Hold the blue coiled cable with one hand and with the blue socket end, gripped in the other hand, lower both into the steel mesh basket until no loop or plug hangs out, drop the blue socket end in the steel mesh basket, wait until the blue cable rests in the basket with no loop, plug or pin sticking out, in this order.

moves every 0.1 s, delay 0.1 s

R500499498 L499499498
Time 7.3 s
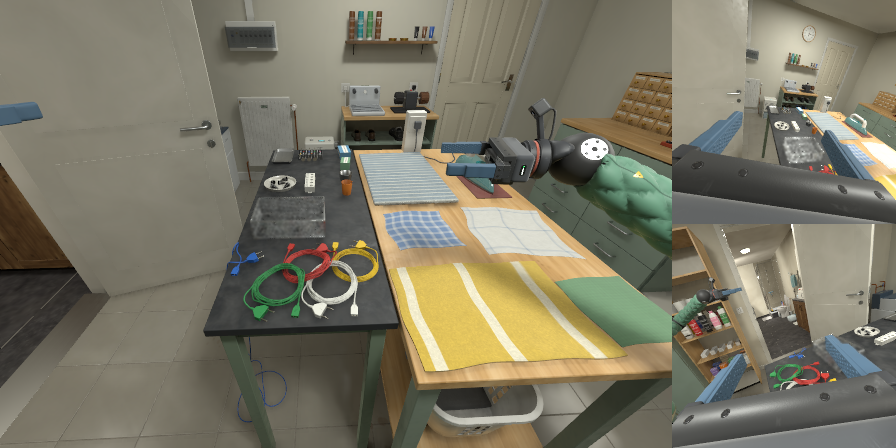C535 R551552381403507523524503597110e682596282 L384524357521507598598504479110e305551202 E488534

E503490
E510465
E520432
E529402
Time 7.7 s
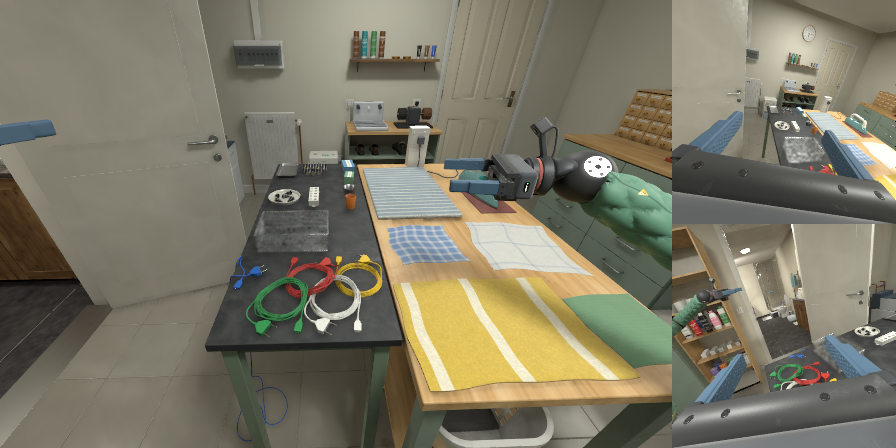C528 R556554378404507527527503596110e684599275 L389526361524507597597504475110e304553208 E490527

E534385
E534386
E529405
E519438
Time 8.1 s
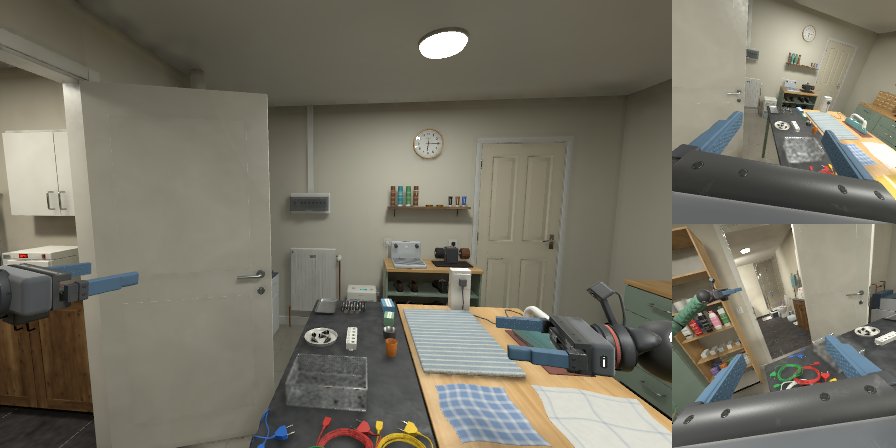C500 R577564369409507540541503591110e689608249 L408536376538507592592504462110e303563237 E498500

hold
hold
hold
hold
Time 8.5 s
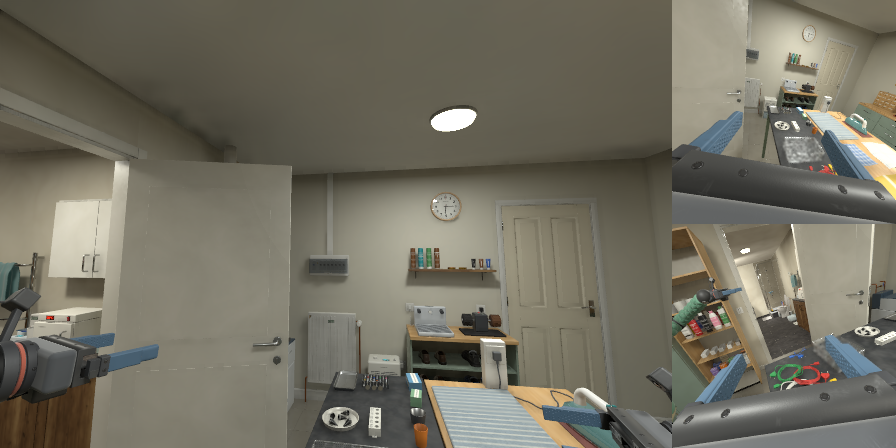C494 R581566367410507543544503590110e689610243 L413538380541507591591504459110e303565245 E500493

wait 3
E500513
E500541
E500575
E500604
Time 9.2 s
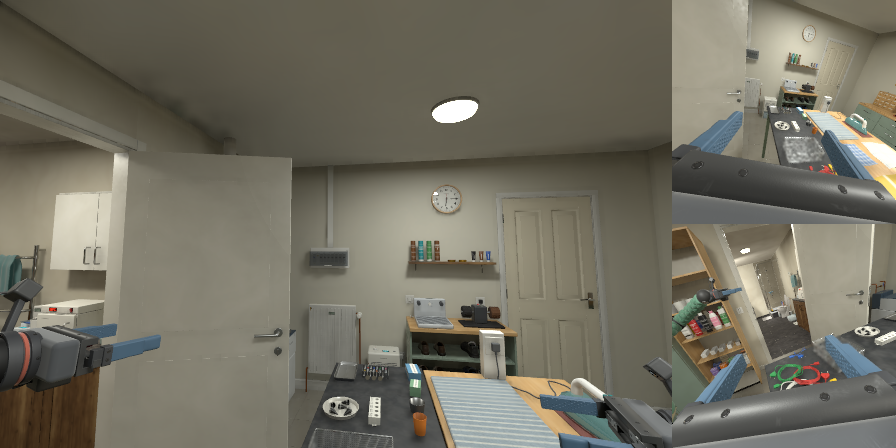C499 R581564367410507543544503590110e689609242 L413536379541507591591504458110e303563244 E500499

E500619
E500615
E500594
E500560
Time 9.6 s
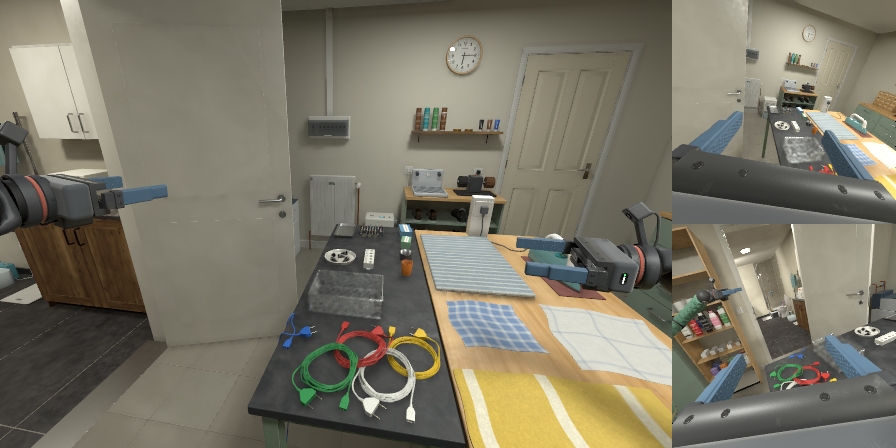C527 R581554366410507543544503590110e689599241 L413526378541507591591504458110e303553243 E500527

hold
hold
hold
hold
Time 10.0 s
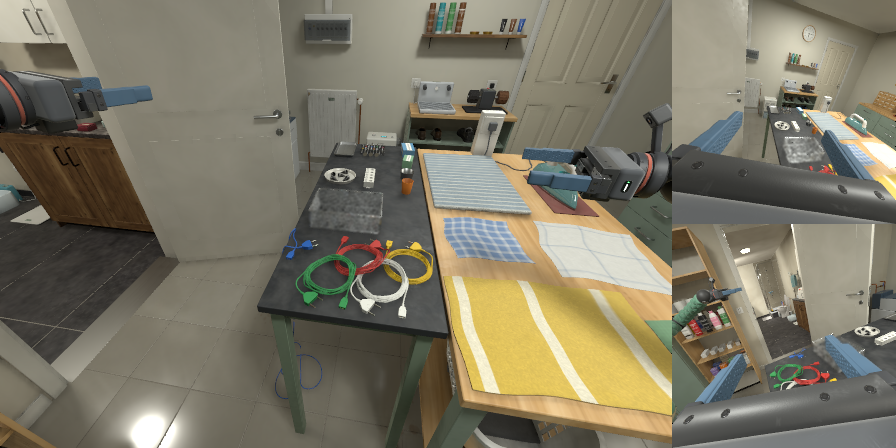C536 R581552366410507543544503590110e689596242 L413523379541507591591504459110e303550243 E500535

hold
hold
R494501501499502499500 L499505498
R488504503497503498495 L498512498
R486504503496503498500 L497514498500501500500
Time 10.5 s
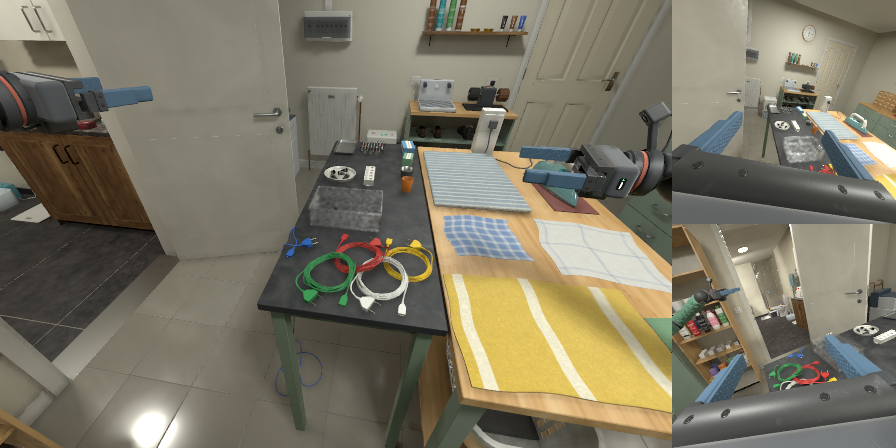C536 R578553367411509545546504589110e690590242 L413526379541507591591504458110e302554244 E500535

R485505503496504498500 L497513498
R486505502496504498500 L497513498
R487505502496504498495e505468506 L498513497
R488505502497503498500e502482510 L498513497
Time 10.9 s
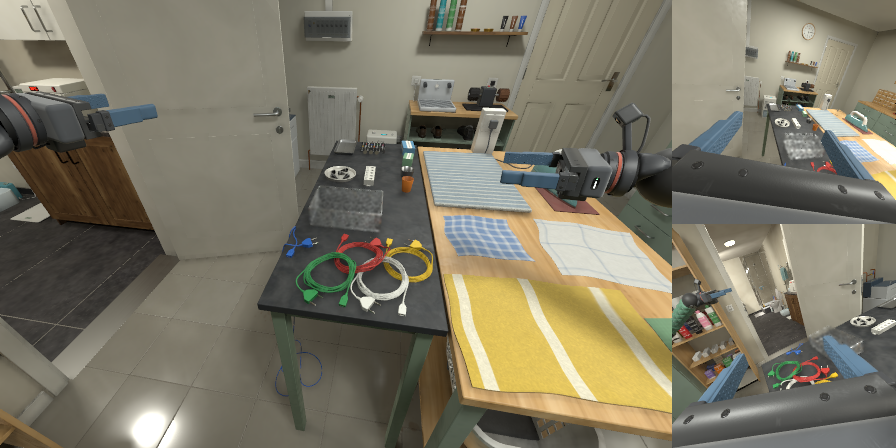C536 R572556370414515549551508586100e693575244 L413532379542507591591504458110e303564245 E500535

R489504501497503498500e499492513 L499513498500501500500
R490504501497503499500e498503513 L499511498
R490504501497503499500e497509515 L499511498
R490504501497503498500e496515517 L498511498
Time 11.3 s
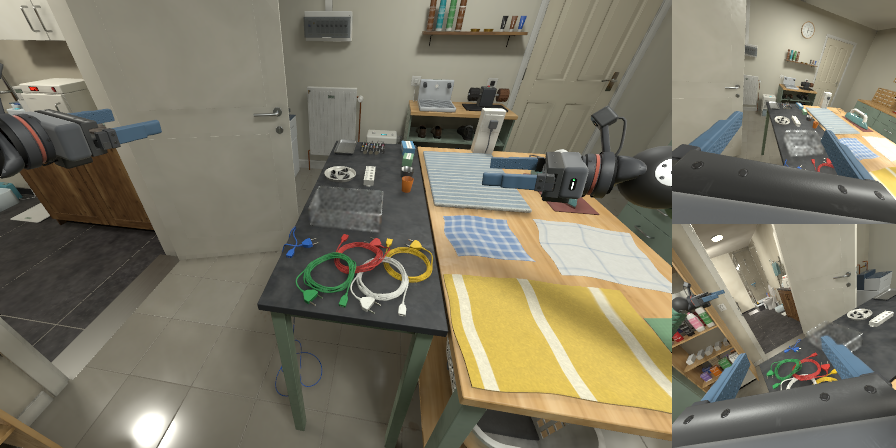C536 R567558371417519552555511583100e693572248 L412538379543507590590504457110e304573245 E500535

R490504502497503498500e495518519 L498511498
R489504502497503499500e495520518 L498511498500501500500
R488505502496503498495e493524522 L498513498
R480509505494506497500e487534535 L498524498500501500500
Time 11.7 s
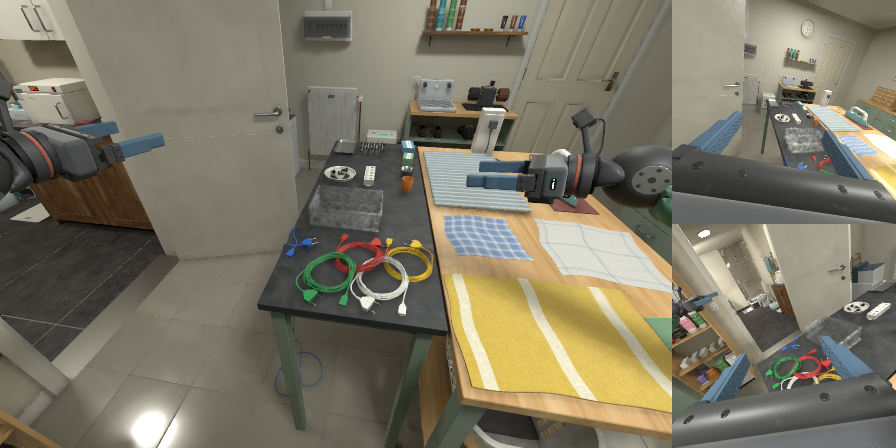C536 R562560373420524555559514580095e691579256 L412544378543507590590504456110e305581244 E500535

R471513508492508496500 L497537498499501500500
R464515511490509495495 L496546499499502501500
R460517512489511494500 L496551500499503501500e507533485
R457518512488512494495 L497554501499503500500e507527486
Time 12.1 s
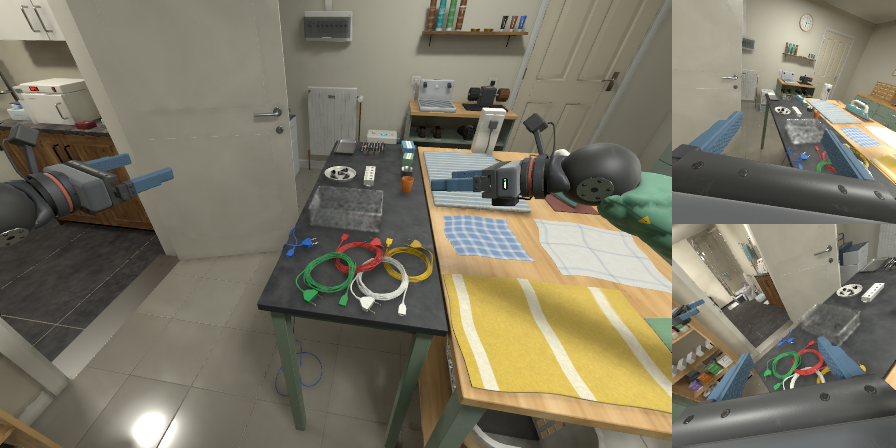C536 R547568378430538561570520568090e681596279 L410564379546509588589504454110e308596238 E500535

R456518511488512494500 L499556503499504500500e503512488
R457518511488512494495 L502556505499506501497e497489495
R457519510487512493500 L504555508498508502500
R463517509489511494495 L506548508498508502490
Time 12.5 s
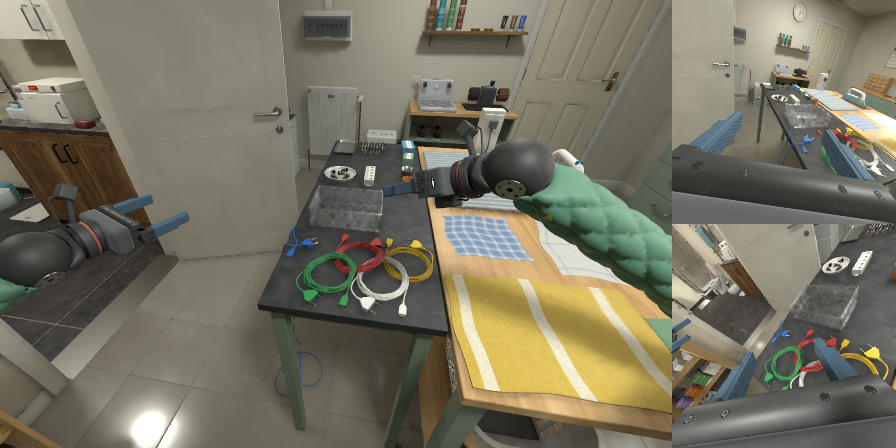C536 R528577383446556563583525550080e661606310 L411589382553511584584505446110e308594234 E500535

R475511506492508496500 L505533506498506501500e494475517
R484507503495505497500 L505520504499505501500e495476518
R486506501496504498500 L505516503499505501500
R486505502495504498500 L505518503498505501500
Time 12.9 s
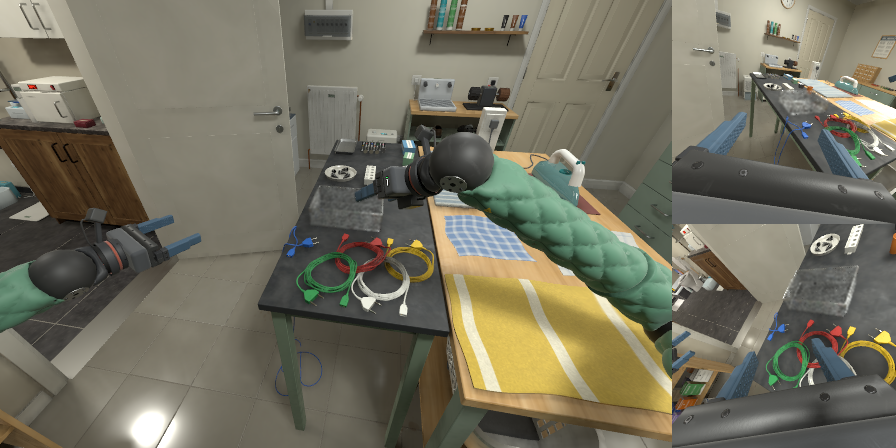C536 R518581385455564562589525539075e649608323 L414602385560513579579504439100e306586240 E500535

R486506503495504498495 L503518504498504501493
R489504503497503498500 L502513503499503501500
R492503501498502499500 L502508501500502500500
R494502500498502499500 L504506499500502500500
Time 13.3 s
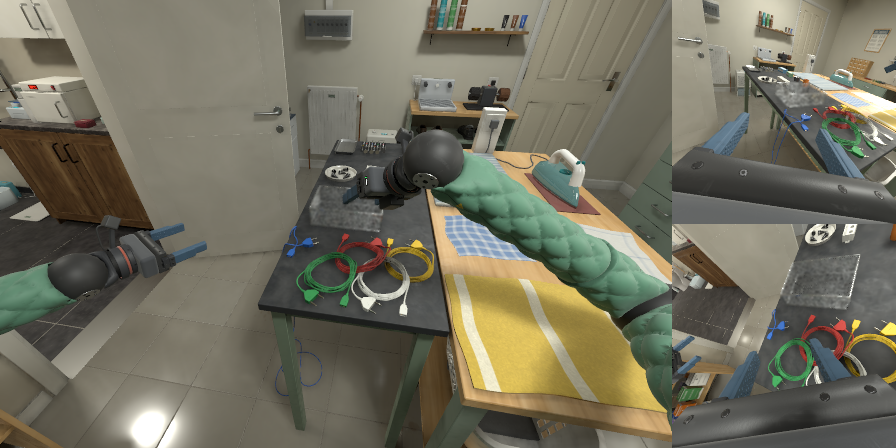C536 R513584387460569560591524533070e642608329 L415609387564515576576504435093e306581245 E500535

R494502500498502499500 L504507499499503501500
R494502501498502499500 L503507500
R494502501498502499500 L503508501499502501500
R493501500498502499500 L504508500499503500500
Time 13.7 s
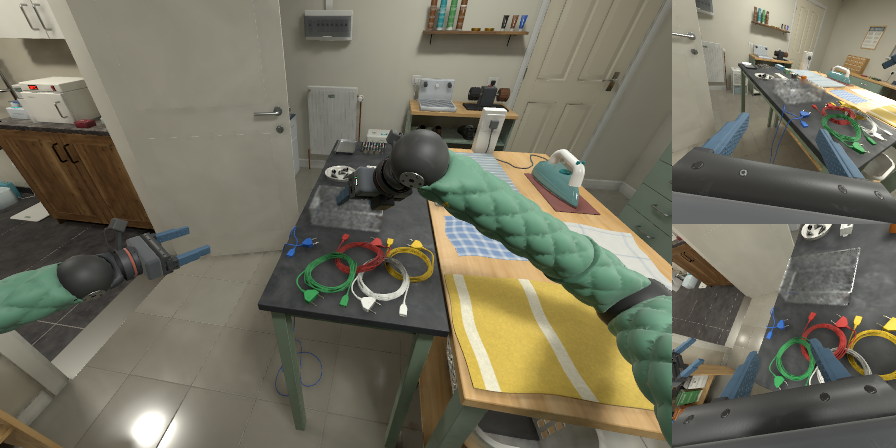C536 R510585388463572559592524530070e637608333 L416612389566516573574504433093e305578249 E500535

R494501500498502499500 L503507501500503500500
R494502501498502499500 L503509500500503501500
R494502501498502499500 L504508500499502501500
R494502500498502499500 L505508500499502500500
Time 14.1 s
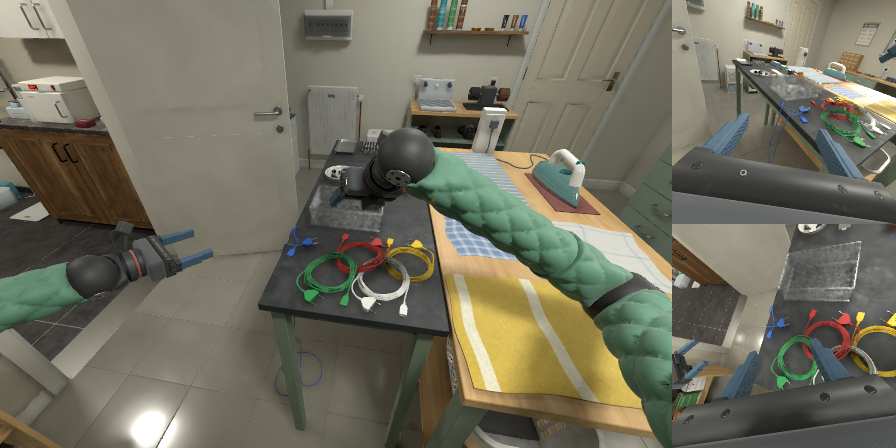C536 R506587389466574558594523526070e632608336 L417616390569517570571504430093e306574253 E500535

R492503501498502499495 L505511501499503500492
R489504502497503499500 L505513504499504501500e503503517
R488505503496504498500 L506514505499505501500e504507518
R487505502496504498500 L506516506499505501500
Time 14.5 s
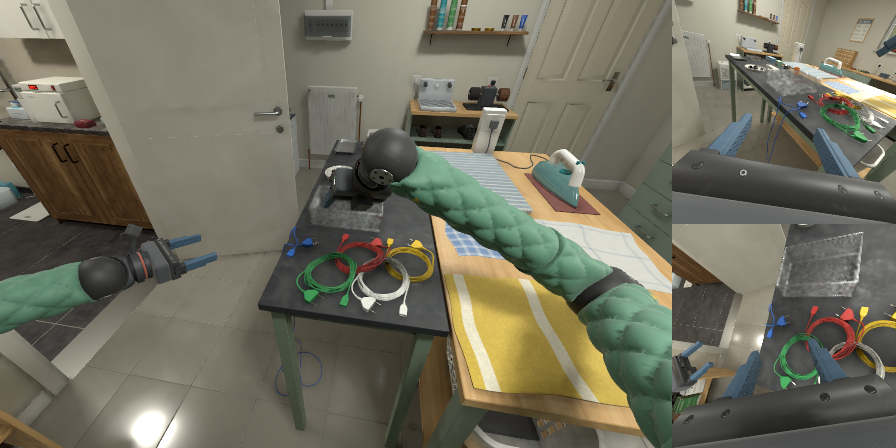C536 R502589390470578556595522520065e626608340 L419622392573519566566503425085e307575258 E500535

R487504501496503498500 L506515506499505501500
R487504502496504498500 L507515506499505501500
R481507503495505498495e473497515 L509521508498506501494
R470513506491508496500e467479524 L512535514497509502500
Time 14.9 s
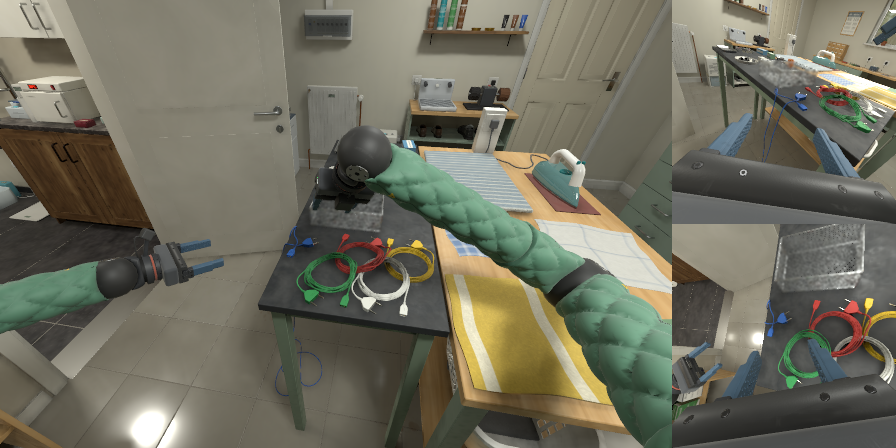C536 R494592391476582552597520513060e616607346 L422630396578521559560502420079e309578266 E500535

R460517509488511494495e463457532 L514546517497511502495
R458517510488511494500e461449531 L514547516498509502500
R460518509488511495495e459459525 L515546513498506502500
R463522508489510495500e457468520 L516543509499504501500
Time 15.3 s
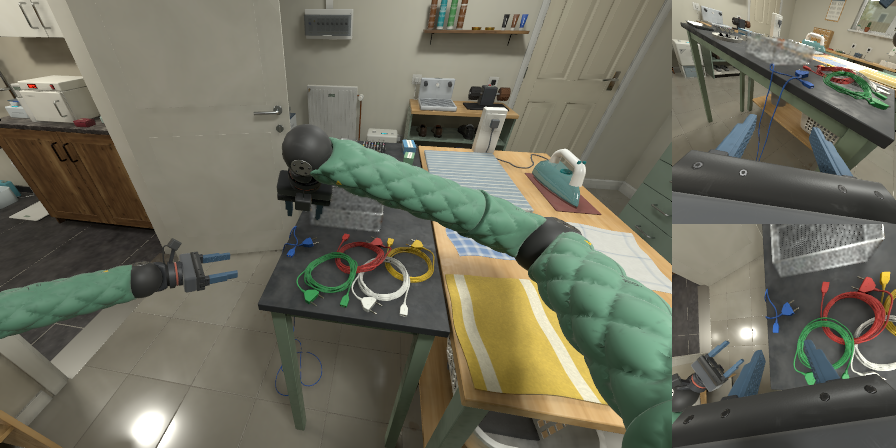C536 R477601396492592538599512493050e600588358 L428652402585525547548500412074e316586281 E500535

R469528509491508496496e461483514 L517542507500502501497
R481534511495506498500 L515541507
R492537511497503499497 L514537506500500500500
R498534510 L512531505
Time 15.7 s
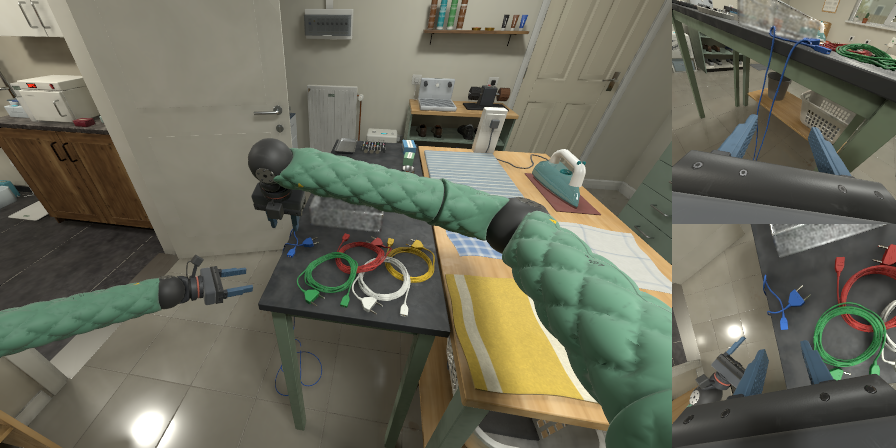C536 R467616401500596529598505483043e589586361 L435671406586525545546500411071e323599288 E500535

R500526508 L508523504
R501518505 L506516502
R501511502 L504509500
R501503500
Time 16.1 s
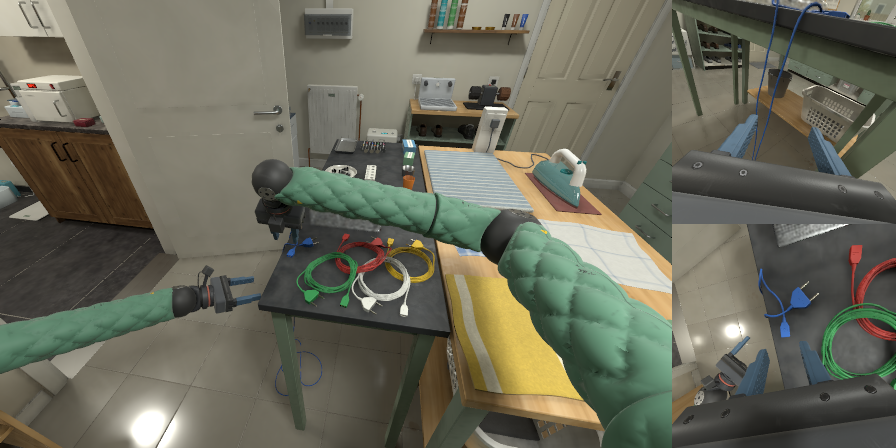C536 R466626404499596529598506483043e589591360 L437679407586525545546500411071e326605290 E500535

hold
R501498499
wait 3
R501497498 L501497499
hold
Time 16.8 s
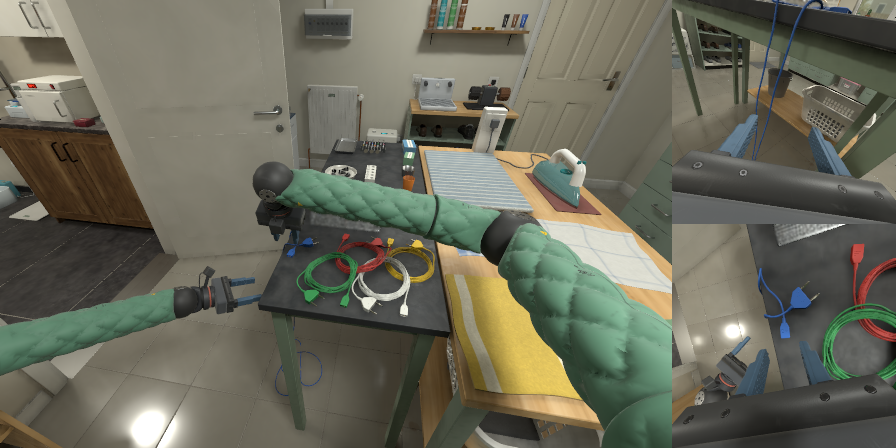C536 R466626404499596529598506483043e589591360 L437679407586525545546500411071e326605290 E500535

R502497498
hold
R501498499 L501498499
R500499499500500500497 L501498499500500500497
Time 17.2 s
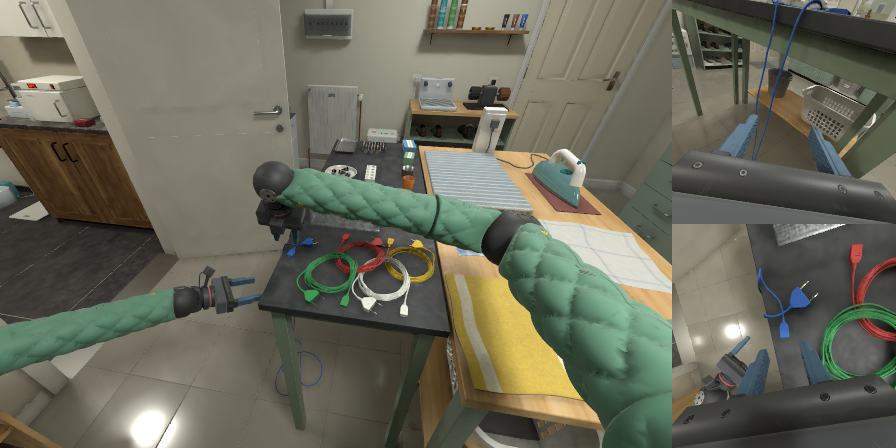C536 R467625404499596529598506483043e589591360 L437679407586525545546500411071e326605290 E500535

R501502500500501500500 L503502502
R501506501500502500500 L505507505
R501510502500504500500 L509514509500500501497
R500513502500505500495 L511519514500500501493
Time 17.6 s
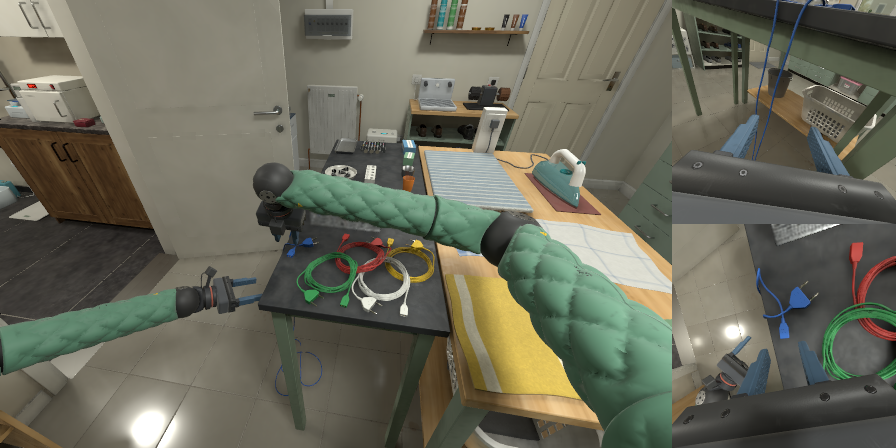C536 R467628405500596529598506481040e588592360 L439681409586525545546500411065e329608293 E500535

R500516503499505500500 L515525518
R501516503499505500500 L517529520500500500496
R501513502500504500500 L518529520
R501511502500502500500 L518527520500500500497
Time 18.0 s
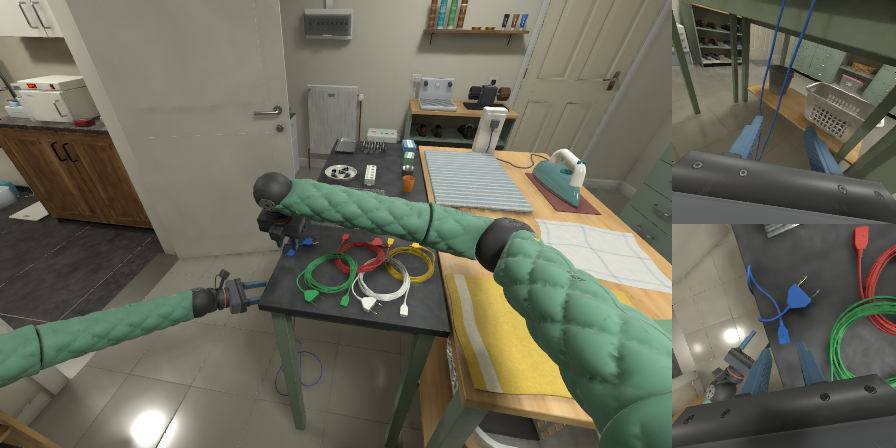C536 R466635406503596528596505473035e587596359 L445694417586526544546500411057e339618301 E500535

R500510502500501500500 L517521517e529518524
R500510502500500500497 L516514513500499501497e524513520
R501509501 L516509511
R501508501 L518508510500500501497
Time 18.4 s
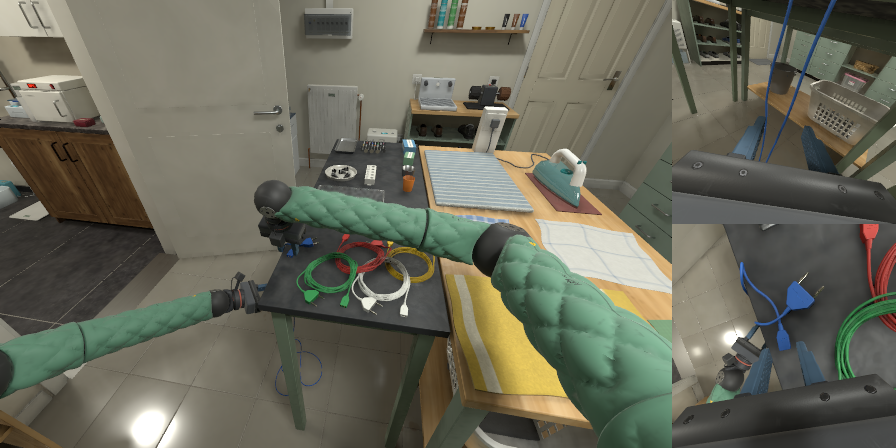C536 R466640407503596527596505472034e586598358 L452703425586526544546500411051e348624308 E500535

R501506501 L519506510500500500500
R501504501 L519504509
R501503501 L516503507
R501502500 L512501506
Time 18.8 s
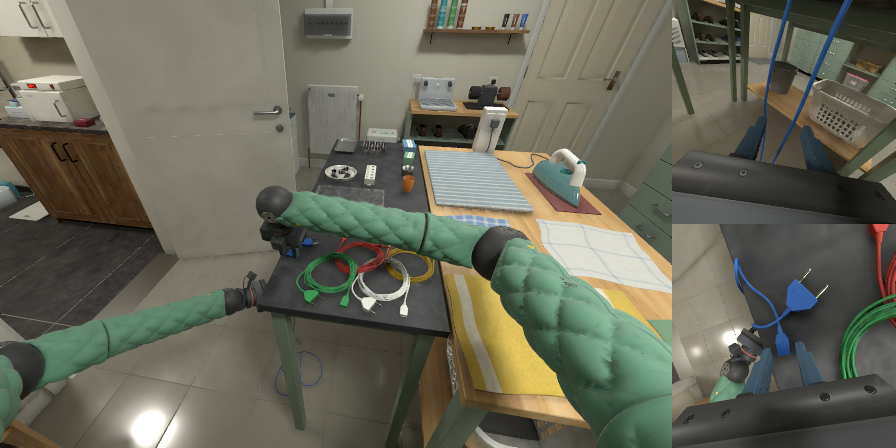C536 R466644408503596527596505472032e586600358 L460706429586526544546500411048e354628312 E500535

L508500503
L503499501500500501497
L501499499500500500497
R501500499500500500468 L501498499500500500460
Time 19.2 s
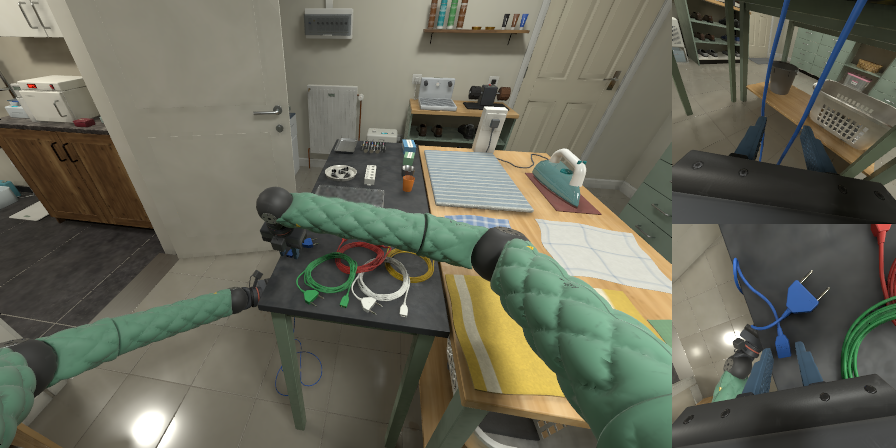C536 R466644409503596528596505472032e585600358 L463707431586526544546500411045e356629313 E500535

L501499499500500500460
L500498500500500500476
hold
hold
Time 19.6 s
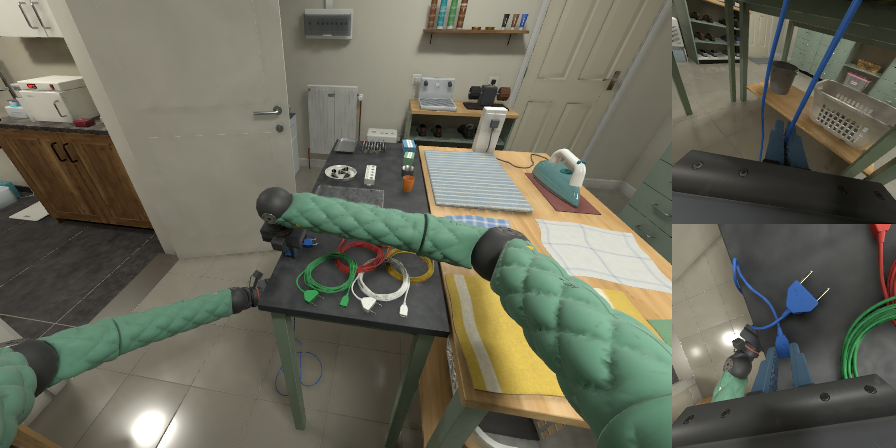C536 R466644409503596527596504472017e585600358 L463707431586526544546500411003e356629314 E500535

hold
L501498499
hold
hold
hold
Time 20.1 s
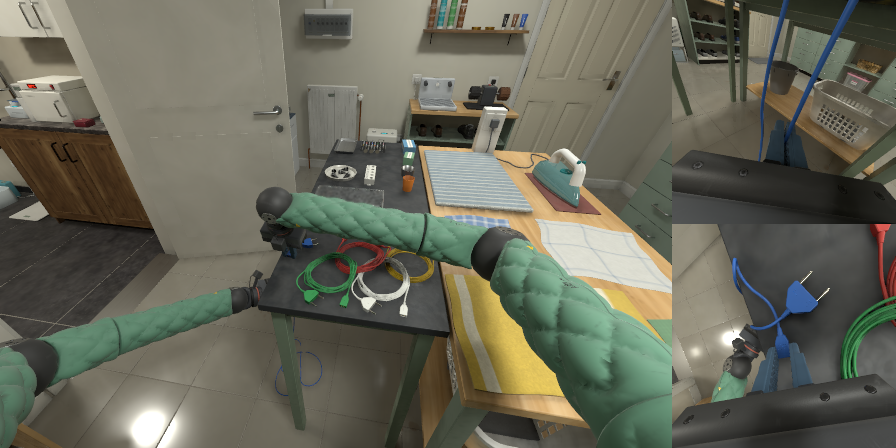C536 R466644409504596527596504472017e585600358 L463707431586526544546500411003e356629314 E500535

hold
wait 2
L497492499498499500500
L493484499496499501500
L489475500493499501500
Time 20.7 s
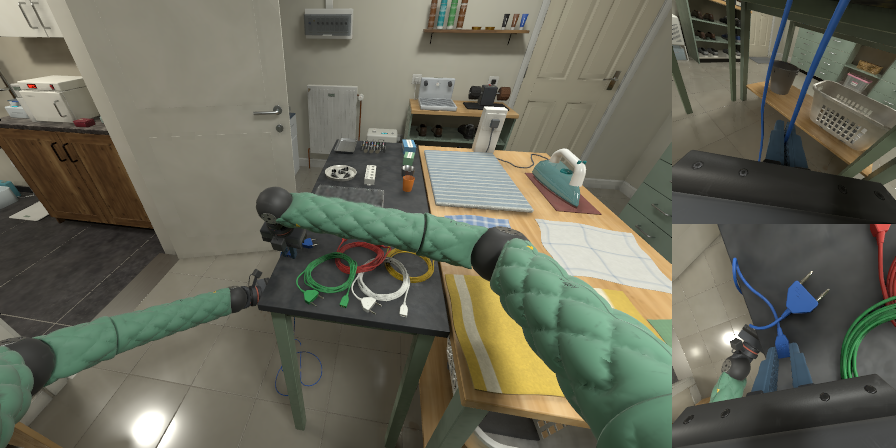C536 R466644409504596527596504472017e585600358 L461704431585528544547497412003e353625314 E500535

L486468501490499500500e487461516
L482461501487499501500
L480455501485498501500
L480451502483497501500e487444514
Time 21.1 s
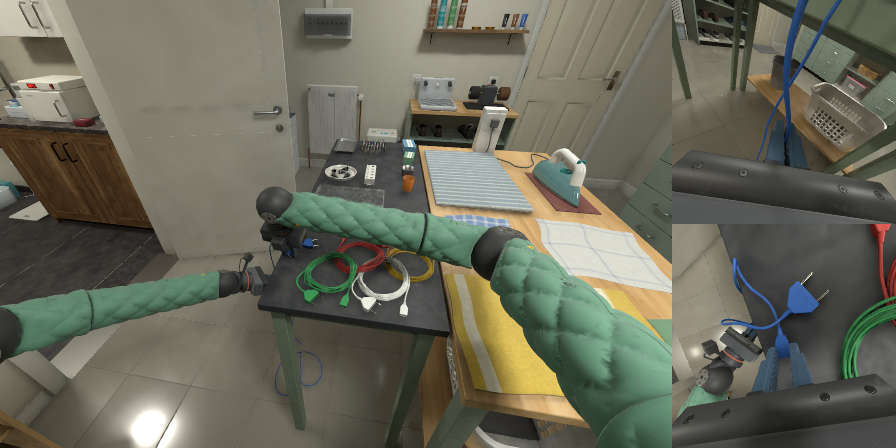C536 R466644409504596527596504472017e585599358 L453687431584536541549481415003e344603319 E500535

L483451504482495501500e491447513
L489451506481493502500e495449513
L495454507481491503500e501450516
L497454508481490504500e505447517
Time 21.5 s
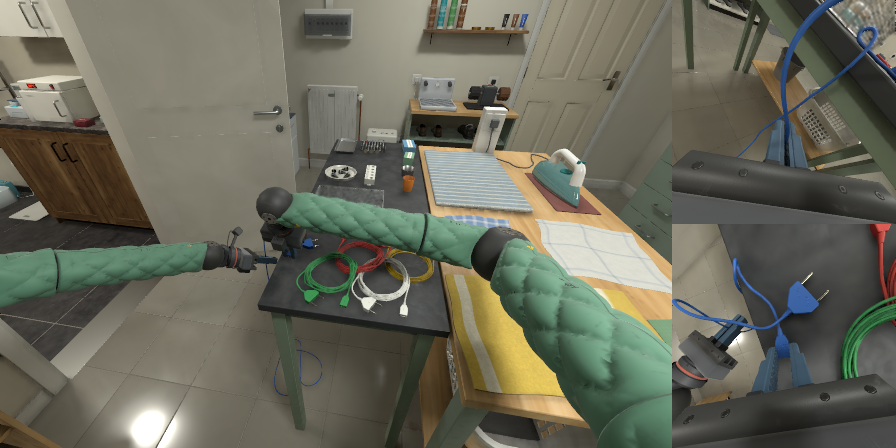C536 R467644409504596527596504472017e586600358 L448668434579549538559460429003e340579322 E500535

L497455508481490504500e510446519
Re496503500 L497456507480489503500e512449517
L498458506481489503500e513455514
L498455507481488504500e515459514
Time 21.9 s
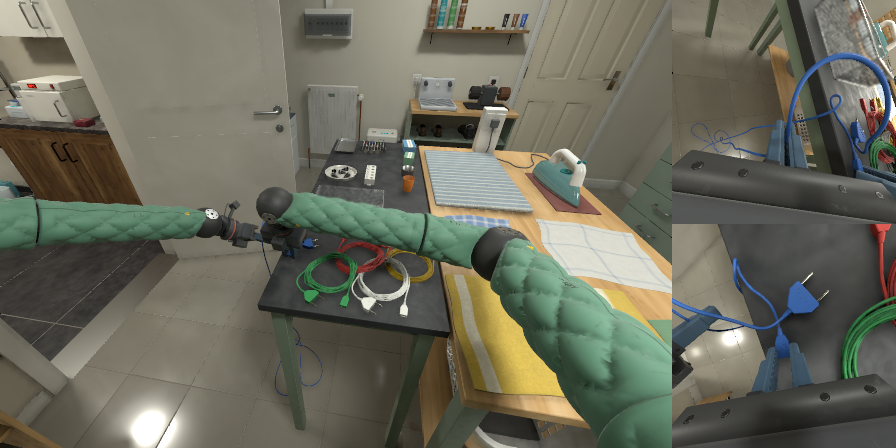C536 R466644409504596527596504472017e586599358 L446648438570563534570446453003e342554327 E500535

L499456505481488504500
L501457504483487502500
L503457502483485502500e517464509
L505459500485484502500e514472506
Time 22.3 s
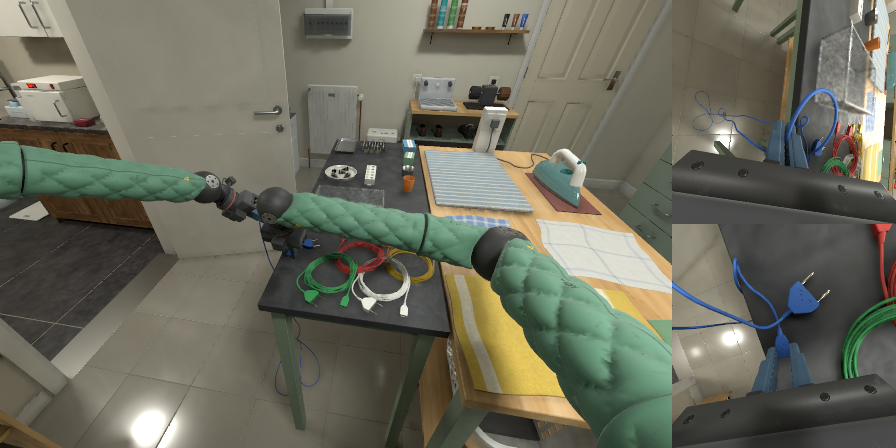C536 R466644409503596528596505472017e586600358 L446630440561574529579441484003e348533329 E500535

L506460499487483501500e512476504
L508462497488482501500e511479503
L509464496489482501500e511481503
L510463496490481501500e512481503
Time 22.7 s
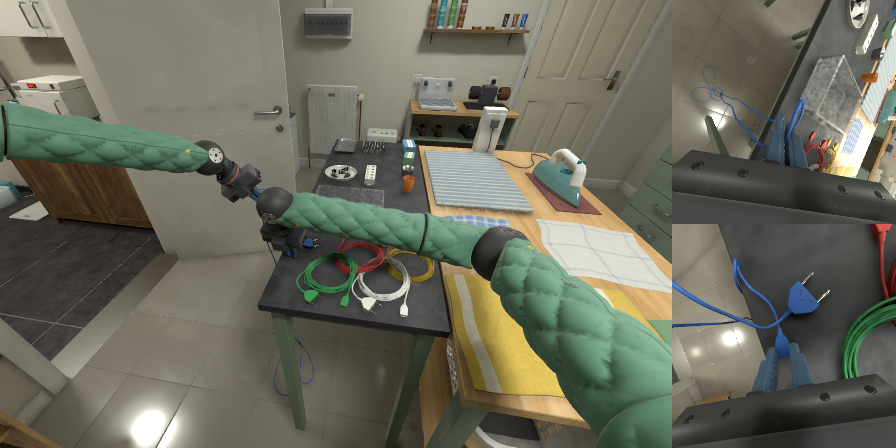C536 R466644409503596528596505472017e586600358 L449614439552580530580442517003e351519328 E500535

L510462495489481501500e511484503
L510462494489481501500e510488504
R501498498 L509463495489481502500e509493505
R502492498500499500500 L509463495489480501500e509496506
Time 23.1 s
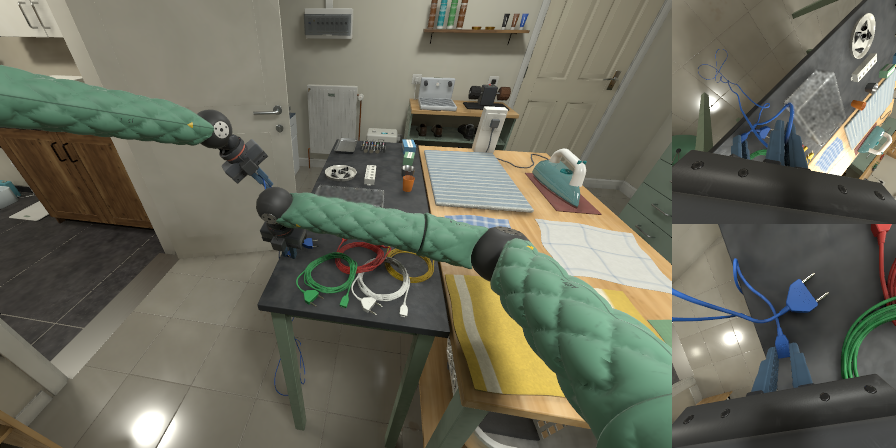C536 R466644408503596528596505472017e585600358 L452598437542586530571449548003e354510326 E500535

R503484498500497500500 L510462495490480501500e509499507
R505473497501495500500 L510462494490481501500e511497508
R508465495501493500500 L509459494489482501500
R510457495501491500500 L507456495491484501500
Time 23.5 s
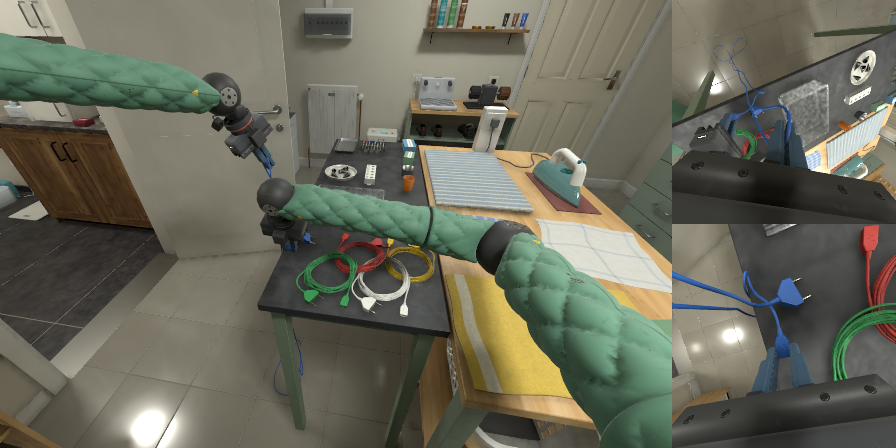C536 R468634407501596529598505480017e589594359 L456582435532591526553460574003e358504326 E500535

R511451496501489499500 L504453496492486501500
R510449498501485499500 L500453498494490501500
R509447501501481499500 L496453500496492500500
R509451503502480498500 L494456500497495500500e511488501
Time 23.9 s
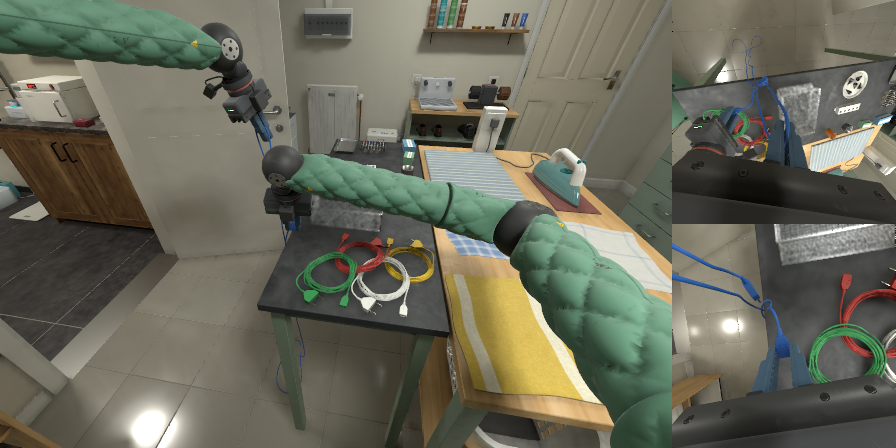C536 R472612407496595530600504502017e594582360 L455562435527594523540468586003e361495323 E500535

R508453504502479498500 L494454501
R508456503502479499500 L494455502500499501500
R509454504502479499500 L493455502
R509455504502479499500 L492456502500500500500
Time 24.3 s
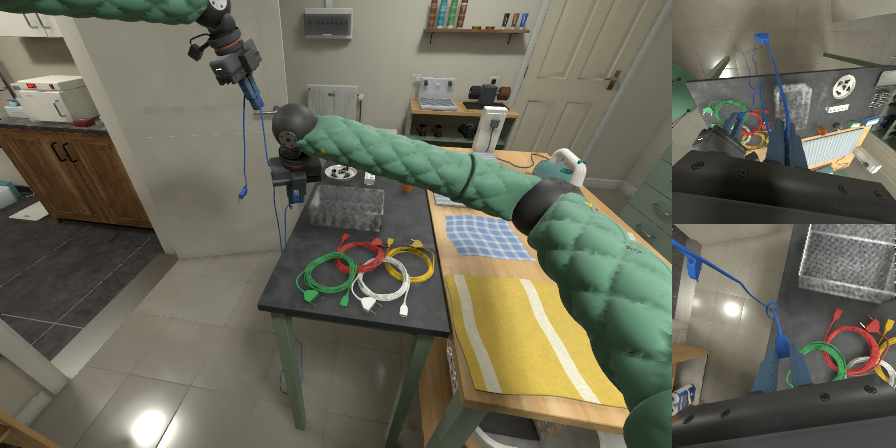C536 R475592409488594531594500534017e600570360 L452542436526594522538469587003e363488320 E500535

R509456504502479499500 L492456502
R508455504502479499500 L492455502e512492504
R508455503502479498500 L492454501501500500500e513490503
R509455503502479499500 L493455501
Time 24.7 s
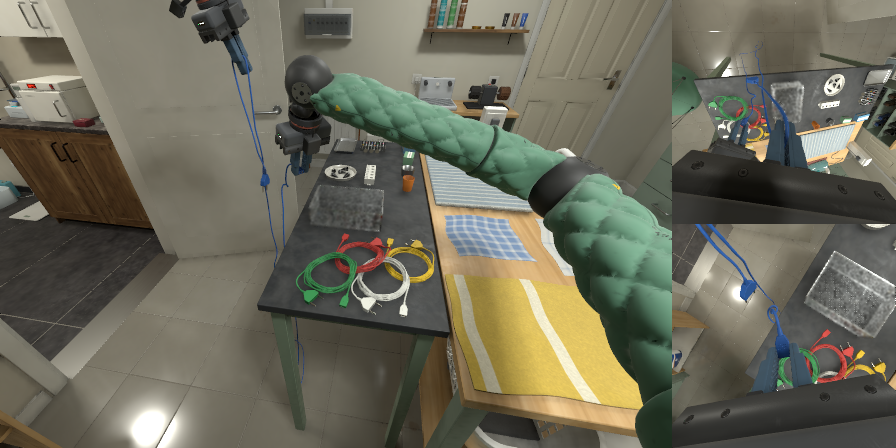C536 R479574411481594528578497562017e603560359 L448523438526594523538468587003e365483317 E500535

R509453503502479499500 L493455501502500501500
R509450504502480499500 L494455502502500501500
R508445505502480499500 L494455502502499500500
R507439507502482499500 L493455502503499500500
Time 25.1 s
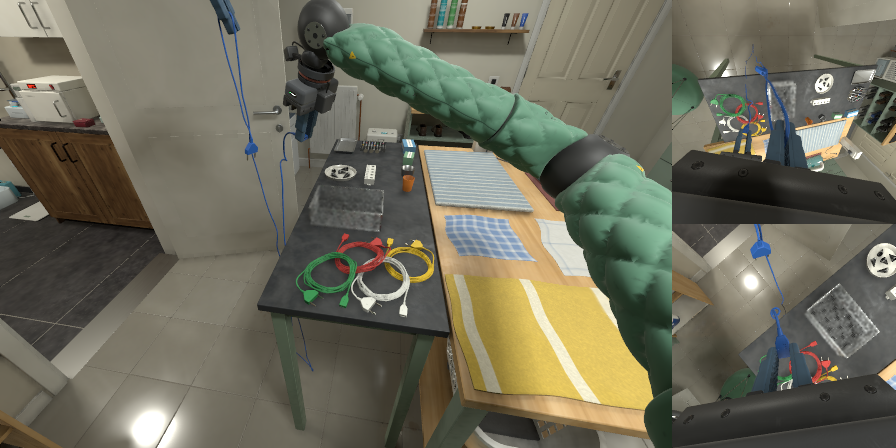C536 R482551413474594524554494584017e604550359 L444504439526593525538467586003e368478316 E500535

R505436507502485499500 L493454501503500500500e518491506
R503435507502489499500 L495454500503500500500e520490506
R501432508501492500500 L496453501504499500500
R500434509501496500500 L495454501504499501500
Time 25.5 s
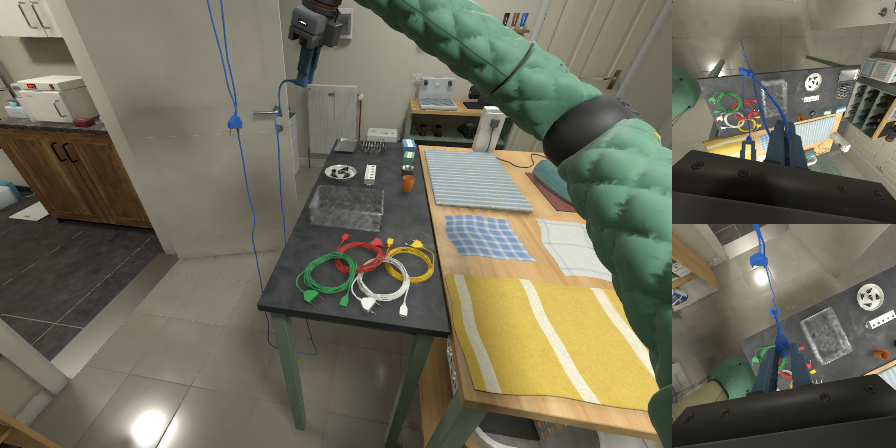C536 R483523417471594520538491592017e598534359 L441484440526592529537462585003e373473314 E500535

R499433510501498500500 L496454501504499501500
R499433510 L496455501505499500500
R499433510 L496453501505499500500
R498435509502501500500 L496454501505500500500
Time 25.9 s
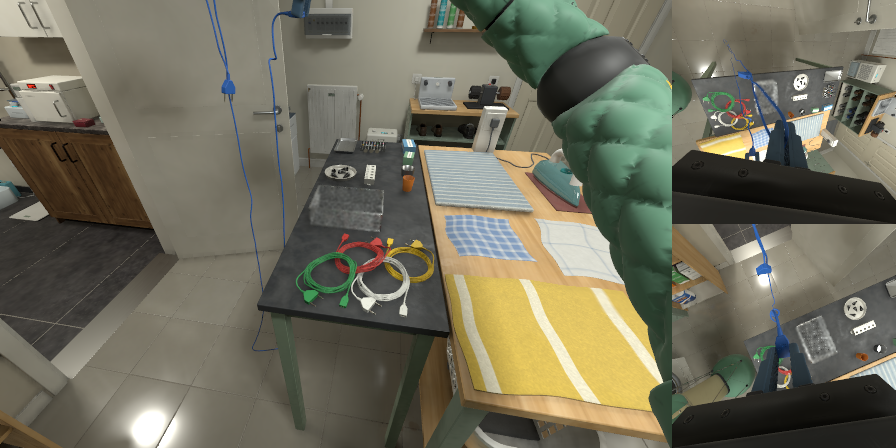C536 R482494423471594520536491593017e586515357 L438464441526590536536457583003e380468314 E500535

R498435509503501501500 L496454501506499500500e528492509
R498434510505501502500e468452483 L496454501508499501500
R498434509507501503500e468452480 L497453501509499501500
R498431509509501504500e464458480 L498452501510498500500
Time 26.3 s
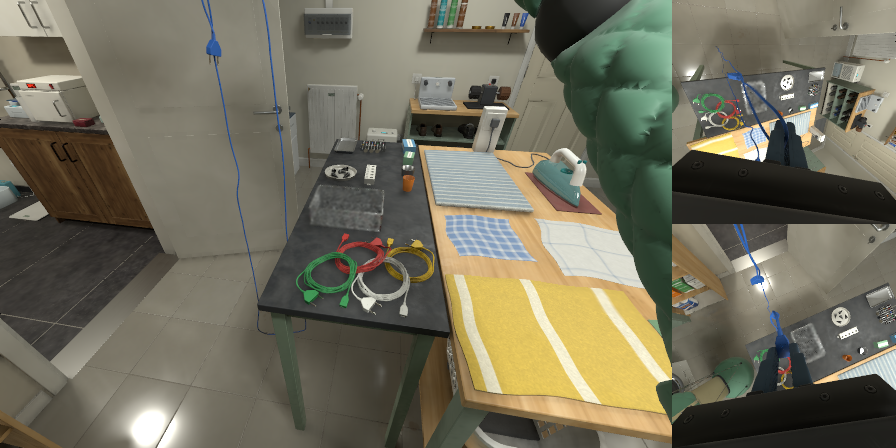C536 R481465427469592525537487592017e574493349 L436444443525586545536449578003e389462313 E500535

R496435510512502505500 L497453501511498500500
R495435510515502507500 L497454502512498501500
R495436510517502508500 L497453503514498501500
R496438509519502509500 L499451502516498500500
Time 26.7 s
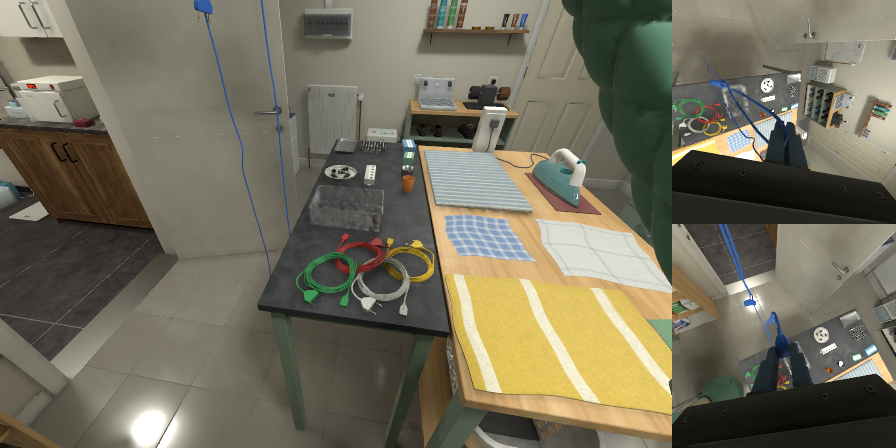C536 R478437432462582543540473587017e563478340 L434424445523576560534436569003e396457312 E500535

R497441508520503509500 L499450501518498500500
R497445506521503509500 L499451501519497501500
R496448505521502510500 L498451501519497501500
R497450506521502510500 L498451501519497500500
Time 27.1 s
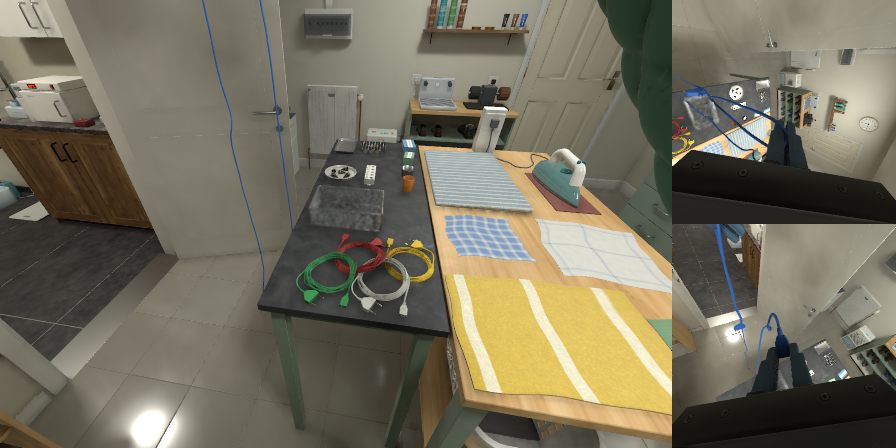C536 R476413436454560565548455575017e561471335 L432403446520557579532420550003e399453308 E500535

R496449506521502510500 L499450502520497500500
R496449505520502510500 L498452501520497500500
R496448504520503510500 L498453499519498500500e514498504
R497451502520503509500 L499458498516498500500e516499506
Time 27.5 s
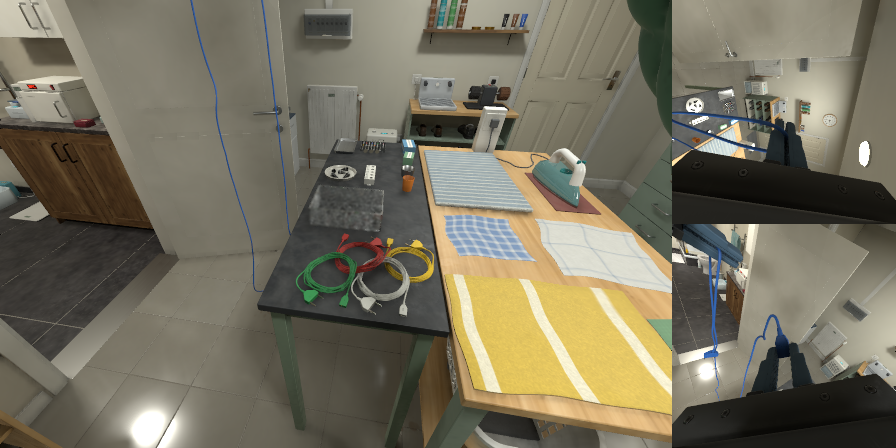C536 R473391439450532581557442558017e558466331 L431382448517533593530408526003e401450305 E500535

R498454501519502508500 L500465497514498500500e515501510
R500462502516501508500 L502476498510499501500e512504511
R500470502512501506500 L501485499506499501500
R500478501509501504500 L501492499503499500500
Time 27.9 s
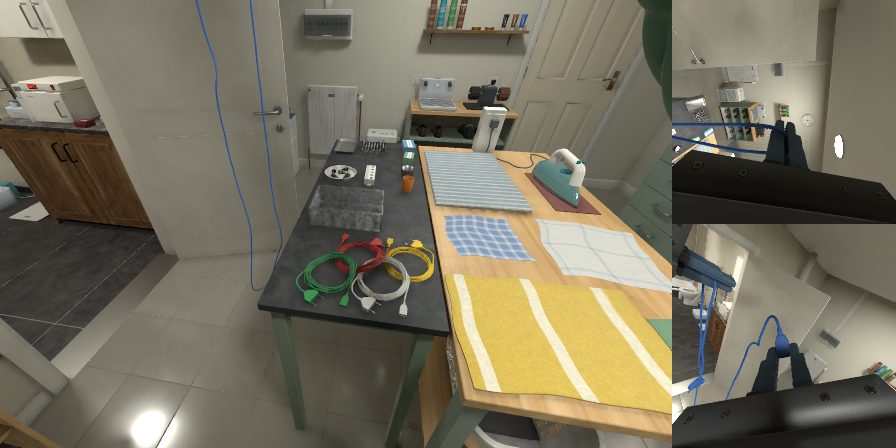C536 R472374440450507586564437543017e555464329 L430371448515518597531406513003e404449305 E500535

R500486499506501503500 L502497498
L502498497501500500500
R503496496502500501500
R503498497
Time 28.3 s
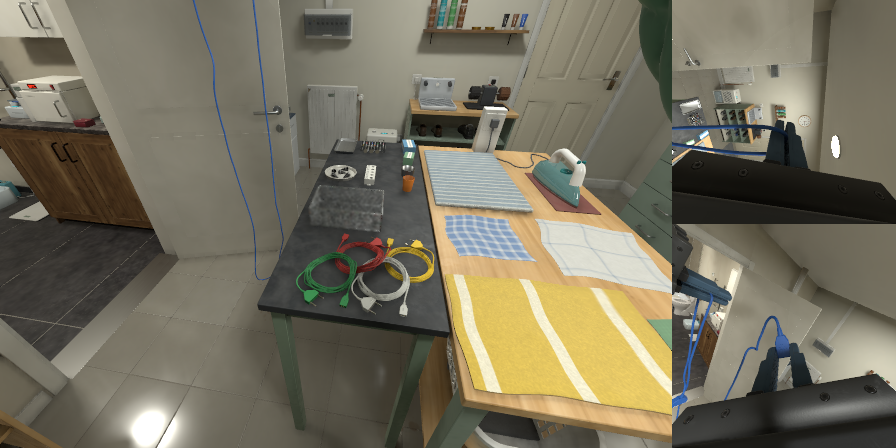C536 R472370440451501587566436538017e555463328 L430370448515517597530405512003e404449304 E500535

hold
L502499497
hold
R502500497
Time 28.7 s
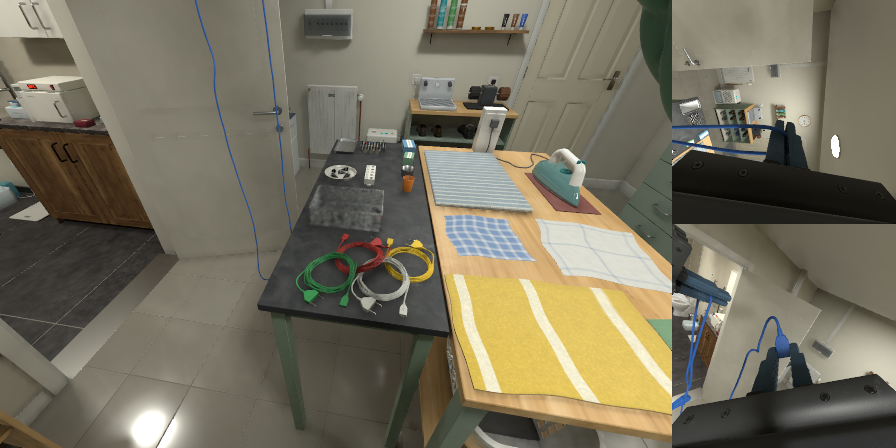C536 R472370441451501587567436538017e554464328 L430370448515517597530405512003e404449304 E500535

R503500496
hold
hold
hold
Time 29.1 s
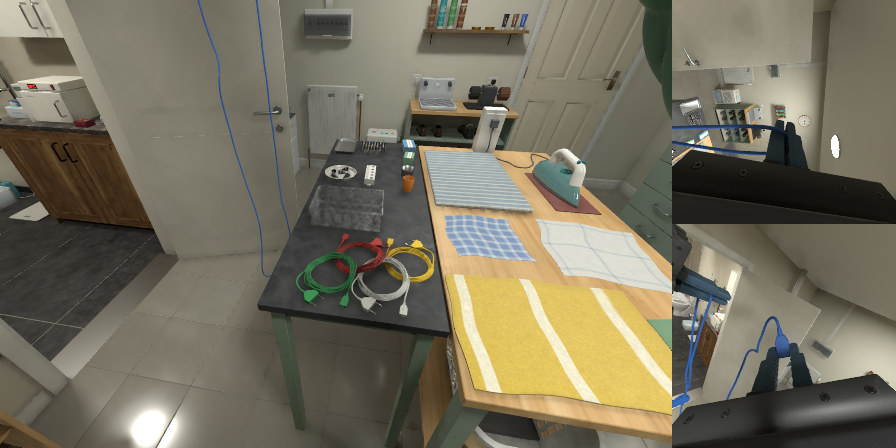C536 R472371440451501587567436538017e555464328 L430370448515517597530405512003e404449304 E500535

hold
hold
hold
hold
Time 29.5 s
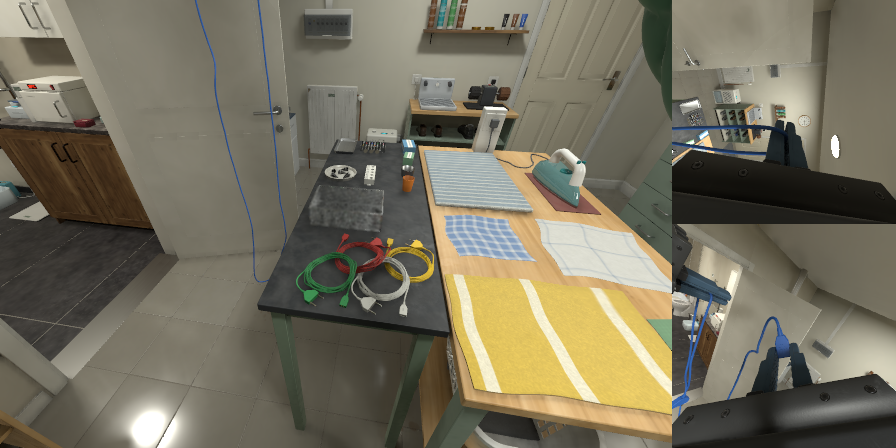C536 R472371440451501587566436538017e555464328 L430370448515517597530405512003e404449304 E500535

hold
hold
hold
hold
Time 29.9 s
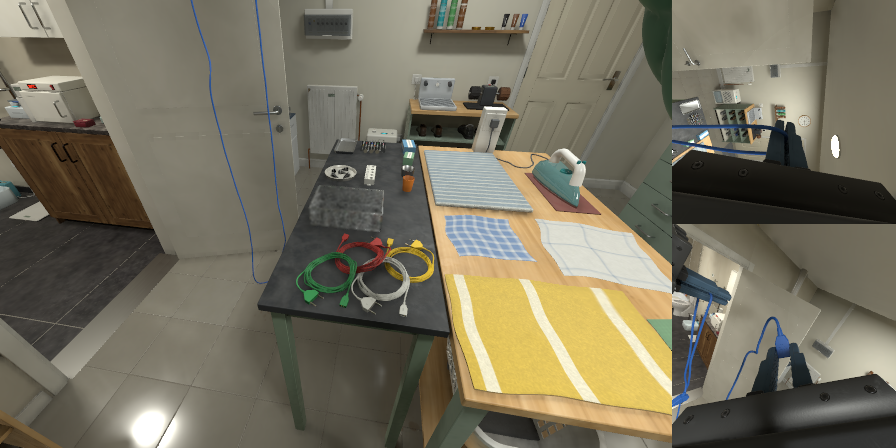C536 R472371440451501587567436538017e555464328 L430370448515517597530405512003e404449304 E500535

hold
hold
hold
hold
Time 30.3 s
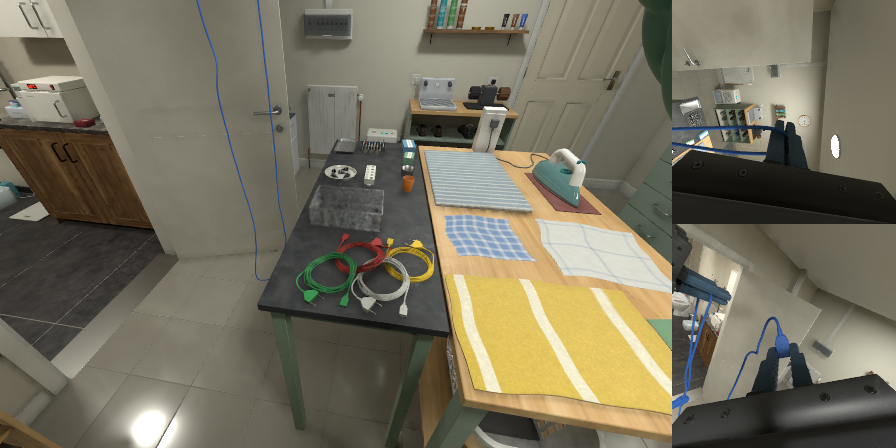C536 R472371440451501587566436538017e555464328 L430370448515517597530405512003e404449304 E500535

hold
hold
hold
hold
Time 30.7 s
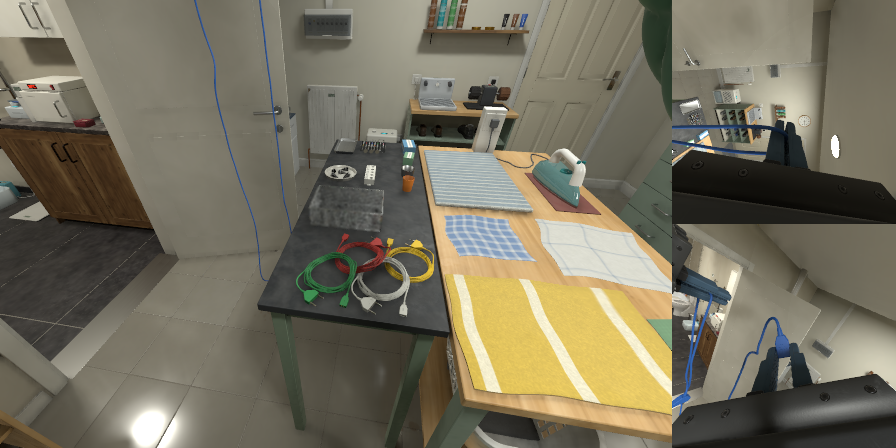C536 R472371440451501587567436538017e555464328 L430370448515517597530405512003e404449304 E500535

hold
hold
hold
hold
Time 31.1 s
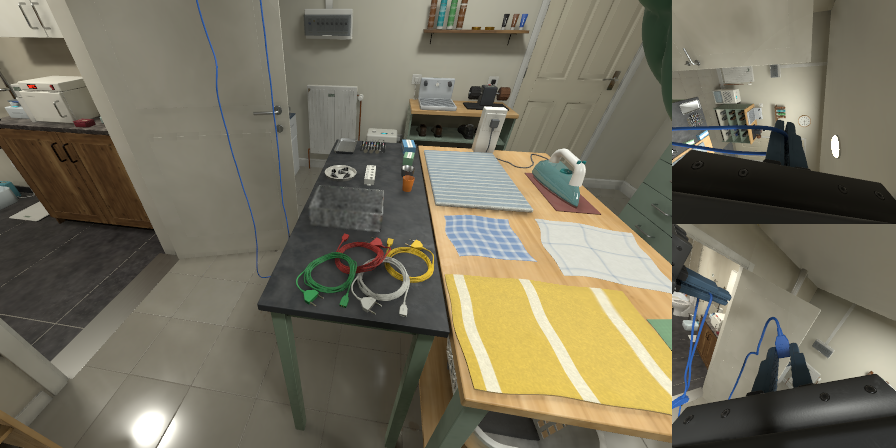C536 R472371440451501587567436538017e555464328 L430370448515517597530405512003e404449304 E500535

hold
hold
hold
hold
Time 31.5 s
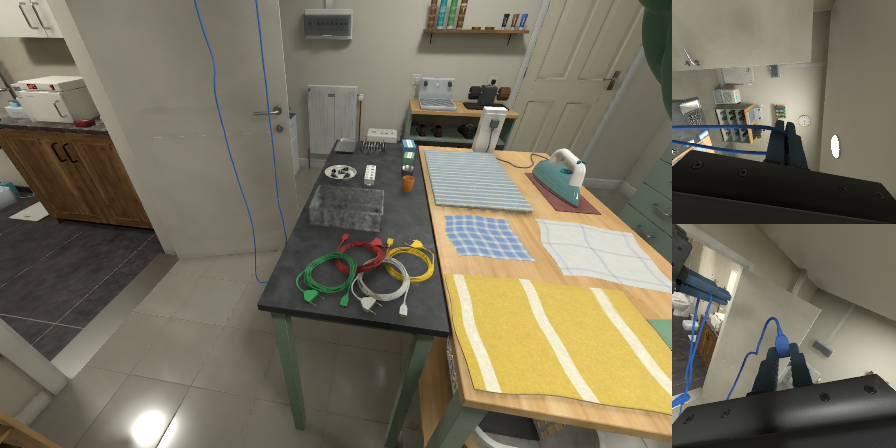C536 R472371440451501587567436538017e555464328 L430370448515517597530405512003e404449304 E500535

hold
hold
hold
hold
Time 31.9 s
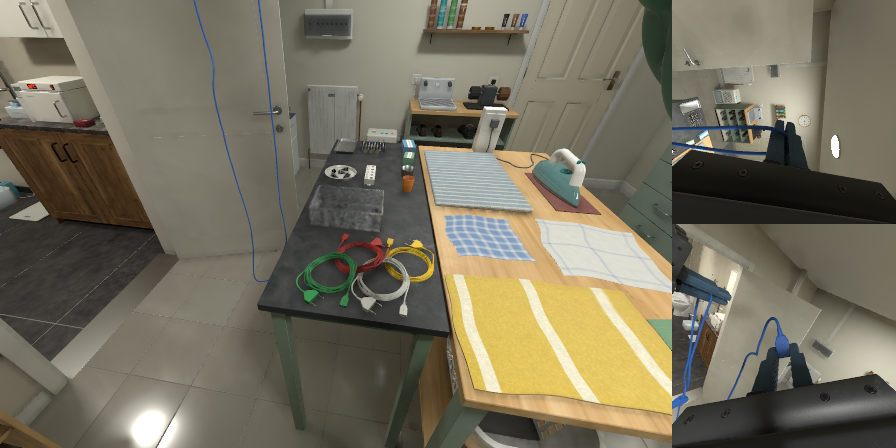C536 R472371440451501587567436538017e555464328 L430370448515517597530405512003e404449304 E500535

hold
hold
hold
hold
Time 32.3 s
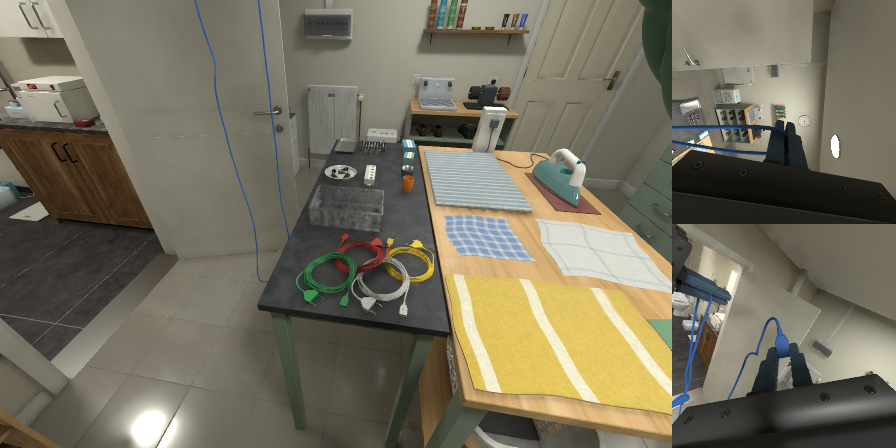C536 R472371440451501587567436538017e555464328 L430370448515517597530405512003e404449304 E500535

hold
hold
hold
hold
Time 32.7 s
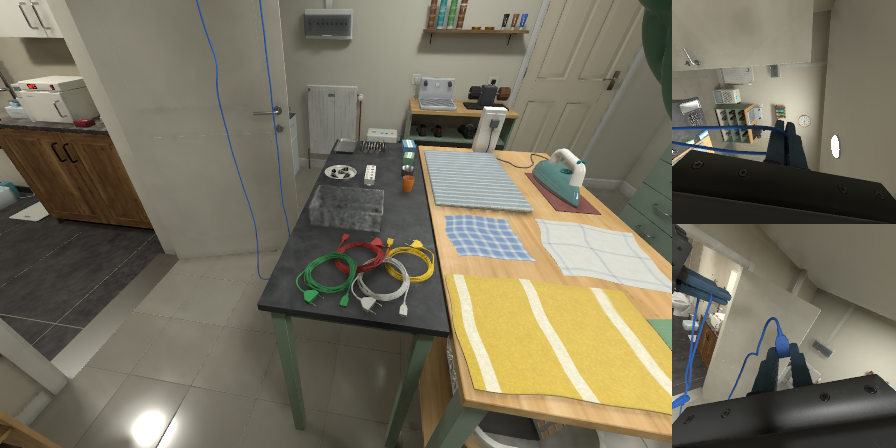C536 R472371440451501587567436538017e555464328 L430370448515517597530405512003e404449304 E500535

hold
R502498497 L502498497
R502495497e487500503 L502495497e510502513
R502491497e488496503 L502491497e509498513
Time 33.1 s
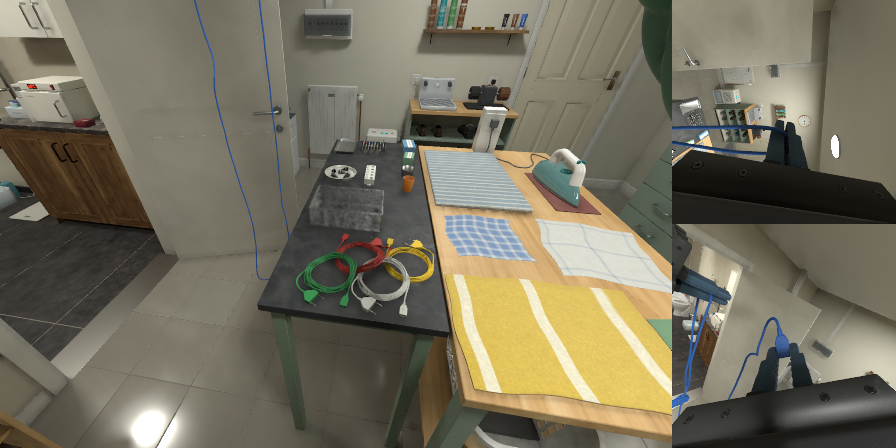C536 R472370440451501587566436538017e555464328 L430370448515517597530405512003e404449304 E500535

R502487497e490491503 L503486497e508493513
R503482497e490487503 L503483497e508489513
R503478497e487483502 L503479497e511486514
R502476497e483481500 L502475497e516486516
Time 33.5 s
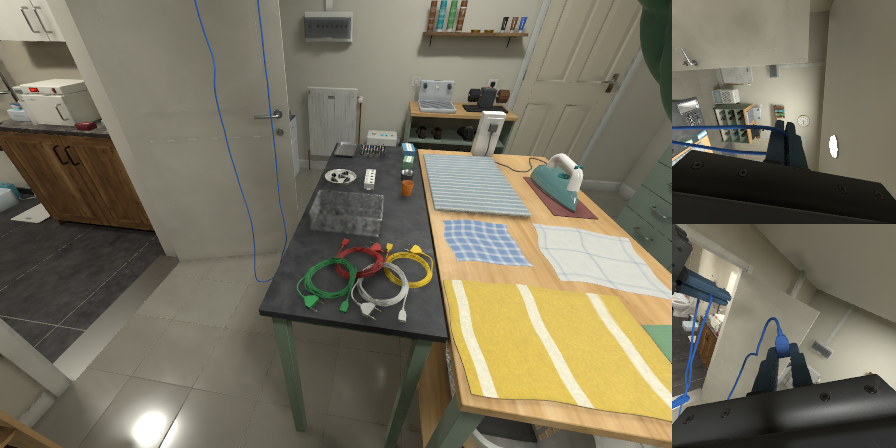C536 R472370440451501587567436538017e554464328 L430370448515517597530405512003e405449304 E500535

R502474497e480480498 L502474497e520486518
R502477497e484482500 L502478497e515487516
R502480497e487483502 L502480498e511487514
R502483497e490485504 L502482498e508487513
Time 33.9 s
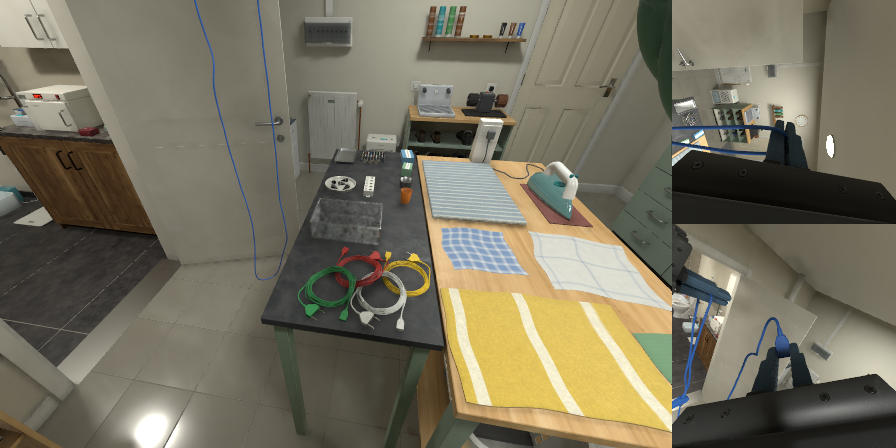C536 R472369440451501587567436538017e552463327 L430368448515517597530405512003e407449305 E500535

R502481498e488484502 L502480497e510487513
R502480497e488484502 L502480497e509487513
R502479496e487483502 L503479496e511486514
R502479496e488483502 L502479496e510486514
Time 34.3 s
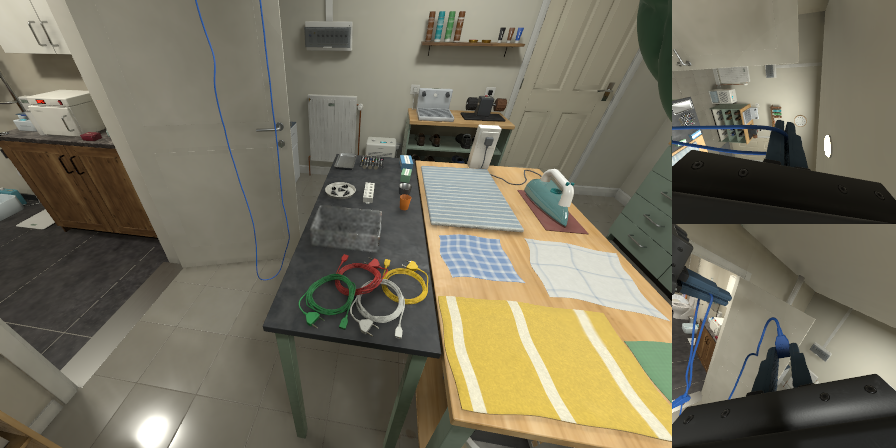C536 R472369440451501587567436538017e552463327 L430368448515517597530405512003e407449305 E500535

R502480496e489483503 L502480496e509486513
R503481497e489485503 L502481497e509487513
R503481498e488484503 L502480497e510487514
R502481497e488484502 L503480497e510487514
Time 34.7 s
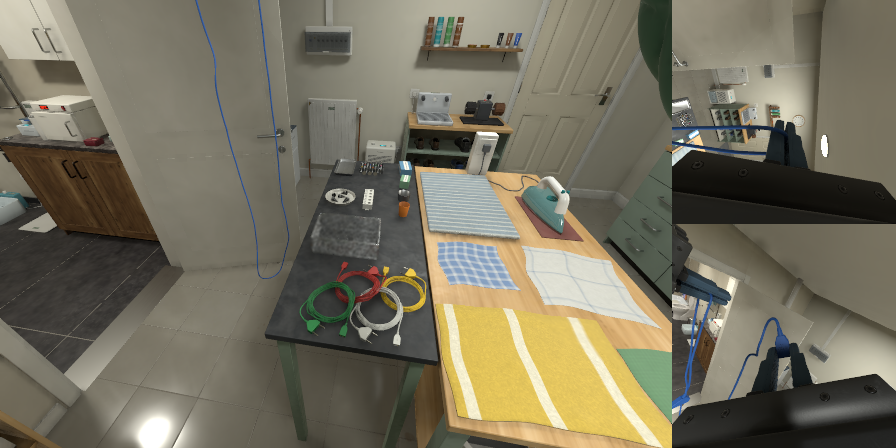C536 R472369440451501587566436538017e553463327 L430369448515517597530405512003e407449305 E500535

R502481497e488484502 L502481497e510487514
R503480497e488484502 L502481497e510487514
R503478496e486483501 L502479496e512487515
R502479496e486484502 L503479496e512487515
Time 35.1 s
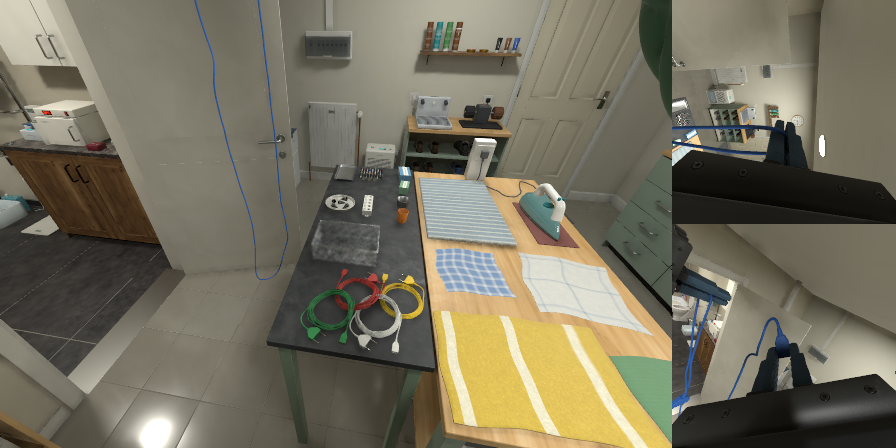C536 R472369440451501587567436538017e553463327 L430369447515517597530405512003e406449305 E500535

R502479496e486483502 L503478496e513486515
R503481497e488484503 L502480497e510487514
R503481497e488484502 L502481497e510487515
R502480497e487484502 L503481497e511488515
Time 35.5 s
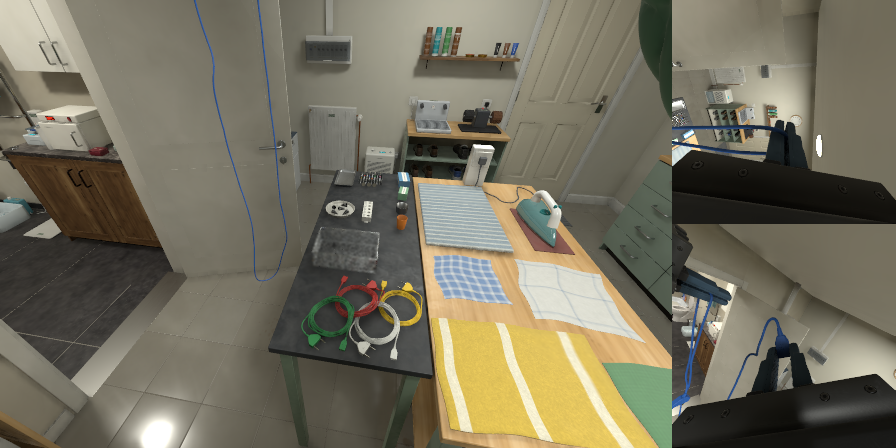C536 R472369440451501587566436538017e553463327 L430369447515517597530405512003e406449305 E500535

R502480497e487484502 L503481497e511487514
R503481497e487484502 L502480497e511487514
R503480496e487484503 L502479496e511487515
R503479496e486483502 L503479496e512487515
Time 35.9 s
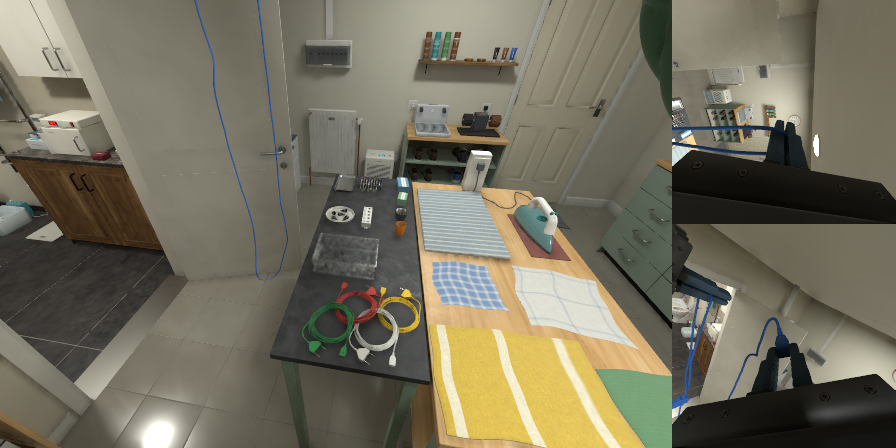C536 R472369440451501587566436538017e553463327 L430369447515517597530405512003e406449304 E500535

R503480497e486483502 L503479496e512487515
R503481496e488485503 L502481496e509487514
R503484496e493487506 L502485497e504488512
R502488497e495490507 L502488497e502490511
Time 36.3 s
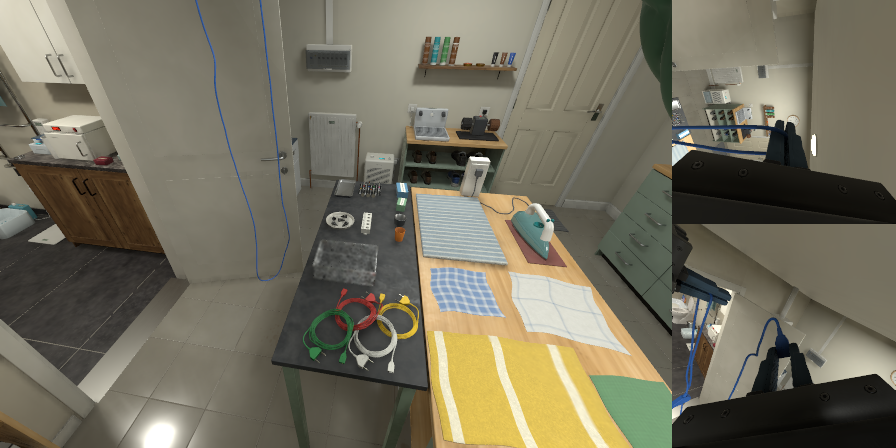C536 R472370440451501587567436538017e554463327 L430370447515517598530405512003e405449304 E500535

R502493497e491496505 L503493497e506497513
hold
L502498497
hold
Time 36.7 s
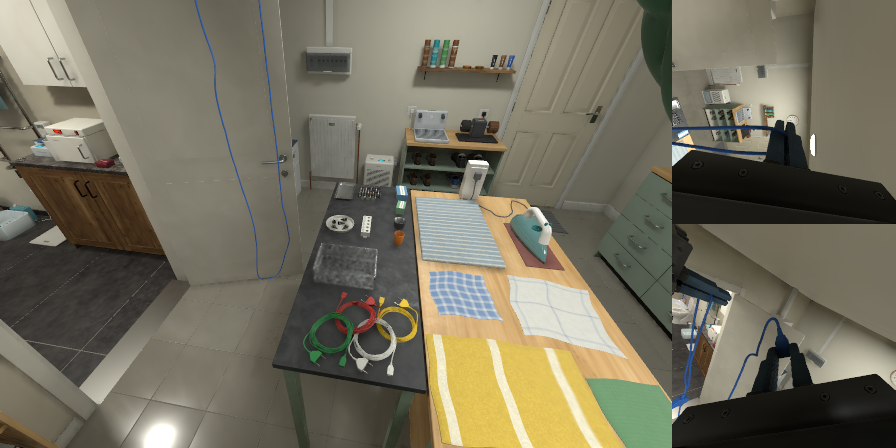C536 R472371440451501587566436538017e556464328 L430371447515517597530405512003e403449303 E500535

hold
hold
hold
hold
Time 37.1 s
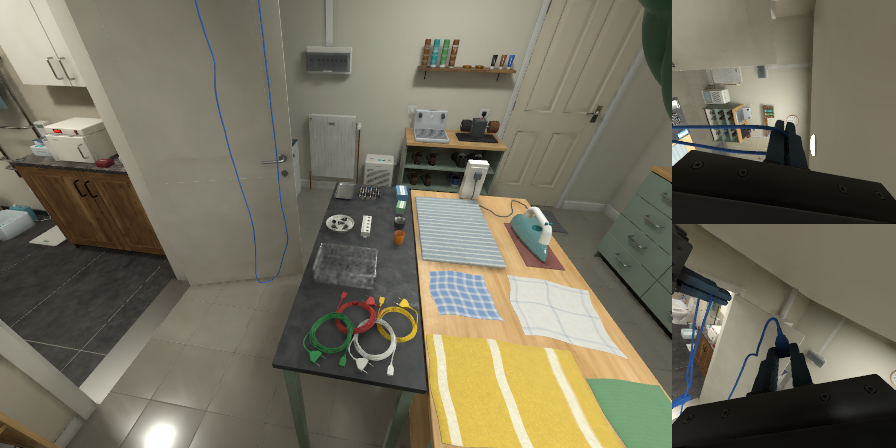C536 R472371440451501587567436538017e556464328 L430370447515517597530405512003e403449303 E500535

hold
hold
hold
hold
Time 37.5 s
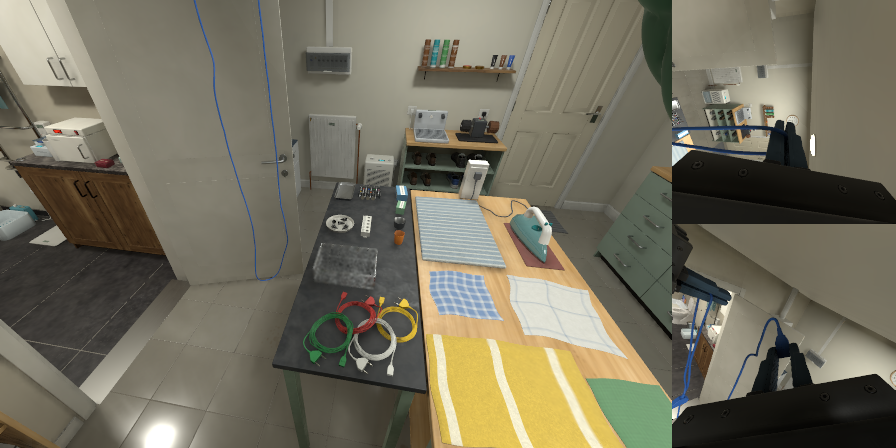C536 R472371440451501587567436538017e556464328 L430370447515517597530405512003e403449303 E500535

hold
hold
hold
hold
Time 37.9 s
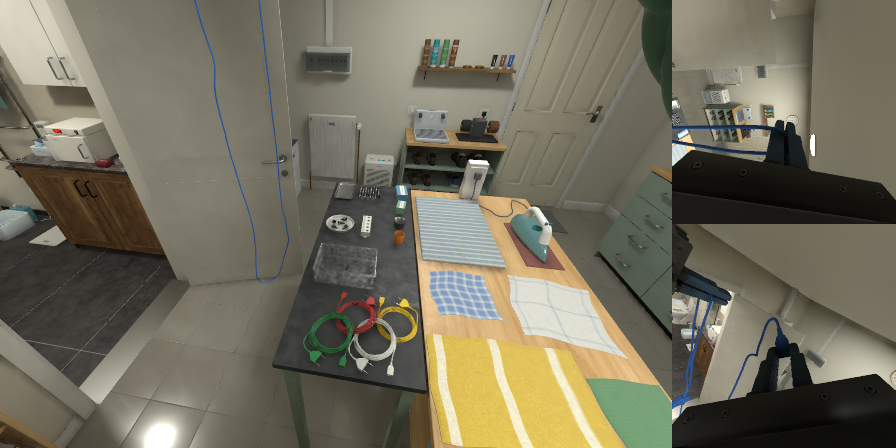C536 R472371440451501587567436538017e556464328 L430370447515517597530405512003e403449303 E500535

hold
hold
hold
hold
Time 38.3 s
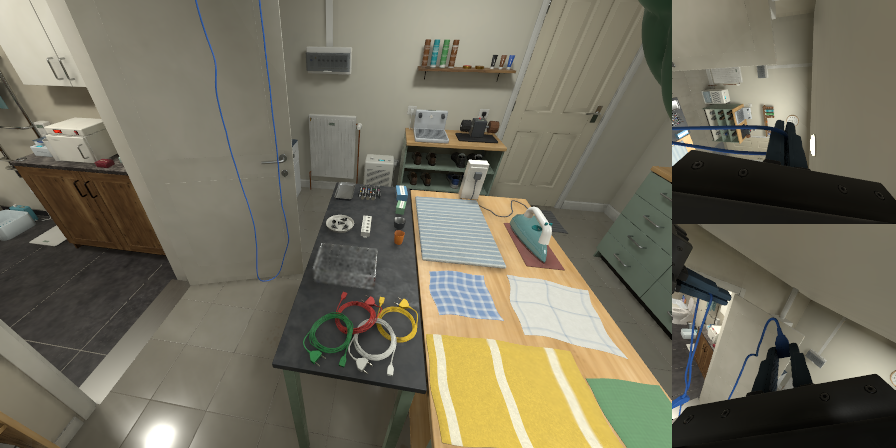C536 R472371440451501587567436538017e556464328 L430370447515517597530405512003e403449303 E500535

hold
hold
hold
hold
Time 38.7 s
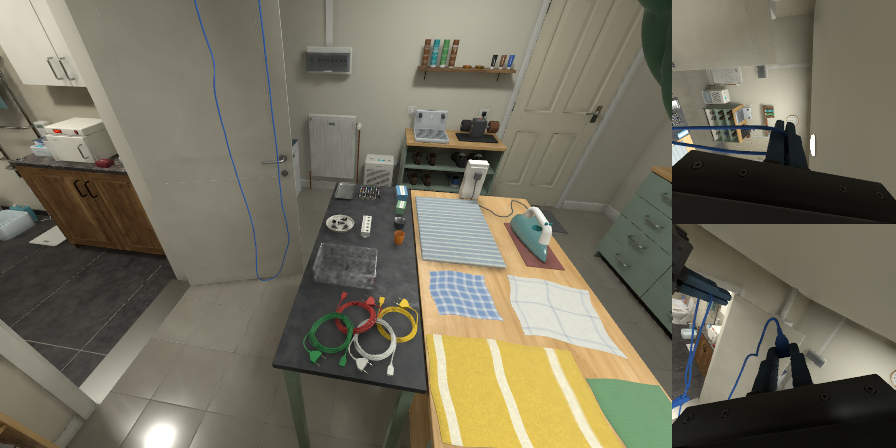C536 R472371440451501587567436538017e556464328 L430370447515517597530405512003e403449303 E500535

hold
hold
hold
hold
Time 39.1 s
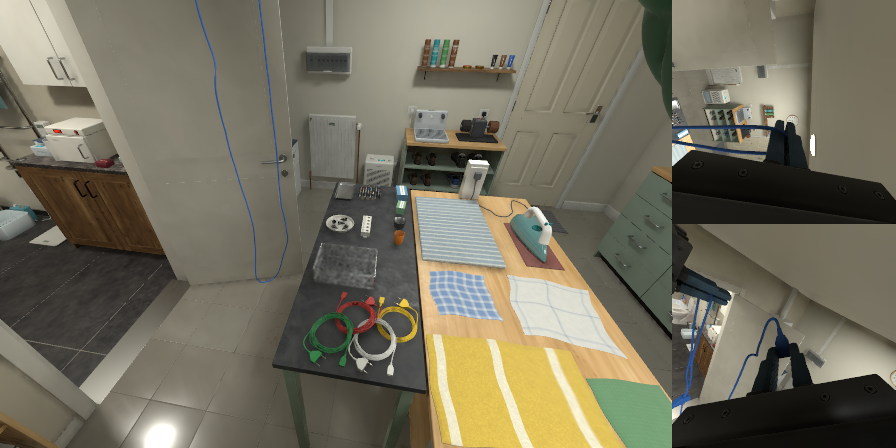C536 R472371440451501587567436538017e556464328 L430370447515517597530405512003e403449303 E500535

hold
hold
hold
hold
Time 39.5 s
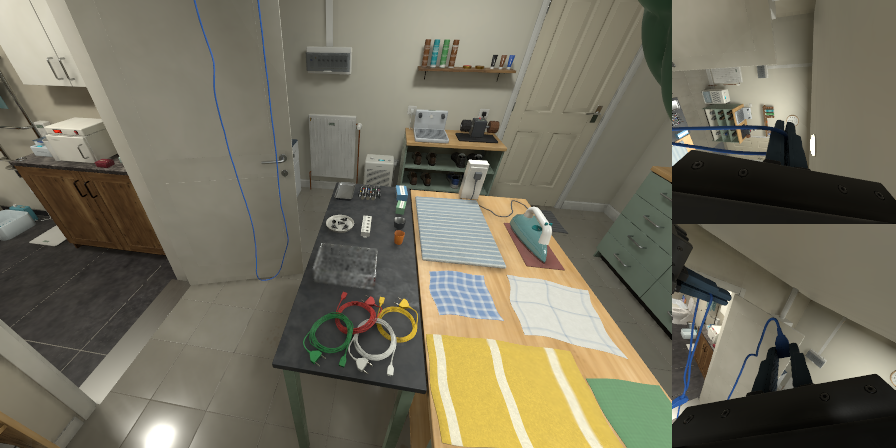C536 R472371440451501587567436538017e556464328 L430370447515517597530405512003e403449303 E500535

hold
hold
hold
hold
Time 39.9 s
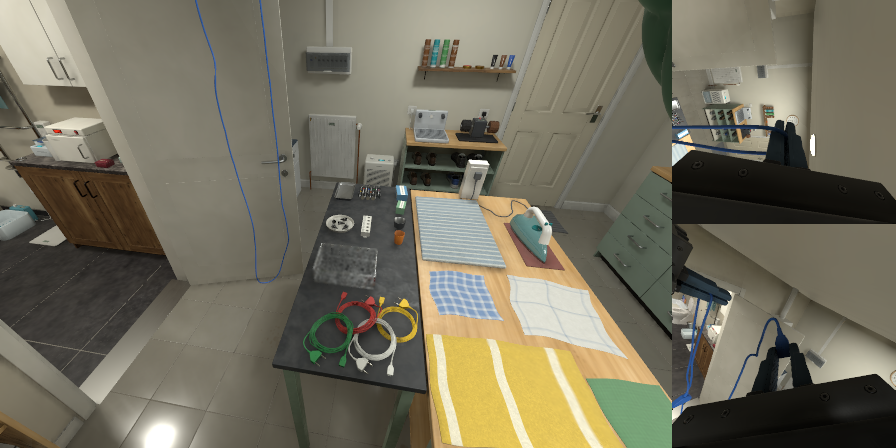C536 R472371440451501587567436538017e556464328 L430370447515517597530405512003e403449303 E500535

hold
hold
hold
hold
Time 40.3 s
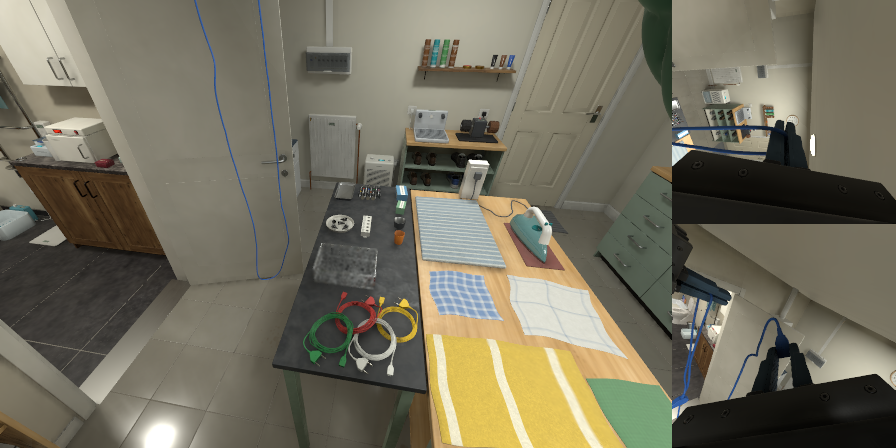C536 R472371440451501587567436538017e556464328 L430370447515517597530405512003e403449303 E500535

hold
hold
hold
hold
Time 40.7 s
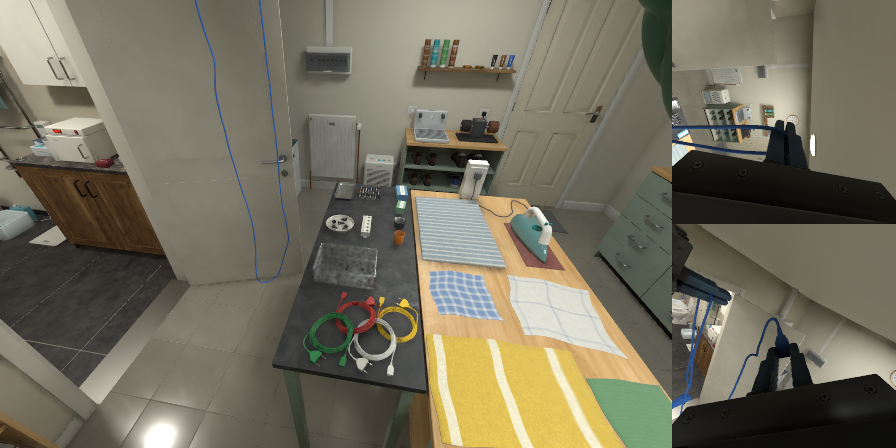C536 R472371440451501587567436538017e556464328 L430370447515517597530405512003e403449303 E500535

hold
hold
hold
hold
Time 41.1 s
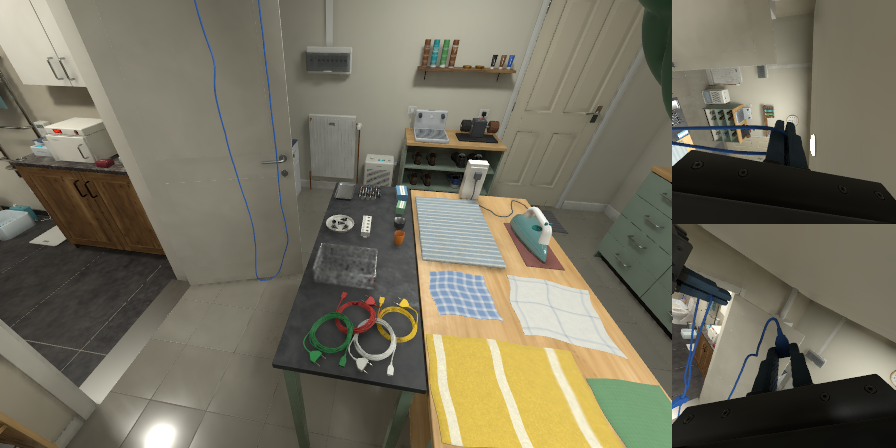C536 R472371440451501587567436538017e556464328 L430370447515517597530405512003e403449303 E500535

hold
R506499496499500500500 L499499497501500500500
R511499495498499500500 L495498498502500500500
R519498494498500498500 L487496499505499500500
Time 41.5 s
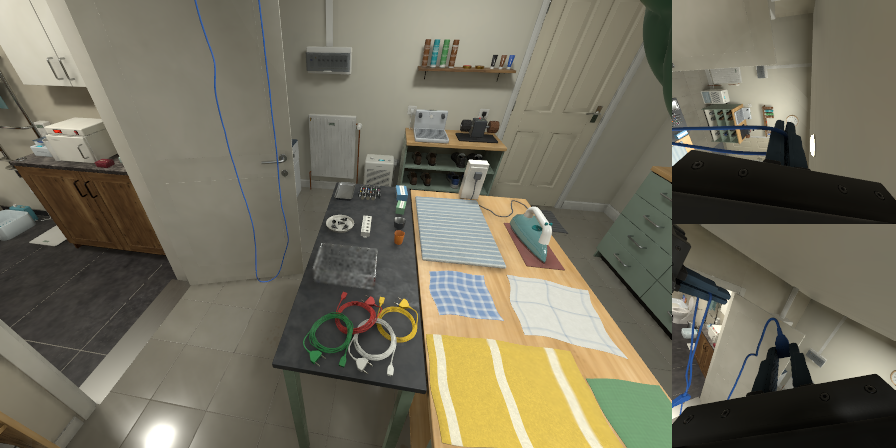C536 R474371439450502587566436540017e557464328 L429370447515515598530405510003e402449303 E500535

R527499493498501497500 L482495500507498501500
R536498493497501496500 L477494500509498503500
R544498494497502496500 L474493501510497503500
R549497495499503496500 L471493502509496503500
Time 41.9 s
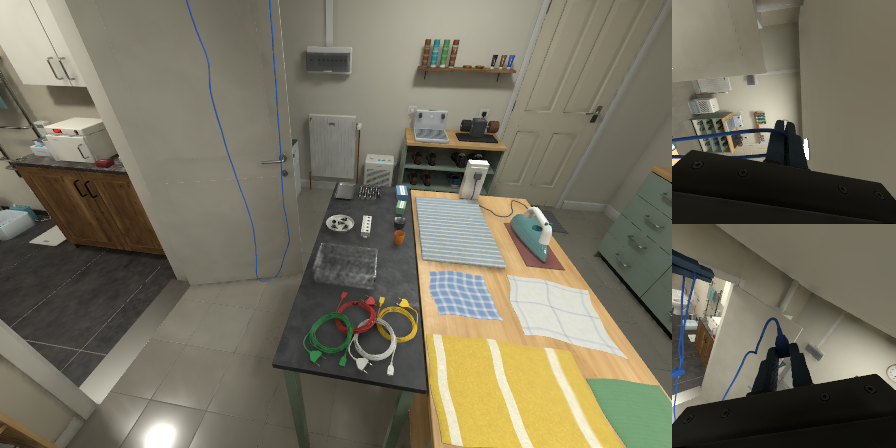C536 R488370438453508588563434541017e566463327 L418368449511503599533405499003e394451301 E500535

R554497497500504495500 L470494503508496504500
R560497499501504494500 L471495504507496504500
R564497500502505494500 L470495504506495504500
R569497502503506494500 L471494503505495504500
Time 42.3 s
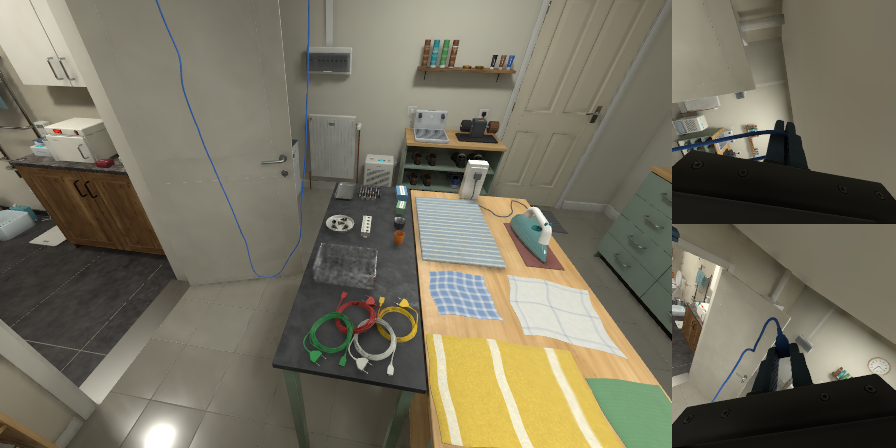C536 R513370438459511591560428535017e581464326 L403366452504493600538408492003e389454302 E500535

R570496503504507494500 L475495503505496503500
R571495505504508494500 L478495503506496503500
R569495507505507493500 L482495503506497503500
R569496508505507493500 L486495502506498502500
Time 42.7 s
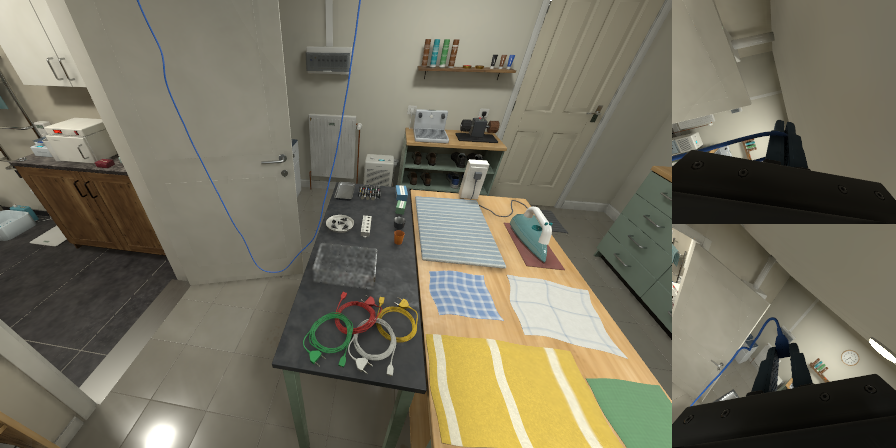C536 R544368441471508595555420524017e595465323 L392364455500485599543411487003e387456304 E500535

R566497509505508494500 L493496503505498501500
R563496509506508494500 L501497504505499501500
R559496510506507494500 L509497505506500500500
R553496510506506495500 L517497506506502499500
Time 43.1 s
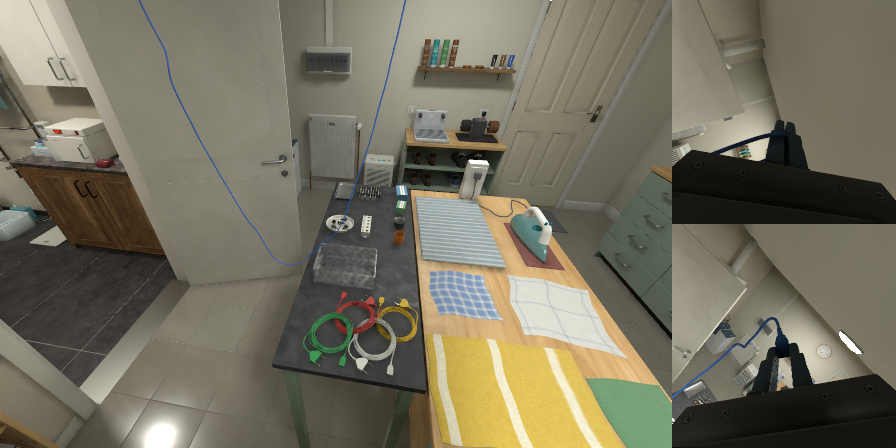C536 R571367446482503598549414511017e604467321 L390363459498477597544413480003e388457307 E500535

R546497509506506496500 L525497507506503498500
R539498508506505496500 L529498507506503498500
R534497507506505496500 L532498507506504497500
R531497506506505497500 L532499507505504497500
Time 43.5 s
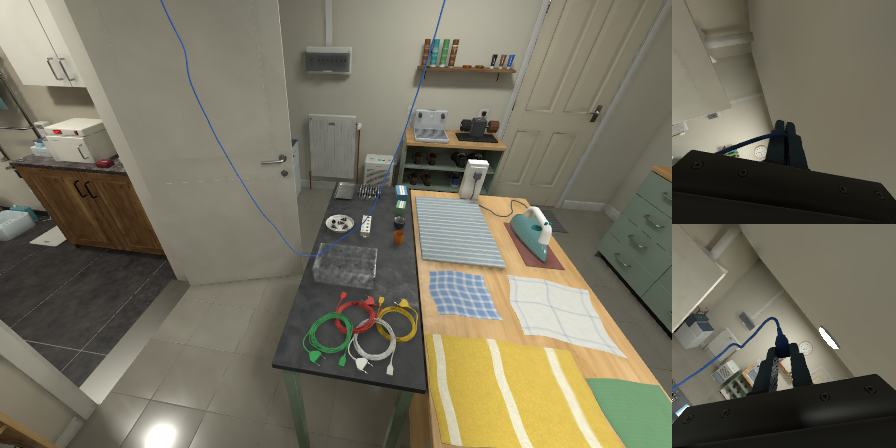C536 R588366451489495599544410500017e608469320 L402362464502469595540413471003e393458310 E500535

R529497506505504497500 L531500506505504497500
R527498506505503497500 L528499504505504497500
R523497504505503497500 L526499503505504498500e526509523
R521498503504504498500 L523500503505503498500e525509522
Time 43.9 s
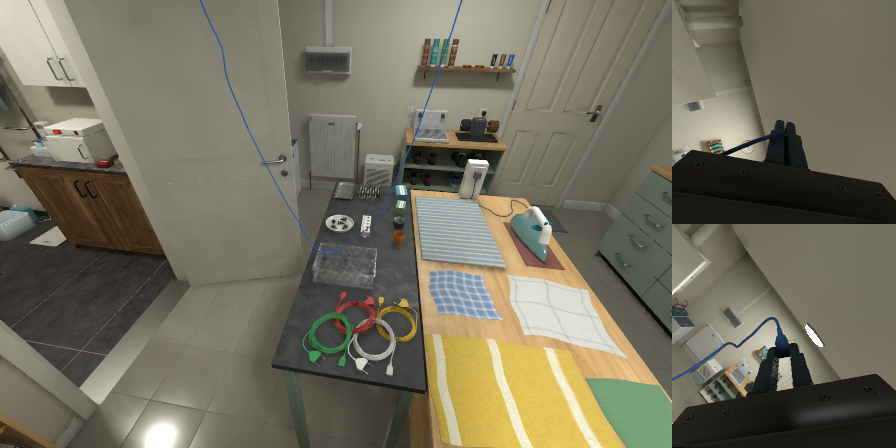C536 R601366455494488599539409491017e609470321 L414362468507463593534414463003e399458314 E500535

R518498502503503498500 L522500502504503498500
R516498501503502498500 L518501500503502498500
R513498500503502498500 L515502499503502498500
R509498499502502498500 L513501497503502499500
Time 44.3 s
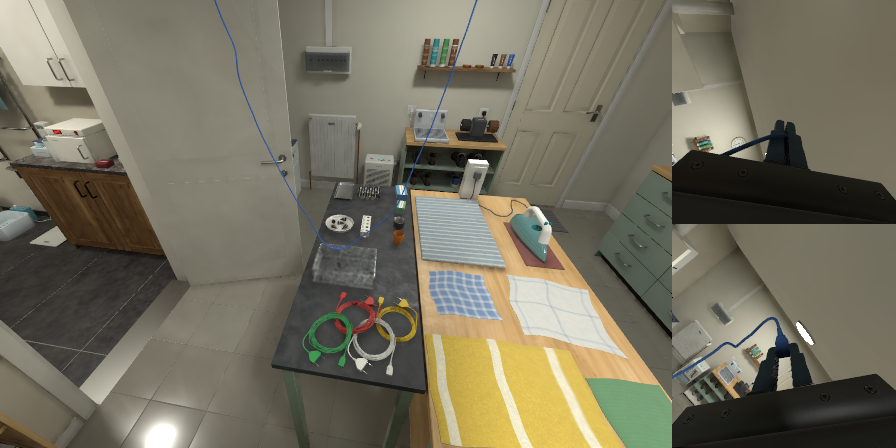C536 R609365457498484599536408486017e609471321 L422362471509458590530415457003e405459317 E500535

R507498498502502499500 L509502497
R503499498 L507502496501501499500
R501499498 L508503495501502499500
R494499497 L511504494501502499500
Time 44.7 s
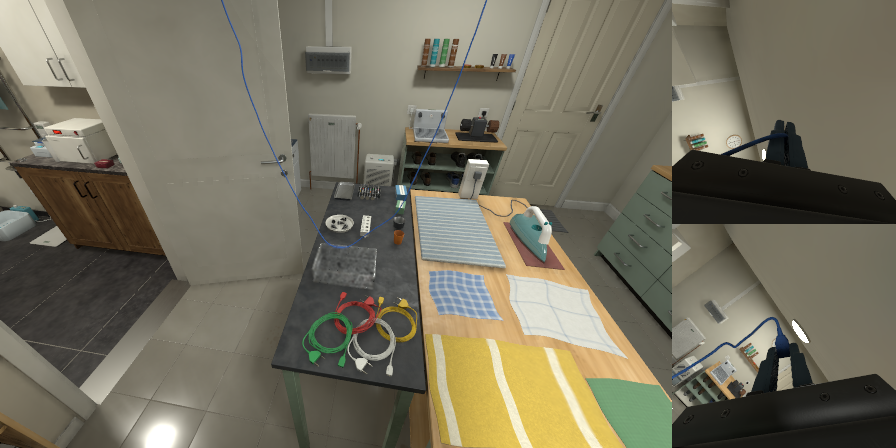C536 R612365458499483598535408484017e608471321 L426362473511456589528415455003e408460320 E500535

R487500497501499500500 L514505494501502498500
R480501497501498501500 L520505492500503498500
R476501497500497503500 L525507492499504498500
R470501498500496503500 L528508493499504497500
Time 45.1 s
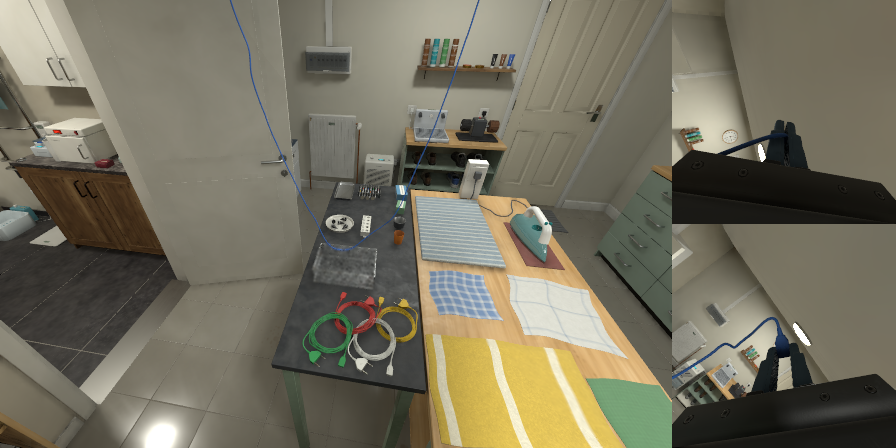C536 R605366459497482598538409484017e608472322 L435363473514456589524414454003e410458318 E500535

R465502499500495503500 L532508493498505497500
R461503499499495504500 L537509493498505497500
R459503499498495504500 L538511494498506496500
R456502499498494504500 L541510493497506496500
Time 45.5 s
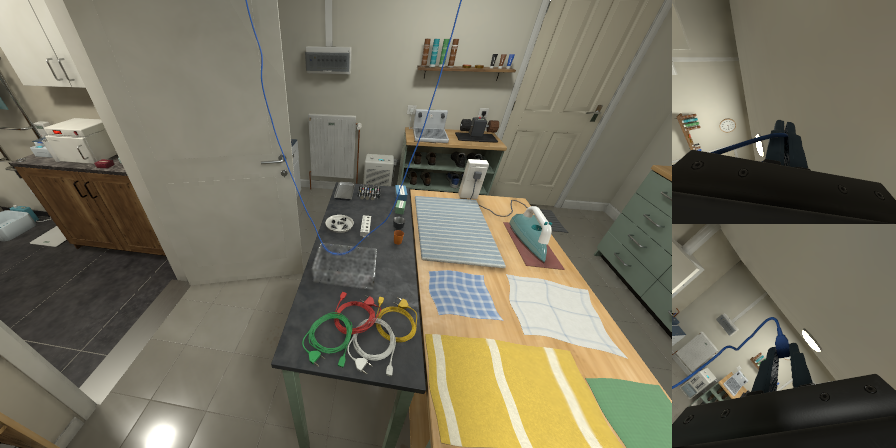C536 R589367460491483598544411489017e606473324 L450366473519458589516412455003e416455317 E500535

R454502498498494505500 L542510493497506496500
R453502498498494505500 L543510493497506497500
R454503498497494504500 L544510493497507497500
R455503499497494504500 L541510493497507496500
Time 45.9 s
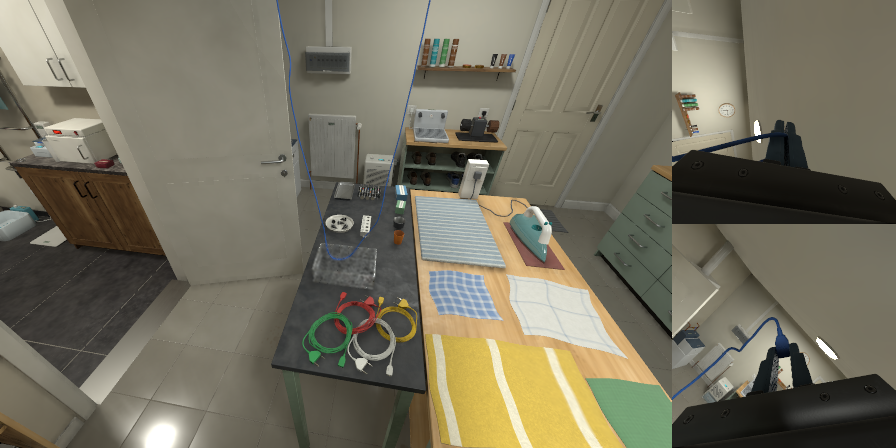C536 R571369461483486598551414496017e599472327 L469369473525461589507409459003e423455318 E500535

R455503499497495504500 L540511494497506497500
R459503498497495504500 L538509493497505497500
R460502497497495503500 L536508493497505497500
R465502497497496503500 L533507492497505498500
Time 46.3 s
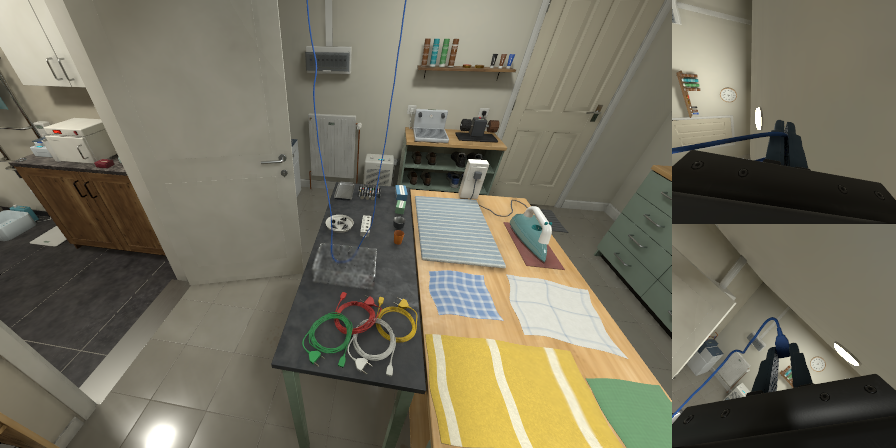C536 R553370462477490597556417505017e591471329 L487372473531465588499407463003e431457321 E500535

R468501496497496503500 L529507493498504498500
R473501496497497502500 L524506493499503498500
R477501496497498501500 L519505492499503498500
R483500496498498501500 L512504492499502499500
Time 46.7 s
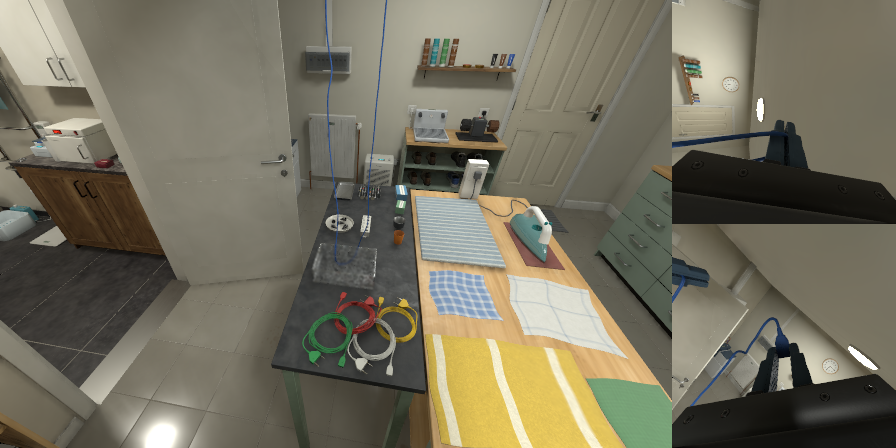C536 R541371462472494596558419511017e584469329 L499375473535467588494406466003e436459323 E500535

R488500495498499500500 L507503492499501500500
R494500495
R497499496500500500500 L501502493
hold
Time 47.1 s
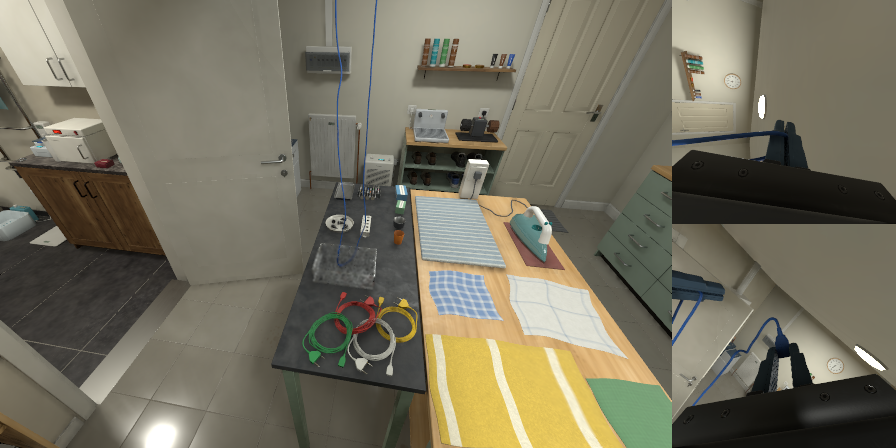C536 R539372462472495596558420513017e582469329 L501375473536468588494406468003e438459324 E500535

L500501493
hold
hold
L498501492
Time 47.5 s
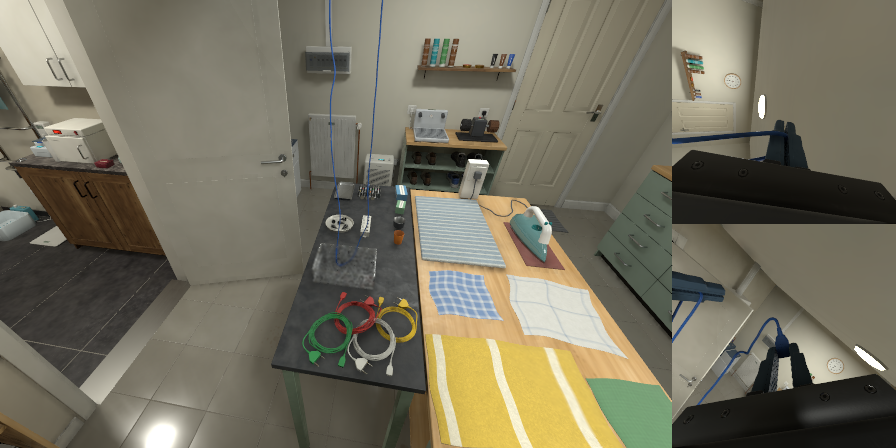C536 R539372462471495596558420513017e582469329 L501375473536468588494406468003e438460324 E500535

hold
hold
hold
hold
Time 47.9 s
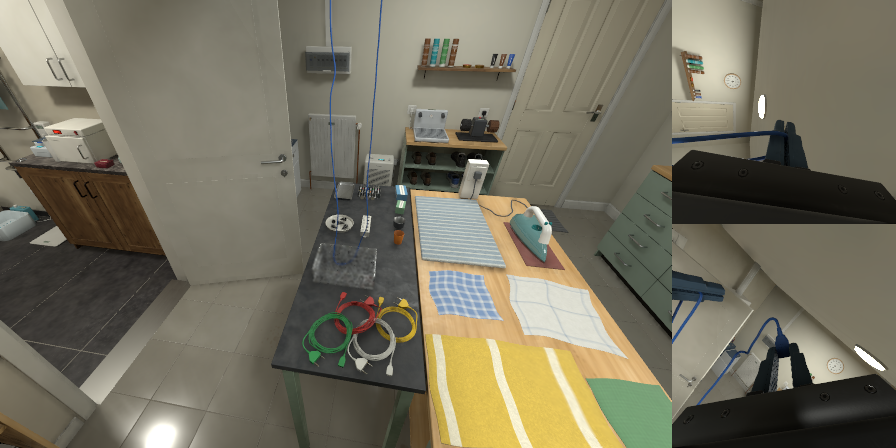C536 R539372462472495596558420513017e582469329 L501375473536468588494406468003e438459324 E500535

hold
hold
hold
hold
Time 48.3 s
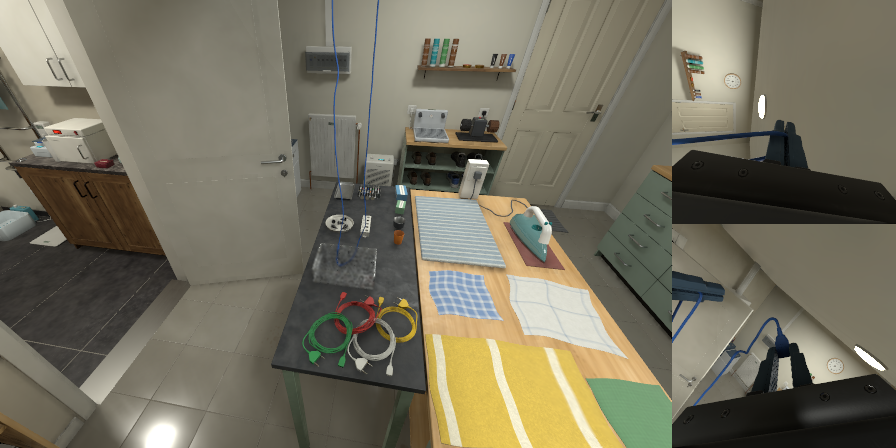C536 R539372462472495596558420513017e582469329 L501375473536468588494406468003e438460324 E500535

hold
hold
hold
hold
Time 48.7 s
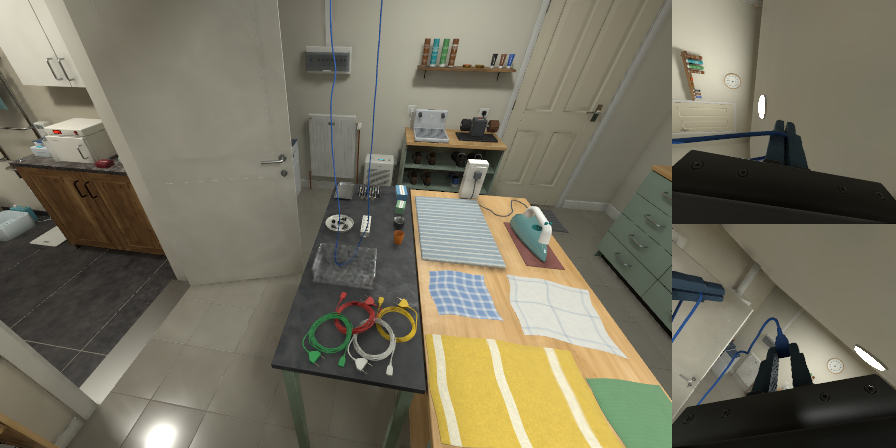C536 R539372462472495596558420513017e582469329 L501375473536468588494406468003e438459324 E500535

hold
hold
hold
hold
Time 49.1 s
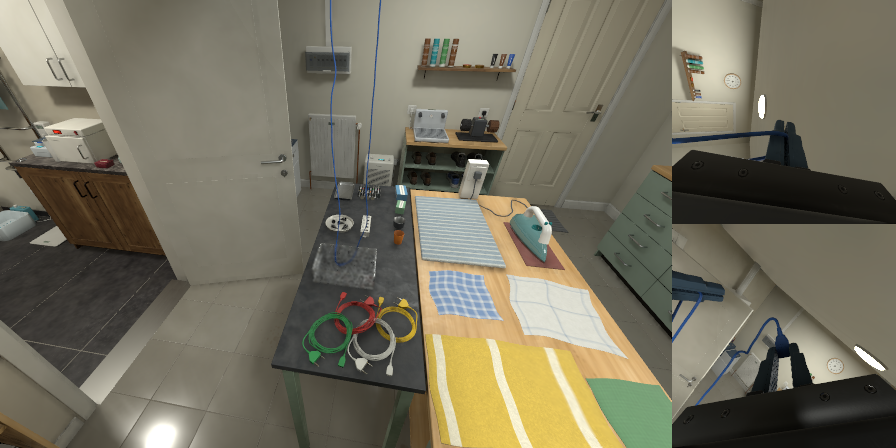C536 R539372462472495596558420513017e582469329 L501375473536468588494406468003e438460324 E500535

hold
hold
R498499495
hold
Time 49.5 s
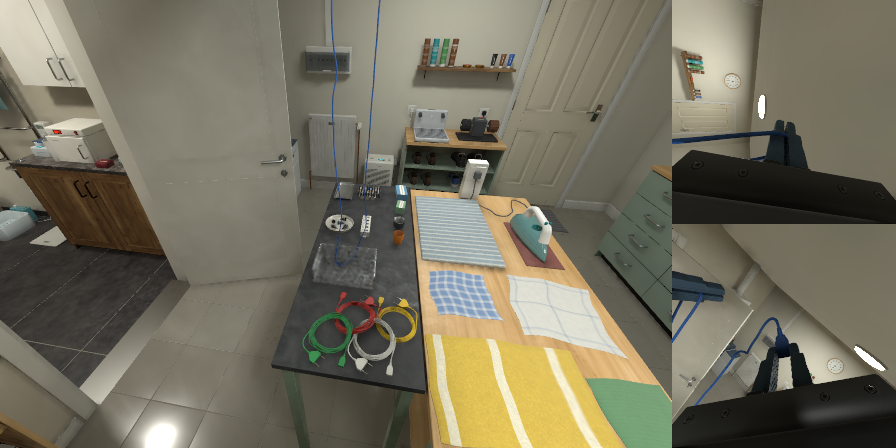C536 R539372462472495596558420513017e582469329 L501375473536468588494406468003e438459324 E500535

hold
hold
hold
hold
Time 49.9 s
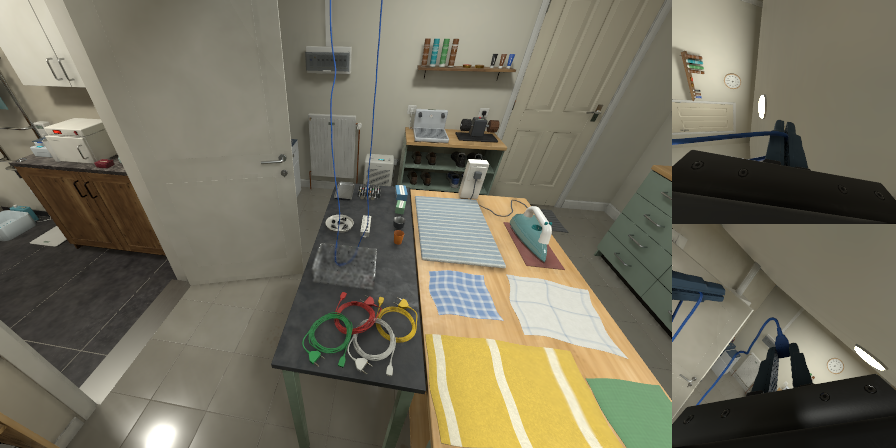C536 R539372462471495596558420513017e582469329 L501375473536468588494406468003e438459324 E500535

hold
hold
hold
hold
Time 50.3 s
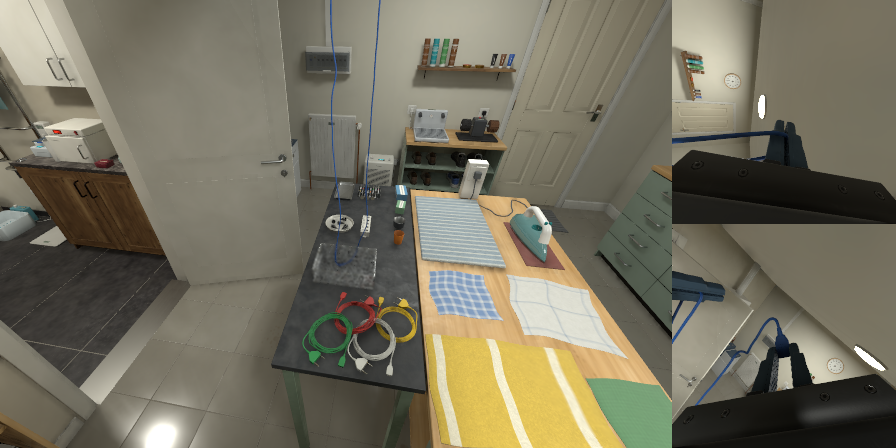C536 R539372462471495596558420513017e582469329 L501375473536468588494406468003e438459324 E500535

hold
hold
hold
hold
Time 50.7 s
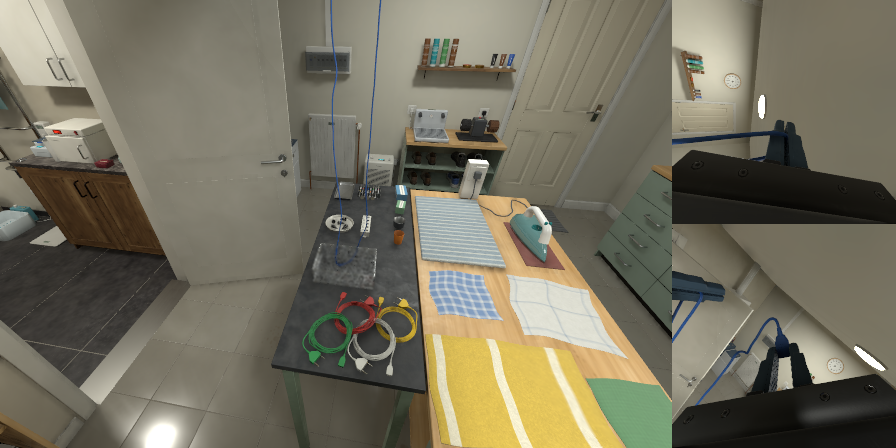C536 R539372462472495596558420513017e582469329 L501375473536468588494406468003e438459324 E500535

hold
hold
hold
hold
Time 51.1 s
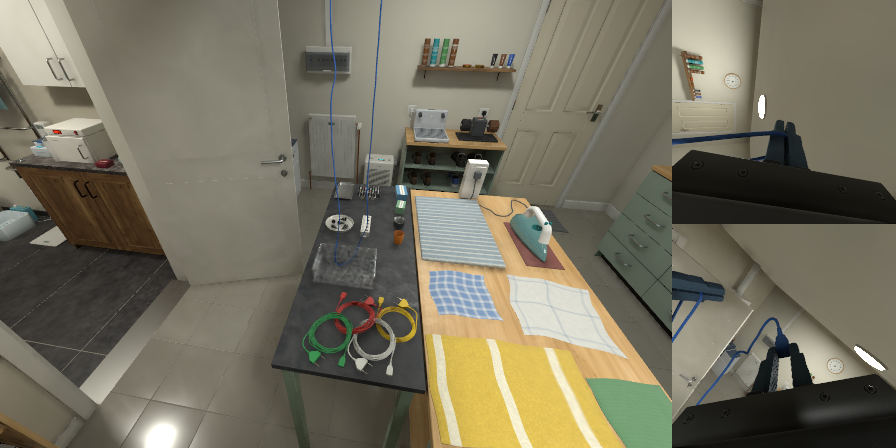C536 R539372462472495596558420513017e582469329 L501375473536468588494406468003e438459324 E500535

hold
hold
hold
hold
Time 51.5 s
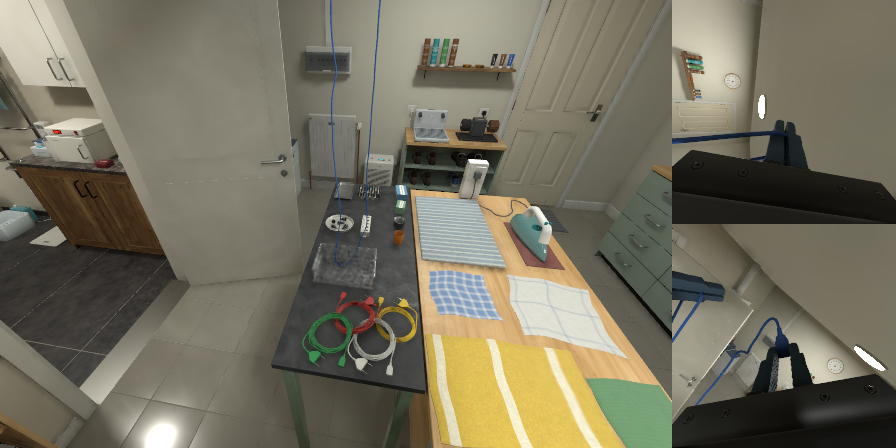C536 R539372462471495596558420513017e582469329 L501375473536468588494406468003e438459324 E500535

hold
hold
hold
hold
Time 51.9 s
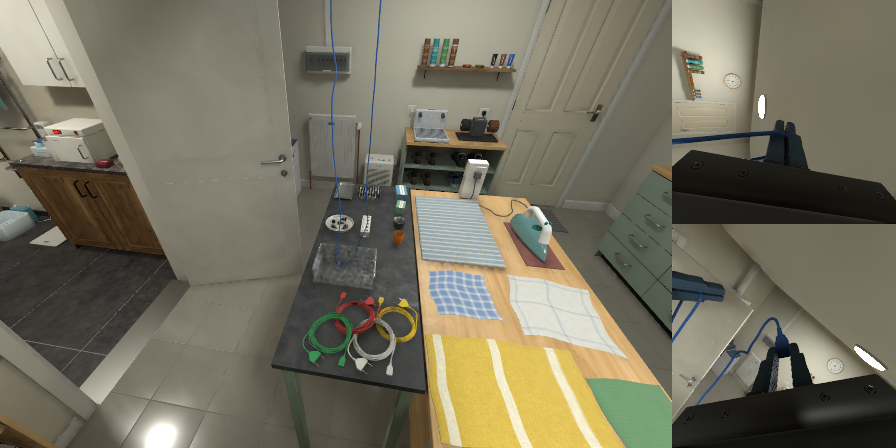C536 R539372462472495596558420513017e582469329 L501375473536468588494406468003e438459324 E500535

hold
R497502496 L498504493499500500500
R496505496 L497508493498500500500
R492510494499499501500 L493513490496500501500
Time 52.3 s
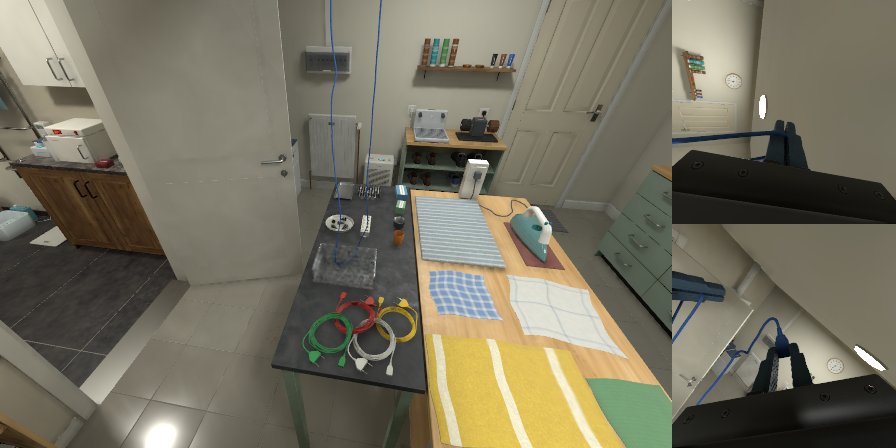C536 R538373462472495596558420513017e584470330 L501377473536469588494405469003e437459323 E500535

R486515489498498501500e504516513 L489517485494499502500
R483517477498498501500 L486518473492499503500
R485518463498498501500 L490520462490500503500
R499517455498499500500 L503520455490502502500
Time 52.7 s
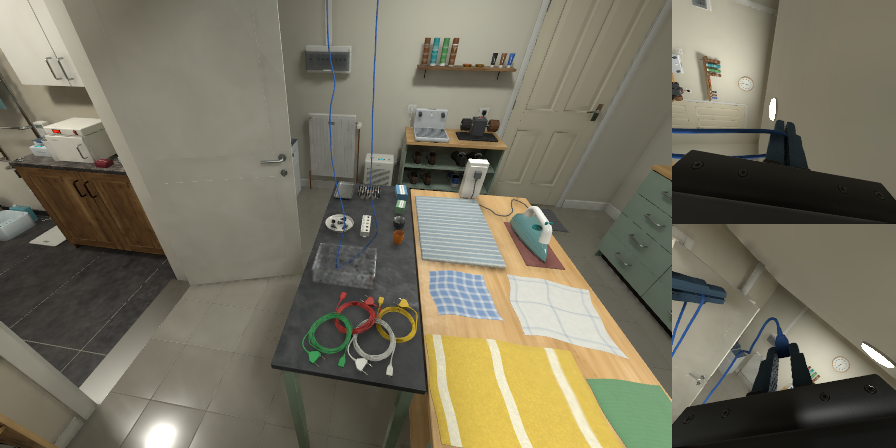C537 R533381454470497595560421516017e598476330 L496385465536480591497402480003e423448308 E500535

R514517456497500498500 L518521457490504501500e481499494
R530517475497501496500 L534521476491505500500e496514520
R539520500497503495500 L543523501492505499500e515524539
R538522529496503496500 L541525531494504499500
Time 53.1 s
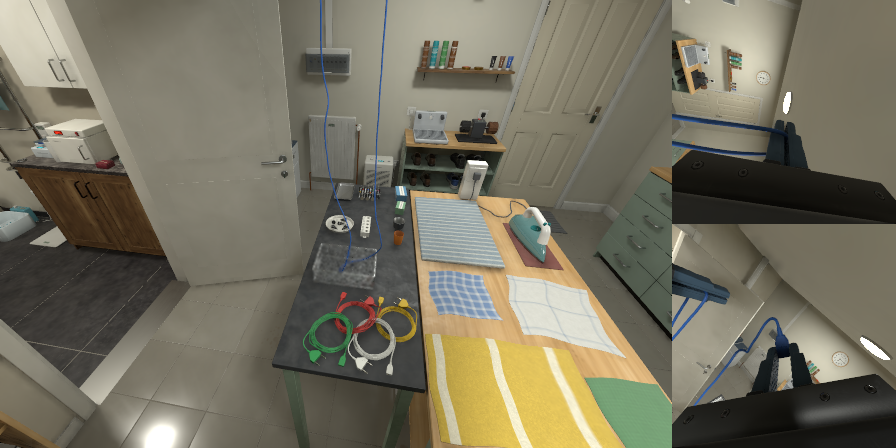C536 R544389445472502596556419517017e615483331 L509394456542493591497400493003e420448311 E500535

R529522549496503496500 L531523550
R514521557497502497500 L516521557
R499517552498501498500 L502516552503499499500
R486512538499500499500 L487510538504498500500
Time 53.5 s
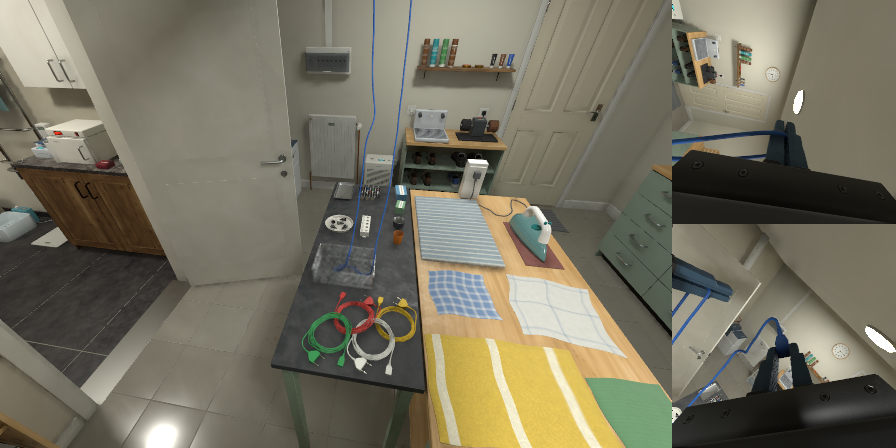C537 R552400467475509596553418522017e604484333 L518404478543495590496400496003e435464327 E500535

R479507525499500500500 L479506524505497501500
R474506517499499502500 L473506515504496501500
R465511514498497503500 L467512511503496502500
R461517511497497503500 L465517506502496504500
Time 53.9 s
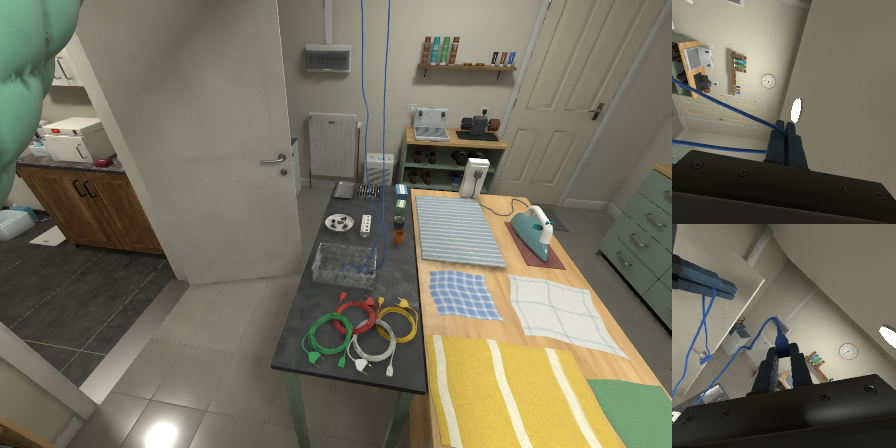C536 R542405479472511595555420525017e591484338 L508409492539492592499400491003e441473336 E500535

R461519503497497503500 L466516497500496504500
R464517494497497503500 L468516489498497503500
R466515481496496502500 L471515477496498504500
R465515464495496502500 L470517462492499505500
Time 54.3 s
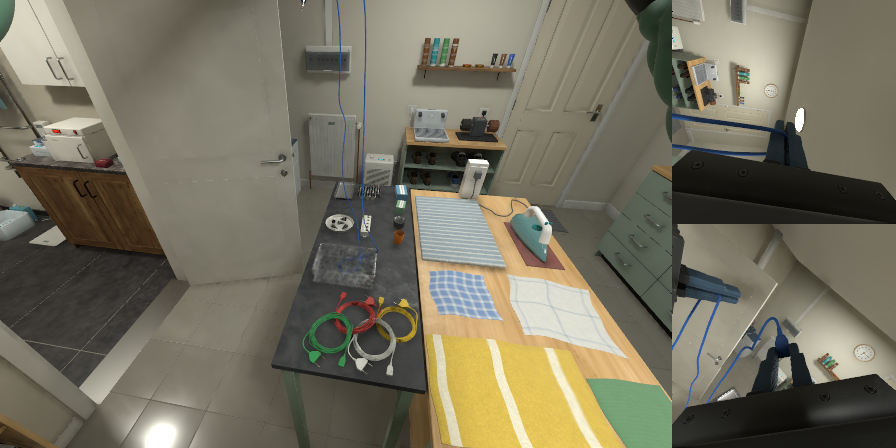C537 R526414478467515593556424532017e591488341 L494417490535496593505400494003e423467329 E500535

R470516448495496502500 L474518447488500505500
R480515438494496502500 L485519438484501505500
R492516436493497501500 L498522436480502505500e473496486
R507517441493498499500 L513525442477504504500e487501496
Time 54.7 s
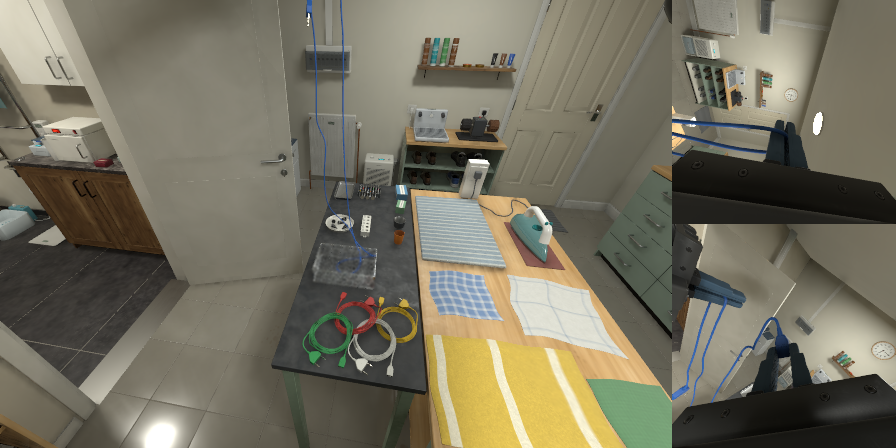C536 R517422455463521590557428540017e608492339 L486427467535519592512402515003e402456312 E500535

R521520452492499497500 L526528453476505503500e502505507
R533521467492500496500 L537529468477505503500e517508517
R541521482493501495500 L544529482479505503500e531510526
R545519498493502494500 L547526499483504502500e543513533
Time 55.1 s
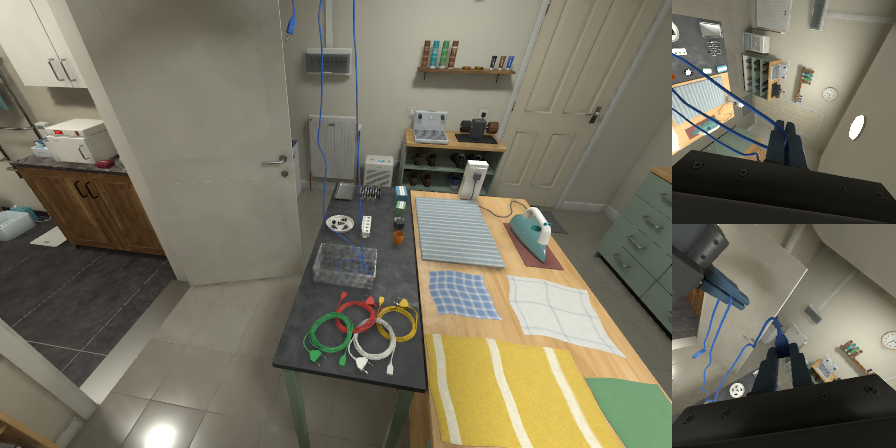C536 R528431441465532588553429547017e623496334 L499438452540548578518413545003e404456314 E500535

R545518512493502494500 L545522513488503501500
R539516526493502495500 L539519527493502500500
R529516538493501496500 L528517539
R515516546494501496500 L514516548501500499500
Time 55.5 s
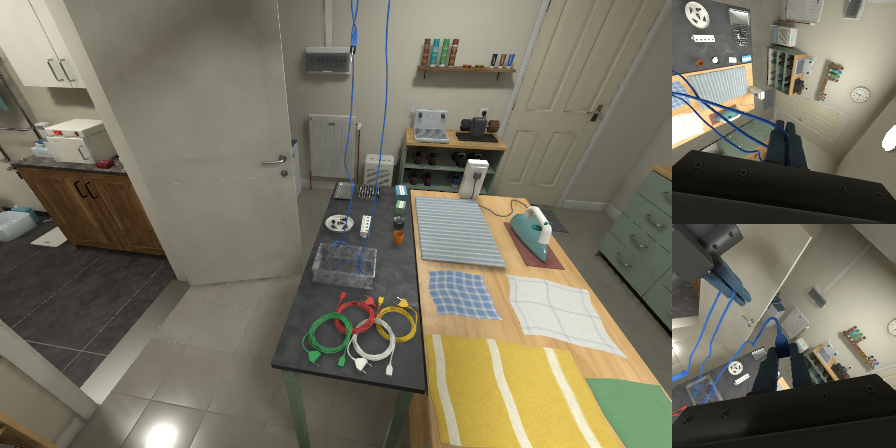C536 R546440451469544584549432554017e623498333 L516448463541559569521420556003e423463327 E500535

R502516549495501497500 L501515551503499499500
R491514545495500498500 L490514546504498500500
R484514539496499499500 L483512539504498501500
R475514530496499500500 L474513529504499501500
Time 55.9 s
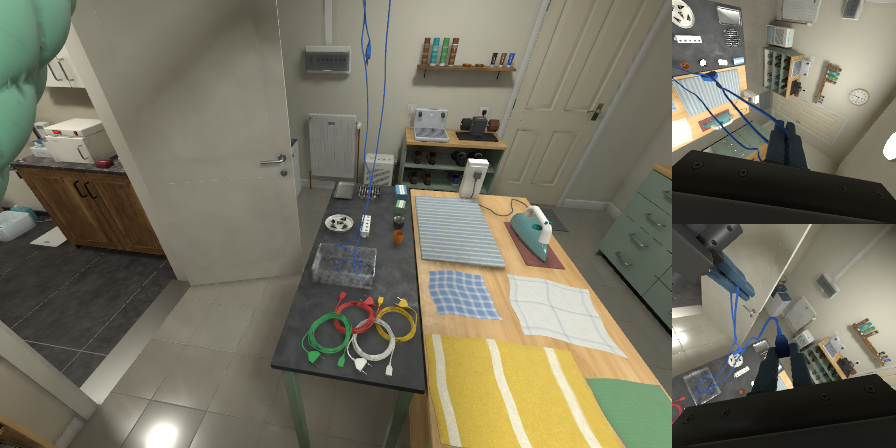C537 R545448472470552580547435560017e608497340 L515455484541557572520418553003e441476338 E500535

R467516523495499501500 L466516521504498502500
R461515509495499502500 L459513508503498502500
R458515495495498502500 L459513495501499502500
R461515481495498502500 L459513481498499503500
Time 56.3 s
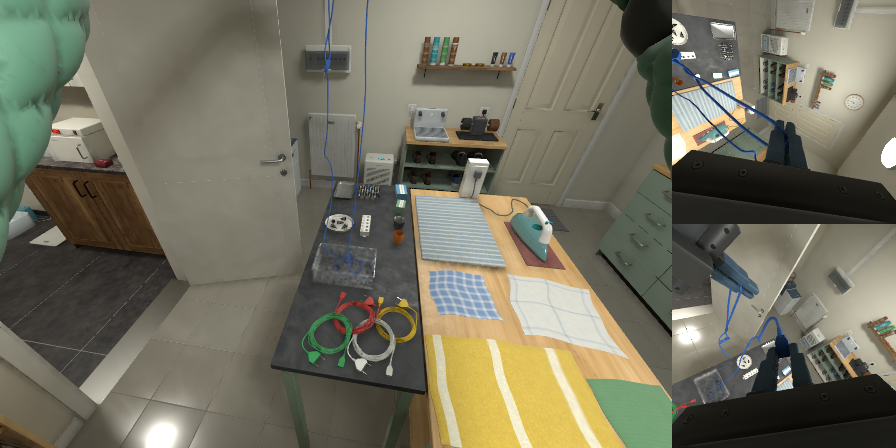C537 R530456478467558574547442566017e596498344 L500463491538555575522417551003e429478339 E500535

R463516467495498501500 L464516466495499503500e464497494
R471517454494498501500 L471519453491500504500e461495487
R480517444493498501500 L481519443488502504500e467495488
R494518441493498501500 L494521440485502504500
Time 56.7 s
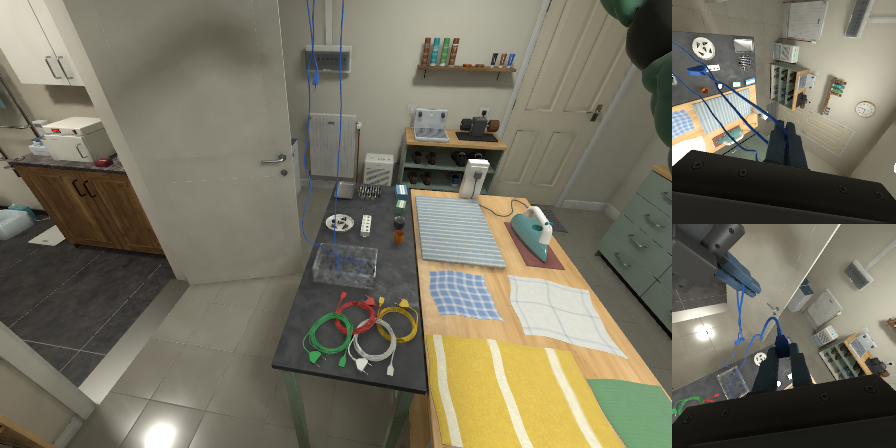C536 R517464460465563569546448572017e606502344 L487472473535565568526424560003e406470328 E500535

R507519442493498500500 L507523439482502504500
R521518451494499498500 L521523447480503504500
R532519461493500497500 L532523457479503504500
R539519476493500497500 L539523472481503504500
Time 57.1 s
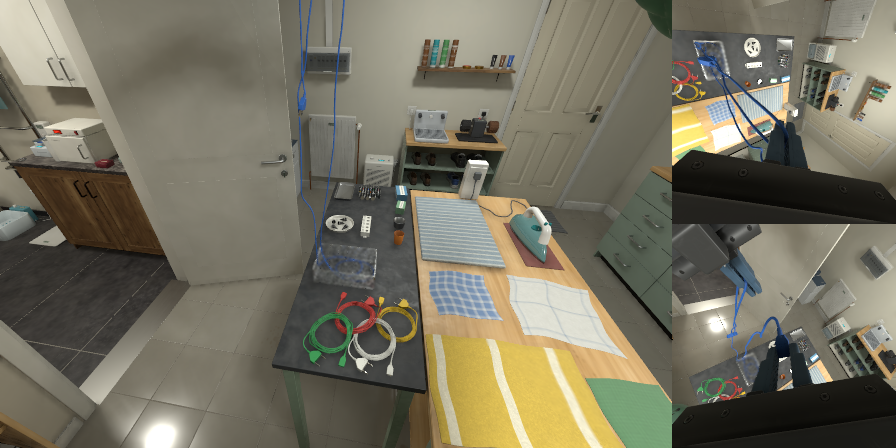C536 R524473440466570563544453576017e623507340 L493482451532582547532444577003e402467325 E500535

R542519493494499497500 L543522489484502503500
R542518509494500497500 L541520506487502503500
R538516522494500497500 L537519521491502503500
R527514528495500497500 L527516527494501502500
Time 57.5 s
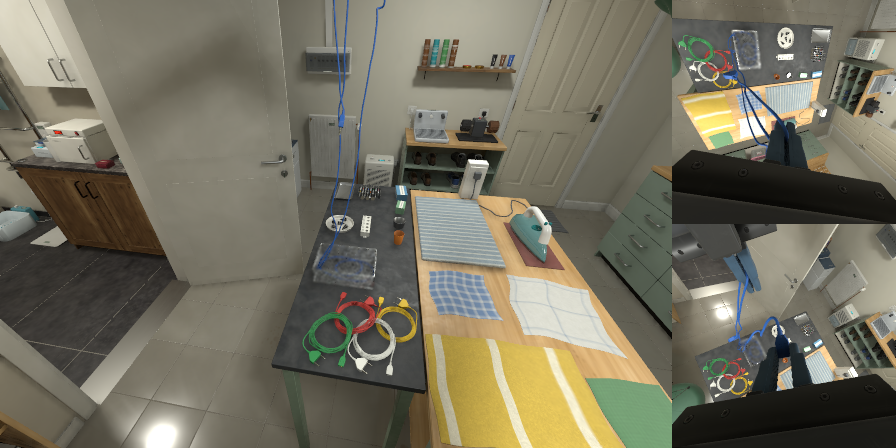C536 R541481442468576556542458581017e629512337 L510491453529592528537462585003e422473336 E500535

R516511528496500497500 L515512527496500501500
R506507521496500498500 L505507521497500501500
R500502512497500499500 L500504511
R499499504498500499500 L498501503
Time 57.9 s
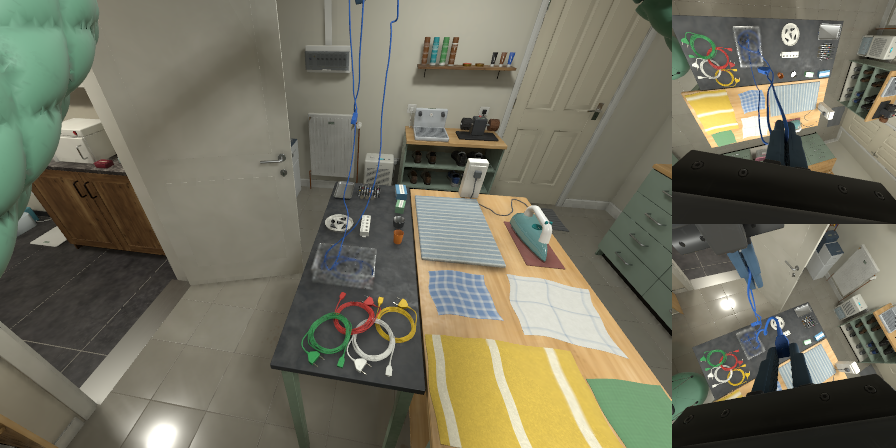C537 R546486452470581551541463584017e623512338 L515496463527594522538468587003e438481341 E500535

R499497498
L499498496500500500500
hold
hold
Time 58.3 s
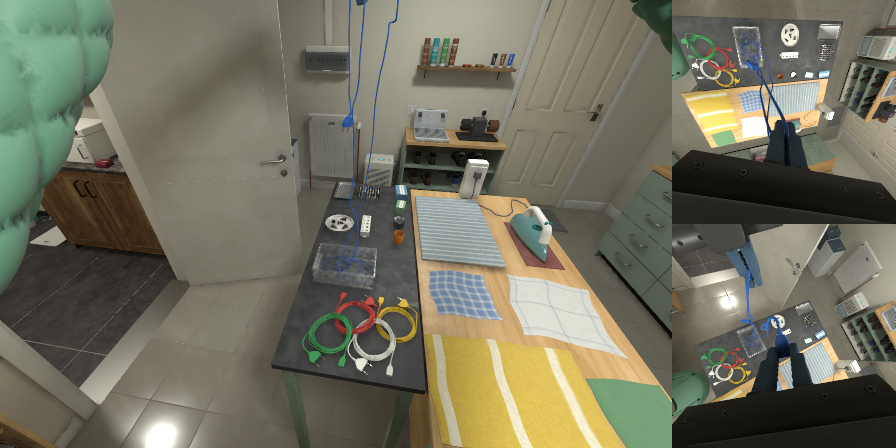C536 R547485453470581550540463584017e624512340 L516496463527593523538468587003e441482343 E500535

L499501500
hold
R495498500 L495500498
R494497499 L494499497
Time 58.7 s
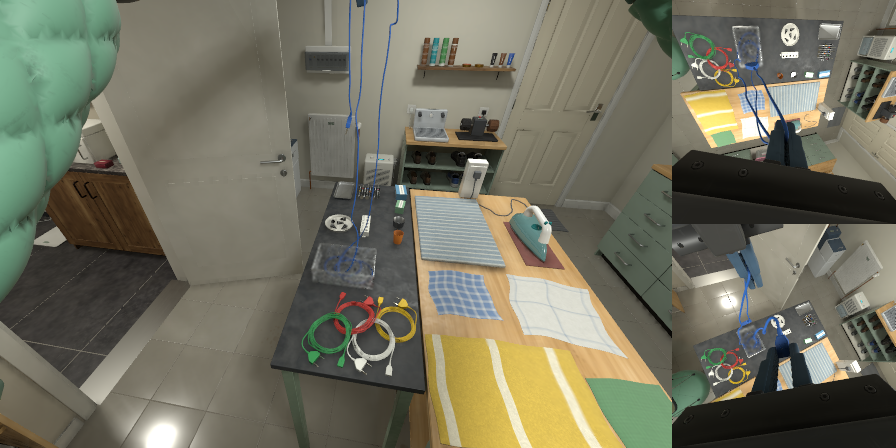C536 R547486454470581550540464584017e622512339 L516497464527594523538468587003e440483343 E500535

R494497498 L495498496
R496497498 L497498496
hold
L499500498
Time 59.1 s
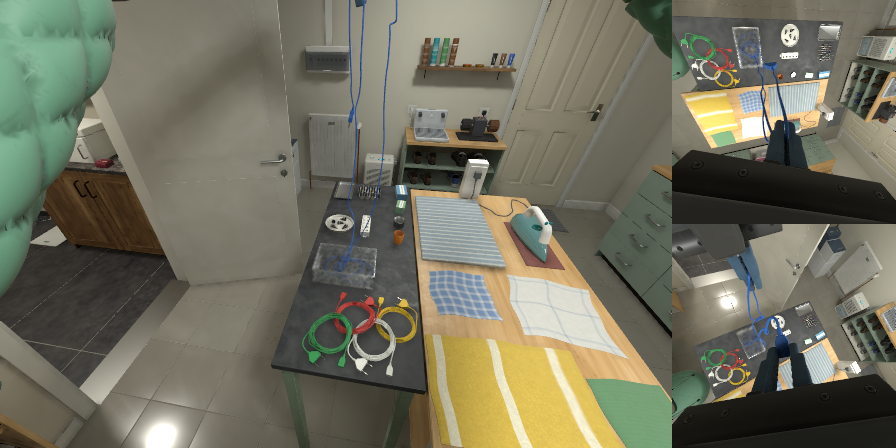C536 R546486454470581550540463584017e622512340 L516496464527593523538468587003e441482343 E500535

hold
hold
hold
hold
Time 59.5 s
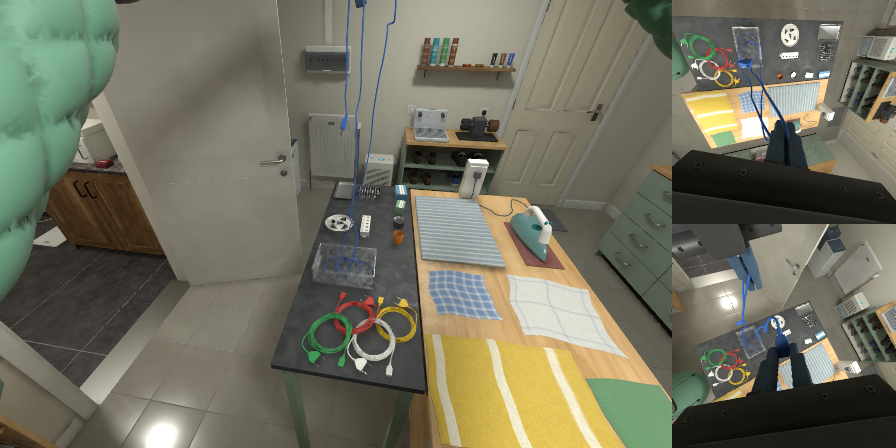C536 R546486454470581550540463584017e622512340 L515497464527594523538468587003e440483343 E500535

hold
hold
hold
hold
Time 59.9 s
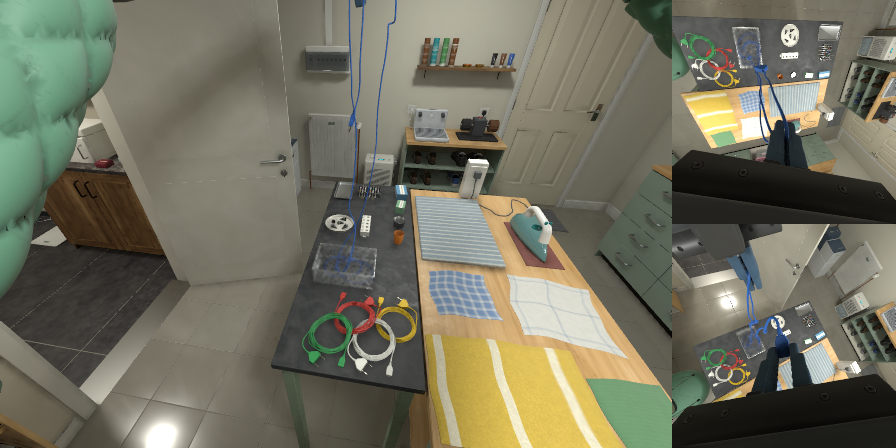C536 R546486454470581550540463584017e622512340 L515497464527593523538468587003e440483343 E500535

hold
hold
hold
hold
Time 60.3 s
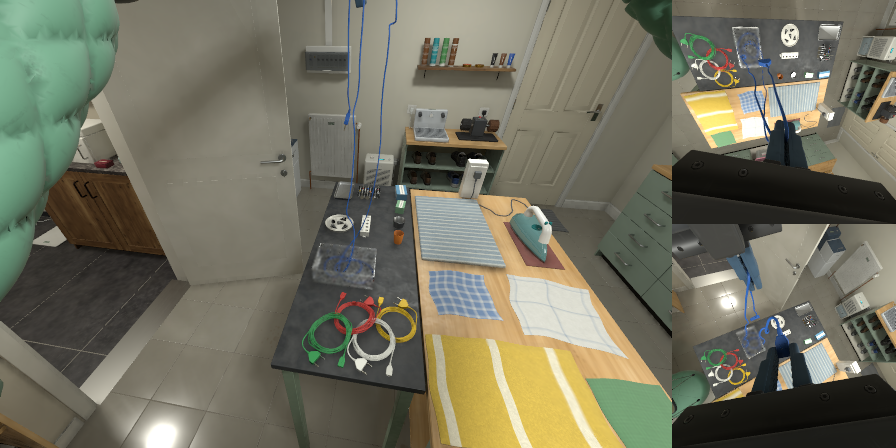C536 R546486454470581550540463584017e622512340 L515497464527594523538468587003e440483343 E500535

hold
hold
hold
hold
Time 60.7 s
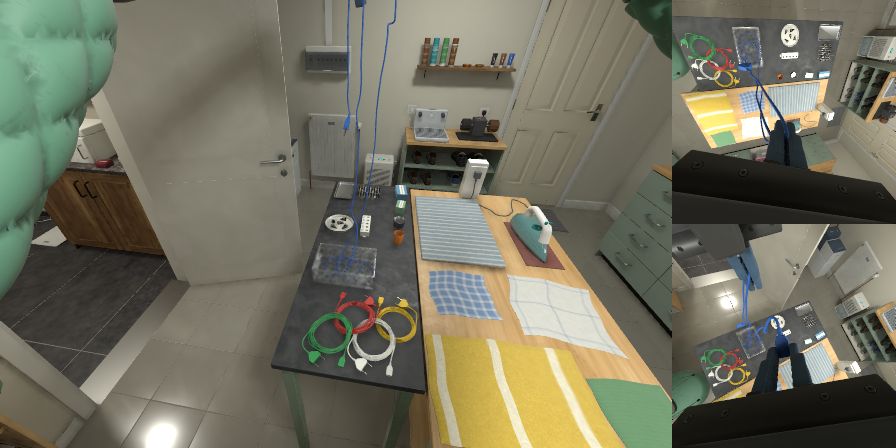C536 R546486454470581550540463584017e622512340 L515497464527593523538468587003e440483343 E500535

hold
hold
hold
hold
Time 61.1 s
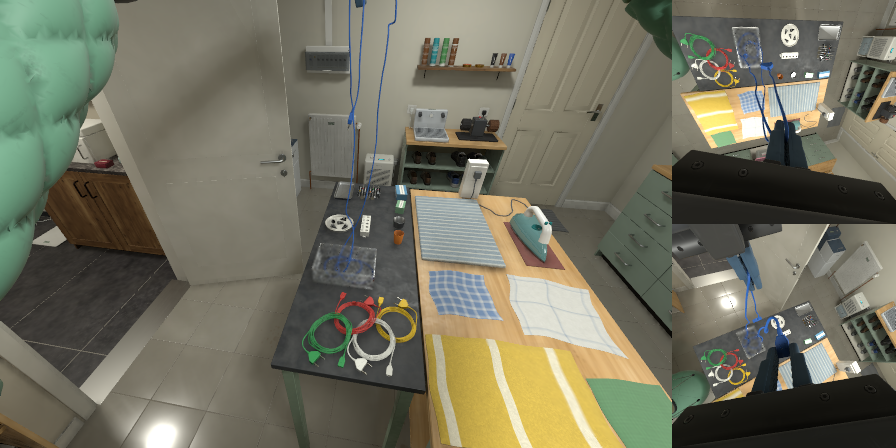C536 R546486454470581550540463584017e622512340 L515497464527594523538468587003e440483343 E500535

hold
hold
hold
hold
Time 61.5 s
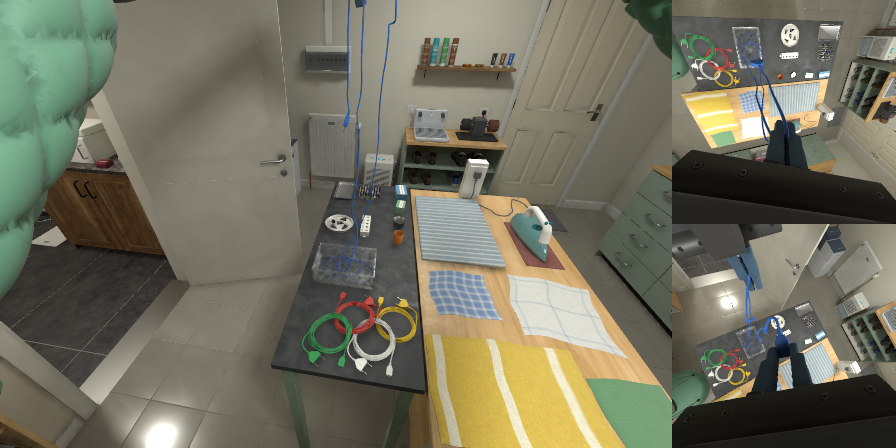C536 R546486454470581550540463584017e622512340 L515497464527593523538468587003e440483343 E500535

hold
L498499497
hold
hold
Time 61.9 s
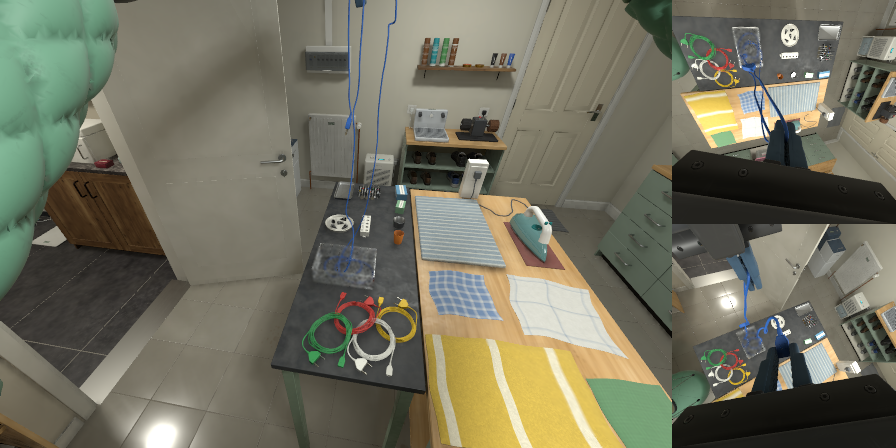C536 R546486454470581550540463584017e622512340 L515497464527593523538468587003e440483343 E500535

hold
hold
hold
hold
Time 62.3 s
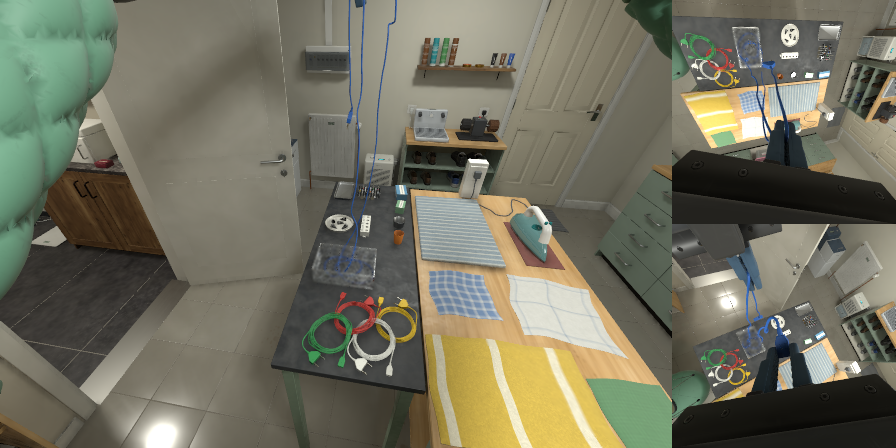C536 R546486454470581550540463584017e622512340 L515497464527593523538468587003e440483343 E500535

hold
hold
hold
hold
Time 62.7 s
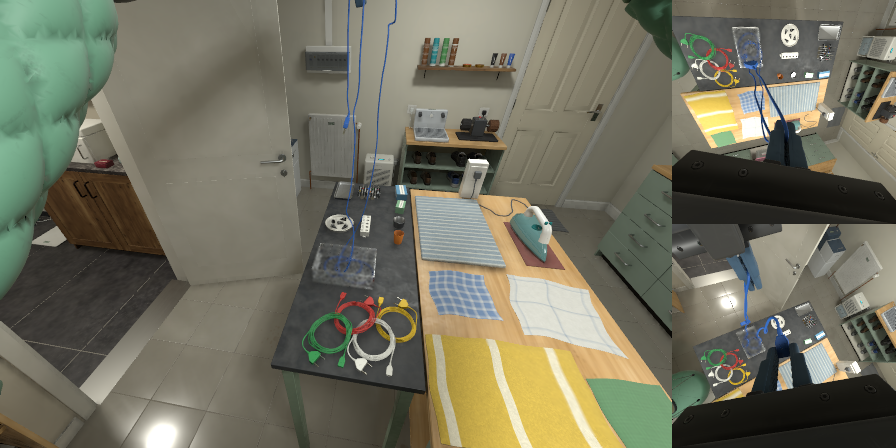C536 R546486454470581550540463584017e622512340 L515497464527593523538468587003e440483343 E500535

hold
hold
hold
hold
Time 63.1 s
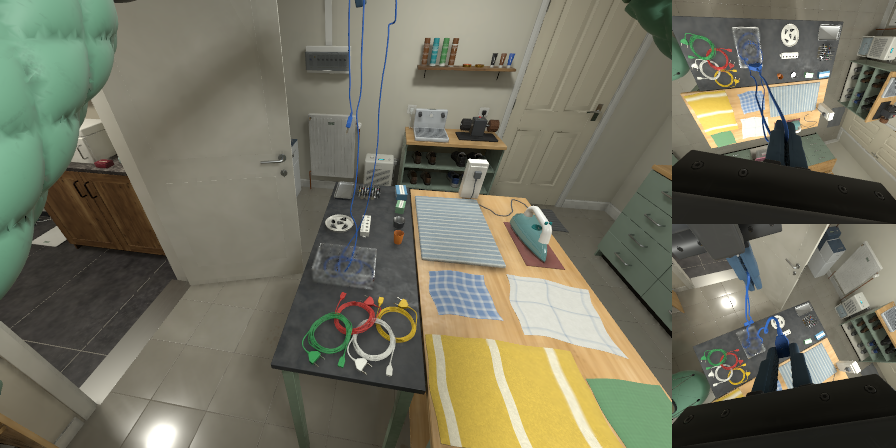C536 R546486454470581550540463584017e622512340 L515497464527593523538468587003e440483343 E500535

hold
hold
hold
hold
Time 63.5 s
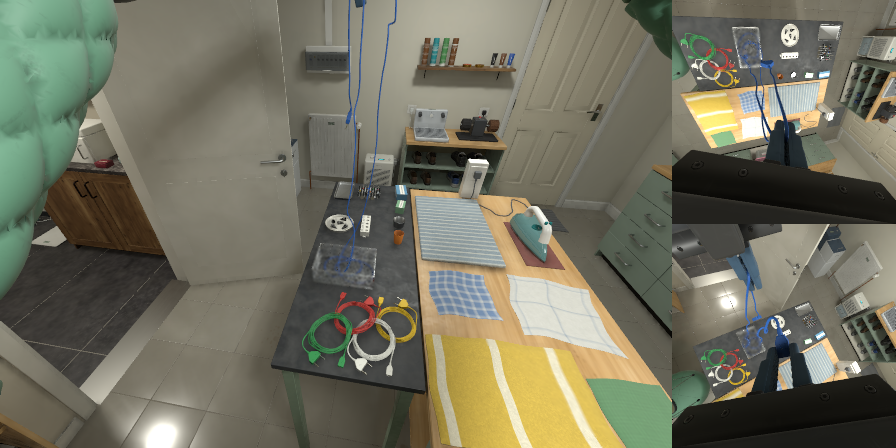C536 R546486454470581550540463584017e622512340 L515497464527593523538468587003e440483343 E500535

hold
hold
hold
hold
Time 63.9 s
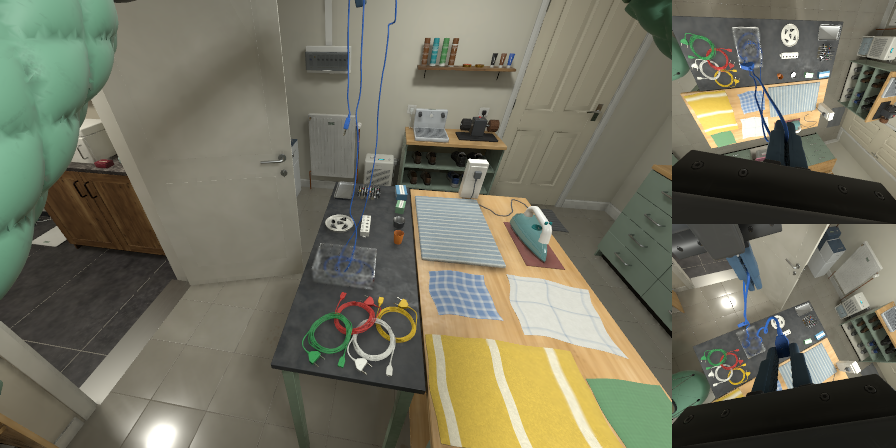C536 R546486454470581550540463584017e622512340 L515497464527593523538468587003e440483343 E500535

hold
hold
hold
hold
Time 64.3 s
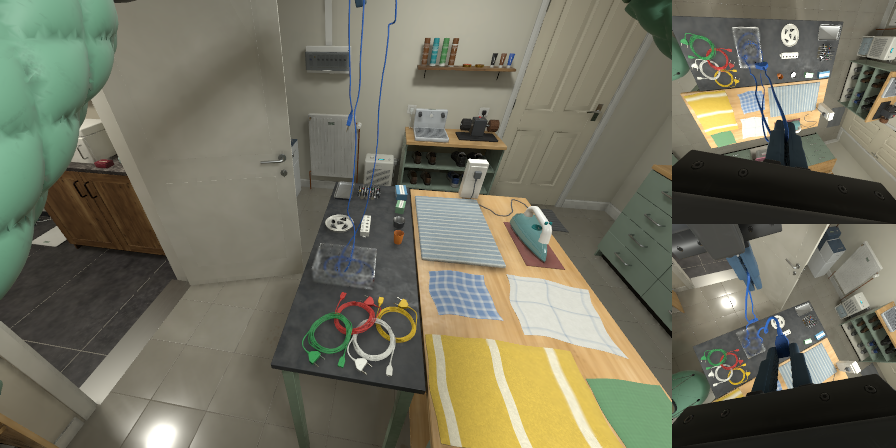C536 R546486454470581550540463584017e622512340 L515497464527593523538468587003e440483343 E500535

hold
hold
hold
hold
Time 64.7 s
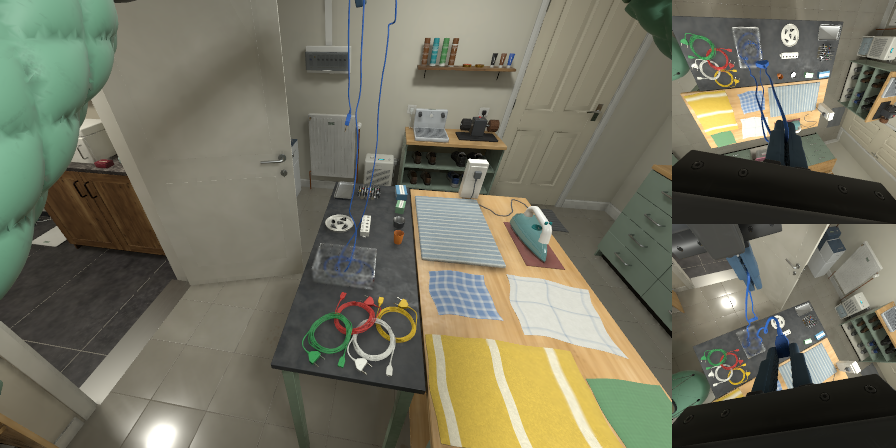C536 R546486454470581550540463584017e622512340 L515497464527593523538468587003e440483343 E500535

R502500501499500500500 L498500502501500500500
R505502507498500500500 L498502508503499499500
R503506518497499500500 L498506519505499499500
R496509527496499499500 L495509528508499498500
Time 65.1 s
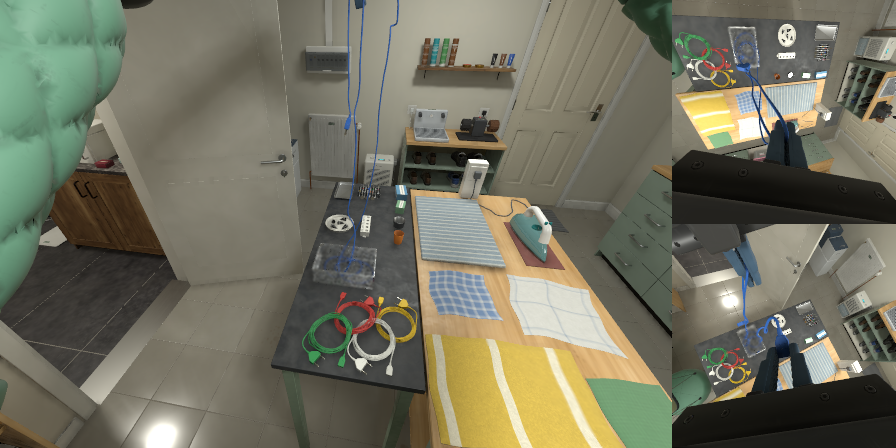C536 R548488459470583547540466585017e619512342 L515497470528592527537464586003e444486346 E500535

R489511529496500499500 L490513529508499498500
R484511526496500499500 L482511527507499499500
R480511523497500499500 L480512522506500499500
R473512517497500500500 L473512514505499499500
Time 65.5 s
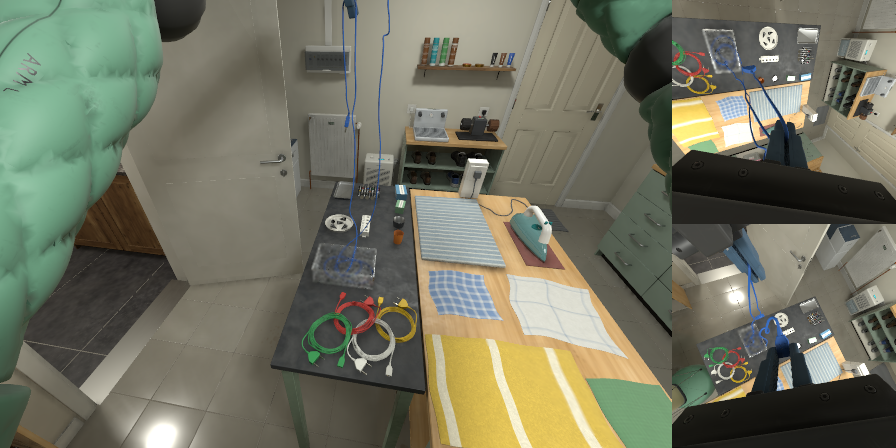C537 R542494471470586541539472588017e604510347 L511503483530589535536455582003e448493349 E500535

R467514509497499500500 L465513508504499500500
R465514497497499500500 L463512497
R468512487497500500500 L468513486e478506503
R471512480497500500500 L471511479e475502500
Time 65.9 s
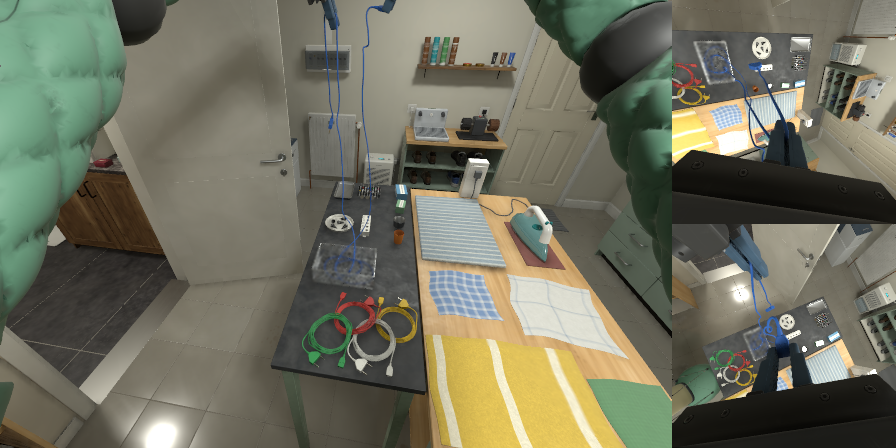C537 R529501472470588536538476589017e597512351 L497510485530587539535452581003e429490347 E500535

R473514468497499500500 L475513468497500501500e469501497
R478517457496499500500 L477517457495500502500
R487518449495499500500 L485519448494501502500
R497518447494499500500 L496519445493501501500
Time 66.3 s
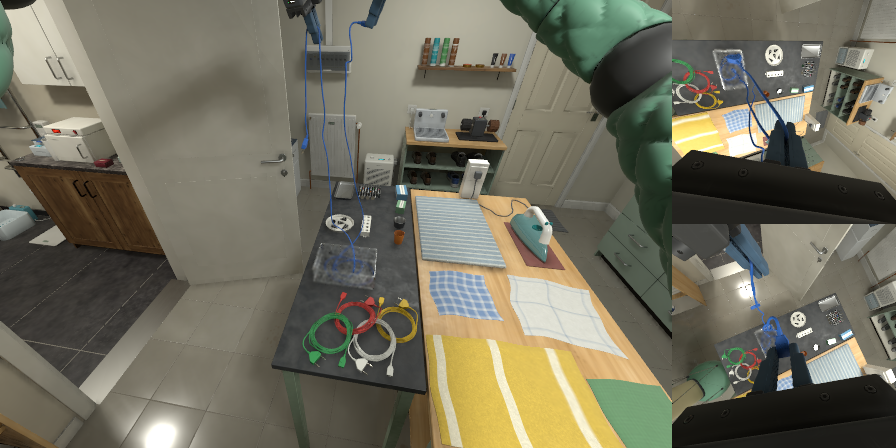C536 R520509456471590532538480591017e607518350 L488518468528589535536457583003e407482338 E500535

R509518450494499500500 L509519448492501501500
R520519457495499500500e529516492 L520519456493501502500
R531519471495499499500 L530519469494501502500
R537518485496499499500 L537519483495500501500
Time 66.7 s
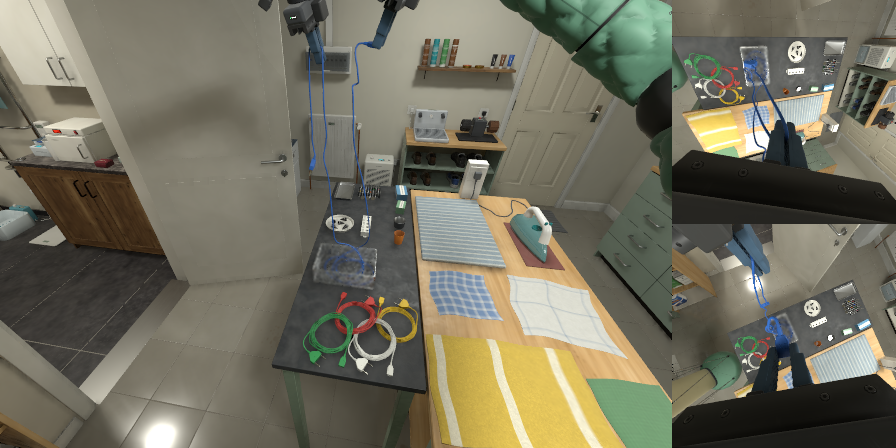C536 R527517439471592526536486592017e624524345 L495526450527593526538465586003e401479335 E500535

R538519501496499500500 L538519501497500500500
R537520516497500500500 L536519515498501500500
R530519529498500499500 L529519528
R521518538499500499500 L521518538500500500500e555535532
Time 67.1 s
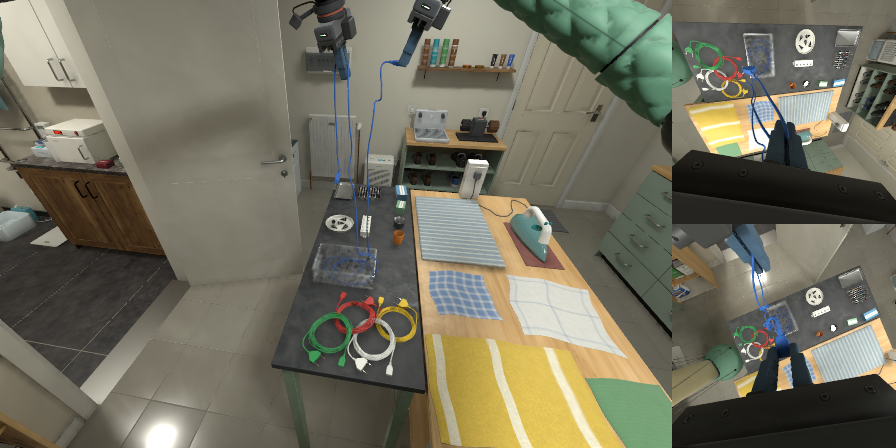C536 R542526445471593521536490593017e628530343 L510535456526594521539469587003e414486344 E500535

R509518543499500499500 L509517543
R499517544 L499516543
R488517541 L487516541
R479517535 L478516534
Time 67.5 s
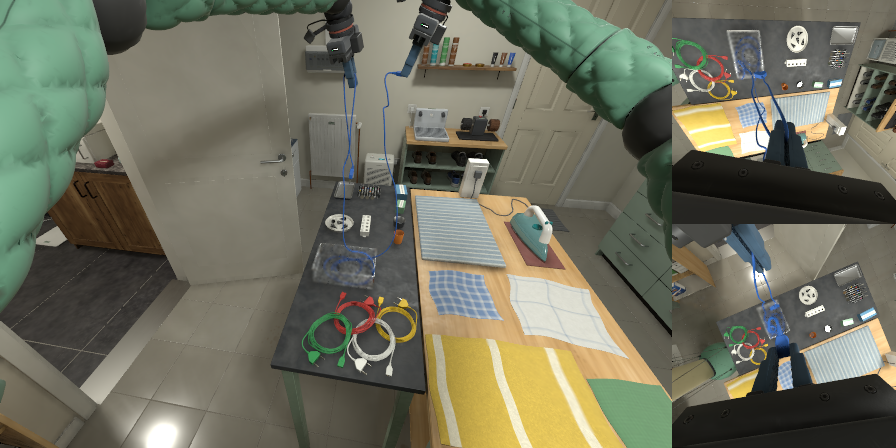C537 R544535464471594519535492593017e615531349 L511544476526594521538470587003e430499352 E500535

R472517522 L470516522
R467517510 L465516510
R465517495 L464516495
R465517482 L466516482
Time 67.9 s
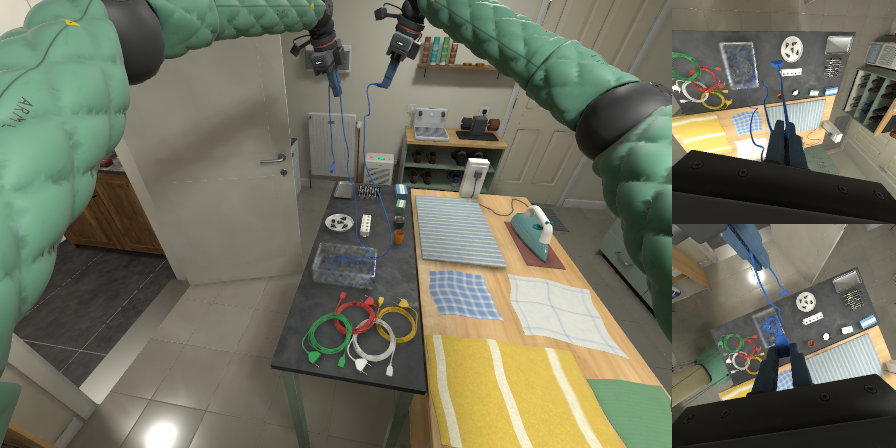C537 R531544469472594520535491593017e607534353 L499552481526594522538469587003e424504353 E500535

R470517470 L470516470
R477518461 L477516461e469498494
R487518456 L487517456
R497518454 L497517455
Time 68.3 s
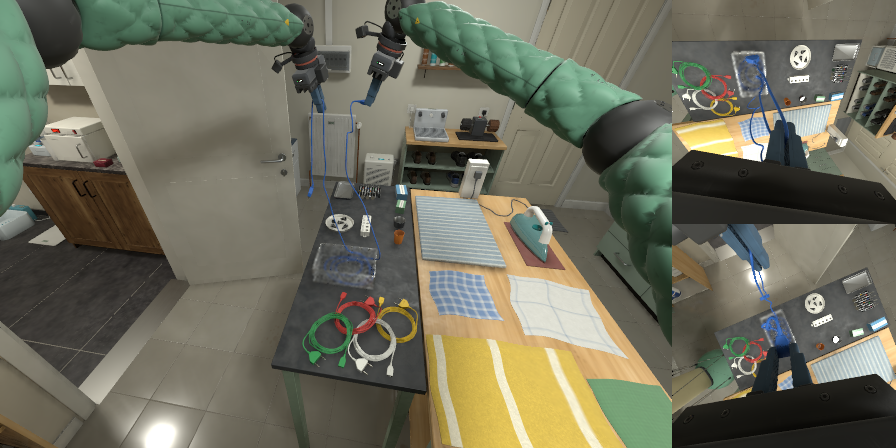C536 R522553455472594521536490593017e617540351 L489561466527594523538468587003e404497346 E500535

R509519458 L509518458
R518519465 L518518465
R526520475 L526518475
R530520487 L530518487
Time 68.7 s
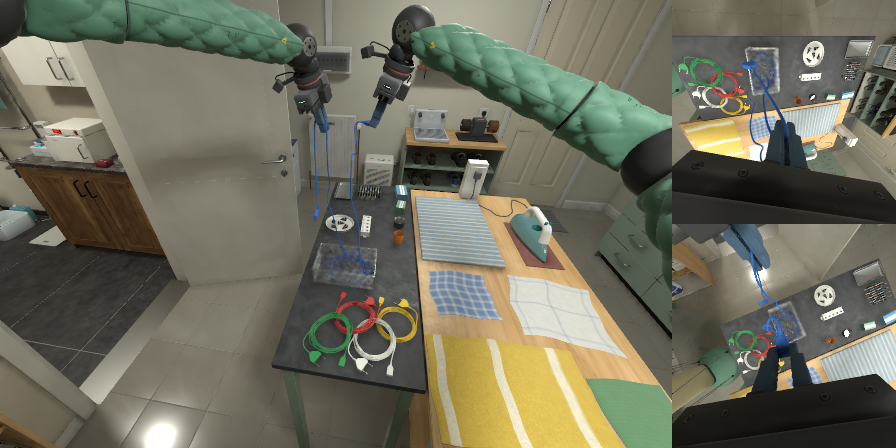C536 R528562441472594521536490593017e631547345 L495569452526594523538468587003e399493344 E500535

R532520501499500500500 L532519500
R530520513 L530518513
R526519524 L525518524
R518518532e485508510 L517518532
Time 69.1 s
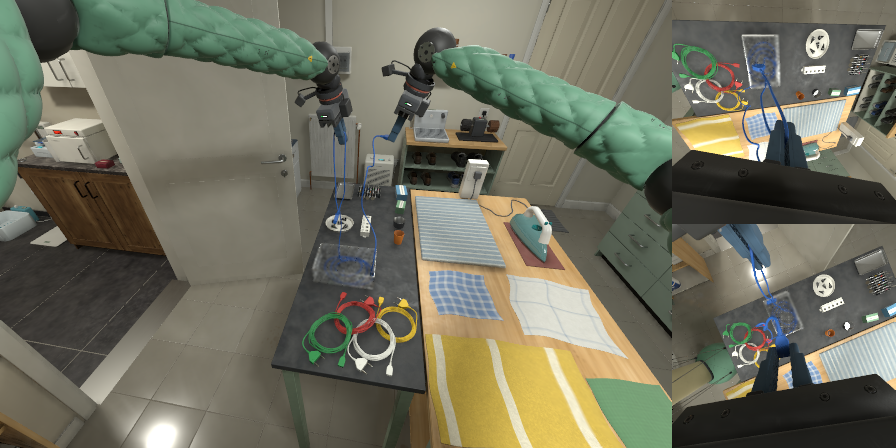C536 R541571446472594519536492593017e635553342 L508578458526594521538470587003e410500351 E500535

R507518537e474506517 L506517537e539541525
R496517536 L496516536
R486517529 L487514529
R480517519 L479517519
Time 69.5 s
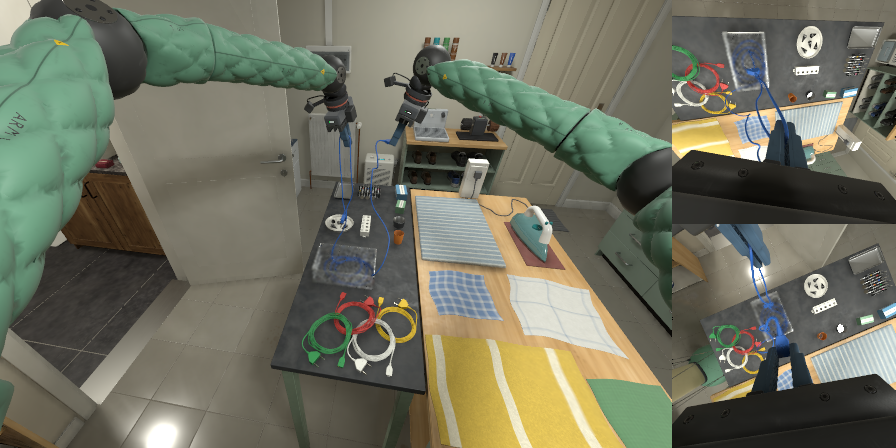C537 R541581461472594519535492593017e626555346 L509587473526594521538470587003e419512356 E500535

R476516507 L475515507
R477516495 L477516495
R481517486 L481515486
R487517481 L488516481
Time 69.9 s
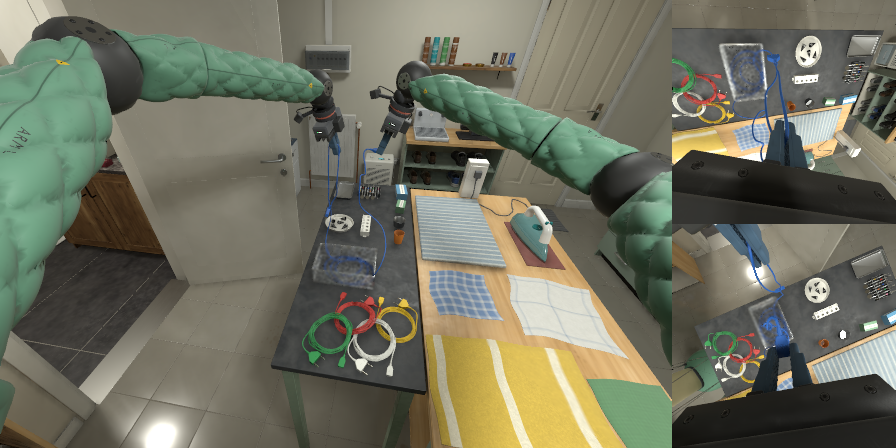C537 R533589461472594520535491593017e624558348 L500595473526594522538469587003e413514356 E500535

R494518481 L494517480
R499520483 L499518483
R503520489 L503518489
R504519494 L504518493
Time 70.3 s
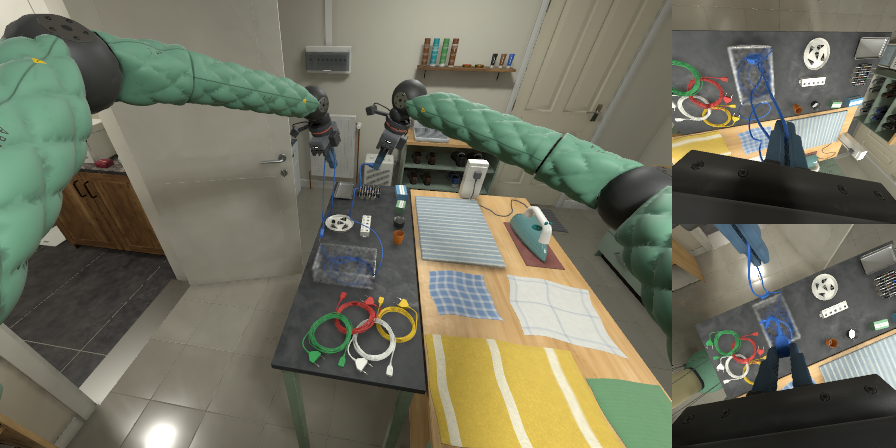C536 R532598455472594520536491593017e628564347 L499603467526594522538469587003e409515356 E500535

R502516497 L503516497
R500513498 L500512499
R499507498 L499507499
R499503498 L498503498
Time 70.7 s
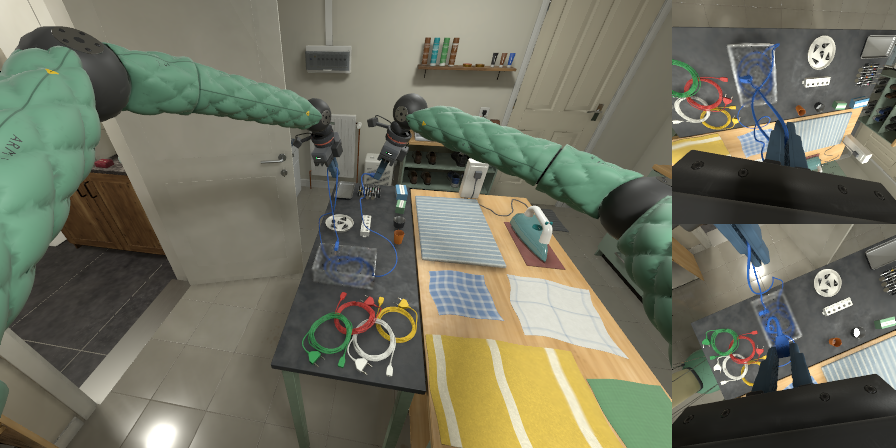C537 R533605454472594520536491593017e629567345 L500610466526594522538469587003e409518356 E500535

R499500498
hold
hold
hold
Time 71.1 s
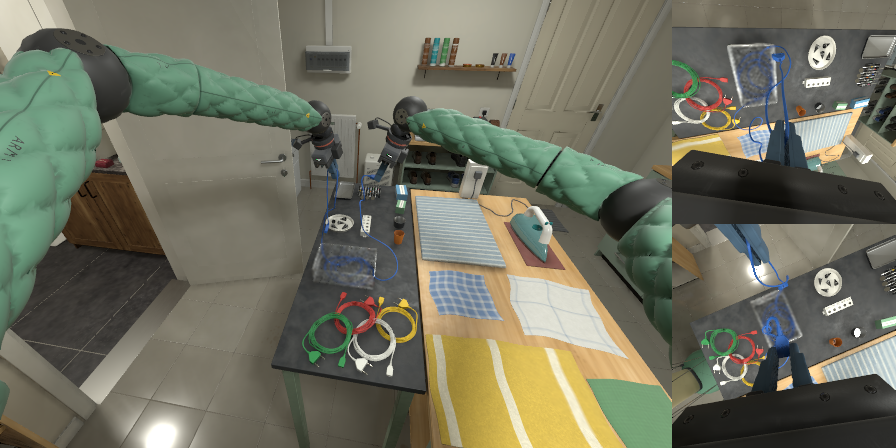C536 R533605454472594520536491593017e629567345 L500610466526594522538469587003e410518357 E500535

L499499499
hold
R499497497 L499497497
R500497496
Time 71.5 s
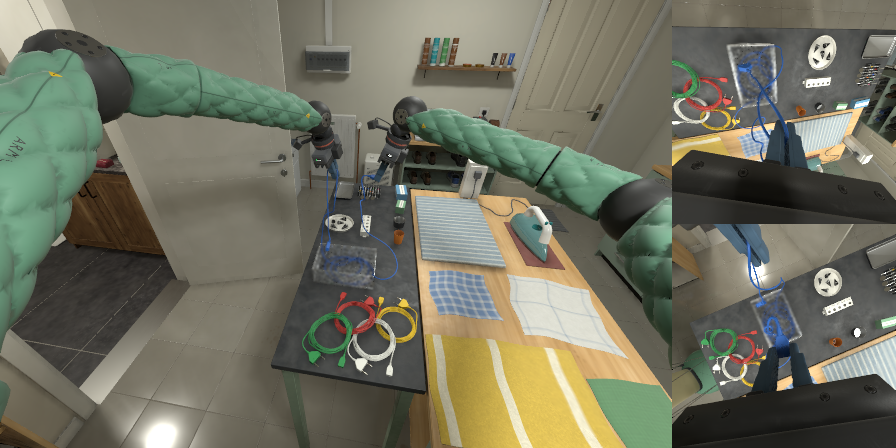C536 R533605454472594520536491593017e629567345 L500610466526594522538469587003e410518357 E500535

L499497497
hold
hold
hold
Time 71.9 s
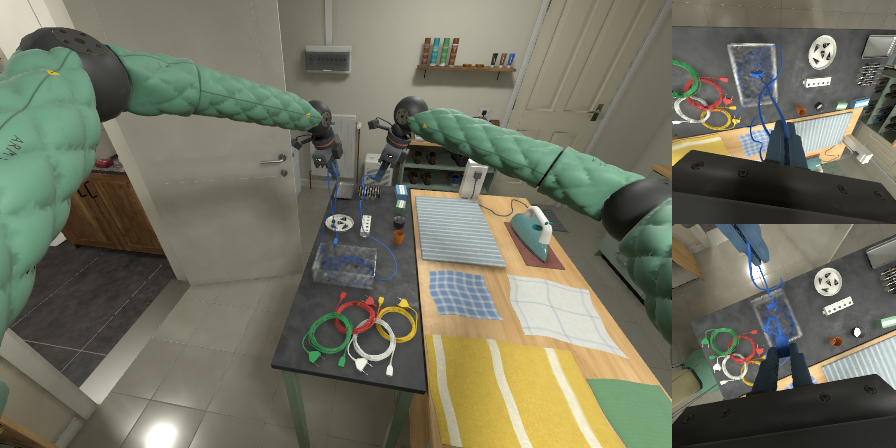C536 R533605454472594520536491593017e630567345 L501610466526594522538469587003e410518357 E500535

hold
hold
hold
R499497498
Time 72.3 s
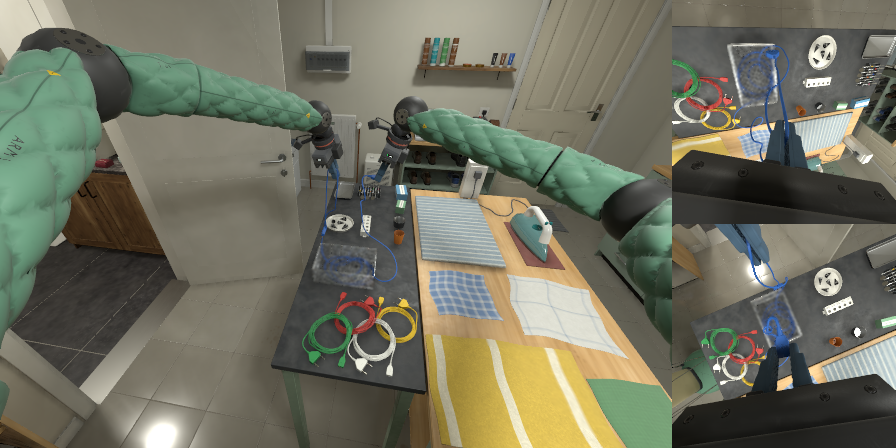C536 R533605454472594520536491593017e630567345 L501610466526594522538469587003e410518357 E500535

hold
hold
hold
hold
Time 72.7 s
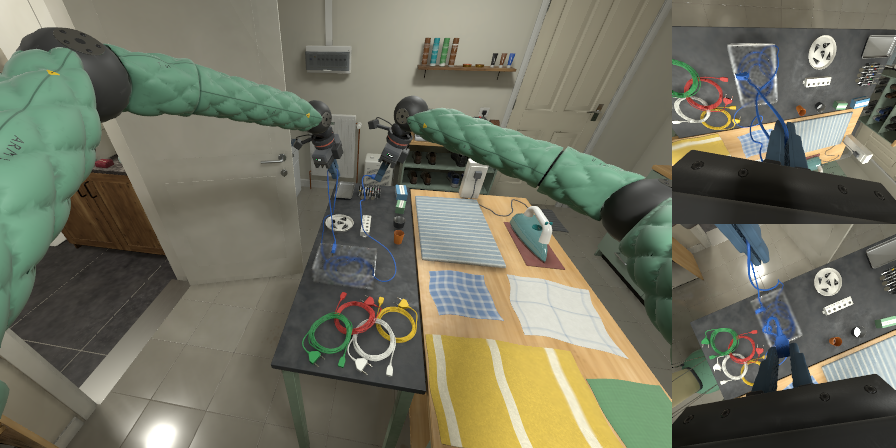C536 R533605454472594520536491593017e630567345 L501610466526594522538469587003e410518357 E500535

hold
hold
hold
hold
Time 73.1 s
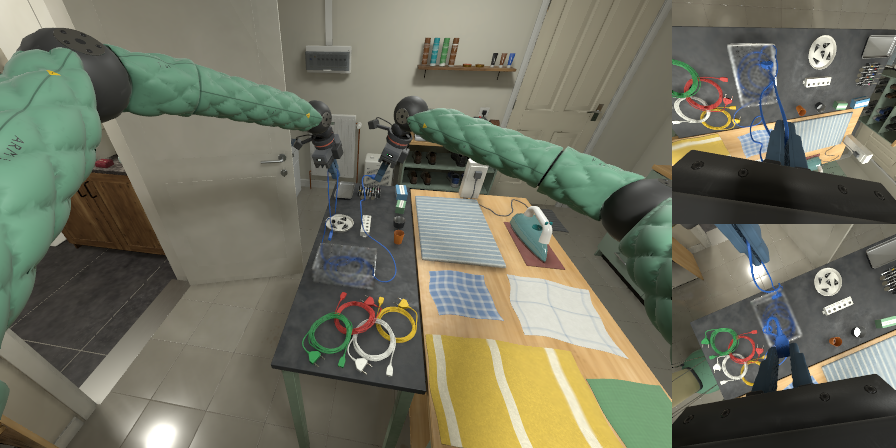C536 R533605454472594520536491593017e630567345 L501610466526594522538469587003e410518357 E500535

hold
hold
hold
hold
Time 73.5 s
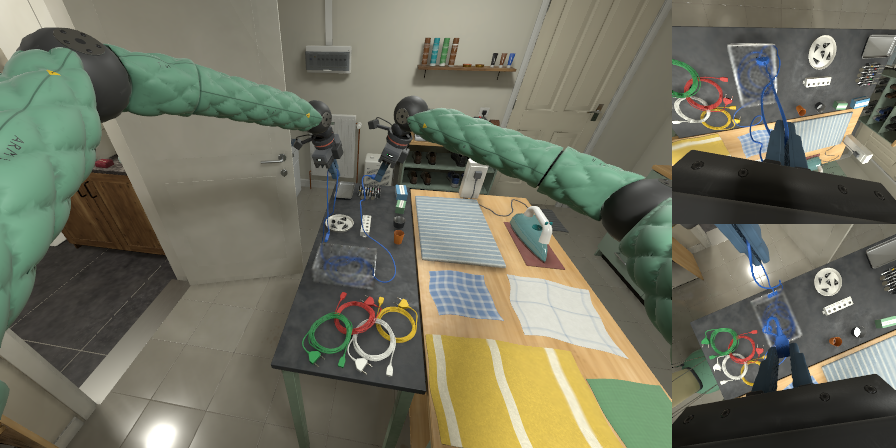C536 R533605454472594520536491593017e630567345 L501610466526594522538469587003e410518357 E500535

hold
hold
hold
hold
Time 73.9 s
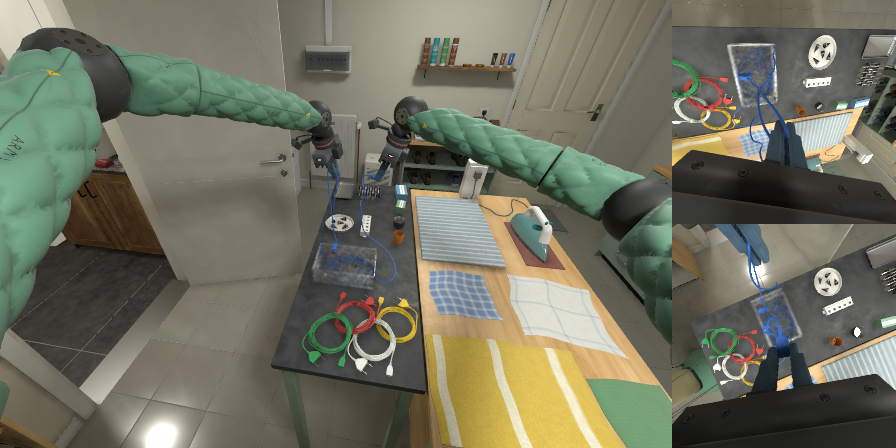C536 R533605454472594520536491593017e630567345 L501610466526594522538469587003e410518357 E500535

hold
hold
hold
hold
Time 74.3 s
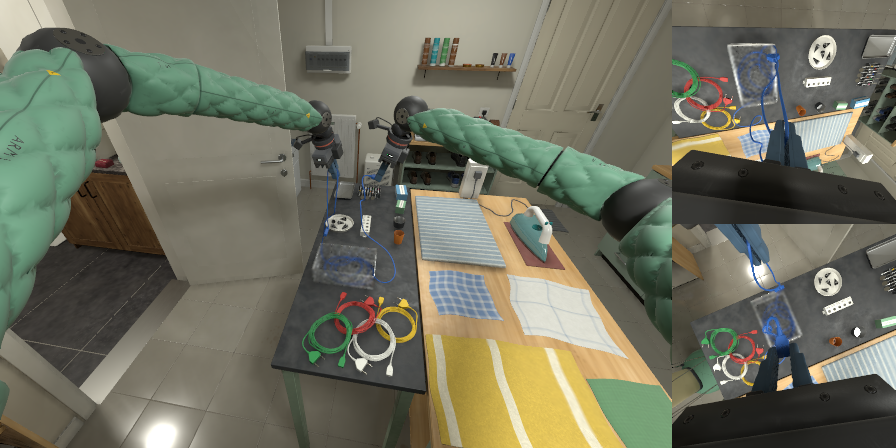C536 R533605454472594520536491593017e630567345 L501610466526594522538469587003e410518357 E500535

hold
hold
hold
hold
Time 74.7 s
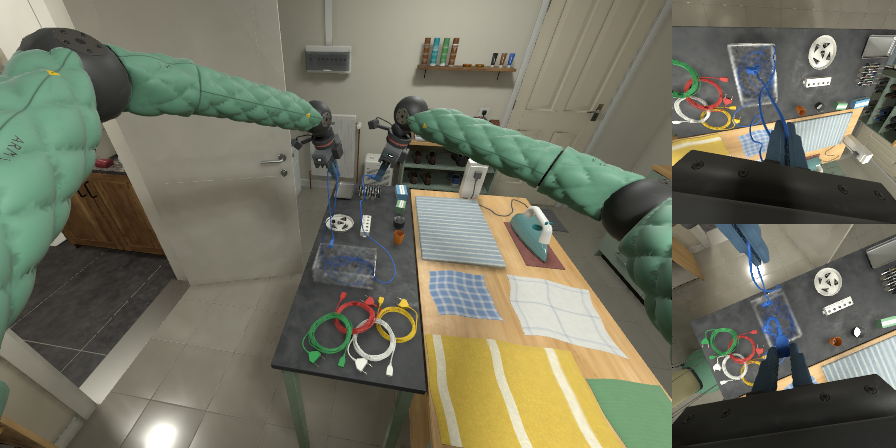C536 R533605454472594520536491593017e630567345 L501610466526594522538469587003e410518357 E500535

hold
hold
hold
hold
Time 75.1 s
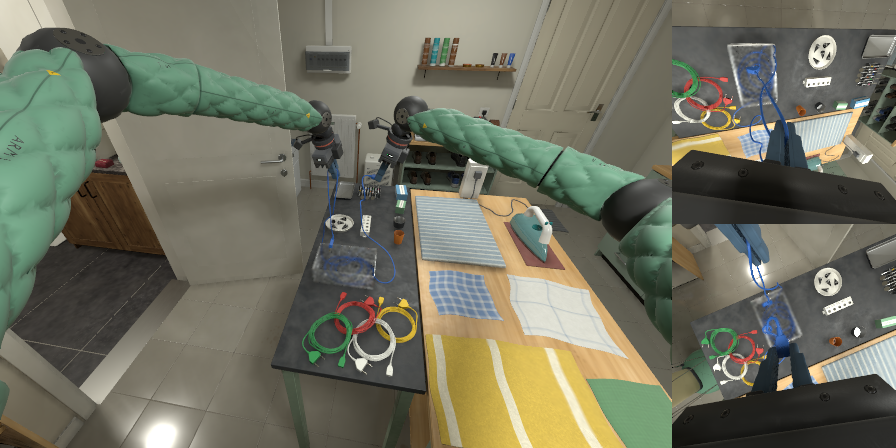C536 R533605454472594520536491593017e630567345 L501610466526594522538469587003e410518357 E500535

hold
hold
hold
hold
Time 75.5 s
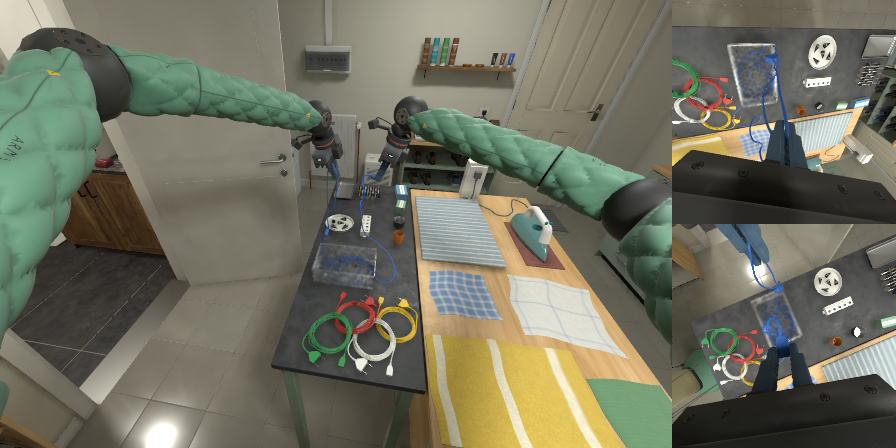C536 R533605454472594520536491593017e630567345 L501610466526594522538469587003e410518357 E500535

hold
hold
hold
hold
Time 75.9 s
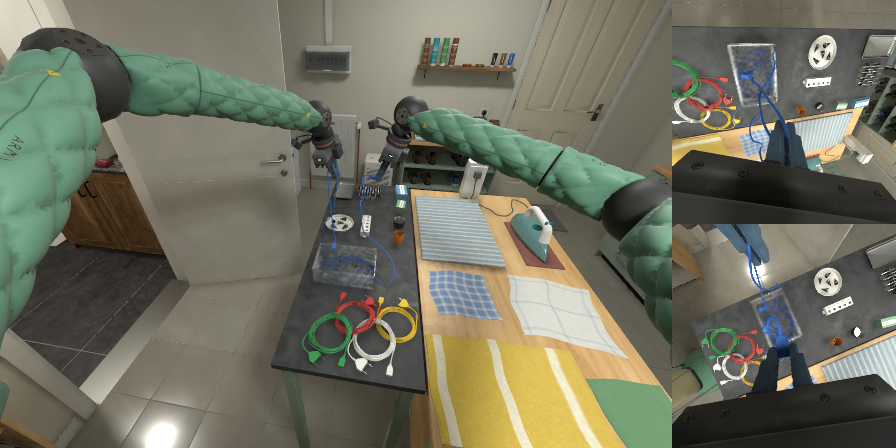C536 R533605454472594520536491593017e630567345 L501610466526594522538469587003e410518357 E500535

hold
hold
hold
hold
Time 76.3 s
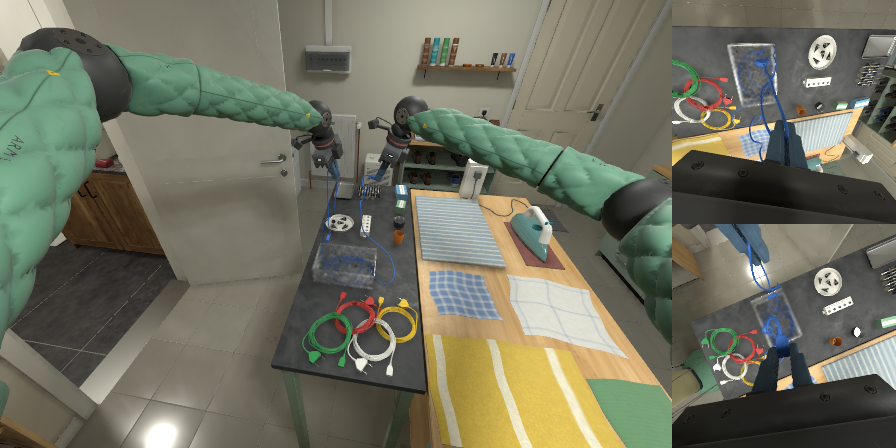C536 R533605454472594520536491593017e630567345 L501610466526594522538469587003e410518357 E500535

hold
hold
hold
hold
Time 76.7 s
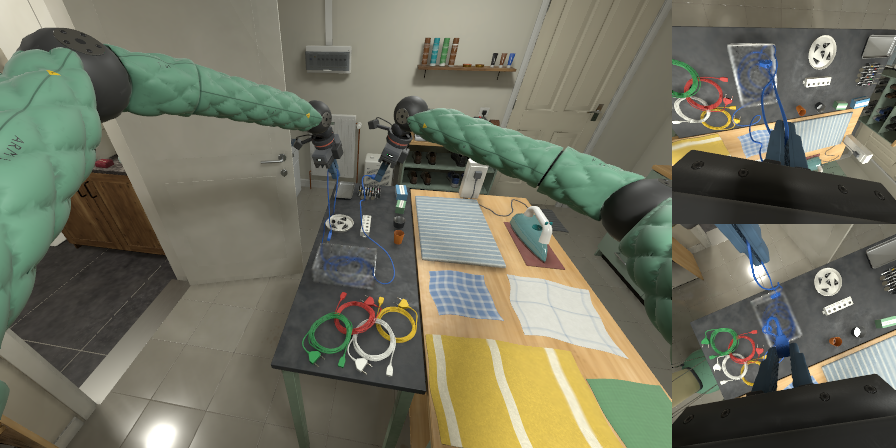C536 R533605454472594520536491593017e630567345 L501610466526594522538469587003e410518357 E500535

hold
hold
hold
hold
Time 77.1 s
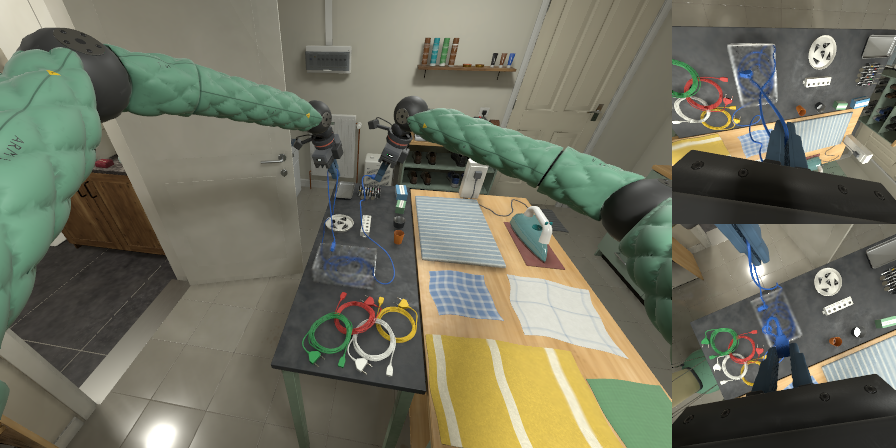C536 R533605454472594520536491593017e630567345 L501610466526594522538469587003e410518357 E500535

hold
hold
hold
hold
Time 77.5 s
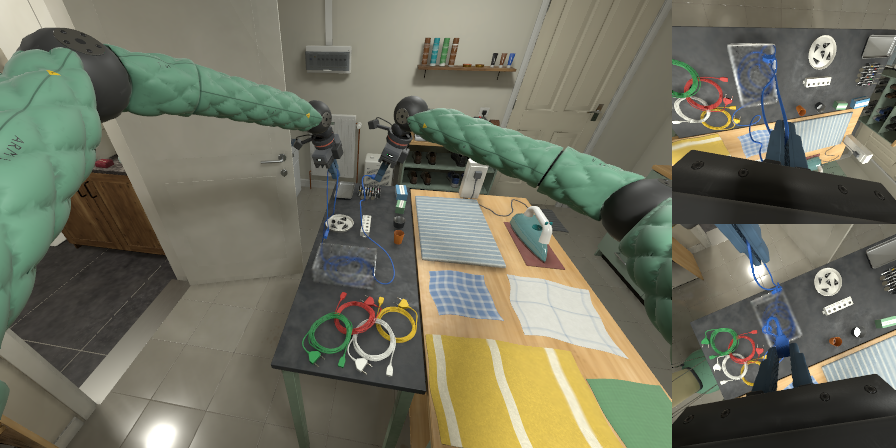C536 R533605454472594520536491593017e630567345 L501610466526594522538469587003e410518357 E500535

hold
hold
hold
hold
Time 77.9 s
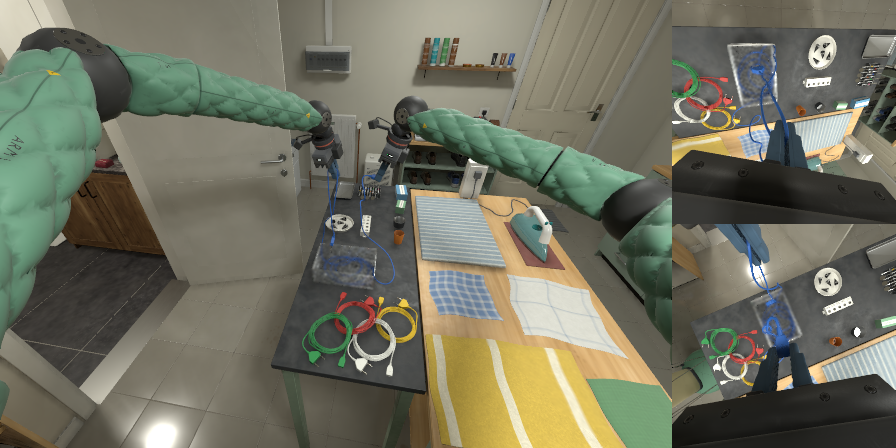C536 R533605454472594520536491593017e630567345 L501610466526594522538469587003e410518357 E500535

hold
hold
hold
hold
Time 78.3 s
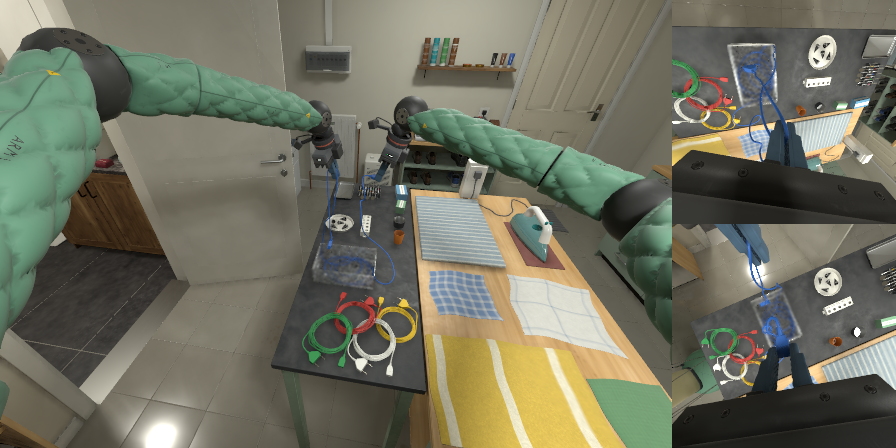C536 R533605454472594520536491593017e630567345 L501610466526594522538469587003e410518357 E500535

hold
hold
hold
hold
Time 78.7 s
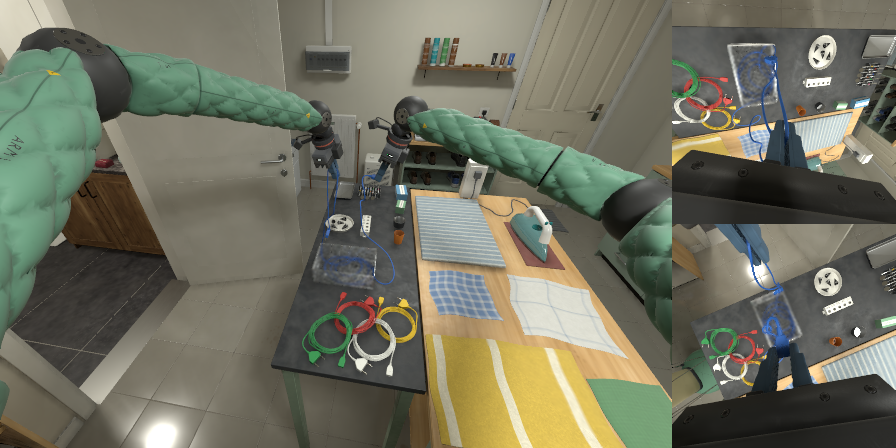C536 R533605454472594520536491593017e630567345 L501610466526594522538469587003e410518357 E500535

hold
hold
hold
hold
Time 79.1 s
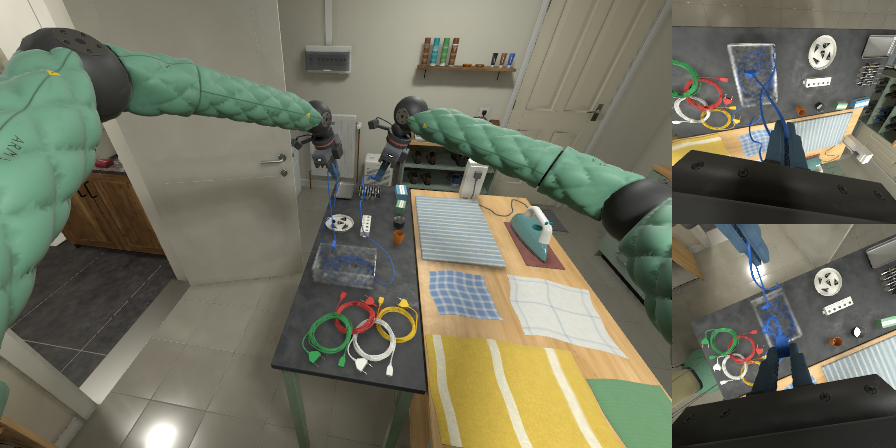C536 R533605454472594520536491593017e630567345 L501610466526594522538469587003e410518357 E500535

hold
hold
hold
hold
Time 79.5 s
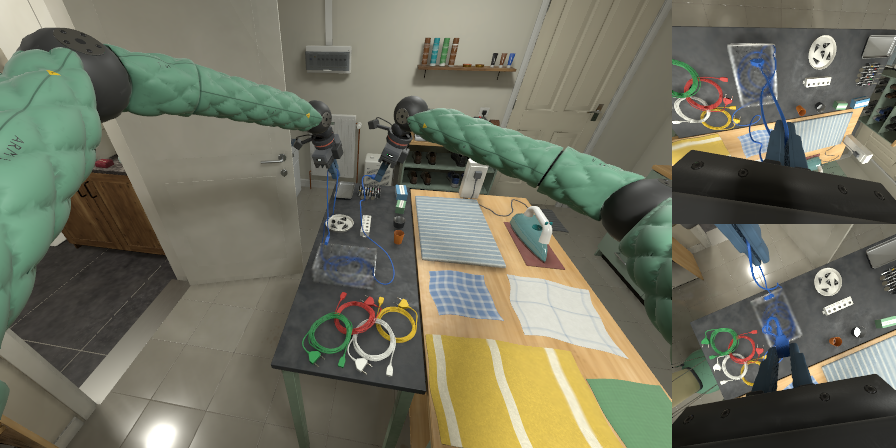C536 R533605454472594520536491593017e630567345 L501610466526594522538469587003e410518357 E500535

hold
hold
hold
hold
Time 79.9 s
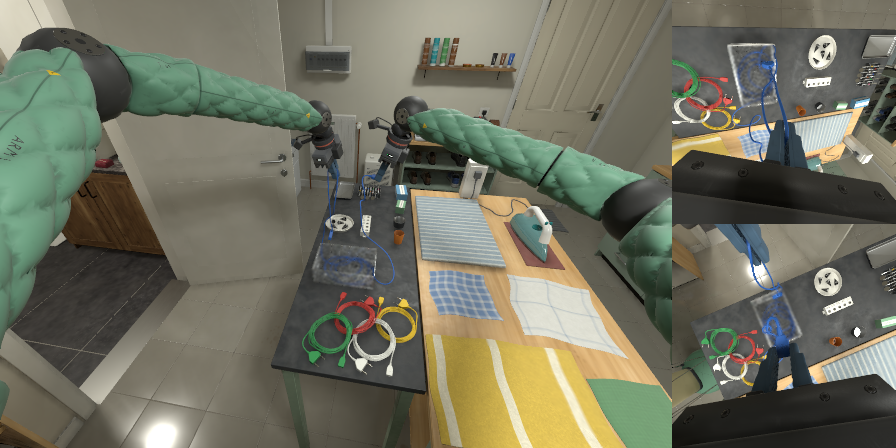C536 R533605454472594520536491593017e630567345 L501610466526594522538469587003e410518357 E500535

hold
hold
hold
hold
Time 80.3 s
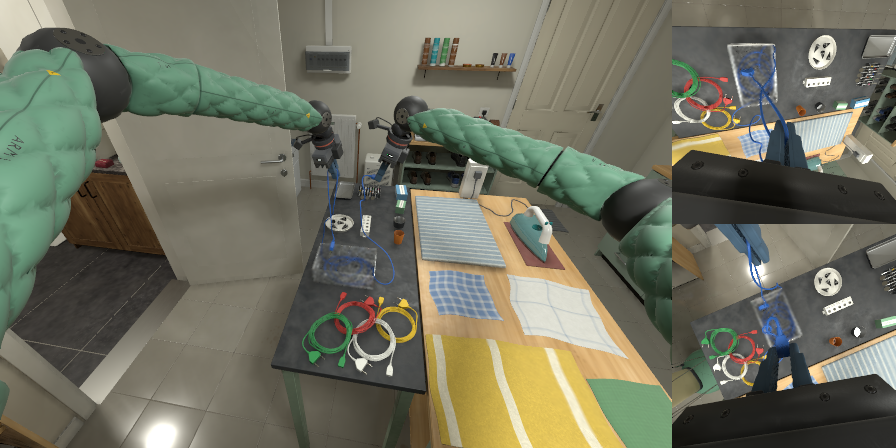C536 R533605454472594520536491593017e630567345 L501610466526594522538469587003e410518357 E500535

hold
hold
hold
hold
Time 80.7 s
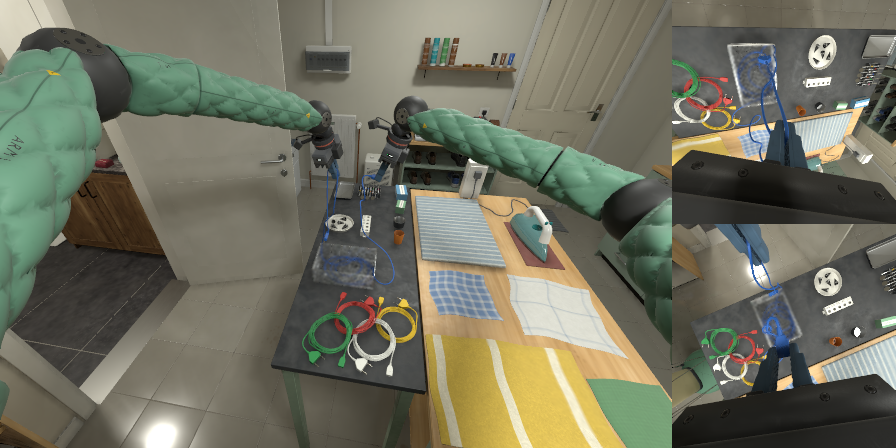C536 R533605454472594520536491593017e630567345 L501610466526594522538469587003e410518357 E500535

hold
hold
hold
hold
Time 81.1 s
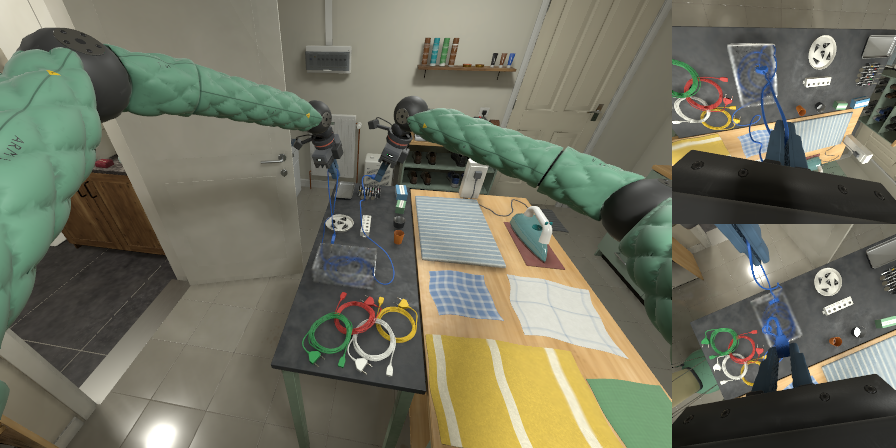C536 R533605454472594520536491593017e630567345 L501610466526594522538469587003e410518357 E500535

hold
hold
hold
hold
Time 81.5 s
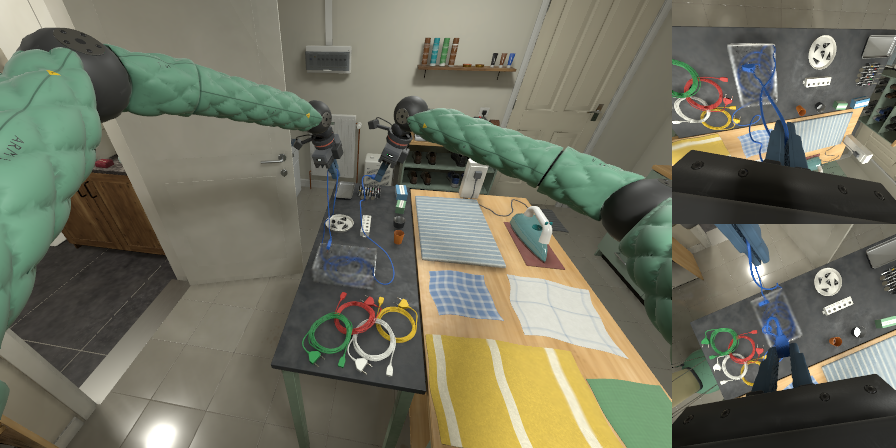C536 R533605454472594520536491593017e630567345 L501610466526594522538469587003e410518357 E500535

hold
hold
hold
hold
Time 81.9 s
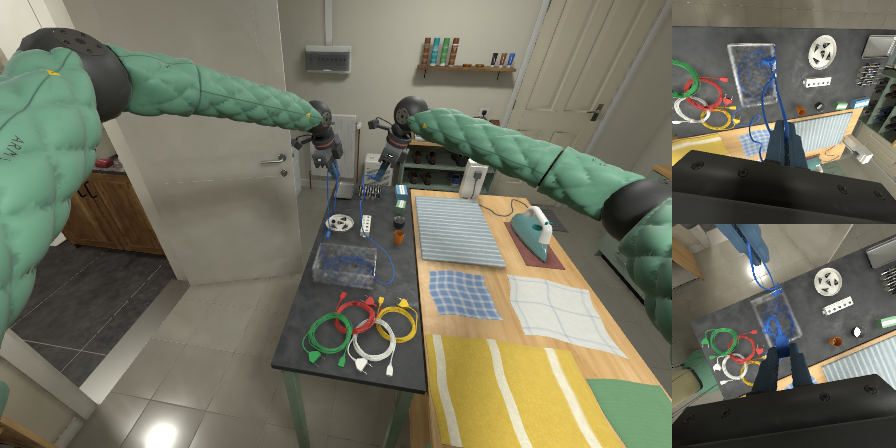C536 R533605454472594520536491593017e630567345 L501610466526594522538469587003e410518357 E500535

hold
hold
hold
hold
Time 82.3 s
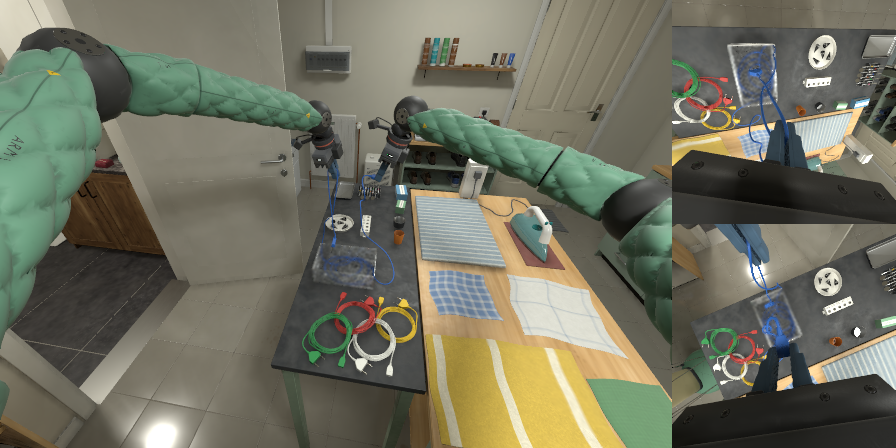C536 R533605454472594520536491593017e630567345 L501610466526594522538469587003e410518357 E500535

hold
hold
hold
hold
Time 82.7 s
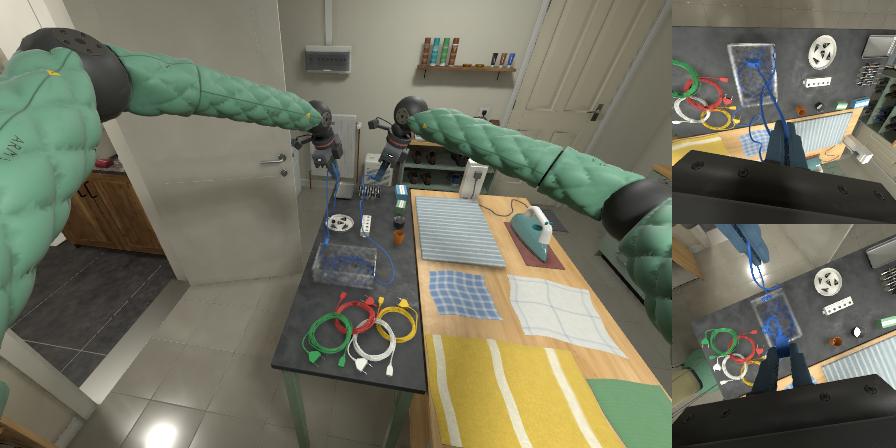C536 R533605454472594520536491593017e630567345 L501610466526594522538469587003e410518357 E500535

hold
hold
hold
hold
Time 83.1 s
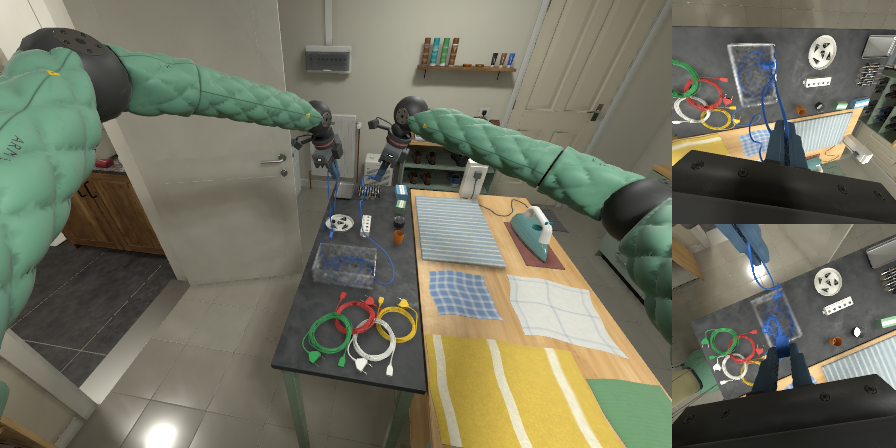C536 R533605454472594520536491593017e630567345 L501610466526594522538469587003e410518357 E500535

hold
hold
hold
hold
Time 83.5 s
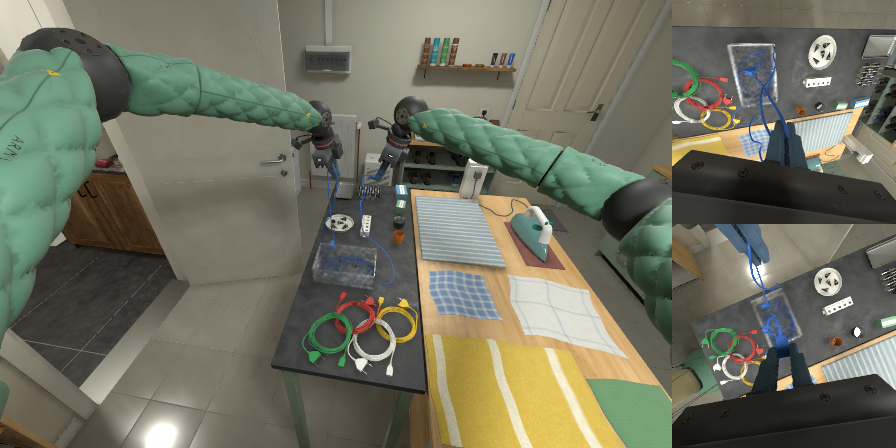C536 R533605454472594520536491593017e630567345 L501610466526594522538469587003e410518357 E500535

hold
hold
hold
hold
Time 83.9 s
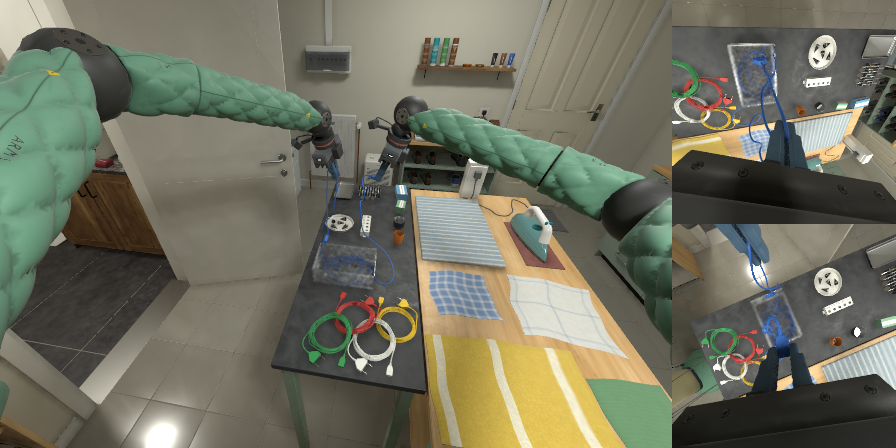C536 R533605454472594520536491593017e630567345 L501610466526594522538469587003e410518357 E500535

hold
hold
hold
hold
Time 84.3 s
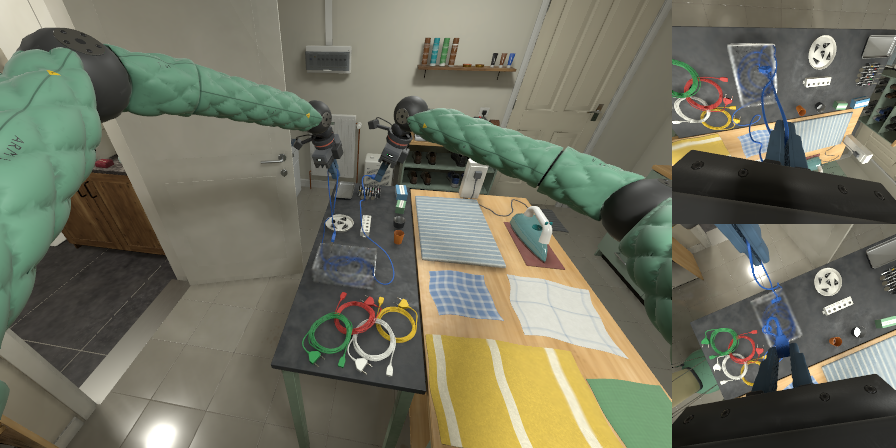C536 R533605454472594520536491593017e630567345 L501610466526594522538469587003e410518357 E500535

hold
hold
hold
hold
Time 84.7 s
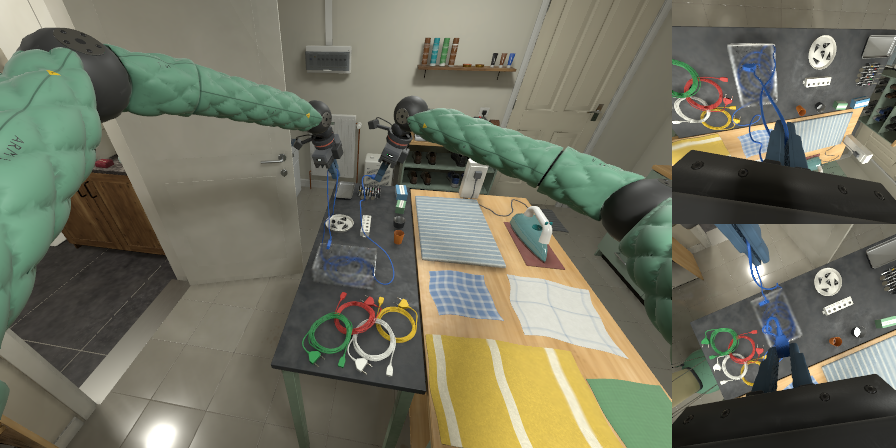C536 R533605454472594520536491593017e630567345 L501610466526594522538469587003e410518357 E500535

hold
hold
hold
hold
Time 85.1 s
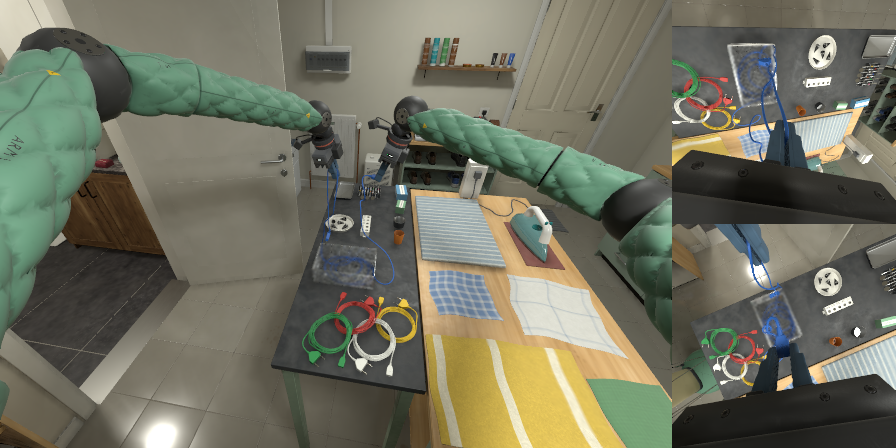C536 R533605454472594520536491593017e630567345 L501610466526594522538469587003e410518357 E500535

hold
hold
hold
hold
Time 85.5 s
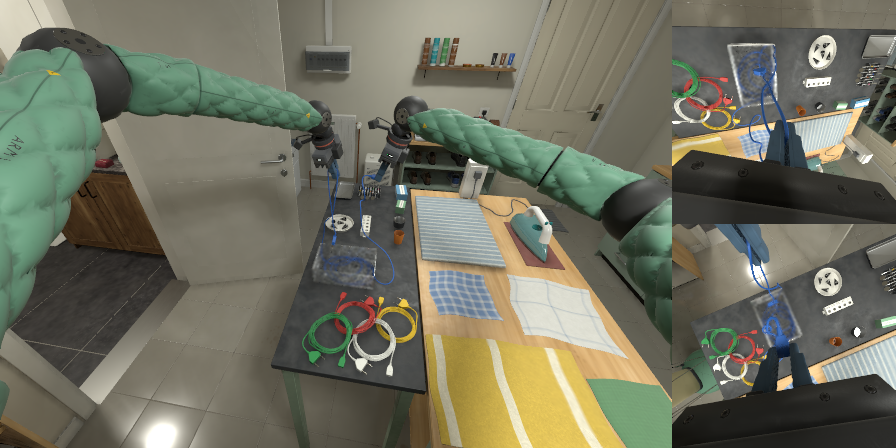C536 R533605454472594520536491593017e630567345 L501610466526594522538469587003e410518357 E500535

hold
hold
hold
hold
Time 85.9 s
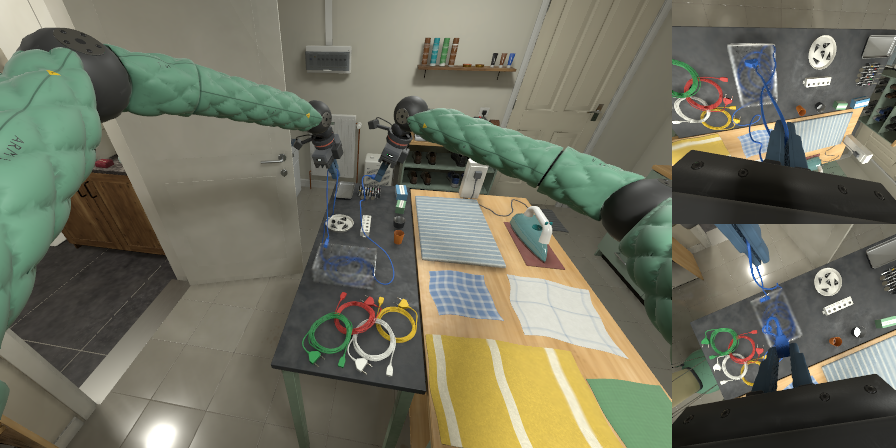C536 R533605454472594520536491593017e630567345 L501610466526594522538469587003e410518357 E500535

hold
hold
hold
hold
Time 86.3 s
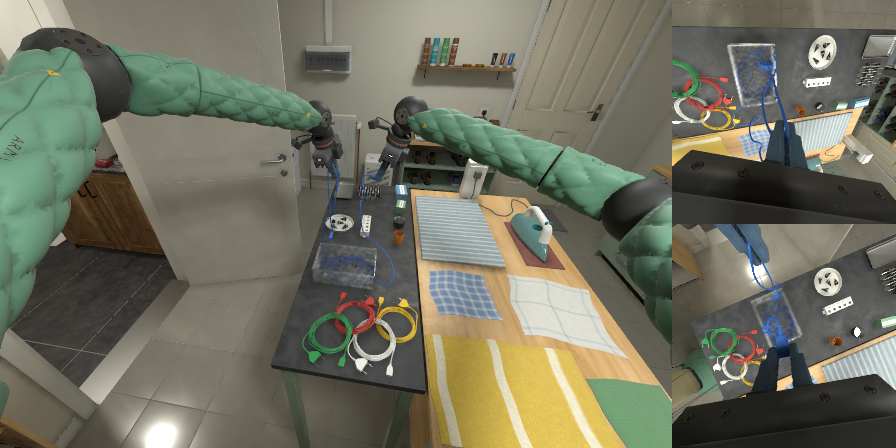C536 R533605454472594520536491593017e630567345 L501610466526594522538469587003e410518357 E500535

hold
hold
hold
hold
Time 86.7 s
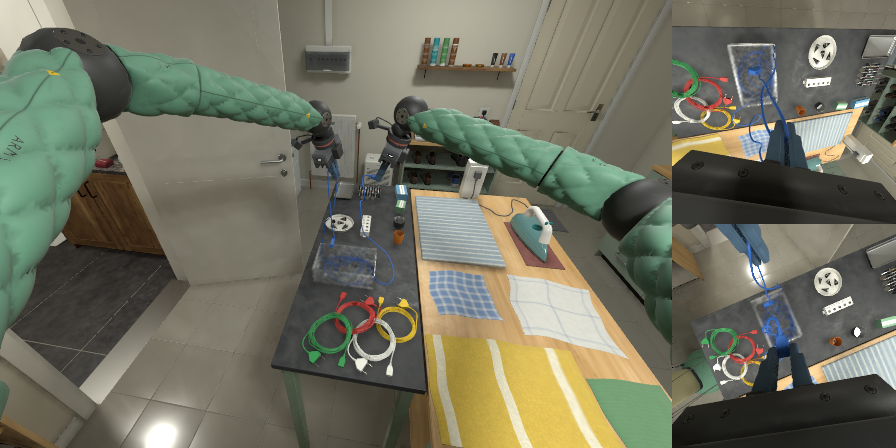C536 R533605454472594520536491593017e630567345 L501610466526594522538469587003e410518357 E500535

hold
hold
hold
hold
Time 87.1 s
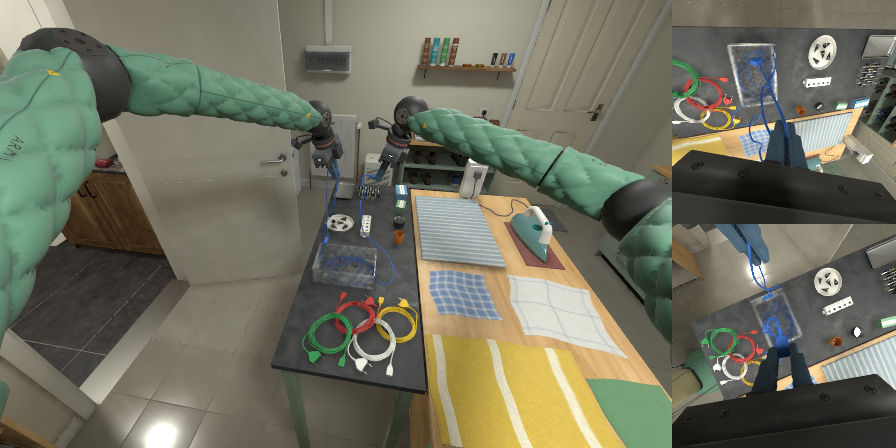C536 R533605454472594520536491593017e630567345 L501610466526594522538469587003e410518357 E500535

hold
hold
hold
hold
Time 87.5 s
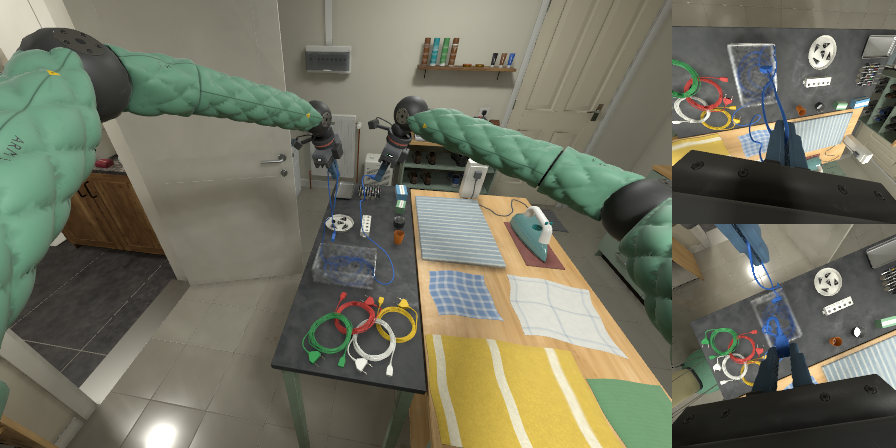C536 R533605454472594520536491593017e630567345 L501610466526594522538469587003e410518357 E500535

hold
hold
hold
hold
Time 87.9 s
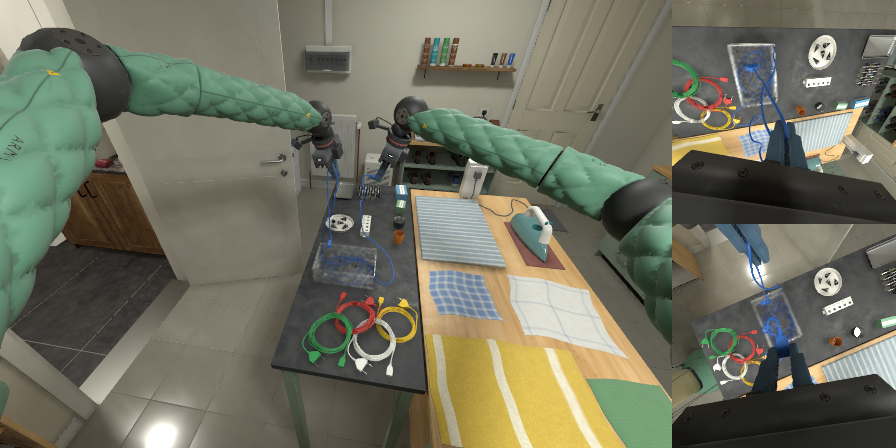C536 R533605454472594520536491593017e630567345 L501610466526594522538469587003e410518357 E500535

hold
hold
hold
hold
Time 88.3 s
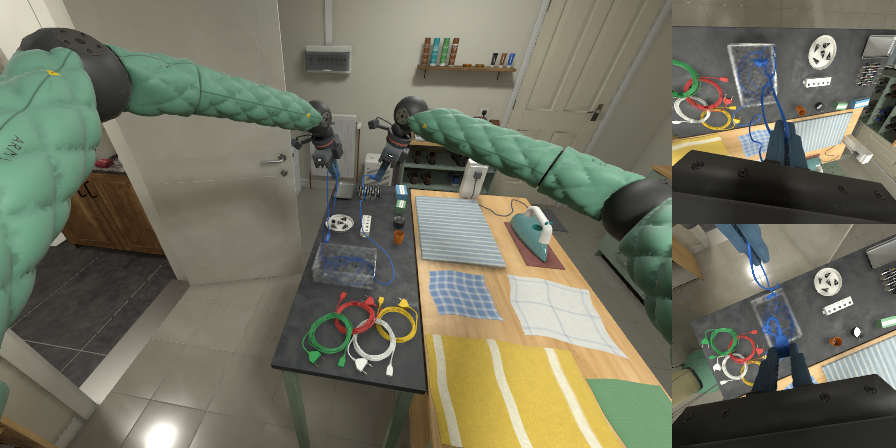C536 R533605454472594520536491593017e630567345 L501610466526594522538469587003e410518357 E500535

hold
hold
hold
hold
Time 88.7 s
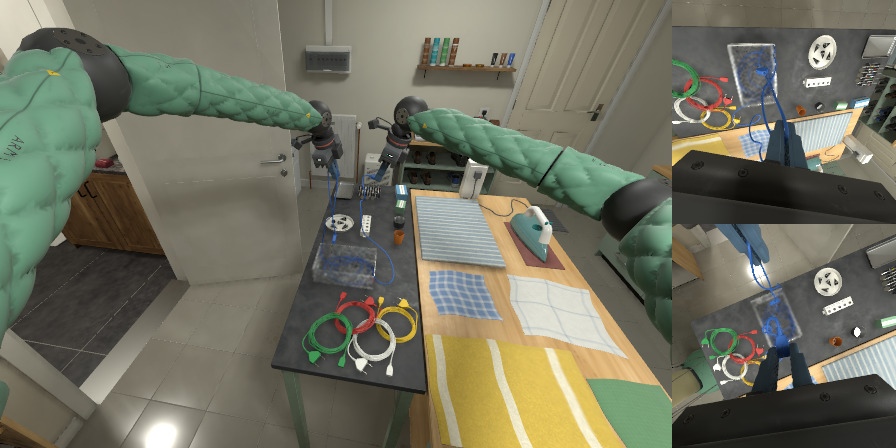C536 R533605454472594520536491593017e630567345 L501610466526594522538469587003e410518357 E500535

hold
hold
hold
hold
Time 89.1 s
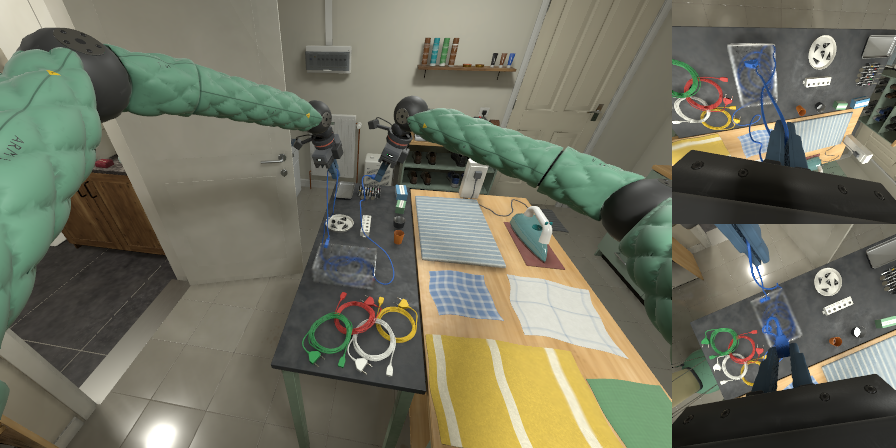C536 R533605454472594520536491593017e630567345 L501610466526594522538469587003e410518357 E500535

hold
hold
hold
hold
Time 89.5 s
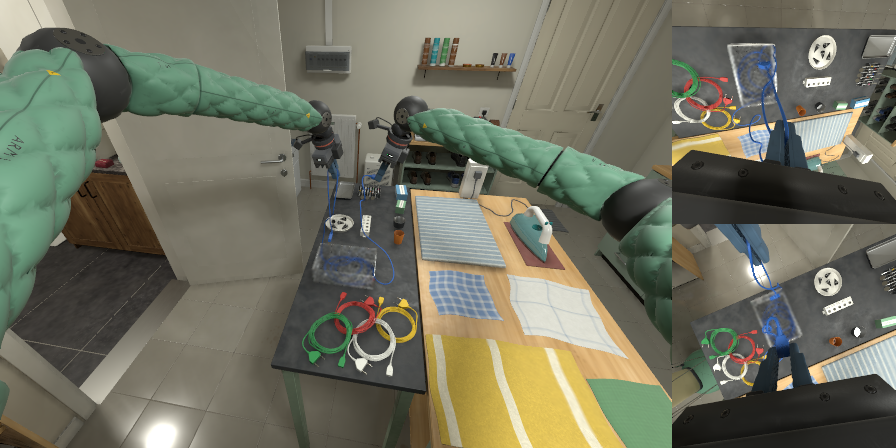C536 R533605454472594520536491593017e630567345 L501610466526594522538469587003e410518357 E500535

hold
hold
hold
hold
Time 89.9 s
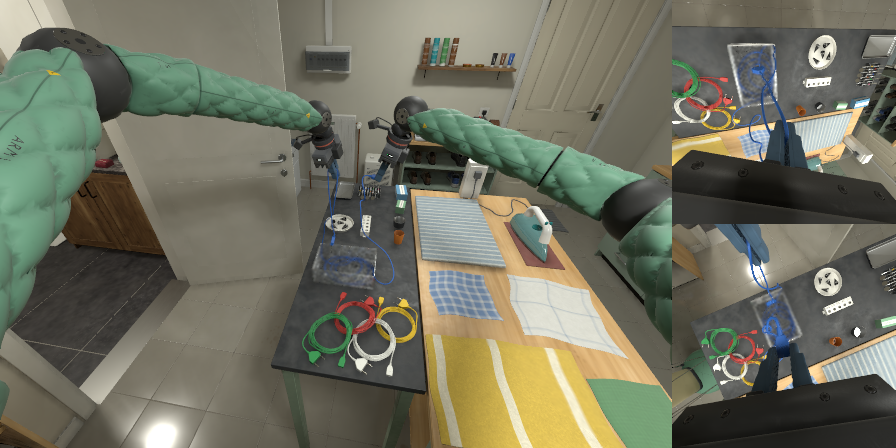C536 R533605454472594520536491593017e630567345 L501610466526594522538469587003e410518357 E500535

hold
hold
hold
hold
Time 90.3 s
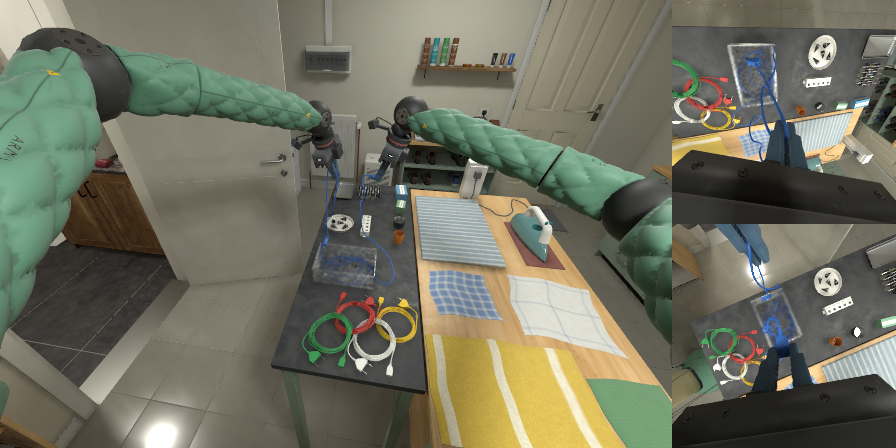C536 R533605454472594520536491593017e630567345 L501610466526594522538469587003e410518357 E500535

hold
hold
hold
hold
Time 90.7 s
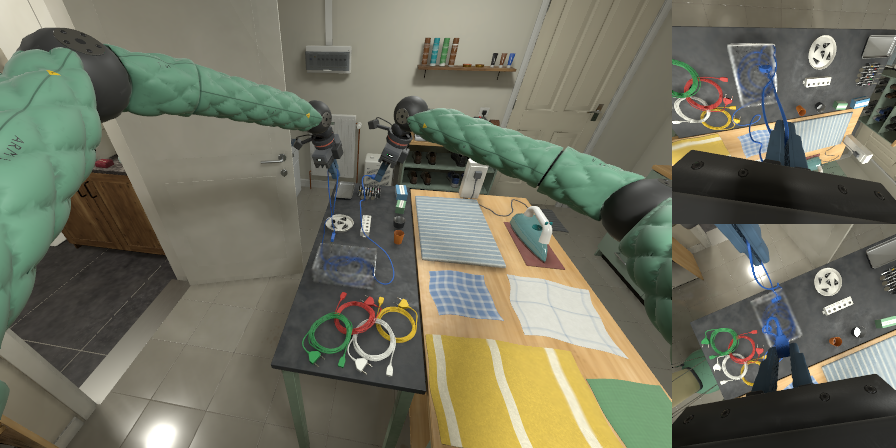C536 R533605454472594520536491593017e630567345 L501610466526594522538469587003e410518357 E500535

hold
hold
hold
hold
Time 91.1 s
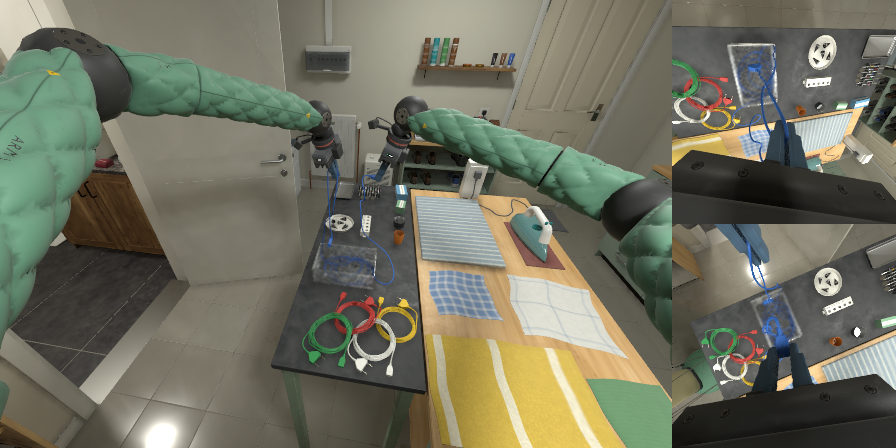C536 R533605454472594520536491593017e630567345 L501610466526594522538469587003e410518357 E500535

hold
hold
hold
hold
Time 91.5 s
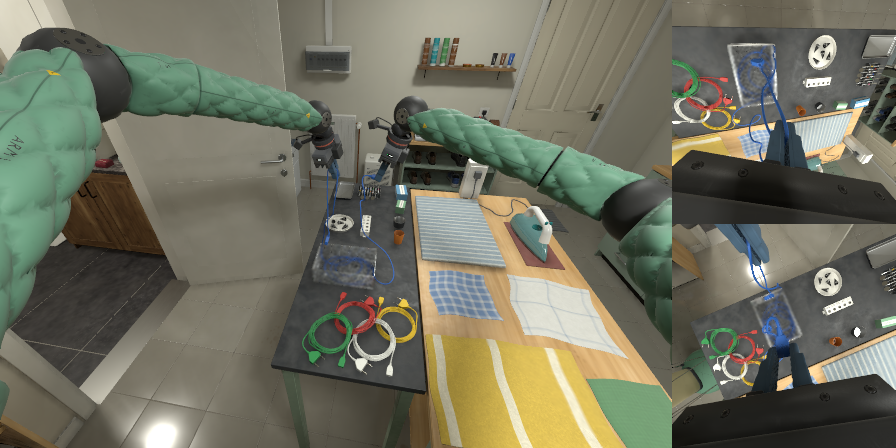C536 R533605454472594520536491593017e630567345 L501610466526594522538469587003e410518357 E500535

hold
hold
hold
hold
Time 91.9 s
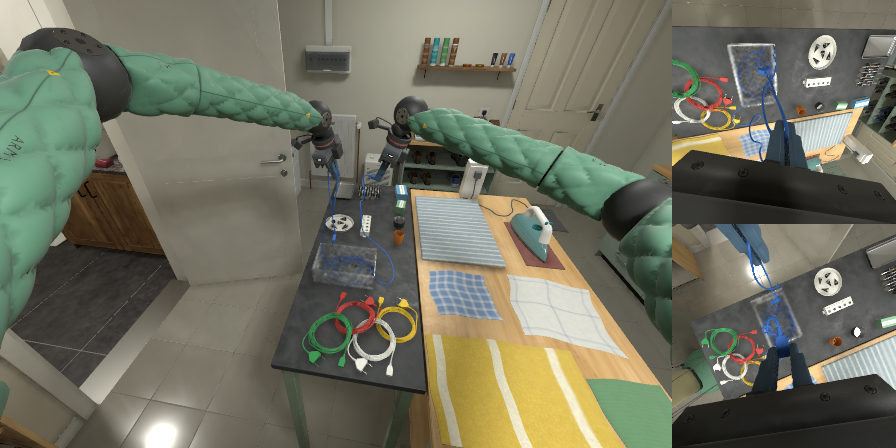C536 R533605454472594520536491593017e630567345 L501610466526594522538469587003e410518357 E500535

hold
hold
R499495498 L498491495
R499491499 L498484490500499500500
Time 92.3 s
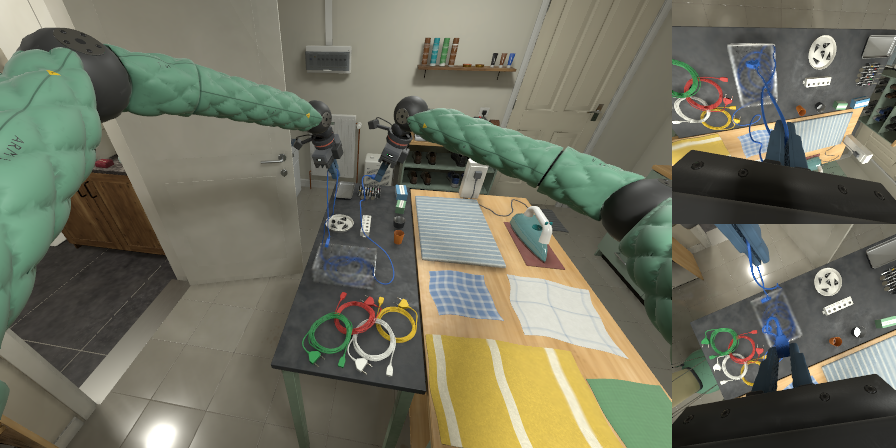C536 R534605454472594520536491593017e630567345 L500609465526594522538469587003e409517356 E500535

R500485500 L498481484499498500500
R500480500 L498482479499496499500
R501475500 L497484474498495498500
R501472501 L496484472498495498500e498491496
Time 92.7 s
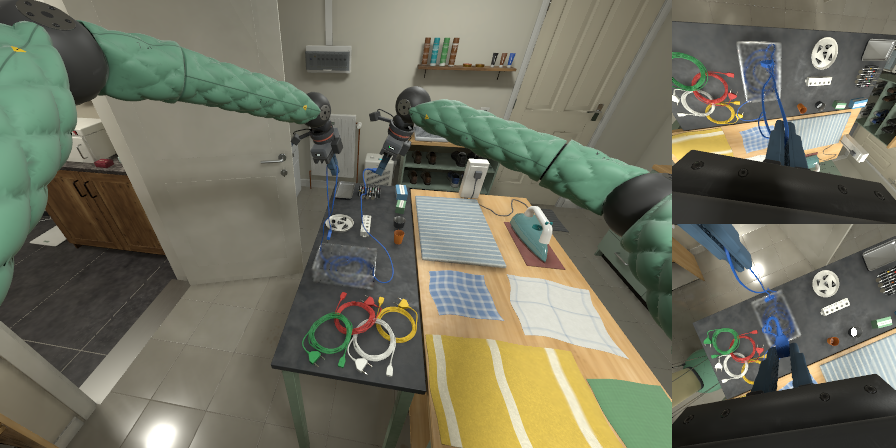C536 R534597455472594520536491593017e629563345 L500602457526594522533470590003e404508352 E500535

R501468502 L495486471498494499500e495493496
R502465503 L495487470498493499500e486503497
R502463503 L494489471498493498500e485506498
R501463502 L492491472497494498500
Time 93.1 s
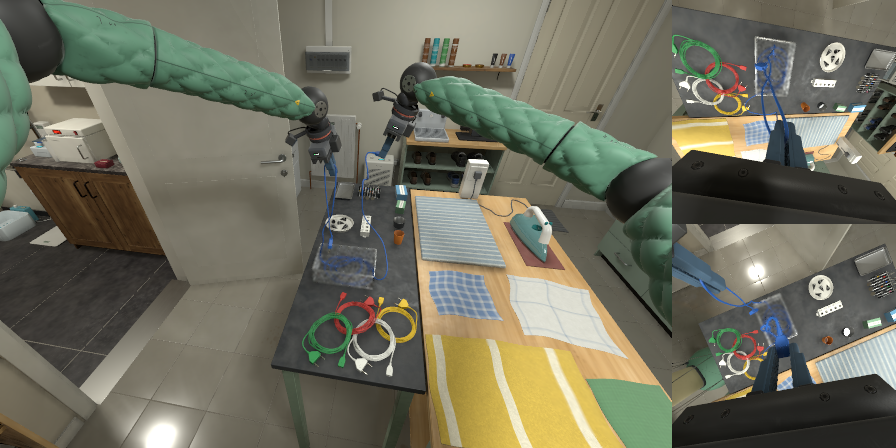C536 R536583456472594520536491593017e628557347 L498597445526594522523472593003e397502347 E500535

R502460503 L492491474498494499500
R503461503 L493492476498494499500
R503463502 L493494481498495499500
R503464502 L493496485498496499500
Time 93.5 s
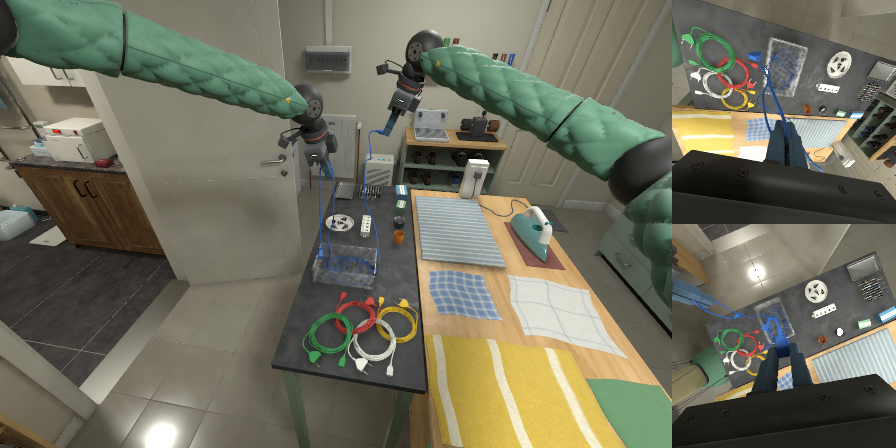C536 R538566458472594520535491593017e625549348 L495594435526594522514474596003e392496342 E500535

R502467502 L494500490499497499500
R501471502 L495504496
R501475502 L496509502
R501479501 L497514506
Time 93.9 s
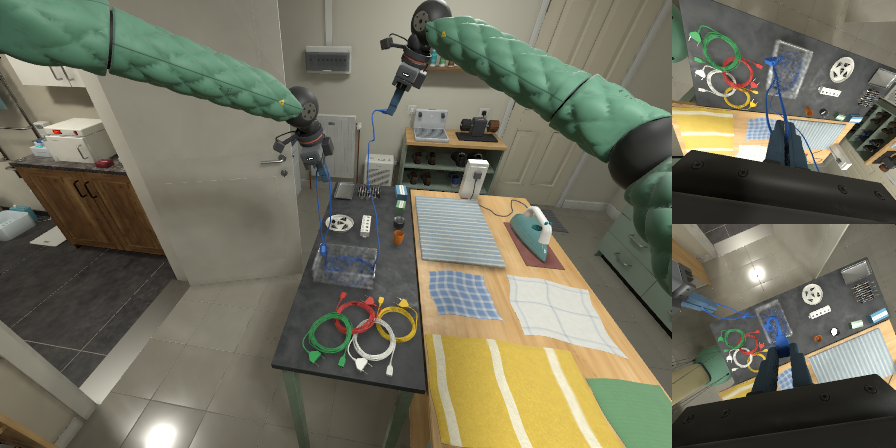C536 R539554460472594520535491593017e622543349 L493596434526594521511475596003e390496342 E500535

R501484500 L499517511
R500489499 L501517514e509533520
L503519516e507541522
L505520518e512539522
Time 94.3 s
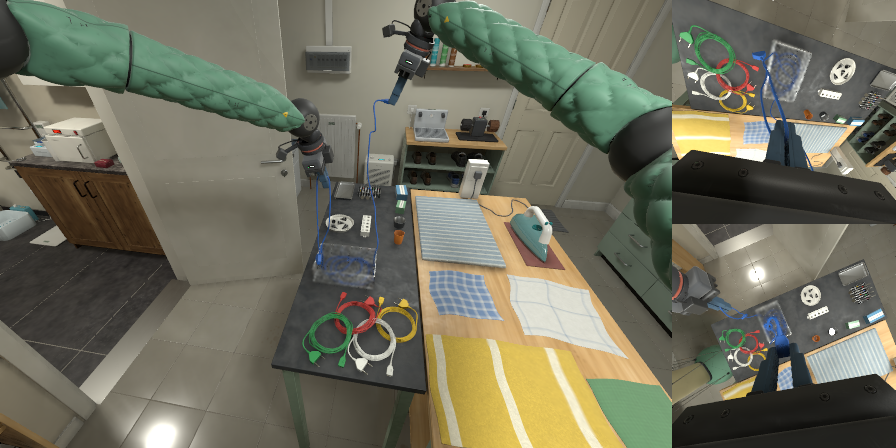C536 R539550460472594520536491593017e621540349 L494605440526594521511475596003e392505347 E500535

L507521519
L510521520
L512523519
L513524518
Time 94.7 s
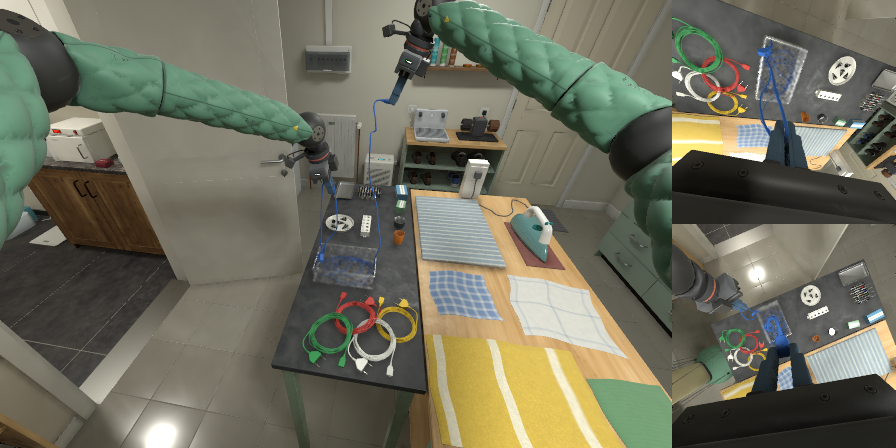C536 R539550460472594520536491593017e622540349 L499616449526594521511475596003e399515353 E500535

L514524517
L515524516
L515524513
L514523511
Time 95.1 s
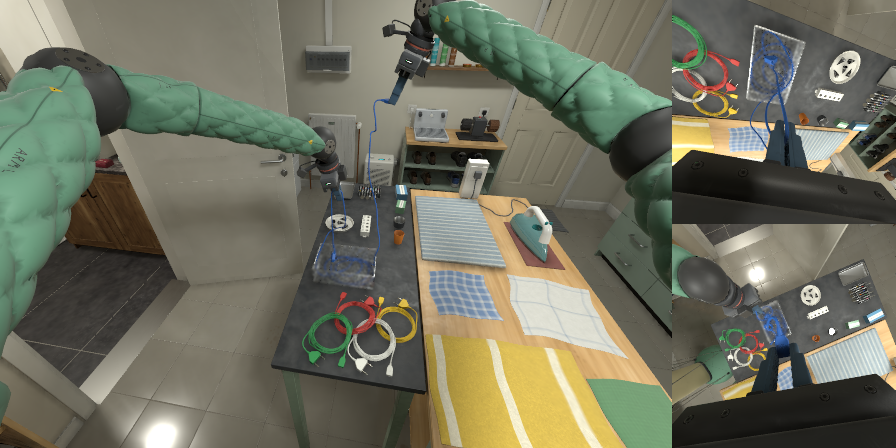C536 R539550460472594520536491593017e621540348 L505627457526594521511476596003e408525359 E500535

L513521508
L512520504
L511519501
L510519500
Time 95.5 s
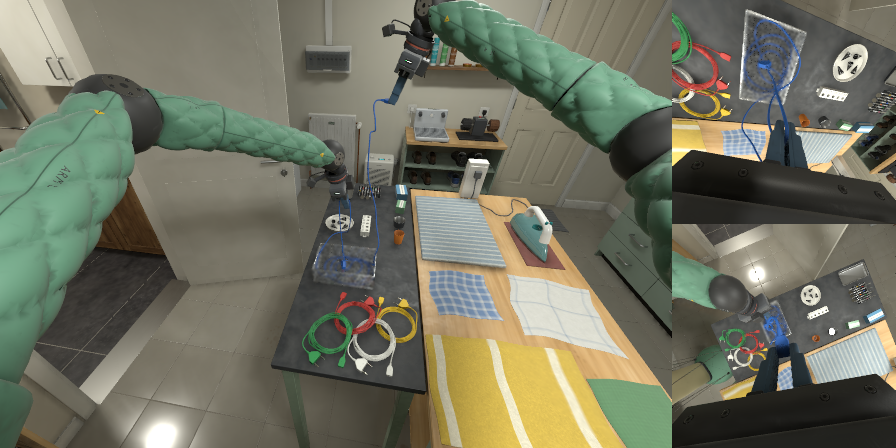C536 R539550460472594520536491593017e621540348 L511638460526594521511475596003e416533362 E500535

L508518498
L507519496
L505518496
L504518496
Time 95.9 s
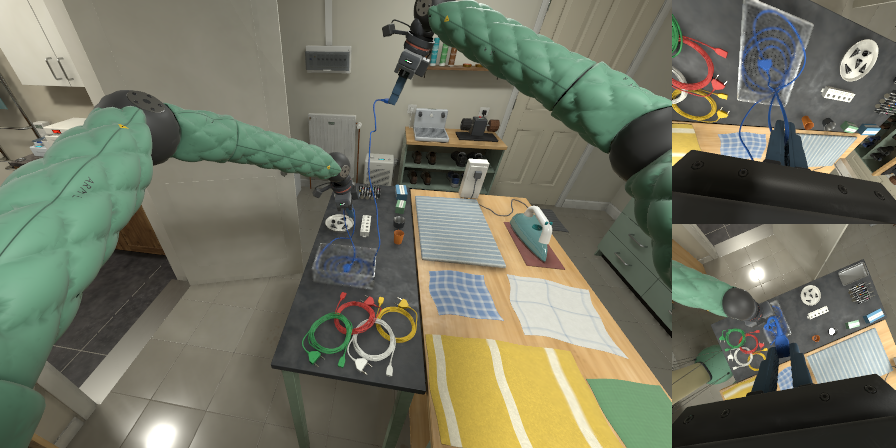C536 R539550460472594520536491593017e621540348 L515647459526594521511475596003e419538363 E500535

L503517497
L502515498
L500511498
L499509498
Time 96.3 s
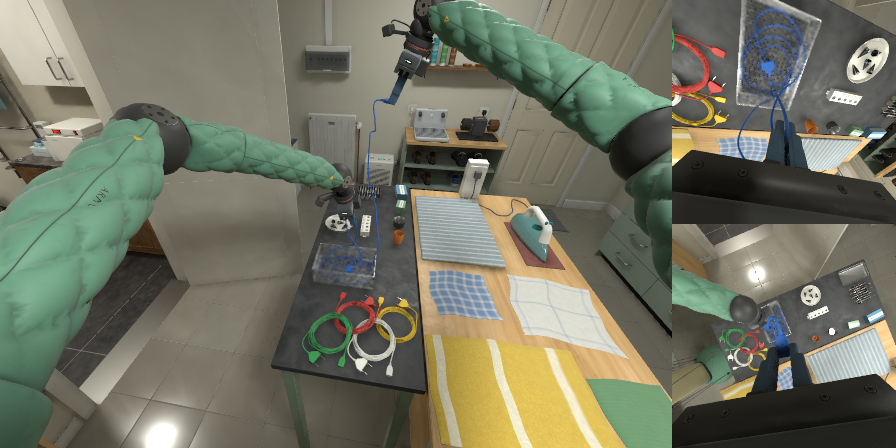C536 R539550460472594520536491593017e621540348 L516654459526594521511475596003e421543364 E500535

L499506498
L499503498
hold
L499498499
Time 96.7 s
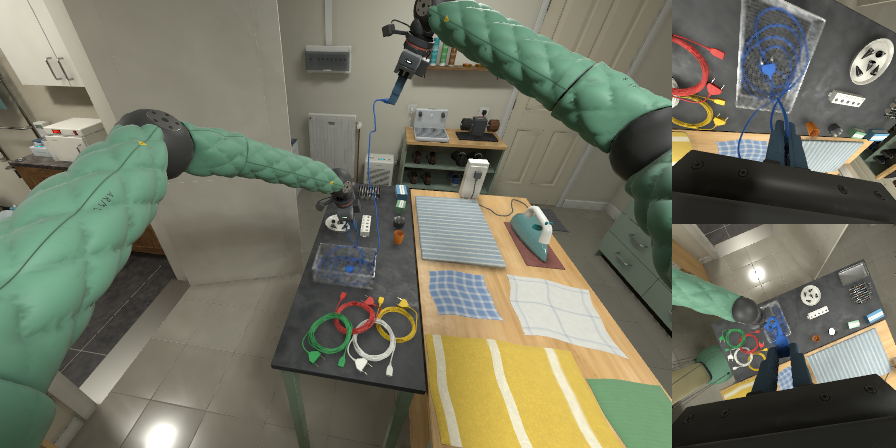C536 R539550460472594520536491593017e621540348 L516657459526594521511475596003e422544364 E500535

hold
hold
hold
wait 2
R498497497 L499497498
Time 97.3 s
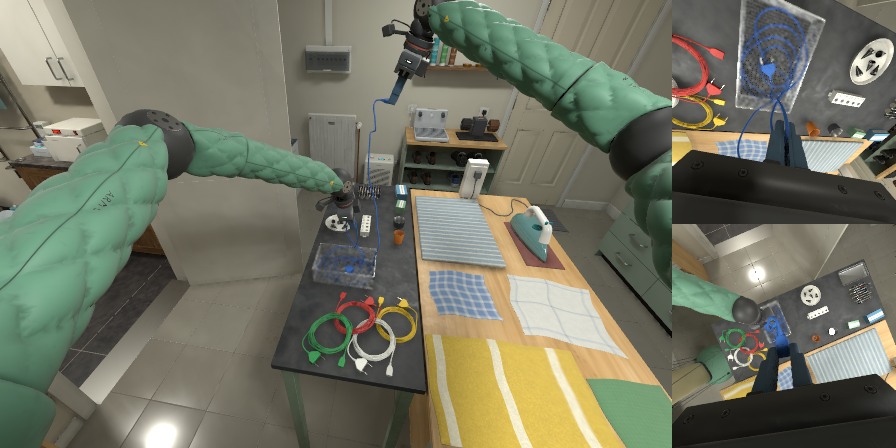C536 R539550460472594520536491593017e621540348 L516657459526594521511475596003e422544364 E500535

hold
hold
hold
hold
hold
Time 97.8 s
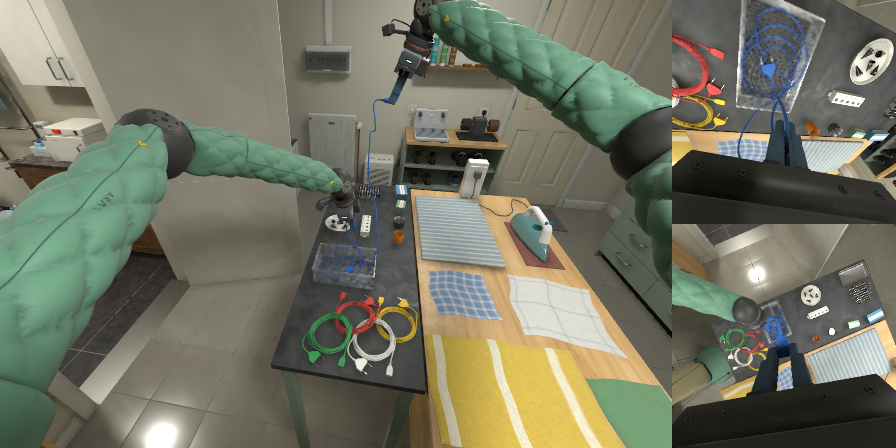C536 R539549460472594520536491593017e621540348 L516656459526594521511475596003e422544364 E500535

hold
hold
hold
hold
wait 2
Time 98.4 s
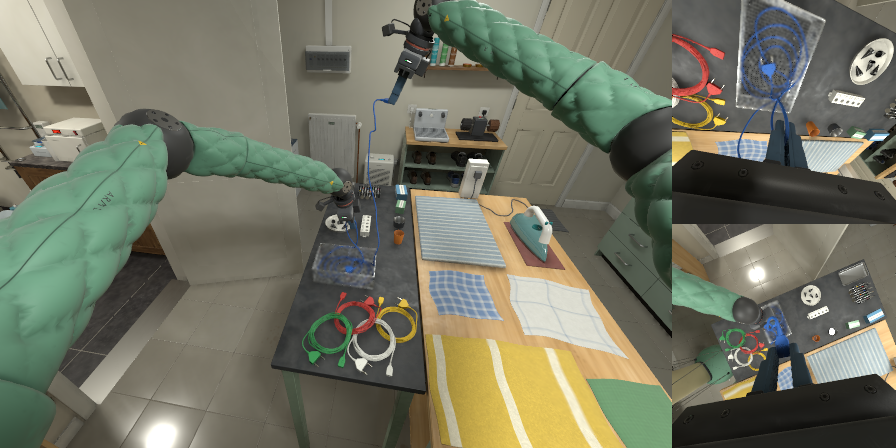C536 R539550460472594520536491593017e621540348 L516656459526594521511475596003e422544364 E500535

hold
hold
hold
L500502498
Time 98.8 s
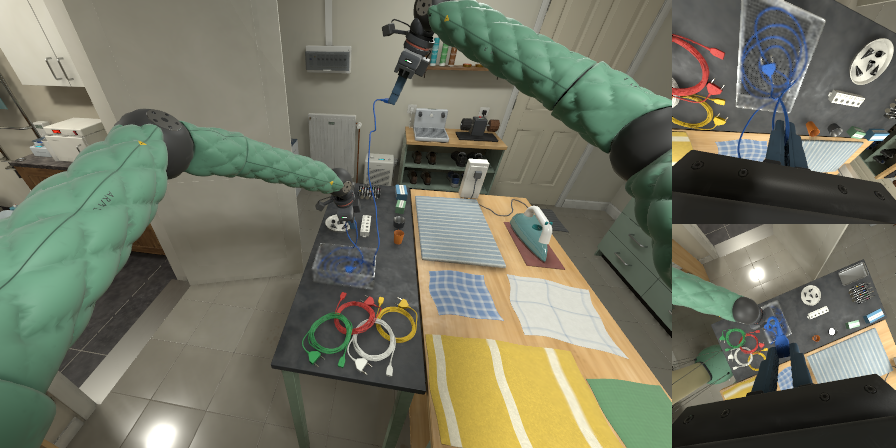C536 R539550460472594520536491593017e621540348 L516656459526594521511475596003e422544364 E500535

R498498498500501500500 L500507498
R498498497499503500500 L500510498499500499500
R498498497499505500500 L501511498
R497498496499507501500 L502512498499500498500
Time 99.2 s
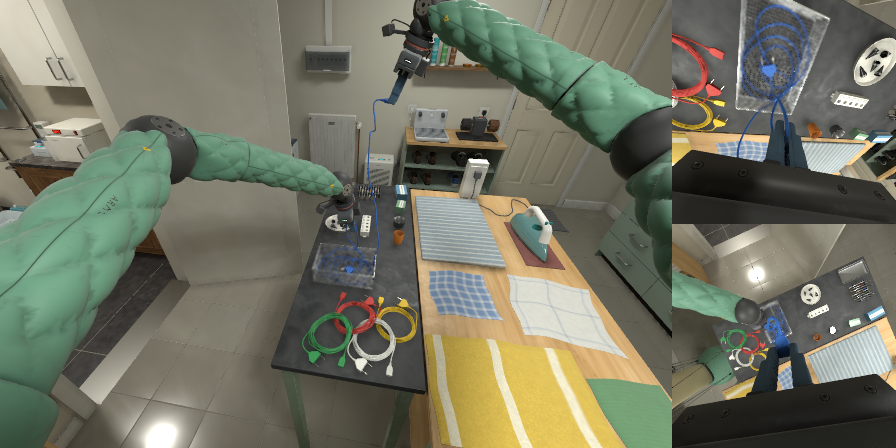C536 R539550459473594520540492591017e621540348 L517661459527594520511476597003e423548365 E500535

R497498495499508501500 L502512498499501498500
R497498495499509501500 L502513498499501498500
R497498495498510501500 L503514497498501498500
R497499494498511502500e492499504 L503514498498501498500
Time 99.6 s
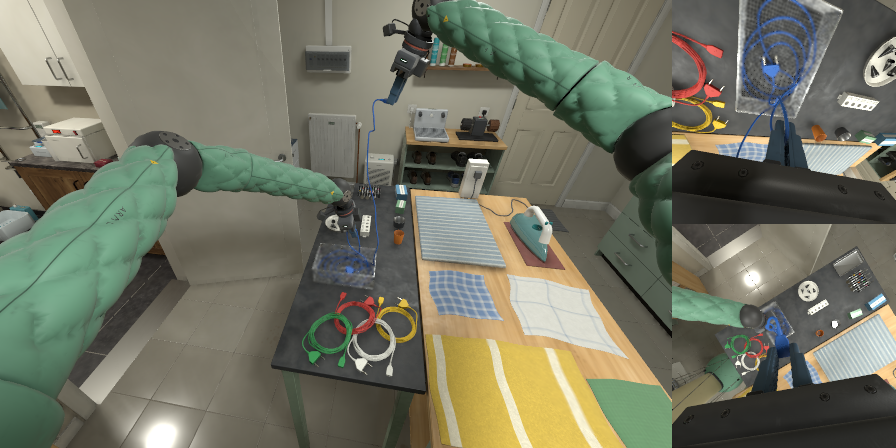C536 R538550458474594521552495585017e622540348 L518668458530594517512479597003e423556365 E500535

R496499494498512502500e492499504 L502514499498501497500
R495497494498514502500 L502515498498501497500
R494497494498514502500 L502515498498501497500
R494498494498514502500 L502514499498501497500
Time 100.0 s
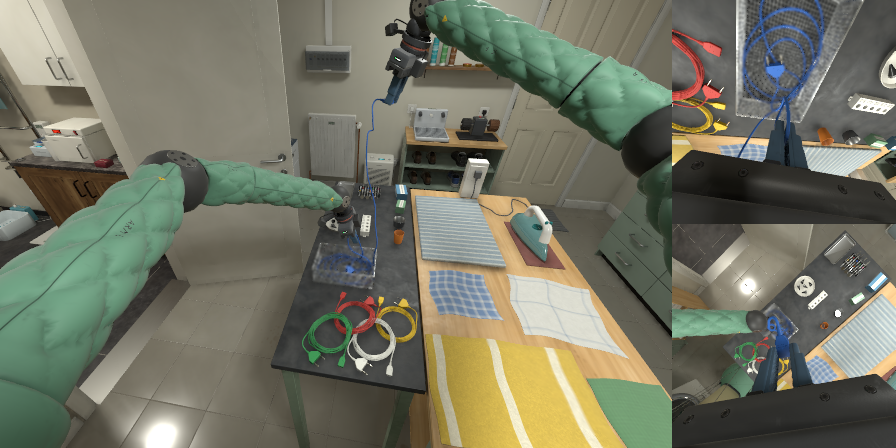C536 R537549456475594524568499573017e624538347 L520675458534593513512482598003e424564365 E500535

R494498494498515502500 L500514499498501498500
R493498495498516502500 L500514499498501498500
R493498495498517502500 L499514500498501497500
R493498495498517503500 L497514499
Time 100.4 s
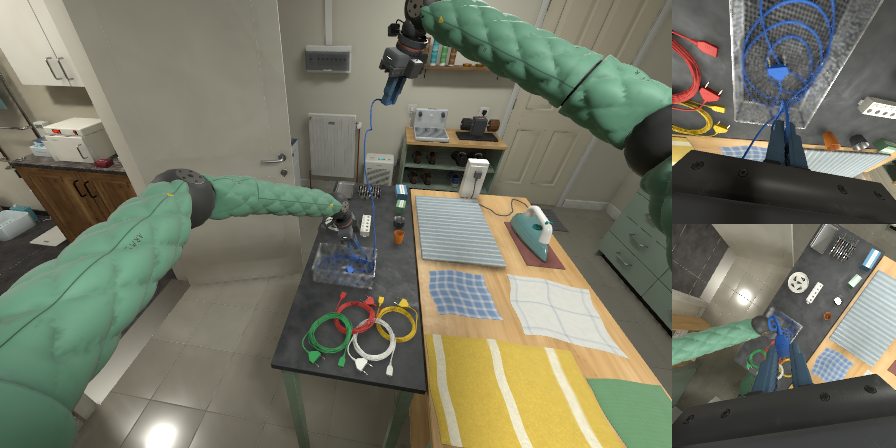C536 R535549454478594526584504554017e624537346 L520682459538592509513485598003e425573365 E500535

R492498495498518503500 L495514499499501498500
R492498495498517503500 L494514500498501498500
R492497495498517503500 L493514500498501498500
R492497496498518503500 L492513499
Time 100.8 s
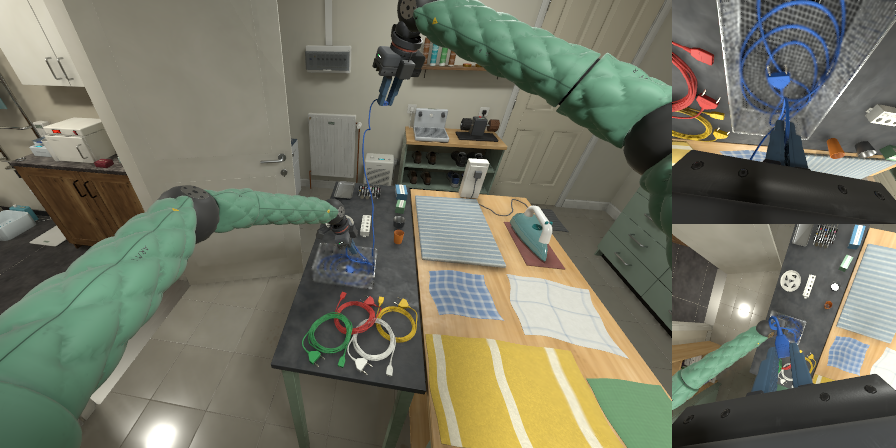C536 R532549453481594529595510529017e623536347 L518689459541591506514487598003e426581364 E500535

R492498497498518503500 L490513499500500499500
R491498497498518503500 L489513499
R491497498498517503500 L488514499500500499500
R492497498499517503500 L487513500
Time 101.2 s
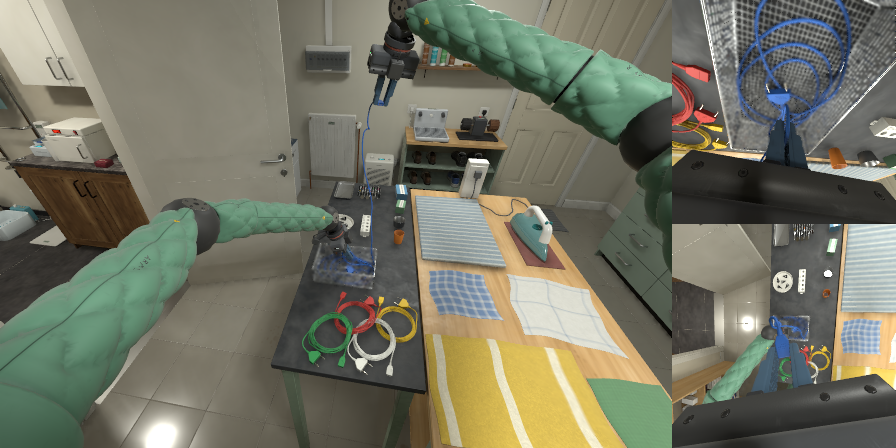C536 R529549453485594530599515502017e621535348 L514696460542591505514488598003e424587362 E500535

R493497499499517503500 L485514499500500500500
R492497499499516503500 L485513498
R492498499499515503500 L484512499
R493498500499515503500 L484511499
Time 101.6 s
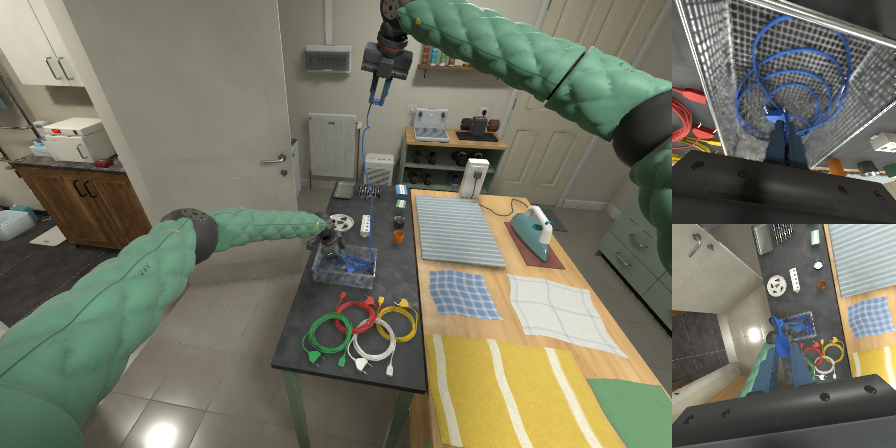C536 R526549453488594532595520477017e619534349 L507703460542591505514488598003e423592361 E500535

R493497500499514503500 L484509499
R493497500499513502500 L485506499
R494498500499512502500 L486504499
R495498500500512502500 L487501500
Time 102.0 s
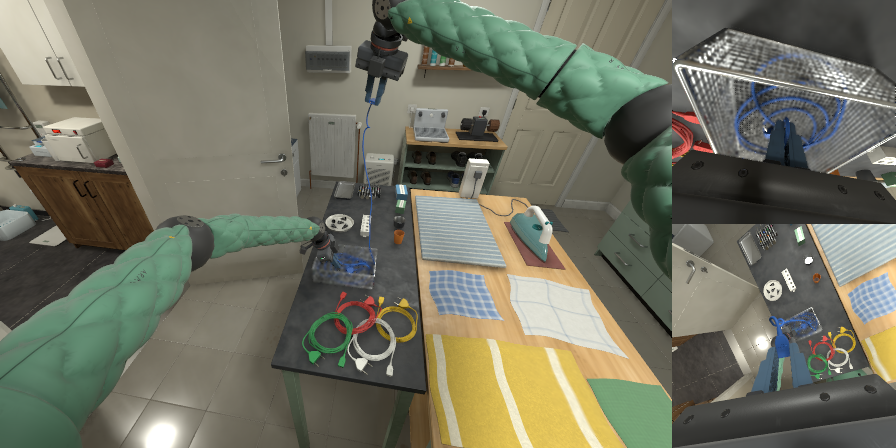C536 R524548454491594533588523458017e616533350 L501707460542591505514488598003e420595360 E500535

R496498501500511502500 L488499500
R496497500500509502500 L489499500
R496497500500508502500 L491499501
R497498500500507501500 L492498501
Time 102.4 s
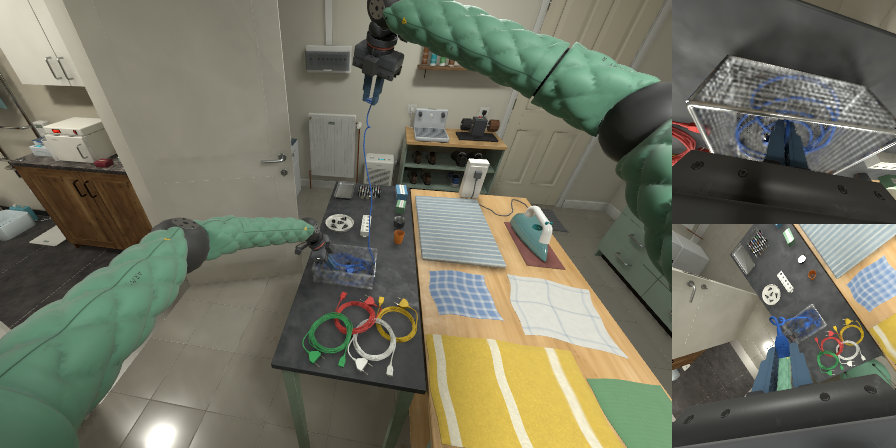C536 R523548455493594534579526445017e614532351 L497708461542591505514488598003e418596359 E500535

R497498499499505501500 L493498501
R497498499500503501500 L495499500
R498498499500502500500
L499497499
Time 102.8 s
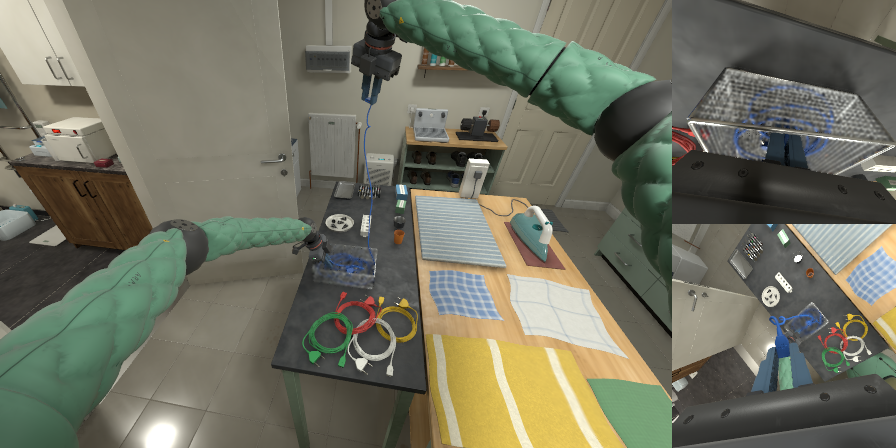C536 R522548455494594533576526440017e613532351 L495709461542591505514488598003e418596359 E500535

L499497499
hold
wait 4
L500498499
hold
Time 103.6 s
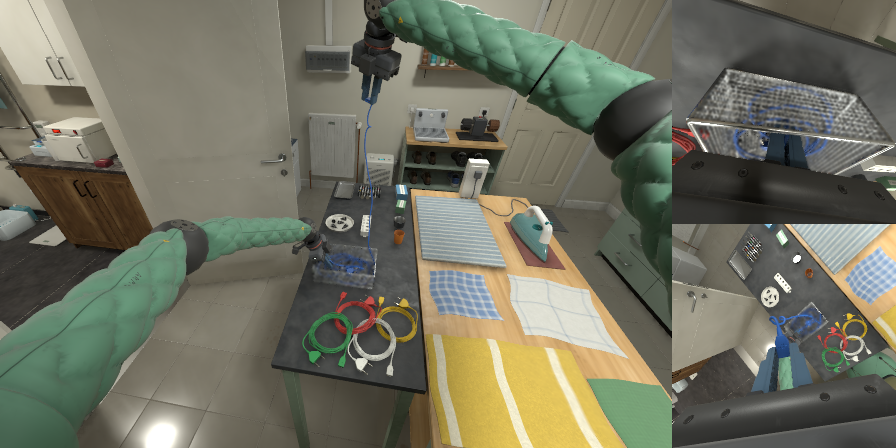C536 R522548455494594533576526440017e613532351 L495709462542591505514488598003e418596359 E500535

hold
hold
R495500499 L499497498
R491501501
R486502504
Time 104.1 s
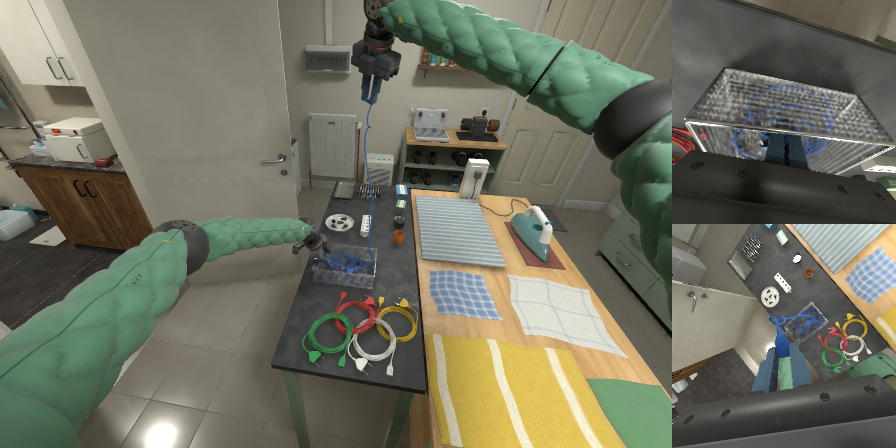C536 R521548456494594533576526440017e611532352 L495709462542591505514488598003e418596359 E500535

R482502506
R477502506
R474503506501500500500
R474506504
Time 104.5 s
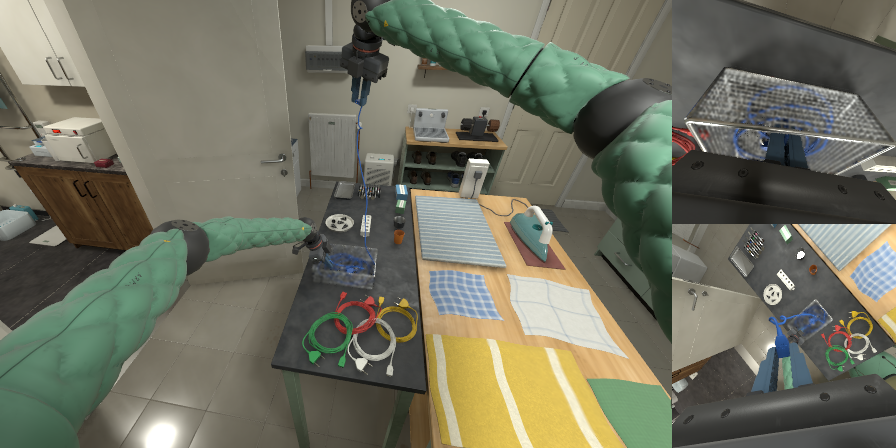C536 R513550459494594533576526440017e603532355 L495709462542591505514488598003e418596359 E500535

R474509502
R476513501
R477516499
R481518497
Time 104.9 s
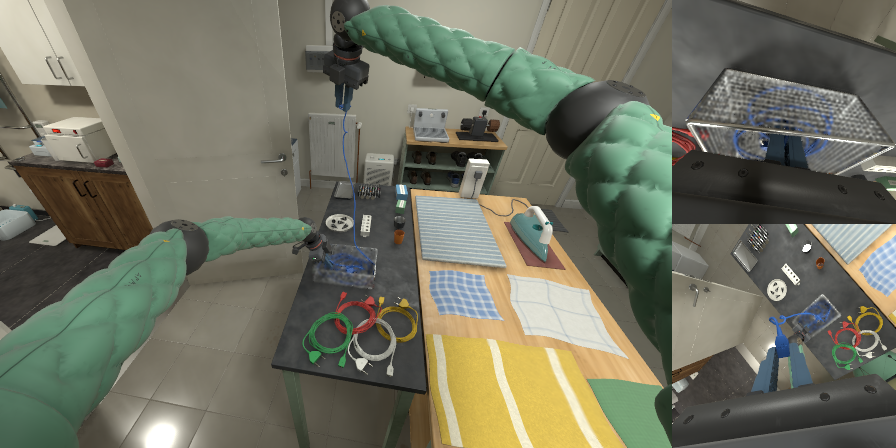C536 R503556461495594534576526440017e596534358 L495709462542591505514488598003e418596359 E500535

R483520495500500501500
R487522496
R490522498
R494522500
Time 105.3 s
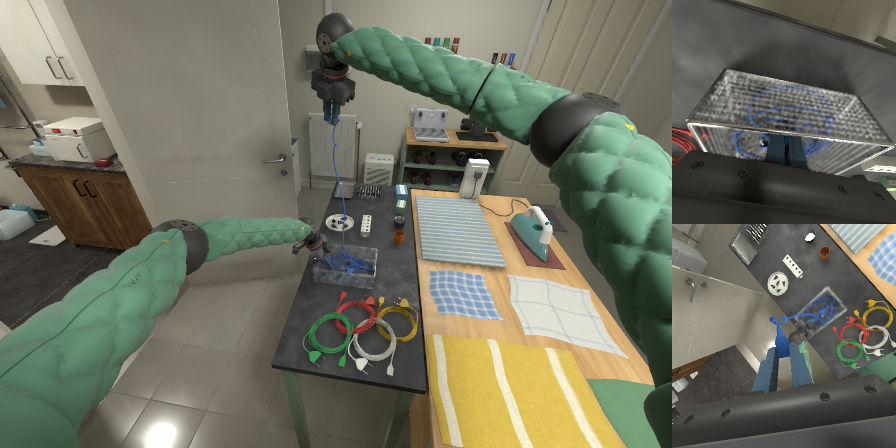C536 R496566460494594534576526440017e593539359 L495709462542591505514488598003e418596359 E500535

R497522502
R501522506
R505521508
R509522509
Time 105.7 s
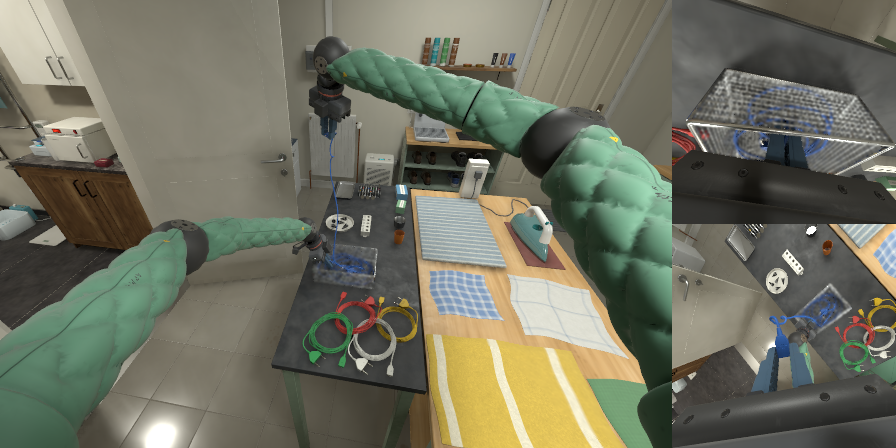C536 R495576462494594534576526440017e593545360 L495709462542591505514488598003e418596359 E500535

R513522510
R516521510
R519521509e495514503
R523522508
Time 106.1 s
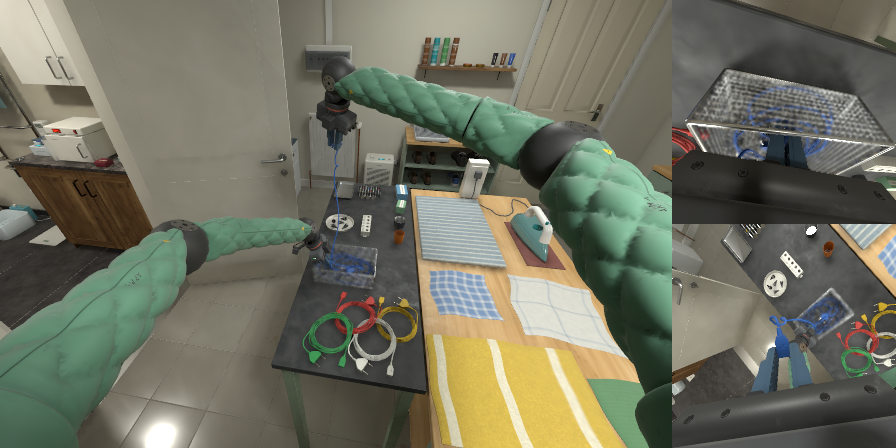C537 R501586467494594533576526440017e596550360 L495709462542591505514488598003e418596359 E500535

R525521506
R526522504
R526522502
R526522499
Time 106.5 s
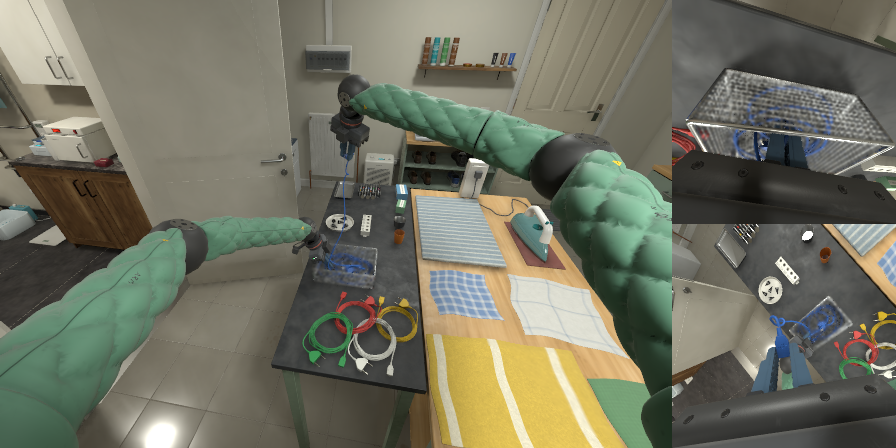C537 R512597470494594534576527440017e603555358 L495708462542591505514488598003e418596359 E500535

R525521497
R522521494
R519522491
R516521488
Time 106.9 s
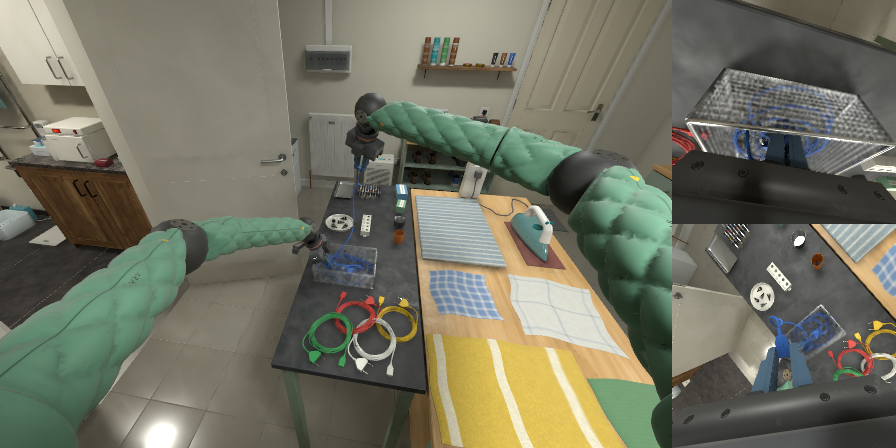C537 R522607469494594534576527440017e612561354 L495708462542591505514488598003e417596359 E500535

R513522486
R509521484
R506521483
R503522480
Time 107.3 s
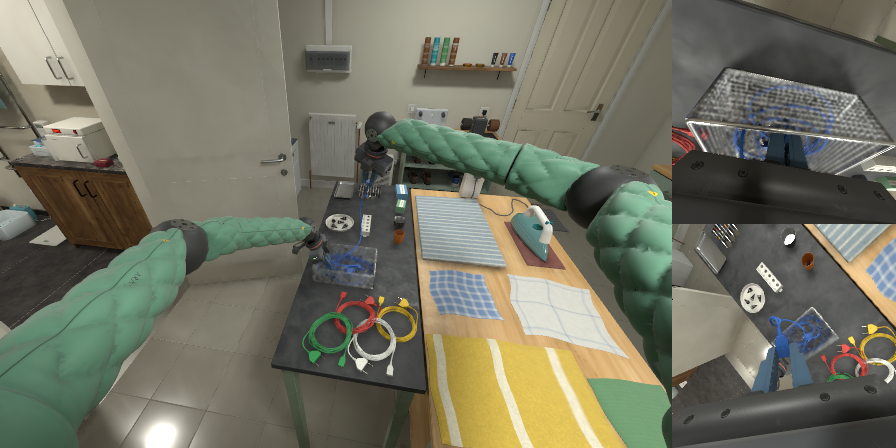C536 R528617463494594534575527440017e620566350 L495708462542591505514488598003e417596359 E500535

R501522480
R498521480
R497523479e499513499
R496521480
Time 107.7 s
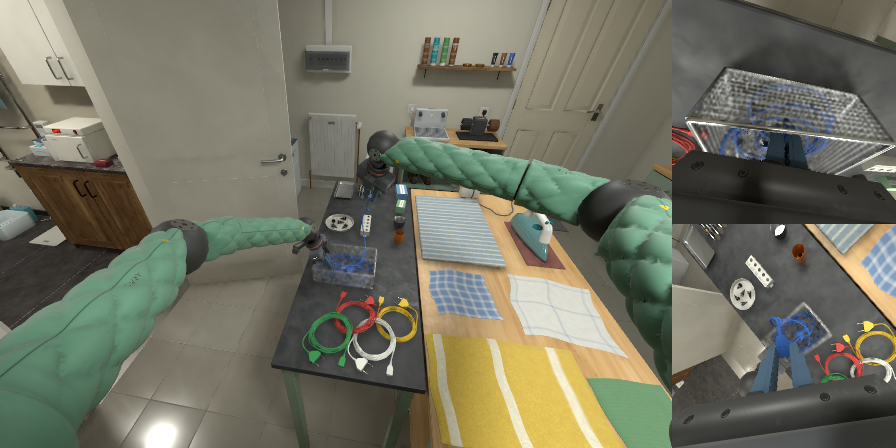C536 R528628455494594534575527440017e625571347 L495709462542591505514488598003e418596359 E500535

R495517483
R495516486
R495512490
R496507493
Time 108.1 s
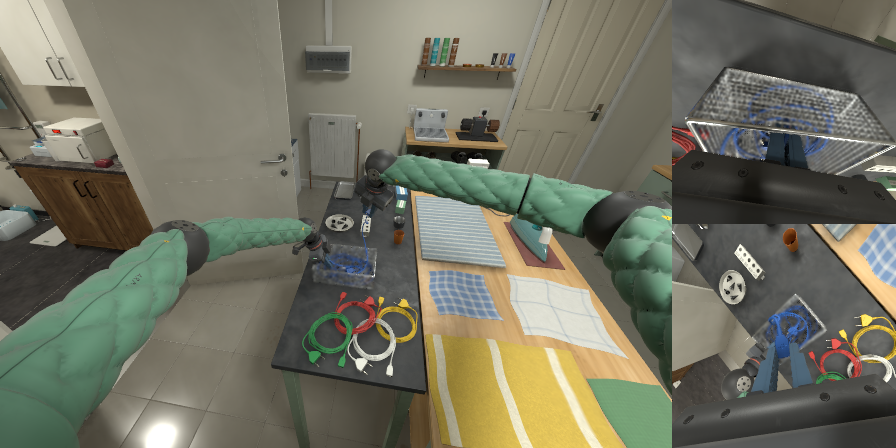C536 R527637449494594534575527440017e626575346 L495709462542591505514488598003e418597359 E500535

R497504495
hold
R499499498
R499498498
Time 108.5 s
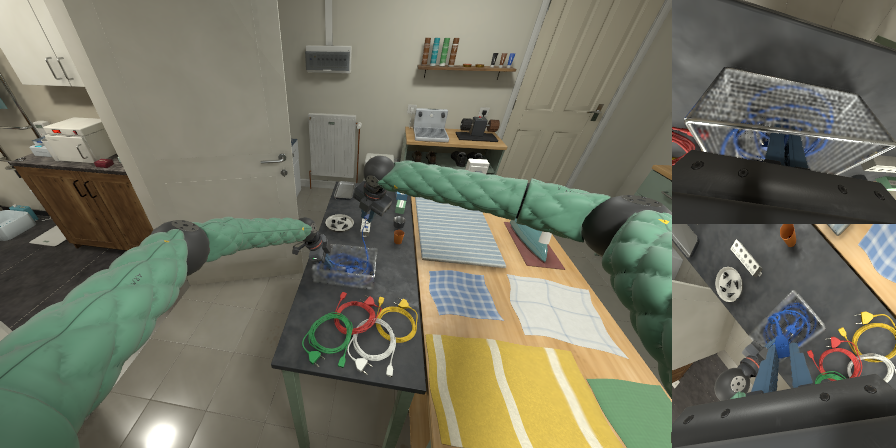C536 R526639447494594534576527440017e626575346 L495709462542591505514488598003e418597359 E500535

hold
hold
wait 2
R496503497
R494508496
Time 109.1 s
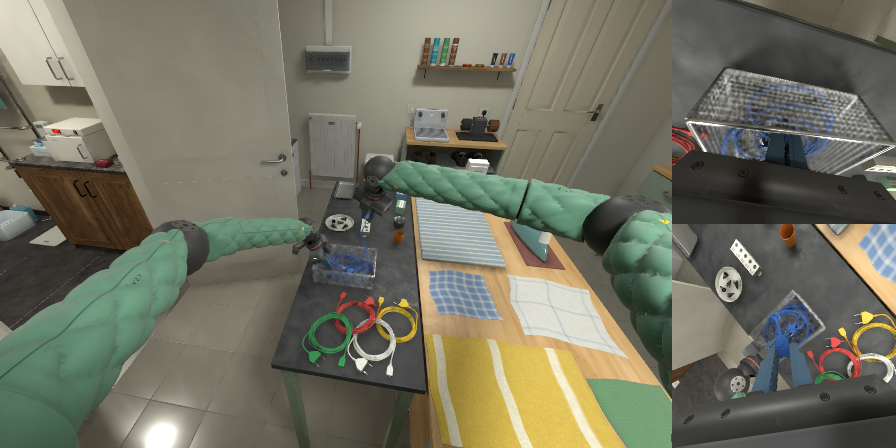C536 R526639447494594534575527440017e626576346 L495709462542591505514488598003e418597359 E500535

R490512494500497499500
R487513492501494498500
R485515490501492498500
R483516489501490498500
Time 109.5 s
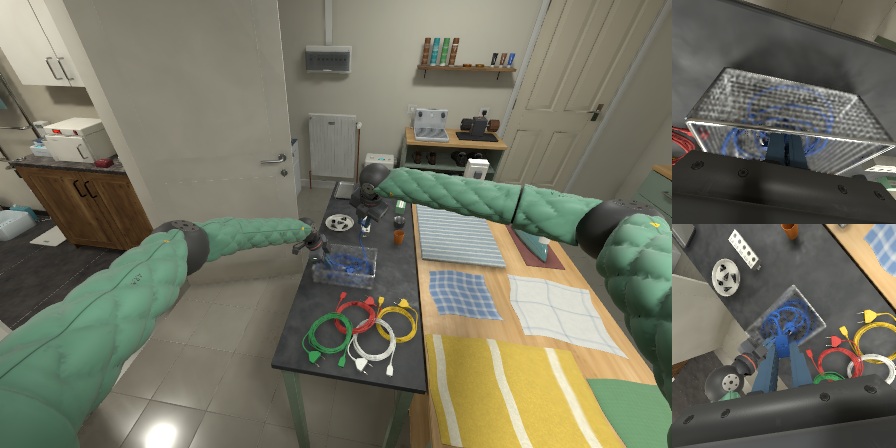C536 R522646445493594534579526445017e624579347 L495709462542591505514488598003e418597359 E500535

R482518489501488497500
R483518491500487497500
R484519493500486497500e482509507
R485519495501485497500
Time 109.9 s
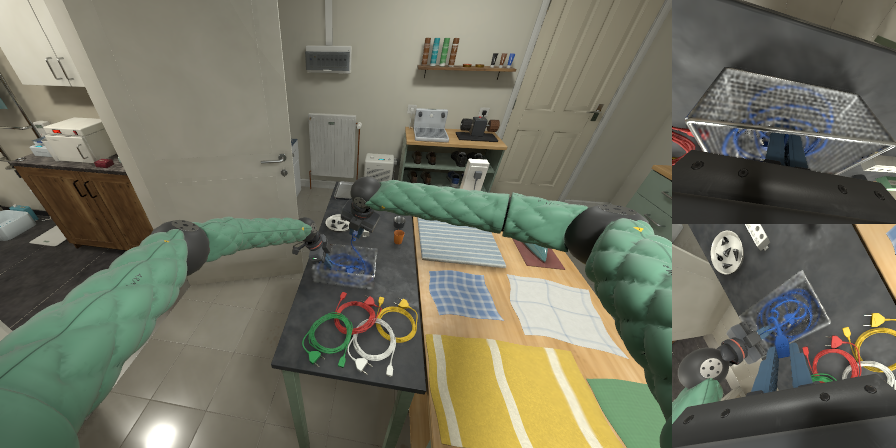C536 R515654441491594533589522461017e620582348 L495709462542591505514488598003e418597359 E500535

R487519496502484497500
R489519498501484497500
R491519501501483497500
R494519502502483497500
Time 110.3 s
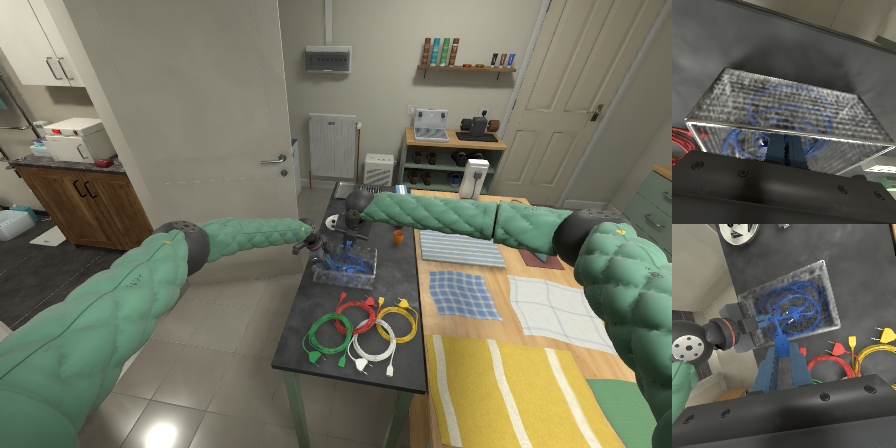C536 R510664441488594531597518484017e617585349 L495709462542591505514488598003e418597359 E500535

R497519504502482497500
R500519506502482496500
R503519508502482496500
R505518509502482497500
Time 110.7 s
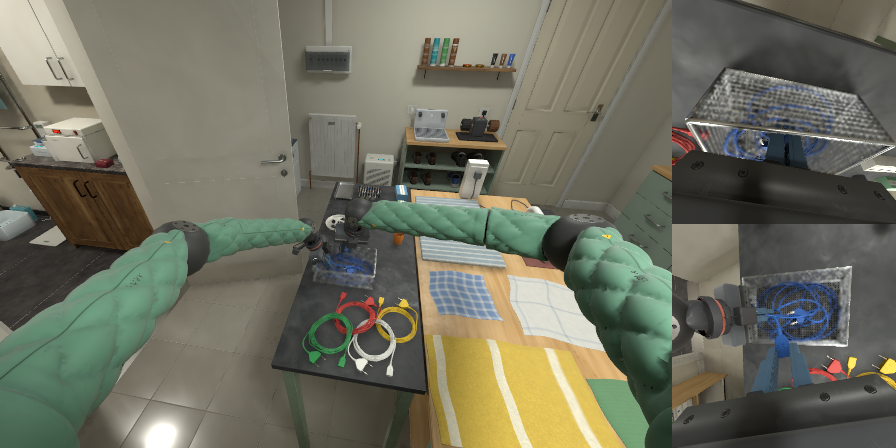C536 R509673443484594530599513511017e614589350 L495709462542591505514488598003e418597359 E500535

R507518509502482497500
R508518509502482497500
R509519510503482497500
R509518510503483497500e484512504
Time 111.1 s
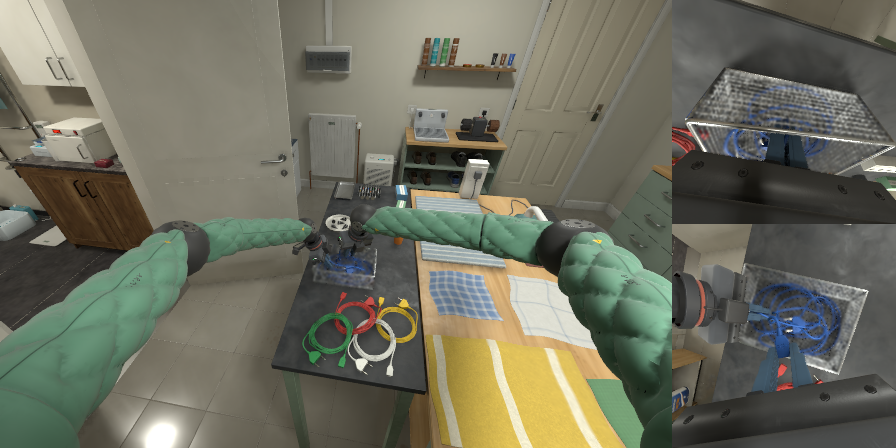C536 R513682448481594528592508539017e612592350 L495709462542591505514488598003e418597359 E500535

R509517509502485498500e483513504
R508517508502486498500e483515503
R508518506502487498500
R507519505502487498500
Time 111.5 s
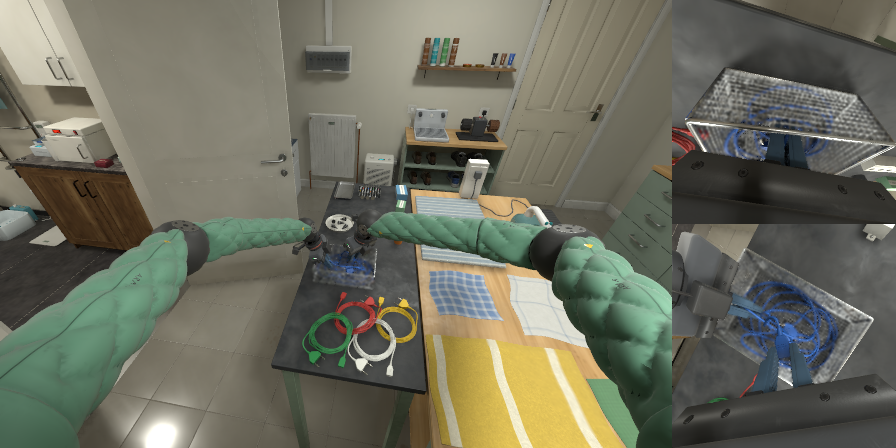C536 R517690453477594526581503559017e610595350 L495709462542591505514488598003e418597359 E500535

R506518505502488498500
R505517503502490498500
R505516501502492498500
R505515501501494499500
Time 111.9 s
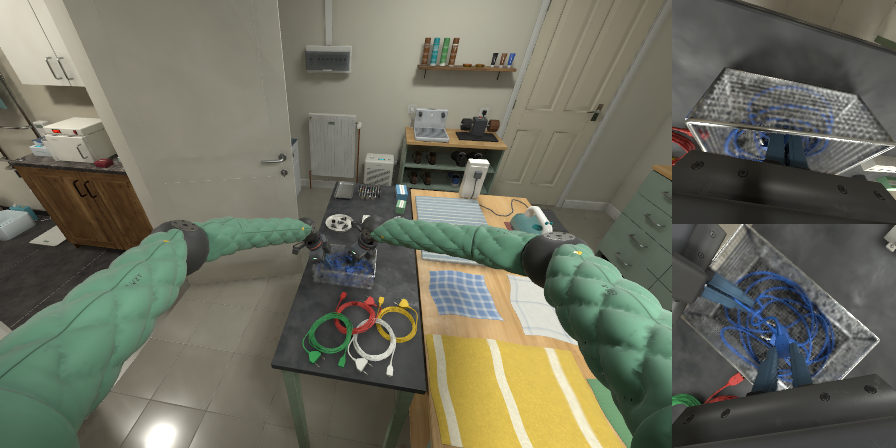C536 R520699455476594524569499572017e608600349 L495709462542591505514488598003e418597359 E500535

R504512500501496499500
R504510499501498499500
R504507498
R504504498
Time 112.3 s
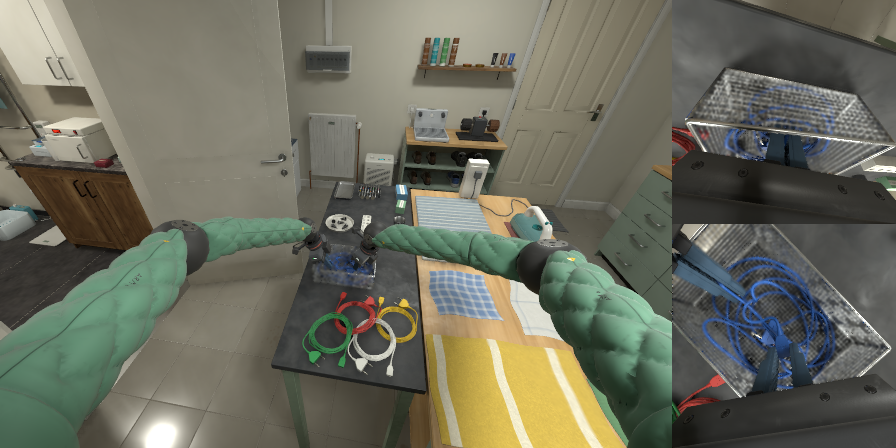C536 R522705456476594524565498576017e607603348 L495709462542591505514488598003e418597359 E500535

R503502498
R502501498
R502501499
R501500499
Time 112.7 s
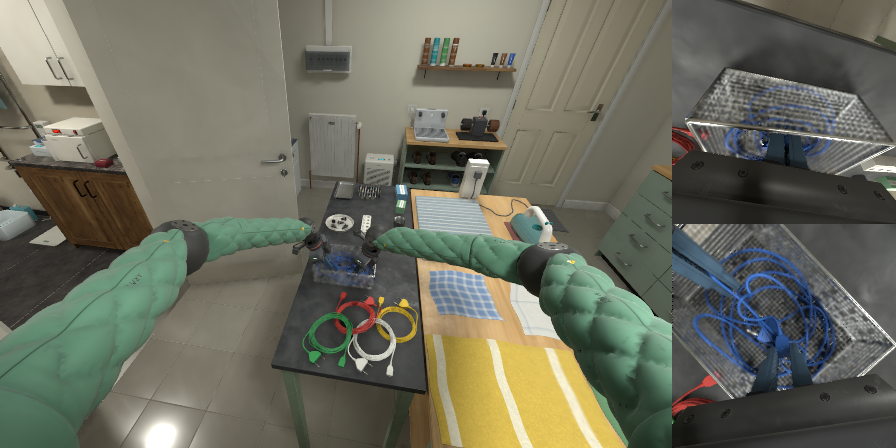C536 R523707455476594524565498576017e607604348 L495709462542591505514488598003e418597359 E500535

R500499499
hold
hold
hold
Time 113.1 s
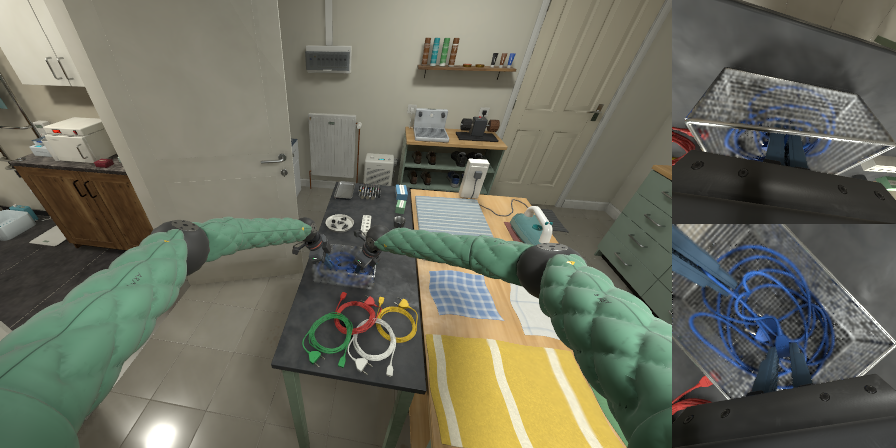C536 R523708455476594524565498576017e607604348 L495709462542591505514488598003e418597359 E500535

hold
R500498498500499500500
R501498499
hold
hold
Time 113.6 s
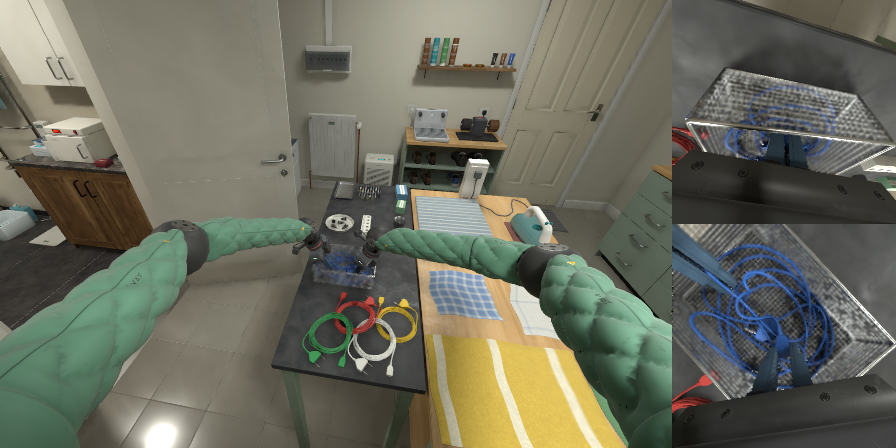C536 R524708455475594523565498576017e607604348 L495709462542591505514488598003e418597359 E500535

hold
R499498498500500500512
hold
hold
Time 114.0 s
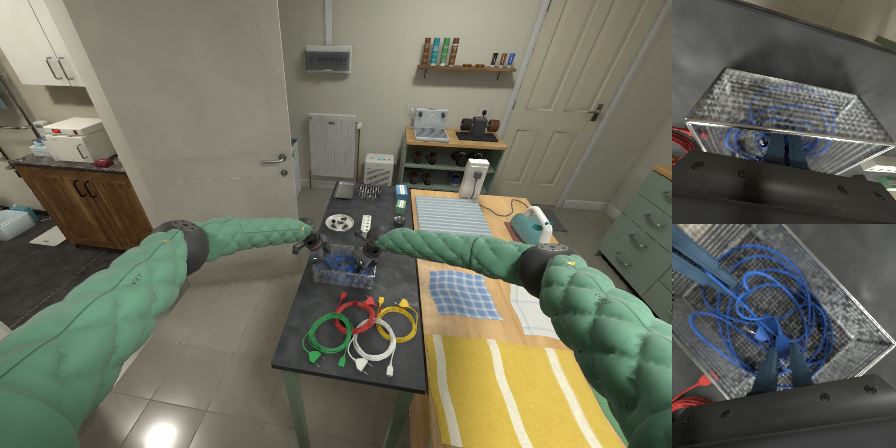C536 R524708455475594523565498576027e607604348 L495709462542591505514488598003e418597359 E500535

hold
hold
hold
hold
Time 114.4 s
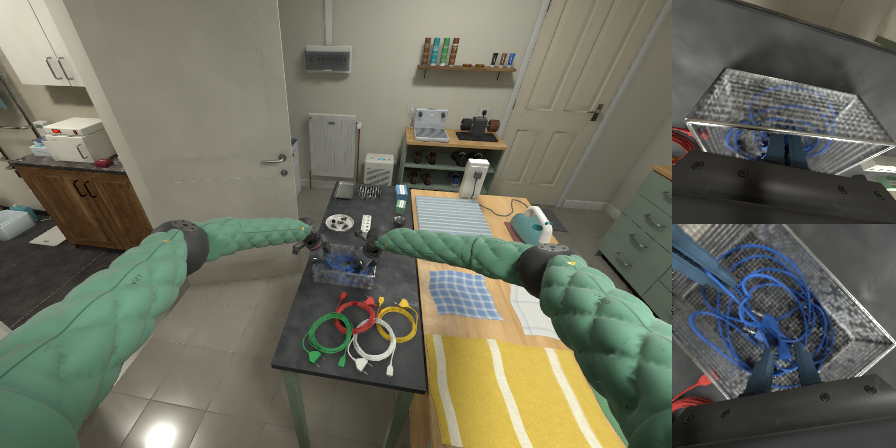C536 R524708455475594523565498576029e607604348 L495709462542591505514488598003e418597359 E500535

hold
L499497499500500500519
hold
hold
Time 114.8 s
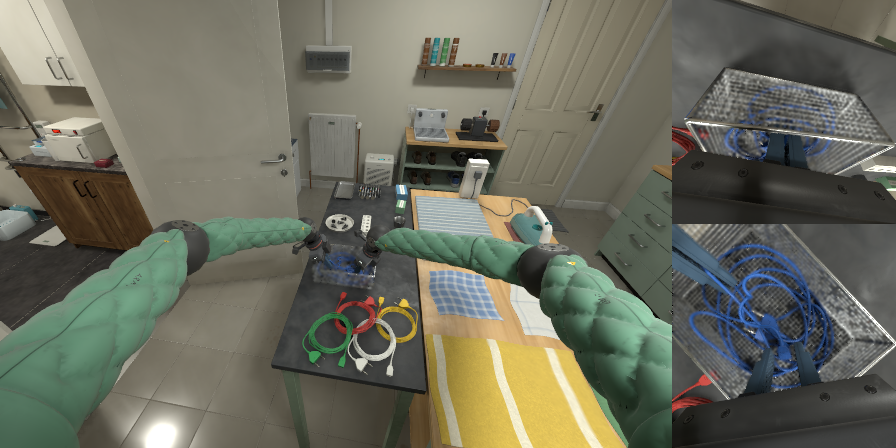C536 R524708455475594523565498576029e607604348 L495709462542591505514488598019e418597359 E500535

hold
hold
hold
R500494498 L499494498
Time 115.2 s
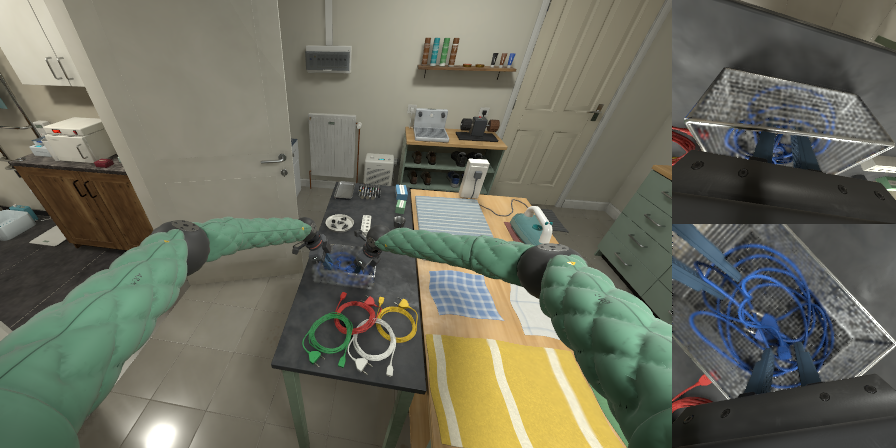C536 R524708455475594523565498576029e607604348 L495709462542591505514488598022e418597359 E500535

R501487498 L498487498
R502480497 L496479498
R502474495 L496473498
R502471494 L494470498
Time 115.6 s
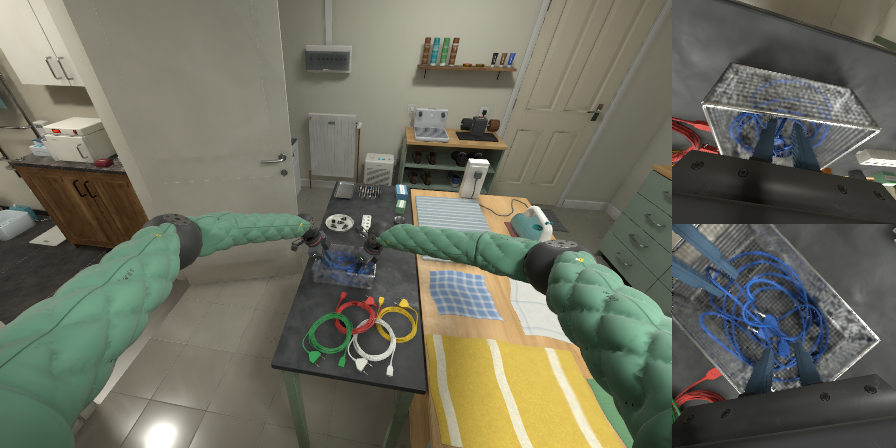C537 R525700454475594523565498576029e612600347 L494702461542591505514488598022e413591360 E500535

R503470495 L494470498e505491503
R503470496500500500503 L494470499500500500506
R505470495 L492467501
R507467494500500500512 L490464502500500500517
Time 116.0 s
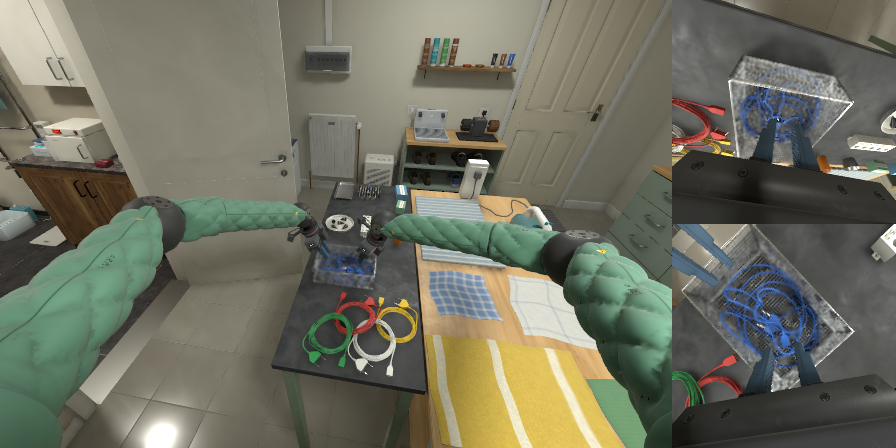C536 R527688453475594524565498576032e618593347 L491689462542591505514488598028e407581361 E500535

R509461492 L488459504
R511460491500500500506 L487458505500500500508
R510463492e506485501 L488462503
R508472493499500499503 L490470502500501500503
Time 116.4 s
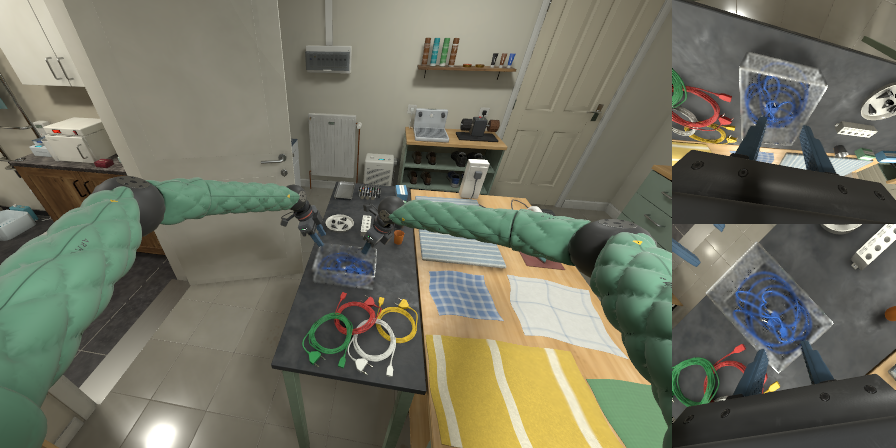C536 R531672450475594524565498576047e627584344 L486672464542591505514488598047e400570360 E500535

R505479495 L494478502
R502488497500500500500 L496488501
L497493501
hold
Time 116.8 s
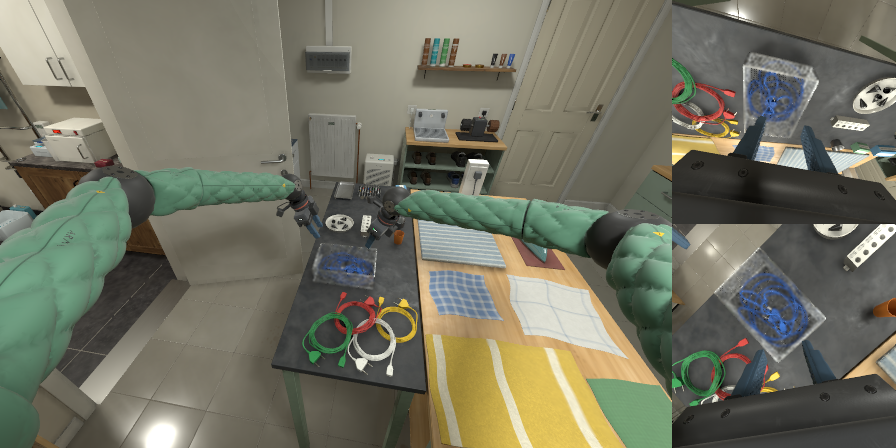C536 R533666449475594524565498576050e629581344 L484666465542591505515488598050e399567360 E500535

R499498498
hold
hold
hold
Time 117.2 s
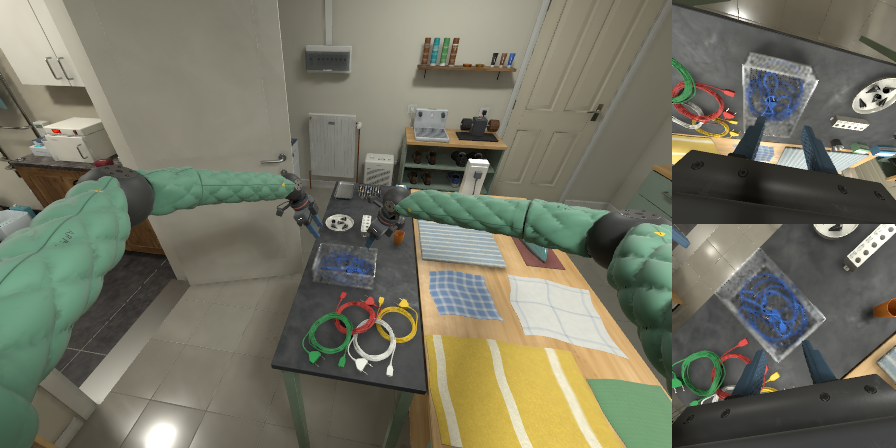C536 R533666448475594524565498576050e629581343 L484666465542591505515488598050e398567360 E500535

L499498498
L498498498
hold
hold
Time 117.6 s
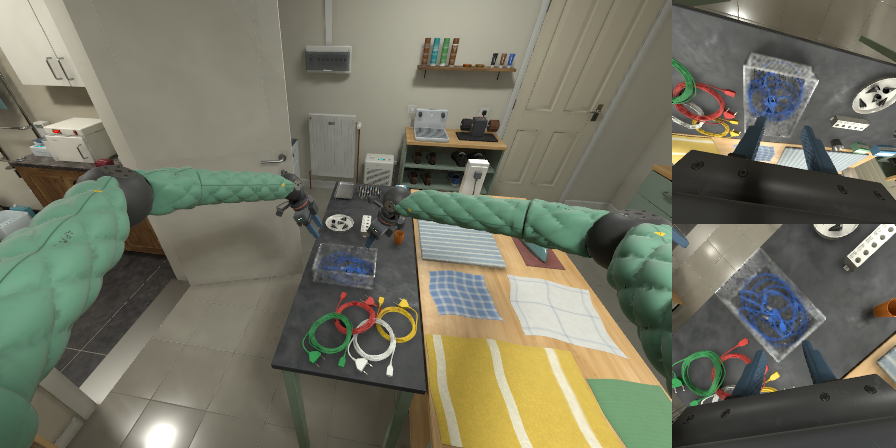C536 R533666449475594524565498576050e629581343 L484666465542591505515488598050e398567360 E500535

hold
hold
hold
hold
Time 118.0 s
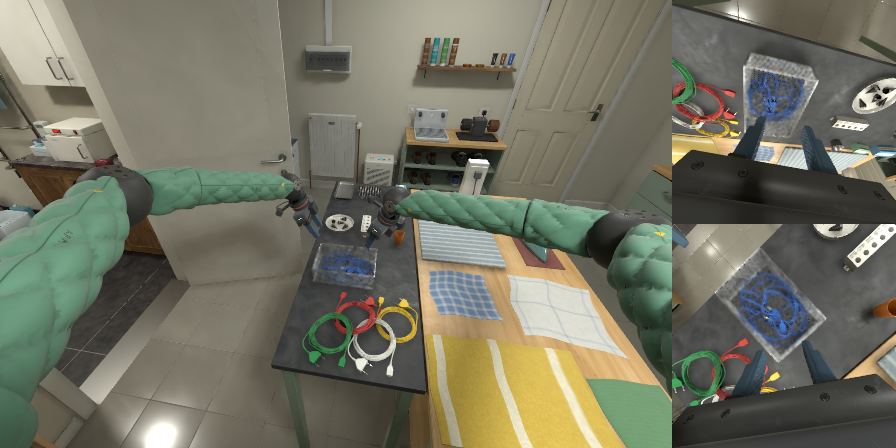C536 R533666449475594524565498576050e629581343 L484666465542591505515488598050e398567360 E500535

hold
hold
hold
hold
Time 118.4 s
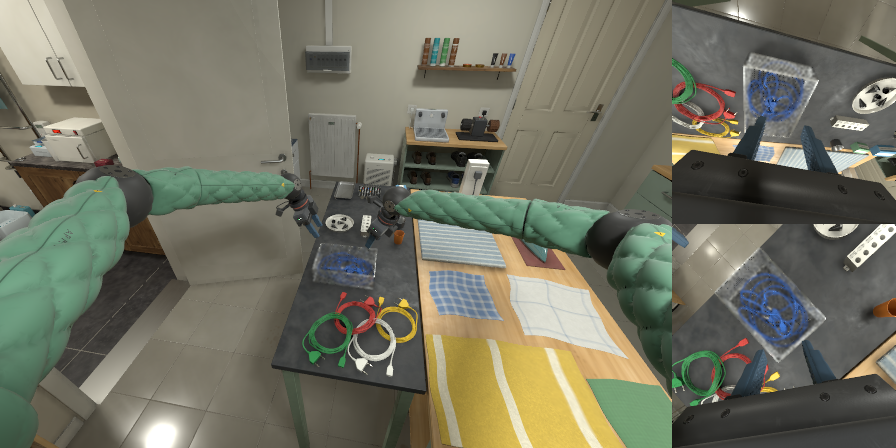C536 R533666449475594524565498576050e629581343 L484666465542591505515488598050e398567360 E500535

hold
hold
hold
hold
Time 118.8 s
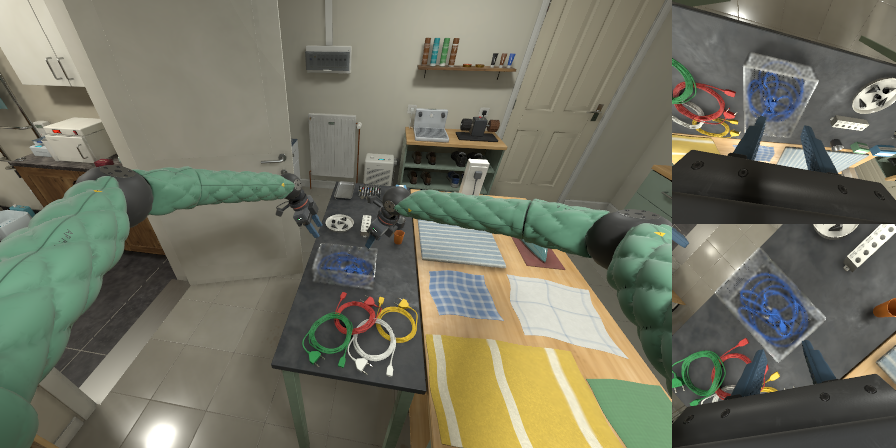C536 R533666449475594524565498576050e629581343 L484666465542591505515488598050e398567360 E500535

hold
hold
hold
hold
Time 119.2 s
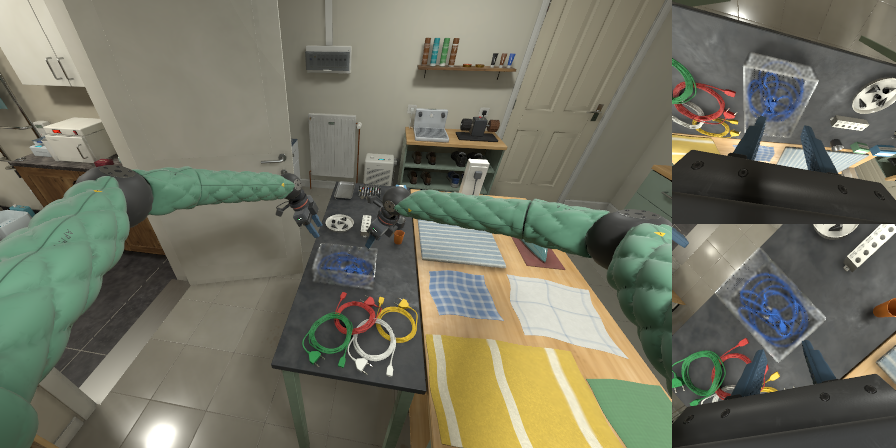C536 R533666449475594524565498576050e629581343 L484666465542591505515488598050e398567360 E500535

hold
hold
hold
hold
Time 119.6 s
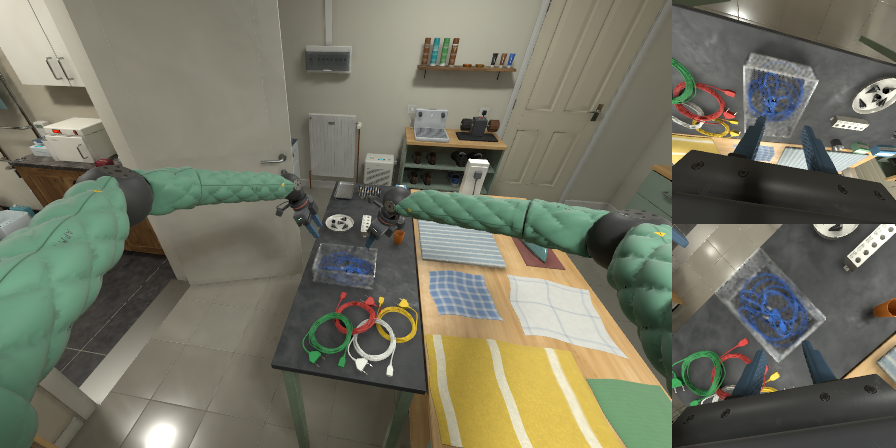C536 R533666449475594524565498576050e629581343 L484666465542591505515488598050e398567360 E500535

hold
hold
hold
hold
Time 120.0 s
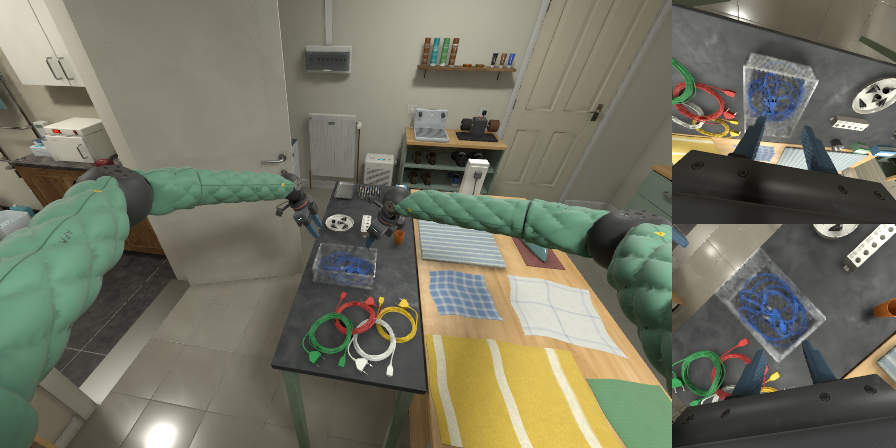C536 R533666449475594524565498576050e629581343 L484666465542591505515488598050e398567360 E500535

done
